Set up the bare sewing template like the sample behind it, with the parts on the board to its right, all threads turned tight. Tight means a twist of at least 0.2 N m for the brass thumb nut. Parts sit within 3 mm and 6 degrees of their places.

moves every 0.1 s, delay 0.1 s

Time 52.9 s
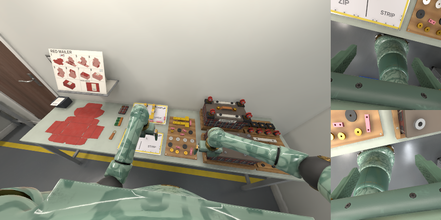C549 R562667313500600500599500488110e610581268 L474645327501600500599499489110e454610260 E507548

hold
L501499500
L505496504502501499500
L511491509504503498500e496499507
L518486513506504498500e494498512
L527481516509506497500e493496516
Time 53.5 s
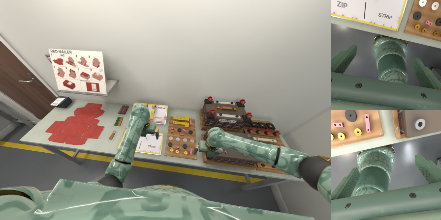C549 R562667313500600500599500488110e609581269 L476643329502600503599498487110e453609262 E507548

L535476518511508495500e491494520
L540474517511510494500e489492524
L544472513511512494500e488490527
L547473507511513494500e486487530
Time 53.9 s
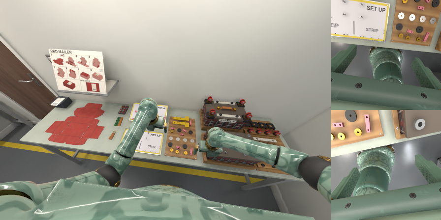C549 R562667313500600500599500488110e609581269 L490634336509598517597495475110e450607270 E507548

L548477500510514494500e484484532
L546482493508514494500e482481534
L540489486504513495500e481477536
L531497481501512496500e480472537
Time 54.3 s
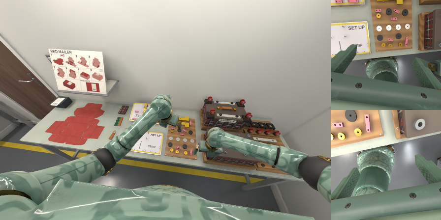C549 R562667313500600500599500488110e609581269 L510624337520594528589494456110e444601283 E507548

L519506479497509499500e479468535
L505514479494506501500e479465533
L491521482492502503500e478462531
L477524486491498505500e477461527
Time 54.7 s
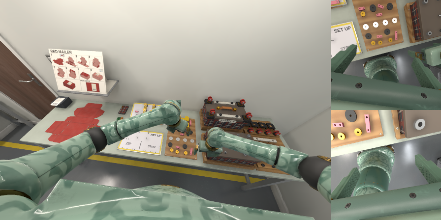C549 R562667313500600500599500488110e609581269 L519626328525594523582492444110e436587298 E507548

L466525491490494506500e477461523
L457524495490490507500e477461519
L452521499491487507500e479462515
L451517502492485507500e480463512
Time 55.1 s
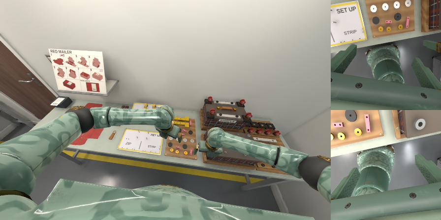C549 R562667313500600500599500488110e609581268 L506637324516598512587492452110e426571308 E507548

L452514504492484506500e482468508
L454510504494485505500e484472505
L460506505495486505500e486476503
L466504504496488504500e489480502
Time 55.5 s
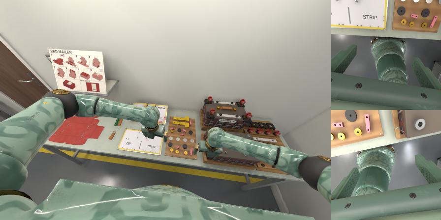C549 R562667313500600500599500488110e609581268 L486643325505600504596496473110e418558311 E507548

L475503503498490503500e492485501
L484501502499493502500e496489501
L491500501
hold
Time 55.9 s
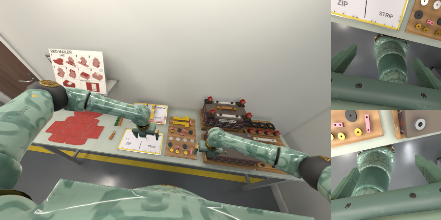C549 R562667313501600500599500488110e610581268 L475645327500600500599500488110e414551312 E507548

hold
hold
B501499500
B503495498
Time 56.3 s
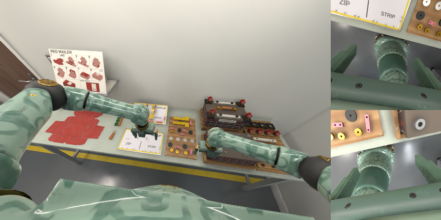C549 R562667313501600500599500488110e609581268 L474645327500600500599500488110e414550312 E507548

B508488494
B512481491
B516476489
B520470486
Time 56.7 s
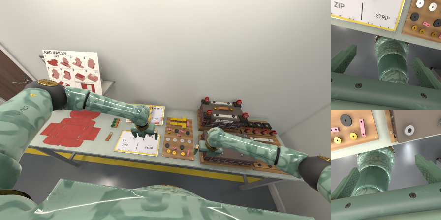C549 R562667313501600500599499488110e608581268 L474645327500600500599500488110e413550311 E507548

B523465484
B525462483
B526460482
B526460481
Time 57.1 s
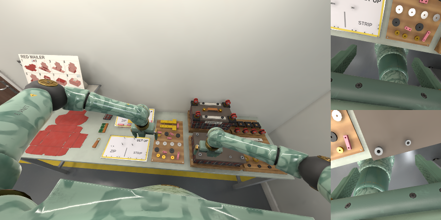C549 R562667313501600500599499488110e607581268 L474645327500600500599500488110e411551310 E507548

B526461482
B525462483
R499499499 B523465484
B520470486
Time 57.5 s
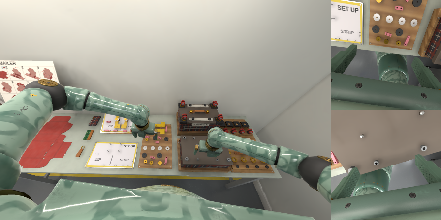C549 R562667312500600500599500488110e607581268 L474645327500600500599500488110e411550310 E507548

B516475488
B512481491
B508487494
B504495498
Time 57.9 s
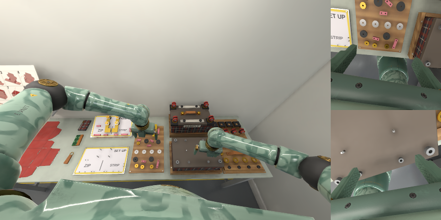C549 R562667312500600500599500488110e608581268 L474645327500600500599500488110e413550311 E507548

hold
hold
hold
hold
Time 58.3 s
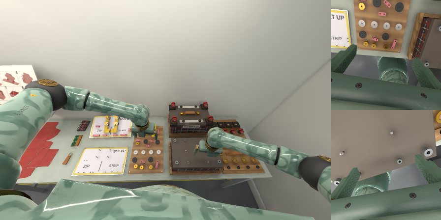C549 R562667312501600500599499488110e610581268 L474645327500600500599500488110e415550312 E507548

hold
hold
hold
hold
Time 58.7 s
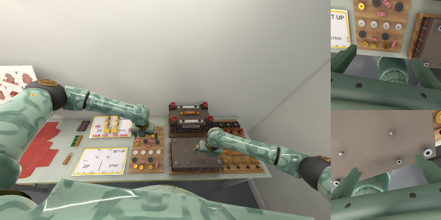C549 R562667312500600500599500488110e609581268 L474645327500600500599500488110e414551312 E507548

Re502503500 Le498501500
Re504504500 L500499500e498502501
R500499500e504505501 Le497503501
R500498500e504505501 Le498503501
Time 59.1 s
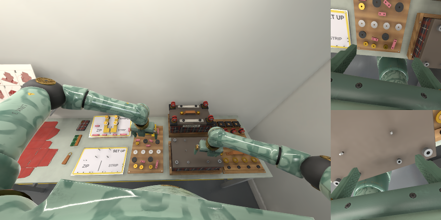C549 R562665312500600500599500488110e610580268 L474643327500600500599500488110e413549312 E507548

Re504505501 L500499499e498504501
Re504506501 Le497504501
Re505507501 Le497505501
Re505508501 Le497505501
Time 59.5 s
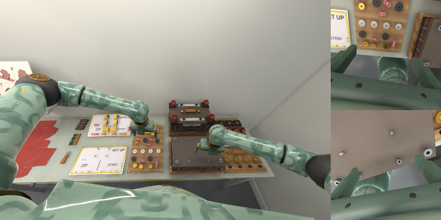C549 R562660312500600500599500488110e612578269 L474638326500600500599500488110e412546312 E507548

Re505509501 L501499500e497505501
Re506510502 Le497506501
Re506510502 Le496506501
Re506510502 Le496507500
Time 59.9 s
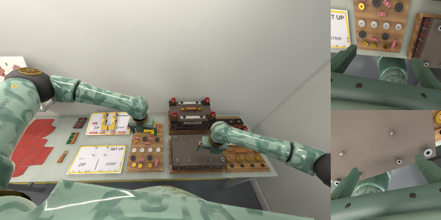C549 R562653312500600500599500488110e614574269 L474631326500600500599500488110e411541312 E507548

Re506510502 Le496507500
Re506511503 L500499500e496507500
Re506511503 Le496507500
Re506511503 Le496507500
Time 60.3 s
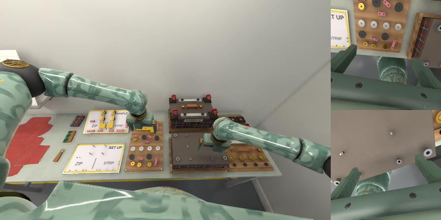C549 R562644311500600500599500488110e617570269 L474622325500600501599500488110e409535311 E507548

Re505511503 Le497507500
Re505510503 Le497507500
Re505510504 Le497507500
Re505511504 Le497508500
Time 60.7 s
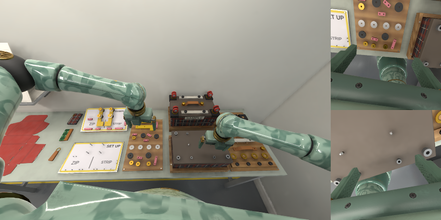C549 R562636310500600501599500488110e619566269 L473613324500600500599500488110e408530310 E507548

Re505511504 L501499499e497508500
R501499500e505510504 Le497508500
Re504511505 L500500499e497508499
Re504511505 Le497508499
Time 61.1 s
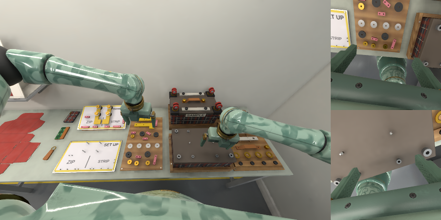C549 R562626308500600501599500488110e621562269 L473604322500600501599500488110e406524308 E507548

Re504511505 Le497508499
Re504510506 Le497509499
Re503510506 Le497509499
Re503510506 Le498509499
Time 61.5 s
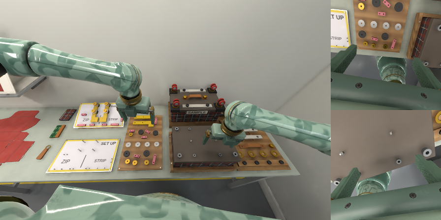C549 R561617306500600501599500488110e623557269 L473594320500600501599500488110e405518306 E507548

Re503510506 Le498508499
R500501499e503510506 L501500499500500499500e498509499
Re503510506 Le498509499
Re502509507 Le498509499
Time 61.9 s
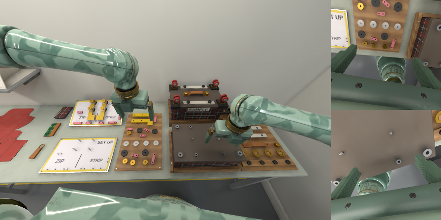C549 R561608304500600501599500488110e624552269 L473585318500600501599500488110e403513303 E507548

Re502509507 Le499510500
Re502508506 Le499508500
Re501506505 Le500507500
Re501505504 Le500506500
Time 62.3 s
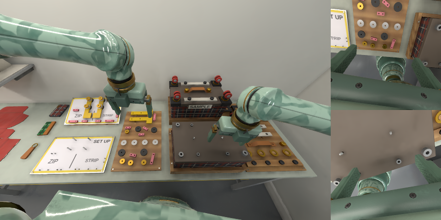C549 R561599301500600501599500488110e625547269 L473576315500600501599500488110e402508300 E507548

Re501505504 Le500506500
R501501500e501505504 L500501499e500505500
Re500504503 Le500505500
hold
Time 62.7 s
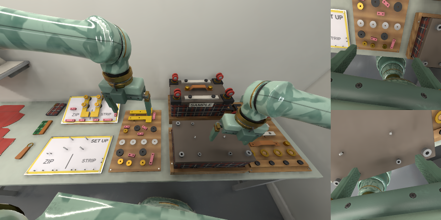C549 R561594299500600501599500488110e625544268 L472571313500600501599500488110e402505298 E507548

Re500502503 L500500500e500503501
hold
hold
R500500500
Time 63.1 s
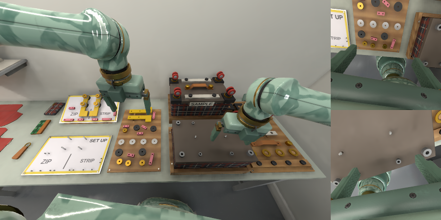C549 R560592298500600501599500488110e626543268 L472569313500600501599500488110e401504297 E507549

hold
hold
hold
E501500
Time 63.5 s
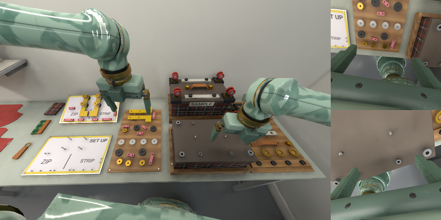C549 R560592298500600501599500488110e626543268 L472569313500600501599500488110e401504297 E507548

E517501
E544503
E572505
E585506
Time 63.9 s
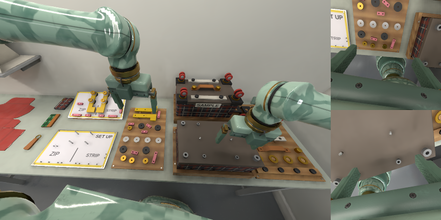C549 R567592292500600501598500479110e629543256 L480569315500600501598500478110e408504307 E513549

E575505
hold
hold
hold
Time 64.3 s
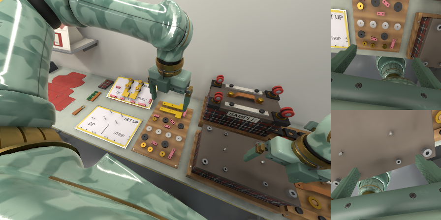C550 R581591271500600500587500452110e630542219 L505569318500600501587500451110e434504331 E529550

hold
hold
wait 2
L499504502500500500460
L497510507500499500460
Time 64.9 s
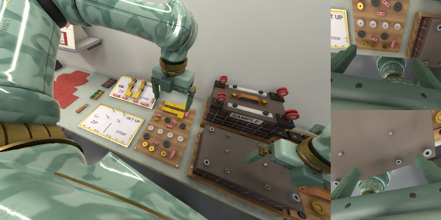C550 R582591270500600500587500450110e630542217 L507569318500600501587500450110e435504332 E530550

L493521515499498500460
L490531523500498500461
L487540529500497501500
L487543532500497500500
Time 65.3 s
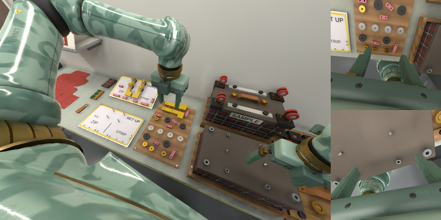C550 R582591270500600501587500450110e630542217 L504578324500600500588500452042e433510334 E530550

L487544533500497500500
L486544533501497500500
L486545533501496500500
L486544532501497500500
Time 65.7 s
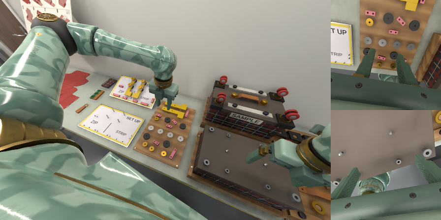C550 R582591270500600501587500450110e630542217 L499597338500600499590500456042e428523336 E530550

L487545531501497500500
L488545529500497500500
L490546525500497500500
L492544519501497500500
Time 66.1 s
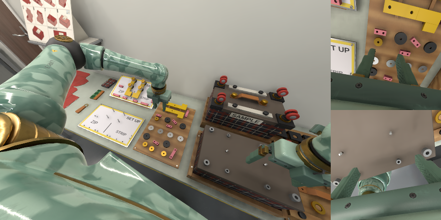C550 R582591270500600501587500450110e630542217 L493616351499600499592500461042e427535336 E530550

L495533511
L498519505
L501507501501499499500
hold
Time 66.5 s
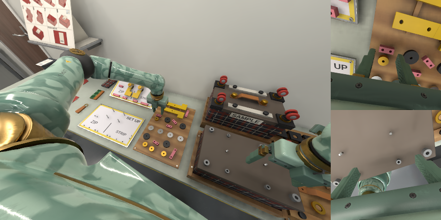C550 R582591270500600500587500450110e630542217 L491631357499600499593500463042e430542336 E530550

hold
hold
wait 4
L500504499500501500500
L499510497
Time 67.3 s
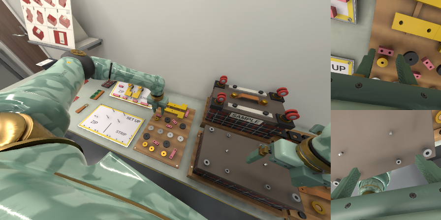C550 R582591270500600500587500450110e630542217 L491631357500600499593500464042e430543336 E530550

L499516497500501500500
L500518499
L500513500
L500506499
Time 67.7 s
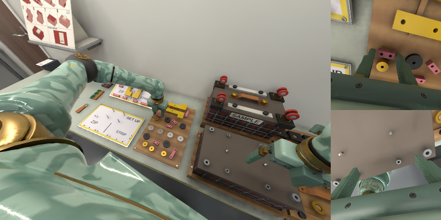C550 R582591270500600500587500450110e630542217 L491637356500600499593500463042e431546336 E530550

L500502499
hold
hold
hold
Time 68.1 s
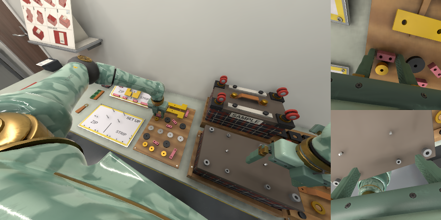C550 R582591270500600500587500450110e630542217 L491639356500600499593500463042e431547336 E530550

L499499500500500500460
L499499500500500500460
L500499500500500500460
hold
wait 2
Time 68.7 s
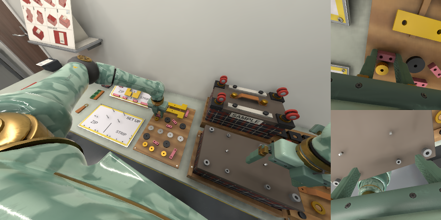C550 R582591270500600500587500450110e630542217 L491639356500600499593500463033e431547336 E530550

L500498500
L500495500
L499488499
L497478499
L486474499
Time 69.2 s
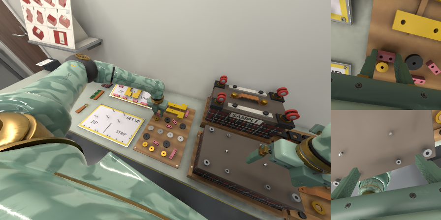C550 R582591270500600500587500450110e630542217 L491635356500600500593500462033e430546336 E530550

L467477500
L451485500
L444494499
L443499499
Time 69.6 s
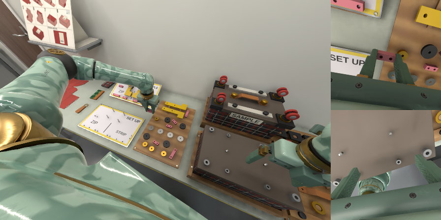C550 R582591270500600500587500450110e630542217 L476627356500600500593500462033e417541332 E530550

L443500500
L444500500
L443500499
L442500499
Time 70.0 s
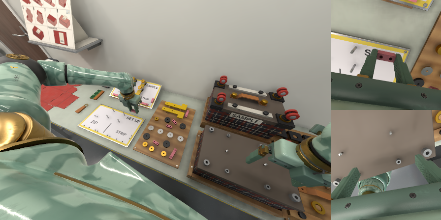C550 R582591270500600500587500450110e630542217 L451627356500600499593500462033e399540321 E530550

L443500500
L443500500
L443500499
L443500500
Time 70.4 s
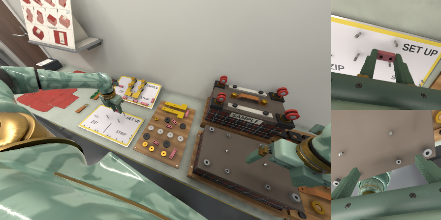C550 R582591270500600500587500450110e630542217 L427627356500600499593500462033e386538308 E530550

L443500500
Re500501500 L443501500e487501478
L444502500
L454507500
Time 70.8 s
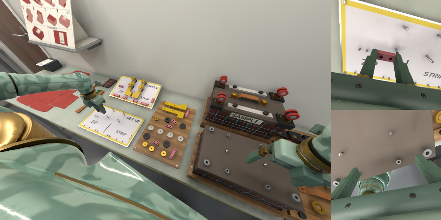C550 R582591270500600501587500450110e630542217 L402628356500600499593499462033e380537298 E530550

L469517499
L484519500
L495513500
L499505500
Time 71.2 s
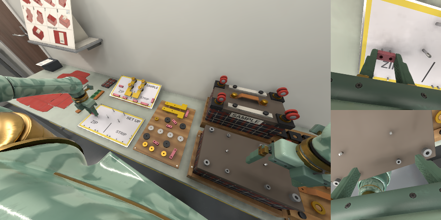C550 R582591270500600500587500450110e630542217 L391634356500600499593500463033e379538297 E530550

L500501499
hold
hold
hold
L500500500
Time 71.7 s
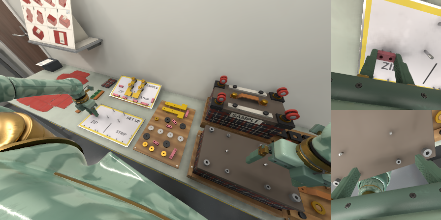C550 R582591270500600500587500450110e630542217 L391635356500600499593500463033e380538297 E530550

L500501499500501500500
L500503499
L500505500
L500505500
L500505500
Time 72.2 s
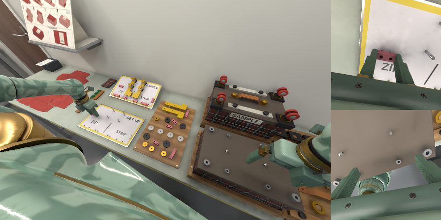C550 R582591270500600500587500450110e630542217 L391636356500600499592500462033e380538298 E530550

L500505499
L500506500
L500505500
hold
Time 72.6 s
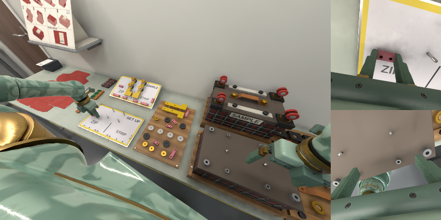C550 R582591270500600500587500450110e630542217 L391639356500600499592500462033e381538300 E530550

hold
hold
hold
L500500500500500500510
L500500500500500500509
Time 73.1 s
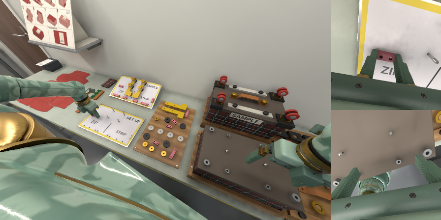C550 R582591270500600500587500450110e630542217 L391639356500600499592500462033e381539300 E530550

hold
hold
L500497500
L500494500
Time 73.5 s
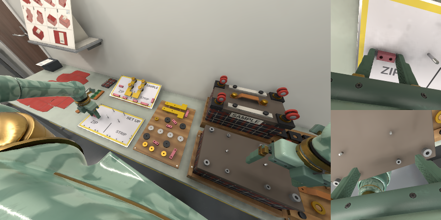C550 R582591270500600500587500450110e630542217 L391639356500600499592500462042e381539300 E530550

L501487500
L503477499
L515473497
L534479493
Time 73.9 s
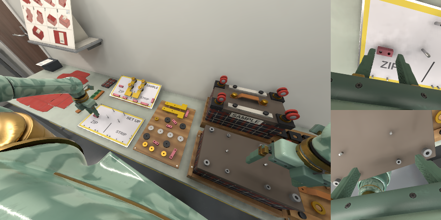C550 R582591270500600500587500450110e630542217 L392632356500600500592500462042e379538297 E530550

L548487491
L554495491
L556499491
L557500490
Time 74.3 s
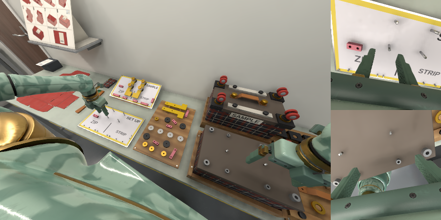C550 R582591270500600500587500450110e630542217 L412627352500600500592500462042e379537297 E530550

L556500490500501500500
L556499490
L557499490
L556500490e525501531
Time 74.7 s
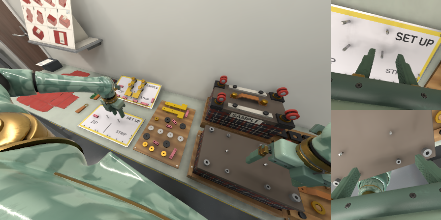C550 R582591270500600500587500450110e630542217 L437627348499600500592501461042e385538306 E530550

L556500491
L556499491
L557500490
L556499490
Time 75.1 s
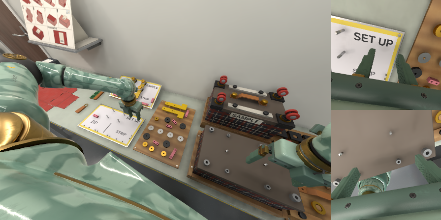C550 R582591270500600500587500450110e630542217 L461627344499600500592501461042e398539320 E530550

L556499490500501499500
L556499490
L555499491
L555499490
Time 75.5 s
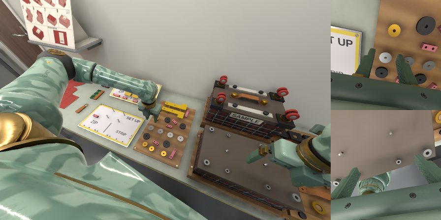C550 R582591270500600500587500450110e630542217 L485627340499600500592500460042e417541332 E530550

L551502491e550501513
L542505493
L528507495
L514508497
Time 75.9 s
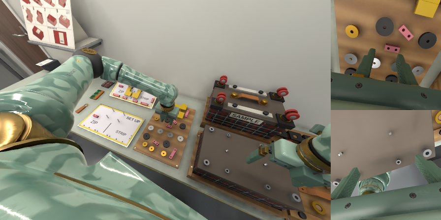C550 R582591270500600500587500450110e630542217 L505629337499600500592501460042e438542338 E530550

L504506499
hold
L500500500500501500500
hold
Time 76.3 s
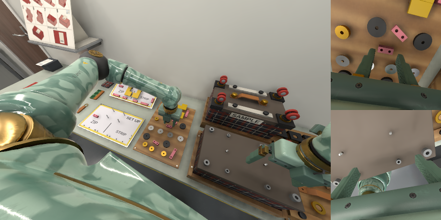C550 R582591270500600500587500450110e630542217 L507631336500600500592500460042e442544338 E530550

hold
L499505500500499500500
L499511500
L499516499500499500500
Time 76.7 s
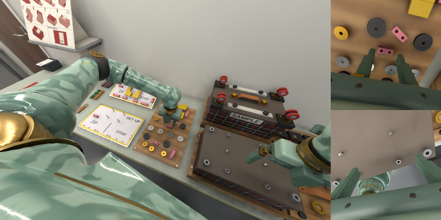C550 R582591270500600500587500450110e630542217 L507632336499600499592500460042e442544338 E530550

L499517499500499500500
L499513500
L499507500
L500502500
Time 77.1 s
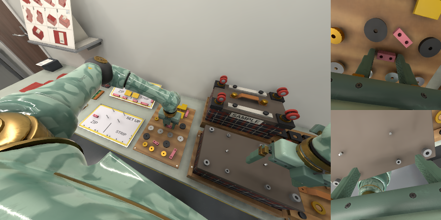C550 R582591270500600500587500450110e630542217 L507639336499600499592500461042e443548338 E530550

hold
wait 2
L500499499500499500460
L500499500500499500460
L500500500500500500462
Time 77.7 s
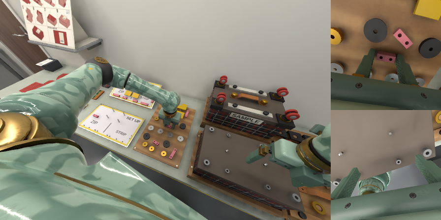C550 R582591270500600500587500450110e630542217 L507639336499600499592500462038e443549338 E530550

hold
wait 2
L500498499
L500496499
L499488500
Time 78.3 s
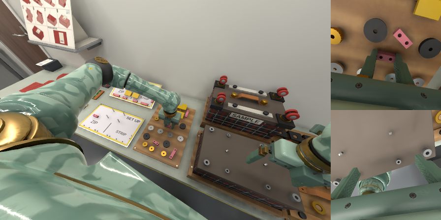C550 R582591270500600500587500450110e630542217 L507639336499600499592500462033e443549338 E530550

L498479500
L487475497
L470476495
L454484492
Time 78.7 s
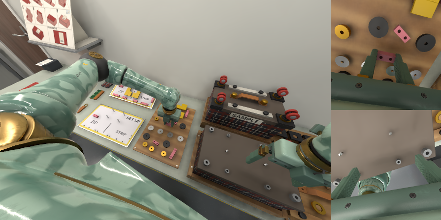C550 R582591270500600500587500450110e630542217 L505631336500600500592500462033e439544338 E530550

L446493491
L444498490
L443500490
L443500490
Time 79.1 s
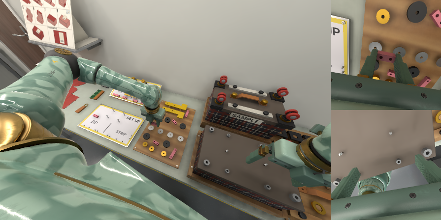C550 R582591270500600500587500450110e630542217 L484627332500600500592500462033e418541332 E530550

L444500490500500500500
L443500490
L444500490
L444500490
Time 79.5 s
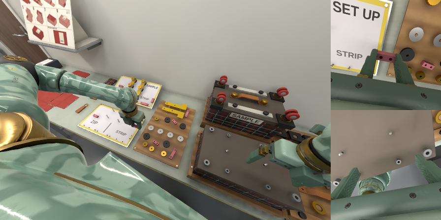C550 R582591270500600500587500450110e630542217 L460627328501600500592499462033e395540317 E530550

L444500490
L444501491500501501500
L445503491e474497448
L455509493
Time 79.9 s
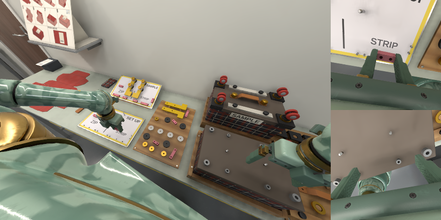C550 R582591270500600500587500450110e630542217 L436627324500600500592499461033e378537295 E530550

L472517495
L486518498
L495512500
L499506500
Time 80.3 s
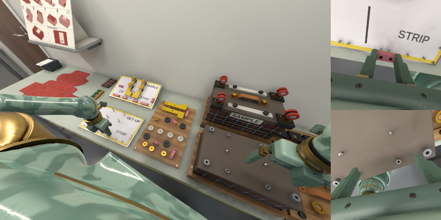C550 R582591270500600500587500450110e630542217 L422633322500600499592500461033e374537285 E530550

hold
hold
hold
L500500500
L500502499500499500500
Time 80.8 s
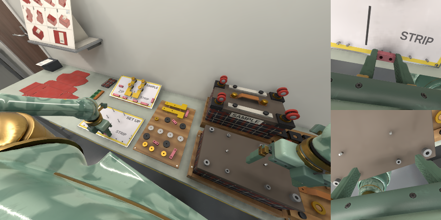C550 R582591270500600500587500450110e630542217 L422634322500600500592500461033e375537286 E530550

L500504499
L500505500e502496506
L500505500e502496507
L500505500e502499505
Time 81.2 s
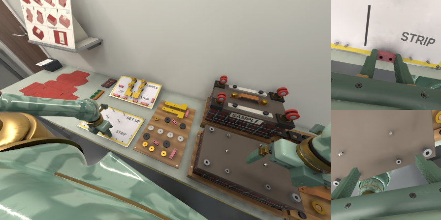C550 R582591270500600500587500450110e630542217 L422637322500600499592500462033e375537288 E530550

L500505500e502499505
L500505500
R500499500 L500503500
hold
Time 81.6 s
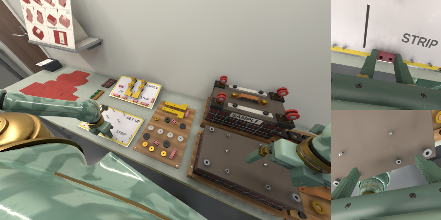C550 R582591270500600501587500450110e630542217 L422639322500600499592500462033e376536290 E530550

hold
L500500500500500500529
hold
hold
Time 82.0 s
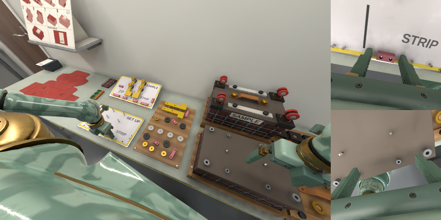C550 R582591270500600500587500450110e630542217 L422639322500600499592500462062e376536291 E530550

hold
L500499499
L500495499
L501489500500501500500
L506477502500505500500
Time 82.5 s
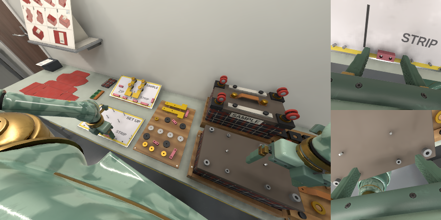C550 R582591270500600500587500450110e630542217 L422638322500600499592500461062e376536290 E530550

L513469504500509500500
L529476509500514500500
L545488514500518500500
R500500501499500500500 L552497517499520500500
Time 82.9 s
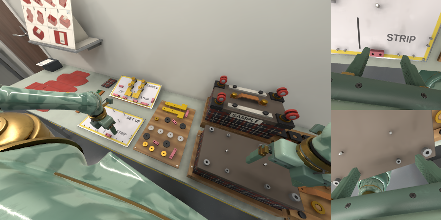C550 R582591270500600501587500450110e630542218 L431628325500600500585500447062e376535290 E530550

L553499517499520500500
L553499517500519499500
L553499517501519499500
L553500517500520500500e543504542
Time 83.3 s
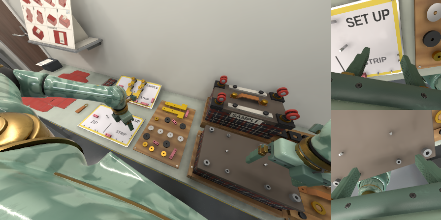C550 R582591270501600500587499450110e630542218 L454627332500600499566499425062e389540311 E530550

L553500517500520500500
L552499518500519499500
L552499517500519499500
L552499516501519499500
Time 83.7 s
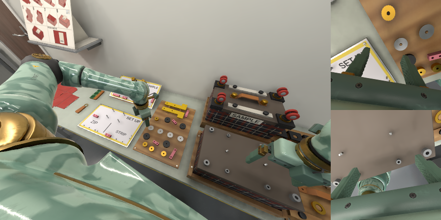C550 R582591270500600500587499450110e630542218 L476627340500600499541499409062e408542327 E530550

R500500499 L552499517501520500500
L552499517500520500500
L552499517500519499500
L552500517501519499500
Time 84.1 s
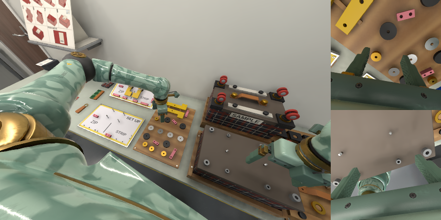C550 R582591270500600500587499450110e630542217 L499627347499600498513499401062e430544336 E530550

L552500517501519499500
L551500517501519500500
L550500517501519500500
L548502516500519499500
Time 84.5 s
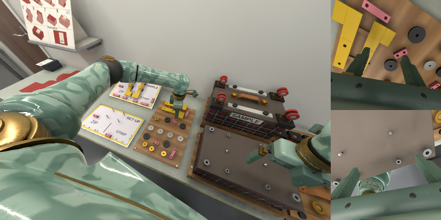C550 R582591270501600500587499450110e630542217 L521627354499600499484499401062e452548338 E530550

L542505515500517499500
L526508510501511500500
L511510505502506500500
L502507502501503499500
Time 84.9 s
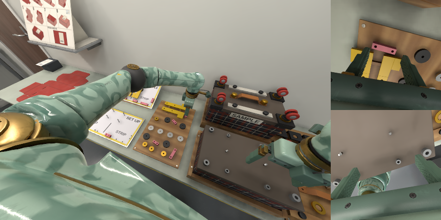C550 R582591270500600500587499450110e630542217 L536630359499600498463498407062e472553333 E530550

hold
hold
hold
hold
hold
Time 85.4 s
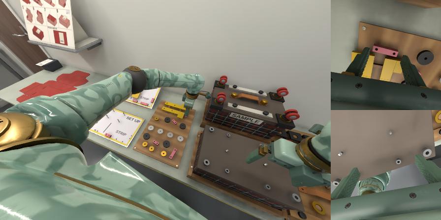C550 R582591270500600500587500450110e630542217 L537631360500600499462499408062e473554333 E530550

hold
L499499500
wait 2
L500500500
hold
L500503500
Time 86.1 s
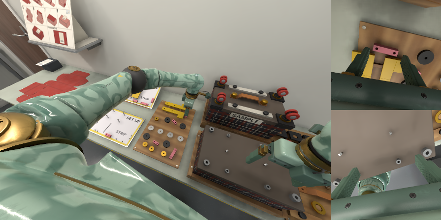C550 R582591270500600500587500450110e630542217 L537631360500600499462499408062e473554333 E530550

L499507500501502500500
L499512500501504500500
L499517500500504500500
L499516500
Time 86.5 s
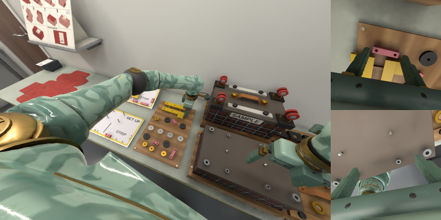C550 R582591270500600500587499450110e630542217 L537634360500600500459500409062e473556332 E530550

L500510500500501500500
L500503500
hold
hold
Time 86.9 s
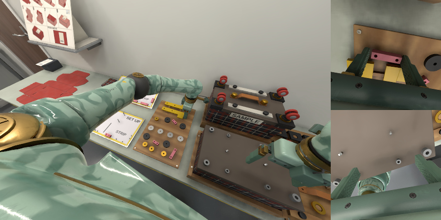C550 R582591270500600500587500450110e630542217 L537639360500600499457499410062e475559331 E530550

hold
L500500500500500500460
L500500500500500500460
L500499499500500500460
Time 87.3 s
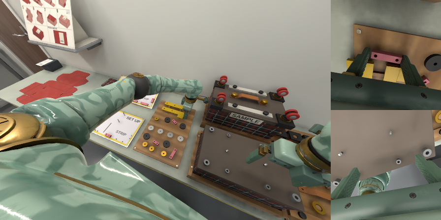C550 R582591270500600500587500450110e630542217 L537639360500600499457499410055e475559331 E530550

L500499499500500500490
L499499500500500500490
L499500500500500500490
L500498500
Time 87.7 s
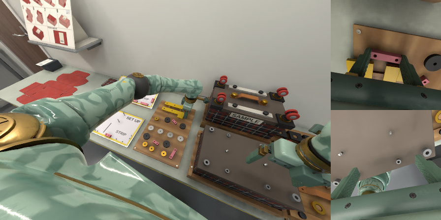C550 R582591270500600500587500450110e630542217 L536639360500600499457499410055e475559331 E530550

L500494499e499493503
L498484499500498500500
L493471499500495500500
L480470497500492500500
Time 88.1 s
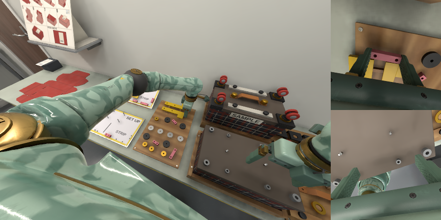C550 R582591270500600500587500450110e630542217 L536635360500600500459499409055e474556332 E530550

L462481494500487500500
L449491492499484500500
L443496491499484500500
L442500491499484500500
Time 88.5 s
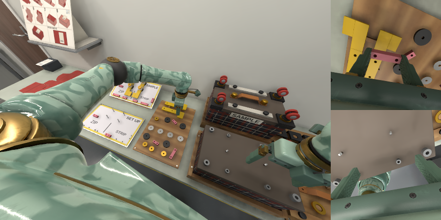C550 R582591270500600500587500450110e630542217 L519627357500600500477500403055e456549338 E530550

L443500490499483500500
L443500491499483501500e447490493
L443500491499483501500e450489490
L442500491499483500500
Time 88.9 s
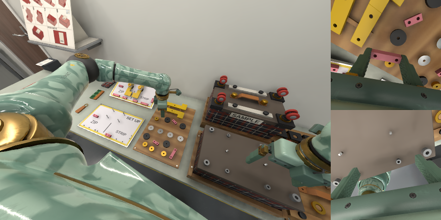C550 R582591270500600500587500450110e630542217 L495627354500600500502500400055e432546337 E530550

L442500491500483500500
L442500491500483501500
L443500491499484501500
L443500491499484500500
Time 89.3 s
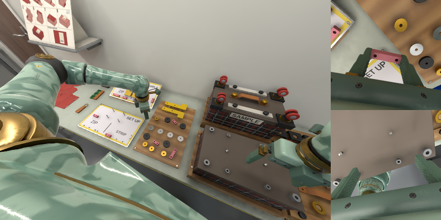C550 R582591270500600500587500450110e630542217 L470627350500600500527500404055e410543328 E530550

L444500491500484500500
L443500491500483501500
L443500491500483501500
L443500491500483500500
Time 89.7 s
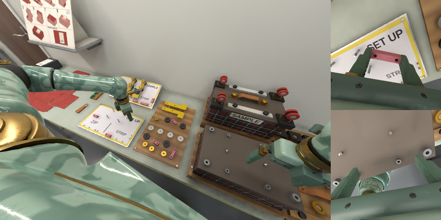C550 R582591270500600500587500450110e630542217 L446627347500600500549500413055e392540315 E530550

L444499491500484500500
L443499492500484500500
L443500491500484500500
L444500491500484501500e483495465
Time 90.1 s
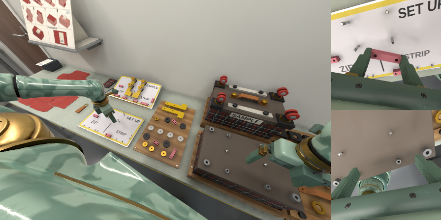C550 R582591270500600500587500450110e630542217 L422627343501600500569499428055e380536298 E530550

L444499492499484501500e487497468
L444499492500483500500e489497469
L444500491500483500500
L450506492500485501500
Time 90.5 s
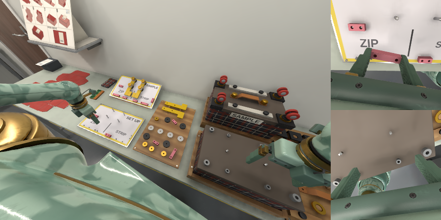C550 R582591270500600500587500450110e630542217 L398627339501600500585499447055e374534283 E530550

L463516494500487501500
L478519497500491501500
L491514499500496500500
L498508500500498500500
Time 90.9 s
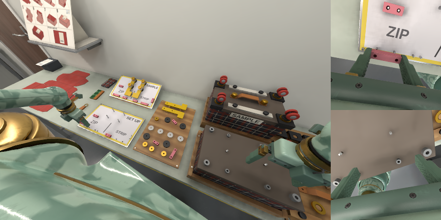C550 R582591270500600500587500450110e630542217 L384633337500600499592500461055e373534280 E530550

hold
hold
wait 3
L501499499
hold
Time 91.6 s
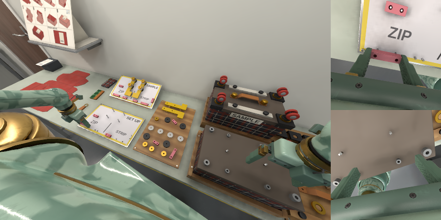C550 R582591270500600500587499450110e630542217 L384635337500600499593499462055e373534282 E530550

hold
hold
L500501500
L500503499
L501504499
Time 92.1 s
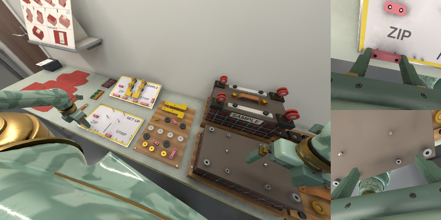C550 R582591270500600500587499450110e630542217 L384635337500600499593499462055e373534282 E530550

L500504499
L500505499
L500505500
L500505500
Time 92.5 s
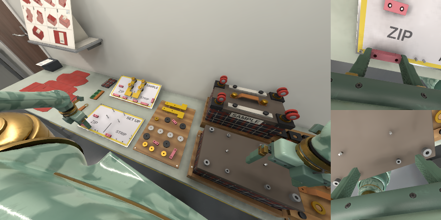C550 R582591270500600500587499450110e630542217 L384637337500600499593499462055e374534283 E530550

L500505500
L500504499
hold
L500500500
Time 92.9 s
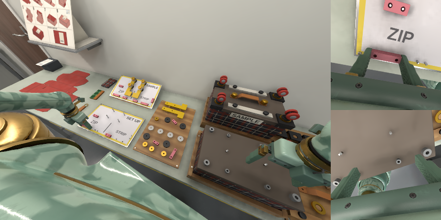C550 R582591270500600500587499450110e630542217 L384639337500600499593499462055e374535284 E530550

hold
hold
L500500500500500500510
L500500500500500500509
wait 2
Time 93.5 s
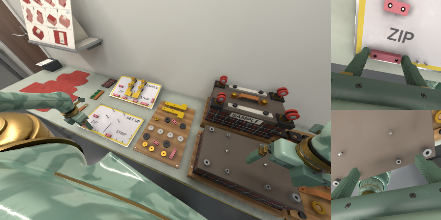C550 R582591270500600500587499450110e630542217 L384639337500600499593499462064e374535284 E530550

L500497500
L500494500
L502485499e496500487
L505473497500501500500e495496482
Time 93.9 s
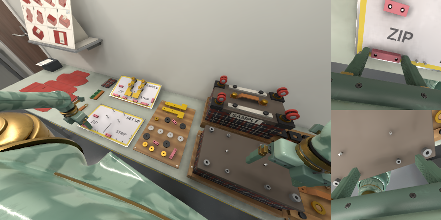C550 R582591270500600500587499450110e630542217 L384637337500600499593499462064e374535284 E530550

L517472494e496494484
L535481488500502500500
L548490485500502500500
L552496482500502500500
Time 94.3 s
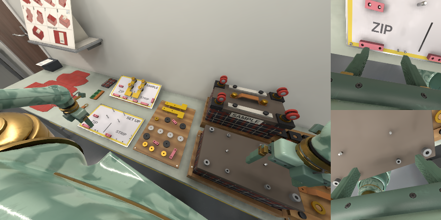C550 R582591270500600500587499450110e630542218 L395628334500600500592500460064e372533277 E530550

L555499482500502500500e503503512
L555500483500502500500e504506517
L554500483499502499500e507505524
L555500482499502499500e510508529
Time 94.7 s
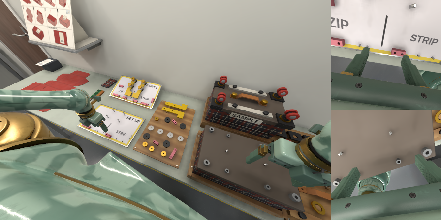C550 R582591270500600500587499450110e630542218 L418627326499600500591501458064e373533282 E530550

L554500482500502500500
L554499482500502500500
L555499482500502499500
L554500483500502499500
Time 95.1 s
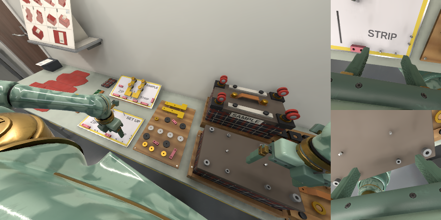C550 R582591270500600500587499450110e630542217 L441627318499600500589500455064e379536297 E530550

L554500482499502500500
L555500482499502500500e546515549
L554500483e553513546
L554499483500502499500e558514540
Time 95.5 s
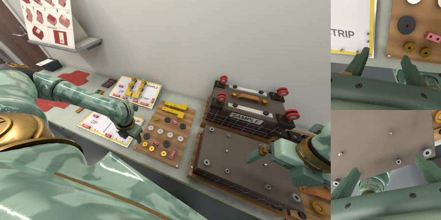C550 R582591270501600500587499450110e630542217 L465627311499600499588500452064e395544317 E530550

L554499482500502499500
L555500481500502500500
L555500481500502500500
L555499482500502499500
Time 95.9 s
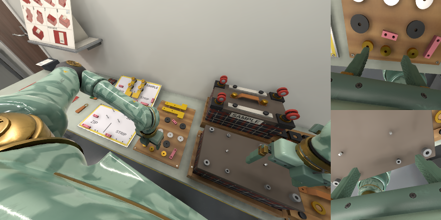C550 R582591270501600500587499450110e630542217 L488627303499600500586501450064e422550333 E530550

L551500484500502499500
L544504485500502499500
L532507489
L517509494500501499500
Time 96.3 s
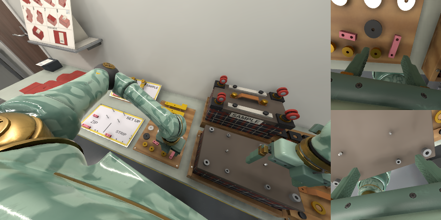C550 R582591270500600500587499450110e630542218 L508628297499600500585501447064e448553337 E530550

L505507498
hold
hold
hold
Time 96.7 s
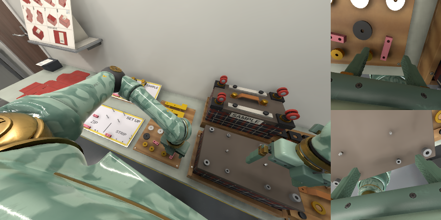C550 R582591270500600500587499450110e630542217 L511631296500600500585500447064e454556336 E530550

L500505501499501500460
L500511501499501500460
L500516501500501500460
L501518501501501500487
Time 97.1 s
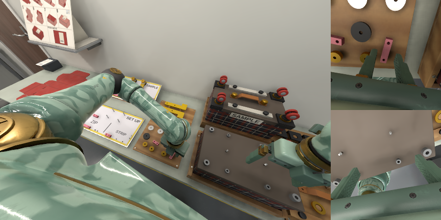C550 R582591270500600500587500450110e630542217 L511634296500600499584500446024e453557336 E530550

L500513500500501500500
L500506500
L499502500
hold
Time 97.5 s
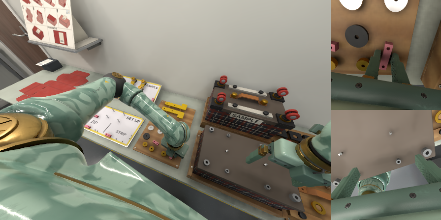C550 R582591270500600500587500450110e630542217 L511639296500600499584500445022e453561335 E530550

hold
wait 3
L500500500500500500478
hold
hold
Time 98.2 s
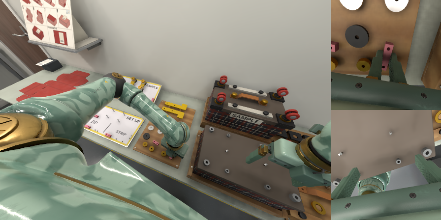C550 R582591270500600500587500450110e630542217 L511639297500600499584500445013e453561335 E530550

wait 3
L500498500
L500495500
L499488500500501500500
L498479499500503500500
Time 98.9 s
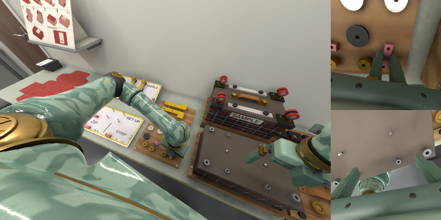C550 R582591270500600500587500450110e630542217 L511637297500600499584500445013e453560335 E530550

L488475502500510500500
L470477507500519500500
L455484511500525500500
L447492513500527500500
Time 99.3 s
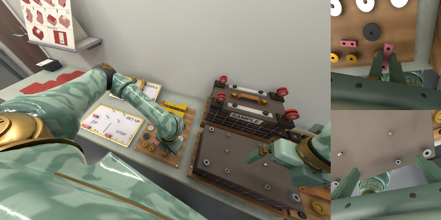C550 R582591270500600500587500450110e630542217 L503628299501600499571499430013e446554337 E530550

L444498514500528500500
L444501513500528501500
L444501513500528501500
L444500514500528501500
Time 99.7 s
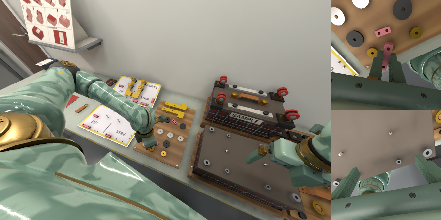C550 R582591270500600500587500450110e630542217 L479627305501600499537499407013e418549331 E530550

L444500514500527500500
L444500513501527500500
L444501514501528501500
L446503514500528501500
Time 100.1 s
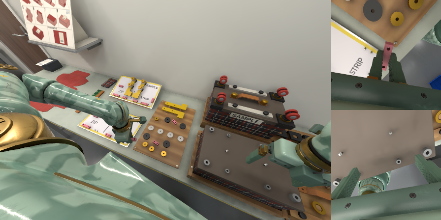C550 R582591270500600500587500450110e630542217 L456627311501600499497499400013e391542313 E530550

L455508511500525501500
L471516507501519500500
L486518503501513500500
L495513501
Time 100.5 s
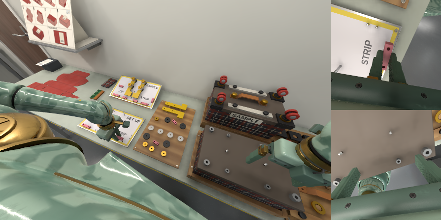C550 R582591270500600500587500450110e630542218 L440632315501600499466500406013e380537299 E530550

L499506500500502500500
hold
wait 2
L500501500
L500502500
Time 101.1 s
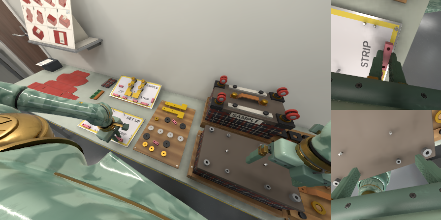C550 R582591270500600500587499450110e630542217 L439634315501600499462500407013e381538299 E530550

L500504500
L500505500
L500505500
L500505500
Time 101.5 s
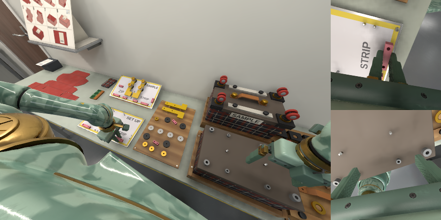C550 R582591270500600500587499450110e630542217 L439636315501600499462500407013e381538301 E530550

L500505499
L500505499
L500504500
hold
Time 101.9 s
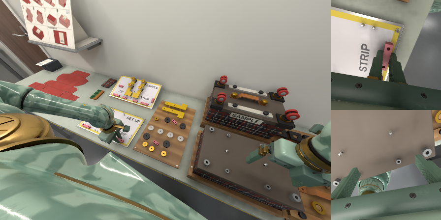C550 R582591270500600500587499450110e630542217 L439638315501600500462500407013e382539302 E530550

hold
hold
hold
L500500500500500500510
L500500500500500500509
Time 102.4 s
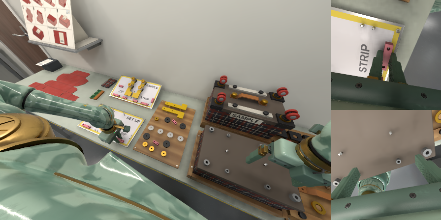C550 R582591270500600500587500450110e630542218 L439639315500600500462500407015e382539302 E530550

hold
hold
L500498499
L500495499
L501486500
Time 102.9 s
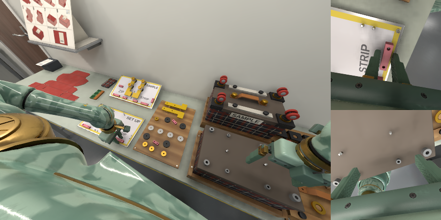C550 R582591270500600500587499450110e630542217 L439639315500600499462500407022e382539302 E530550

L503476501500502500500
L515473505500505500500
L533479512500508500500
L547488518500510500500
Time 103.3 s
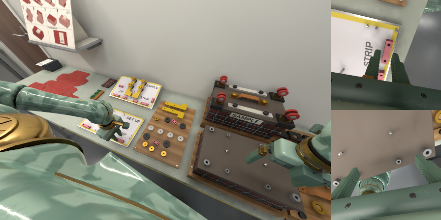C550 R582591270500600500587499450110e630542218 L442630316501600500459500409022e381538300 E530550

L553495521500511500500e540511548
L553498520500510500500e547508547
L552499520500510500500
L553500519500511500500
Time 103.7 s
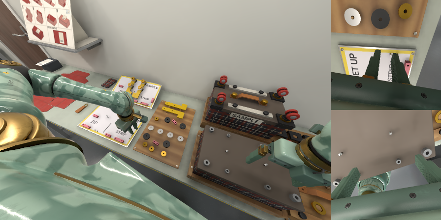C550 R582591270500600500587499450110e630542217 L463627324500600499446500416022e396542319 E530550

L553499520500510500500
L553499520500510499500
L553499520500510499500
L553500520501511499500
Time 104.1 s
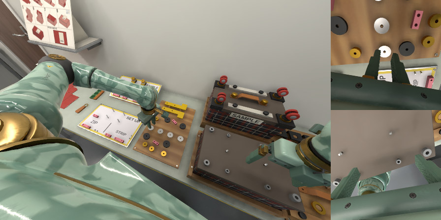C550 R582591270501600500587499450110e630542217 L485627333499600499434499425022e418544332 E530550

L553500520501511499500
L549502518500510500500
L541505515500508500500
L528507511501506499500
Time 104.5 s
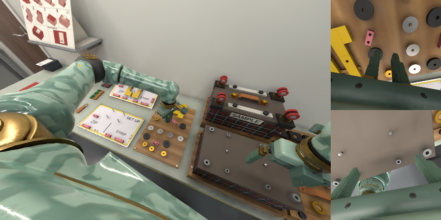C550 R582591270501600500587499450110e630542217 L508628341499600499423499437022e440547338 E530550

L513508506501503499500
L503507502
hold
hold
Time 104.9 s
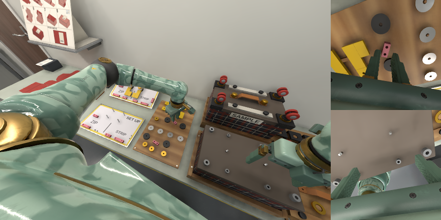C550 R582591270500600500587499450110e630542217 L516631344500600499419499441022e448550338 E530550

L499500500500501500500
hold
hold
L499505500
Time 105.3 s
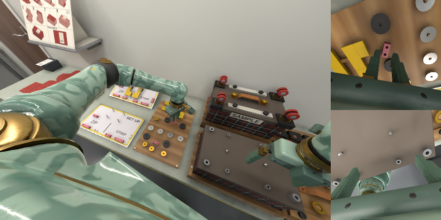C550 R582591270500600500587500450110e630542217 L516631344500600499419499442022e448550338 E530550

L499510500
L500516500
L500518500
L500513500
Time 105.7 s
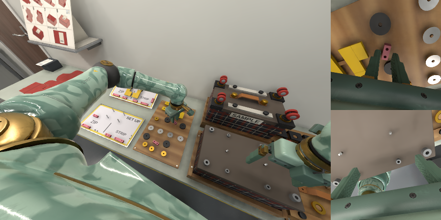C550 R582591270500600500587499450110e630542217 L516635344500600499419499442022e449552337 E530550

L499506499
hold
L499500500
hold
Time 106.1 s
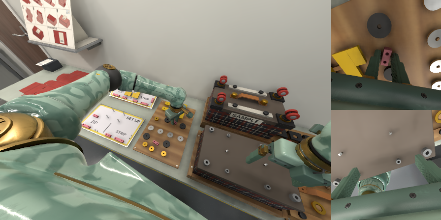C550 R582591270500600500587500450110e630542217 L515639344500600499419499442022e449555337 E530550

hold
L500499500500500500478
hold
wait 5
L500497499e500495501
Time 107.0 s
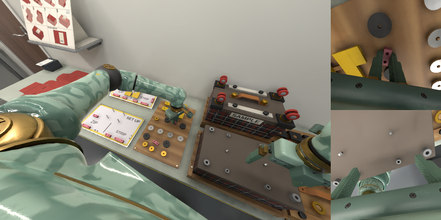C550 R582591270500600500587500450110e630542217 L516639344500600499419499442013e449555337 E530550

L499491499
L497479499500499500500
L492471498500498500500
L475474497500496500500
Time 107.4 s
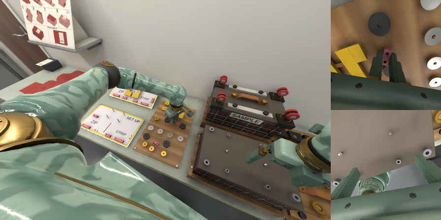C550 R582591270500600500587500450110e630542217 L515635344500600499419499441013e448551337 E530550

L456485494500494500500
L446493493500492500500
L443498493499492500500
L443500492499492500500
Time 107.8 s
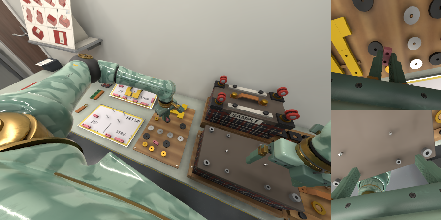C550 R582591270500600500587500450110e630542217 L499627342500600500424501435013e431546336 E530550

L442501492500493501500
L442500493500493501500
L443500493499492500500
L443500493499492500500
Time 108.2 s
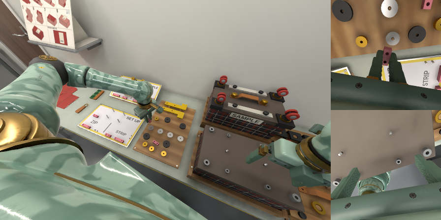C550 R582591270500600500587500450110e630542217 L475627339500600500432500427013e408544327 E530550

L443500493500493501500
L443500493500493501500
L442500492500492501500
L443500493500492500500
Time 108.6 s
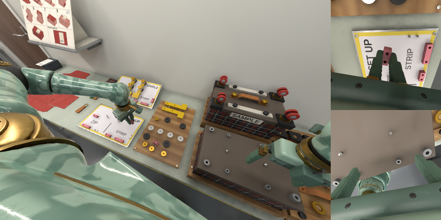C550 R582591270500600500587500450110e630542217 L450627336500600499441500419013e389540312 E530550

L444500493500493500500
L444500493500493501500e476491458
L444500493500493501500e481492459
L444500493500492500500e485492461
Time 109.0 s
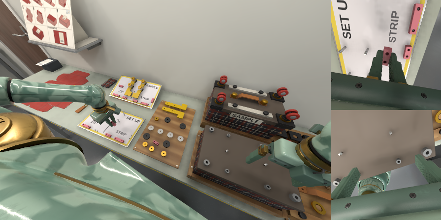C550 R582591270500600500587500450110e630542217 L426627333500600500450500413013e377535293 E530550

L446503493500492500500e489494466
L459512495500494501500
L474519497500495501500
L487517499
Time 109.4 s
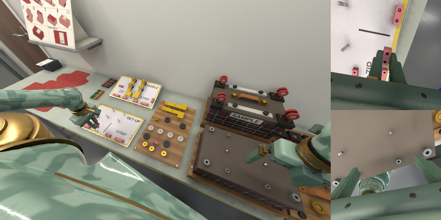C550 R582591270500600500587500450110e630542218 L405629331501600500460500408013e373533280 E530550

L495511499
hold
hold
hold
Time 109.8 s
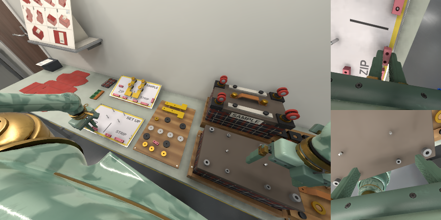C550 R582591270500600500587499450110e630542217 L401635330500600500462500408013e373534281 E530550

L501501500
L501502500
L500504500
L500505500
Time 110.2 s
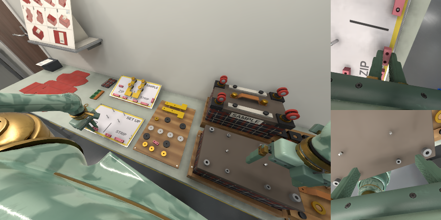C550 R582591270500600500587499450110e630542217 L401635330500600500462500408013e373534282 E530550

L500505500
L500505499
L500505500
L500505500
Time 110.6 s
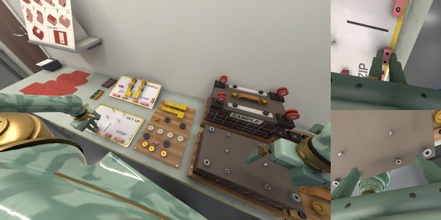C550 R582591270500600500587500450110e630542218 L401638330500600499462500408013e374534283 E530550

L500504500
hold
hold
hold
L500500500500501500529
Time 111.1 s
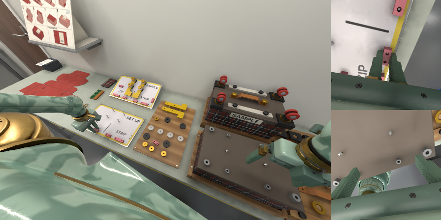C550 R582591270500600500587500450110e630542218 L401639330500600499462500408013e374534285 E530550

hold
hold
hold
L500497500
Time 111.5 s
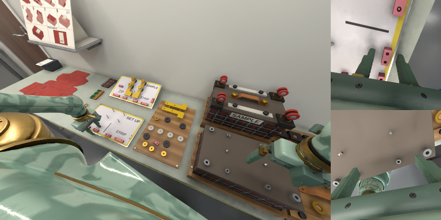C550 R582591270500600500587499450110e630542217 L401639330500600499461499408042e374534285 E530550

L500492500
L504482498500496500500
L511470497500490500500e495495483
L525471494500484500500e497498489
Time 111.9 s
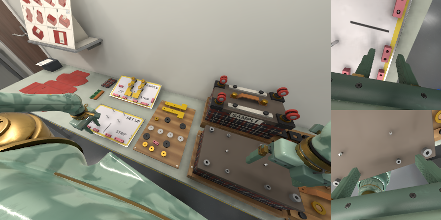C550 R582591270500600500587499450110e630542217 L403634330500600499465500406042e374533282 E530550

L542483491500479500500
L552494489500477500500
L556499488500476500500
L556500487500476499500
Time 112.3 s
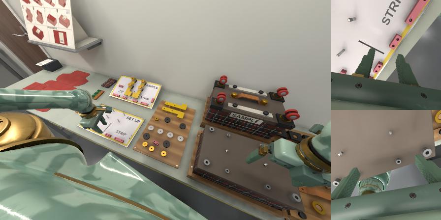C550 R582591270500600500587499450110e630542217 L421627326500600500495500400042e374533284 E530550

L556500487500476499500
L556499487499475499500
L556500487499475500500
L556500487500475500500
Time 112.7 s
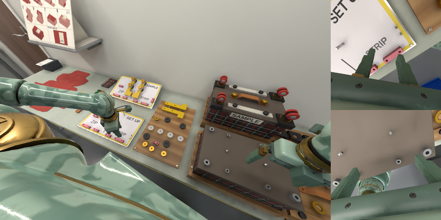C550 R582591270501600500587499450110e630542217 L445627321500600500530500405042e381537300 E530550

L556499488500476500500e540514546
L555499488500476499500e548512544
L555499488500476499500e553510541
L554501487500476499500
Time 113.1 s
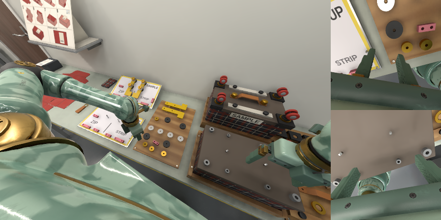C550 R582591270501600500587499450110e630542217 L468627316500600500561500421042e399544320 E530550

L552503488500477500500
L541506490499481500500
L523509494499487499500
L508508498500493499500
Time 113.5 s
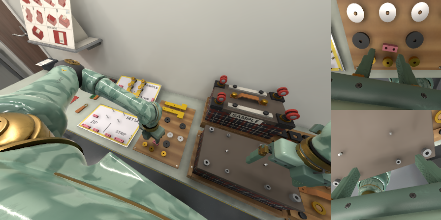C550 R582591270500600500587499450110e630542217 L487629311499600499582500443042e421549333 E530550

hold
L500501499
hold
hold
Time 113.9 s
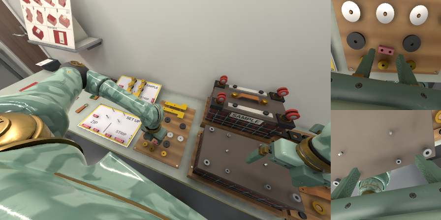C550 R582591270500600500587500450110e630542217 L489631311500600499584500446042e424550334 E530550

L500504500
L500510500
L500516500
L499518500
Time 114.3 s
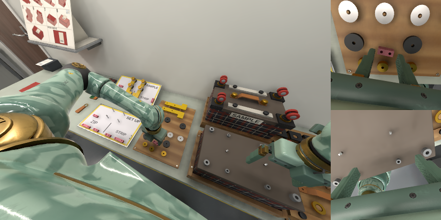C550 R582591270500600500587500450110e630542217 L489634311500600499584500446042e425552333 E530550

L499513499
L500506499
hold
L500500500
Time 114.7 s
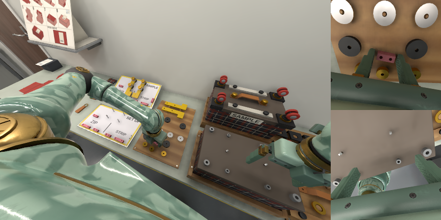C550 R582591270500600500587499450110e630542217 L489639311500600499584500446042e425555333 E530550

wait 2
L500500499500500500460
L500500499500500500460
L500499500500500500460
L500499500500500500490
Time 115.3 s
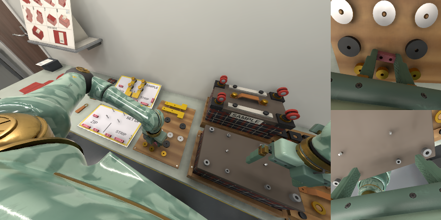C550 R582591270500600500587500450110e630542217 L489639311500600499584500446033e425555333 E530550

L500500500500500500490
L499500500500500500490
L499499500
L500497499
L500493499
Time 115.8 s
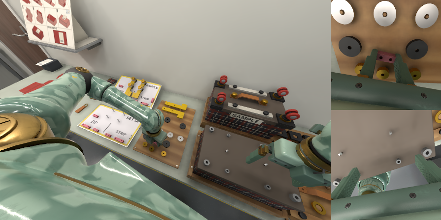C550 R582591270500600500587499450110e630542217 L489638311500600499584500446033e425555333 E530550

L500484500500504499500
L497476501500509499500
L485475503500520500500
L474479506500531501500
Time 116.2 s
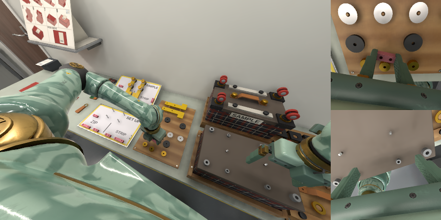C550 R582591270500600500587500450110e630542217 L488631311501600499578499438033e423551333 E530550

L466488509500536500500
L461496510500538500500
L460500510501537500500
L460500509501537501500
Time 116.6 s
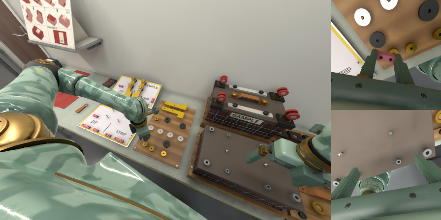C550 R582591270500600500587500450110e630542217 L473627315501600499536499407033e407546326 E530550

L460502509500538501500
L462506509500537500500
L471513507500532500500
L482518504501527501500
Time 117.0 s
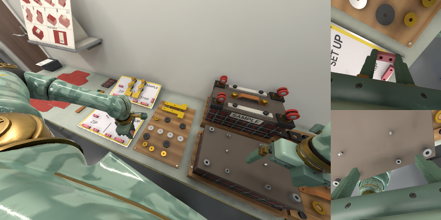C550 R582591270500600500587500450110e630542217 L457629319501600499483499402033e392542314 E530550

L492515502501516501500
L498509501500506500500
hold
hold
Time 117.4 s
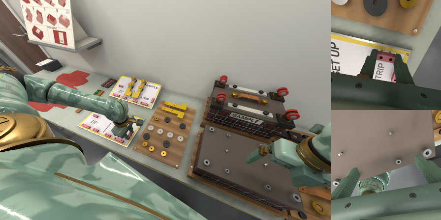C550 R582591270500600500587500450110e630542217 L453634320500600499463499407033e390543312 E530550

hold
L500501500500501500500
L500502500
L499503500
L499504500
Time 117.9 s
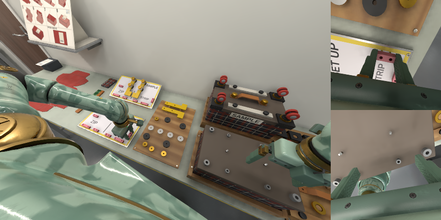C550 R582591270500600500587499450110e630542217 L453635320500600499463499407033e391543313 E530550

L500505500
L500506500
L500506500
L500505500
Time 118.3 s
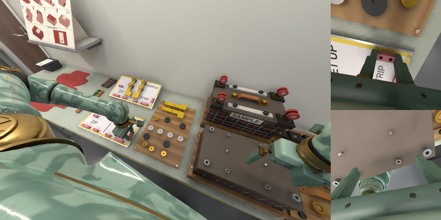C550 R582591270500600500587500450110e630542217 L453637320500600499463499407033e391544313 E530550

L500503500
hold
hold
L500500500
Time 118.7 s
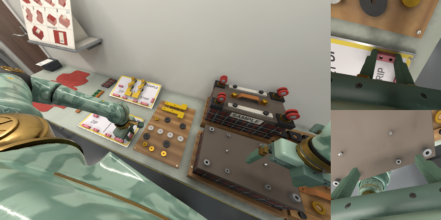C550 R582591270500600500587499450110e630542217 L453639320500600499463499407033e392544314 E530550

hold
L500500500500500500513
hold
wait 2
L499497499
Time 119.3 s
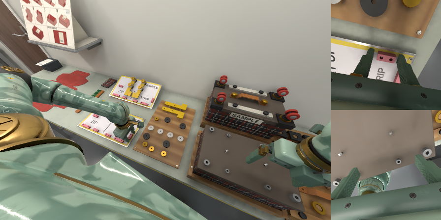C550 R582591270500600500587499450110e630542217 L453639320500600499463499407046e392544314 E530550

L499494499
L502485501500497500500
L505473502500492500500
L516471508500484500500e505492506
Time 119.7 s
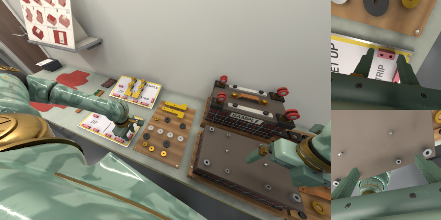C550 R582591270500600500587499450110e630542217 L454634320500600499466499406046e391543313 E530550

L533480518500476500500e524497524
L546491525500472500500
L550497527500470500500
L550499527500470500500
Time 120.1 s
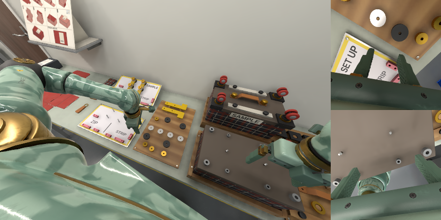C550 R582591270500600500587499450110e630542217 L468627328500600499501499400046e399542321 E530550

L549499527500470500500
L550499528501469500500
L551499528501469499500
L547502526501471499500
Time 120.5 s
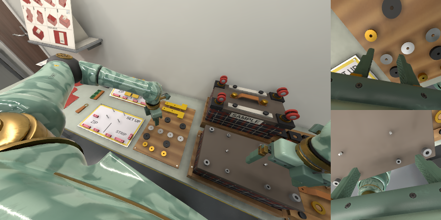C550 R582591270501600500587499450110e630542217 L490627340500600499545500411046e420544333 E530550

L539507522500475500500e542503509
L527511515500480500500e532504505
L513511508501488499500
L502509502501495499500
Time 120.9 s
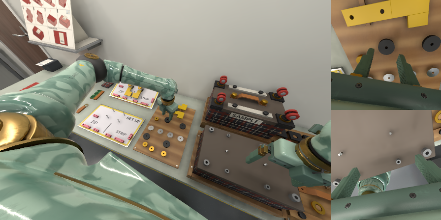C550 R582592270500600500587499450110e630542217 L505631348500600499572499431046e438546338 E530550

L499504500
hold
L500500500500500500500
hold
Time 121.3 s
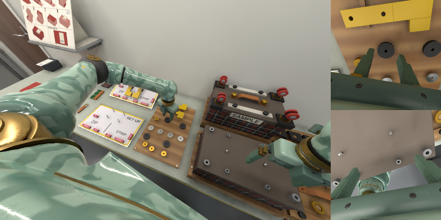C550 R582592270500600500587500450110e630542217 L505632349500600499574499432046e439547338 E530550

hold
L499504499
L500509499
L500513500
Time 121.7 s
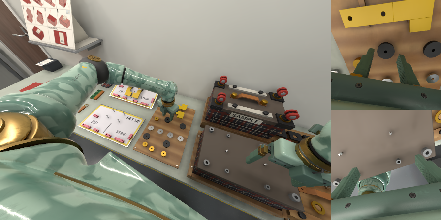C550 R582592270500600500587500450110e630542217 L505634349500600499574499433046e439548338 E530550

L500515500
L500512500
L499506499
hold
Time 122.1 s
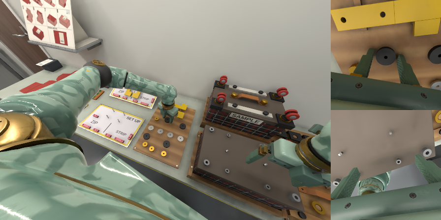C550 R582592270500600500587499450110e630542217 L505639349500600499574499433046e441551337 E530550

L500500500
hold
hold
L500499499500500500460
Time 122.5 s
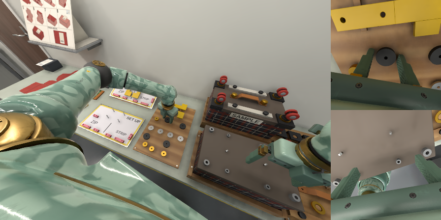C550 R582592270500600500587499450110e630542217 L505640349500600499574499433046e441552337 E530550

L500499499500500500460
L500499500500500500460
L500500500500500500490
L500500500501500500490
L499499499501500500490
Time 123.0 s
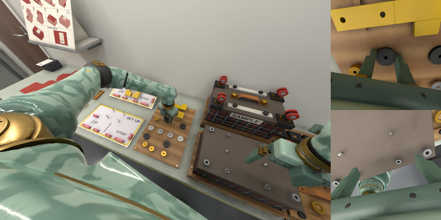C550 R582592270500600500587499450110e630542217 L505640349500600499574499433036e441551337 E530550

hold
L500497500
L500493500
L499483500
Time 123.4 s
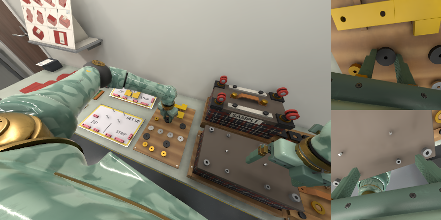C550 R582592270500600500587499450110e630542217 L505639349500600500574500433036e441551337 E530550

L495475500
L479474503
L462479507
L450488510
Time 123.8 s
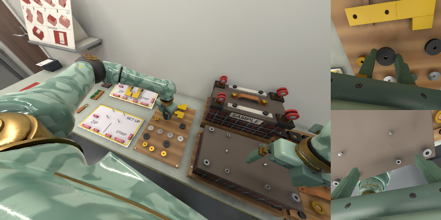C550 R582592270500600500587500450110e630542217 L501630349500600500574500432036e435546337 E530550

L445496511
L444500511
L444500510
L444500510
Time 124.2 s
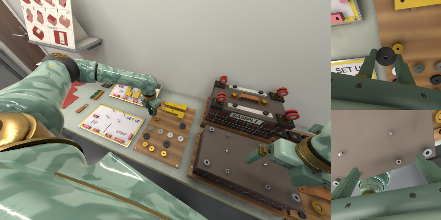C550 R582592270500600500587500450110e630542217 L479627354501600500574500432036e416543331 E530550

L444500511
L444500511
L443499511
L444499510
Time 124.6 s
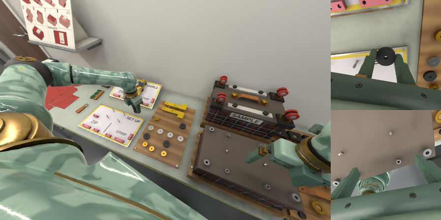C550 R582592270500600500587500450110e630542217 L455627359501600500574500432036e400542322 E530550

L445500510
L444500511
L447500511
L456502509
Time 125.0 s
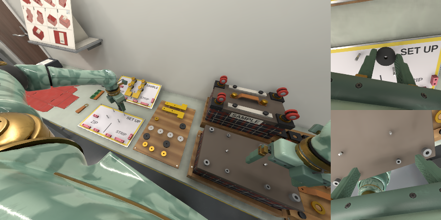C550 R582592270500600500587500450110e630542217 L431627363501600500574499432036e390540312 E530550

L468504506
L483505503
L493505501500500501500
hold
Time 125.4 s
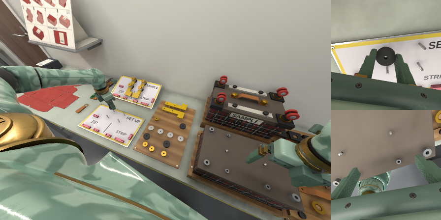C550 R582592270500600500587500450110e630542217 L417629366501600500574499433036e387539309 E530550

hold
hold
L500501499
L500503499
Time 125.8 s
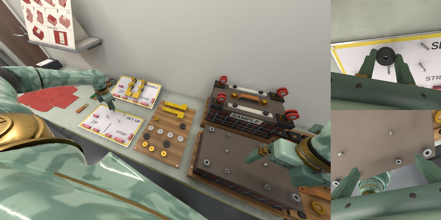C550 R582592270500600500587499450110e630542217 L417630366500600500574500433036e388540309 E530550

L500504499
L500504500
L500505500
L500505500
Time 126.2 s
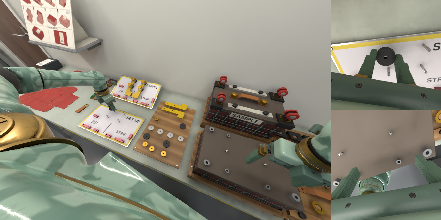C550 R582592270500600500587499450110e630542217 L417632366500600500574500432036e388540310 E530550

L500505500
L500505499
L500504499
L500502501
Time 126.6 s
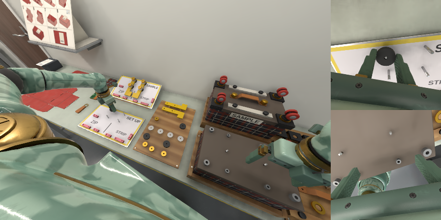C550 R582592270500600500587499450110e630542217 L417634366500600500574500433036e389541311 E530550

hold
L499500499
L500500498
L501500499
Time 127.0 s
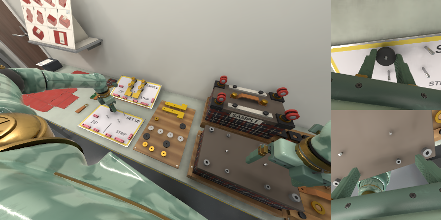C550 R582592270500600500587499450110e630542217 L417635366500600500574500433036e389541311 E530550

L501501500
L500503500
L499505500
L499505500
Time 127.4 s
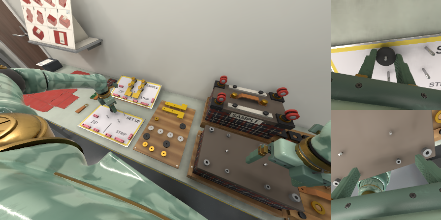C550 R582592270500600500587499450110e630542217 L417636366500600500574500433036e389541311 E530550

L500505499
L500506499
L500506500
L500505500
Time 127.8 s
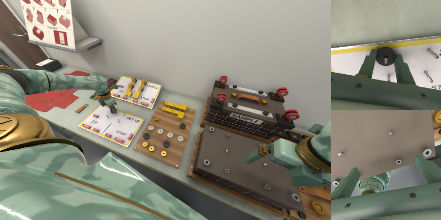C550 R582592270500600500587499450110e630542217 L417639366500600500574500433036e390542312 E530550

L500504500
hold
hold
L499500499500500500510
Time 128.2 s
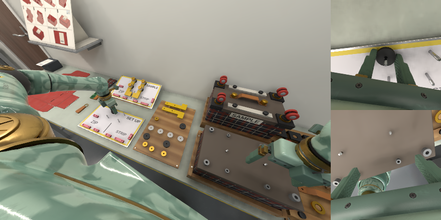C550 R582592270500600500587500450110e630542218 L417640366500600500574500433036e391543313 E530550

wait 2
L500500500
L500499500
L500496500
L501490499
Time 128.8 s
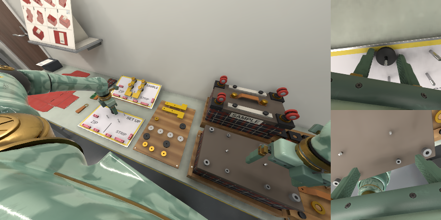C550 R582592270500600500587499450110e630542217 L417640366500600500574500433046e391543313 E530550

L504478496500498500500
L510467493500496500500
L523473483500495500500
L537486472500494500500
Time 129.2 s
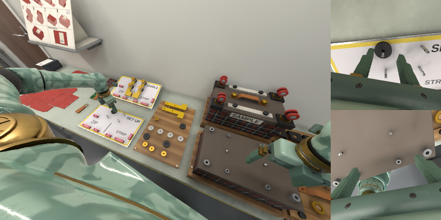C550 R582592270500600500587499450110e630542217 L419631365500600500576500435046e388540309 E530550

L544495466499493500500
L545498465499493500500
L545500464500493499500
L546500464500493499500e511501514
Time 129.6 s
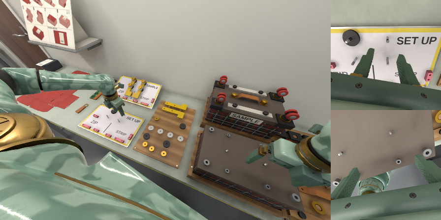C550 R582592270500600500587499450110e630542218 L435627352499600500582500442046e387539309 E530550

L546500464499493500500e516503518
L545499466499493500500e519505520
L545500465499493499500e524507522
L545500465500493499500
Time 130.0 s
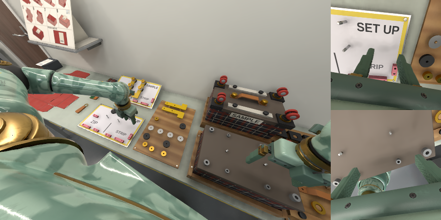C550 R582591270500600500587499450110e630542217 L455627337499600500587500451046e393541315 E530550

L542504467500493500500
L537508471500493500500
L524510482500495499500
L510511492
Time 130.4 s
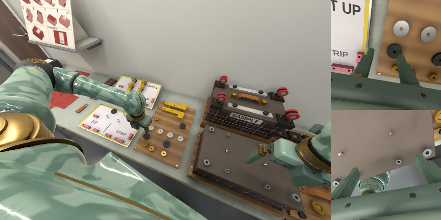C550 R582591270500600500587499450110e630542217 L473629323499600500592501460046e406545326 E530550

L502507498
L500502499499499500500
hold
L500500500500500500500
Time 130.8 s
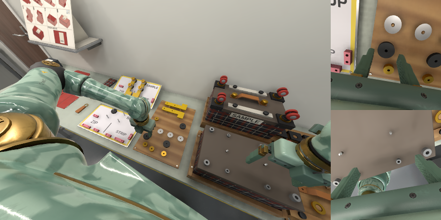C550 R582591270500600500587499450110e630542217 L475632321500600499593500462046e409547327 E530550

hold
hold
L500503500
L500508500
L500513500
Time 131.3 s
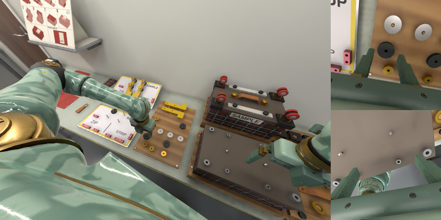C550 R582591270500600500587500450110e630542217 L475633321500600499593500462046e409547327 E530550

L499516500
L499512499
L500506500
L500502500
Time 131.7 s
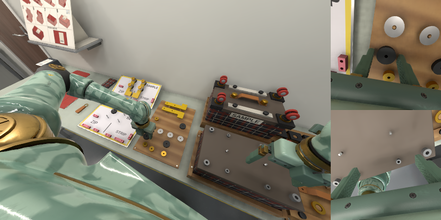C550 R582591270500600500587499450110e630542217 L475638321500600499593500462046e411550327 E530550

hold
hold
L500499499500500499460
L500499499500500500460
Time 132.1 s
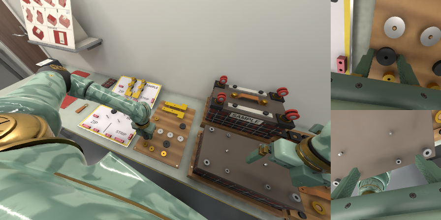C550 R582591270500600500587499450110e630542217 L475639321500600499593500462046e411550328 E530550

L500500500500500500490
L500500500500500500490
L500499500500500500490
hold
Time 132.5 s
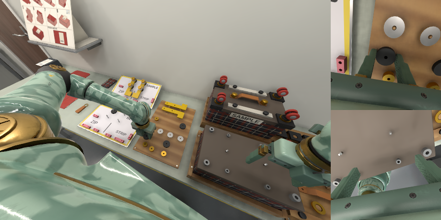C550 R582591270500600500587499450110e630542217 L475639321500600499593500462037e411550327 E530550

hold
L500497499
L499492499
L497479501
L492469504
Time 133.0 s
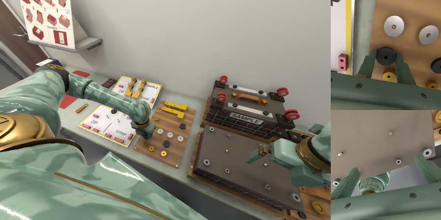C550 R582591270500600500587499450110e630542217 L475636321500600499593500462037e410550327 E530550

L477473511
L461485519
L451494524
L449498526
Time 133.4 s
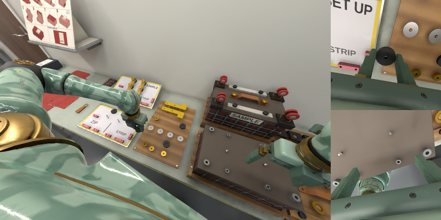C550 R582591270500600500587500450110e630542217 L463627327500600499592499462037e399543321 E530550

L449500525
L448500526
L449500525
L449500525
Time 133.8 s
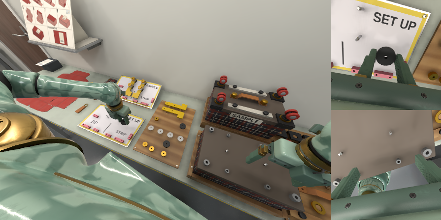C550 R582591270500600500587500450110e630542217 L441627338500600499593499462037e386539307 E530550

L449500525
L450500525
L455502522
L463504518
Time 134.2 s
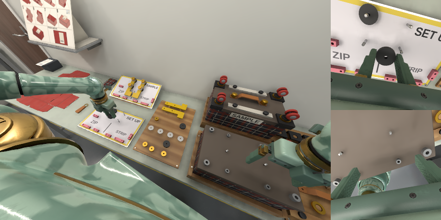C550 R582591270500600500587500450110e630542217 L420627349501600499593499462037e381536300 E530550

L477505512
L490505506
L497504501
L499501500
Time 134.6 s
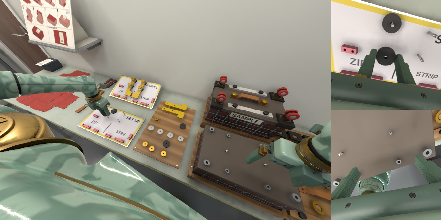C550 R582591270500600500587500450110e630542217 L411630353500600499593499462037e381536299 E530550

hold
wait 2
L500501499
L500503499
L500504499
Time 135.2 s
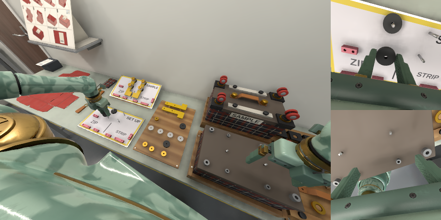C550 R582591270500600500587499450110e630542217 L411630353500600499593500462037e381536300 E530550

L500504500
L500504500
L500505500
L500505500
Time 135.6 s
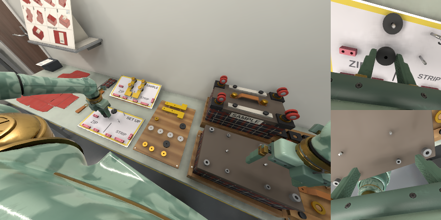C550 R582591270500600500587499450110e630542217 L411632353500600499593500462037e381537300 E530550

L500505500
L499503500
L499501500
L499501499
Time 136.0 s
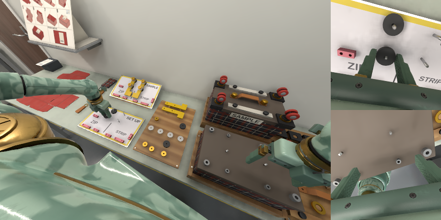C550 R582591270500600500587499450110e630542217 L411634353500600499593499462037e382537301 E530550

hold
L500501499
L501501499
L501503499
L500505499
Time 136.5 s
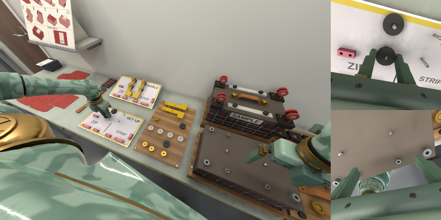C550 R582591270500600500587500450110e630542218 L411634353500600499593500462037e382537301 E530550

L500508499
L500510499500500500500
L500500500
hold
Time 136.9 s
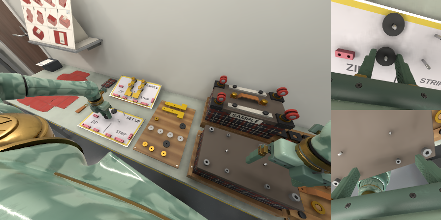C550 R582591270500600500587500450110e630542217 L411636353500600500593500462037e382538302 E530550

hold
hold
hold
hold
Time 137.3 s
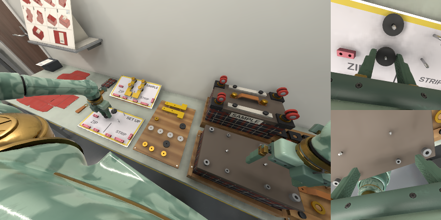C550 R582591270500600500587499450110e630542217 L411635353500600500593500462037e382537302 E530550

L500499499
L499499498
L499500498
hold
L500501499
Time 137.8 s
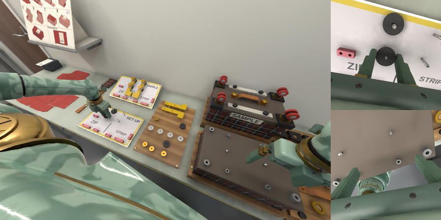C550 R582591270500600500587499450110e630542217 L411635353500600500593500462037e382537301 E530550

L500502499
L500503499
L500505500
L500508500
L500500500500500500500
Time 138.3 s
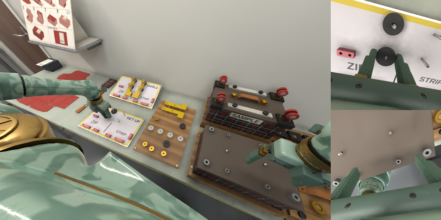C550 R582591270500600500587500450110e630542218 L411635353500600500593500462037e382537302 E530550

hold
hold
hold
hold
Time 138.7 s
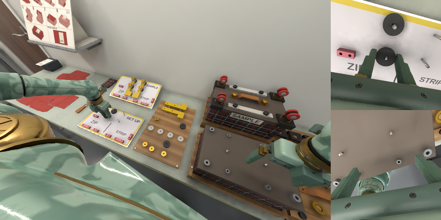C550 R582591270500600500587499450110e630542217 L411635353500600500593500462037e382537301 E530550

hold
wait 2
L500500500
hold
hold
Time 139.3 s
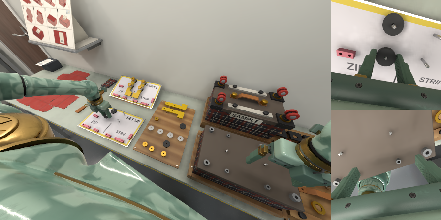C550 R582591270500600500587499450110e630542217 L411635353500600500593500462037e382537301 E530550

L500501500
hold
L499503499
L499504499
L500505499
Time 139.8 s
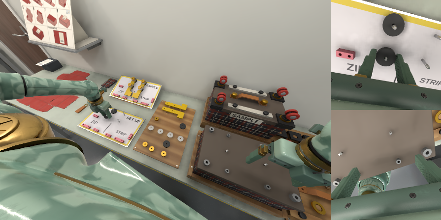C550 R582591270500600500587499450110e630542217 L411636353500600500593500462037e382538302 E530550

L500505499
L499505500
L499505500
L500505499
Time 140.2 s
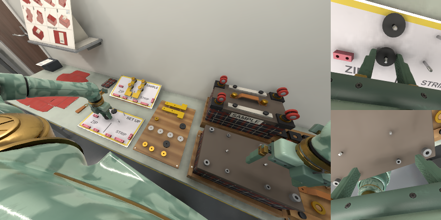C550 R582591270500600500587499450110e630542217 L411638353500600500593500462037e383538303 E530550

L500505499
L499504500
hold
hold
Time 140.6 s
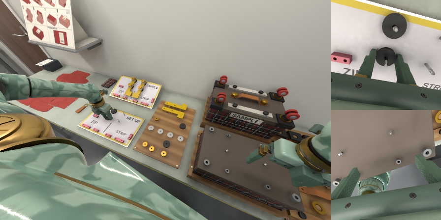C550 R582591270500600500587500450110e630542218 L411640353500600500593500462037e383539304 E530550

L500500500500500500500
hold
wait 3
L500500500500500500510
L500500500500500500509
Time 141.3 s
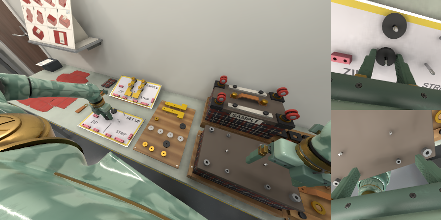C550 R582591270500600500587500450110e630542217 L411640353500600500593500462037e383539304 E530550

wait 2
L500498500
L499496499
L500487499
L502476499
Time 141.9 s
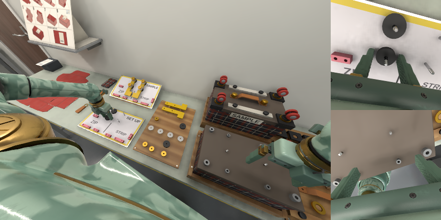C550 R582591270500600500587499450110e630542217 L411639353500600500593499462046e383538303 E530550

L514472498
L533478495
L549486493
L555494493
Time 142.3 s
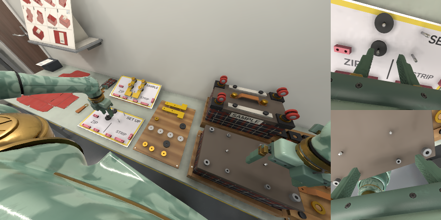C550 R582591270500600500587499450110e630542218 L418629352500600500593500462046e382537301 E530550

L556499492
L556500492
L557499492
L557499492e529510529
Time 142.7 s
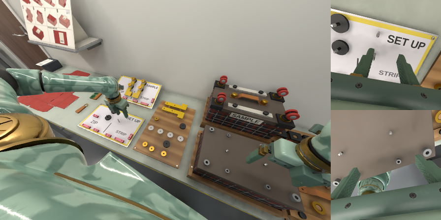C550 R582591270500600500587499450110e630542217 L442628349500600500593500462046e389540310 E530550

L556500492e532508529
L557500492e537508529
L556499492
L557499491
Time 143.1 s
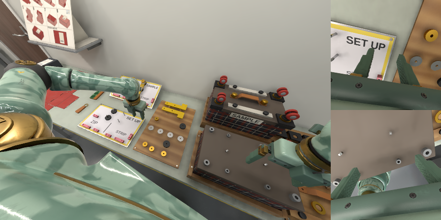C550 R582591270500600500587499450110e630542217 L466628346500600500593500462046e402545323 E530550

L556500492
L557499492
L556499492
L556499492
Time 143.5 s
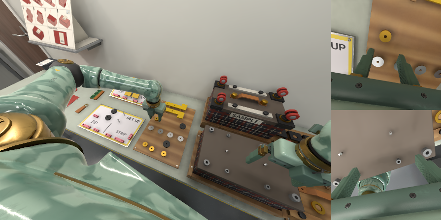C550 R582592270500600500587499450110e630542217 L490628342500600500593500462046e422549333 E530550

L556499492
L556499492
L551502493
L542508494
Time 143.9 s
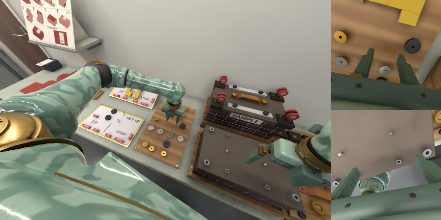C550 R582592270501600500587499450110e630542218 L515628339500600500593500462046e445551337 E530550

L527511496
L512511498
L502508500
hold
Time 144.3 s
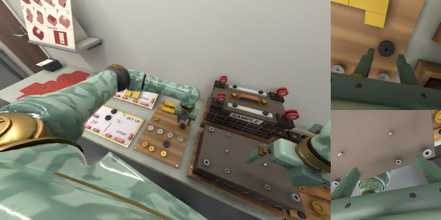C550 R582592270500600500587499450110e630542218 L527631337500600500593500462046e458555336 E530550

hold
hold
L500504499
L500509499
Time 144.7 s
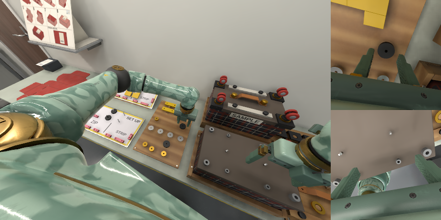C550 R582592270500600500587500450110e630542217 L527633337500600500593500462046e458555336 E530550

L500514499
L500515500
L500512500
L499506500
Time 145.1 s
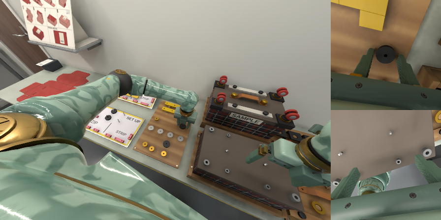C550 R582592270500600500587500450110e630542217 L528639337500600500593500462046e459558335 E530550

hold
hold
hold
L500500500500500500460
L500500500500500500460
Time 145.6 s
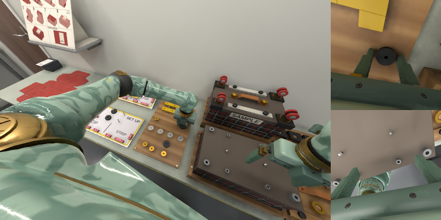C550 R582592270500600500587500450110e630542217 L528639337500600500593500462046e459559334 E530550

L500499499500500500465
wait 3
L500498500
L500495500
L499486500
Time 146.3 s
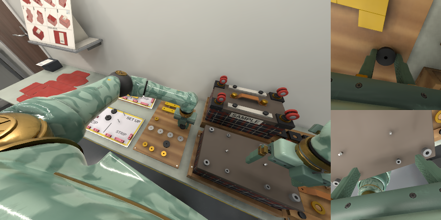C550 R582592270500600500587500450110e630542217 L528639337500600500593500462035e459559335 E530550

L496474500
L484471503
L466478508499500500500e465481507
L451488511
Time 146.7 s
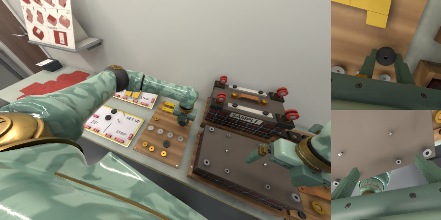C550 R582592270500600500587500450110e630542217 L525630338500600500592500462035e454554337 E530550

L445495512
L444499512
L444500512
L444500513
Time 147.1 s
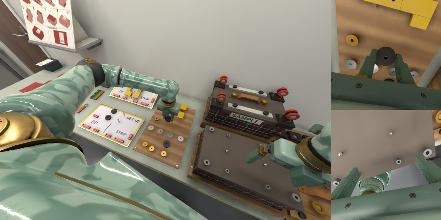C550 R582591270500600500587500450110e630542217 L503627343501600499592499462035e433549336 E530550

L444500513
L444500512
L444500512
L443500513
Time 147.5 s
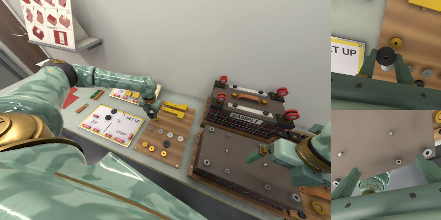C550 R582591270500600500587500450110e630542217 L479627348501600499592499462035e413547329 E530550

L445500512
L445500513
L444500513
L449501511
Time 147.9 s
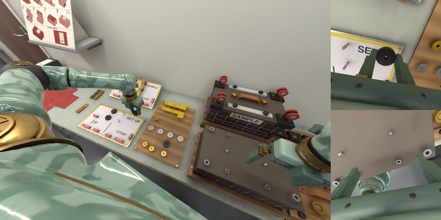C550 R582591270500600500587500450110e630542217 L455627354501600499592499462035e397544319 E530550

L459503509
L472504506
L486505503
L495504501
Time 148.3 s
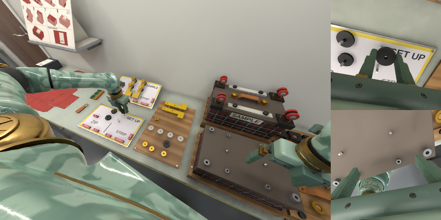C550 R582591270500600500587500450110e630542217 L437629358501600499593499462035e390541312 E530550

L499502500
hold
hold
L500501500
L501502500
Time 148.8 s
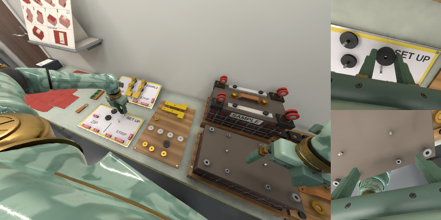C550 R582591270500600500587499450110e630542217 L436630358500600499593499462035e390541312 E530550

L500504500
L500504500
L500504499
L500505499
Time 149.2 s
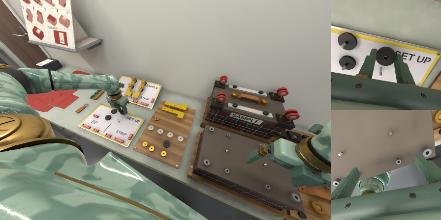C550 R582591270500600500587499450110e630542217 L436632358500600499593499462035e391542313 E530550

L500505500
L500505500
L500504500
L500502500
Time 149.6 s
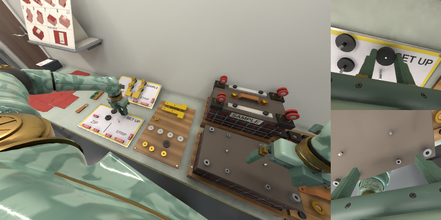C550 R582591270500600500587499450110e630542217 L436634358500600499593499462035e391543313 E530550

L499501500
L499500499
L499500498
L501501499
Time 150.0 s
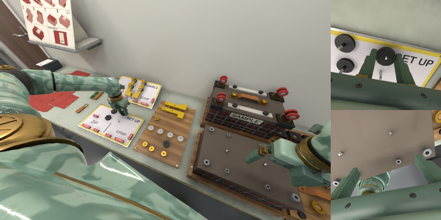C550 R582591270500600500587500450110e630542217 L436635358501600499593499462035e391543313 E530550

L501502500
L500503500
L499504500
L499505500
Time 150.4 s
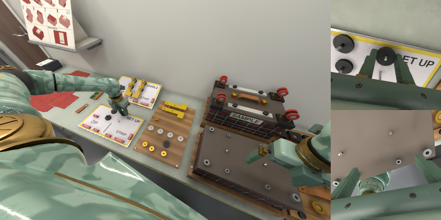C550 R582591270500600500587499450110e630542217 L436636358500600499593499462035e392543314 E530550

L500505500
L500505500
L500505499
L500506499
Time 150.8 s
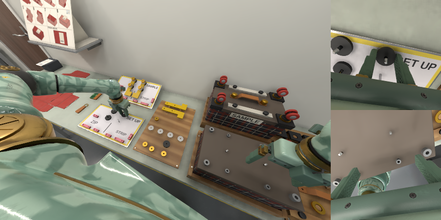C550 R582591270500600500587499450110e630542217 L436638358501600499593499462035e392544314 E530550

L500504500
L500502500
hold
hold
L500500500500500500511
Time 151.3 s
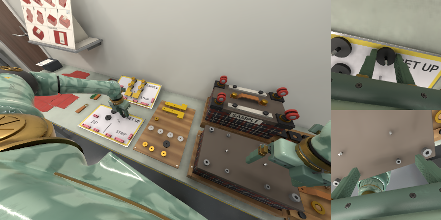C550 R582591270500600500587500450110e630542218 L436640358500600499593499462034e393545315 E530550

hold
hold
hold
L500498499
L500495499
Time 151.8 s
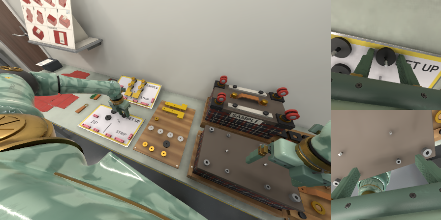C550 R582591270500600500587499450110e630542217 L436640358500600499593499462045e393545315 E530550

L501486499
L503474497
L512470491
L528478480
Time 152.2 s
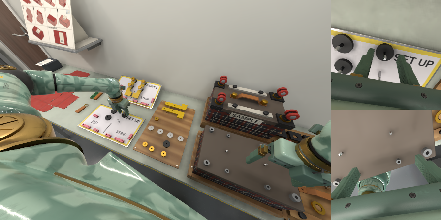C550 R582591270500600500587499450110e630542217 L437634358500600499593499462045e391543313 E530550

L540489471
L545496467e513503513
L546499466e518504517
L546499467
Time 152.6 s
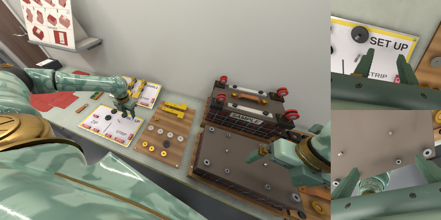C550 R582591270500600500587499450110e630542217 L452628347500600499593500462045e393542315 E530550

L546499466
L546500466
L546500466
L546500466
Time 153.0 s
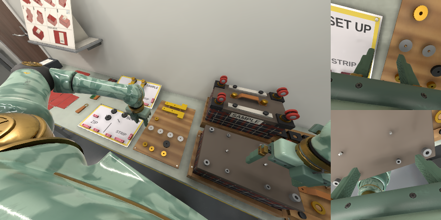C550 R582591270500600500587499450110e630542218 L471627333500600500593500462045e404546324 E530550

L546499467
L546499466
L544502468e551508516
L537507473e546510510
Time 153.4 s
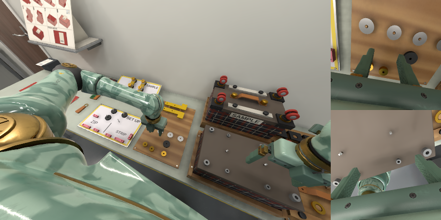C550 R582591270500600500587499450110e630542218 L491627318500600499593500462045e422552333 E530550

L527510480
L513511490
L503508497
L500504500
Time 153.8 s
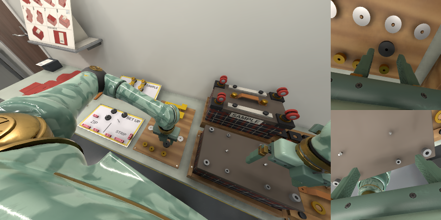C550 R582591270500600500587499450110e630542218 L503631310500600499593500462045e437556335 E530550

hold
hold
hold
L500504499
L500509499
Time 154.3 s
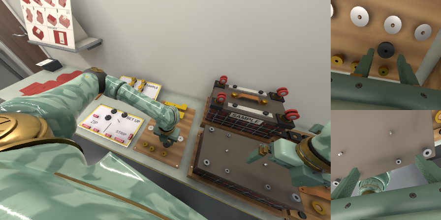C550 R582591270500600500587500450110e630542217 L503632310500600499593499462045e437557335 E530550

L500514499
L500515500
L499512500
L499506500
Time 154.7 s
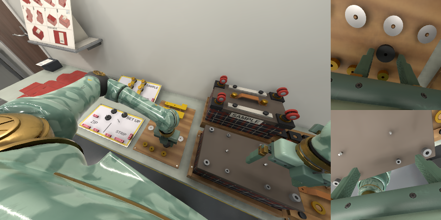C550 R582591270500600500587500450110e630542217 L503637309500600499593499462045e438560334 E530550

hold
hold
hold
L500500500500500500460
L500500500500500500460
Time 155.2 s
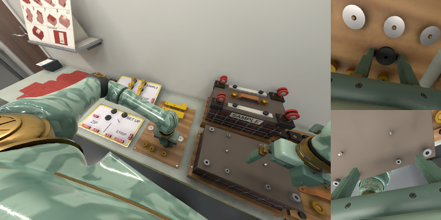C550 R582591270500600500587500450110e630542217 L503639309500600499593499462045e438561334 E530550

L500500499500500500463
hold
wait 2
L499498500
L499495500
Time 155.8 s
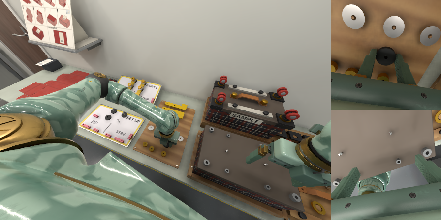C550 R582591270500600500587500450110e630542217 L503639309500600499593499462037e438561334 E530550

L499487500
L498476501
L488472506
L470477514
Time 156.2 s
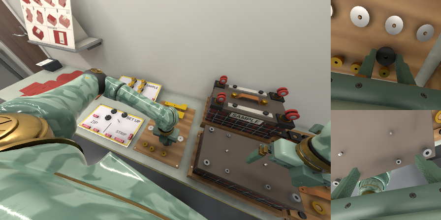C550 R582591270500600500587500450110e630542217 L502632310501600499593499462037e437558335 E530550

L456486521
L450495524
L449499525
L448500525
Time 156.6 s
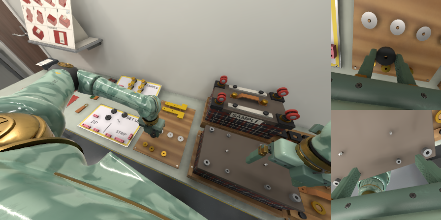C550 R582591270500600500587500450110e630542217 L484627319501600499592499462037e418550331 E530550

L448500525
L448500525
L449500525
L449500525
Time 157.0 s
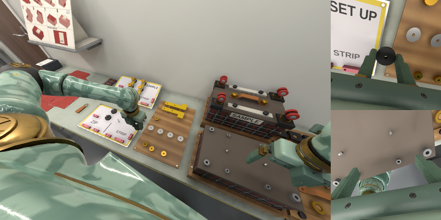C550 R582591270500600500587500450110e630542217 L462627330501600499593499462037e397545319 E530550

L449500525
L449500525
L454501522
L463503518
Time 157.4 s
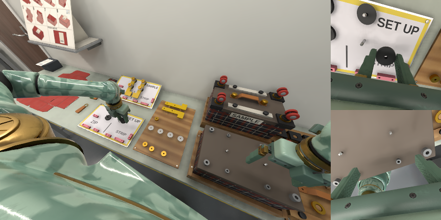C550 R582591270500600500587500450110e630542217 L440627341501600499593499462037e386539307 E530550

L475504512
L488505506
L496504502
L499502500
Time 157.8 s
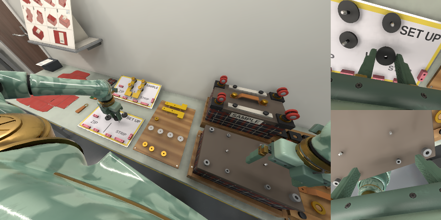C550 R582591270500600500587500450110e630542217 L431629345500600499593499462037e383538304 E530550

hold
hold
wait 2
L500502499
L500504499
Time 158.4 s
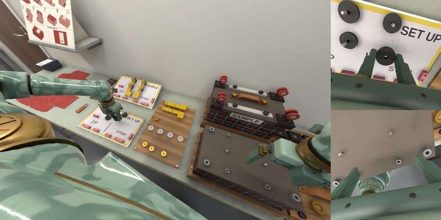C550 R582591270500600500587499450110e630542217 L431630345500600499593499462037e383538304 E530550

L500505500
L500505500
L500505500
L500504500
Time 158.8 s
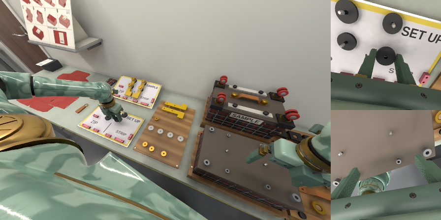C550 R582591270500600500587499450110e630542217 L431632345500600499593499462037e384538305 E530550

L500504500
L500504500
L500503500
L499501500
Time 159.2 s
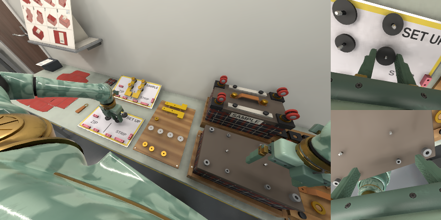C550 R582591270500600500587499450110e630542217 L431634345500600499593499462037e385539305 E530550

L499500499
hold
L501500499
L501501499
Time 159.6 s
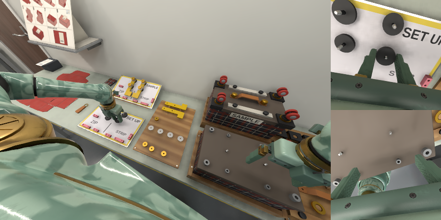C550 R582591270500600500587499450110e630542217 L431634345500600499593499462037e385539305 E530550

L500503500
L499505500
L500505500
L500505500
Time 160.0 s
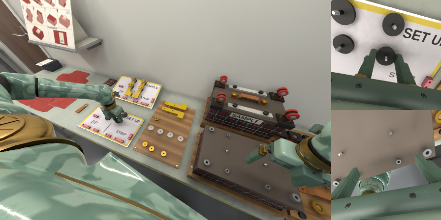C550 R582591270500600500587499450110e630542217 L431636345500600499593499462037e385540306 E530550

L500505500
L500506499
L500506499
L500504500
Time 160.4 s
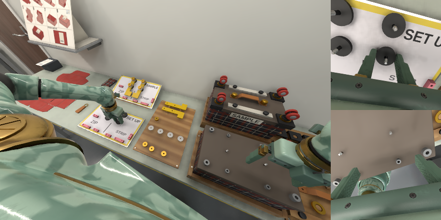C550 R582591270500600500587499450110e630542217 L431639345500600499593499462037e386540307 E530550

hold
hold
L499500500501500500510
L499500500501500500509
hold
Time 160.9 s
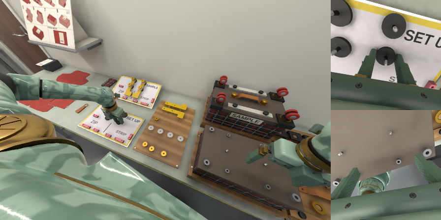C550 R582591270500600500587499450110e630542217 L431639345500600499593499462041e386541307 E530550

L500500499
L500498499
L500495500
L501487500500498500500
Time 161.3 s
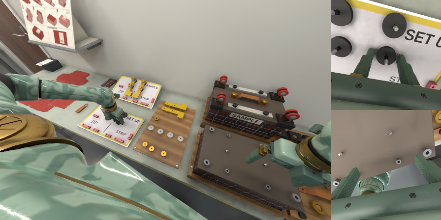C550 R582591270500600500587499450110e630542217 L431639345500600500593499462046e386541307 E530550

L503476500500494500500
L513472504500489500500
L531478510499482500500
L546487516499477500500
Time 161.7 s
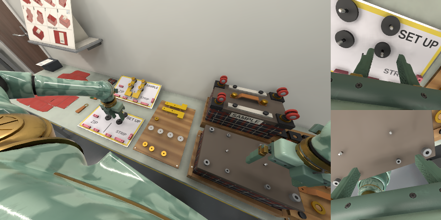C550 R582591270500600500587499450110e630542218 L435630346500600500596500474046e385539306 E530550

L553494519500474500500e532510535
L554498519500474500500
L554499519500475500500
L554500518500475500500
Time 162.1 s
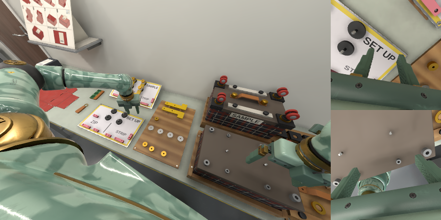C550 R582591270500600500587499450110e630542217 L457627354500600499599500511046e397543319 E530550

L554499518501474500500
L553499518501474500500
L553500518501475500500
L554500518500475499500
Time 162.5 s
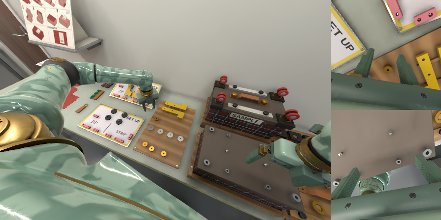C550 R582591270501600500587499450110e630542218 L480627362499600499588501547046e416546331 E530550

L554499519500474499500e554501514
L553499519501474500500
L554499519501475500500
L550501517501476500500
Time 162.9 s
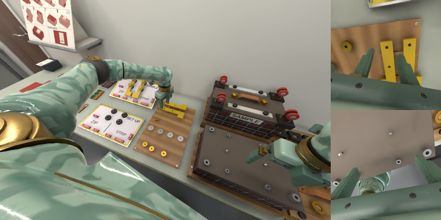C550 R582591270501600500587499450110e630542218 L503628370499600499564501577046e440548338 E530550

L542503515501479500500
L530506511501484499500
L515507506501491499500
L505507502501496499500
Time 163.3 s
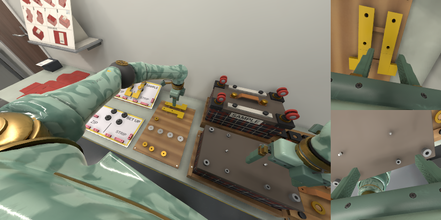C550 R582592270500600500587499450110e630542217 L519629376500600499541501591046e462551336 E530550

L500504501501498500500
hold
hold
hold
L499504499500500500490
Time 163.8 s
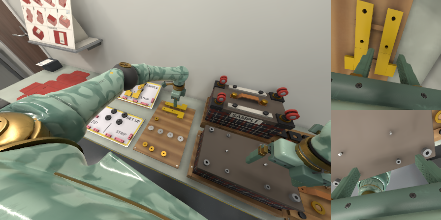C550 R582592270500600500587500450110e630542217 L520631376500600499538501592046e465552335 E530550

L499509499
L499514499
L499516500
L499512500
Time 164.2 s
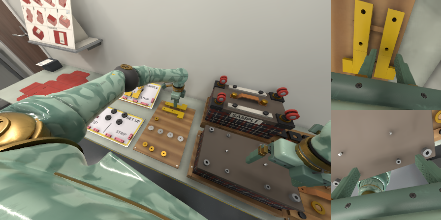C550 R582592270500600500587500450110e630542217 L520634376500600499538501592036e466554335 E530550

L500506500
hold
hold
hold
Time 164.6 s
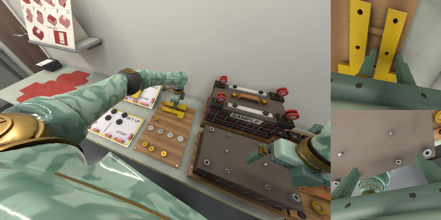C550 R582591270500600500587499450110e630542217 L520638376500600499538501592036e467557334 E530550

L499499500500500500464
hold
hold
hold
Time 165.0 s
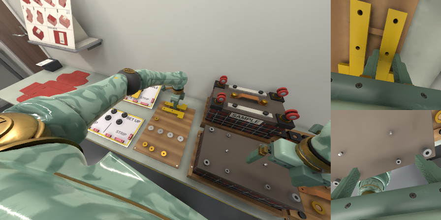C550 R582591270500600500587500450110e630542217 L520638376500600499538501592027e467557334 E530550

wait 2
L500497499
L500493499
L496484498500502500500
L488473497500507499500
L474473494500513499500
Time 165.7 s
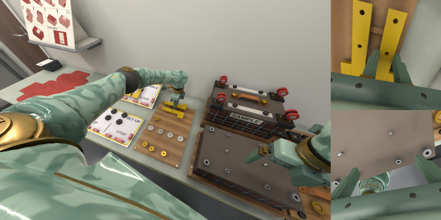C550 R582592270500600500587500450110e630542217 L519635376500600499539501592027e465555335 E530550

L458485490499518500500
L447495488499521500500e443490503
L444498487499522500500
L443499486499523500500
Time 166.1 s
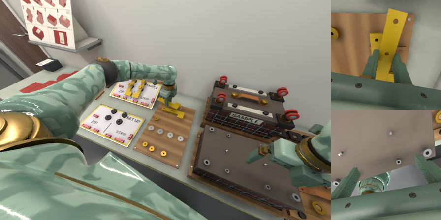C550 R582591270500600500587500450110e630542217 L504628373500600500560500580027e444548338 E530550

L443500486499523501500
L444500487500522501500
L444500487500523500500
L444500487499523500500
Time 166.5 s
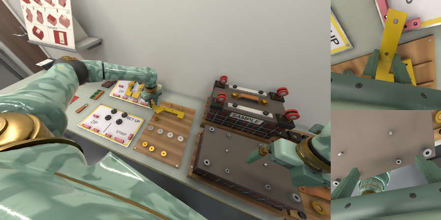C550 R582591270500600500587500450110e630542217 L480627367500600500583500555027e420546333 E530550

L443500487499523500500
L444500487500522501500
L444499487500522501500
L443499486500522500500
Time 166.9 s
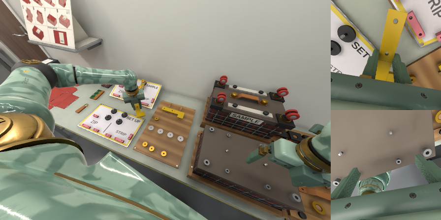C550 R582591270500600500587500450110e630542217 L456627362500600500597500524027e401544322 E530550

L444499487499522500500
L445500487499523501500
L445500487500523500500
L448500488500521500500
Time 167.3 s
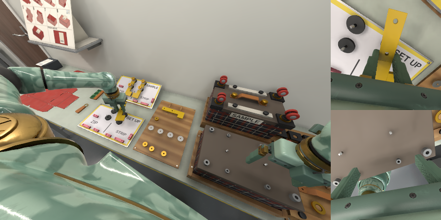C550 R582591270500600500587500450110e630542217 L432627356500600499600500491027e387539309 E530550

L453502489500519500500
L466504492500514501500
L482506496500508501500
L493505499
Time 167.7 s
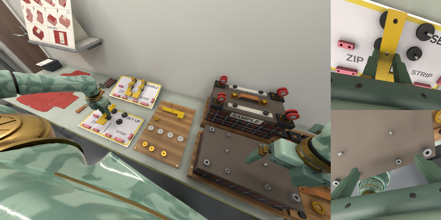C550 R582591270500600500587500450110e630542217 L412628352501600499594499465027e380535299 E530550

hold
L500500499
hold
hold
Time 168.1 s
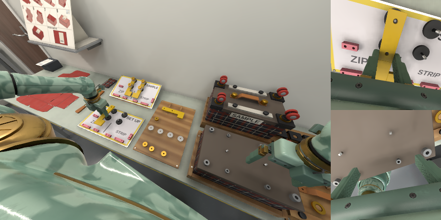C550 R582591270500600500587499450110e630542217 L411630351500600499593500462027e380535298 E530550

L500500500
L500502499
L500504499
L500505499
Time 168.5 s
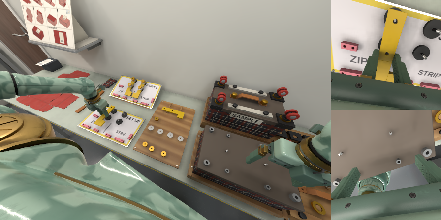C550 R582591270500600500587499450110e630542217 L411631351500600499593500462027e380535298 E530550

L500505500
L500505500
L500505500
L500505500
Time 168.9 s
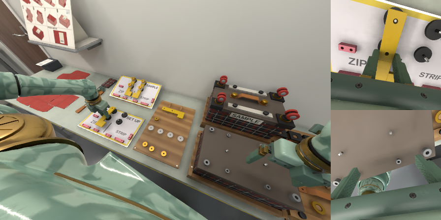C550 R582591270500600500587499450110e630542217 L411633351500600499593500462027e381536300 E530550

L500504500
L499502500
L499501499
hold
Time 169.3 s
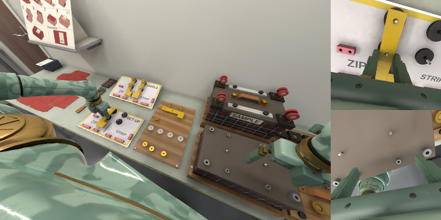C550 R582591270500600500587499450110e630542217 L411635351500600499593500462027e381536300 E530550

L501500499500500500500
L501500499
L501501500
hold
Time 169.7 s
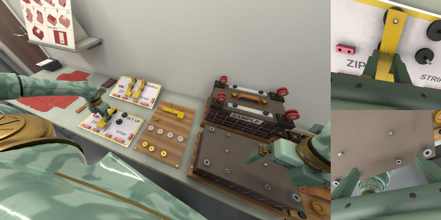C550 R582591270500600500587499450110e630542217 L411635351500600499593500462027e381536300 E530550

L500501501
L500503500
L500505499
L499505499
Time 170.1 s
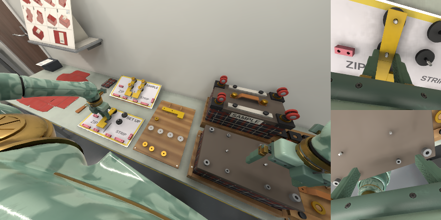C550 R582591270500600500587499450110e630542217 L411636351500600499593500462027e382537301 E530550

L499504500
hold
L500500499
hold
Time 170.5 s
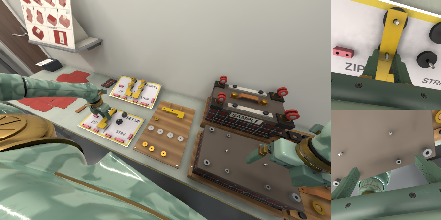C550 R582591270500600500587499450110e630542217 L411638351500600499593500462027e382537302 E530550

hold
L500500500500500500510
L500500500500500500509
hold
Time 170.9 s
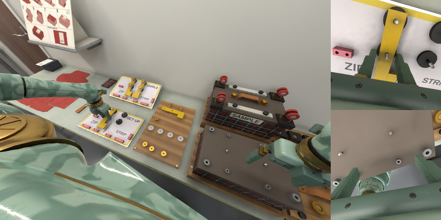C550 R582591270500600500587499450110e630542217 L411638351500600499593500462037e382537302 E530550

hold
L500496500
L500491500
L506482500500504500500
L518473501500511500500
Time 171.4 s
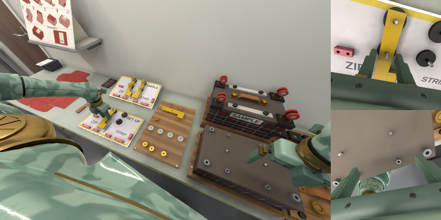C550 R582591270500600500587499450110e630542217 L411636351500600499593500462036e382537301 E530550

L533475504500517500500
L547487506500521500500
L555497507499523500500
L557500507499523500500
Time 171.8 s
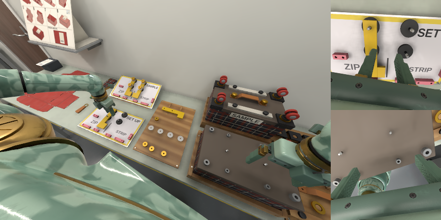C550 R582591270500600500587499450110e630542218 L423627353500600500582500442036e383537303 E530550

L557500507500523499500e527511531
L557500507500523499500e530509531
L557499507501524500500e534509531
L556500506500524500500
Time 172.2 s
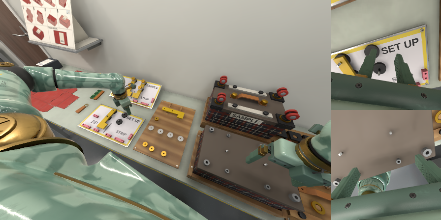C550 R582591270500600500587499450110e630542218 L448627356500600499557499418036e394542317 E530550

L557499507500523500500
L556500507500523499500
L556499506500523499500
L556499506500523500500
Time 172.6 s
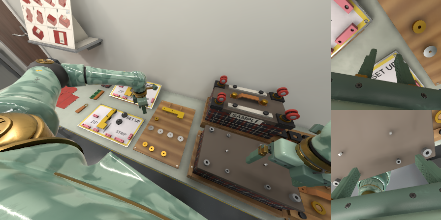C550 R582591270500600500587499450110e630542217 L472627359500600499525499403036e411547329 E530550

L557499507501523500500
L557500507501523499500
L555500507500523499500
L554502506500523500500
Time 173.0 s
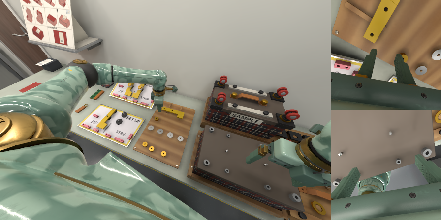C550 R582591270500600500587499450110e630542217 L496627362500600499491499400036e432550336 E530550

L543504505501519500500
L524508503501512499500
L509508502501506499500
L502504501
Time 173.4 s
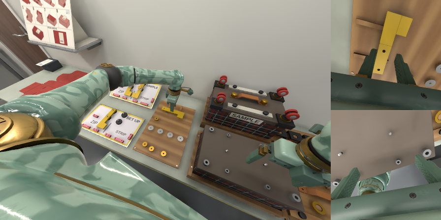C550 R582591270500600500587499450110e630542217 L514629364500600499464498407036e450554337 E530550

hold
hold
L499500500
hold
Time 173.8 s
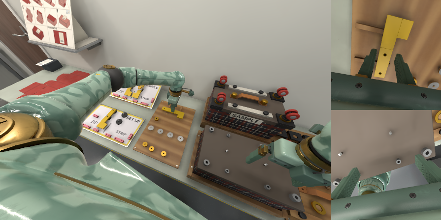C550 R582591270500600500587500450110e630542217 L515630364500600499462499407036e451555336 E530550

hold
L499500500
hold
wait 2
L499504500e501499500
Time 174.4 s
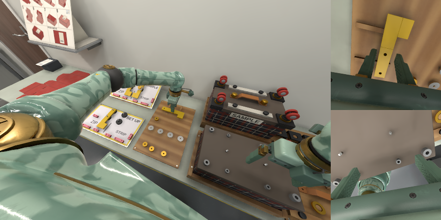C550 R582591270500600500587499450110e630542217 L515631364500600499462499407036e451555336 E530550

L498509500
L499513500
L499515500
L500512499
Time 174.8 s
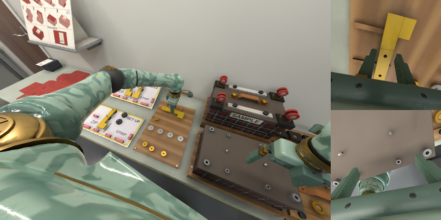C550 R582591270500600500587499450110e630542217 L515634364500600499462499407036e452556336 E530550

L499506499
hold
L500500500
hold
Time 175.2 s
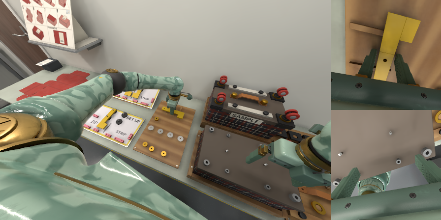C550 R582591270500600500587500450110e630542217 L515638364500600499462499407036e452558335 E530550

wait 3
L500499499
hold
hold
L500499500
hold
hold
L500499499500500500464
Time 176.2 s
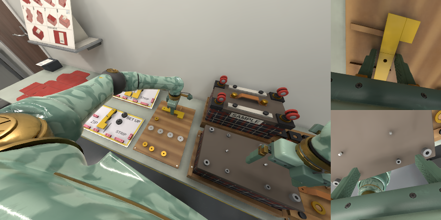C550 R582591270500600500587499450110e630542217 L515638364500600499462499407036e452558335 E530550

hold
hold
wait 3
L500497500
L500494500
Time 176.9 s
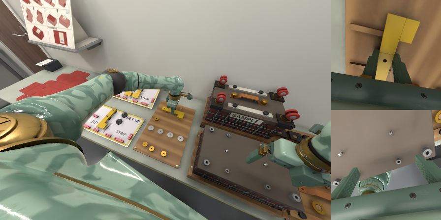C550 R582591270500600500587499450110e630542217 L515638364500600499462499407027e452558335 E530550

L496485499500504500500
L488473497500509500500
L474472493500516500500
L458484489499523500500
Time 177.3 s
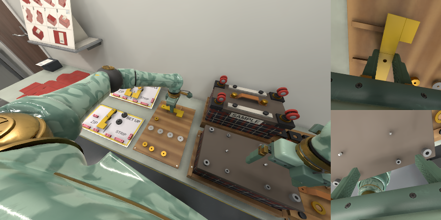C550 R582591270500600500587500450110e630542217 L513631364500600500457500410027e448555336 E530550

L448495487499527500500
L443499486499529500500
L443500485499529500500
L443501485500529500500
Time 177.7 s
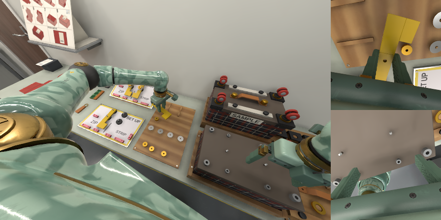C550 R582591270500600500587500450110e630542217 L493627359501600500427500432027e427552334 E530550

L444500486500529500500
L444500486500529501500
L444500486499528501500
L444499486499528500500
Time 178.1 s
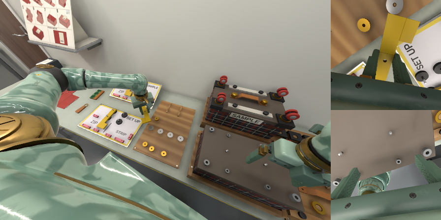C550 R582591270500600500587500450110e630542217 L469627353501600500405500469027e405549324 E530550

L444499486500529500500
L444500486500529500500
L448501487500527501500
L454502489500524501500
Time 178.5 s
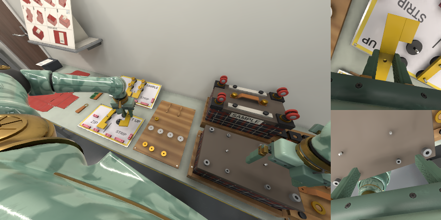C550 R582591270500600500587500450110e630542217 L445627347501600499401501511027e389542311 E530550

L467504492500518500500
L482506495500510500500
L493505498
hold
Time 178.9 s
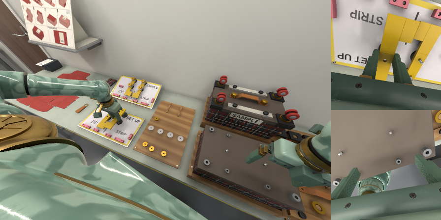C550 R582591270500600500587500450110e630542217 L431629343501600500407501536027e383537303 E530550

hold
hold
L501501500
L501502499500501500500
L500504499
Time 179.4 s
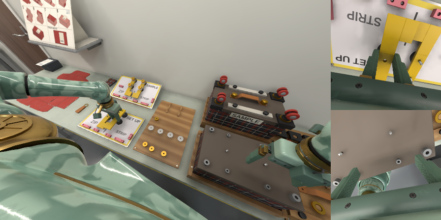C550 R582591270500600500587499450110e630542217 L430630343500600500407500537027e383537303 E530550

L500505499
L500505500
L500505500
L500505500
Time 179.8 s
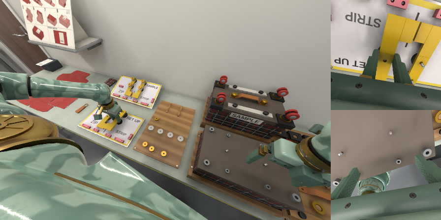C550 R582591270500600500587499450110e630542217 L430632343500600499407500538027e383538304 E530550

L500505500
L500504500
L499502499
L499501499
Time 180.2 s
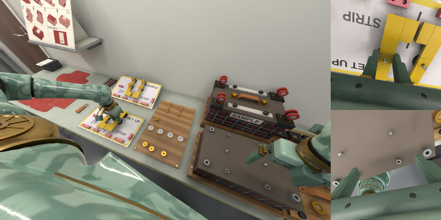C550 R582591270500600500587499450110e630542217 L430635343500600499407500538027e384538304 E530550

hold
L501500499
L501501499
L501501500
L500500501
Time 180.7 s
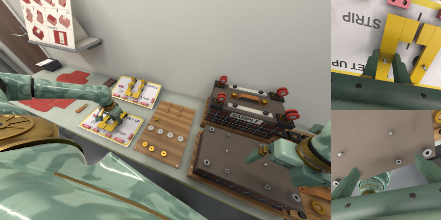C550 R582591270500600500587499450110e630542217 L430635343500600500407500538027e384539304 E530550

L500501501
L500503500
L499505499
L499505499
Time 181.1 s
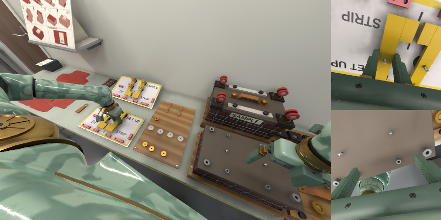C550 R582591270500600500587499450110e630542217 L430636343500600499407500538027e384539305 E530550

L500504499
L500501500
hold
hold
L500501500500500500513
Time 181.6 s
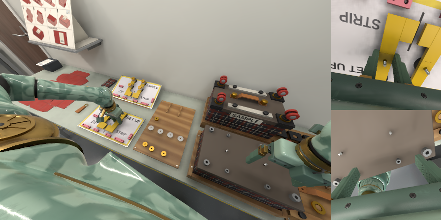C550 R582591270500600500587500450110e630542218 L430637343500600499407500538027e385540306 E530550

hold
hold
hold
L500498499
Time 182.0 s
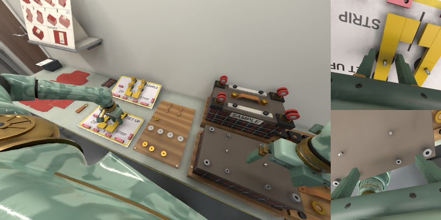C550 R582591270500600500587499450110e630542217 L430638343500600499407500538040e385540305 E530550

L500495499
L501488499500498500500
L504479499500495500500
L516476496500487500500
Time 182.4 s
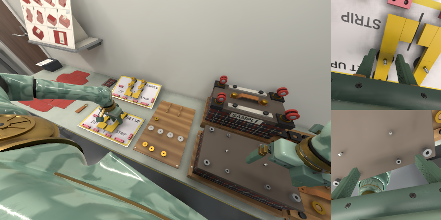C550 R582591270500600500587499450110e630542217 L430635343500600499407500537040e384539305 E530550

L535482491500476500500
L549490487500469500500
L554496486500467500500
L555498485500466500500e527516529
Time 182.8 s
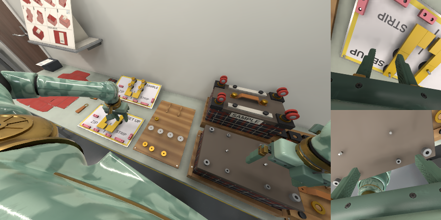C550 R582591270500600500587499450110e630542218 L443628340500600500400500507040e386540308 E530550

L556499484499466500500
L556499486500466500500
L555500485500466500500
L554499485500466500500
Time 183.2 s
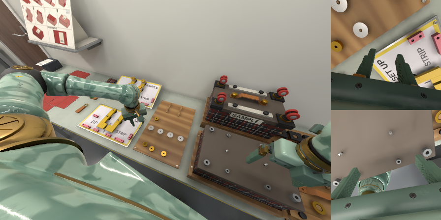C550 R582591270500600500587499450110e630542217 L467627333500600499409499458040e400548320 E530550

L555499485500466499500
L555499485500466499500
L554500485500466500500
L548502487500469500500
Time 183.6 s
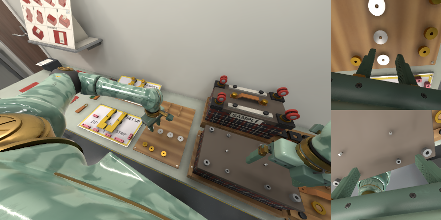C550 R582591270500600500587499450110e630542217 L491627327500600499440499420040e420554331 E530550

L538507489500475500500
L524510493500482499500
L511510497500489499500
L503507499500495499500
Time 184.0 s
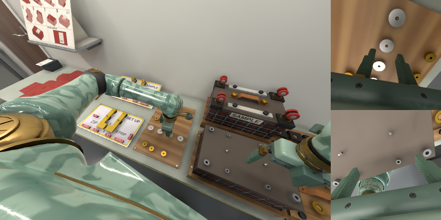C550 R582591270500600500587499450110e630542217 L507630323500600499474499403040e437558335 E530550

hold
hold
L499499500500500500500
hold
L500502499
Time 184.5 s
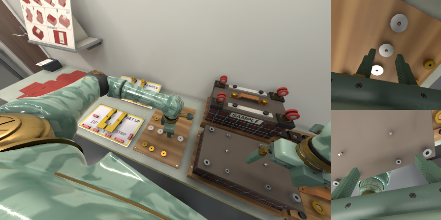C550 R582591270500600500587500450110e630542217 L508631323500600499479499402040e438559334 E530550

L500506499
L500510499
L500513499
L500512500
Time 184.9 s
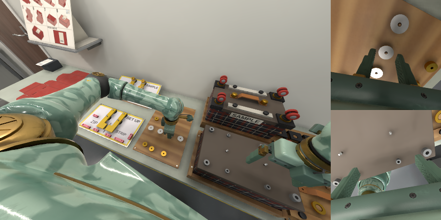C550 R582591270500600500587500450110e630542217 L508635322500600499479499402040e438561334 E530550

L500508500
hold
hold
hold
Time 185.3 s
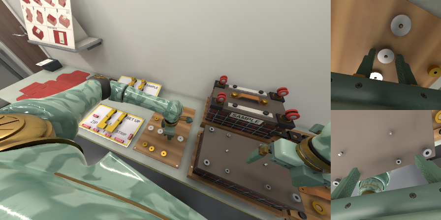C550 R582591270500600500587500450110e630542217 L508638322500600499479499402040e439563333 E530550

L500500500500500500460
hold
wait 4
L500498500
L500496500
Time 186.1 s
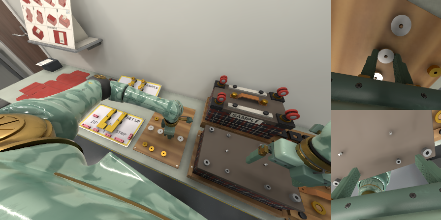C550 R582591270500600500587499450110e630542217 L508638322500600499479499402030e439563333 E530550

L499489500
L498480500501499500500
L487477503500498500500
L470479509500496500500
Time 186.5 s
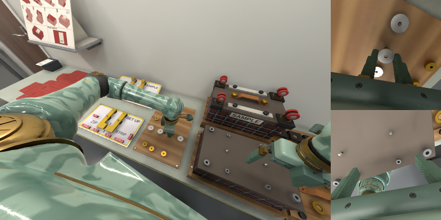C550 R582591270500600500587500450110e630542217 L508632323500600500479500402030e438560334 E530550

L455485514500495500500
L448493516500495500500
L445499516500495500500
L446500516500494501500
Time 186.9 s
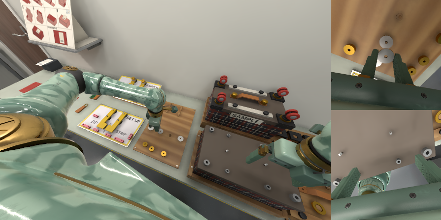C550 R582591270500600500587500450110e630542217 L488627329501600500486500401030e420554331 E530550

L446500517500494501500
L445500518500494500500
L445499517500495500500
L445499516500495500500
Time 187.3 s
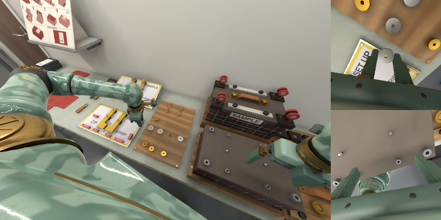C550 R582591270500600500587500450110e630542217 L465627336501600500495500400030e400548321 E530550

L446500517500495500500
L447500517500494501500
L446499517500494501500
L446499517500495501500
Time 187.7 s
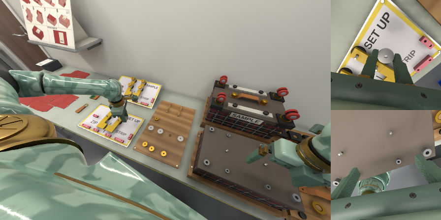C550 R582591270500600500587500450110e630542217 L442627343501600499503499400030e387541309 E530550

L445500517501495500500
L448500516501495500500
L455501514500495501500
L466503511500496501500
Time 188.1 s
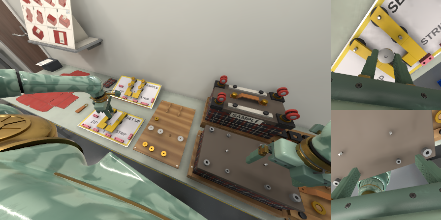C550 R582591270500600500587500450110e630542217 L419627351501600499511499401030e382535301 E530550

L478505507
L490506502
L497504500
hold
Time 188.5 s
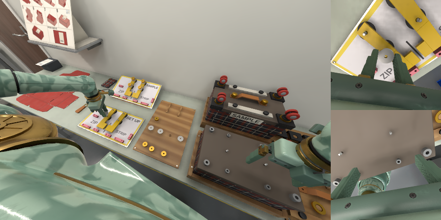C550 R582591270500600500587499450110e630542217 L411630353500600499513499401030e381535300 E530550

hold
L501500499
L501502499
L501504499
L501504499
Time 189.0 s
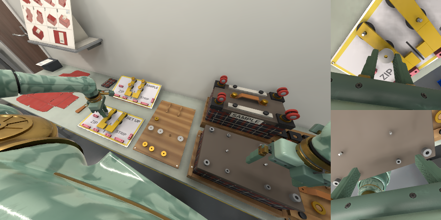C550 R582591270500600500587499450110e630542217 L411631353500600499513499401030e381535300 E530550

L500504500
L500505500
L500505500
L500505500
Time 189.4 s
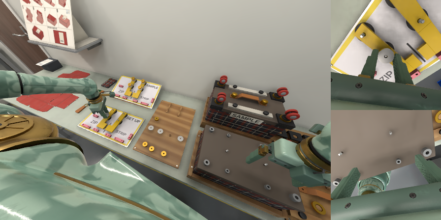C550 R582591270500600500587499450110e630542217 L411633353500600499513499401030e382536301 E530550

L500504500
L500503500
L499502500
L499501499
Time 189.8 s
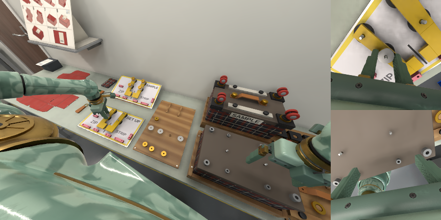C550 R582591270500600500587499450110e630542217 L411635353500600499513499401030e382536302 E530550

hold
L500501498
L502500499
L501501500
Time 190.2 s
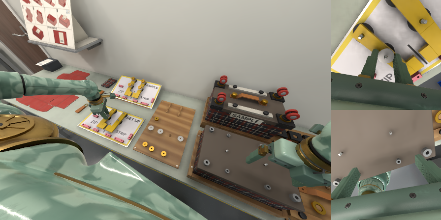C550 R582591270500600500587499450110e630542217 L411635353500600500513500401030e382536302 E530550

L500503500
hold
hold
L500500500500500500510
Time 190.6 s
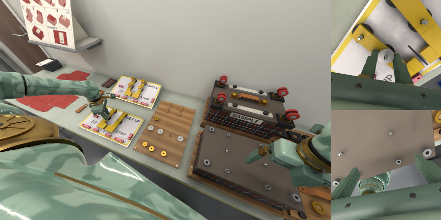C550 R582591270500600500587500450110e630542217 L411636353500600499513499401030e382537302 E530550

hold
hold
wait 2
L500497500
L501492499500499500500
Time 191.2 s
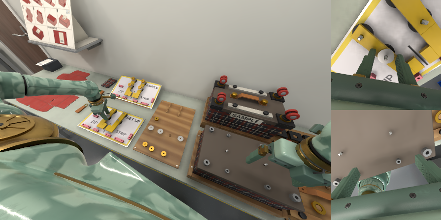C550 R582591270500600500587500450110e630542217 L411636353500600499513499401040e382537302 E530550

L505484498500497500500
L512479496500494500500
L526483493500489499500
L538490489500484500500
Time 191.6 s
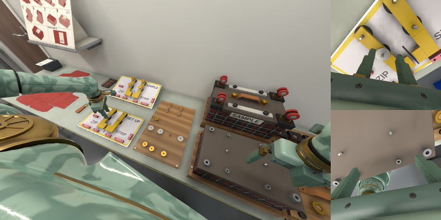C550 R582591270500600500587499450110e630542218 L415629352500600499520499402040e381535301 E530550

L545496488500481500500
L547499487500480500500
L547500486500480500500
L546500487500480500500
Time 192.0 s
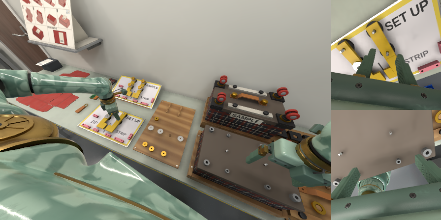C550 R582591270500600500587499450110e630542217 L434627346500600500546500411040e384538304 E530550

L547500487500480499500e517509521
L547499487500480499500
L547498487500480500500
L546500486499480500500
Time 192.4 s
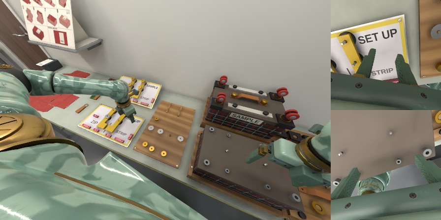C550 R582591270500600500587499450110e630542218 L455627341500600500570500428040e391543314 E530550

L547500487500480500500
L545501487500481500500
L538505489500483499500
L530509491500486499500
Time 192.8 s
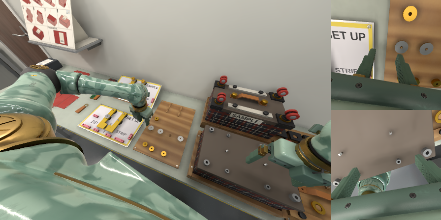C550 R582591270500600500587499450110e630542217 L474628335500600500587500451040e404549324 E530550

L517510494500490500500
L506508497500495500500
L501504500500498499500
hold
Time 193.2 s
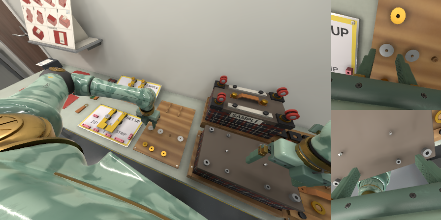C550 R582591270500600500587499450110e630542217 L480632334500600500592500462040e412553327 E530550

hold
L500500499500500500500
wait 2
L500503500
L500508500
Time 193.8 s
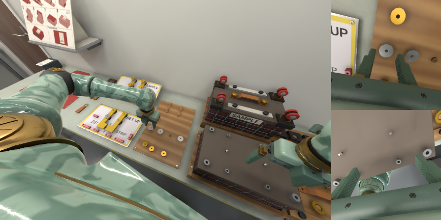C550 R582591270500600500587499450110e630542217 L481632334500600500593500462040e412553327 E530550

L501513499
L501514499
L500510500
L500505499
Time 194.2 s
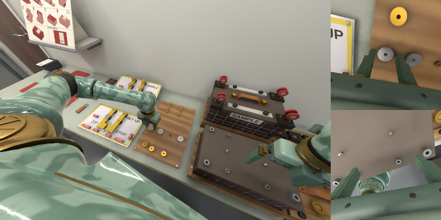C550 R582591270500600500587499450110e630542217 L481637333500600499593500462040e413555327 E530550

hold
L500500500
hold
hold
L500500500500500500460
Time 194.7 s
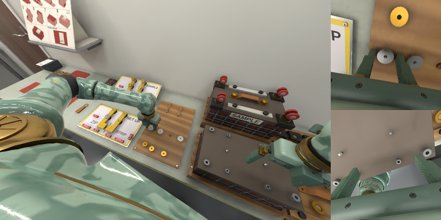C550 R582591270500600500587499450110e630542217 L481638333500600499593500462040e413556327 E530550

hold
hold
hold
L499499499
hold
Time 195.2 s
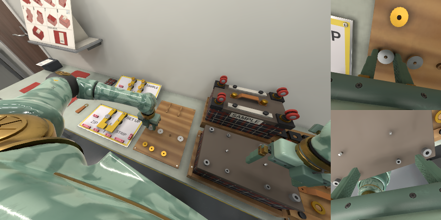C550 R582591270500600500587499450110e630542217 L481638334500600499593500462031e413556327 E530550

hold
L500496500
L499491500
L496479502
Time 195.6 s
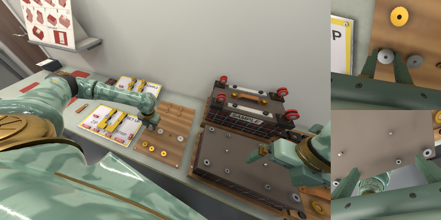C550 R582591270500600500587499450110e630542217 L481637333500600499593500462031e413556327 E530550

L490471505
L474477513
L458488520
L450495525
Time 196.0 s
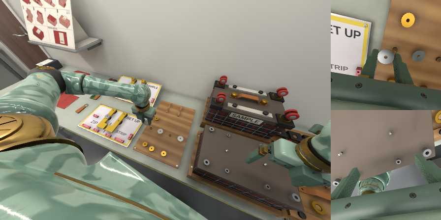C550 R582592270500600500587500450110e630542217 L473628338500600500593500462031e407550325 E530550

L448499526
L449500526
L449500525
L448500525
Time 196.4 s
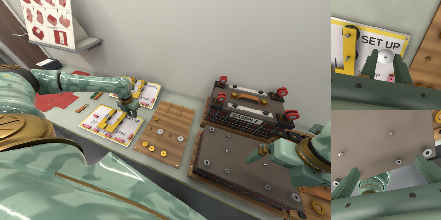C550 R582591270500600500587500450110e630542217 L451627349500600499593499462031e394544316 E530550

L448499526
L448499526
L450500525
L457502521
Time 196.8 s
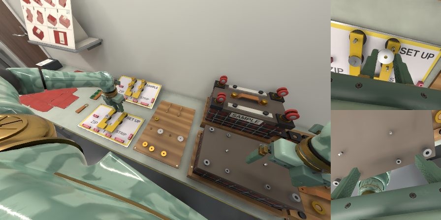C550 R582591270500600500587500450110e630542217 L429627360501600499593499462031e388541310 E530550

L465504517
L480506511
L492506505
L498503501
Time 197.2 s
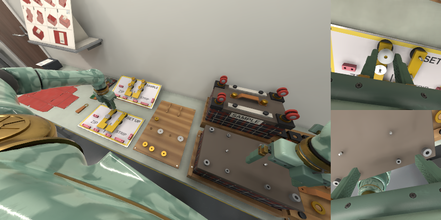C550 R582591270500600500587499450110e630542217 L417630366501600499593499462031e387540309 E530550

hold
hold
L500501499
L500503499
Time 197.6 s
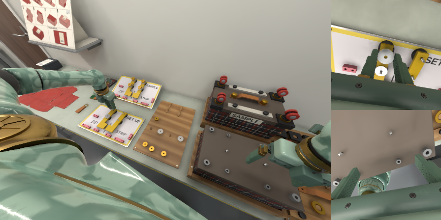C550 R582591270500600500587499450110e630542217 L417630366500600499593500462031e387541309 E530550

L500504499
L500505500
L500505500
L500505500
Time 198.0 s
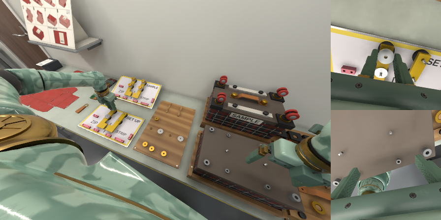C550 R582591270500600500587499450110e630542217 L417632366500600499593500462031e388541309 E530550

L500505499
L500505499
L500504500
hold
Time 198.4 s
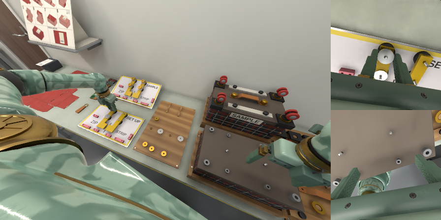C550 R582591270500600500587499450110e630542217 L417635366500600499593499462031e388542310 E530550

L500501500
L499500499
hold
L501500499
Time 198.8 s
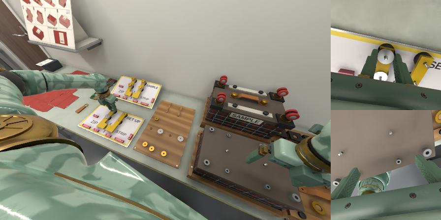C550 R582591270500600500587499450110e630542217 L417635366500600499593499462031e389543310 E530550

L501501499
L500502500
L499502500
hold
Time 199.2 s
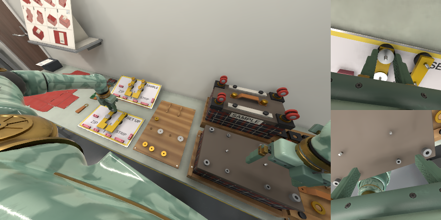C550 R582591270500600500587499450110e630542217 L417636366500600499593499462031e389543310 E530550

L500500500
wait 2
L500500500500500500510
L500500500500500500509
hold
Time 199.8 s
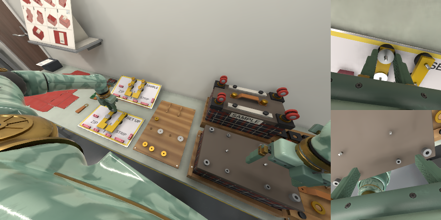C550 R582591270500600500587499450110e630542217 L417636366500600499593500462038e389543311 E530550

hold
L500498499
L500494499
L504486498
L511478494
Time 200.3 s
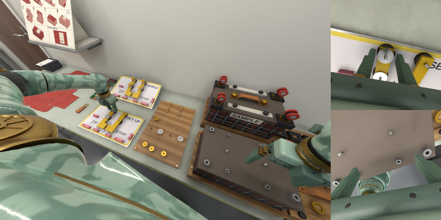C550 R582591270500600500587499450110e630542217 L417635366500600499593500462040e389543310 E530550

L524479488
L539488481
L549496476
L552499475
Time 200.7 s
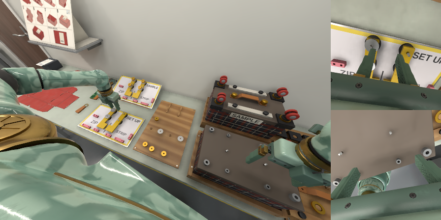C550 R582591270500600500587499450110e630542218 L427628361500600500593500462040e387541309 E530550

L551499475e513506514
L551500474e516505517
L551499475
L551500474
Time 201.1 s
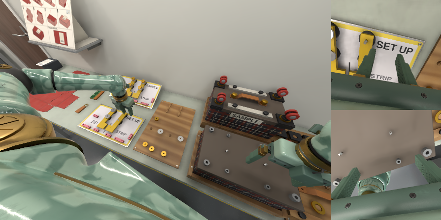C550 R582591270500600500587499450110e630542218 L449627351500600500593500462040e392543315 E530550

L551500475
L551500475
L552499475
L551499475
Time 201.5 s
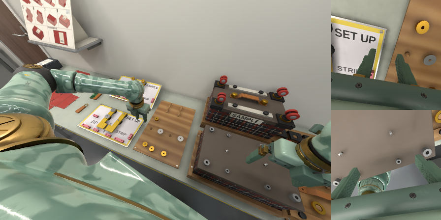C550 R582591270500600500587499450110e630542218 L471627340500600500593500462040e404548324 E530550

L547502476
L541506479
L528509486
L514510492
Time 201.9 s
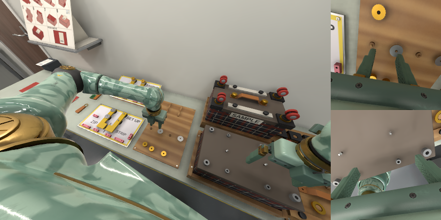C550 R582591270500600500587499450110e630542217 L491628330500600500593500462040e420554331 E530550

L504508497
hold
hold
hold
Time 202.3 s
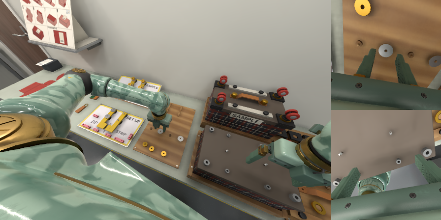C550 R582591270500600500587499450110e630542217 L495632328500600499593500462040e425556332 E530550

L500504500
L500508500
L500512499
L500514499
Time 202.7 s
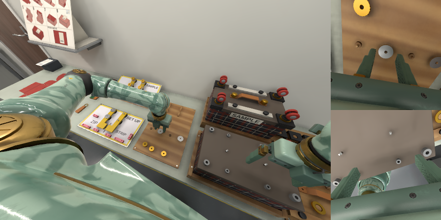C550 R582591270500600500587500450110e630542217 L495633328500600499593500462040e425557332 E530550

L499511500
L499505500
L500501500
hold
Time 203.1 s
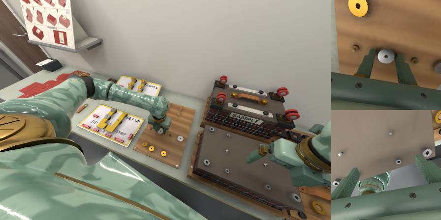C550 R582591270500600500587499450110e630542217 L494638328500600499593500462040e425559331 E530550

hold
hold
L500500499500500500460
hold
hold
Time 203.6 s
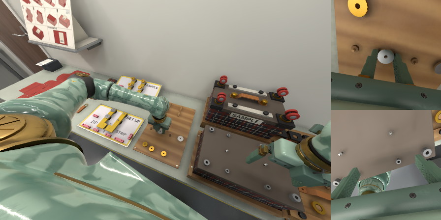C550 R582591270500600500587499450110e630542217 L495638328500600499593500462031e425560331 E530550

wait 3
L500498500
L500496500
L499489500
L498479500
L488475506
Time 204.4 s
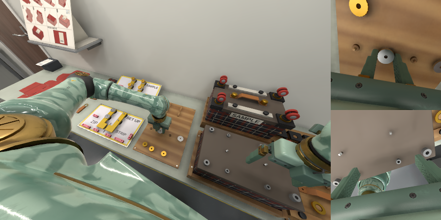C550 R582591270500600500587499450110e630542217 L494636328500600499593500462031e425558331 E530550

L471478515
L458486521
L452494524
L450499525
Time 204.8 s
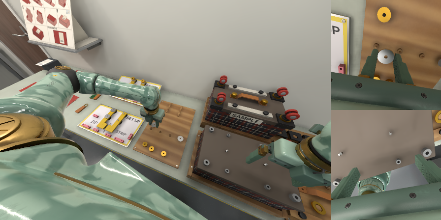C550 R582591270500600500587500450110e630542217 L484627334500600499593499462031e414552329 E530550

L449499526
L449500526
L449500526
L450499526
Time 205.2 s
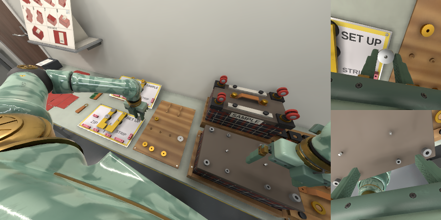C550 R582591270500600500587500450110e630542217 L462627345500600499593499462031e398546320 E530550

L451500525
L456502522
L467504517
L479506511
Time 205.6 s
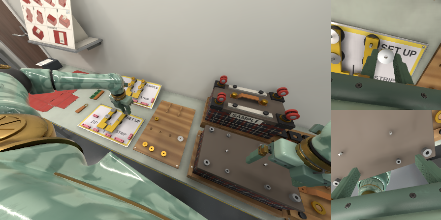C550 R582591270500600500587500450110e630542217 L442628355500600499593499462031e391542313 E530550

L490506505
L497504501
hold
hold
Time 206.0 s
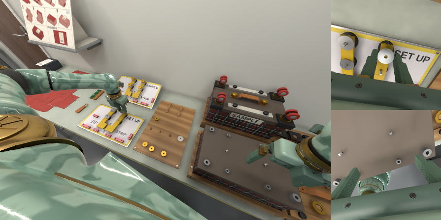C550 R582591270500600500587499450110e630542217 L436630358500600499593500462031e390542312 E530550

hold
L501500499
L501502499
L500504499
L499505500
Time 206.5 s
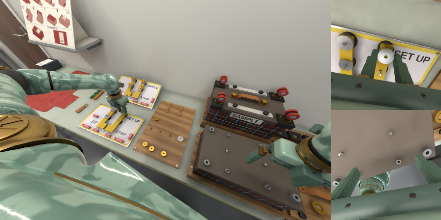C550 R582591270500600500587499450110e630542217 L436631358500600499593500462031e390543312 E530550

L500505500
L500504500
L500504500
L500505500
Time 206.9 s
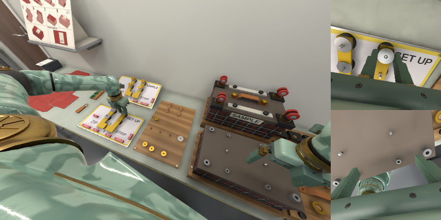C550 R582591270500600500587499450110e630542217 L436633358500600499593500462031e391543313 E530550

L500504500
L500502500
L499501500
L499501499
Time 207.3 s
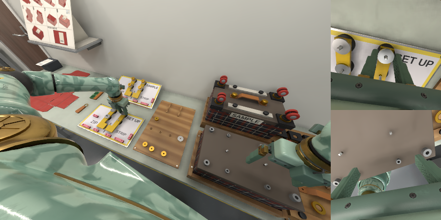C550 R582591270500600500587499450110e630542217 L436635358500600499593500462031e391544313 E530550

L500500498
L501501498
L501501500
L500502500
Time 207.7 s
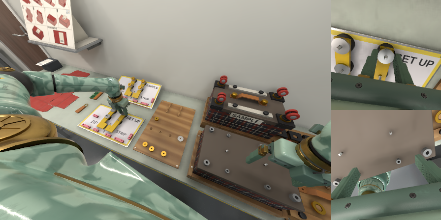C550 R582591270500600500587499450110e630542217 L436635358500600499593500462031e391544313 E530550

L499502500
hold
L500500500
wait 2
L500500500500500500510
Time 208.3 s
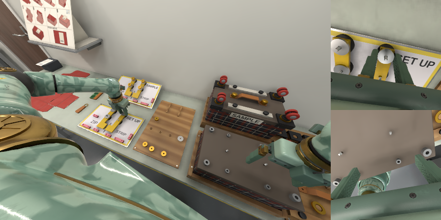C550 R582591270500600500587499450110e630542217 L436636358500600499593500462031e391545313 E530550

L500500500500500500509
hold
hold
L500498499
L500495499
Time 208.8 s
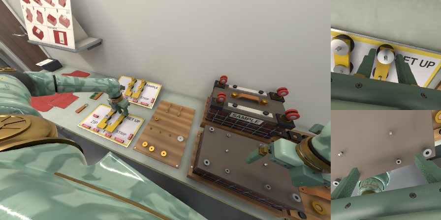C550 R582591270500600500587499450110e630542217 L436636358500600499593500462040e391545313 E530550

L503488499
L508480496
L520479490
L536487482e507498508
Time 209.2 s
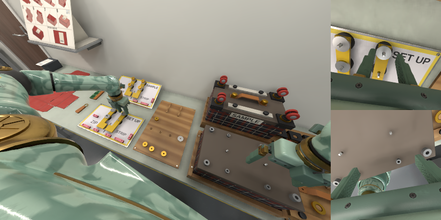C550 R582591270500600500587499450110e630542217 L438631357500600499593500462040e391543312 E530550

L548494477
L552498476
L551500475
L551500475500500499500
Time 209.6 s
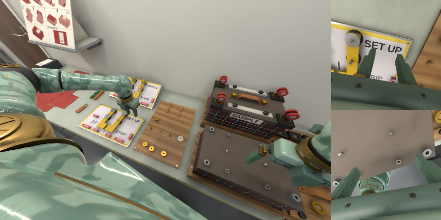C550 R582591270500600500587499450110e630542217 L456627349500600499593500462040e396544318 E530550

L551499475
L552499474
L552499475
L552499476
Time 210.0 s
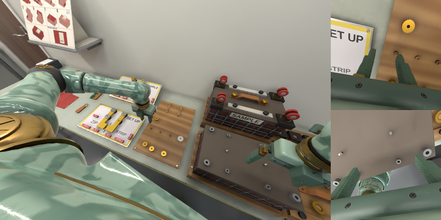C550 R582591270500600500587499450110e630542217 L478627338500600500593500462040e409550327 E530550

L551500475
L551500475
L551499475
L551499475
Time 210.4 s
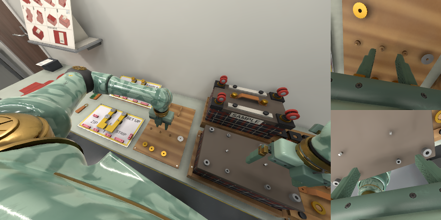C550 R582591270500600500587499450110e630542217 L500627328500600500593500462040e429555334 E530550

L545502478
L537507482
L524510488
L511510494
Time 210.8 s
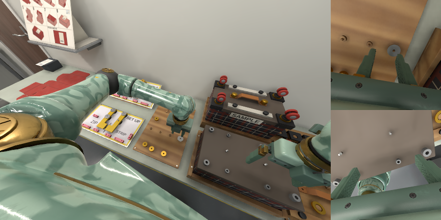C550 R582591270500600500587499450110e630542218 L519628318500600499593500462040e450558336 E530550

L503506498
hold
L499500500
L499500500
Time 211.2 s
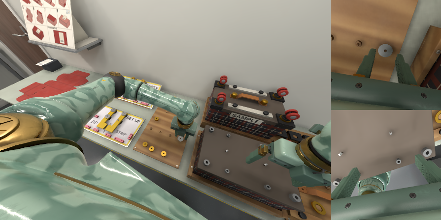C550 R582591270500600500587499450110e630542217 L523631317500600499593499462040e453560335 E530550

hold
L500502500
L500506500
L499510499
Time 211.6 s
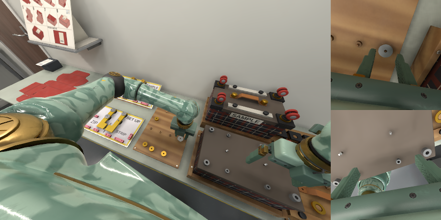C550 R582591270500600500587500450110e630542217 L522632317501600499593499462040e453561335 E530550

L499513499
L499512500
L500508500
L500504500
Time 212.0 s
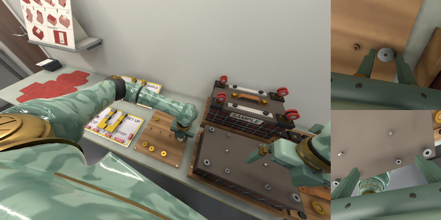C550 R582591270500600500587499450110e630542217 L522637317500600499593499462040e453564333 E530550

hold
hold
hold
L500499500500500500460
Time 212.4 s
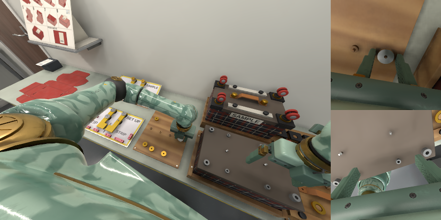C550 R582591270500600500587500450110e630542217 L522638317501600499593499462040e453564333 E530550

hold
hold
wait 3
L499498499
L499494499
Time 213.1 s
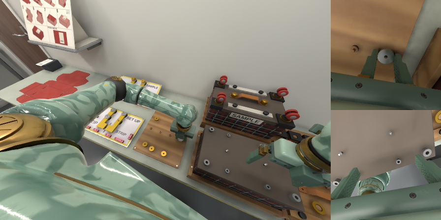C550 R582591270500600500587500450110e630542217 L522638317501600499593499462031e453564333 E530550

L498486501
L494474502
L481472505
L463481511
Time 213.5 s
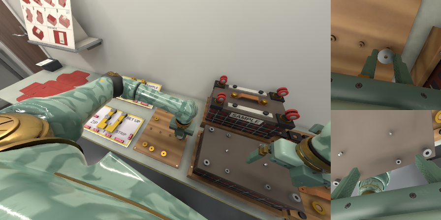C550 R582591270500600500587500450110e630542217 L520630317501600500593499462031e451561335 E530550

L450492515
L446498516
L445500516
L445500516
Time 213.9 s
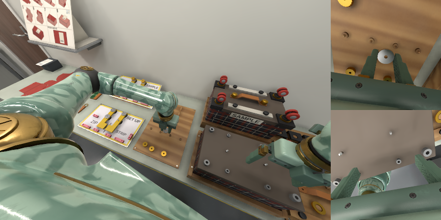C550 R582591270500600500587500450110e630542217 L500627324501600499593499462031e432555334 E530550

L445500517
L446500517
L445500517
L445500517
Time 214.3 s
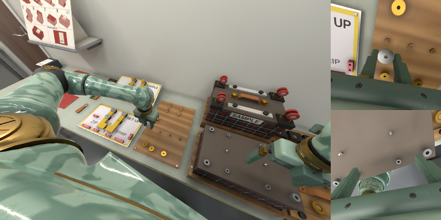C550 R582591270500600500587500450110e630542217 L476627331501600499593499462031e409551326 E530550

L445500516
L446499516
L446499517
L446500517
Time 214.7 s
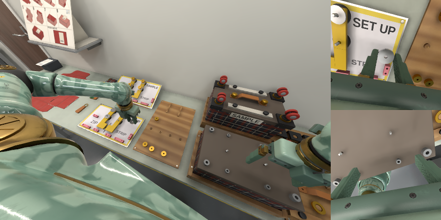C550 R582591270500600500587500450110e630542217 L453627338501600499593499462031e392544314 E530550

L449501515
L457504513
L472506509501500501500
L486507504
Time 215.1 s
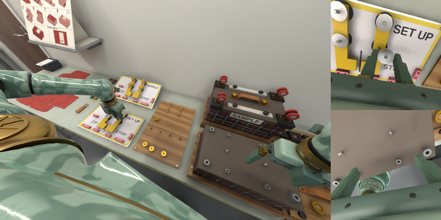C550 R582591270500600500587500450110e630542217 L433628345501600499593499462031e384538305 E530550

L495504501
L499502500
hold
hold
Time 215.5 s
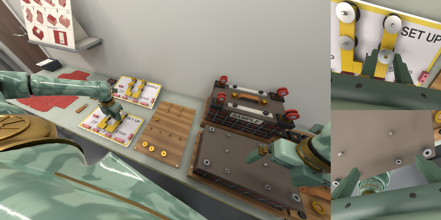C550 R582591270500600500587499450110e630542217 L431630345500600500593500462031e383538304 E530550

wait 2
L500502499
L500504499
L500505500
L500505500
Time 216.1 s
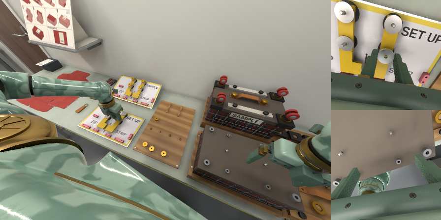C550 R582591270500600500587499450110e630542217 L431631345500600500593500462031e384538304 E530550

L500504500
L500504500
L500505500
L500504500
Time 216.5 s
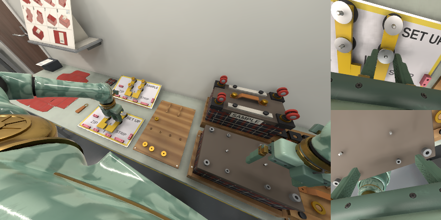C550 R582591270500600500587499450110e630542217 L431634345500600500593500462031e384539305 E530550

L500502500
L499501500
L499501499
hold
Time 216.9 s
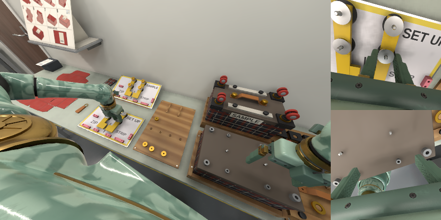C550 R582591270500600500587500450110e630542218 L431635345500600500593500462031e385539306 E530550

L501501499
L501502499
L500504499
hold
hold
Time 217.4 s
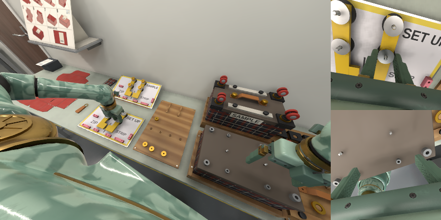C550 R582591270500600500587499450110e630542217 L431636345500600500593500462031e385540306 E530550

L500500500
hold
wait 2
L500500500500500500510
L500500500500500500509
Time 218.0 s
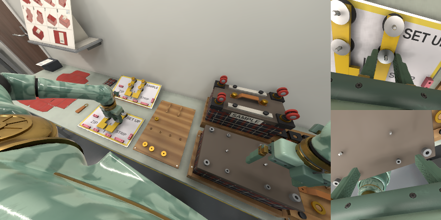C550 R582591270500600500587499450110e630542217 L431636345500600500593500462035e385540306 E530550

L500499499
L500495499
L502489498
L511481491
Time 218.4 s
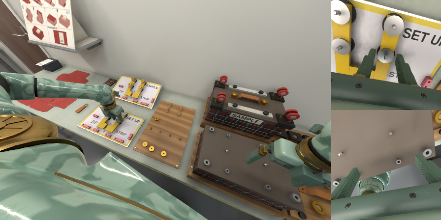C550 R582591270500600500587499450110e630542217 L431635345500600500593500462040e385539306 E530550

L521476483
L532484474
L541494468
L545499464
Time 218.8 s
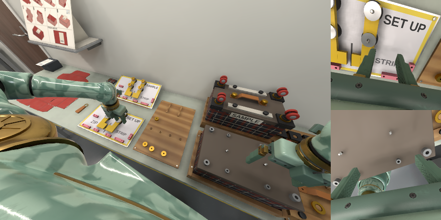C550 R582591270500600500587499450110e630542218 L441627337500600500593500462040e384538305 E530550

L545500464e519513522
L544500464
L545499464
L544500463
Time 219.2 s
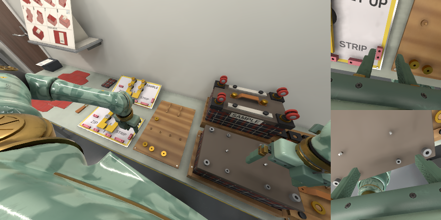C550 R582591270500600500587499450110e630542218 L461627321500600500593500462040e392544314 E530550

L545500464
L542502466
L538504469
L525507479
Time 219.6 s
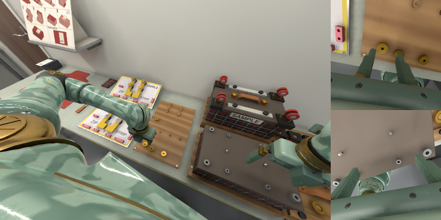C550 R582591270500600500587499450110e630542218 L479628306500600500593500462040e409554325 E530550

L511509490
L503506497
hold
hold
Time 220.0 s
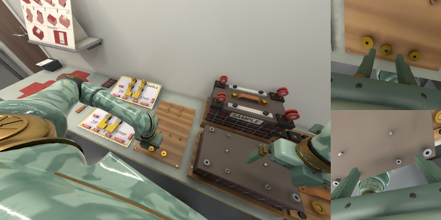C550 R582591270500600500587499450110e630542217 L484630302500600500593500462040e418559328 E530550

hold
hold
L500505500499500500492
L500511499
L500516499
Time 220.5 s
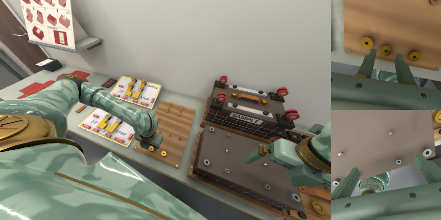C550 R582591270500600500587500450110e630542217 L484631302500600499593500462032e418560328 E530550

L500517500
L499513500
L500507500
hold
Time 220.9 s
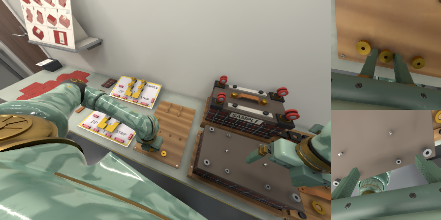C550 R582591270500600500587499450110e630542217 L484638302500600499593500462032e418563327 E530550

L500500500
hold
hold
L500500500500500500468
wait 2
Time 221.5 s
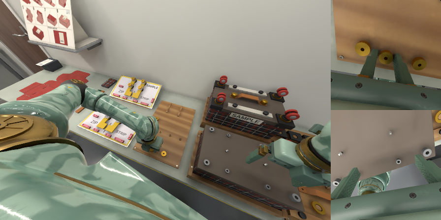C550 R582591270500600500587499450110e630542217 L484639302500600499593499462028e418563327 E530550

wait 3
L500498500
L500495499
L499487500500498499500
L498476502500495499500
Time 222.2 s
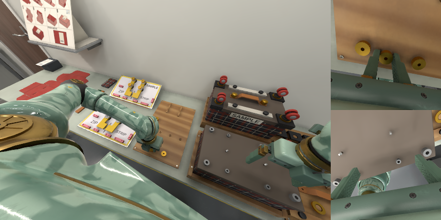C550 R582591270500600500587499450110e630542217 L484638302500600499593499462025e418563327 E530550

L489473510500486500500
L475479522500476501500
L464487532500469501500
L458494538500466500500
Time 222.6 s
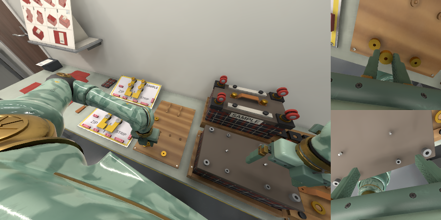C550 R582591270500600500587500450110e630542217 L479628307501600499598499482025e410556326 E530550

L458499539500466500500
L458500539500466501500
L458500539501467501500
L458500539501466500500
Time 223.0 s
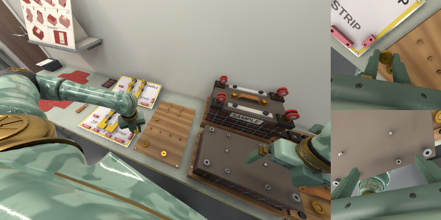C550 R582591270500600500587500450110e630542217 L462627324500600499595500532025e394546316 E530550

L458499538500466500500
L459499538500467500500
L459499538501467501500
L458500539501466501500
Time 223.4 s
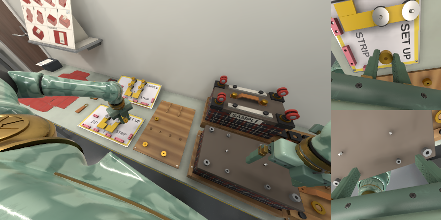C550 R582591270500600500587500450110e630542217 L444627340501600499567500574025e387540308 E530550

L458500539501467501500
L459499538501467500500
L463500534500470500500
L471502527500476500500
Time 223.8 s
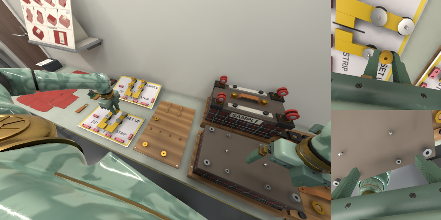C550 R582591270500600500587500450110e630542217 L426627357500600499523501597025e385539306 E530550

L481504518501485501500
L490504509501493501500
L497503503500498501500
L499502500
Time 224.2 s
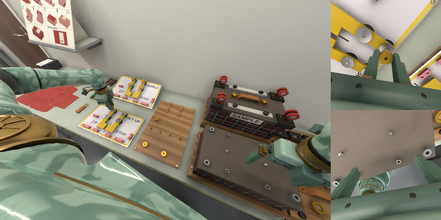C550 R582591270500600500587499450110e630542217 L417629366500600499498501600025e387540308 E530550

L500501499500500500500
hold
hold
L501500500
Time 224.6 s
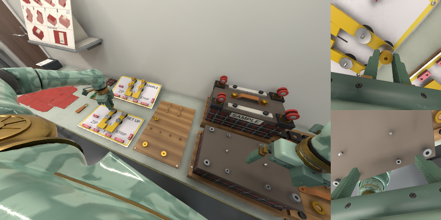C550 R582591270500600500587499450110e630542217 L416630366500600499497501600025e387540309 E530550

L501502500
L501504500
L500504500
L500504499
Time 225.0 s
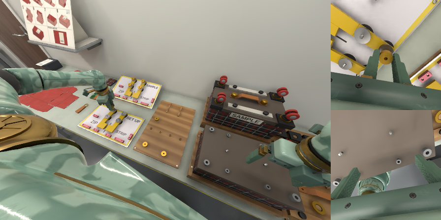C550 R582591270500600500587499450110e630542217 L417631366500600499497501600025e387541309 E530550

L500504499
L500504500
L500504500
L500503500
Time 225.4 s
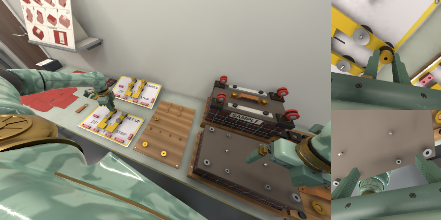C550 R582591270500600500587499450110e630542217 L417633366500600499497501600025e388542310 E530550

L500501500
hold
hold
L500501500500523500500
L500501500500546500500
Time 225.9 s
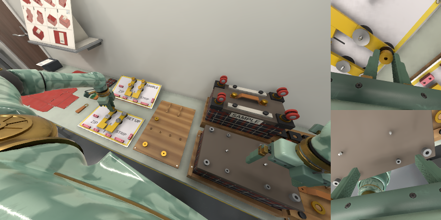C550 R582591270500600500587500450110e630542218 L417633366500600499501501600025e388542310 E530550

L500501500500555500500
L500501500500556500500
L500501500500555500500
L500501500500556500500
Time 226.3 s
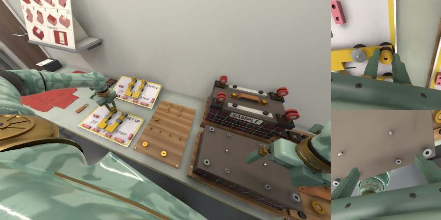C550 R582591270500600500587500450110e630542218 L417633366500600499572500570025e388542310 E530550

L500501500500557500500
L500501500500556500500e501498502
L500501500500557500500
L500501500499557500500
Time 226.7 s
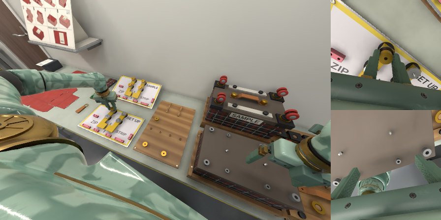C550 R582592270500600500587500450110e630542218 L417634366500600500600500494025e388542310 E530550

L500501500499556500500
L500501500500556500500
L500501500500555500500
L500501500500556500500
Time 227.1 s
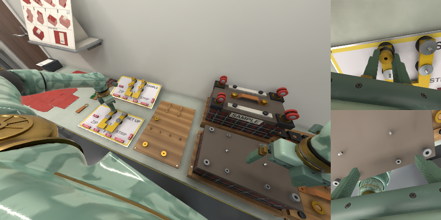C550 R582592270500600500587500450110e630542218 L417634366500600499563499423025e388542310 E530550

L500501500500556500500
L500501500500556500500
L500501500500556500500
L500501500500555500500
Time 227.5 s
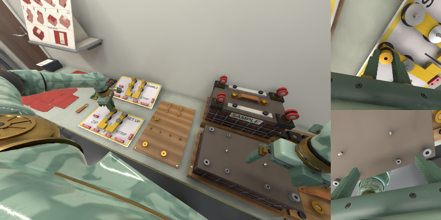C550 R582592270500600500587500450110e630542218 L417634366500600499486499401025e388542310 E530550

L500501500500555500500
L500501500499556500500
L500501500499557500500
L500501500500556500500
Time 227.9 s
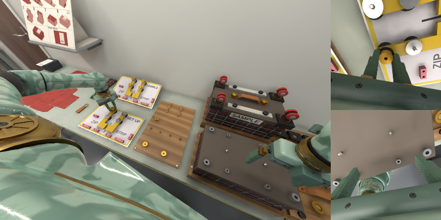C550 R582592270500600500587500450110e630542218 L417634366500600499418500443025e388543310 E530550

L500501500500555500500
L500501500500556500500
L500501500500556500500
L500501500500552500500e501497503
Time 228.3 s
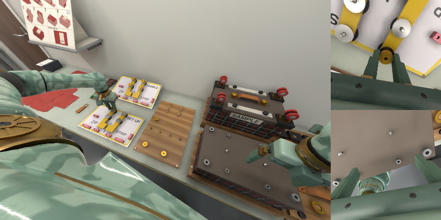C550 R582592270500600500587500450110e630542218 L417634366500600499402500521025e388543310 E530550

L500501500500532500500
L500501500500512500500
hold
hold
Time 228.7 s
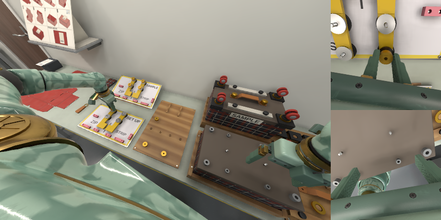C550 R582591270500600500587500450110e630542218 L417633366500600499418500558025e388542310 E530550

L500501500500477500510
L500501500500455500508
L500501500500446500500
L500500500500445500500
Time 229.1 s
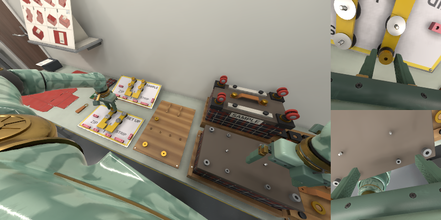C550 R582591270500600500587499450110e630542217 L417634366500600499402500520033e388542310 E530550

L500499500501445500500
L500499500501445500500
L500500499500445500500
L500500499500446500500
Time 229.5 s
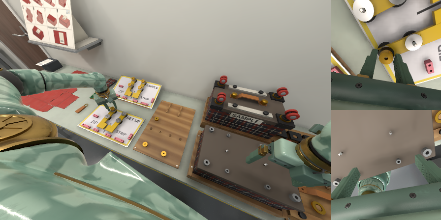C550 R582591270500600500587499450110e630542217 L417634366500600500419500442033e388542310 E530550

L500500500500446500500
L500499500500446500500
L500499500500446500500
L500500499500446500500
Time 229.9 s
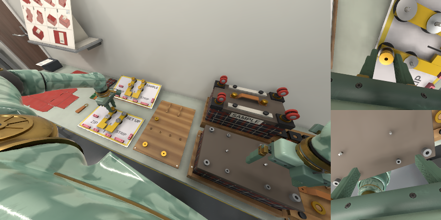C550 R582591270500600500587499450110e630542217 L417634366500600499486499401033e388542310 E530550

L500500499500446500500
L500500500500445500500
L500499500500446500500
L500499500500445500500
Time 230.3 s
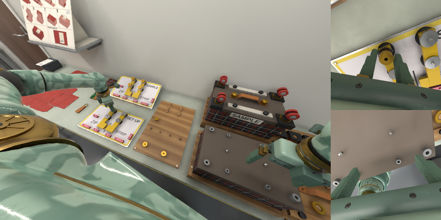C550 R582591270500600500587499450110e630542217 L417634366500600499562499421033e388542310 E530550

L500499499500445500500
L500500499500445500500
L500500500500446500500
L500500500500446500500
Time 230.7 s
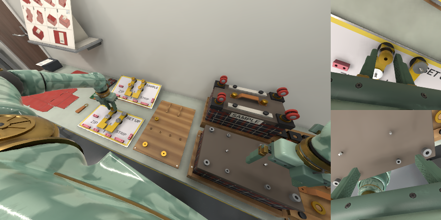C550 R582591270500600500587499450110e630542217 L417634366500600499600500491033e388542310 E530550

L500500500500446500500
L500499499500445500500
L500499499500446500500e500496501
L499500500501446500500
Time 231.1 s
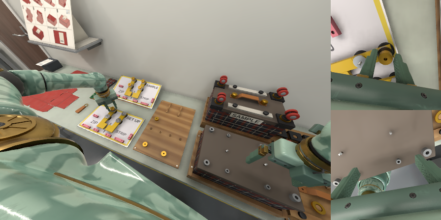C550 R582591270500600500587499450110e630542217 L417634366500600499576501565033e388542310 E530550

L500499501501445500500
L500500499500445500500
L500500499500445500500
L500500499500449500500
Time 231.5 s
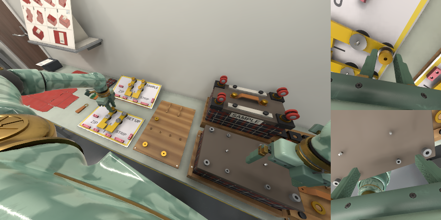C550 R582591270500600500587499450110e630542217 L417634366500600499505501600033e388542310 E530550

L500499500500468500500
hold
hold
hold
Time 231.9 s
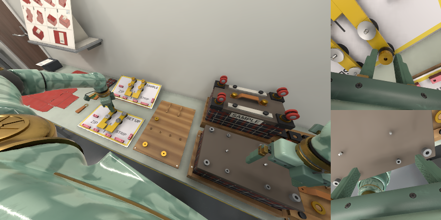C550 R582591270500600500587499450110e630542217 L417634366500600499467501594033e388542310 E530550

L500500500500523500467
L500500500500545500500
L500500500500554500500
L500499500500555500500
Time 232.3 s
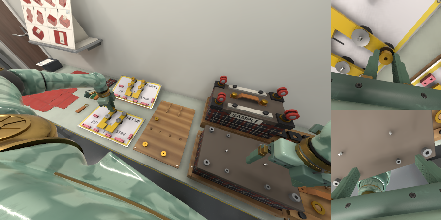C550 R582591270500600500587500450110e630542218 L417634366500600499508501600025e388542310 E530550

L500499500500555500500
L500499500500554500500
L500499500500554500500
L500499500500555500500
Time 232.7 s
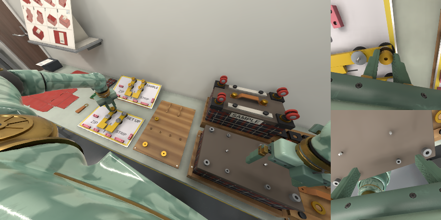C550 R582591270500600500587499450110e630542217 L417634366500600499578500563025e388542310 E530550

L500499500500555500500
L500499500499555500500
L500499500499555500500
L500499500500554500500
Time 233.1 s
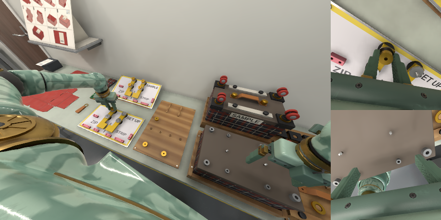C550 R582591270500600500587499450110e630542217 L417634366500600499599500487025e388542310 E530550

L500499500500554500500
L500499500500554500500e501496503
L500499500500554500500
L500499500500554500500
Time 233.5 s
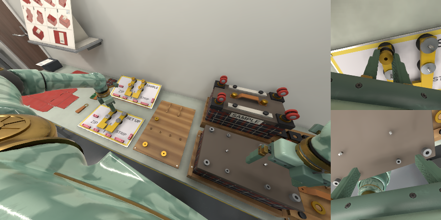C550 R582591270500600500587499450110e630542217 L417634366500600499559499419025e388542310 E530550

L500499500500554500500
L500499500500554500500
L500499500499554500500
L500499500499554500500
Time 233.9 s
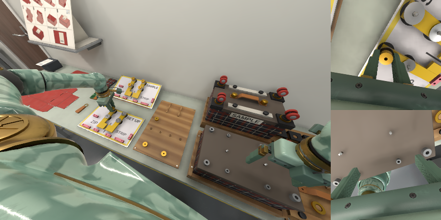C550 R582591270500600500587499450110e630542217 L417634366500600499483499401025e388542310 E530550

L500499500500555500500
L500499500500555500500
L500499500500555500500
L500499500500554500500
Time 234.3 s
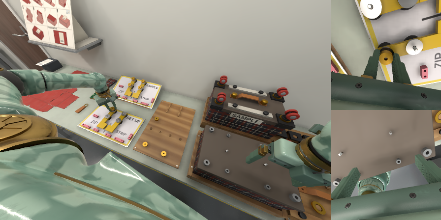C550 R582591270500600500587499450110e630542217 L417634366500600499417499445025e388542310 E530550

L500499500500555500500
L500499500499554500500
L500499500499554500500
L500499500500550500500
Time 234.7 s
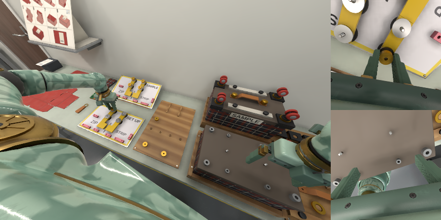C550 R582591270500600500587499450110e630542217 L417634366500600499402500522025e388542310 E530550

L500499500500532500500
hold
L500499500500502500500
hold
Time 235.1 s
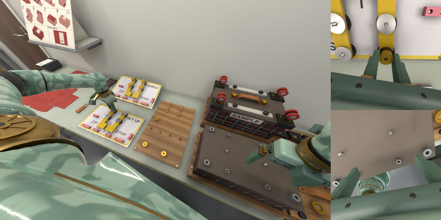C550 R582591270500600500587499450110e630542217 L417634366500600499418500557025e388543310 E530550

L500499500500497500510
L500499500500478500508
L500499500501457500500
L500499499501447500500
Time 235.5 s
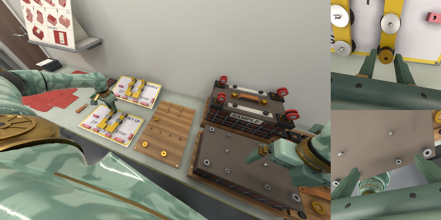C550 R582591270500600500587499450110e630542217 L417634366500600499407500537035e388543310 E530550

L499499499500446500500
L499500499500446500500
L500500500500446500500
L501500500500445500500
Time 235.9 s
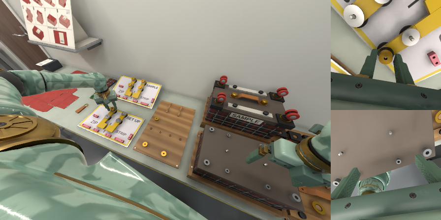C550 R582591270500600500587499450110e630542217 L417634366500600499409500459033e388543310 E530550

L500500500500446500500
L500499499500446500500
L500499499500445500500
L500500499500446500500
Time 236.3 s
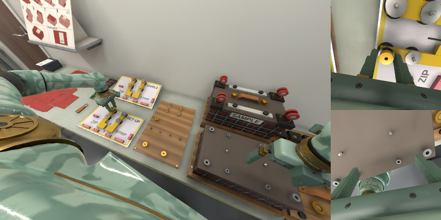C550 R582591270500600500587499450110e630542217 L417634366500600499467499406033e388543310 E530550

L500500500500447500500e501497502
L500499500500446501500
L500499500500446501500
L500500499500445500500
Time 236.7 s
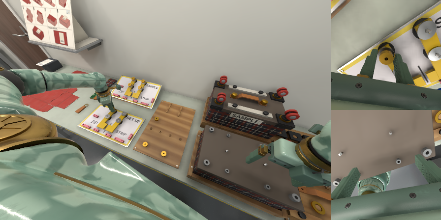C550 R582592270500600500587499450110e630542217 L417634366500600499545499410033e388542310 E530550

L500499500501446500500
L500499500500446500500
L500500499500445500500
L500500499500446500500
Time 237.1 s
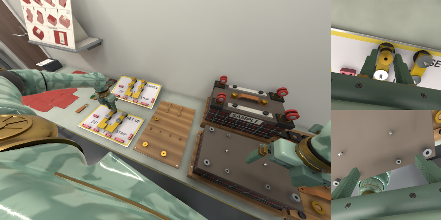C550 R582592270500600500587499450110e630542218 L417634366500600499595500470033e388542310 E530550

L500499500500446500500
L500499500500446500500
L500500500501445500500
L500500500501446500500
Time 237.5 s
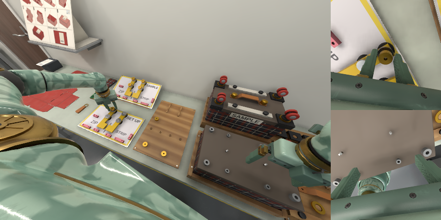C550 R582592270500600500587499450110e630542217 L417634366500600499587500548033e388542310 E530550

L500499499500446500500
L500499499500446500500
L500500500500446500500
L500500500500446500500
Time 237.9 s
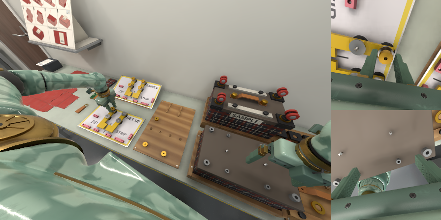C550 R582592270500600500587499450110e630542217 L417634366500600499526501597033e388542310 E530550

L500500500500449500500
L500499499500468500500
hold
hold
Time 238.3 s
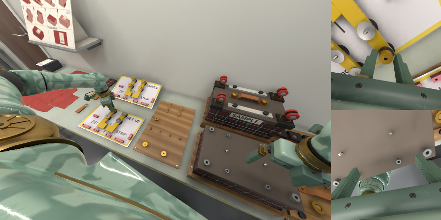C550 R582592270500600500587499450110e630542217 L417634366500600499468501595033e388542310 E530550

hold
L500500500500522500467
L500500500500544500500
L500500500500554500500
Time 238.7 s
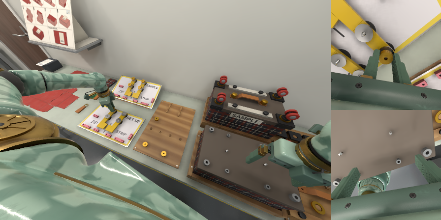C550 R582592270500600500587499450110e630542217 L417634366500600499489501599025e388542310 E530550

L500500500500555500500
L500500500500554500500
L500500500500554500500
L500500500500555500500
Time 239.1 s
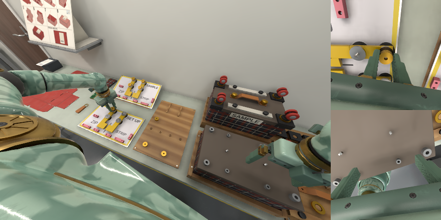C550 R582592270500600500587499450110e630542218 L417634366500600499564501577025e388543310 E530550

L500500500500555500500
L500500500500554500500
L500500500499554500500
L500500500499554500500
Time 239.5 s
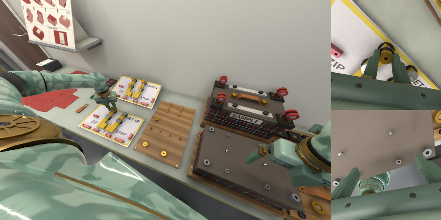C550 R582592270500600500587499450110e630542218 L417634366500600499600500507025e388543310 E530550

L500500500500554500500
L500500500500555499500
L500500500500555499500
L500500500500554500500
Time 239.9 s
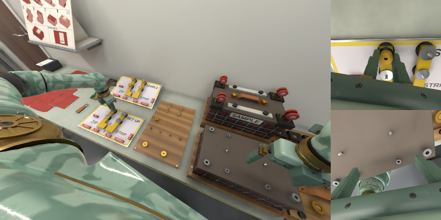C550 R582592270500600500587499450110e630542218 L417634366500600499574499432025e388543310 E530550

L500500500500553500500
L500500500500555500500
L500500500500555500500
L500500500500554500500
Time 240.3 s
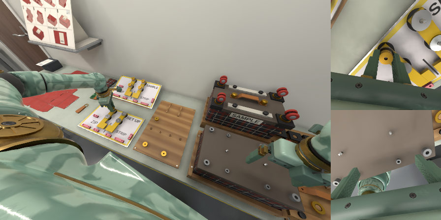C550 R582592270500600500587499450110e630542218 L417634366500600499502499400025e388543309 E530550

L500500500499554500500
L500500500499554500500
L500500500500554500500e501497502
L500500500500554500500
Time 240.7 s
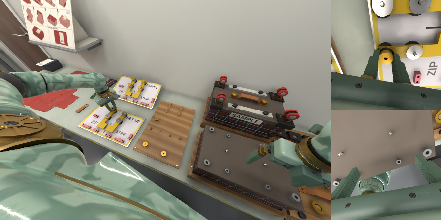C550 R582592270500600500587499450110e630542218 L417634366500600499430499429025e388544309 E530550

L500500500500554500500
L500500500500554500500
L500500500500555500500
L500500500500555500500
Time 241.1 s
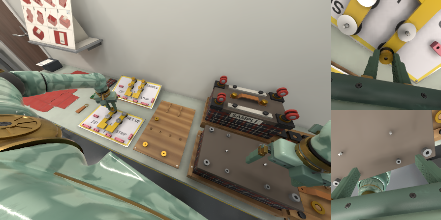C550 R582592270500600500587499450110e630542218 L417634366500600499400500501025e388543310 E530550

L500500500500551500500
L500500500499531500500
L500500500499511500500
L500500500500502500500
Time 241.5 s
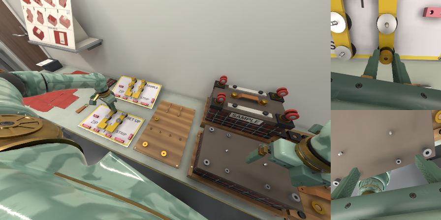C550 R582592270500600500587499450110e630542218 L417635366500600499417500556025e388543310 E530550

hold
hold
L500500500500478500510
L500500500501455500508
L500500500501447500500
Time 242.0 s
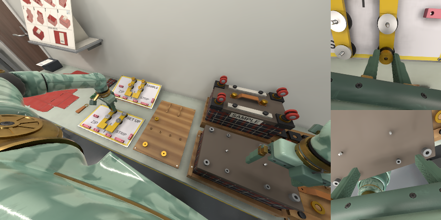C550 R582592270500600500587499450110e630542218 L417635366500600499411500546025e388544310 E530550

L500500500500446500500
L500500500500445500500
L500500500501446500500
L500500500501446500500
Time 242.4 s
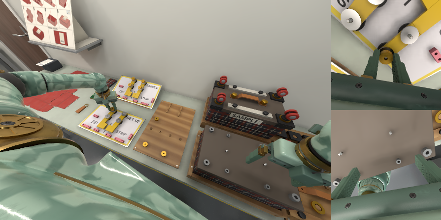C550 R582592270500600500587499450110e630542218 L417635366500600499405500468032e388544310 E530550

L500499500500446500500
L500499499500445500500
L500500499500446500500
L499500500500446500500
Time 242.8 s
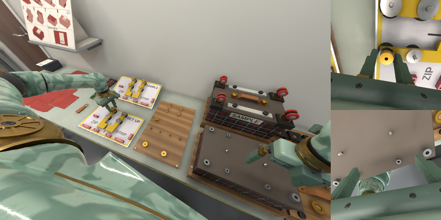C550 R582592270500600500587499450110e630542217 L417635366500600499458499409033e388544309 E530550

L500500500500446500500
L500500499500446500500
L500500499500446500500
L500499500500446500500
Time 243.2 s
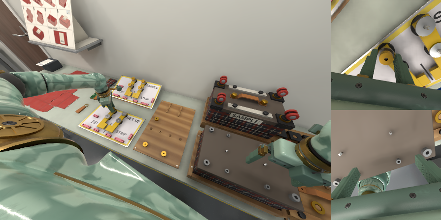C550 R582592270500600500587499450110e630542217 L417635366500600499536499407033e388544309 E530550

L500499500500446500500
L500499500500446500500
L500500500500446500500e501497502
L500500500500445500500
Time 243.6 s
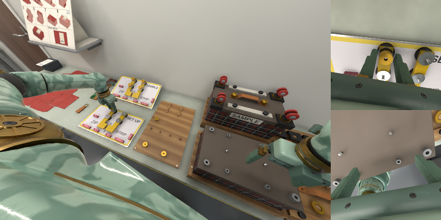C550 R582592270500600500587499450110e630542217 L417635366500600499592499461033e388544309 E530550

L500499500500446500500
L499499499500446500500
L499499499500446500500
L500500499500446500500
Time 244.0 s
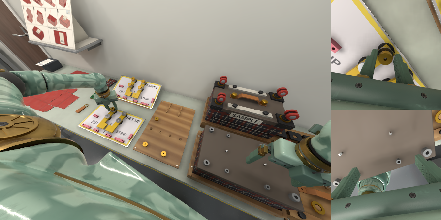C550 R582592270500600500587499450110e630542217 L417635366501600499592500540033e388543310 E530550

L500500500500445501500
L500500500500446501500
L500499500501446500500
L500499499501445500500
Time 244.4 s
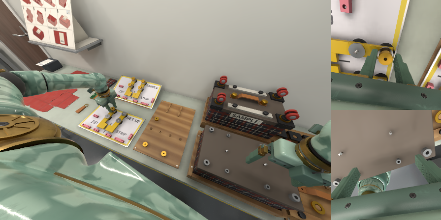C550 R582592270500600500587499450110e630542217 L417635366500600499535501593033e388543310 E530550

L500499499500449500500
L500500500500468500500
hold
L500500500500498500500
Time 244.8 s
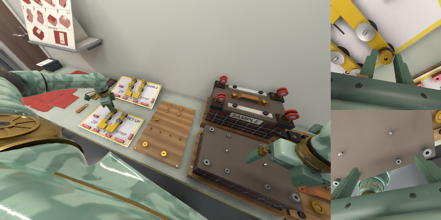C550 R582592270500600500587499450110e630542217 L417635366500600499469501595033e388543310 E530550

hold
hold
L500499499500523500467
L500499499500545500500
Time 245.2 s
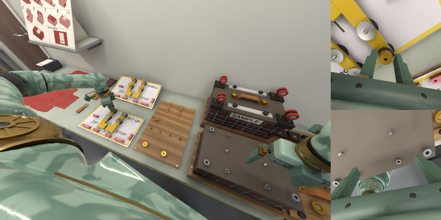C550 R582592270500600500587499450110e630542217 L417635366500600499467501595033e388543310 E530550

L500499500500554500500
L500499500500554500500
L500499500500554500500
L500499500500554500500
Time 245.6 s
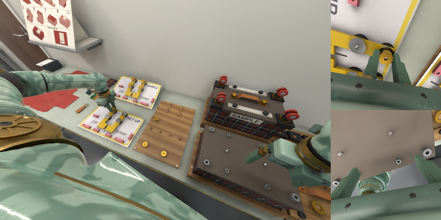C550 R582592270500600500587499450110e630542218 L417635366500600499538501592025e388543310 E530550

L500499500500554500500
L500499500499554500500
L500499500499554500500
L500499500500554500500
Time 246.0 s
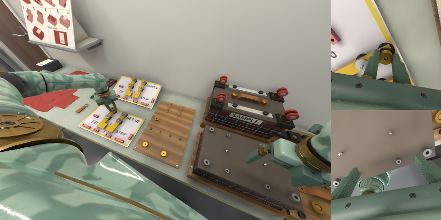C550 R582592270500600500587499450110e630542218 L417635366500600499593500536025e388544310 E530550

L500499500500555500500e501498502
L500499500500555500500
L500499500500554500500
L500499500500554500500
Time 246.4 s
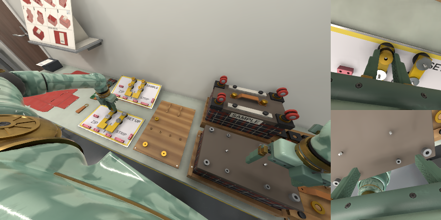C550 R582592270500600500587499450110e630543218 L417635366500600499590500457025e388543310 E530550

L500499500499555500500
L500499500499554500500
L500499500500555499500
L500499500500554499500
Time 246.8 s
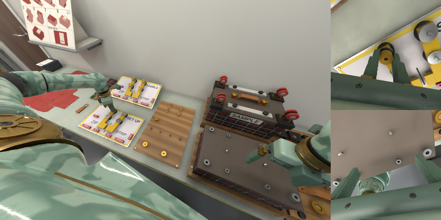C550 R582592270500600500587499450110e630543217 L417635366500600499532499405025e388544310 E530550

L500499500500555500500
L500499500500555500500
L500499500500555500500
L500499500500554500500
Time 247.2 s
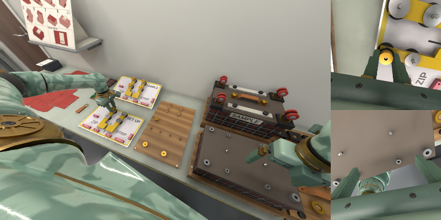C550 R582592270500600500587499450110e630543217 L417635366500600499454499411025e388544309 E530550

L500499500500554500500
L500499500500554500500
L500499500500554500500
L500499500500554500500
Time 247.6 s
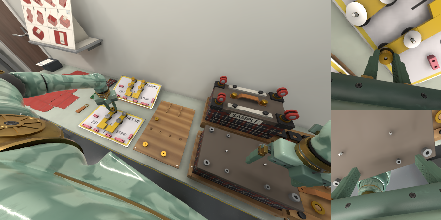C550 R582592270500600500587499450110e630543217 L417635366500600499404500472025e388544309 E530550

L500499500500554500500
L500499500500551500500
L500499500500532500500
L500499500500512500500
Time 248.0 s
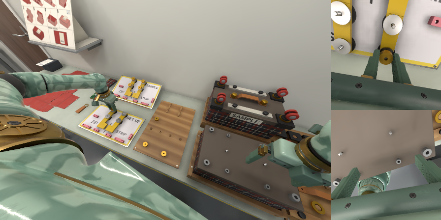C550 R582592270500600500587499450110e630543217 L417635366500600500412501548025e388544309 E530550

hold
hold
L500499500500478500510
L500499500500455500508
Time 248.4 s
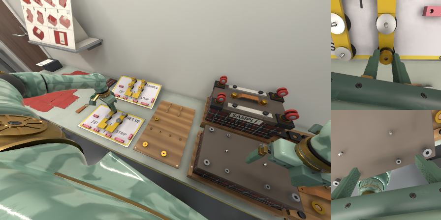C550 R582592270500600500587499450110e630543218 L417635366500600500418501557025e388544309 E530550

L500499499500447500500
L500499499500446500500
L499500500500446500500
L499500500500446500500
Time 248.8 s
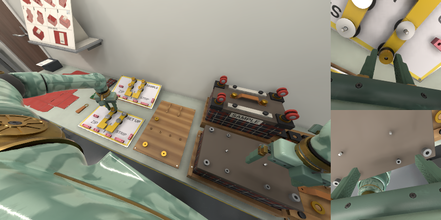C550 R582592270500600500587499450110e630543217 L417635366500600500401500488033e388544309 E530550

L500500499500446500500
L500499499500445500500
L500499499500445500500
L500500499500445500500
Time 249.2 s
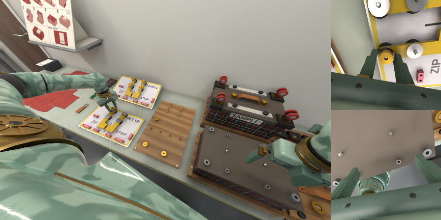C550 R582592270500600500587499450110e630543217 L417635366500600500440500420033e388544309 E530550

L500500500500446500500
L500500500500446500500
L500499500500446500500
L500499499500445500500
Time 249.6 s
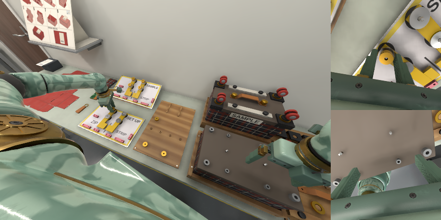C550 R582592270500600500587499450110e630543217 L417635366500600499516499401033e388544309 E530550

L500500499500446500500
L500500500500445500500
L500499500500445500500
L500499500500445500500
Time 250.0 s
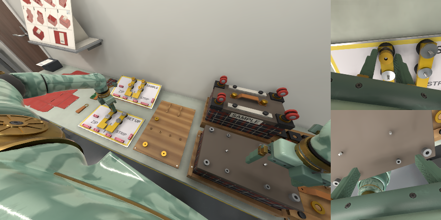C550 R582592270500600500587499450110e630543217 L417635366500600499582499443033e388544309 E530550

L500499500500446500500
L500500500500445500500
L500500499500445500500
L500500499501446500500
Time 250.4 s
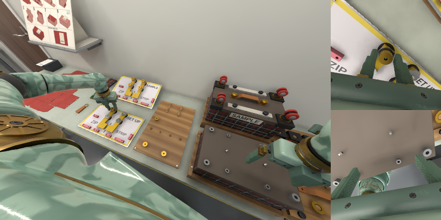C550 R582592270500600500587499450110e630543217 L417635366500600499598500520033e388545309 E530550

L500499500501447500500
L500499500500446500500e501497502
L500499500500445500500
L500499500500446500500
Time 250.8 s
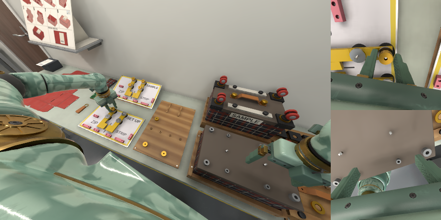C550 R582592270500600500587499450110e630543218 L417635366500600499553501585033e388544309 E530550

L499500499500446500500
L500500500501449500500
L500500500501468500500
L500500499500489500500
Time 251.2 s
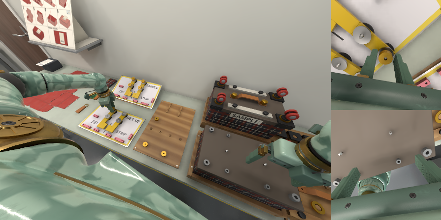C550 R582592270500600500587499450110e630543217 L417635366500600499477501597033e388544310 E530550

hold
hold
L500499500500521500467
L500499500500542500500
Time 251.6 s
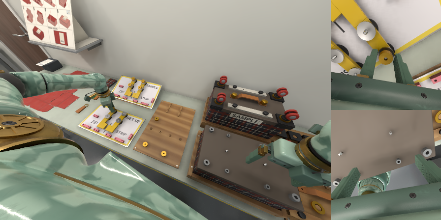C550 R582592270500600500587499450110e630543217 L417635366500600499468501595033e388544309 E530550

L500499500500551500500
L500499500500551500500
L500499500500551500500
L500499500500551500500
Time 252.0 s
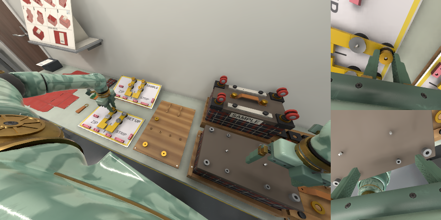C550 R582592270500600500587499450110e630542217 L417635366500600499535500594025e388544309 E530550

L500499500500551500500
L500499500500551500500
L500499500499551500500
L500499500499551500500
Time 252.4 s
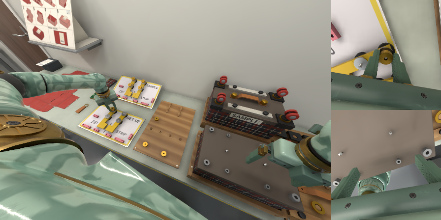C550 R582592270500600500587499450110e630542217 L417635366500600500590500544025e388544309 E530550

L500499500500551500500
L500499500500552500500
L500499500500551500500
L500499500500551500500
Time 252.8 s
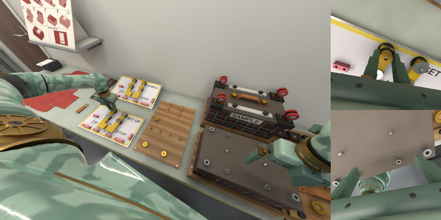C550 R582592270500600500587499450110e630542217 L417635366500600499595499470025e388544309 E530550

L500499500500551500500
L500499500500551500500
L500499500500551500500
L500499500500550500500
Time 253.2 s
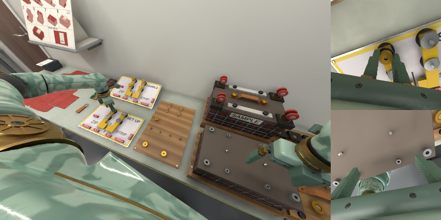C550 R582592270500600500587499450110e630543218 L417635366500600499549499413025e388545309 E530550

L500499500500541500500
L500499500500532500500
L500499500500528500500e501497502
L500499500500527500500
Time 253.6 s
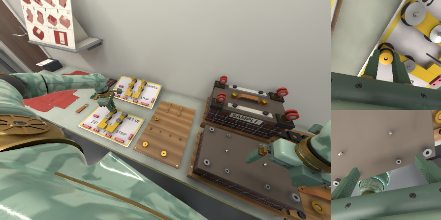C550 R582592270500600500587499450110e630543218 L417635366500600499489499401025e388545309 E530550

L500499500499527500500
L500499500499528500500
L500499500500527500500
L500499500500527500500
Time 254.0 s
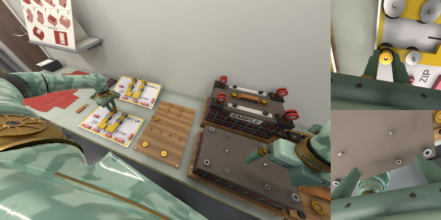C550 R582592270500600500587499450110e630543217 L417635366500600499450499413025e388544309 E530550

L500499500500527500500
L500499500500527500500
L500499500500527500500
L500499500500527500500
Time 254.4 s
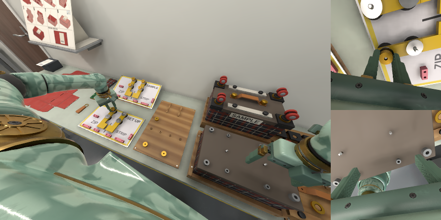C550 R582592270500600500587499450110e630543218 L417635366500600499420500440025e388544309 E530550

L500499500500527500500
L500499500500528500500
L500498500500527500500
L500499500500527500500
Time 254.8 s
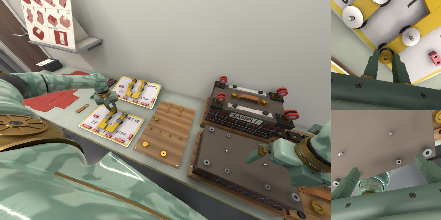C550 R582592270500600500587499450110e630543217 L417635366500600499403500476025e388545309 E530550

L500499500500527500500
L500499499500527500500
L500499500500496500500
hold
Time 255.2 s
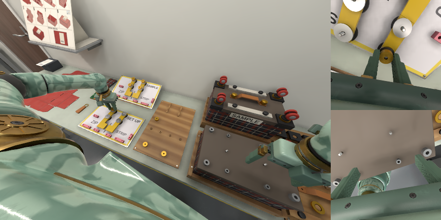C550 R582592270500600500587499450110e630543217 L417635366500600500401500515025e388545309 E530550

hold
L500500499
hold
L500500499500500500510
hold
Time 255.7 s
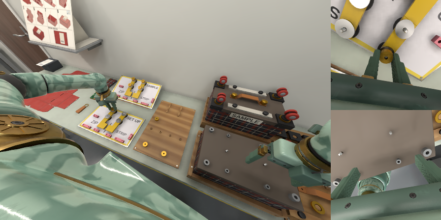C550 R582592270500600500587499450110e630543217 L417635366500600500400500502023e388545309 E530550

hold
hold
L500498500
L500494499
L503489497500498500500
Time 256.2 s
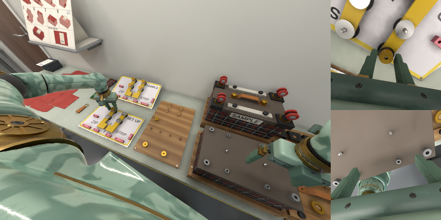C550 R582592270500600500587499450110e630543217 L417635366500600499400500502033e388545309 E530550

L514484488500489500500
L527483477500479500500
L537489469500471500500
L542496465500466500500
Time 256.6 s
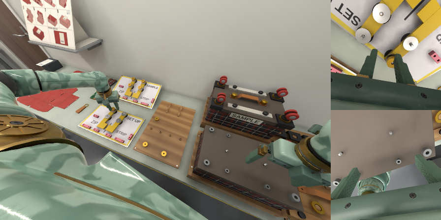C550 R582592270500600500587499450110e630543218 L425628359500600500402500481033e386541307 E530550

L543500463500464500500
L544500463500463500500
L544500462500463499500
L544500462500462499500
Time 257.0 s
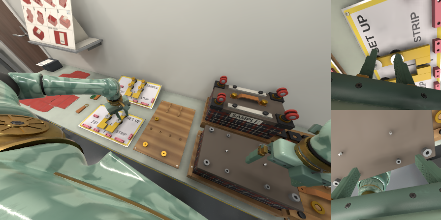C550 R582592270500600500587499450110e630543218 L443628344500600500425500434033e387542308 E530550

L544500462499462500500
L544500463499463500500
L543500464500463500500e524524517
L544500463500462500500
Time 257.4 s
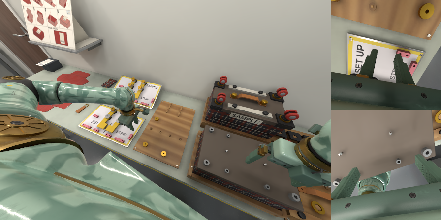C550 R582592270500600500587499450110e630543217 L462628328500600500470499405033e392551313 E530550

L544499463500463499500
L544500463500463499500
L544500462499462500500
L543500463499463500500
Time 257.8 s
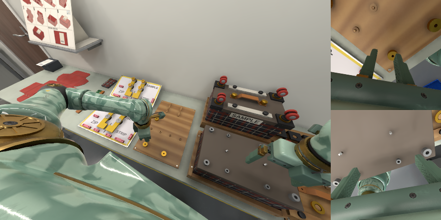C550 R582592270500600500587499450110e630543218 L481628312500600500524500403033e406563320 E530550

L542501464500464500500
L538503467500467500500
L526507477500475500500
L513509489500485499500
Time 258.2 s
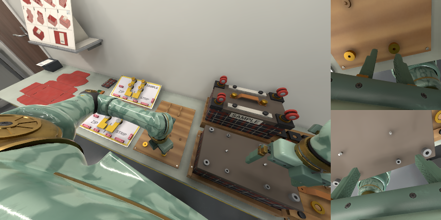C550 R582592270500600500587499450110e630543218 L498629298499600499567500426033e428574326 E530550

L503507496500493499500
hold
hold
hold
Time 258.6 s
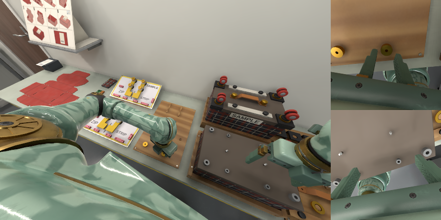C550 R582592270500600500587499450110e630543218 L500631296500600500574500433033e432577325 E530550

L500505500499500500500
L501510500
L501515499
L500517499
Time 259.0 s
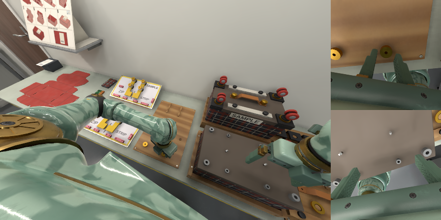C550 R582592270500600500587499450110e630543217 L500634297500600499574499433033e432578324 E530550

L500513500500499499500
L500507500
hold
hold
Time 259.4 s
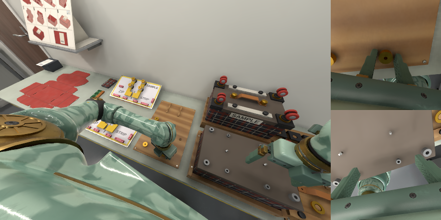C550 R582592270500600500587499450110e630543217 L500639296501600499575498434033e431580322 E530550

hold
L500500500500500500466
hold
L500499500
hold
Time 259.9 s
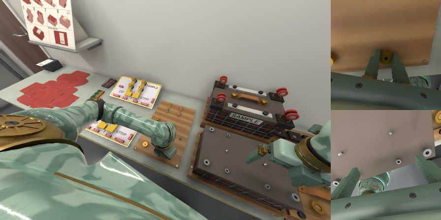C550 R582592270500600500587499450110e630543218 L500639296501600498575498434023e431581322 E530550

hold
L499500500
L499498500
L500494500
L499485501500497500500
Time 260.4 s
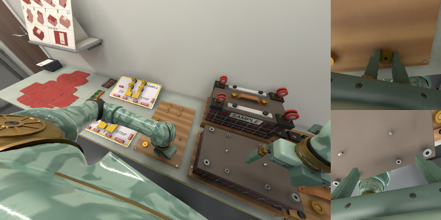C550 R582592270500600500587499450110e630543217 L500639296501600498575498434023e431580322 E530550

L495473503500492500500
L484470510500483500500
L469480521500474501500
L458491529500469501500
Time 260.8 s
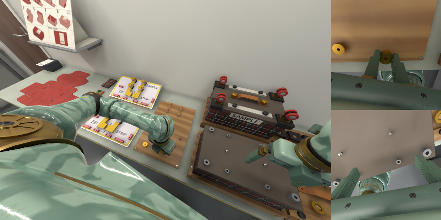C550 R582592270500600500587500450110e630543218 L497629299501600499583498444023e428574325 E530550

L453497533500467501500
L453500533500467500500
L454500533500467500500
L454500532501468501500
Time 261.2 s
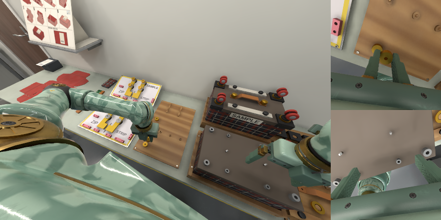C550 R582592270500600500587500450110e630543217 L478627312501600499599499489023e406562320 E530550

L453499533501467501500
L453499533500467500500
L453499533500467500500
L454500532501468501500
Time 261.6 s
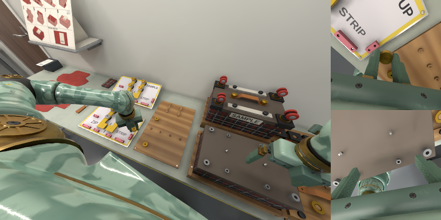C550 R582592270500600500587500450110e630543217 L458627326501600499593500538023e390548311 E530550

L454499533501467501500
L457500530501469500500
L463502526501474500500
L473503519500482500500
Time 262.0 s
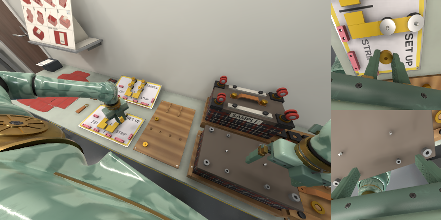C550 R582592270500600500587500450110e630543217 L439628340501600499565500576023e384538305 E530550

L485504510500490500500
L494504503
hold
L500500500
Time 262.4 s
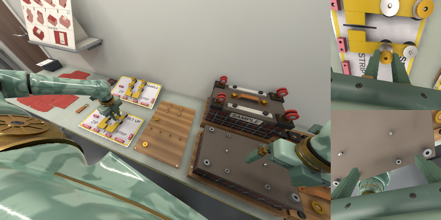C550 R582592270500600500587499450110e630543217 L431630345501600499550500587023e384537304 E530550

hold
hold
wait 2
L500501499
L501504498
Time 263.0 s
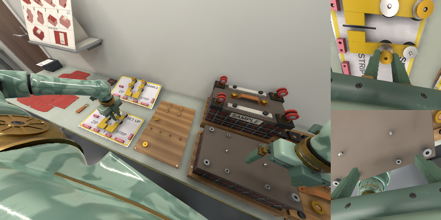C550 R582592270500600500587499450110e630543218 L431630345501600500550500586023e384537304 E530550

L500505499
L500504500
L500504500
L500504499
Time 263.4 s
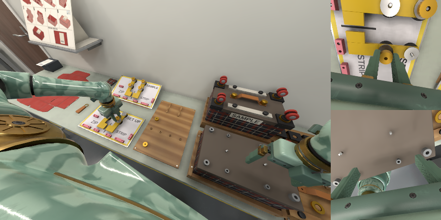C550 R582592270500600500587499450110e630543217 L431632345501600499550500586023e384538305 E530550

L500504499
L500504500
hold
hold
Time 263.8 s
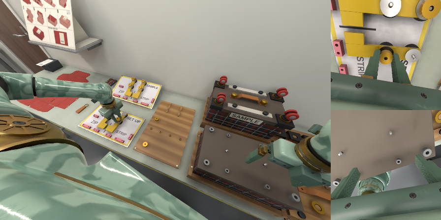C550 R582592270500600500587499450110e630543217 L431634345501600499550500586023e384539305 E530550

L500500500500522500500
L500500500500544500500
L500500500500553500500
L500500500500553500500
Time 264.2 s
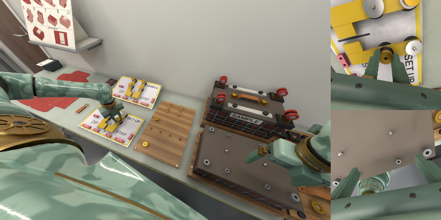C550 R582592270500600500587499450110e630543218 L431634345501600499581500559023e384539305 E530550

L500500500500553500500
L500500500500554500500
L500500500500554500500
L500500500500554500500
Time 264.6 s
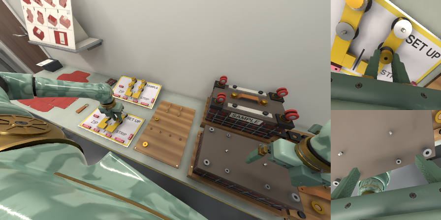C550 R582592270500600500587499450110e630543218 L431634345501600499599499484023e384539305 E530550

L500500500500554500500
L501500500500554500500
L501500500500553500500
L501500500500554500500
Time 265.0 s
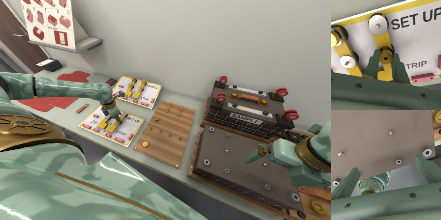C550 R582592270500600500587499450110e630543218 L431634345501600499558499418023e384539305 E530550

L501500500500554500500
L501500500500554500500
L500501500500554500500
L500501500500554500500
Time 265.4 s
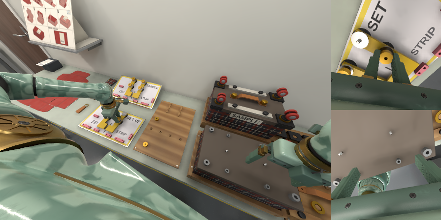C550 R582592270500600500587499450110e630543218 L431634345500600499483499402023e384539305 E530550

L501501500500554500500
L501501500500554500500
L501501500500554500500
L501501499500553500500
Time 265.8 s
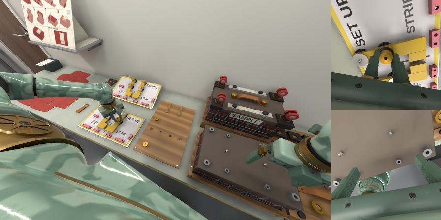C550 R582592271500600500587499450110e630543218 L431634345500600499417500444023e385539305 E530550

L501501499500554500500
L500501499500553500500
L500501499500554500500
L501501500500554500500
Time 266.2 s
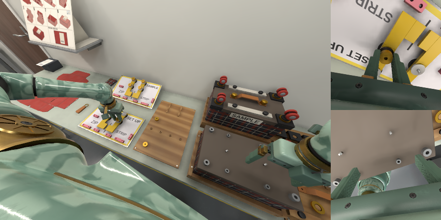C550 R582592270500600500587499450110e630543218 L431634345500600499402501519023e384539305 E530550

L501501500500554500500
L501501500500550500500
L500501499500532500500
L500501499500511500500
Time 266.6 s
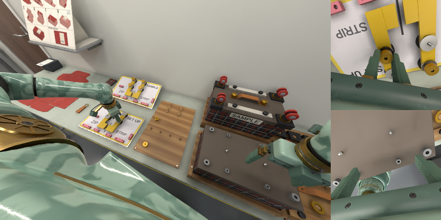C550 R582592271500600500587499450110e630543218 L431634345501600499441501581023e384539305 E530550

hold
hold
L500500500500500500500
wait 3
L500500500500477500510
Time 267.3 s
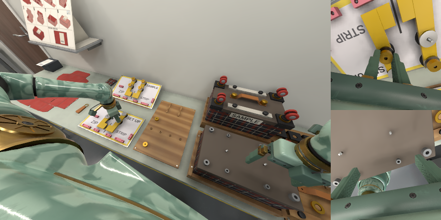C550 R582592270500600500587499450110e630543218 L431634345501600499445501583023e384539305 E530550

L500501500500455500500
L500501499500446500500
L500500499500446500500
L500499500500445500500
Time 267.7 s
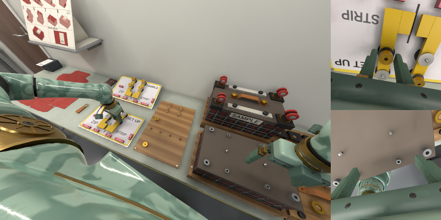C550 R582592270500600500587499450110e630543217 L431634345501600499406501535033e384540305 E530550

L500499500500446500500
L500500500500446500500
L500500500500446500500
L500500499500445500500
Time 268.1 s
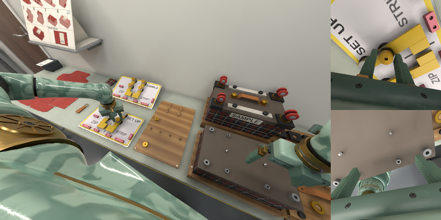C550 R582592270500600500587499450110e630543217 L431634345501600499410500456033e384539305 E530550

L500499499500446500500
L500499500500446501500
L500499500500445501500
L500500500500446500500
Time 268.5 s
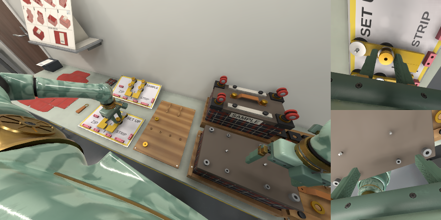C550 R582592270500600500587499450110e630543218 L431634345500600499470499405033e384540305 E530550

L500500500500446500500
L499500500500445500500
L500500499500446500500
L500499499501446500500
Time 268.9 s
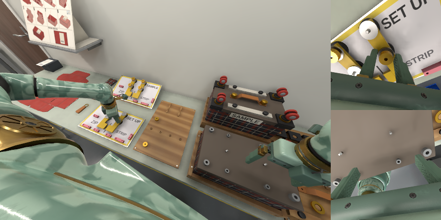C550 R582592270500600500587499450110e630543217 L431634345500600499548499412033e384540305 E530550

L500499499500446500500
L500500500500445500500
L500500500500446500500
L500499500500446500500
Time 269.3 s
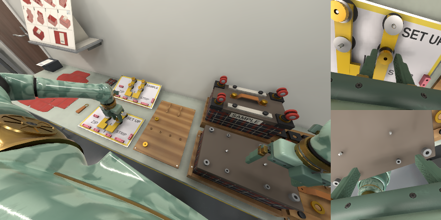C550 R582592270500600500587499450110e630543218 L431634345500600499596500474033e384540305 E530550

L500499500500446500500
L500500500501445500500
L500500499501445500500
L500500499500445500500
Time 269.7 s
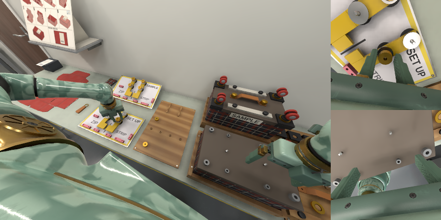C550 R582592270500600500587499450110e630543217 L431634345500600500586500552033e384540305 E530550

L500500499500446500500
L500500500500446500500
L500499500500450500500
L500499500500468500500
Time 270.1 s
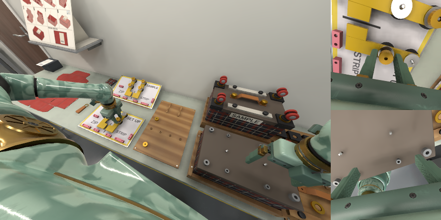C550 R582592270500600500587499450110e630543217 L431634345500600499522501597033e384540305 E530550

L500499500501488500500
hold
hold
L500500500500523500467
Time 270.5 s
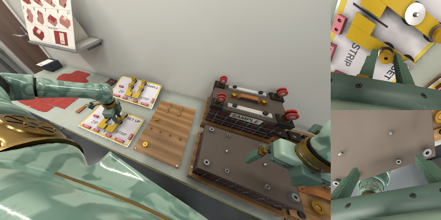C550 R582592270500600500587499450110e630543218 L431634345500600499503501600033e384540305 E530550

L500500500500546500500
L500500500500555500500
L500500500499554500500
L500500500499555500500
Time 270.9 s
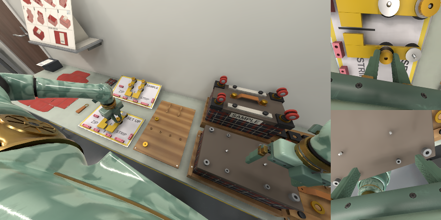C550 R582592271500600500587499450110e630543218 L431634345500600500562500579023e384540305 E530550

L500500500500555500500
L500500500500555500500
L500500500500554500500
L500500500500554500500
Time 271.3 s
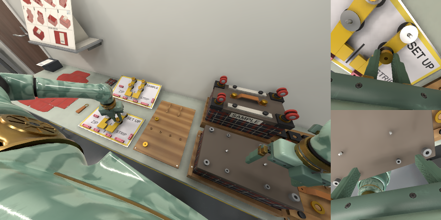C550 R582592270500600500587499450110e630543218 L431634345500600499599500510023e384540305 E530550

L500500500500555500500
L501500500500555500500
L501500500500555500500
L501500500500554500500
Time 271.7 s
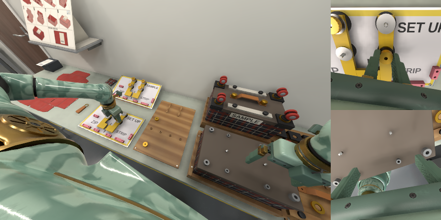C550 R582592270500600500587499450110e630543218 L431634345500600499575499434023e384540305 E530550

L501500500500554500500
L501500500500555500500
L501500500500555500500
L501500500500555500500
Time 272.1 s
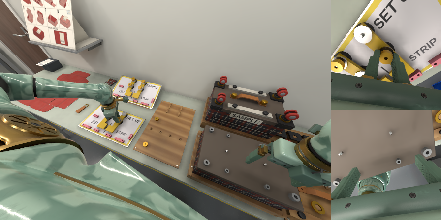C550 R582592270500600500587499450110e630543218 L431634345501600500505500400023e384540305 E530550

L501500500500554500500
L501500499500555500500
L501500499500555501500
L501500499500555501500
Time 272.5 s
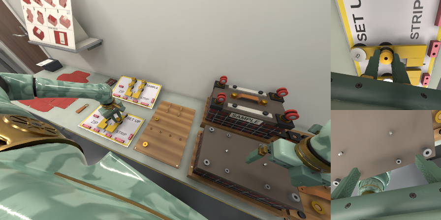C550 R582592270500600500587499450110e630543217 L431634345501600500431500428023e384539305 E530550

L501500499500555500500
L501500499499554500500
L501500499499554500500
L501500499500555500500
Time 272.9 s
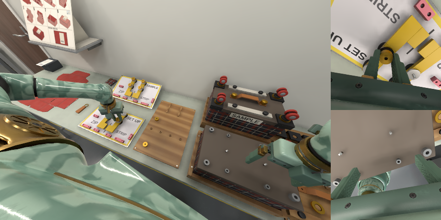C550 R582592270500600500587499450110e630543217 L431634345501600499400501500023e384540305 E530550

L500500499500556500500
L500500499500554500500
L500500499500551500500
L500500499500532500500
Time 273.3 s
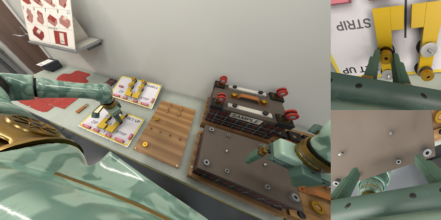C550 R582592270500600500587499450110e630543217 L431634345501600499431501573023e384540305 E530550

hold
hold
L500500499500500500500
L500500499500497500510
L500500499500478500500
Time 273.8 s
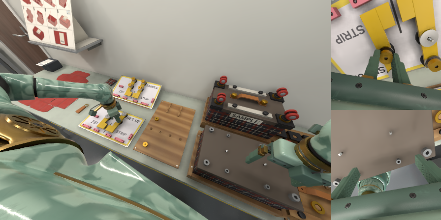C550 R582592270500600500587499450110e630543217 L431634345501600499446501584023e384540305 E530550

L500500499500457500500
L500500500500447500500
L500500500500445500500
L500499500500445500500
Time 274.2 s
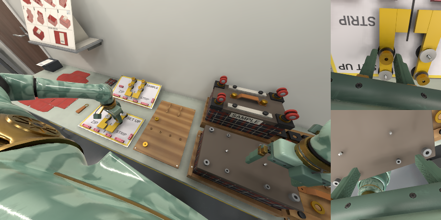C550 R582592270500600500587499450110e630543218 L431635345501600499411501546033e384540305 E530550

L500499500500446500500
L499500500500446500500
L499500500501445500500
L500499500501445501500
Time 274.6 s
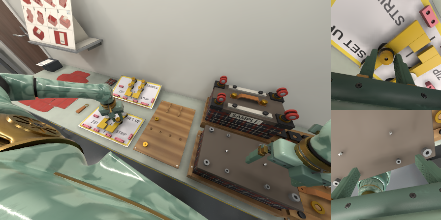C550 R582592270500600500587499450110e630543218 L431635345501600499405501467033e384540305 E530550

L500499499500445500500
L500500499500446500500
L500500500500445500500
L500500500500446500500
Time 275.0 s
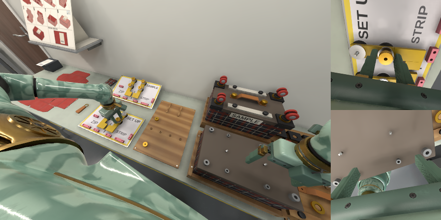C550 R582592270500600500587499450110e630543218 L431635345500600500459500409033e384540305 E530550

L500499500500446500500
L500499500500446500500
L500500500500445500500
L500500499501445500500
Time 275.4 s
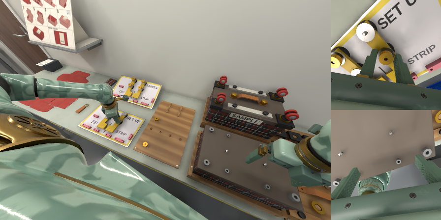C550 R582592270500600500587499450110e630543218 L431635345500600499537499407033e384540305 E530550

L500500499501446500500
L500499499500446499500
L500499500500445499500
L500500500500446500500
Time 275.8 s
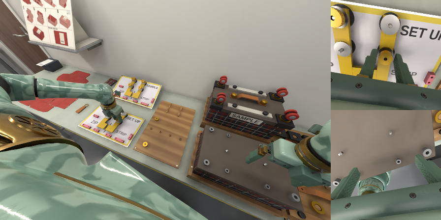C550 R582592270500600500587499450110e630543218 L431635345500600499593500464033e384540305 E530550

L500500500500446500500
L500500499500445500500
L500500499500445500500
L500500499500446500500
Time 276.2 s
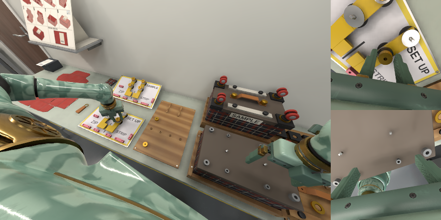C550 R582592270500600500587499450110e630543217 L431635345500600499591500542033e384540305 E530550

L500499500501446500500
L500499500501445500500
L500499500500449500500
L500500500500468500500
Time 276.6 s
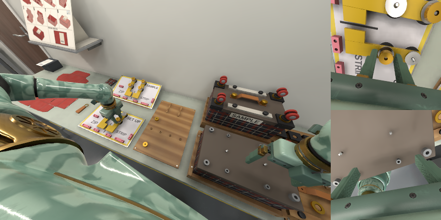C550 R582592270500600500587499450110e630543217 L431635345500600499532501595033e384540305 E530550

L500500500500489500500
L500499500500498500500
L500499500
hold
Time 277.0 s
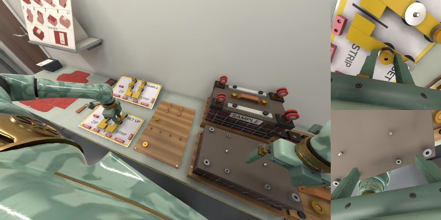C550 R582592270500600500587499450110e630543217 L431635345500600499504501600033e384540305 E530550

L500500499500504500467
L500500499500523500500
L500500500500543500500
L500500500500552500500
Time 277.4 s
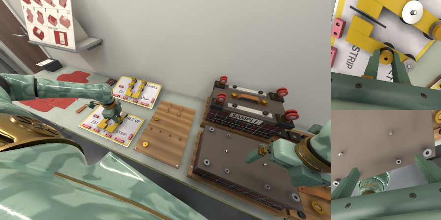C550 R582592270500600500587499450110e630543217 L431635345500600499518501598024e384540305 E530550

L500500500500555500500
L500500500500555500500
L500500500499555500500
L500500500499555500500
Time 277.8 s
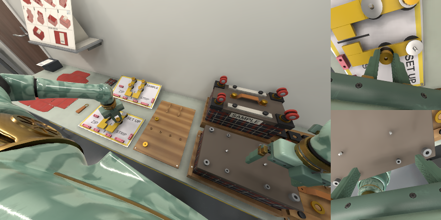C550 R582592271500600500587499450110e630543218 L431635345500600499582500557023e384540305 E530550

L500500500500554500500
L500500500500555500500
L500500500500554500500
L500500500500554500500
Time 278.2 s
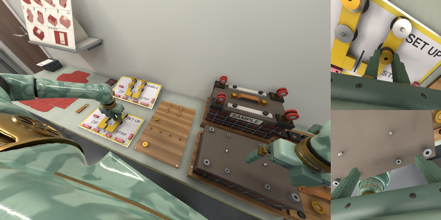C550 R582592270500600500587499450110e630543218 L431635345500600499598500479023e384540305 E530550

L501500500500555500500
L501500500500555500500
L501500500500554500500
L501500500500555501500
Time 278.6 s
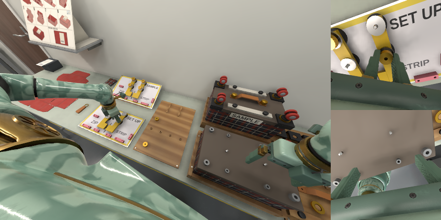C550 R582592270500600500587499450110e630543218 L431635345501600500553499415023e384540305 E530550

L501500500500554501500
L501500500500554500500
L501500500500554500500
L501500500499554500500
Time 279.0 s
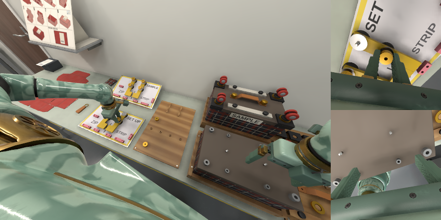C550 R582592270500600500587499450110e630543218 L431635345500600500475500403023e384540305 E530550

L501500499499554500500
L501500499500555500500
L501500499500555500500
L501500499500555500500
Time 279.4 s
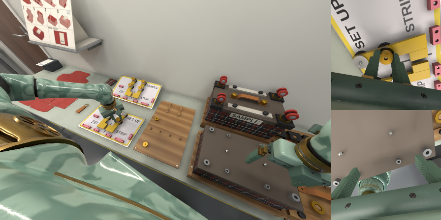C550 R582592270500600500587499450110e630543217 L431635345500600500413500451023e384540305 E530550

L501500499499555500500
L501500499499555500500
L500500499500555500500
L500500499500554500500
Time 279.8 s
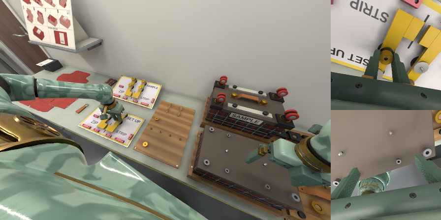C550 R582592270500600500587499450110e630543218 L431635345501600499405501530023e384540305 E530550

L500500499500551500500
L500500499500533500500
hold
hold
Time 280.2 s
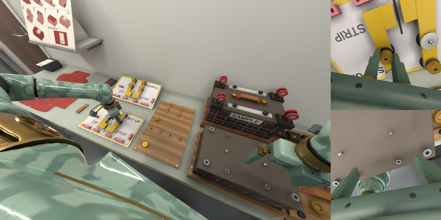C550 R582592270500600500587499450110e630543217 L431635345501600500444501583023e384540305 E530550

hold
L500500499500478500510
L500500499500455500500
L500500500500446500500
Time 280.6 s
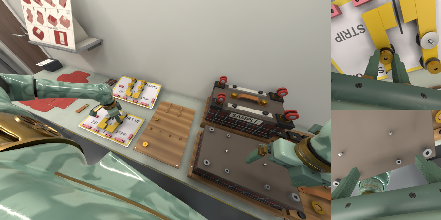C550 R582592270500600500587499450110e630543217 L431635345501600499435501576027e384540305 E530550

L500499500500445500500
L500499500500445500500
L500500500500446500500
L500500500500446500500
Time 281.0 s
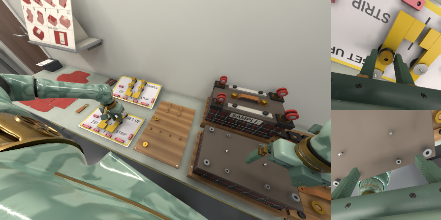C550 R582592270500600500587499450110e630543217 L431635345501600499400501506033e384540305 E530550

L500500500501446500500
L500499500501445501500
L500499499500445500500
L500500500500446500500
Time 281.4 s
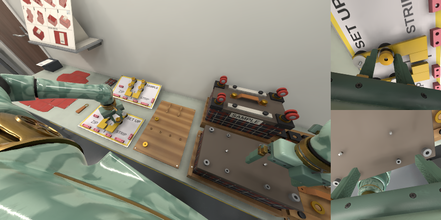C550 R582592270500600500587499450110e630543218 L431635345500600500427500432033e384540305 E530550

L499500500500445500500
L500500500500445500500
L500499499500445500500
L500499499500445500500
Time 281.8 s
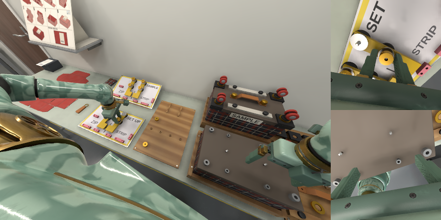C550 R582592270500600500587499450110e630543217 L431635345500600499498499400033e384541305 E530550

L500500499500446500500
L500500500500446500500
L500500500500445500500
L500500500501445500500
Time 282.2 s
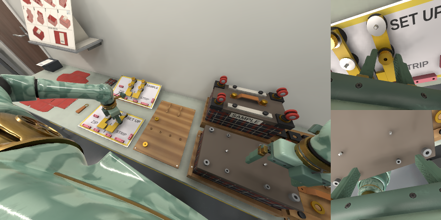C550 R582592270500600500587499450110e630543218 L431635345500600499571499429033e384541305 E530550

L500500499501446500500
L500499499500446500500
L500499499500445500500
L500500500500445500500
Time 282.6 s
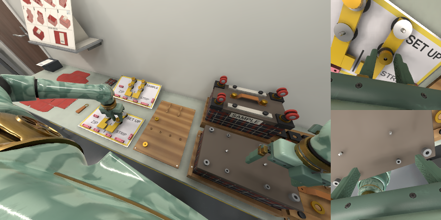C550 R582592270500600500587499450110e630543218 L431635345500600499600500503033e384541305 E530550

L500500500501445500500
L500499500501446500500
L500499500500446499500
L500500500500445499500
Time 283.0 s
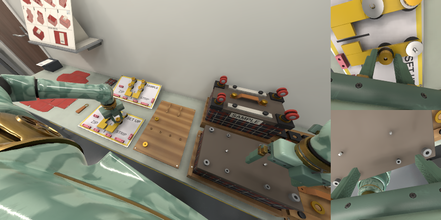C550 R582592270500600500587499450110e630543217 L431635345500600499567501574033e384541305 E530550

L500500500500449500500
L500499499500468500500
L500499499500488500500
hold
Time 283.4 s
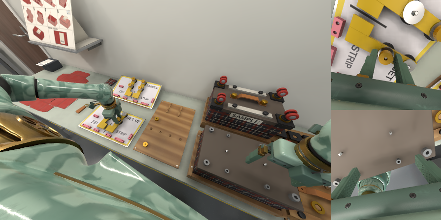C550 R582592270500600500587499450110e630543217 L431635345501600499505501600033e384541305 E530550

hold
L500500500501523500467
L500500500500546500500
L500499500500555500500
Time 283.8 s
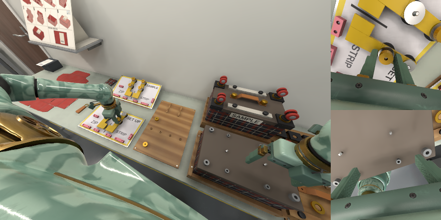C550 R582592270500600500587499450110e630543217 L431635345501600499515501599023e384540305 E530550

L500499500500554500500
L500499500500555500500
L500499500500555500500
L500499500500554500500
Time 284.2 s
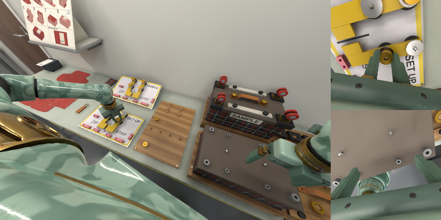C550 R582592270500600500587499450110e630543218 L431635345501600499582500557023e384541305 E530550

L500499500500554500500
L500499500500554500500
L500499500500555500500
L500499500500554500500
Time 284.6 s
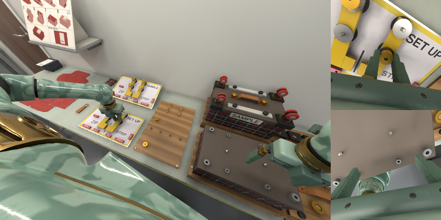C550 R582592270500600500587499450110e630543218 L431635345500600499598499480023e384540305 E530550

L501499500500555500500
L501499500500554500500
L501499500500554500500
L501499500500555500500
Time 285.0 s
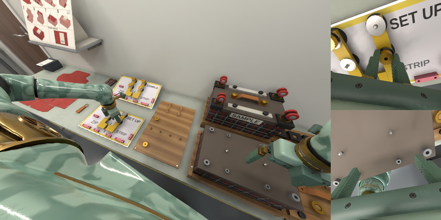C550 R582592270500600500587499450110e630543218 L431635345500600499553499415023e384540305 E530550

L501499500499554500500
L501499500499554500500
L501499500500554500500
L501499499500555500500
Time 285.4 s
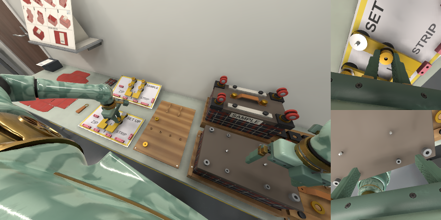C550 R582592270500600500587499450110e630543218 L431635345500600499476499403023e384541305 E530550

L501499499500555500500
L501499499500555500500
L501499499500555500500
L501499499500554500500
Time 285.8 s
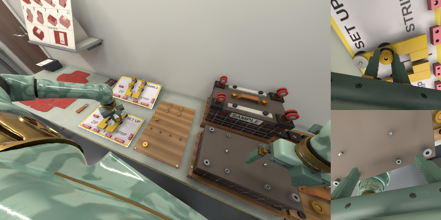C550 R582592270500600500587499450110e630543217 L431635345501600499413500451023e384541305 E530550

L501499499500555500500
L501499499500554500500
L500499499500555500500
L500499499500554500500
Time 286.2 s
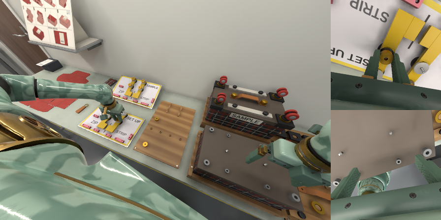C550 R582592270500600500587499450110e630543217 L431635345501600500404501529023e384541305 E530550

L500499499500550500500
L500499499500532500500
hold
L500499499500502501500
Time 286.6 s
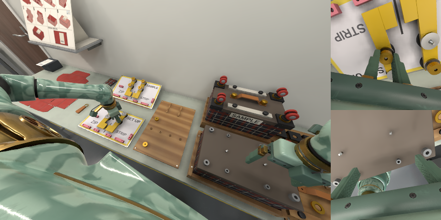C550 R582592270500600500587499450110e630543217 L431635345501600499443501582023e384541305 E530550

hold
hold
L500499499500477500510
L500499499500455500500
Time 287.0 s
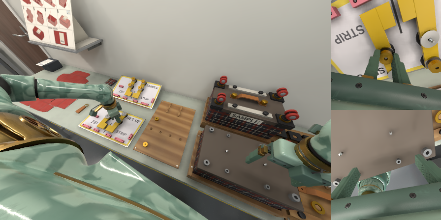C550 R582592270500600500587499450110e630543217 L431635345500600499445501583023e384541305 E530550

L500499499500446500500
L499499500500446500500
L499499500500445500500
L500499500500445500500
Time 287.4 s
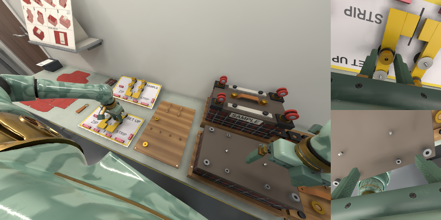C550 R582592270500600500587499450110e630543218 L431635345501600499404501526033e384541305 E530550

L500500500500446500500
L500500500500445500500
L500500499500445501500
L500499499500446501500
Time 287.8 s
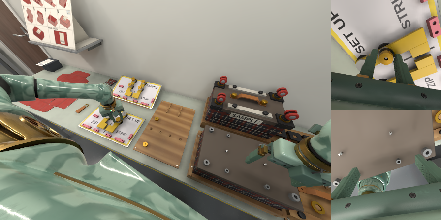C550 R582592270500600500587499450110e630543218 L431635345501600499415500447033e384541305 E530550

L500499500500445500500
L500500500501446500500
L500500500500446500500
L500500499500445500500
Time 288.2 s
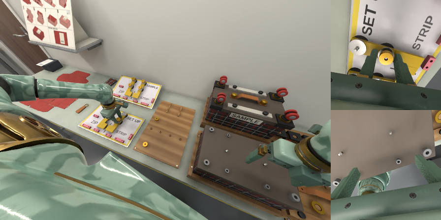C550 R582592270500600500587499450110e630543218 L431635345500600499478499402033e384541305 E530550

L500499500500445500500
L500499499500446500500
L500499500500446500500
L500500499500445500500
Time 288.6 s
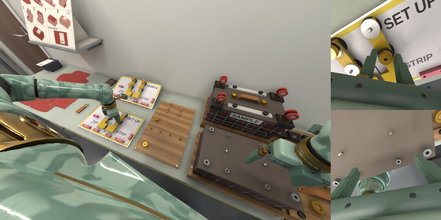C550 R582592270500600500587499450110e630543217 L431635345500600499555499417033e384541305 E530550

L500500500500445500500
L500500500500446500500
L500500500500446500500
L500500499501446500500
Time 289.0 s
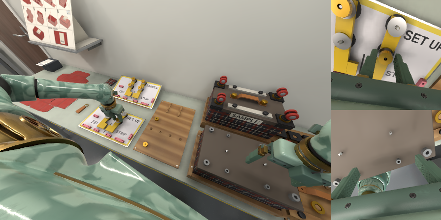C550 R582592270500600500587499450110e630543218 L431635345500600499599499483033e384541305 E530550

L500499499501445500500
L500499499500446500500
L500500500500446500500
L500500500500445500500
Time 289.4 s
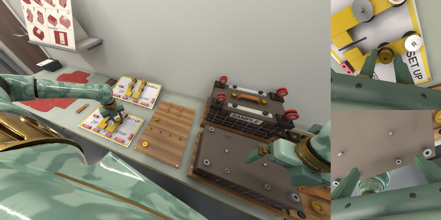C550 R582592270500600500587499450110e630543218 L431635345500600499581500559033e384541305 E530550

L500499500500445500500
L500499500500449500500
L500500500500468500500
hold
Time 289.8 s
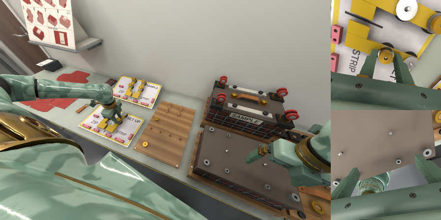C550 R582592270500600500587499450110e630543218 L431635345500600499514501599033e384541305 E530550

hold
hold
L500499499500523500467
L499499499500545500500
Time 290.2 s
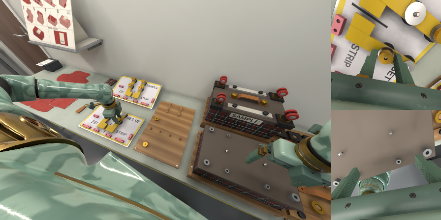C550 R582592270500600500587499450110e630543218 L431635345500600499504501600033e384541305 E530550

L499499500500554500500
L500499500500554500500
L500499500500554500500
L500499500500554500500
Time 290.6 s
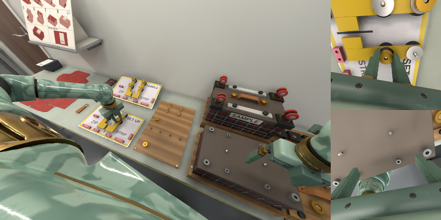C550 R582592270500600500587500450110e630543218 L431635345500600499569501572023e384541305 E530550

L500499500500555500500
L500499500500555500500
L500499500499554500500
L500499501499554500500
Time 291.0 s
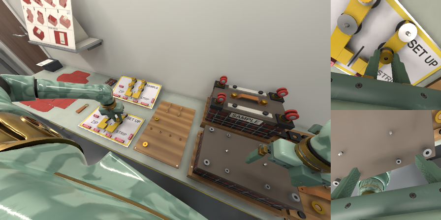C550 R582592270500600500587499450110e630543218 L431635345500600499600500501023e384541305 E530550

L501499501500554499500
L501499500500555499500
L501499500500554500500
L501499500500554500500
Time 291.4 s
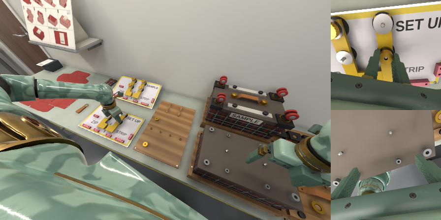C550 R582592271500600500587499450110e630543218 L431635345500600499569499428023e384541305 E530550

L501499500499554500500
L501499500499552500500
L501499500500544500500
L501499500500534499500
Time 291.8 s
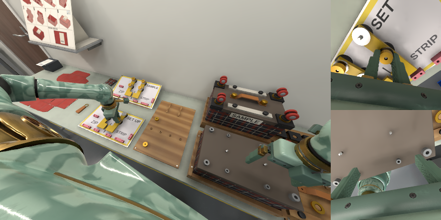C550 R582592270500600500587499450110e630543218 L431635345500600499498499400023e384541305 E530550

L501499499500528499500
L501499499500527500500
L501499499500527500500
L501499499500528500500
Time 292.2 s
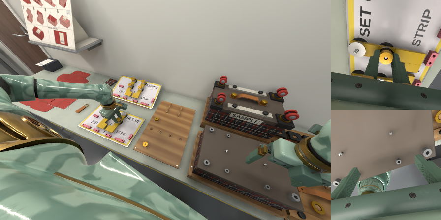C550 R582592270500600500587499450110e630543217 L431635345500600499454499411023e384541305 E530550

L501499499500528500500
L501499499499527500500
L501499499499527500500
L501499499500527500500
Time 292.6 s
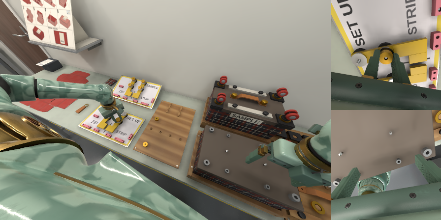C550 R582592270500600500587499450110e630543217 L431635345500600499422500437023e384541305 E530550

L500499500500500500500
hold
hold
hold
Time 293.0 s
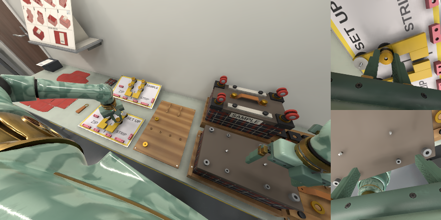C550 R582592270500600500587499450110e630543217 L431635345500600499417500445024e384541305 E530550

hold
L500500499500500500510
hold
hold
L500499500
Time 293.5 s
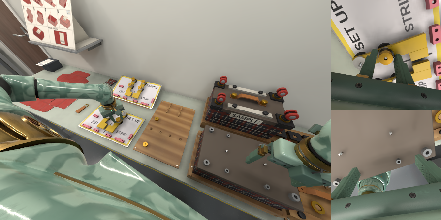C550 R582592270500600500587499450110e630543217 L431635345500600499417500444034e384541305 E530550

hold
L500498500
L500495499
L503489497500497500500
L507483494500493500500
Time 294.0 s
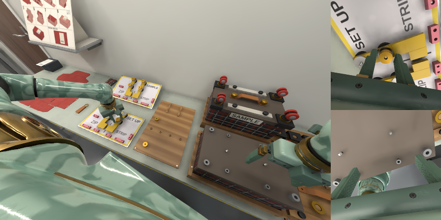C550 R582592270500600500587499450110e630543217 L431634345500600499417500444034e384540305 E530550

L514484488500484500500
L522490481500473500500
L527495477500465500500
L529498475500462500500
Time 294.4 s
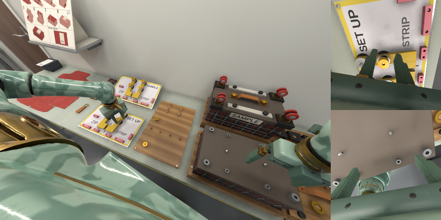C550 R582592270500600500587499450110e630543218 L438628339500600499438499422034e384537305 E530550

L529500475500463500500
L529500476500463500500
L530500476500462500500
L529500476500462500500
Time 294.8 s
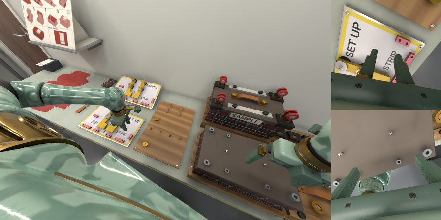C550 R582592270500600500587499450110e630543218 L451628329500600499488499401034e386547306 E530550

L529500475500462500500
L529500475500462500500
L529500475500462500500
L529500476500463500500
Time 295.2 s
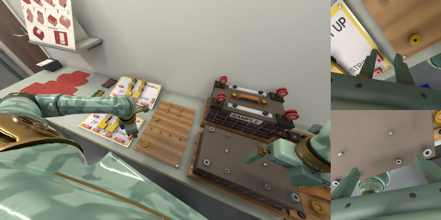C550 R582592270500600500587499450110e630543218 L464628318500600500543500410034e391561307 E530550

L526502478500466500500
L521505482500470500500
L514507487500478500500
L507508494500486500500
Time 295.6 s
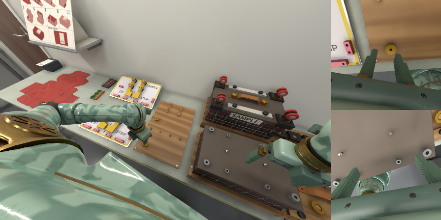C550 R582592270500600500587499450110e630543218 L474629310500600500579500439034e400573309 E530550

L502506498500493500500
L500502499499497500500
hold
hold
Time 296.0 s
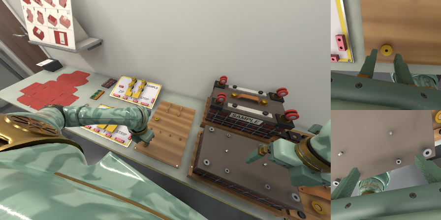C550 R582592270500600500587499450110e630543218 L475631309500600499585500447034e402576308 E530550

L500501500
L500505499
L501510499500499499500
L501516499
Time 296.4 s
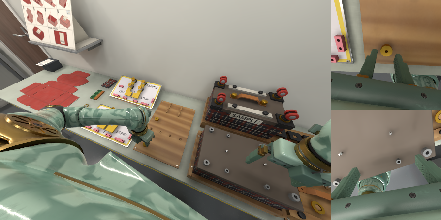C550 R582592270500600500587499450110e630543218 L475632308500600499585500447034e402576308 E530550

L500518499
L500513500
L500507500
hold
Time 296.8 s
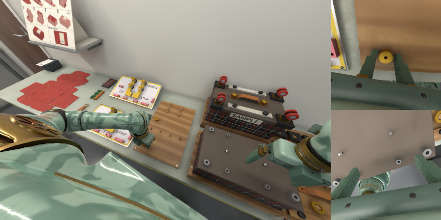C550 R582592270500600500587499450110e630543218 L475639308501600499585499447034e402579306 E530550

L500500499
hold
hold
L500499500500500500466
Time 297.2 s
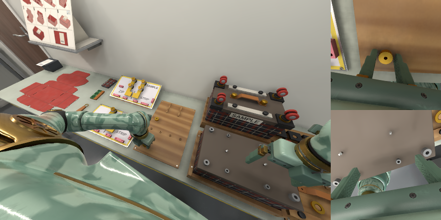C550 R582592270500600500587499450110e630543218 L475639308501600499585499447034e403579305 E530550

hold
hold
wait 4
L500497500
L500493500
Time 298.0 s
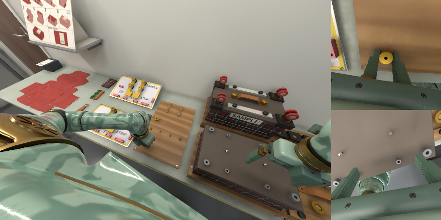C550 R582592270500600500587499450110e630543218 L475639308501600499585499447025e403579305 E530550

L499484500501498500500
L496477502500494500500
L483476511500484500500
L468479522500474500500
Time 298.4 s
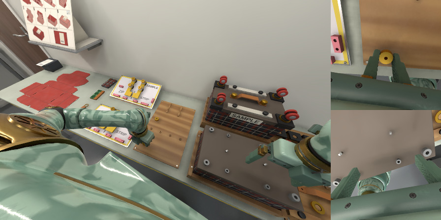C550 R582592270500600500587499450110e630543218 L475633309501600499587499451025e402576307 E530550

L458487529500468500500
L455495531500467500500
L454499533500468500500
L453500533500468500500
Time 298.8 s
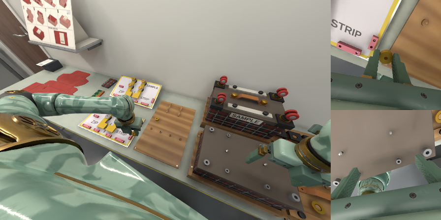C550 R582592270500600500587500450110e630543217 L459627320501600499600499492025e389556306 E530550

L454499533501468500500
L453499534501468500500
L453499533500468500500
L453499533500468501500
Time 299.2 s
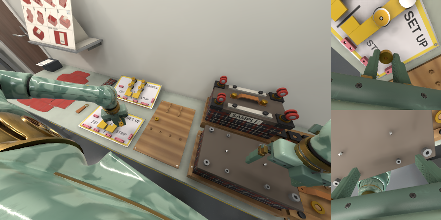C550 R582592270500600500587500450110e630543217 L439628334501600499592500539025e384535305 E530550

L454499531501469501500
L457500530501470500500
L464501525501475500500
L475503517500482501500
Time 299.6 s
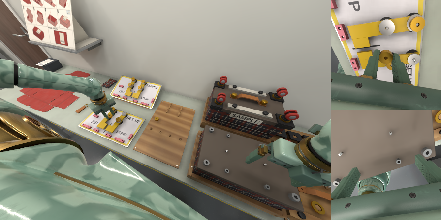C550 R582592270500600500587500450110e630543217 L419628348501600499564500577025e384527304 E530550

L486504509500490501500
L495504504
hold
L500501500
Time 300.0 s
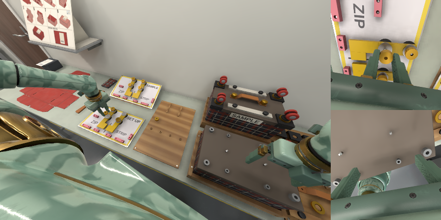C550 R582592270500600500587499450110e630543217 L412630353500600499550501587025e384529304 E530550

L500500499
hold
hold
L500500499
L499501498
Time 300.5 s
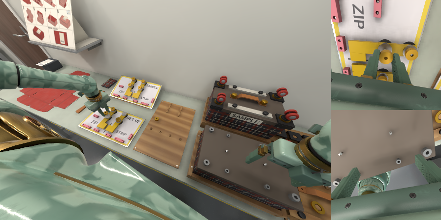C550 R582592270500600500587499450110e630543217 L412630353500600499550500587025e384529304 E530550

L499502498
L500503499
L500504500
L500504500
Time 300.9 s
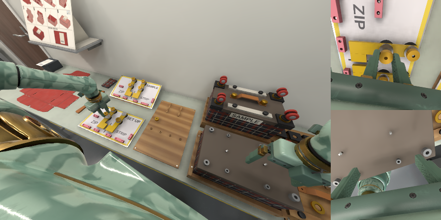C550 R582592270500600500587499450110e630543218 L411631352500600499550501587025e384529304 E530550

L500504500
L500504500
L500504499
L500504499
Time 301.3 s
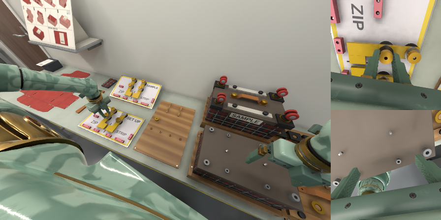C550 R582592270500600500587499450110e630543218 L411633353500600499550501587025e384531304 E530550

hold
L500499500
hold
hold
hold
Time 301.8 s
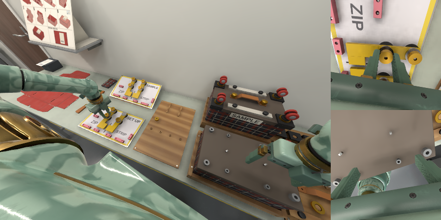C550 R582592270500600500587499450110e630543218 L411634353500600499550500587025e384532304 E530550

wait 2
L500499499500522500500
L500499499500544500500
L500500499499553500500
L500500500499554500500
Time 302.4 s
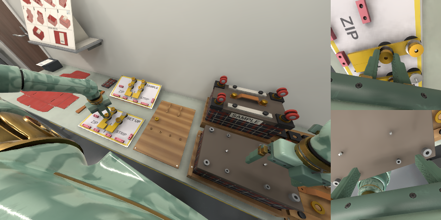C550 R582592270500600500587499450110e630543217 L411634352500600500581500559025e384532304 E530550

L500500500500554500500
L500500500500554500500
L500500500500553500500
L500500500500554500500
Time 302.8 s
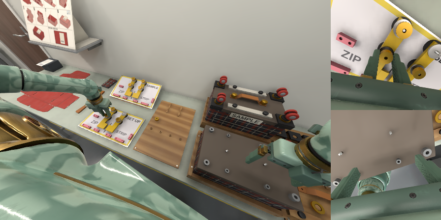C550 R582592270500600500587499450110e630543218 L411634353501600499599499483025e384532304 E530550

L500500500500554501500
L500500500500554501500
L500500499500554500500
L501500499500553500500
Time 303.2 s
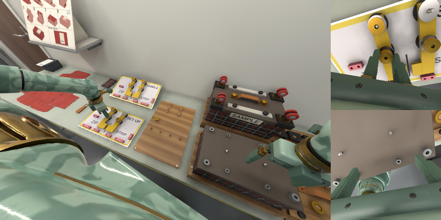C550 R582592270500600500587499450110e630543218 L411634353500600499557499418025e384532304 E530550

L501500499499554501500
L501500499499554500500
L501500499500554500500
L501500499500554500500
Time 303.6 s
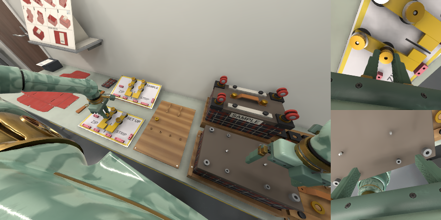C550 R582592270500600500587499450110e630543217 L411634353500600499480499402025e384533304 E530550

L501501499499554500500
L501501499499554500500
L500501499499553500500
L500501499499553500500
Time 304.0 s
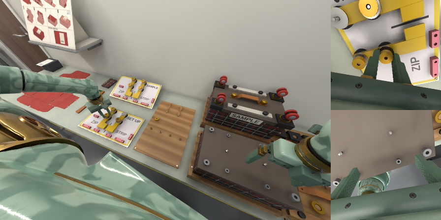C550 R582592271500600500587499450110e630543218 L411634353500600500416500446025e383533304 E530550

L500501498499554500500
L500501498499554500500
L500501498499554500500
L500501499500550500500
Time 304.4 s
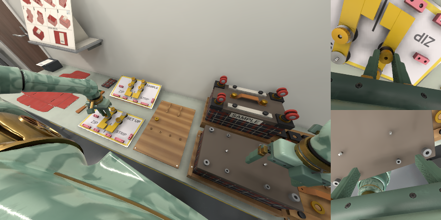C550 R582592270500600500587499450110e630543217 L411634353500600499403500523025e383533304 E530550

L500501499500531500500
L500501499499512500500
hold
L500501499500500500500
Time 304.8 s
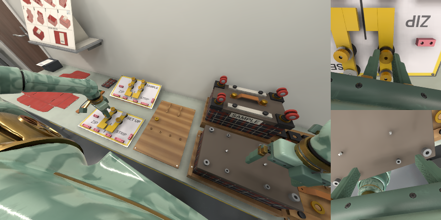C550 R582592270500600500587499450110e630543218 L411634353500600499418501557025e383533304 E530550

hold
hold
L500500500500500500500
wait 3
L500500499500477500510
L500501499500454500508
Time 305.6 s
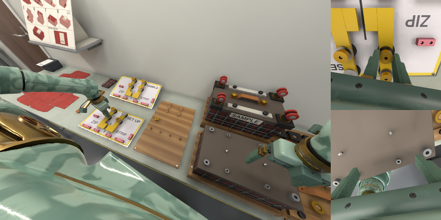C550 R582592270500600500587499450110e630543218 L411634353500600499416501555027e383533304 E530550

L500501499500446500500
L500500499500446500500
L500499500501446500500
L499499500501446500500
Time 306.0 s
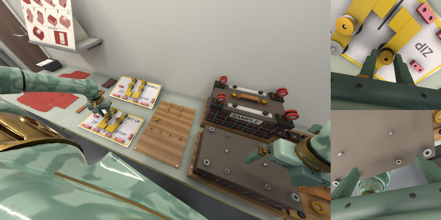C550 R582592270500600500587499450110e630543218 L411634352500600499402500478033e383533304 E530550

L499500499500446500500
L500500499500445500500
L500500500500445500500
L500499500500445500500
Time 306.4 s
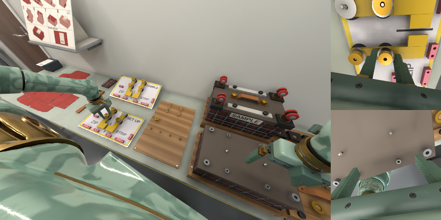C550 R582592270500600500587499450110e630543217 L411635352500600499448500415033e384533304 E530550

L500499500500445500500
L500499500500445500500
L500500500500446500500
L500500499500446500500
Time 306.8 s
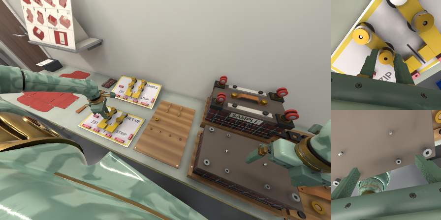C550 R582592270500600500587499450110e630543218 L411634353500600499526499403033e384533304 E530550

L500500500501445500500
L500499500501445500500
L500499499500446500500
L500500499500446500500
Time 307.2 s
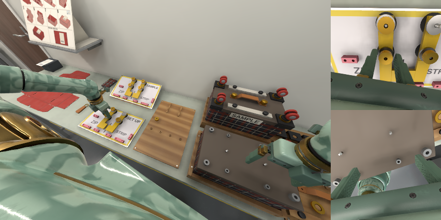C550 R582592270500600500587499450110e630543218 L411634353500600500588500452033e384532304 E530550

L500500500500445500500
L500500500500446499500
L500499500501446500500
L500499500501445500500
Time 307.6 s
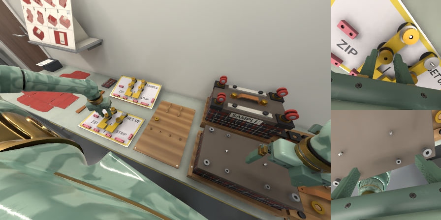C550 R582592270500600500587499450110e630543217 L411635352501600499595500530033e384532304 E530550

L500500499500446500500
L500500499500446500500
L500500500500445500500
L500499500501445500500
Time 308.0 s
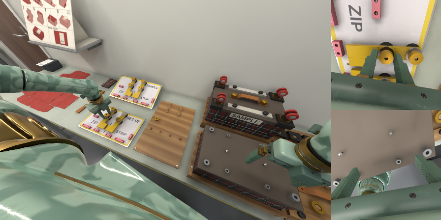C550 R582592270500600500587499450110e630543217 L411635352500600499544501590033e384532305 E530550

L500499500501446500500
L500499500501450500500
L500500500500467500500
hold
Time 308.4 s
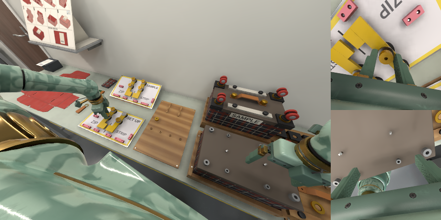C550 R582592270500600500587499450110e630543218 L411634353500600500471500596033e384532305 E530550

hold
hold
L500499499500523500467
L500500499500545500500
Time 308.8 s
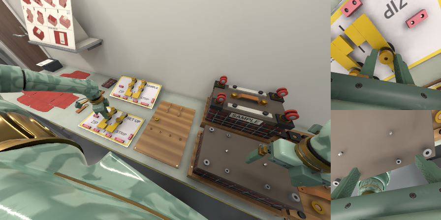C550 R582592270500600500587499450110e630543218 L411634353500600499471501596033e384532305 E530550

L500500500500553500500
L500500499499555500500
L500500499499555500500
L500500499499554500500
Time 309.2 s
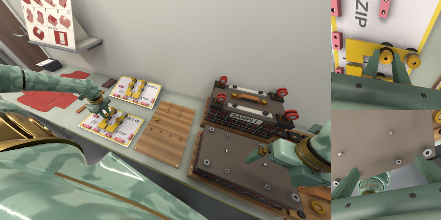C550 R582592270500600500587499450110e630543217 L411634353500600499547501589025e384532305 E530550

L500500499499555500500
L500500499499554500500
L500500499499554500500
L500500499499555500500
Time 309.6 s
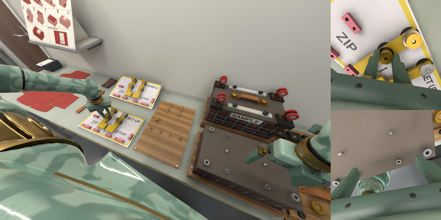C550 R582592270500600500587499450110e630543217 L411634352500600499596500528025e384532304 E530550

L500500499500555500500
L500500499500555500500
L500500499499554500500
L500499499499554501500
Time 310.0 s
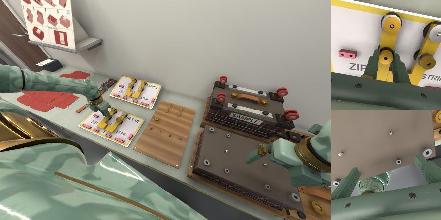C550 R582592270500600500587499450110e630543217 L411634352501600499586499449025e384532304 E530550

L500499499500555500500
L501499499500554500500
L500499499500554500500
L500499499500554500500
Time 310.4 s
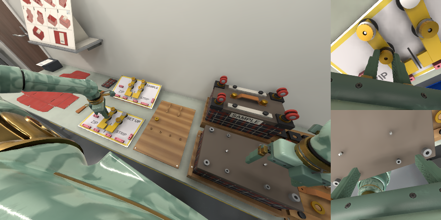C550 R582592270500600500587499450110e630543217 L411634352500600499523499403025e384532304 E530550

L500499499500555500500
L500499499499554500500
L500499499500554501500
L500499499500555500500
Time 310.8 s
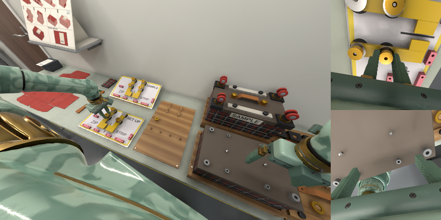C550 R582592270500600500587499450110e630543217 L411635353500600499445500416025e384533304 E530550

L500499499499555500500
L500499499499555500500
L500499499500554500500
L500499499500554500500
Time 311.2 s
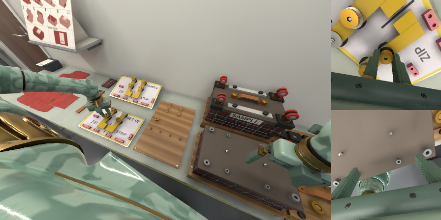C550 R582592270500600500587499450110e630543217 L411635353500600499402500482025e384533304 E530550

L500499499500554501500
L500499499500551501500
L500499499500533500500
hold
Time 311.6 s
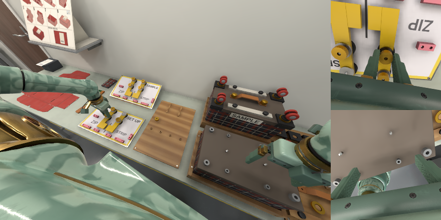C550 R582592270500600500587499450110e630543217 L411635353500600500416500554025e384533304 E530550

hold
hold
L500499499500477500510
L500499499500455500508
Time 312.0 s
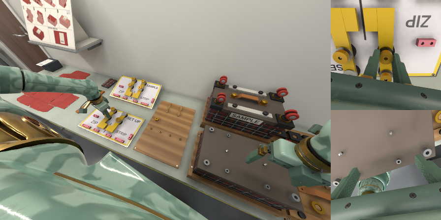C550 R582592270500600500587499450110e630543217 L411635353500600500416500554025e384533304 E530550

L500499499500446500500
L500499500500445500500
L500500500500445500500
L500500500500446500500
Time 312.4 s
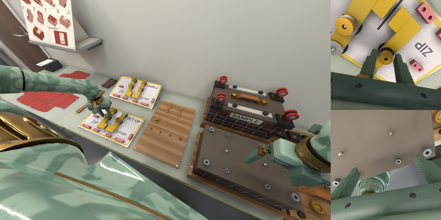C550 R582592270500600500587499450110e630543217 L411634352500600499402500479033e384533304 E530550

L500499500500445500500
L500499500501445500500
L500499500501446500500
L500500499500446500500
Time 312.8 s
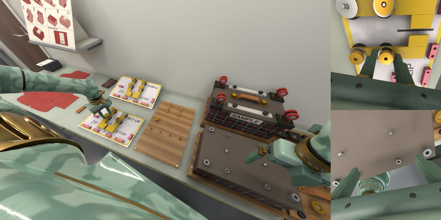C550 R582592270500600500587499450110e630543217 L411634353500600499449500414033e384533304 E530550

L499500499500446500500
L500500500500445500500
L500499500500445500500
L500499500500446500500
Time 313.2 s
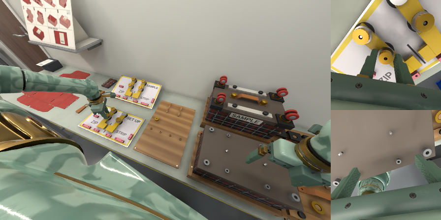C550 R582592270500600500587499450110e630543218 L411635352500600499526499404033e384532304 E530550

L500499500501446500500
L500500499501446500500
L500500499500446500500
L500500500500446500500
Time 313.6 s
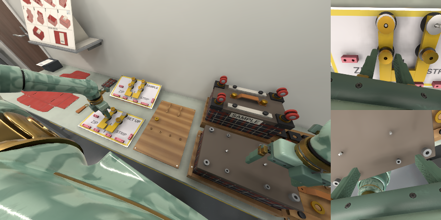C550 R582592270500600500587499450110e630543218 L411634352500600499588500452033e384532305 E530550

L500500500500446500500
L500499500501446500500
L500499499501446500500
L500499499500446499500
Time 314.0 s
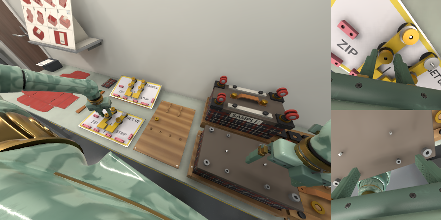C550 R582592270500600500587499450110e630543217 L411634352500600499595500530033e384532305 E530550

L500500500500445499500
Re500500500 L500500500500445500500e499503498
L500500500501446500500
L500499500501446500500
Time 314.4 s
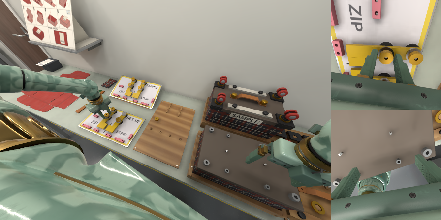C550 R582592270500600500587499450110e630543217 L411634352501600499544501590033e384532304 E530550

L500499499500445500500
L500500500500449500500
L500500500500468500500
L500500500500489500500
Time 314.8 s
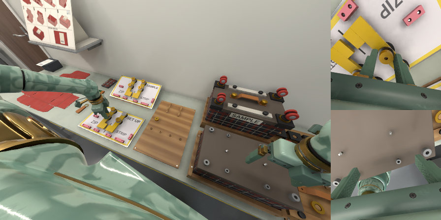C550 R582592270500600500587499450110e630543217 L411635353500600499471501596033e384532304 E530550

hold
hold
L500499499500523500467
L500499499500545500500
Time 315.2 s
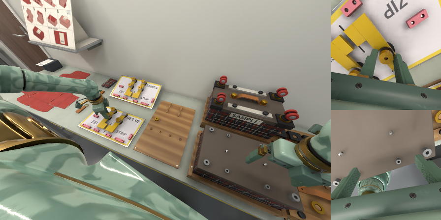C550 R582592270500600500587499450110e630543217 L411635353500600499470501595032e384532305 E530550

L500499499500554500500
L500499499500554500500
L500499499500555500500
L500499499500555500500
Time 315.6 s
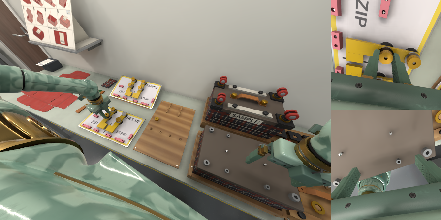C550 R582592270500600500587499450110e630543217 L411635352500600500547500588025e384532304 E530550

L500499499499554500500
L500499499499555500500
L500499499500554500500
L500499499500554500500
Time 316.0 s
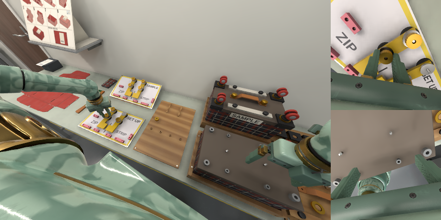C550 R582592270500600500587499450110e630543217 L411635352501600499596499527025e384532304 E530550

L500499499500554501500
L500500499500555501500
L500500499499555500500
L500500499499554500500
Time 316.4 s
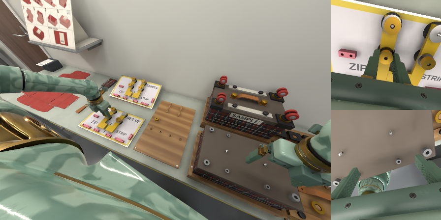C550 R582592270500600500587499450110e630543217 L411635353501600500586499449025e384532304 E530550

L500500499500554500500
L501500499500554500500
L501500499500555500500
L501500499500555500500
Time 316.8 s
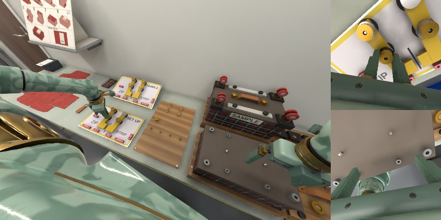C550 R582592270500600500587499450110e630543217 L411635353500600499523499403025e384533304 E530550

L501500499500555500500
L500500499499555500500
L500500499499554500500
L500500499500554500500
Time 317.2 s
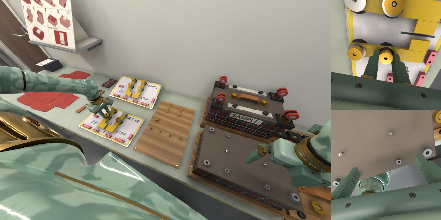C550 R582592270500600500587499450110e630543217 L411635353500600499445499416025e384533304 E530550

L500500499500554500500
L500500499500554500500
L500500499500554500500
L500500499499554500500
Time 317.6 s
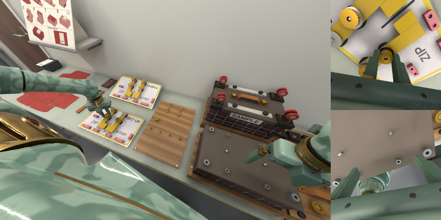C550 R582592270500600500587499450110e630543217 L411635353500600500402500482025e383533304 E530550

L500500499499554500500
L500500499500550500500
L500500499500532500500
L500500499500512500500
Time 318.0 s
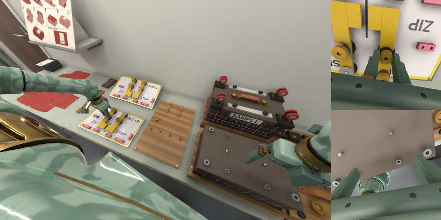C550 R582592270500600500587499450110e630543217 L411635353500600499415501553025e383533304 E530550

hold
hold
L500500499500477500510
L500500499500455500508
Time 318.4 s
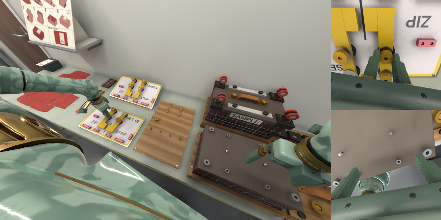C550 R582592270500600500587499450110e630543217 L411635353501600499416501554029e383533304 E530550

L500499500500446500500
L500499500500445500500
L500499500500446501500
L500499500500445501500
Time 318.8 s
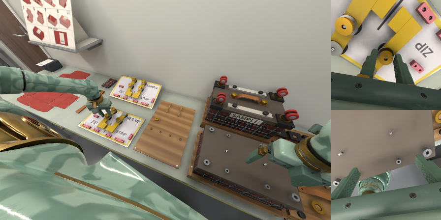C550 R582592270500600500587499450110e630543217 L411635352500600499403500478033e384533304 E530550

L500500500501446500500
L500500499501446500500
L500500499500445500500
L500499500500446500500
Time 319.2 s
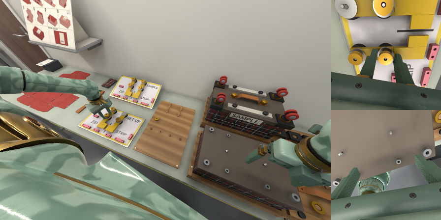C550 R582592270500600500587499450110e630543218 L411635352500600499449499414033e384533304 E530550

L500499500500446500500
L500499500500446500500
L499500500500445500500
L500500500501446500500
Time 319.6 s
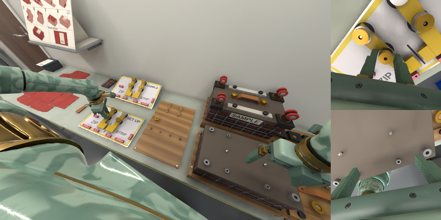C550 R582592270500600500587499450110e630543218 L411635353500600499526499404033e384533304 E530550

L500500499501446500500
L500499499500445500500
L500499500500446500500
L500500500500445500500
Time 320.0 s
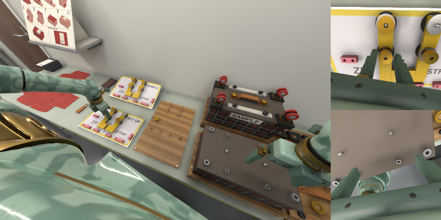C550 R582592270500600500587499450110e630543218 L411635352500600499588499453033e384532304 E530550

L500500500500446500500
L500500500500445500500
L500499500501446500500
L500499499501446500500
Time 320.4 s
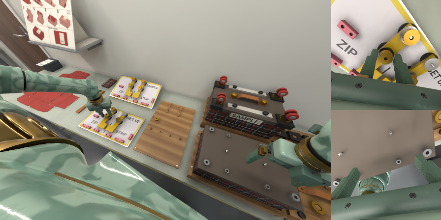C550 R582592270500600500587499450110e630543217 L411635352500600499595500531033e384533305 E530550

L500499499500446500500
L500500500500445500500
L500500500501445500500
L500500500501445500500
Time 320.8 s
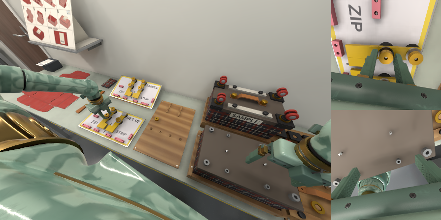C550 R582592270500600500587499450110e630543217 L411635352500600499543501590033e384532305 E530550

L500499500500446500500
L500500499500450500500
L500500499501468500500
L500499500501489500500
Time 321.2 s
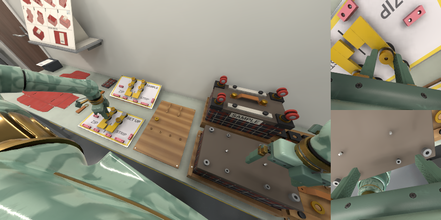C550 R582592270500600500587499450110e630543217 L411635352500600499470501596033e384532305 E530550

L500499500500498500500
hold
hold
L500500500500523500467
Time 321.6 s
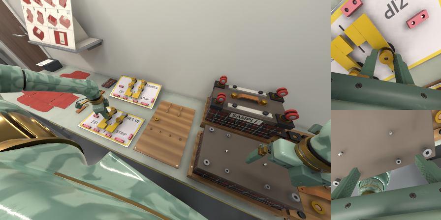C550 R582592270500600500587499450110e630543217 L411635352500600499466501594033e384532305 E530550

L500500499500545500500
L500500499500554500500
L500500499499555500500
L500500499499555500500
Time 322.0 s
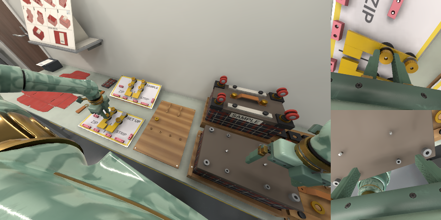C550 R582592270500600500587499450110e630543217 L411635352500600500528500596025e384532305 E530550

L500500499499554500500
L500500500499555500500
L500500500499554500500
L500500500500554500500
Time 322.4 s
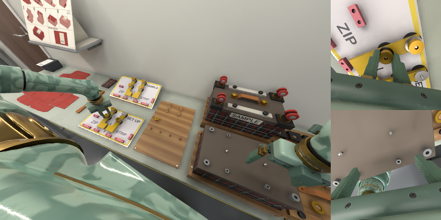C550 R582592270500600500587499450110e630543218 L411635353500600499589500546025e384532305 E530550

L500500500500555500500
L500500500500555500500
L500500500500555500500
L500500500499555500500
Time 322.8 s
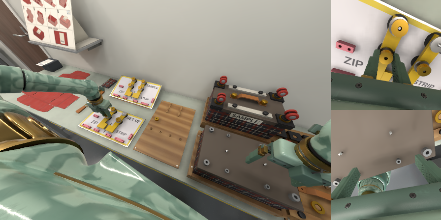C550 R582592270500600500587499450110e630543218 L411635352501600499595499468025e384532305 E530550

L500500500499555500500
L501500500500555500500
L501500500500555500500
L501500499500555500500
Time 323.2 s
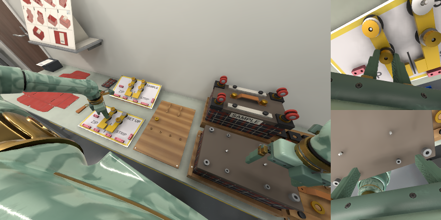C550 R582592270500600500587499450110e630543218 L411635353500600499542499409025e384533305 E530550

L501500499500554500500
L501500499500555500500
L501500499500554500500
L501500499499554500500
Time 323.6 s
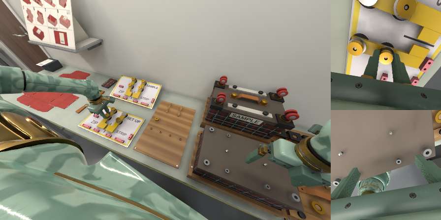C550 R582592270500600500587499450110e630543217 L411635353500600499463499407025e384533304 E530550

L501500499499554500500
L500500499499554500500
L500500499499555500500
L500500499499555500500
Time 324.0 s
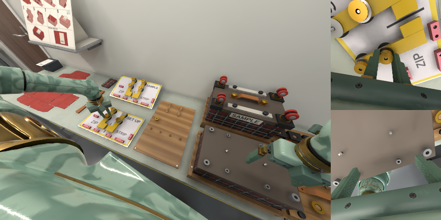C550 R582592270500600500587499450110e630543218 L411635353500600499408499462024e384533304 E530550

L500500499499555500500
L500500499499555500500
L500500499500550500500
L500500499500532500500
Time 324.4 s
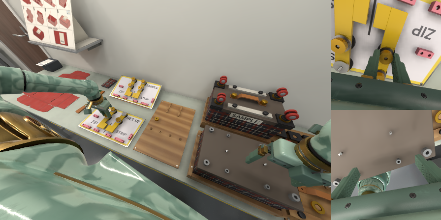C550 R582592270500600500587499450110e630543217 L411635353500600499409500541024e384533304 E530550

hold
hold
hold
L500500499500478500510
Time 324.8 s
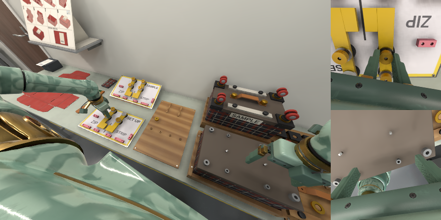C550 R582592270500600500587499450110e630543217 L411635353500600500418500557024e384533304 E530550

L500500499500455500508
L500499500500446500500
L500499500500445500500
L500500500501445500500
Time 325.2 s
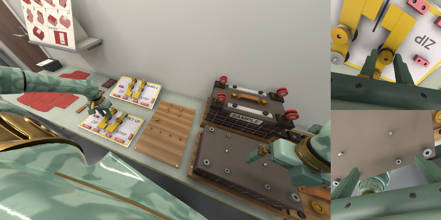C550 R582592270500600500587499450110e630543217 L411635353500600499400500499032e384533304 E530550

L500500499501446500500
L500499499500446500500
L500499500500445500500
L500500500500445500500
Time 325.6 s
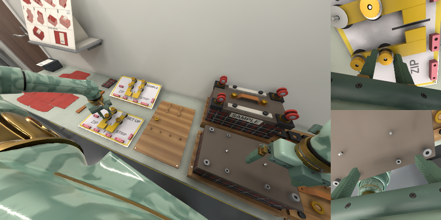C550 R582592270500600500587499450110e630543218 L411635352500600499432499427032e384533304 E530550

L500500500501446500500
L500499500501446500500
L500499500500445500500
L499500499500445500500
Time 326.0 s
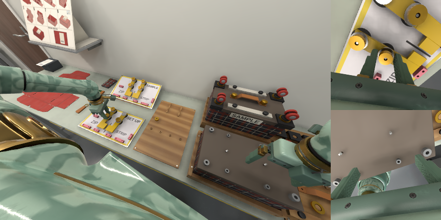C550 R582592270500600500587499450110e630543218 L411635353500600499505499400032e384533304 E530550

L500500499500445500500
L500499500500446500500
L500499500500445500500
L500500500501445500500
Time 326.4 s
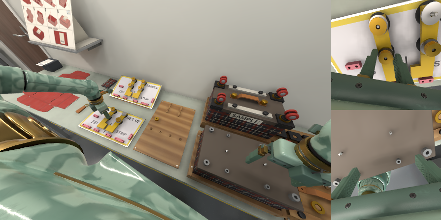C550 R582592270500600500587499450110e630543218 L411635352500600499576499435032e384533305 E530550

L500500499501445500500
L500500499500445500500
L500499500500445500500
L500499500501446500500
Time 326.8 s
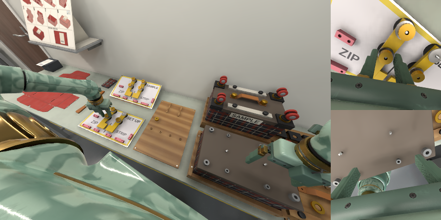C550 R582592270500600500587499450110e630543218 L411635352500600499599500511032e384533305 E530550

Re500500500 L500499500501447500500e499501498
L500500500500446500500
L500500500500446500500
L500500499501446500500
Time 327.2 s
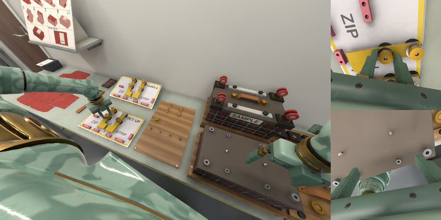C550 R582592270500600500587499450110e630543218 L411635353500600499562501579032e384533304 E530550

L500499499501445500500
L500499500501445500500
L500500500500449500500
L500500500500468500500
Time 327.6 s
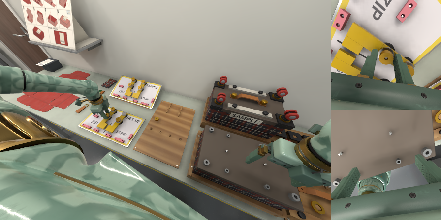C550 R582592270500600500587499450110e630543218 L411635353500600499486501599032e384533304 E530550

L500500500500488500500
hold
hold
L500499499500521500467
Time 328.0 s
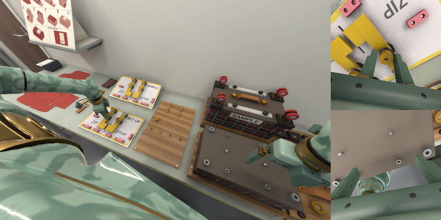C550 R582592270500600500587499450110e630543218 L411635353500600499467501594032e384533304 E530550

L500499499500541500500
L500499499500549500500
L500499499500549500500
L500499499499550500500
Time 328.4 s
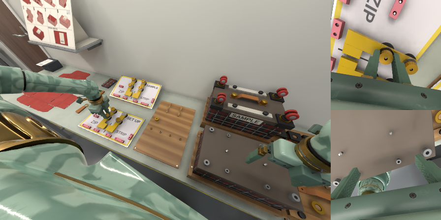C550 R582592270500600500587499450110e630543217 L411635352500600500523500597025e384533304 E530550

L500499499499550500500
L500499499499550500500
L500499499499550500500
L500499499499549500500
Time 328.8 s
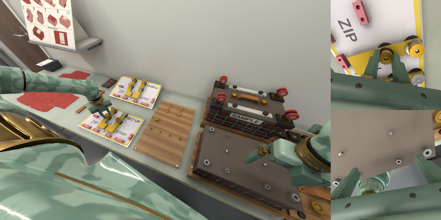C550 R582592270500600500587499450110e630543217 L411635352500600499583500556025e384533304 E530550

L500499499500549500500
L500499499500549500500
L500499499499550500500
L500499499499550500500
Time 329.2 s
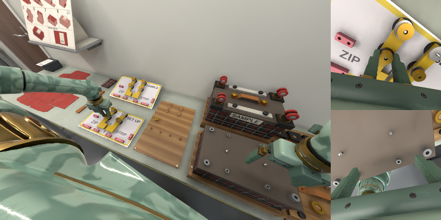C550 R582592270500600500587499450110e630543217 L411635352501600499599499487025e384533304 E530550

L500499499500549500500
L500499499500550500500
L500499499500549500500
L501499499500540500500
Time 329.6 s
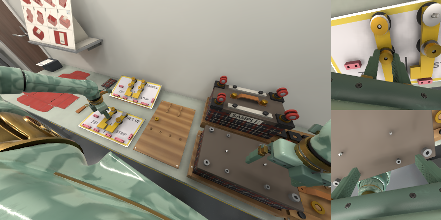C550 R582592270500600500587499450110e630543217 L411635352501600499564499424024e384533304 E530550

L501499499500532500500
L501499499500529500500
L500499499500529500500
L500499499500528500500
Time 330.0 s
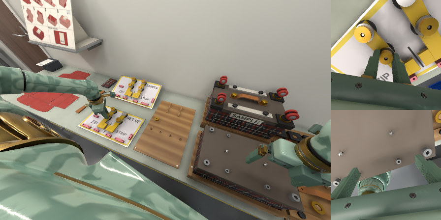C550 R582592270500600500587499450110e630543217 L411635352500600499521499402024e384533304 E530550

L500499499500528500500
L501499499500528500500
L501499499500528501500
L500499499499528501500
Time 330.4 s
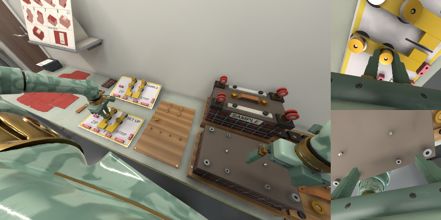C550 R582592270500600500587499450110e630543217 L411635353500600499479499402024e384533304 E530550

L500499499499527500500
L500499499500528500500
L500499499500527500500
L500499499500521500500
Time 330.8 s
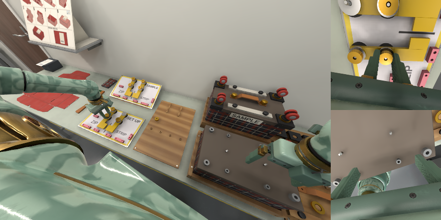C550 R582592270500600500587499450110e630543217 L411635352500600499442499418024e384533304 E530550

L500499499500498500500
hold
hold
hold
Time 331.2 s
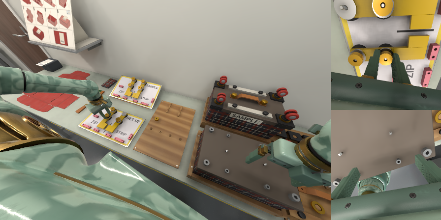C550 R582592270500600500587499450110e630543217 L412635352500600499439500420023e384533304 E530550

hold
L499499500500504500500
L499499500500509500500
L499499501500511500500
L499499501500511500500
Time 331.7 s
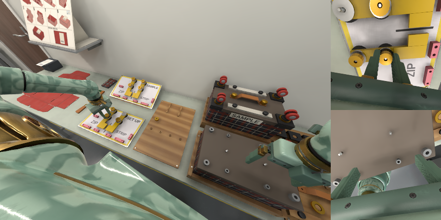C550 R582592270500600500587500450110e630543217 L411635352500600499434500425023e383533304 E530550

hold
hold
hold
L499499500500502500510
hold
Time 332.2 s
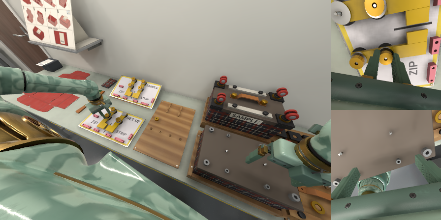C550 R582592270500600500587500450110e630543218 L411635353500600499429500429024e383534304 E530550

hold
hold
L501498500
L501495500
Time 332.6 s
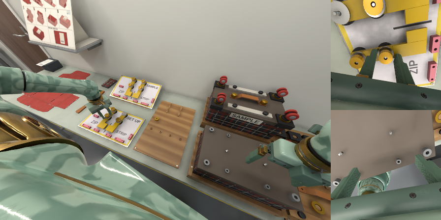C550 R582592270500600500587499450110e630543218 L411635353500600499428499431034e384533304 E530550

L505489499501497500500
L512482499501493500500
L524483499500484500500
L538490498499473500500
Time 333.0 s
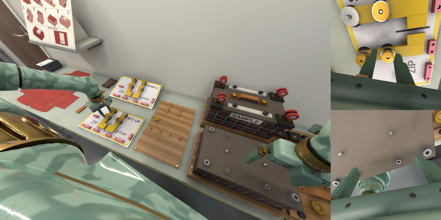C550 R582592270500600500587499450110e630543218 L415630353500600500434500425034e384530304 E530550

L547497497500465500500
L551499498500462500500
L550500498500462500500
L551500497500462500500
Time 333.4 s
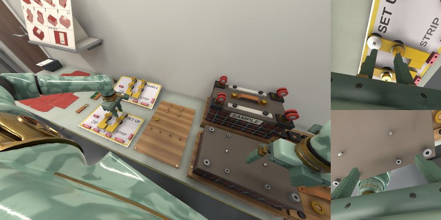C550 R582592270500600500587499450110e630543218 L435628352500600499478499402034e385542306 E530550

L551500497501462500500
L550500498500462500500
L550501498500462500500
L551500497500462500500
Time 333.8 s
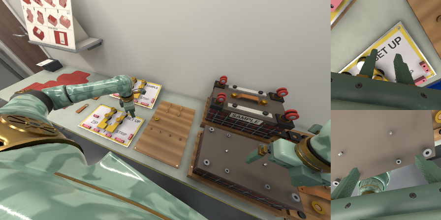C550 R582592270500600500587499450110e630543218 L456628351500600499533499406034e395561311 E530550

L551500497500462500500
L550500497501462500500
L545502498501465500500
L538504498500470499500
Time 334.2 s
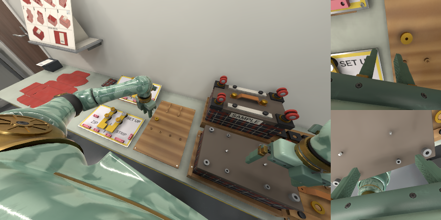C550 R582592270500600500587499450110e630543218 L478628350499600499578500437034e411572318 E530550

L526507498500478499500
L513508499500486500500
L504506499500493500500
hold
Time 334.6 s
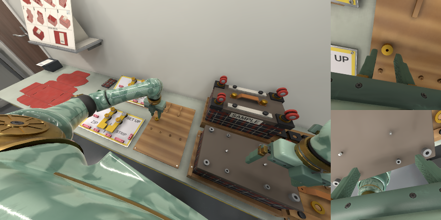C550 R582592270500600500587499450110e630543218 L488631350499600499592500462034e421576321 E530550

hold
hold
L501505500500500499500
L501511499
L501515499
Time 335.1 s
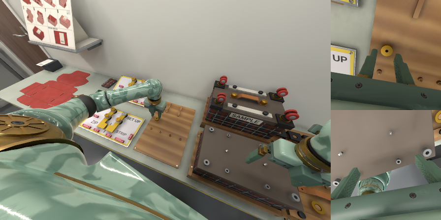C550 R582592270500600500587500450110e630543218 L488632350500600499593500463034e421576321 E530550

L501517500501499499500
L500513500
L499507499
hold
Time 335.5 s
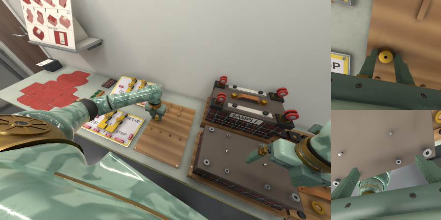C550 R582592270500600500587500450110e630543217 L488639350501600499593499463034e422579319 E530550

hold
hold
L500500500500500500466
hold
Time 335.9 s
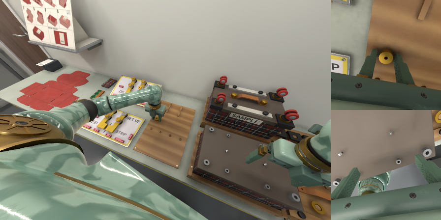C550 R582592270500600500587499450110e630543217 L488639350501600500593499463033e422580319 E530550

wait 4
L500498500
L500496500
L499489500
L499480500500498500500
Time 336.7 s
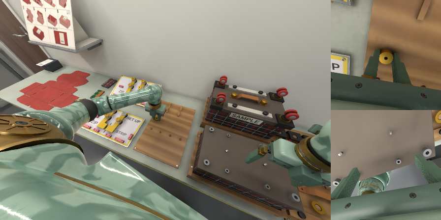C550 R582592270500600500587499450110e630543217 L488639350501600499593499463025e422579319 E530550

L489475502500489500500
L471476504500478500500
L455482507500470500500
L447492508499468500500
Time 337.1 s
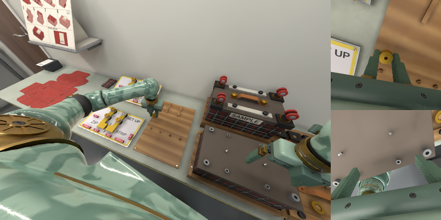C550 R582592270500600500587500450110e630543217 L482630351501600500598499479025e415573320 E530550

L445498509499467501500
L444499509500467501500
L445499509500468500500
L444499509500468500500
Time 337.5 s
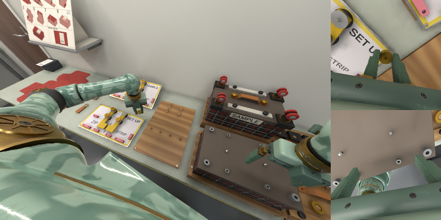C550 R582592270500600500587500450110e630543217 L460628354501600500596500528025e399562315 E530550

L452500508500472501500
L463502506500479501500
L477504504500487500500
L488504502500494500500
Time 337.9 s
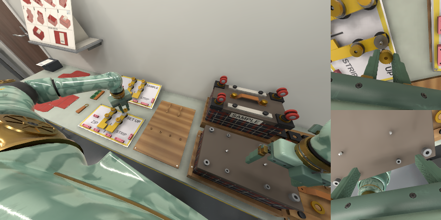C550 R582592270500600500587500450110e630543217 L439628358500600499577500564025e390551310 E530550

L496503500
L499501499
L500500499
hold
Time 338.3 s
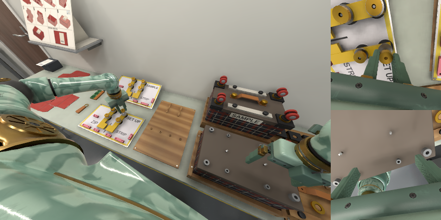C550 R582592270500600500587499450110e630543217 L436630358500600499573500568025e389550309 E530550

hold
L500501500
L500503499
L500504499
L500504499
L500504500
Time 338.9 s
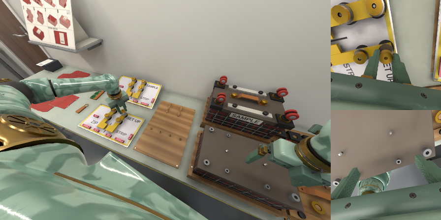C550 R582592270500600500587499450110e630543217 L436631358500600499574500568025e389551309 E530550

L500504500
L500504500
L500505499
hold
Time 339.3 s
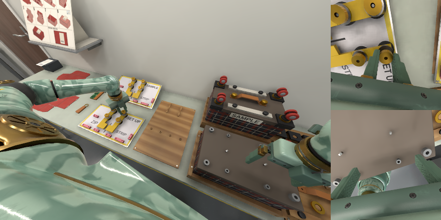C550 R582592270500600500587499450110e630543217 L436633358500600499574500568025e389552309 E530550

L500501500501499500500
hold
hold
L500501500500523500500
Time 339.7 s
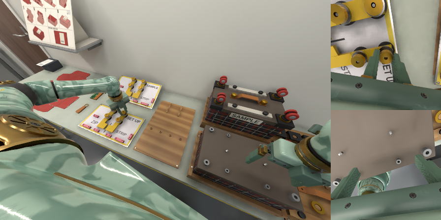C550 R582592271500600500587499450110e630543218 L436634358500600499573500568025e389552309 E530550

L500501500500545500500
L500501500500554500500
L500501500500555500500
L501501500500555500500
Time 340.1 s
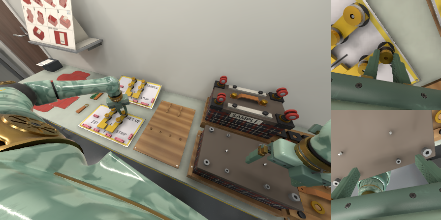C550 R582592271500600500587500450110e630543218 L436634358500600500597500523025e389552309 E530550

L501501500499555500500
L501501500499555500500
L501501500500555500500
L501501500500555500500
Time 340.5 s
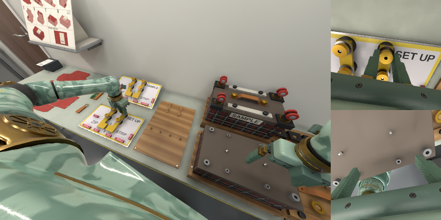C550 R582592270500600500587499450110e630543218 L436634358500600499584499445025e390553309 E530550

L501501500500555500500
L501501500500556500500
L501501500499556500500
L502501499499556500500
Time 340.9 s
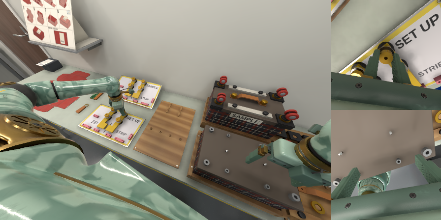C550 R582592271500600500587499450110e630543218 L436634358500600500519500402025e389553309 E530550

L502501499500555499500
L501501499500555499500e500505498
L500501500500556500500
L500501500500555500500
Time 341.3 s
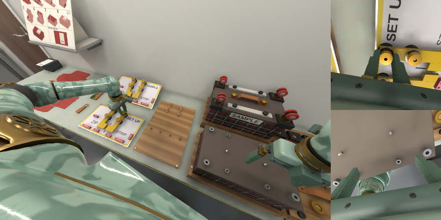C550 R582592271500600500587500450110e630543218 L436634358500600499441500419023e389554308 E530550

L500501500500555500500
L500501500500556500500
L500501500499555500500
L501501501499555500500
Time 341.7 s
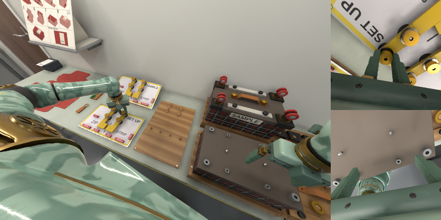C550 R582592271500600500587500450110e630543218 L436634358500600500401500487023e389555308 E530550

L501501501500554500500
L501501501500555500500
L501501500500552500500
L502501500500532500500
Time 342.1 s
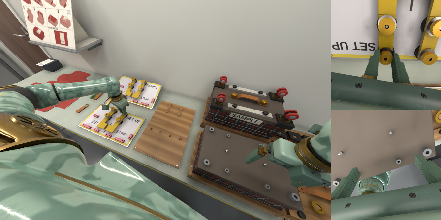C550 R582592271500600500587499450110e630543218 L436634358500600499422501563023e390555308 E530550

L502501500500512500500
hold
hold
L500500500
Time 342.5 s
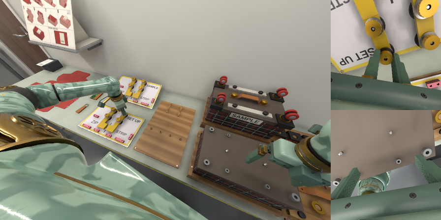C550 R582592271500600500587499450110e630543218 L436634358500600499443501582023e390556308 E530550

hold
hold
hold
L500500500
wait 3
L500500500500496500510
L501500500500478500500
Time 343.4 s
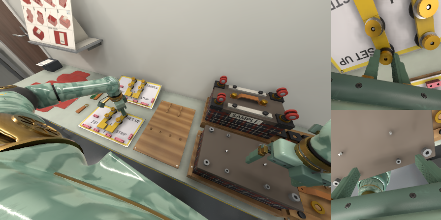C550 R582592270500600500587499450110e630543218 L436634358500600499443501582023e389555307 E530550

L502501500501458500500
L501501500501447500500
L500500499500445500500
L500499499500445500500
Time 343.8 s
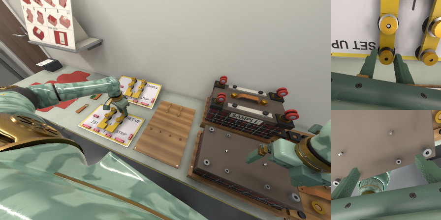C550 R582592270500600500587499450110e630543217 L436634358500600499410500544033e390556308 E530550

L500499500500446500500
L500499500501446500500
L500500500501446500500
L500500500500445500500
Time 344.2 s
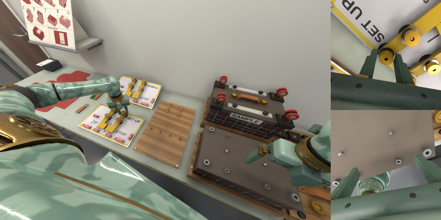C550 R582592270500600500587499450110e630543217 L436634358500600499406500465033e390555308 E530550

L499500500500445500500
L500499499500446500500
L500499499500446500500
L500499500500446500500
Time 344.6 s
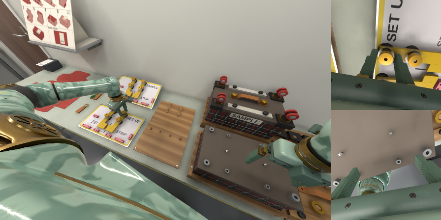C550 R582592270500600500587499450110e630543217 L436634358500600499461499408033e390554308 E530550

L500500500500445500500
L500500500500446500500
L499500500500446500500
L500499500500446500500
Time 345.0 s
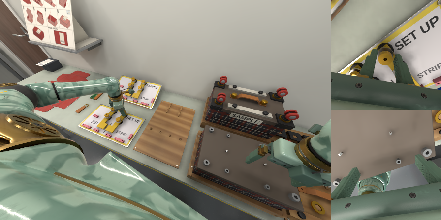C550 R582592270500600500587499450110e630543217 L436634358501600499539499408033e390554308 E530550

L500499499500446500500
L500500499500445500500
L500500500500446500500
L500499500500446500500
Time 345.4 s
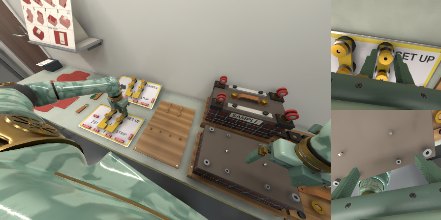C550 R582592270500600500587499450110e630543217 L436634358501600499594499465033e389553308 E530550

L500499500500445500500
L500500499501446500500
L500500499501445500500
L500500499500445500500
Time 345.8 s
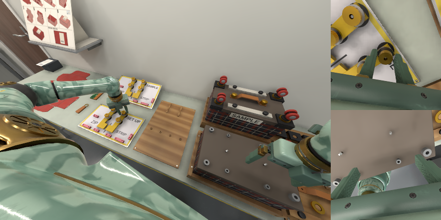C550 R582592270500600500587499450110e630543217 L436634358501600500590500543033e389553309 E530550

L500499500500446500500
L500499500500446500500
L500499500500450500500
L500500500500468500500
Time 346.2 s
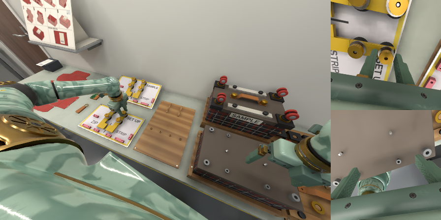C550 R582592270500600500587499450110e630543217 L436634358500600499531500595033e390553309 E530550

L500500500500488500500
hold
hold
L500500499500522500467
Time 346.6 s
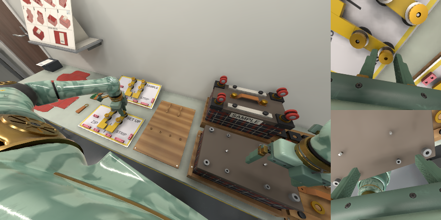C550 R582592270500600500587499450110e630543217 L436634358500600499503501600033e390553309 E530550

L500500499500545500500
L500499499500554500500
L500499500500554500500
L500499500500554500500
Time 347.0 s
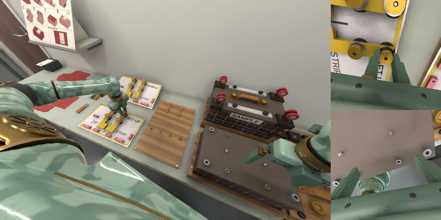C550 R582592270500600500587499450110e630543217 L436634358500600499553500585023e390553309 E530550

L500499500500554500500
L500499500500555500500
L500499500499554500500
L500499500499554500500
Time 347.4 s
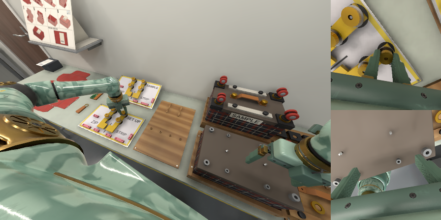C550 R582592270500600500587499450110e630543217 L436634358500600500598500520023e389553309 E530550

L500499500500554500500
L501499500500555500500
L501499500500555500500
L501499500500554500500
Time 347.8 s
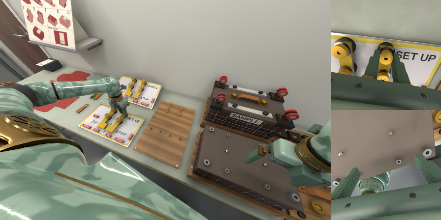C550 R582592270500600500587499450110e630543217 L436635358500600499583500444023e390553308 E530550

L501499500499554500500
L501499500499555500500
L501499499499554500500
L501499499499554499500
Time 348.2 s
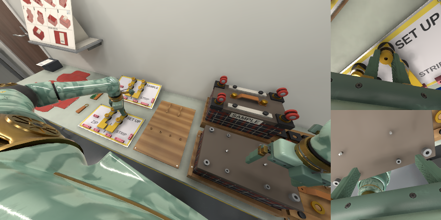C550 R582592270500600500587499450110e630543217 L436635358500600499517499401023e390554308 E530550

L501499499499554499500
L501499499500554500500
L501499499500554500500
L501499499499555500500
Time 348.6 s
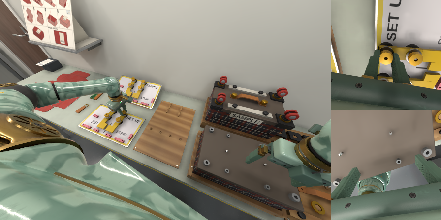C550 R582592270500600500587499450110e630543217 L436635358500600499441500419023e390554308 E530550

L501499499499555500500
L501499498499554500500
L501499498500554500500
L501499498500555500500
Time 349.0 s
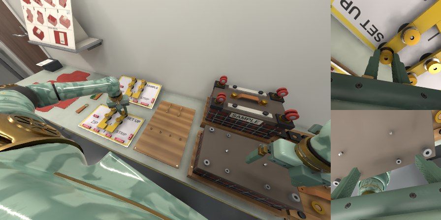C550 R582592270500600500587499450110e630543217 L436635358500600499401500487023e390555308 E530550

L501499498499554500500
L500499498499554500500
L500499498500551500500
L500499499500531500500
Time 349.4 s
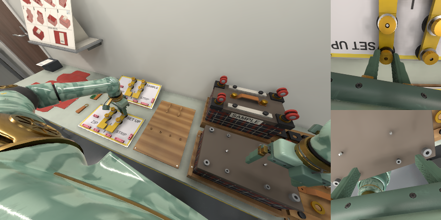C550 R582592270500600500587499450110e630543217 L436635358500600500422501563023e390555308 E530550

L500498499500512500500
hold
hold
hold
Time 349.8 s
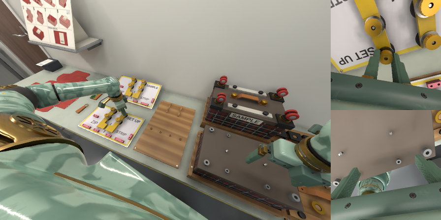C550 R582592270500600500587499450110e630543217 L436635358500600500443500582023e389555308 E530550

hold
L500498499500478500510
L500498499500455500500
L500499499500446500500
L500500499500445500500
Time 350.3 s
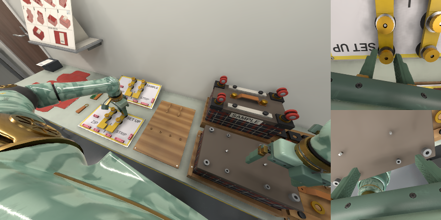C550 R582592270500600500587499450110e630543218 L436634358500600500414501552033e389555308 E530550

L499500499500445500500
L499500499500445500500
L500499500500446500500
L500499500500446500500
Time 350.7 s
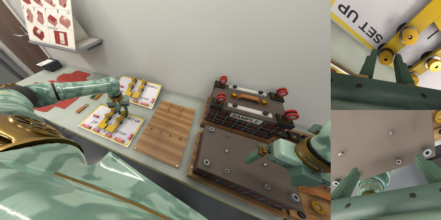C550 R582592270500600500587499450110e630543218 L436634358500600499404500474033e389554308 E530550

L500500500500446500500
L500500500500445500500
L500500499500446500500
L500499499500445500500
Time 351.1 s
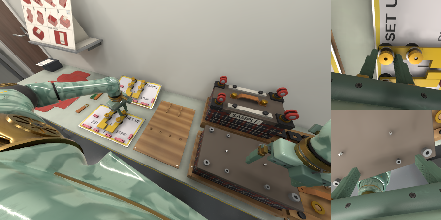C550 R582592270500600500587499450110e630543217 L436634358501600499452500412033e390554308 E530550

L500499500500446500500
L500500500500445500500
L500500500500446500500
L500499500500446500500
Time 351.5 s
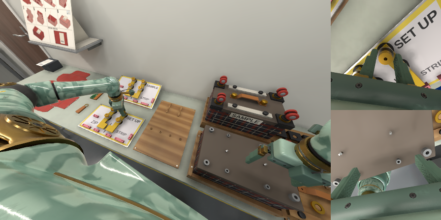C550 R582592270500600500587499450110e630543217 L436635358501600499531499405033e389553308 E530550

L500499500500446500500
L500500499500445500500
L500500499500445500500
L500499500500446500500
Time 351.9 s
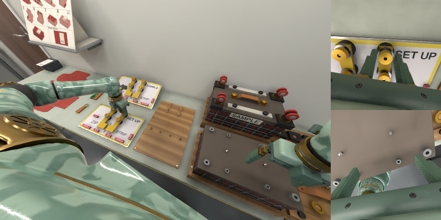C550 R582592270500600500587499450110e630543217 L436634358501600499590499456033e389553309 E530550

L500499500500445500500
L500500500500445500500
L500500499500446500500
L500499499500446500500
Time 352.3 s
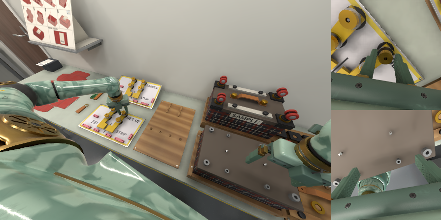C550 R582592270500600500587499450110e630543217 L436634358501600499594500535033e390553309 E530550

L500499500501446500500
L500500500501445500500
L499500500500445500500
L499499500500450500500
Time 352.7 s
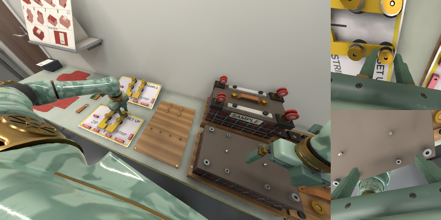C550 R582592270500600500587499450110e630543217 L436634358500600500540500592033e390552309 E530550

L500499499500468500500
L500499499500488500500
L500500500
hold
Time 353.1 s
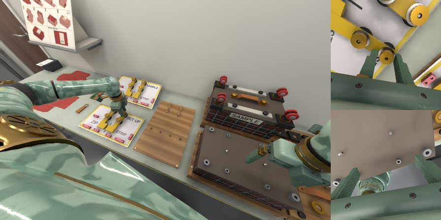C550 R582592270500600500587499450110e630543218 L436634358500600499502501600033e390552309 E530550

L500499500500504500467
L500499500500523500500
L500499500500543500500
L500500499500553500500
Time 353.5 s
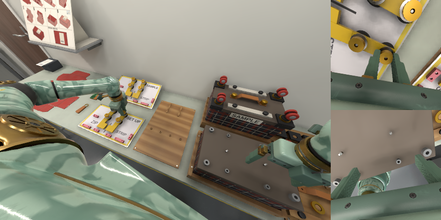C550 R582592270500600500587499450110e630543217 L436634358500600499524501597023e390552309 E530550

L500500499500555500500
L500500499500554500500
L500500499500554500500
L500500499499554500500
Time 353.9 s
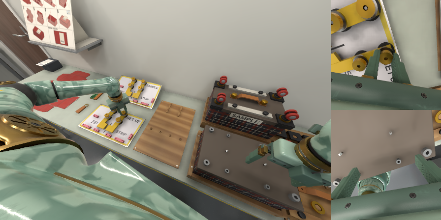C550 R582592270500600500587499450110e630543217 L436634358500600500587500550023e389552309 E530550

L500500499499555500500
L500500499499555500500
L501500499499555500500
L501500499499554500500
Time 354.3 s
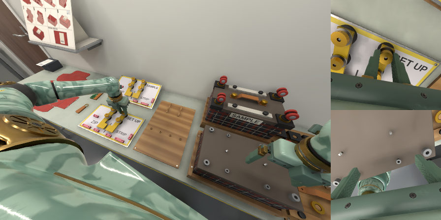C550 R582592270500600500587499450110e630543217 L436634358501600499596499472023e389553309 E530550

L501500499500555500500
L500500499500555500500
L500500499500555500500
L501500499500555500500
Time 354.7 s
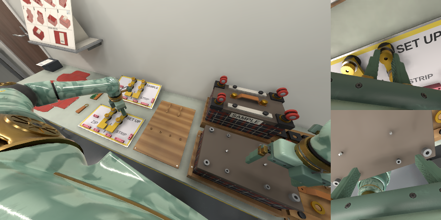C550 R582592270500600500587499450110e630543217 L436634358501600499546499411023e389553308 E530550

L501500499499554500500
L501500499499554500500
L501500499500555500500
L501500499500555500500
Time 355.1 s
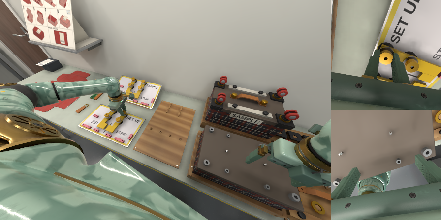C550 R582592270500600500587499450110e630543217 L436635358500600499468499405023e390554308 E530550

L501500499499555500500
L501500499499554500500
L501500499500555500500
L501500499500554500500
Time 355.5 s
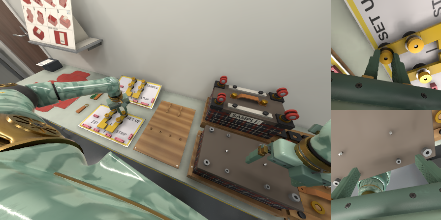C550 R582592270500600500587499450110e630543218 L436635358500600499409500458023e390554308 E530550

L501500499500555500500
L501500499499555500500
L501500499499555500500e501507498
L501500499500555500500
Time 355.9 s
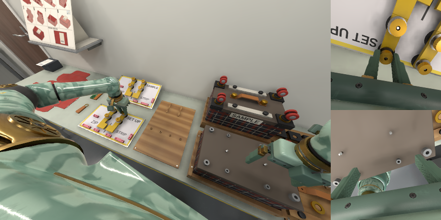C550 R582592270500600500587499450110e630543217 L436635358500600499407500537023e390554308 E530550

L501500499500550500500
L501500499500532500500
L501500499500512500500
L501500499500502500500
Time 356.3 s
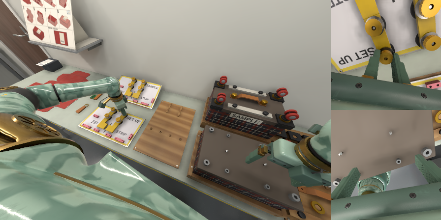C550 R582592270500600500587499450110e630543217 L436635358500600500443500582023e390556307 E530550

hold
L501500499500496500510
L500500499500477500500
L500500500500457500500
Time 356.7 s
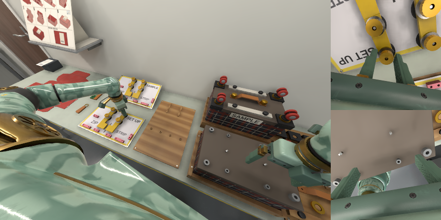C550 R582592270500600500587499450110e630543218 L436635358500600499438501579033e390556307 E530550

L500499500500448500500
L500499500500445500500
L499499500500446500500
L500500500500446500500
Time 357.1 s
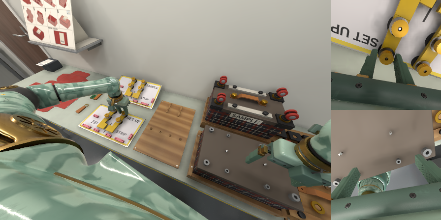C550 R582592270500600500587499450110e630543217 L436635358500600499401501514033e390556308 E530550

L500500500501446501500
L500500500501446501500
L500499499500446500500
L500499499500445500500
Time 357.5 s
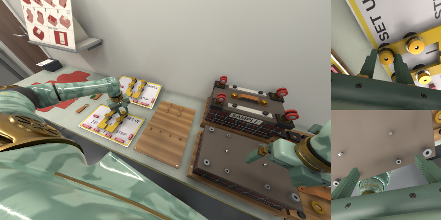C550 R582592270500600500587499450110e630543217 L436635358500600499421499439033e390555308 E530550

L500500499500445500500
L500500500500445500500
L500499500500445500500
L499499500501446500500
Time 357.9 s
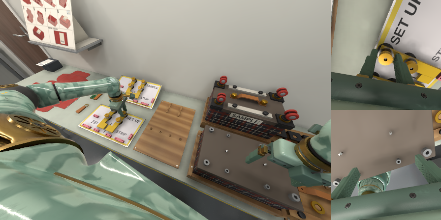C550 R582592270500600500587499450110e630543218 L436635358500600499490499401033e390555308 E530550

L499500500501446500500
L500500499500446500500
L500499499500445500500
L500499500500446500500
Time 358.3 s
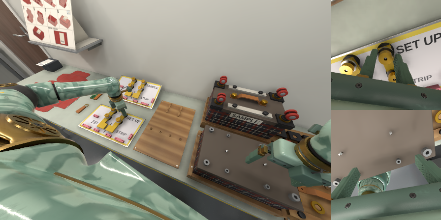C550 R582592270500600500587499450110e630543217 L436635358500600499565499424033e390554308 E530550

L500500500500445500500
L500500500500446500500
L500499500500446500500
L500499500501446500500
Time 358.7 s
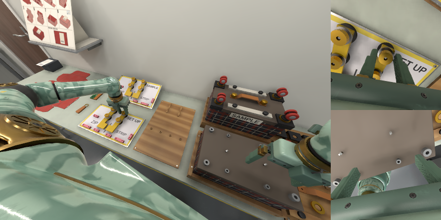C550 R582592270500600500587499450110e630543217 L436635358500600499600500494033e390554309 E530550

L500500499501445500500
L500500499500446500500
L500500499500446500500
L500500500500446500500
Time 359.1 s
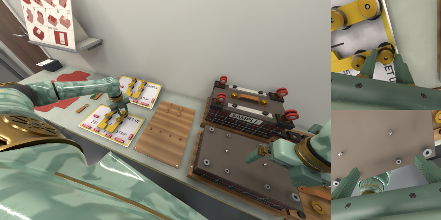C550 R582592270500600500587499450110e630543218 L436635358500600499573501569033e390553309 E530550

L500499500501446500500
L500499500501450500500
L500499500500468500500
L500500500500488500500
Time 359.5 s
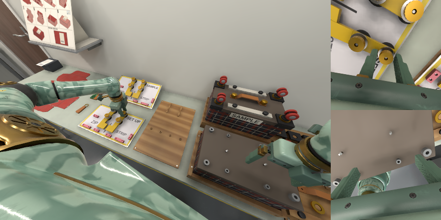C550 R582592271500600500587499450110e630543218 L436635358500600499507501600033e390553309 E530550

L500500499
hold
L500499499500504500467
L500500500500522500500
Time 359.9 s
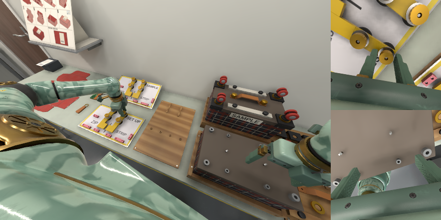C550 R582592270500600500587499450110e630543218 L436635358500600499503501600033e390553309 E530550

L500500499499543500500
L500500499500553500500
L500500499500554500500
L500500500499554500500
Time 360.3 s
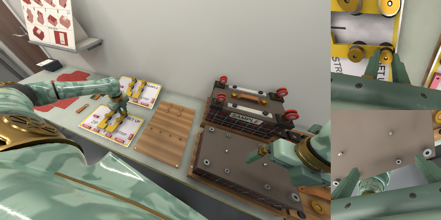C550 R582592270500600500587499450110e630543217 L436635358500600500560500580023e390553309 E530550

L500500500499554500500
L500500500499554500500
L500500500499555500500
L500500500500555500500
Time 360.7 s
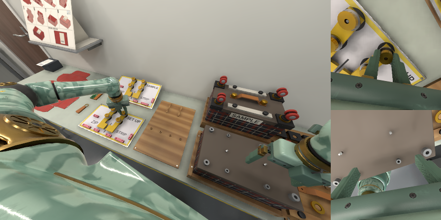C550 R582592271500600500587499450110e630543218 L436635358500600499599500511023e390553309 E530550

L500500500500554500500
L500500500500555500500
L501500500500555500500
L501500500500555500500
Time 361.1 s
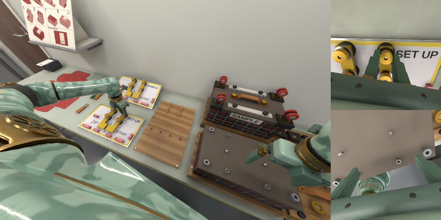C550 R582592271500600500587499450110e630543218 L436635358501600499577499436023e390554308 E530550

L501500500500554500500
L501500500500555500500
L501500499500554500500
L501500499500555500500
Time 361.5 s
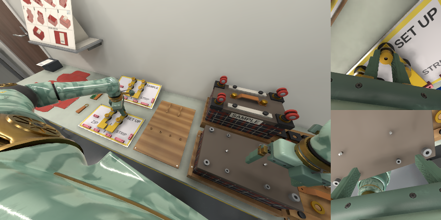C550 R582592271500600500587499450110e630543218 L436635358501600499507499400023e390554308 E530550

L501500499500555501500
L501500499500555501500
L501500499499554500500
L501500499499554500500
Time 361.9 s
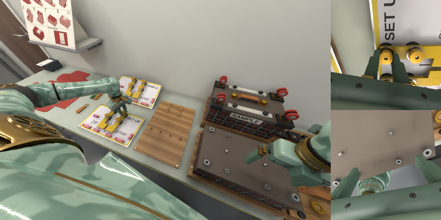C550 R582592270500600500587499450110e630543217 L436635358500600500433500426023e390554308 E530550

L501500499499554500500
L501500499499554500500
L501500499499554500500
L501500499499555500500
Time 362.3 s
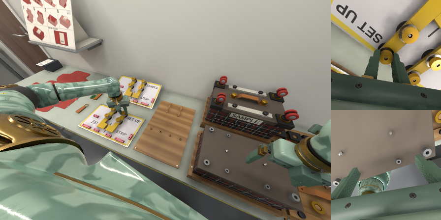C550 R582592270500600500587499450110e630543218 L436635358500600500400500497023e390555308 E530550

L501500499499554500500
L500500499500555500500
L500500499500551500500
L500500499500532500500
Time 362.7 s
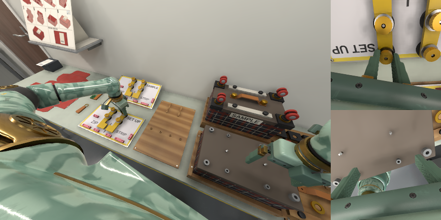C550 R582592270500600500587499450110e630543217 L436635358500600500429500570023e390555308 E530550

L500500499500512500500
hold
hold
L500500499500477500510
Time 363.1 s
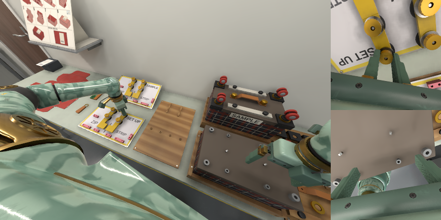C550 R582592270500600500587499450110e630543217 L436635358500600500444500583023e390555308 E530550

L500500499500454500500
L500499500500445500500
L500499500500446500500
L500500500500446500500
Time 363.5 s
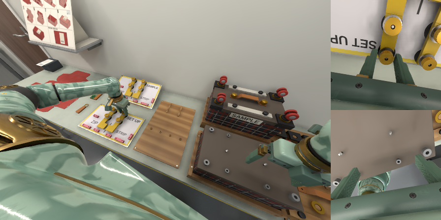C550 R582592270500600500587499450110e630543217 L436635358500600499406500533033e390555308 E530550

L500500499500446500500
L500499499500446500500
L499499500501445500500
L499500500501445501500
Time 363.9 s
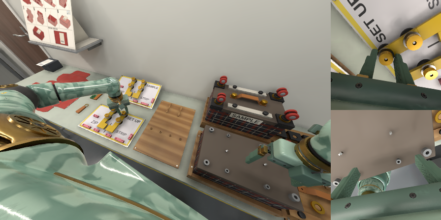C550 R582592270500600500587499450110e630543217 L436635358501600499411500455033e390555308 E530550

L500500500500446500500
L501499500500446500500
L500499500500445500500
L500500499500446500500
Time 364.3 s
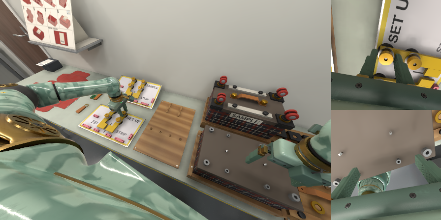C550 R582592270500600500587499450110e630543217 L436635358500600499471499404033e390554308 E530550

L499500499500446500500
L500499500500446500500
L500499500500445500500
L500500500501445500500
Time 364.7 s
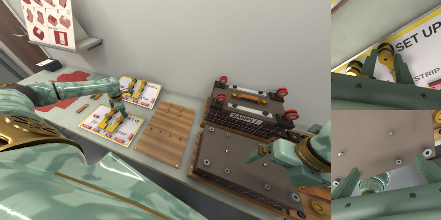C550 R582592270500600500587499450110e630543218 L436635358500600499549499413033e390554309 E530550

L500500500501446500500
L500499499500446500500
L500499499500445500500
L500500500500445500500
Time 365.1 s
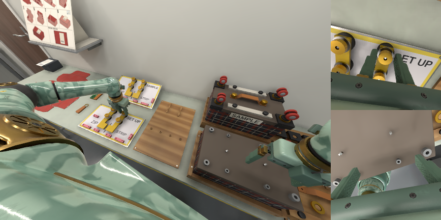C550 R582592270500600500587499450110e630543218 L436635358500600499597500475033e390553309 E530550

L500500500500445500500
L500500500500445500500
L500499500501445500500
L500499499501446500500
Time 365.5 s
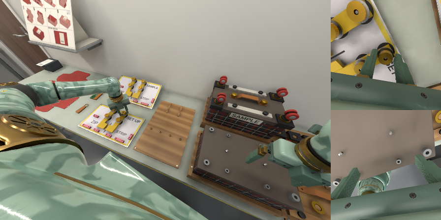C550 R582592270500600500587499450110e630543217 L436635358500600499584500554033e390553309 E530550

L500500499500446500500
L500500499500446500500
L500500500501450500500
L500499500501468500500
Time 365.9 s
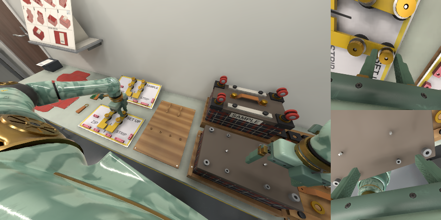C550 R582592270500600500587499450110e630543217 L436635358500600499521501598033e390553309 E530550

hold
hold
hold
L500500500500521500467
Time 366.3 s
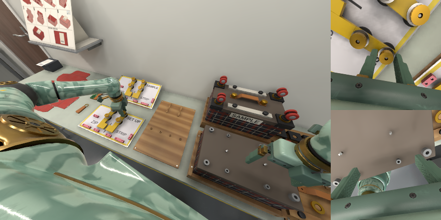C550 R582592270500600500587499450110e630543217 L436635358500600500502500600033e390553309 E530550

L500500500500541500500
L500500500499549500500
L500499499499551500500
L500499500500551500500
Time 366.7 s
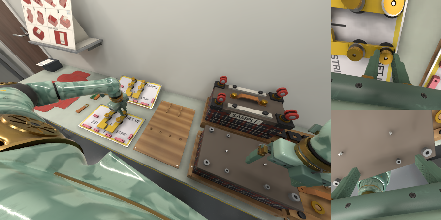C550 R582592271500600500587499450110e630543218 L436635358500600499556500583023e390553309 E530550

L500499500500550500500
L500499500499550500500
L500499500499550500500
L500499500500550500500
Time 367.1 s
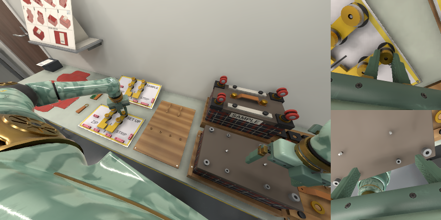C550 R582592271500600500587499450110e630543218 L436635358500600499597500523023e390553309 E530550

L500499500500550500500
L500499500500550500500
L501499500500551500500
L501499500500550500500
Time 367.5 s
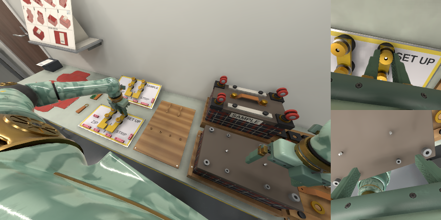C550 R582592270500600500587499450110e630543218 L436635358500600499587500451023e390553309 E530550

L501499500499550500500
L501499500499551500500
L501499500500549500500
L501499500500541500500
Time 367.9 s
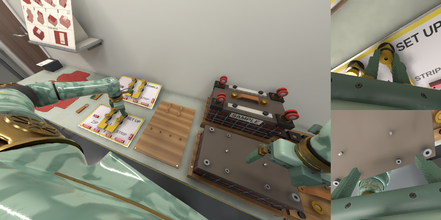C550 R582592270500600500587499450110e630543217 L436635358500600499531499405023e390554309 E530550

L501499499500533500500
L501499499500528500500
L501499499499527500500
L501499499499528500500
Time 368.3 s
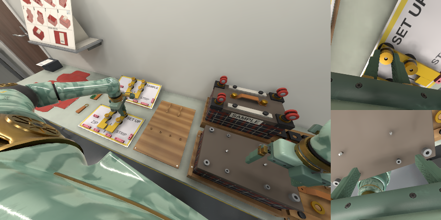C550 R582592270500600500587499450110e630543217 L436635358500600500483500402023e390554308 E530550

L501499499500528500500
L501499499500527500500
L501499499499527500500
L501499499499528500500
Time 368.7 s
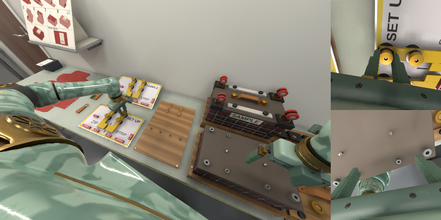C550 R582592270500600500587499450110e630543217 L436635358500600500445500417023e390554308 E530550

L501499499500527500500
L501499499500521500500
L500499500500494500500
hold
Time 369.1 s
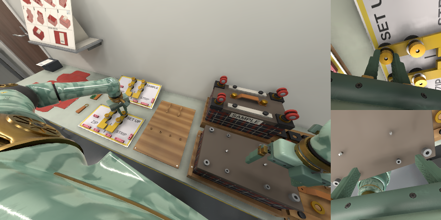C550 R582592270500600500587499450110e630543217 L436635358500600500423500437023e390554308 E530550

hold
hold
hold
L501499499500503500500
L501499499500508500500
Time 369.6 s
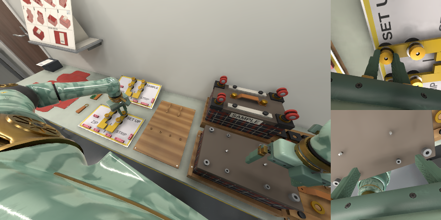C550 R582592270500600500587499450110e630543217 L436635358500600500429500430023e390554308 E530550

L501498499500511500500
L501498499500511500500
L501498499500507500500
hold
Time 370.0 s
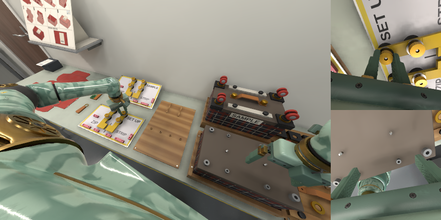C550 R582592270500600500587499450110e630543217 L436635358500600500421500439024e390554308 E530550

hold
L501498499500501500521
hold
hold
L499499500500501500500
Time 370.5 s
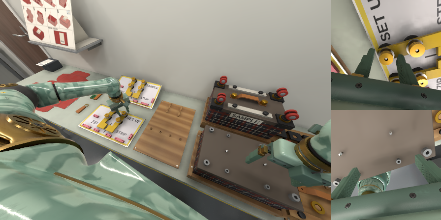C550 R582592270500600500587499450110e630543218 L436635358500600500420500440045e390554308 E530550

L499497500
L500493499
L500484499500498500500
L500474498500493500500
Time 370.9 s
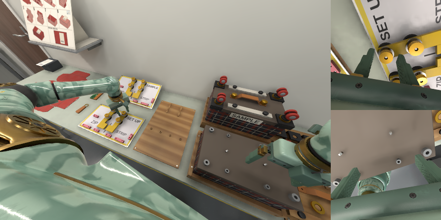C550 R582592270500600500587499450110e630543217 L436634358500600500420500440045e389553308 E530550

L502469495500488500500
L505469490500484500500
L508472485499481500500
L511476481499481499500
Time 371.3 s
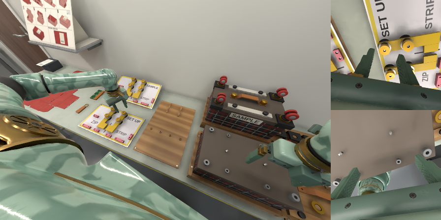C550 R582592270500600500587499450110e630543218 L437622356500600500430500428045e387545308 E530550

L512477480500481499500
L511478480500481500500
L509482483499484500500
L507488488499489500500
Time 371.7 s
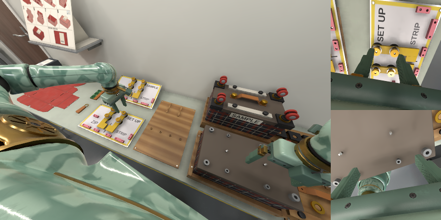C550 R582592271500600500587499450110e630543218 L442611348500600500453500412045e385538306 E530550

L504493493500493500500
hold
hold
hold
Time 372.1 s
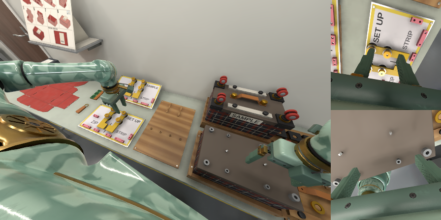C550 R582592271500600500587499450110e630543218 L444608344500600500464500407045e384536306 E530550

hold
hold
hold
hold
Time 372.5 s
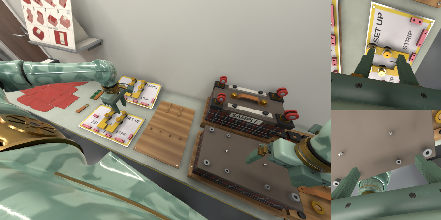C550 R582592270500600500587499450110e630543218 L444608344500600500464500407045e385536306 E530550

hold
hold
hold
hold
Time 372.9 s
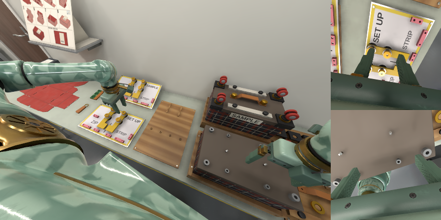C550 R582592270500600500587499450110e630543217 L444608344500600500464500407045e385536306 E530550

done
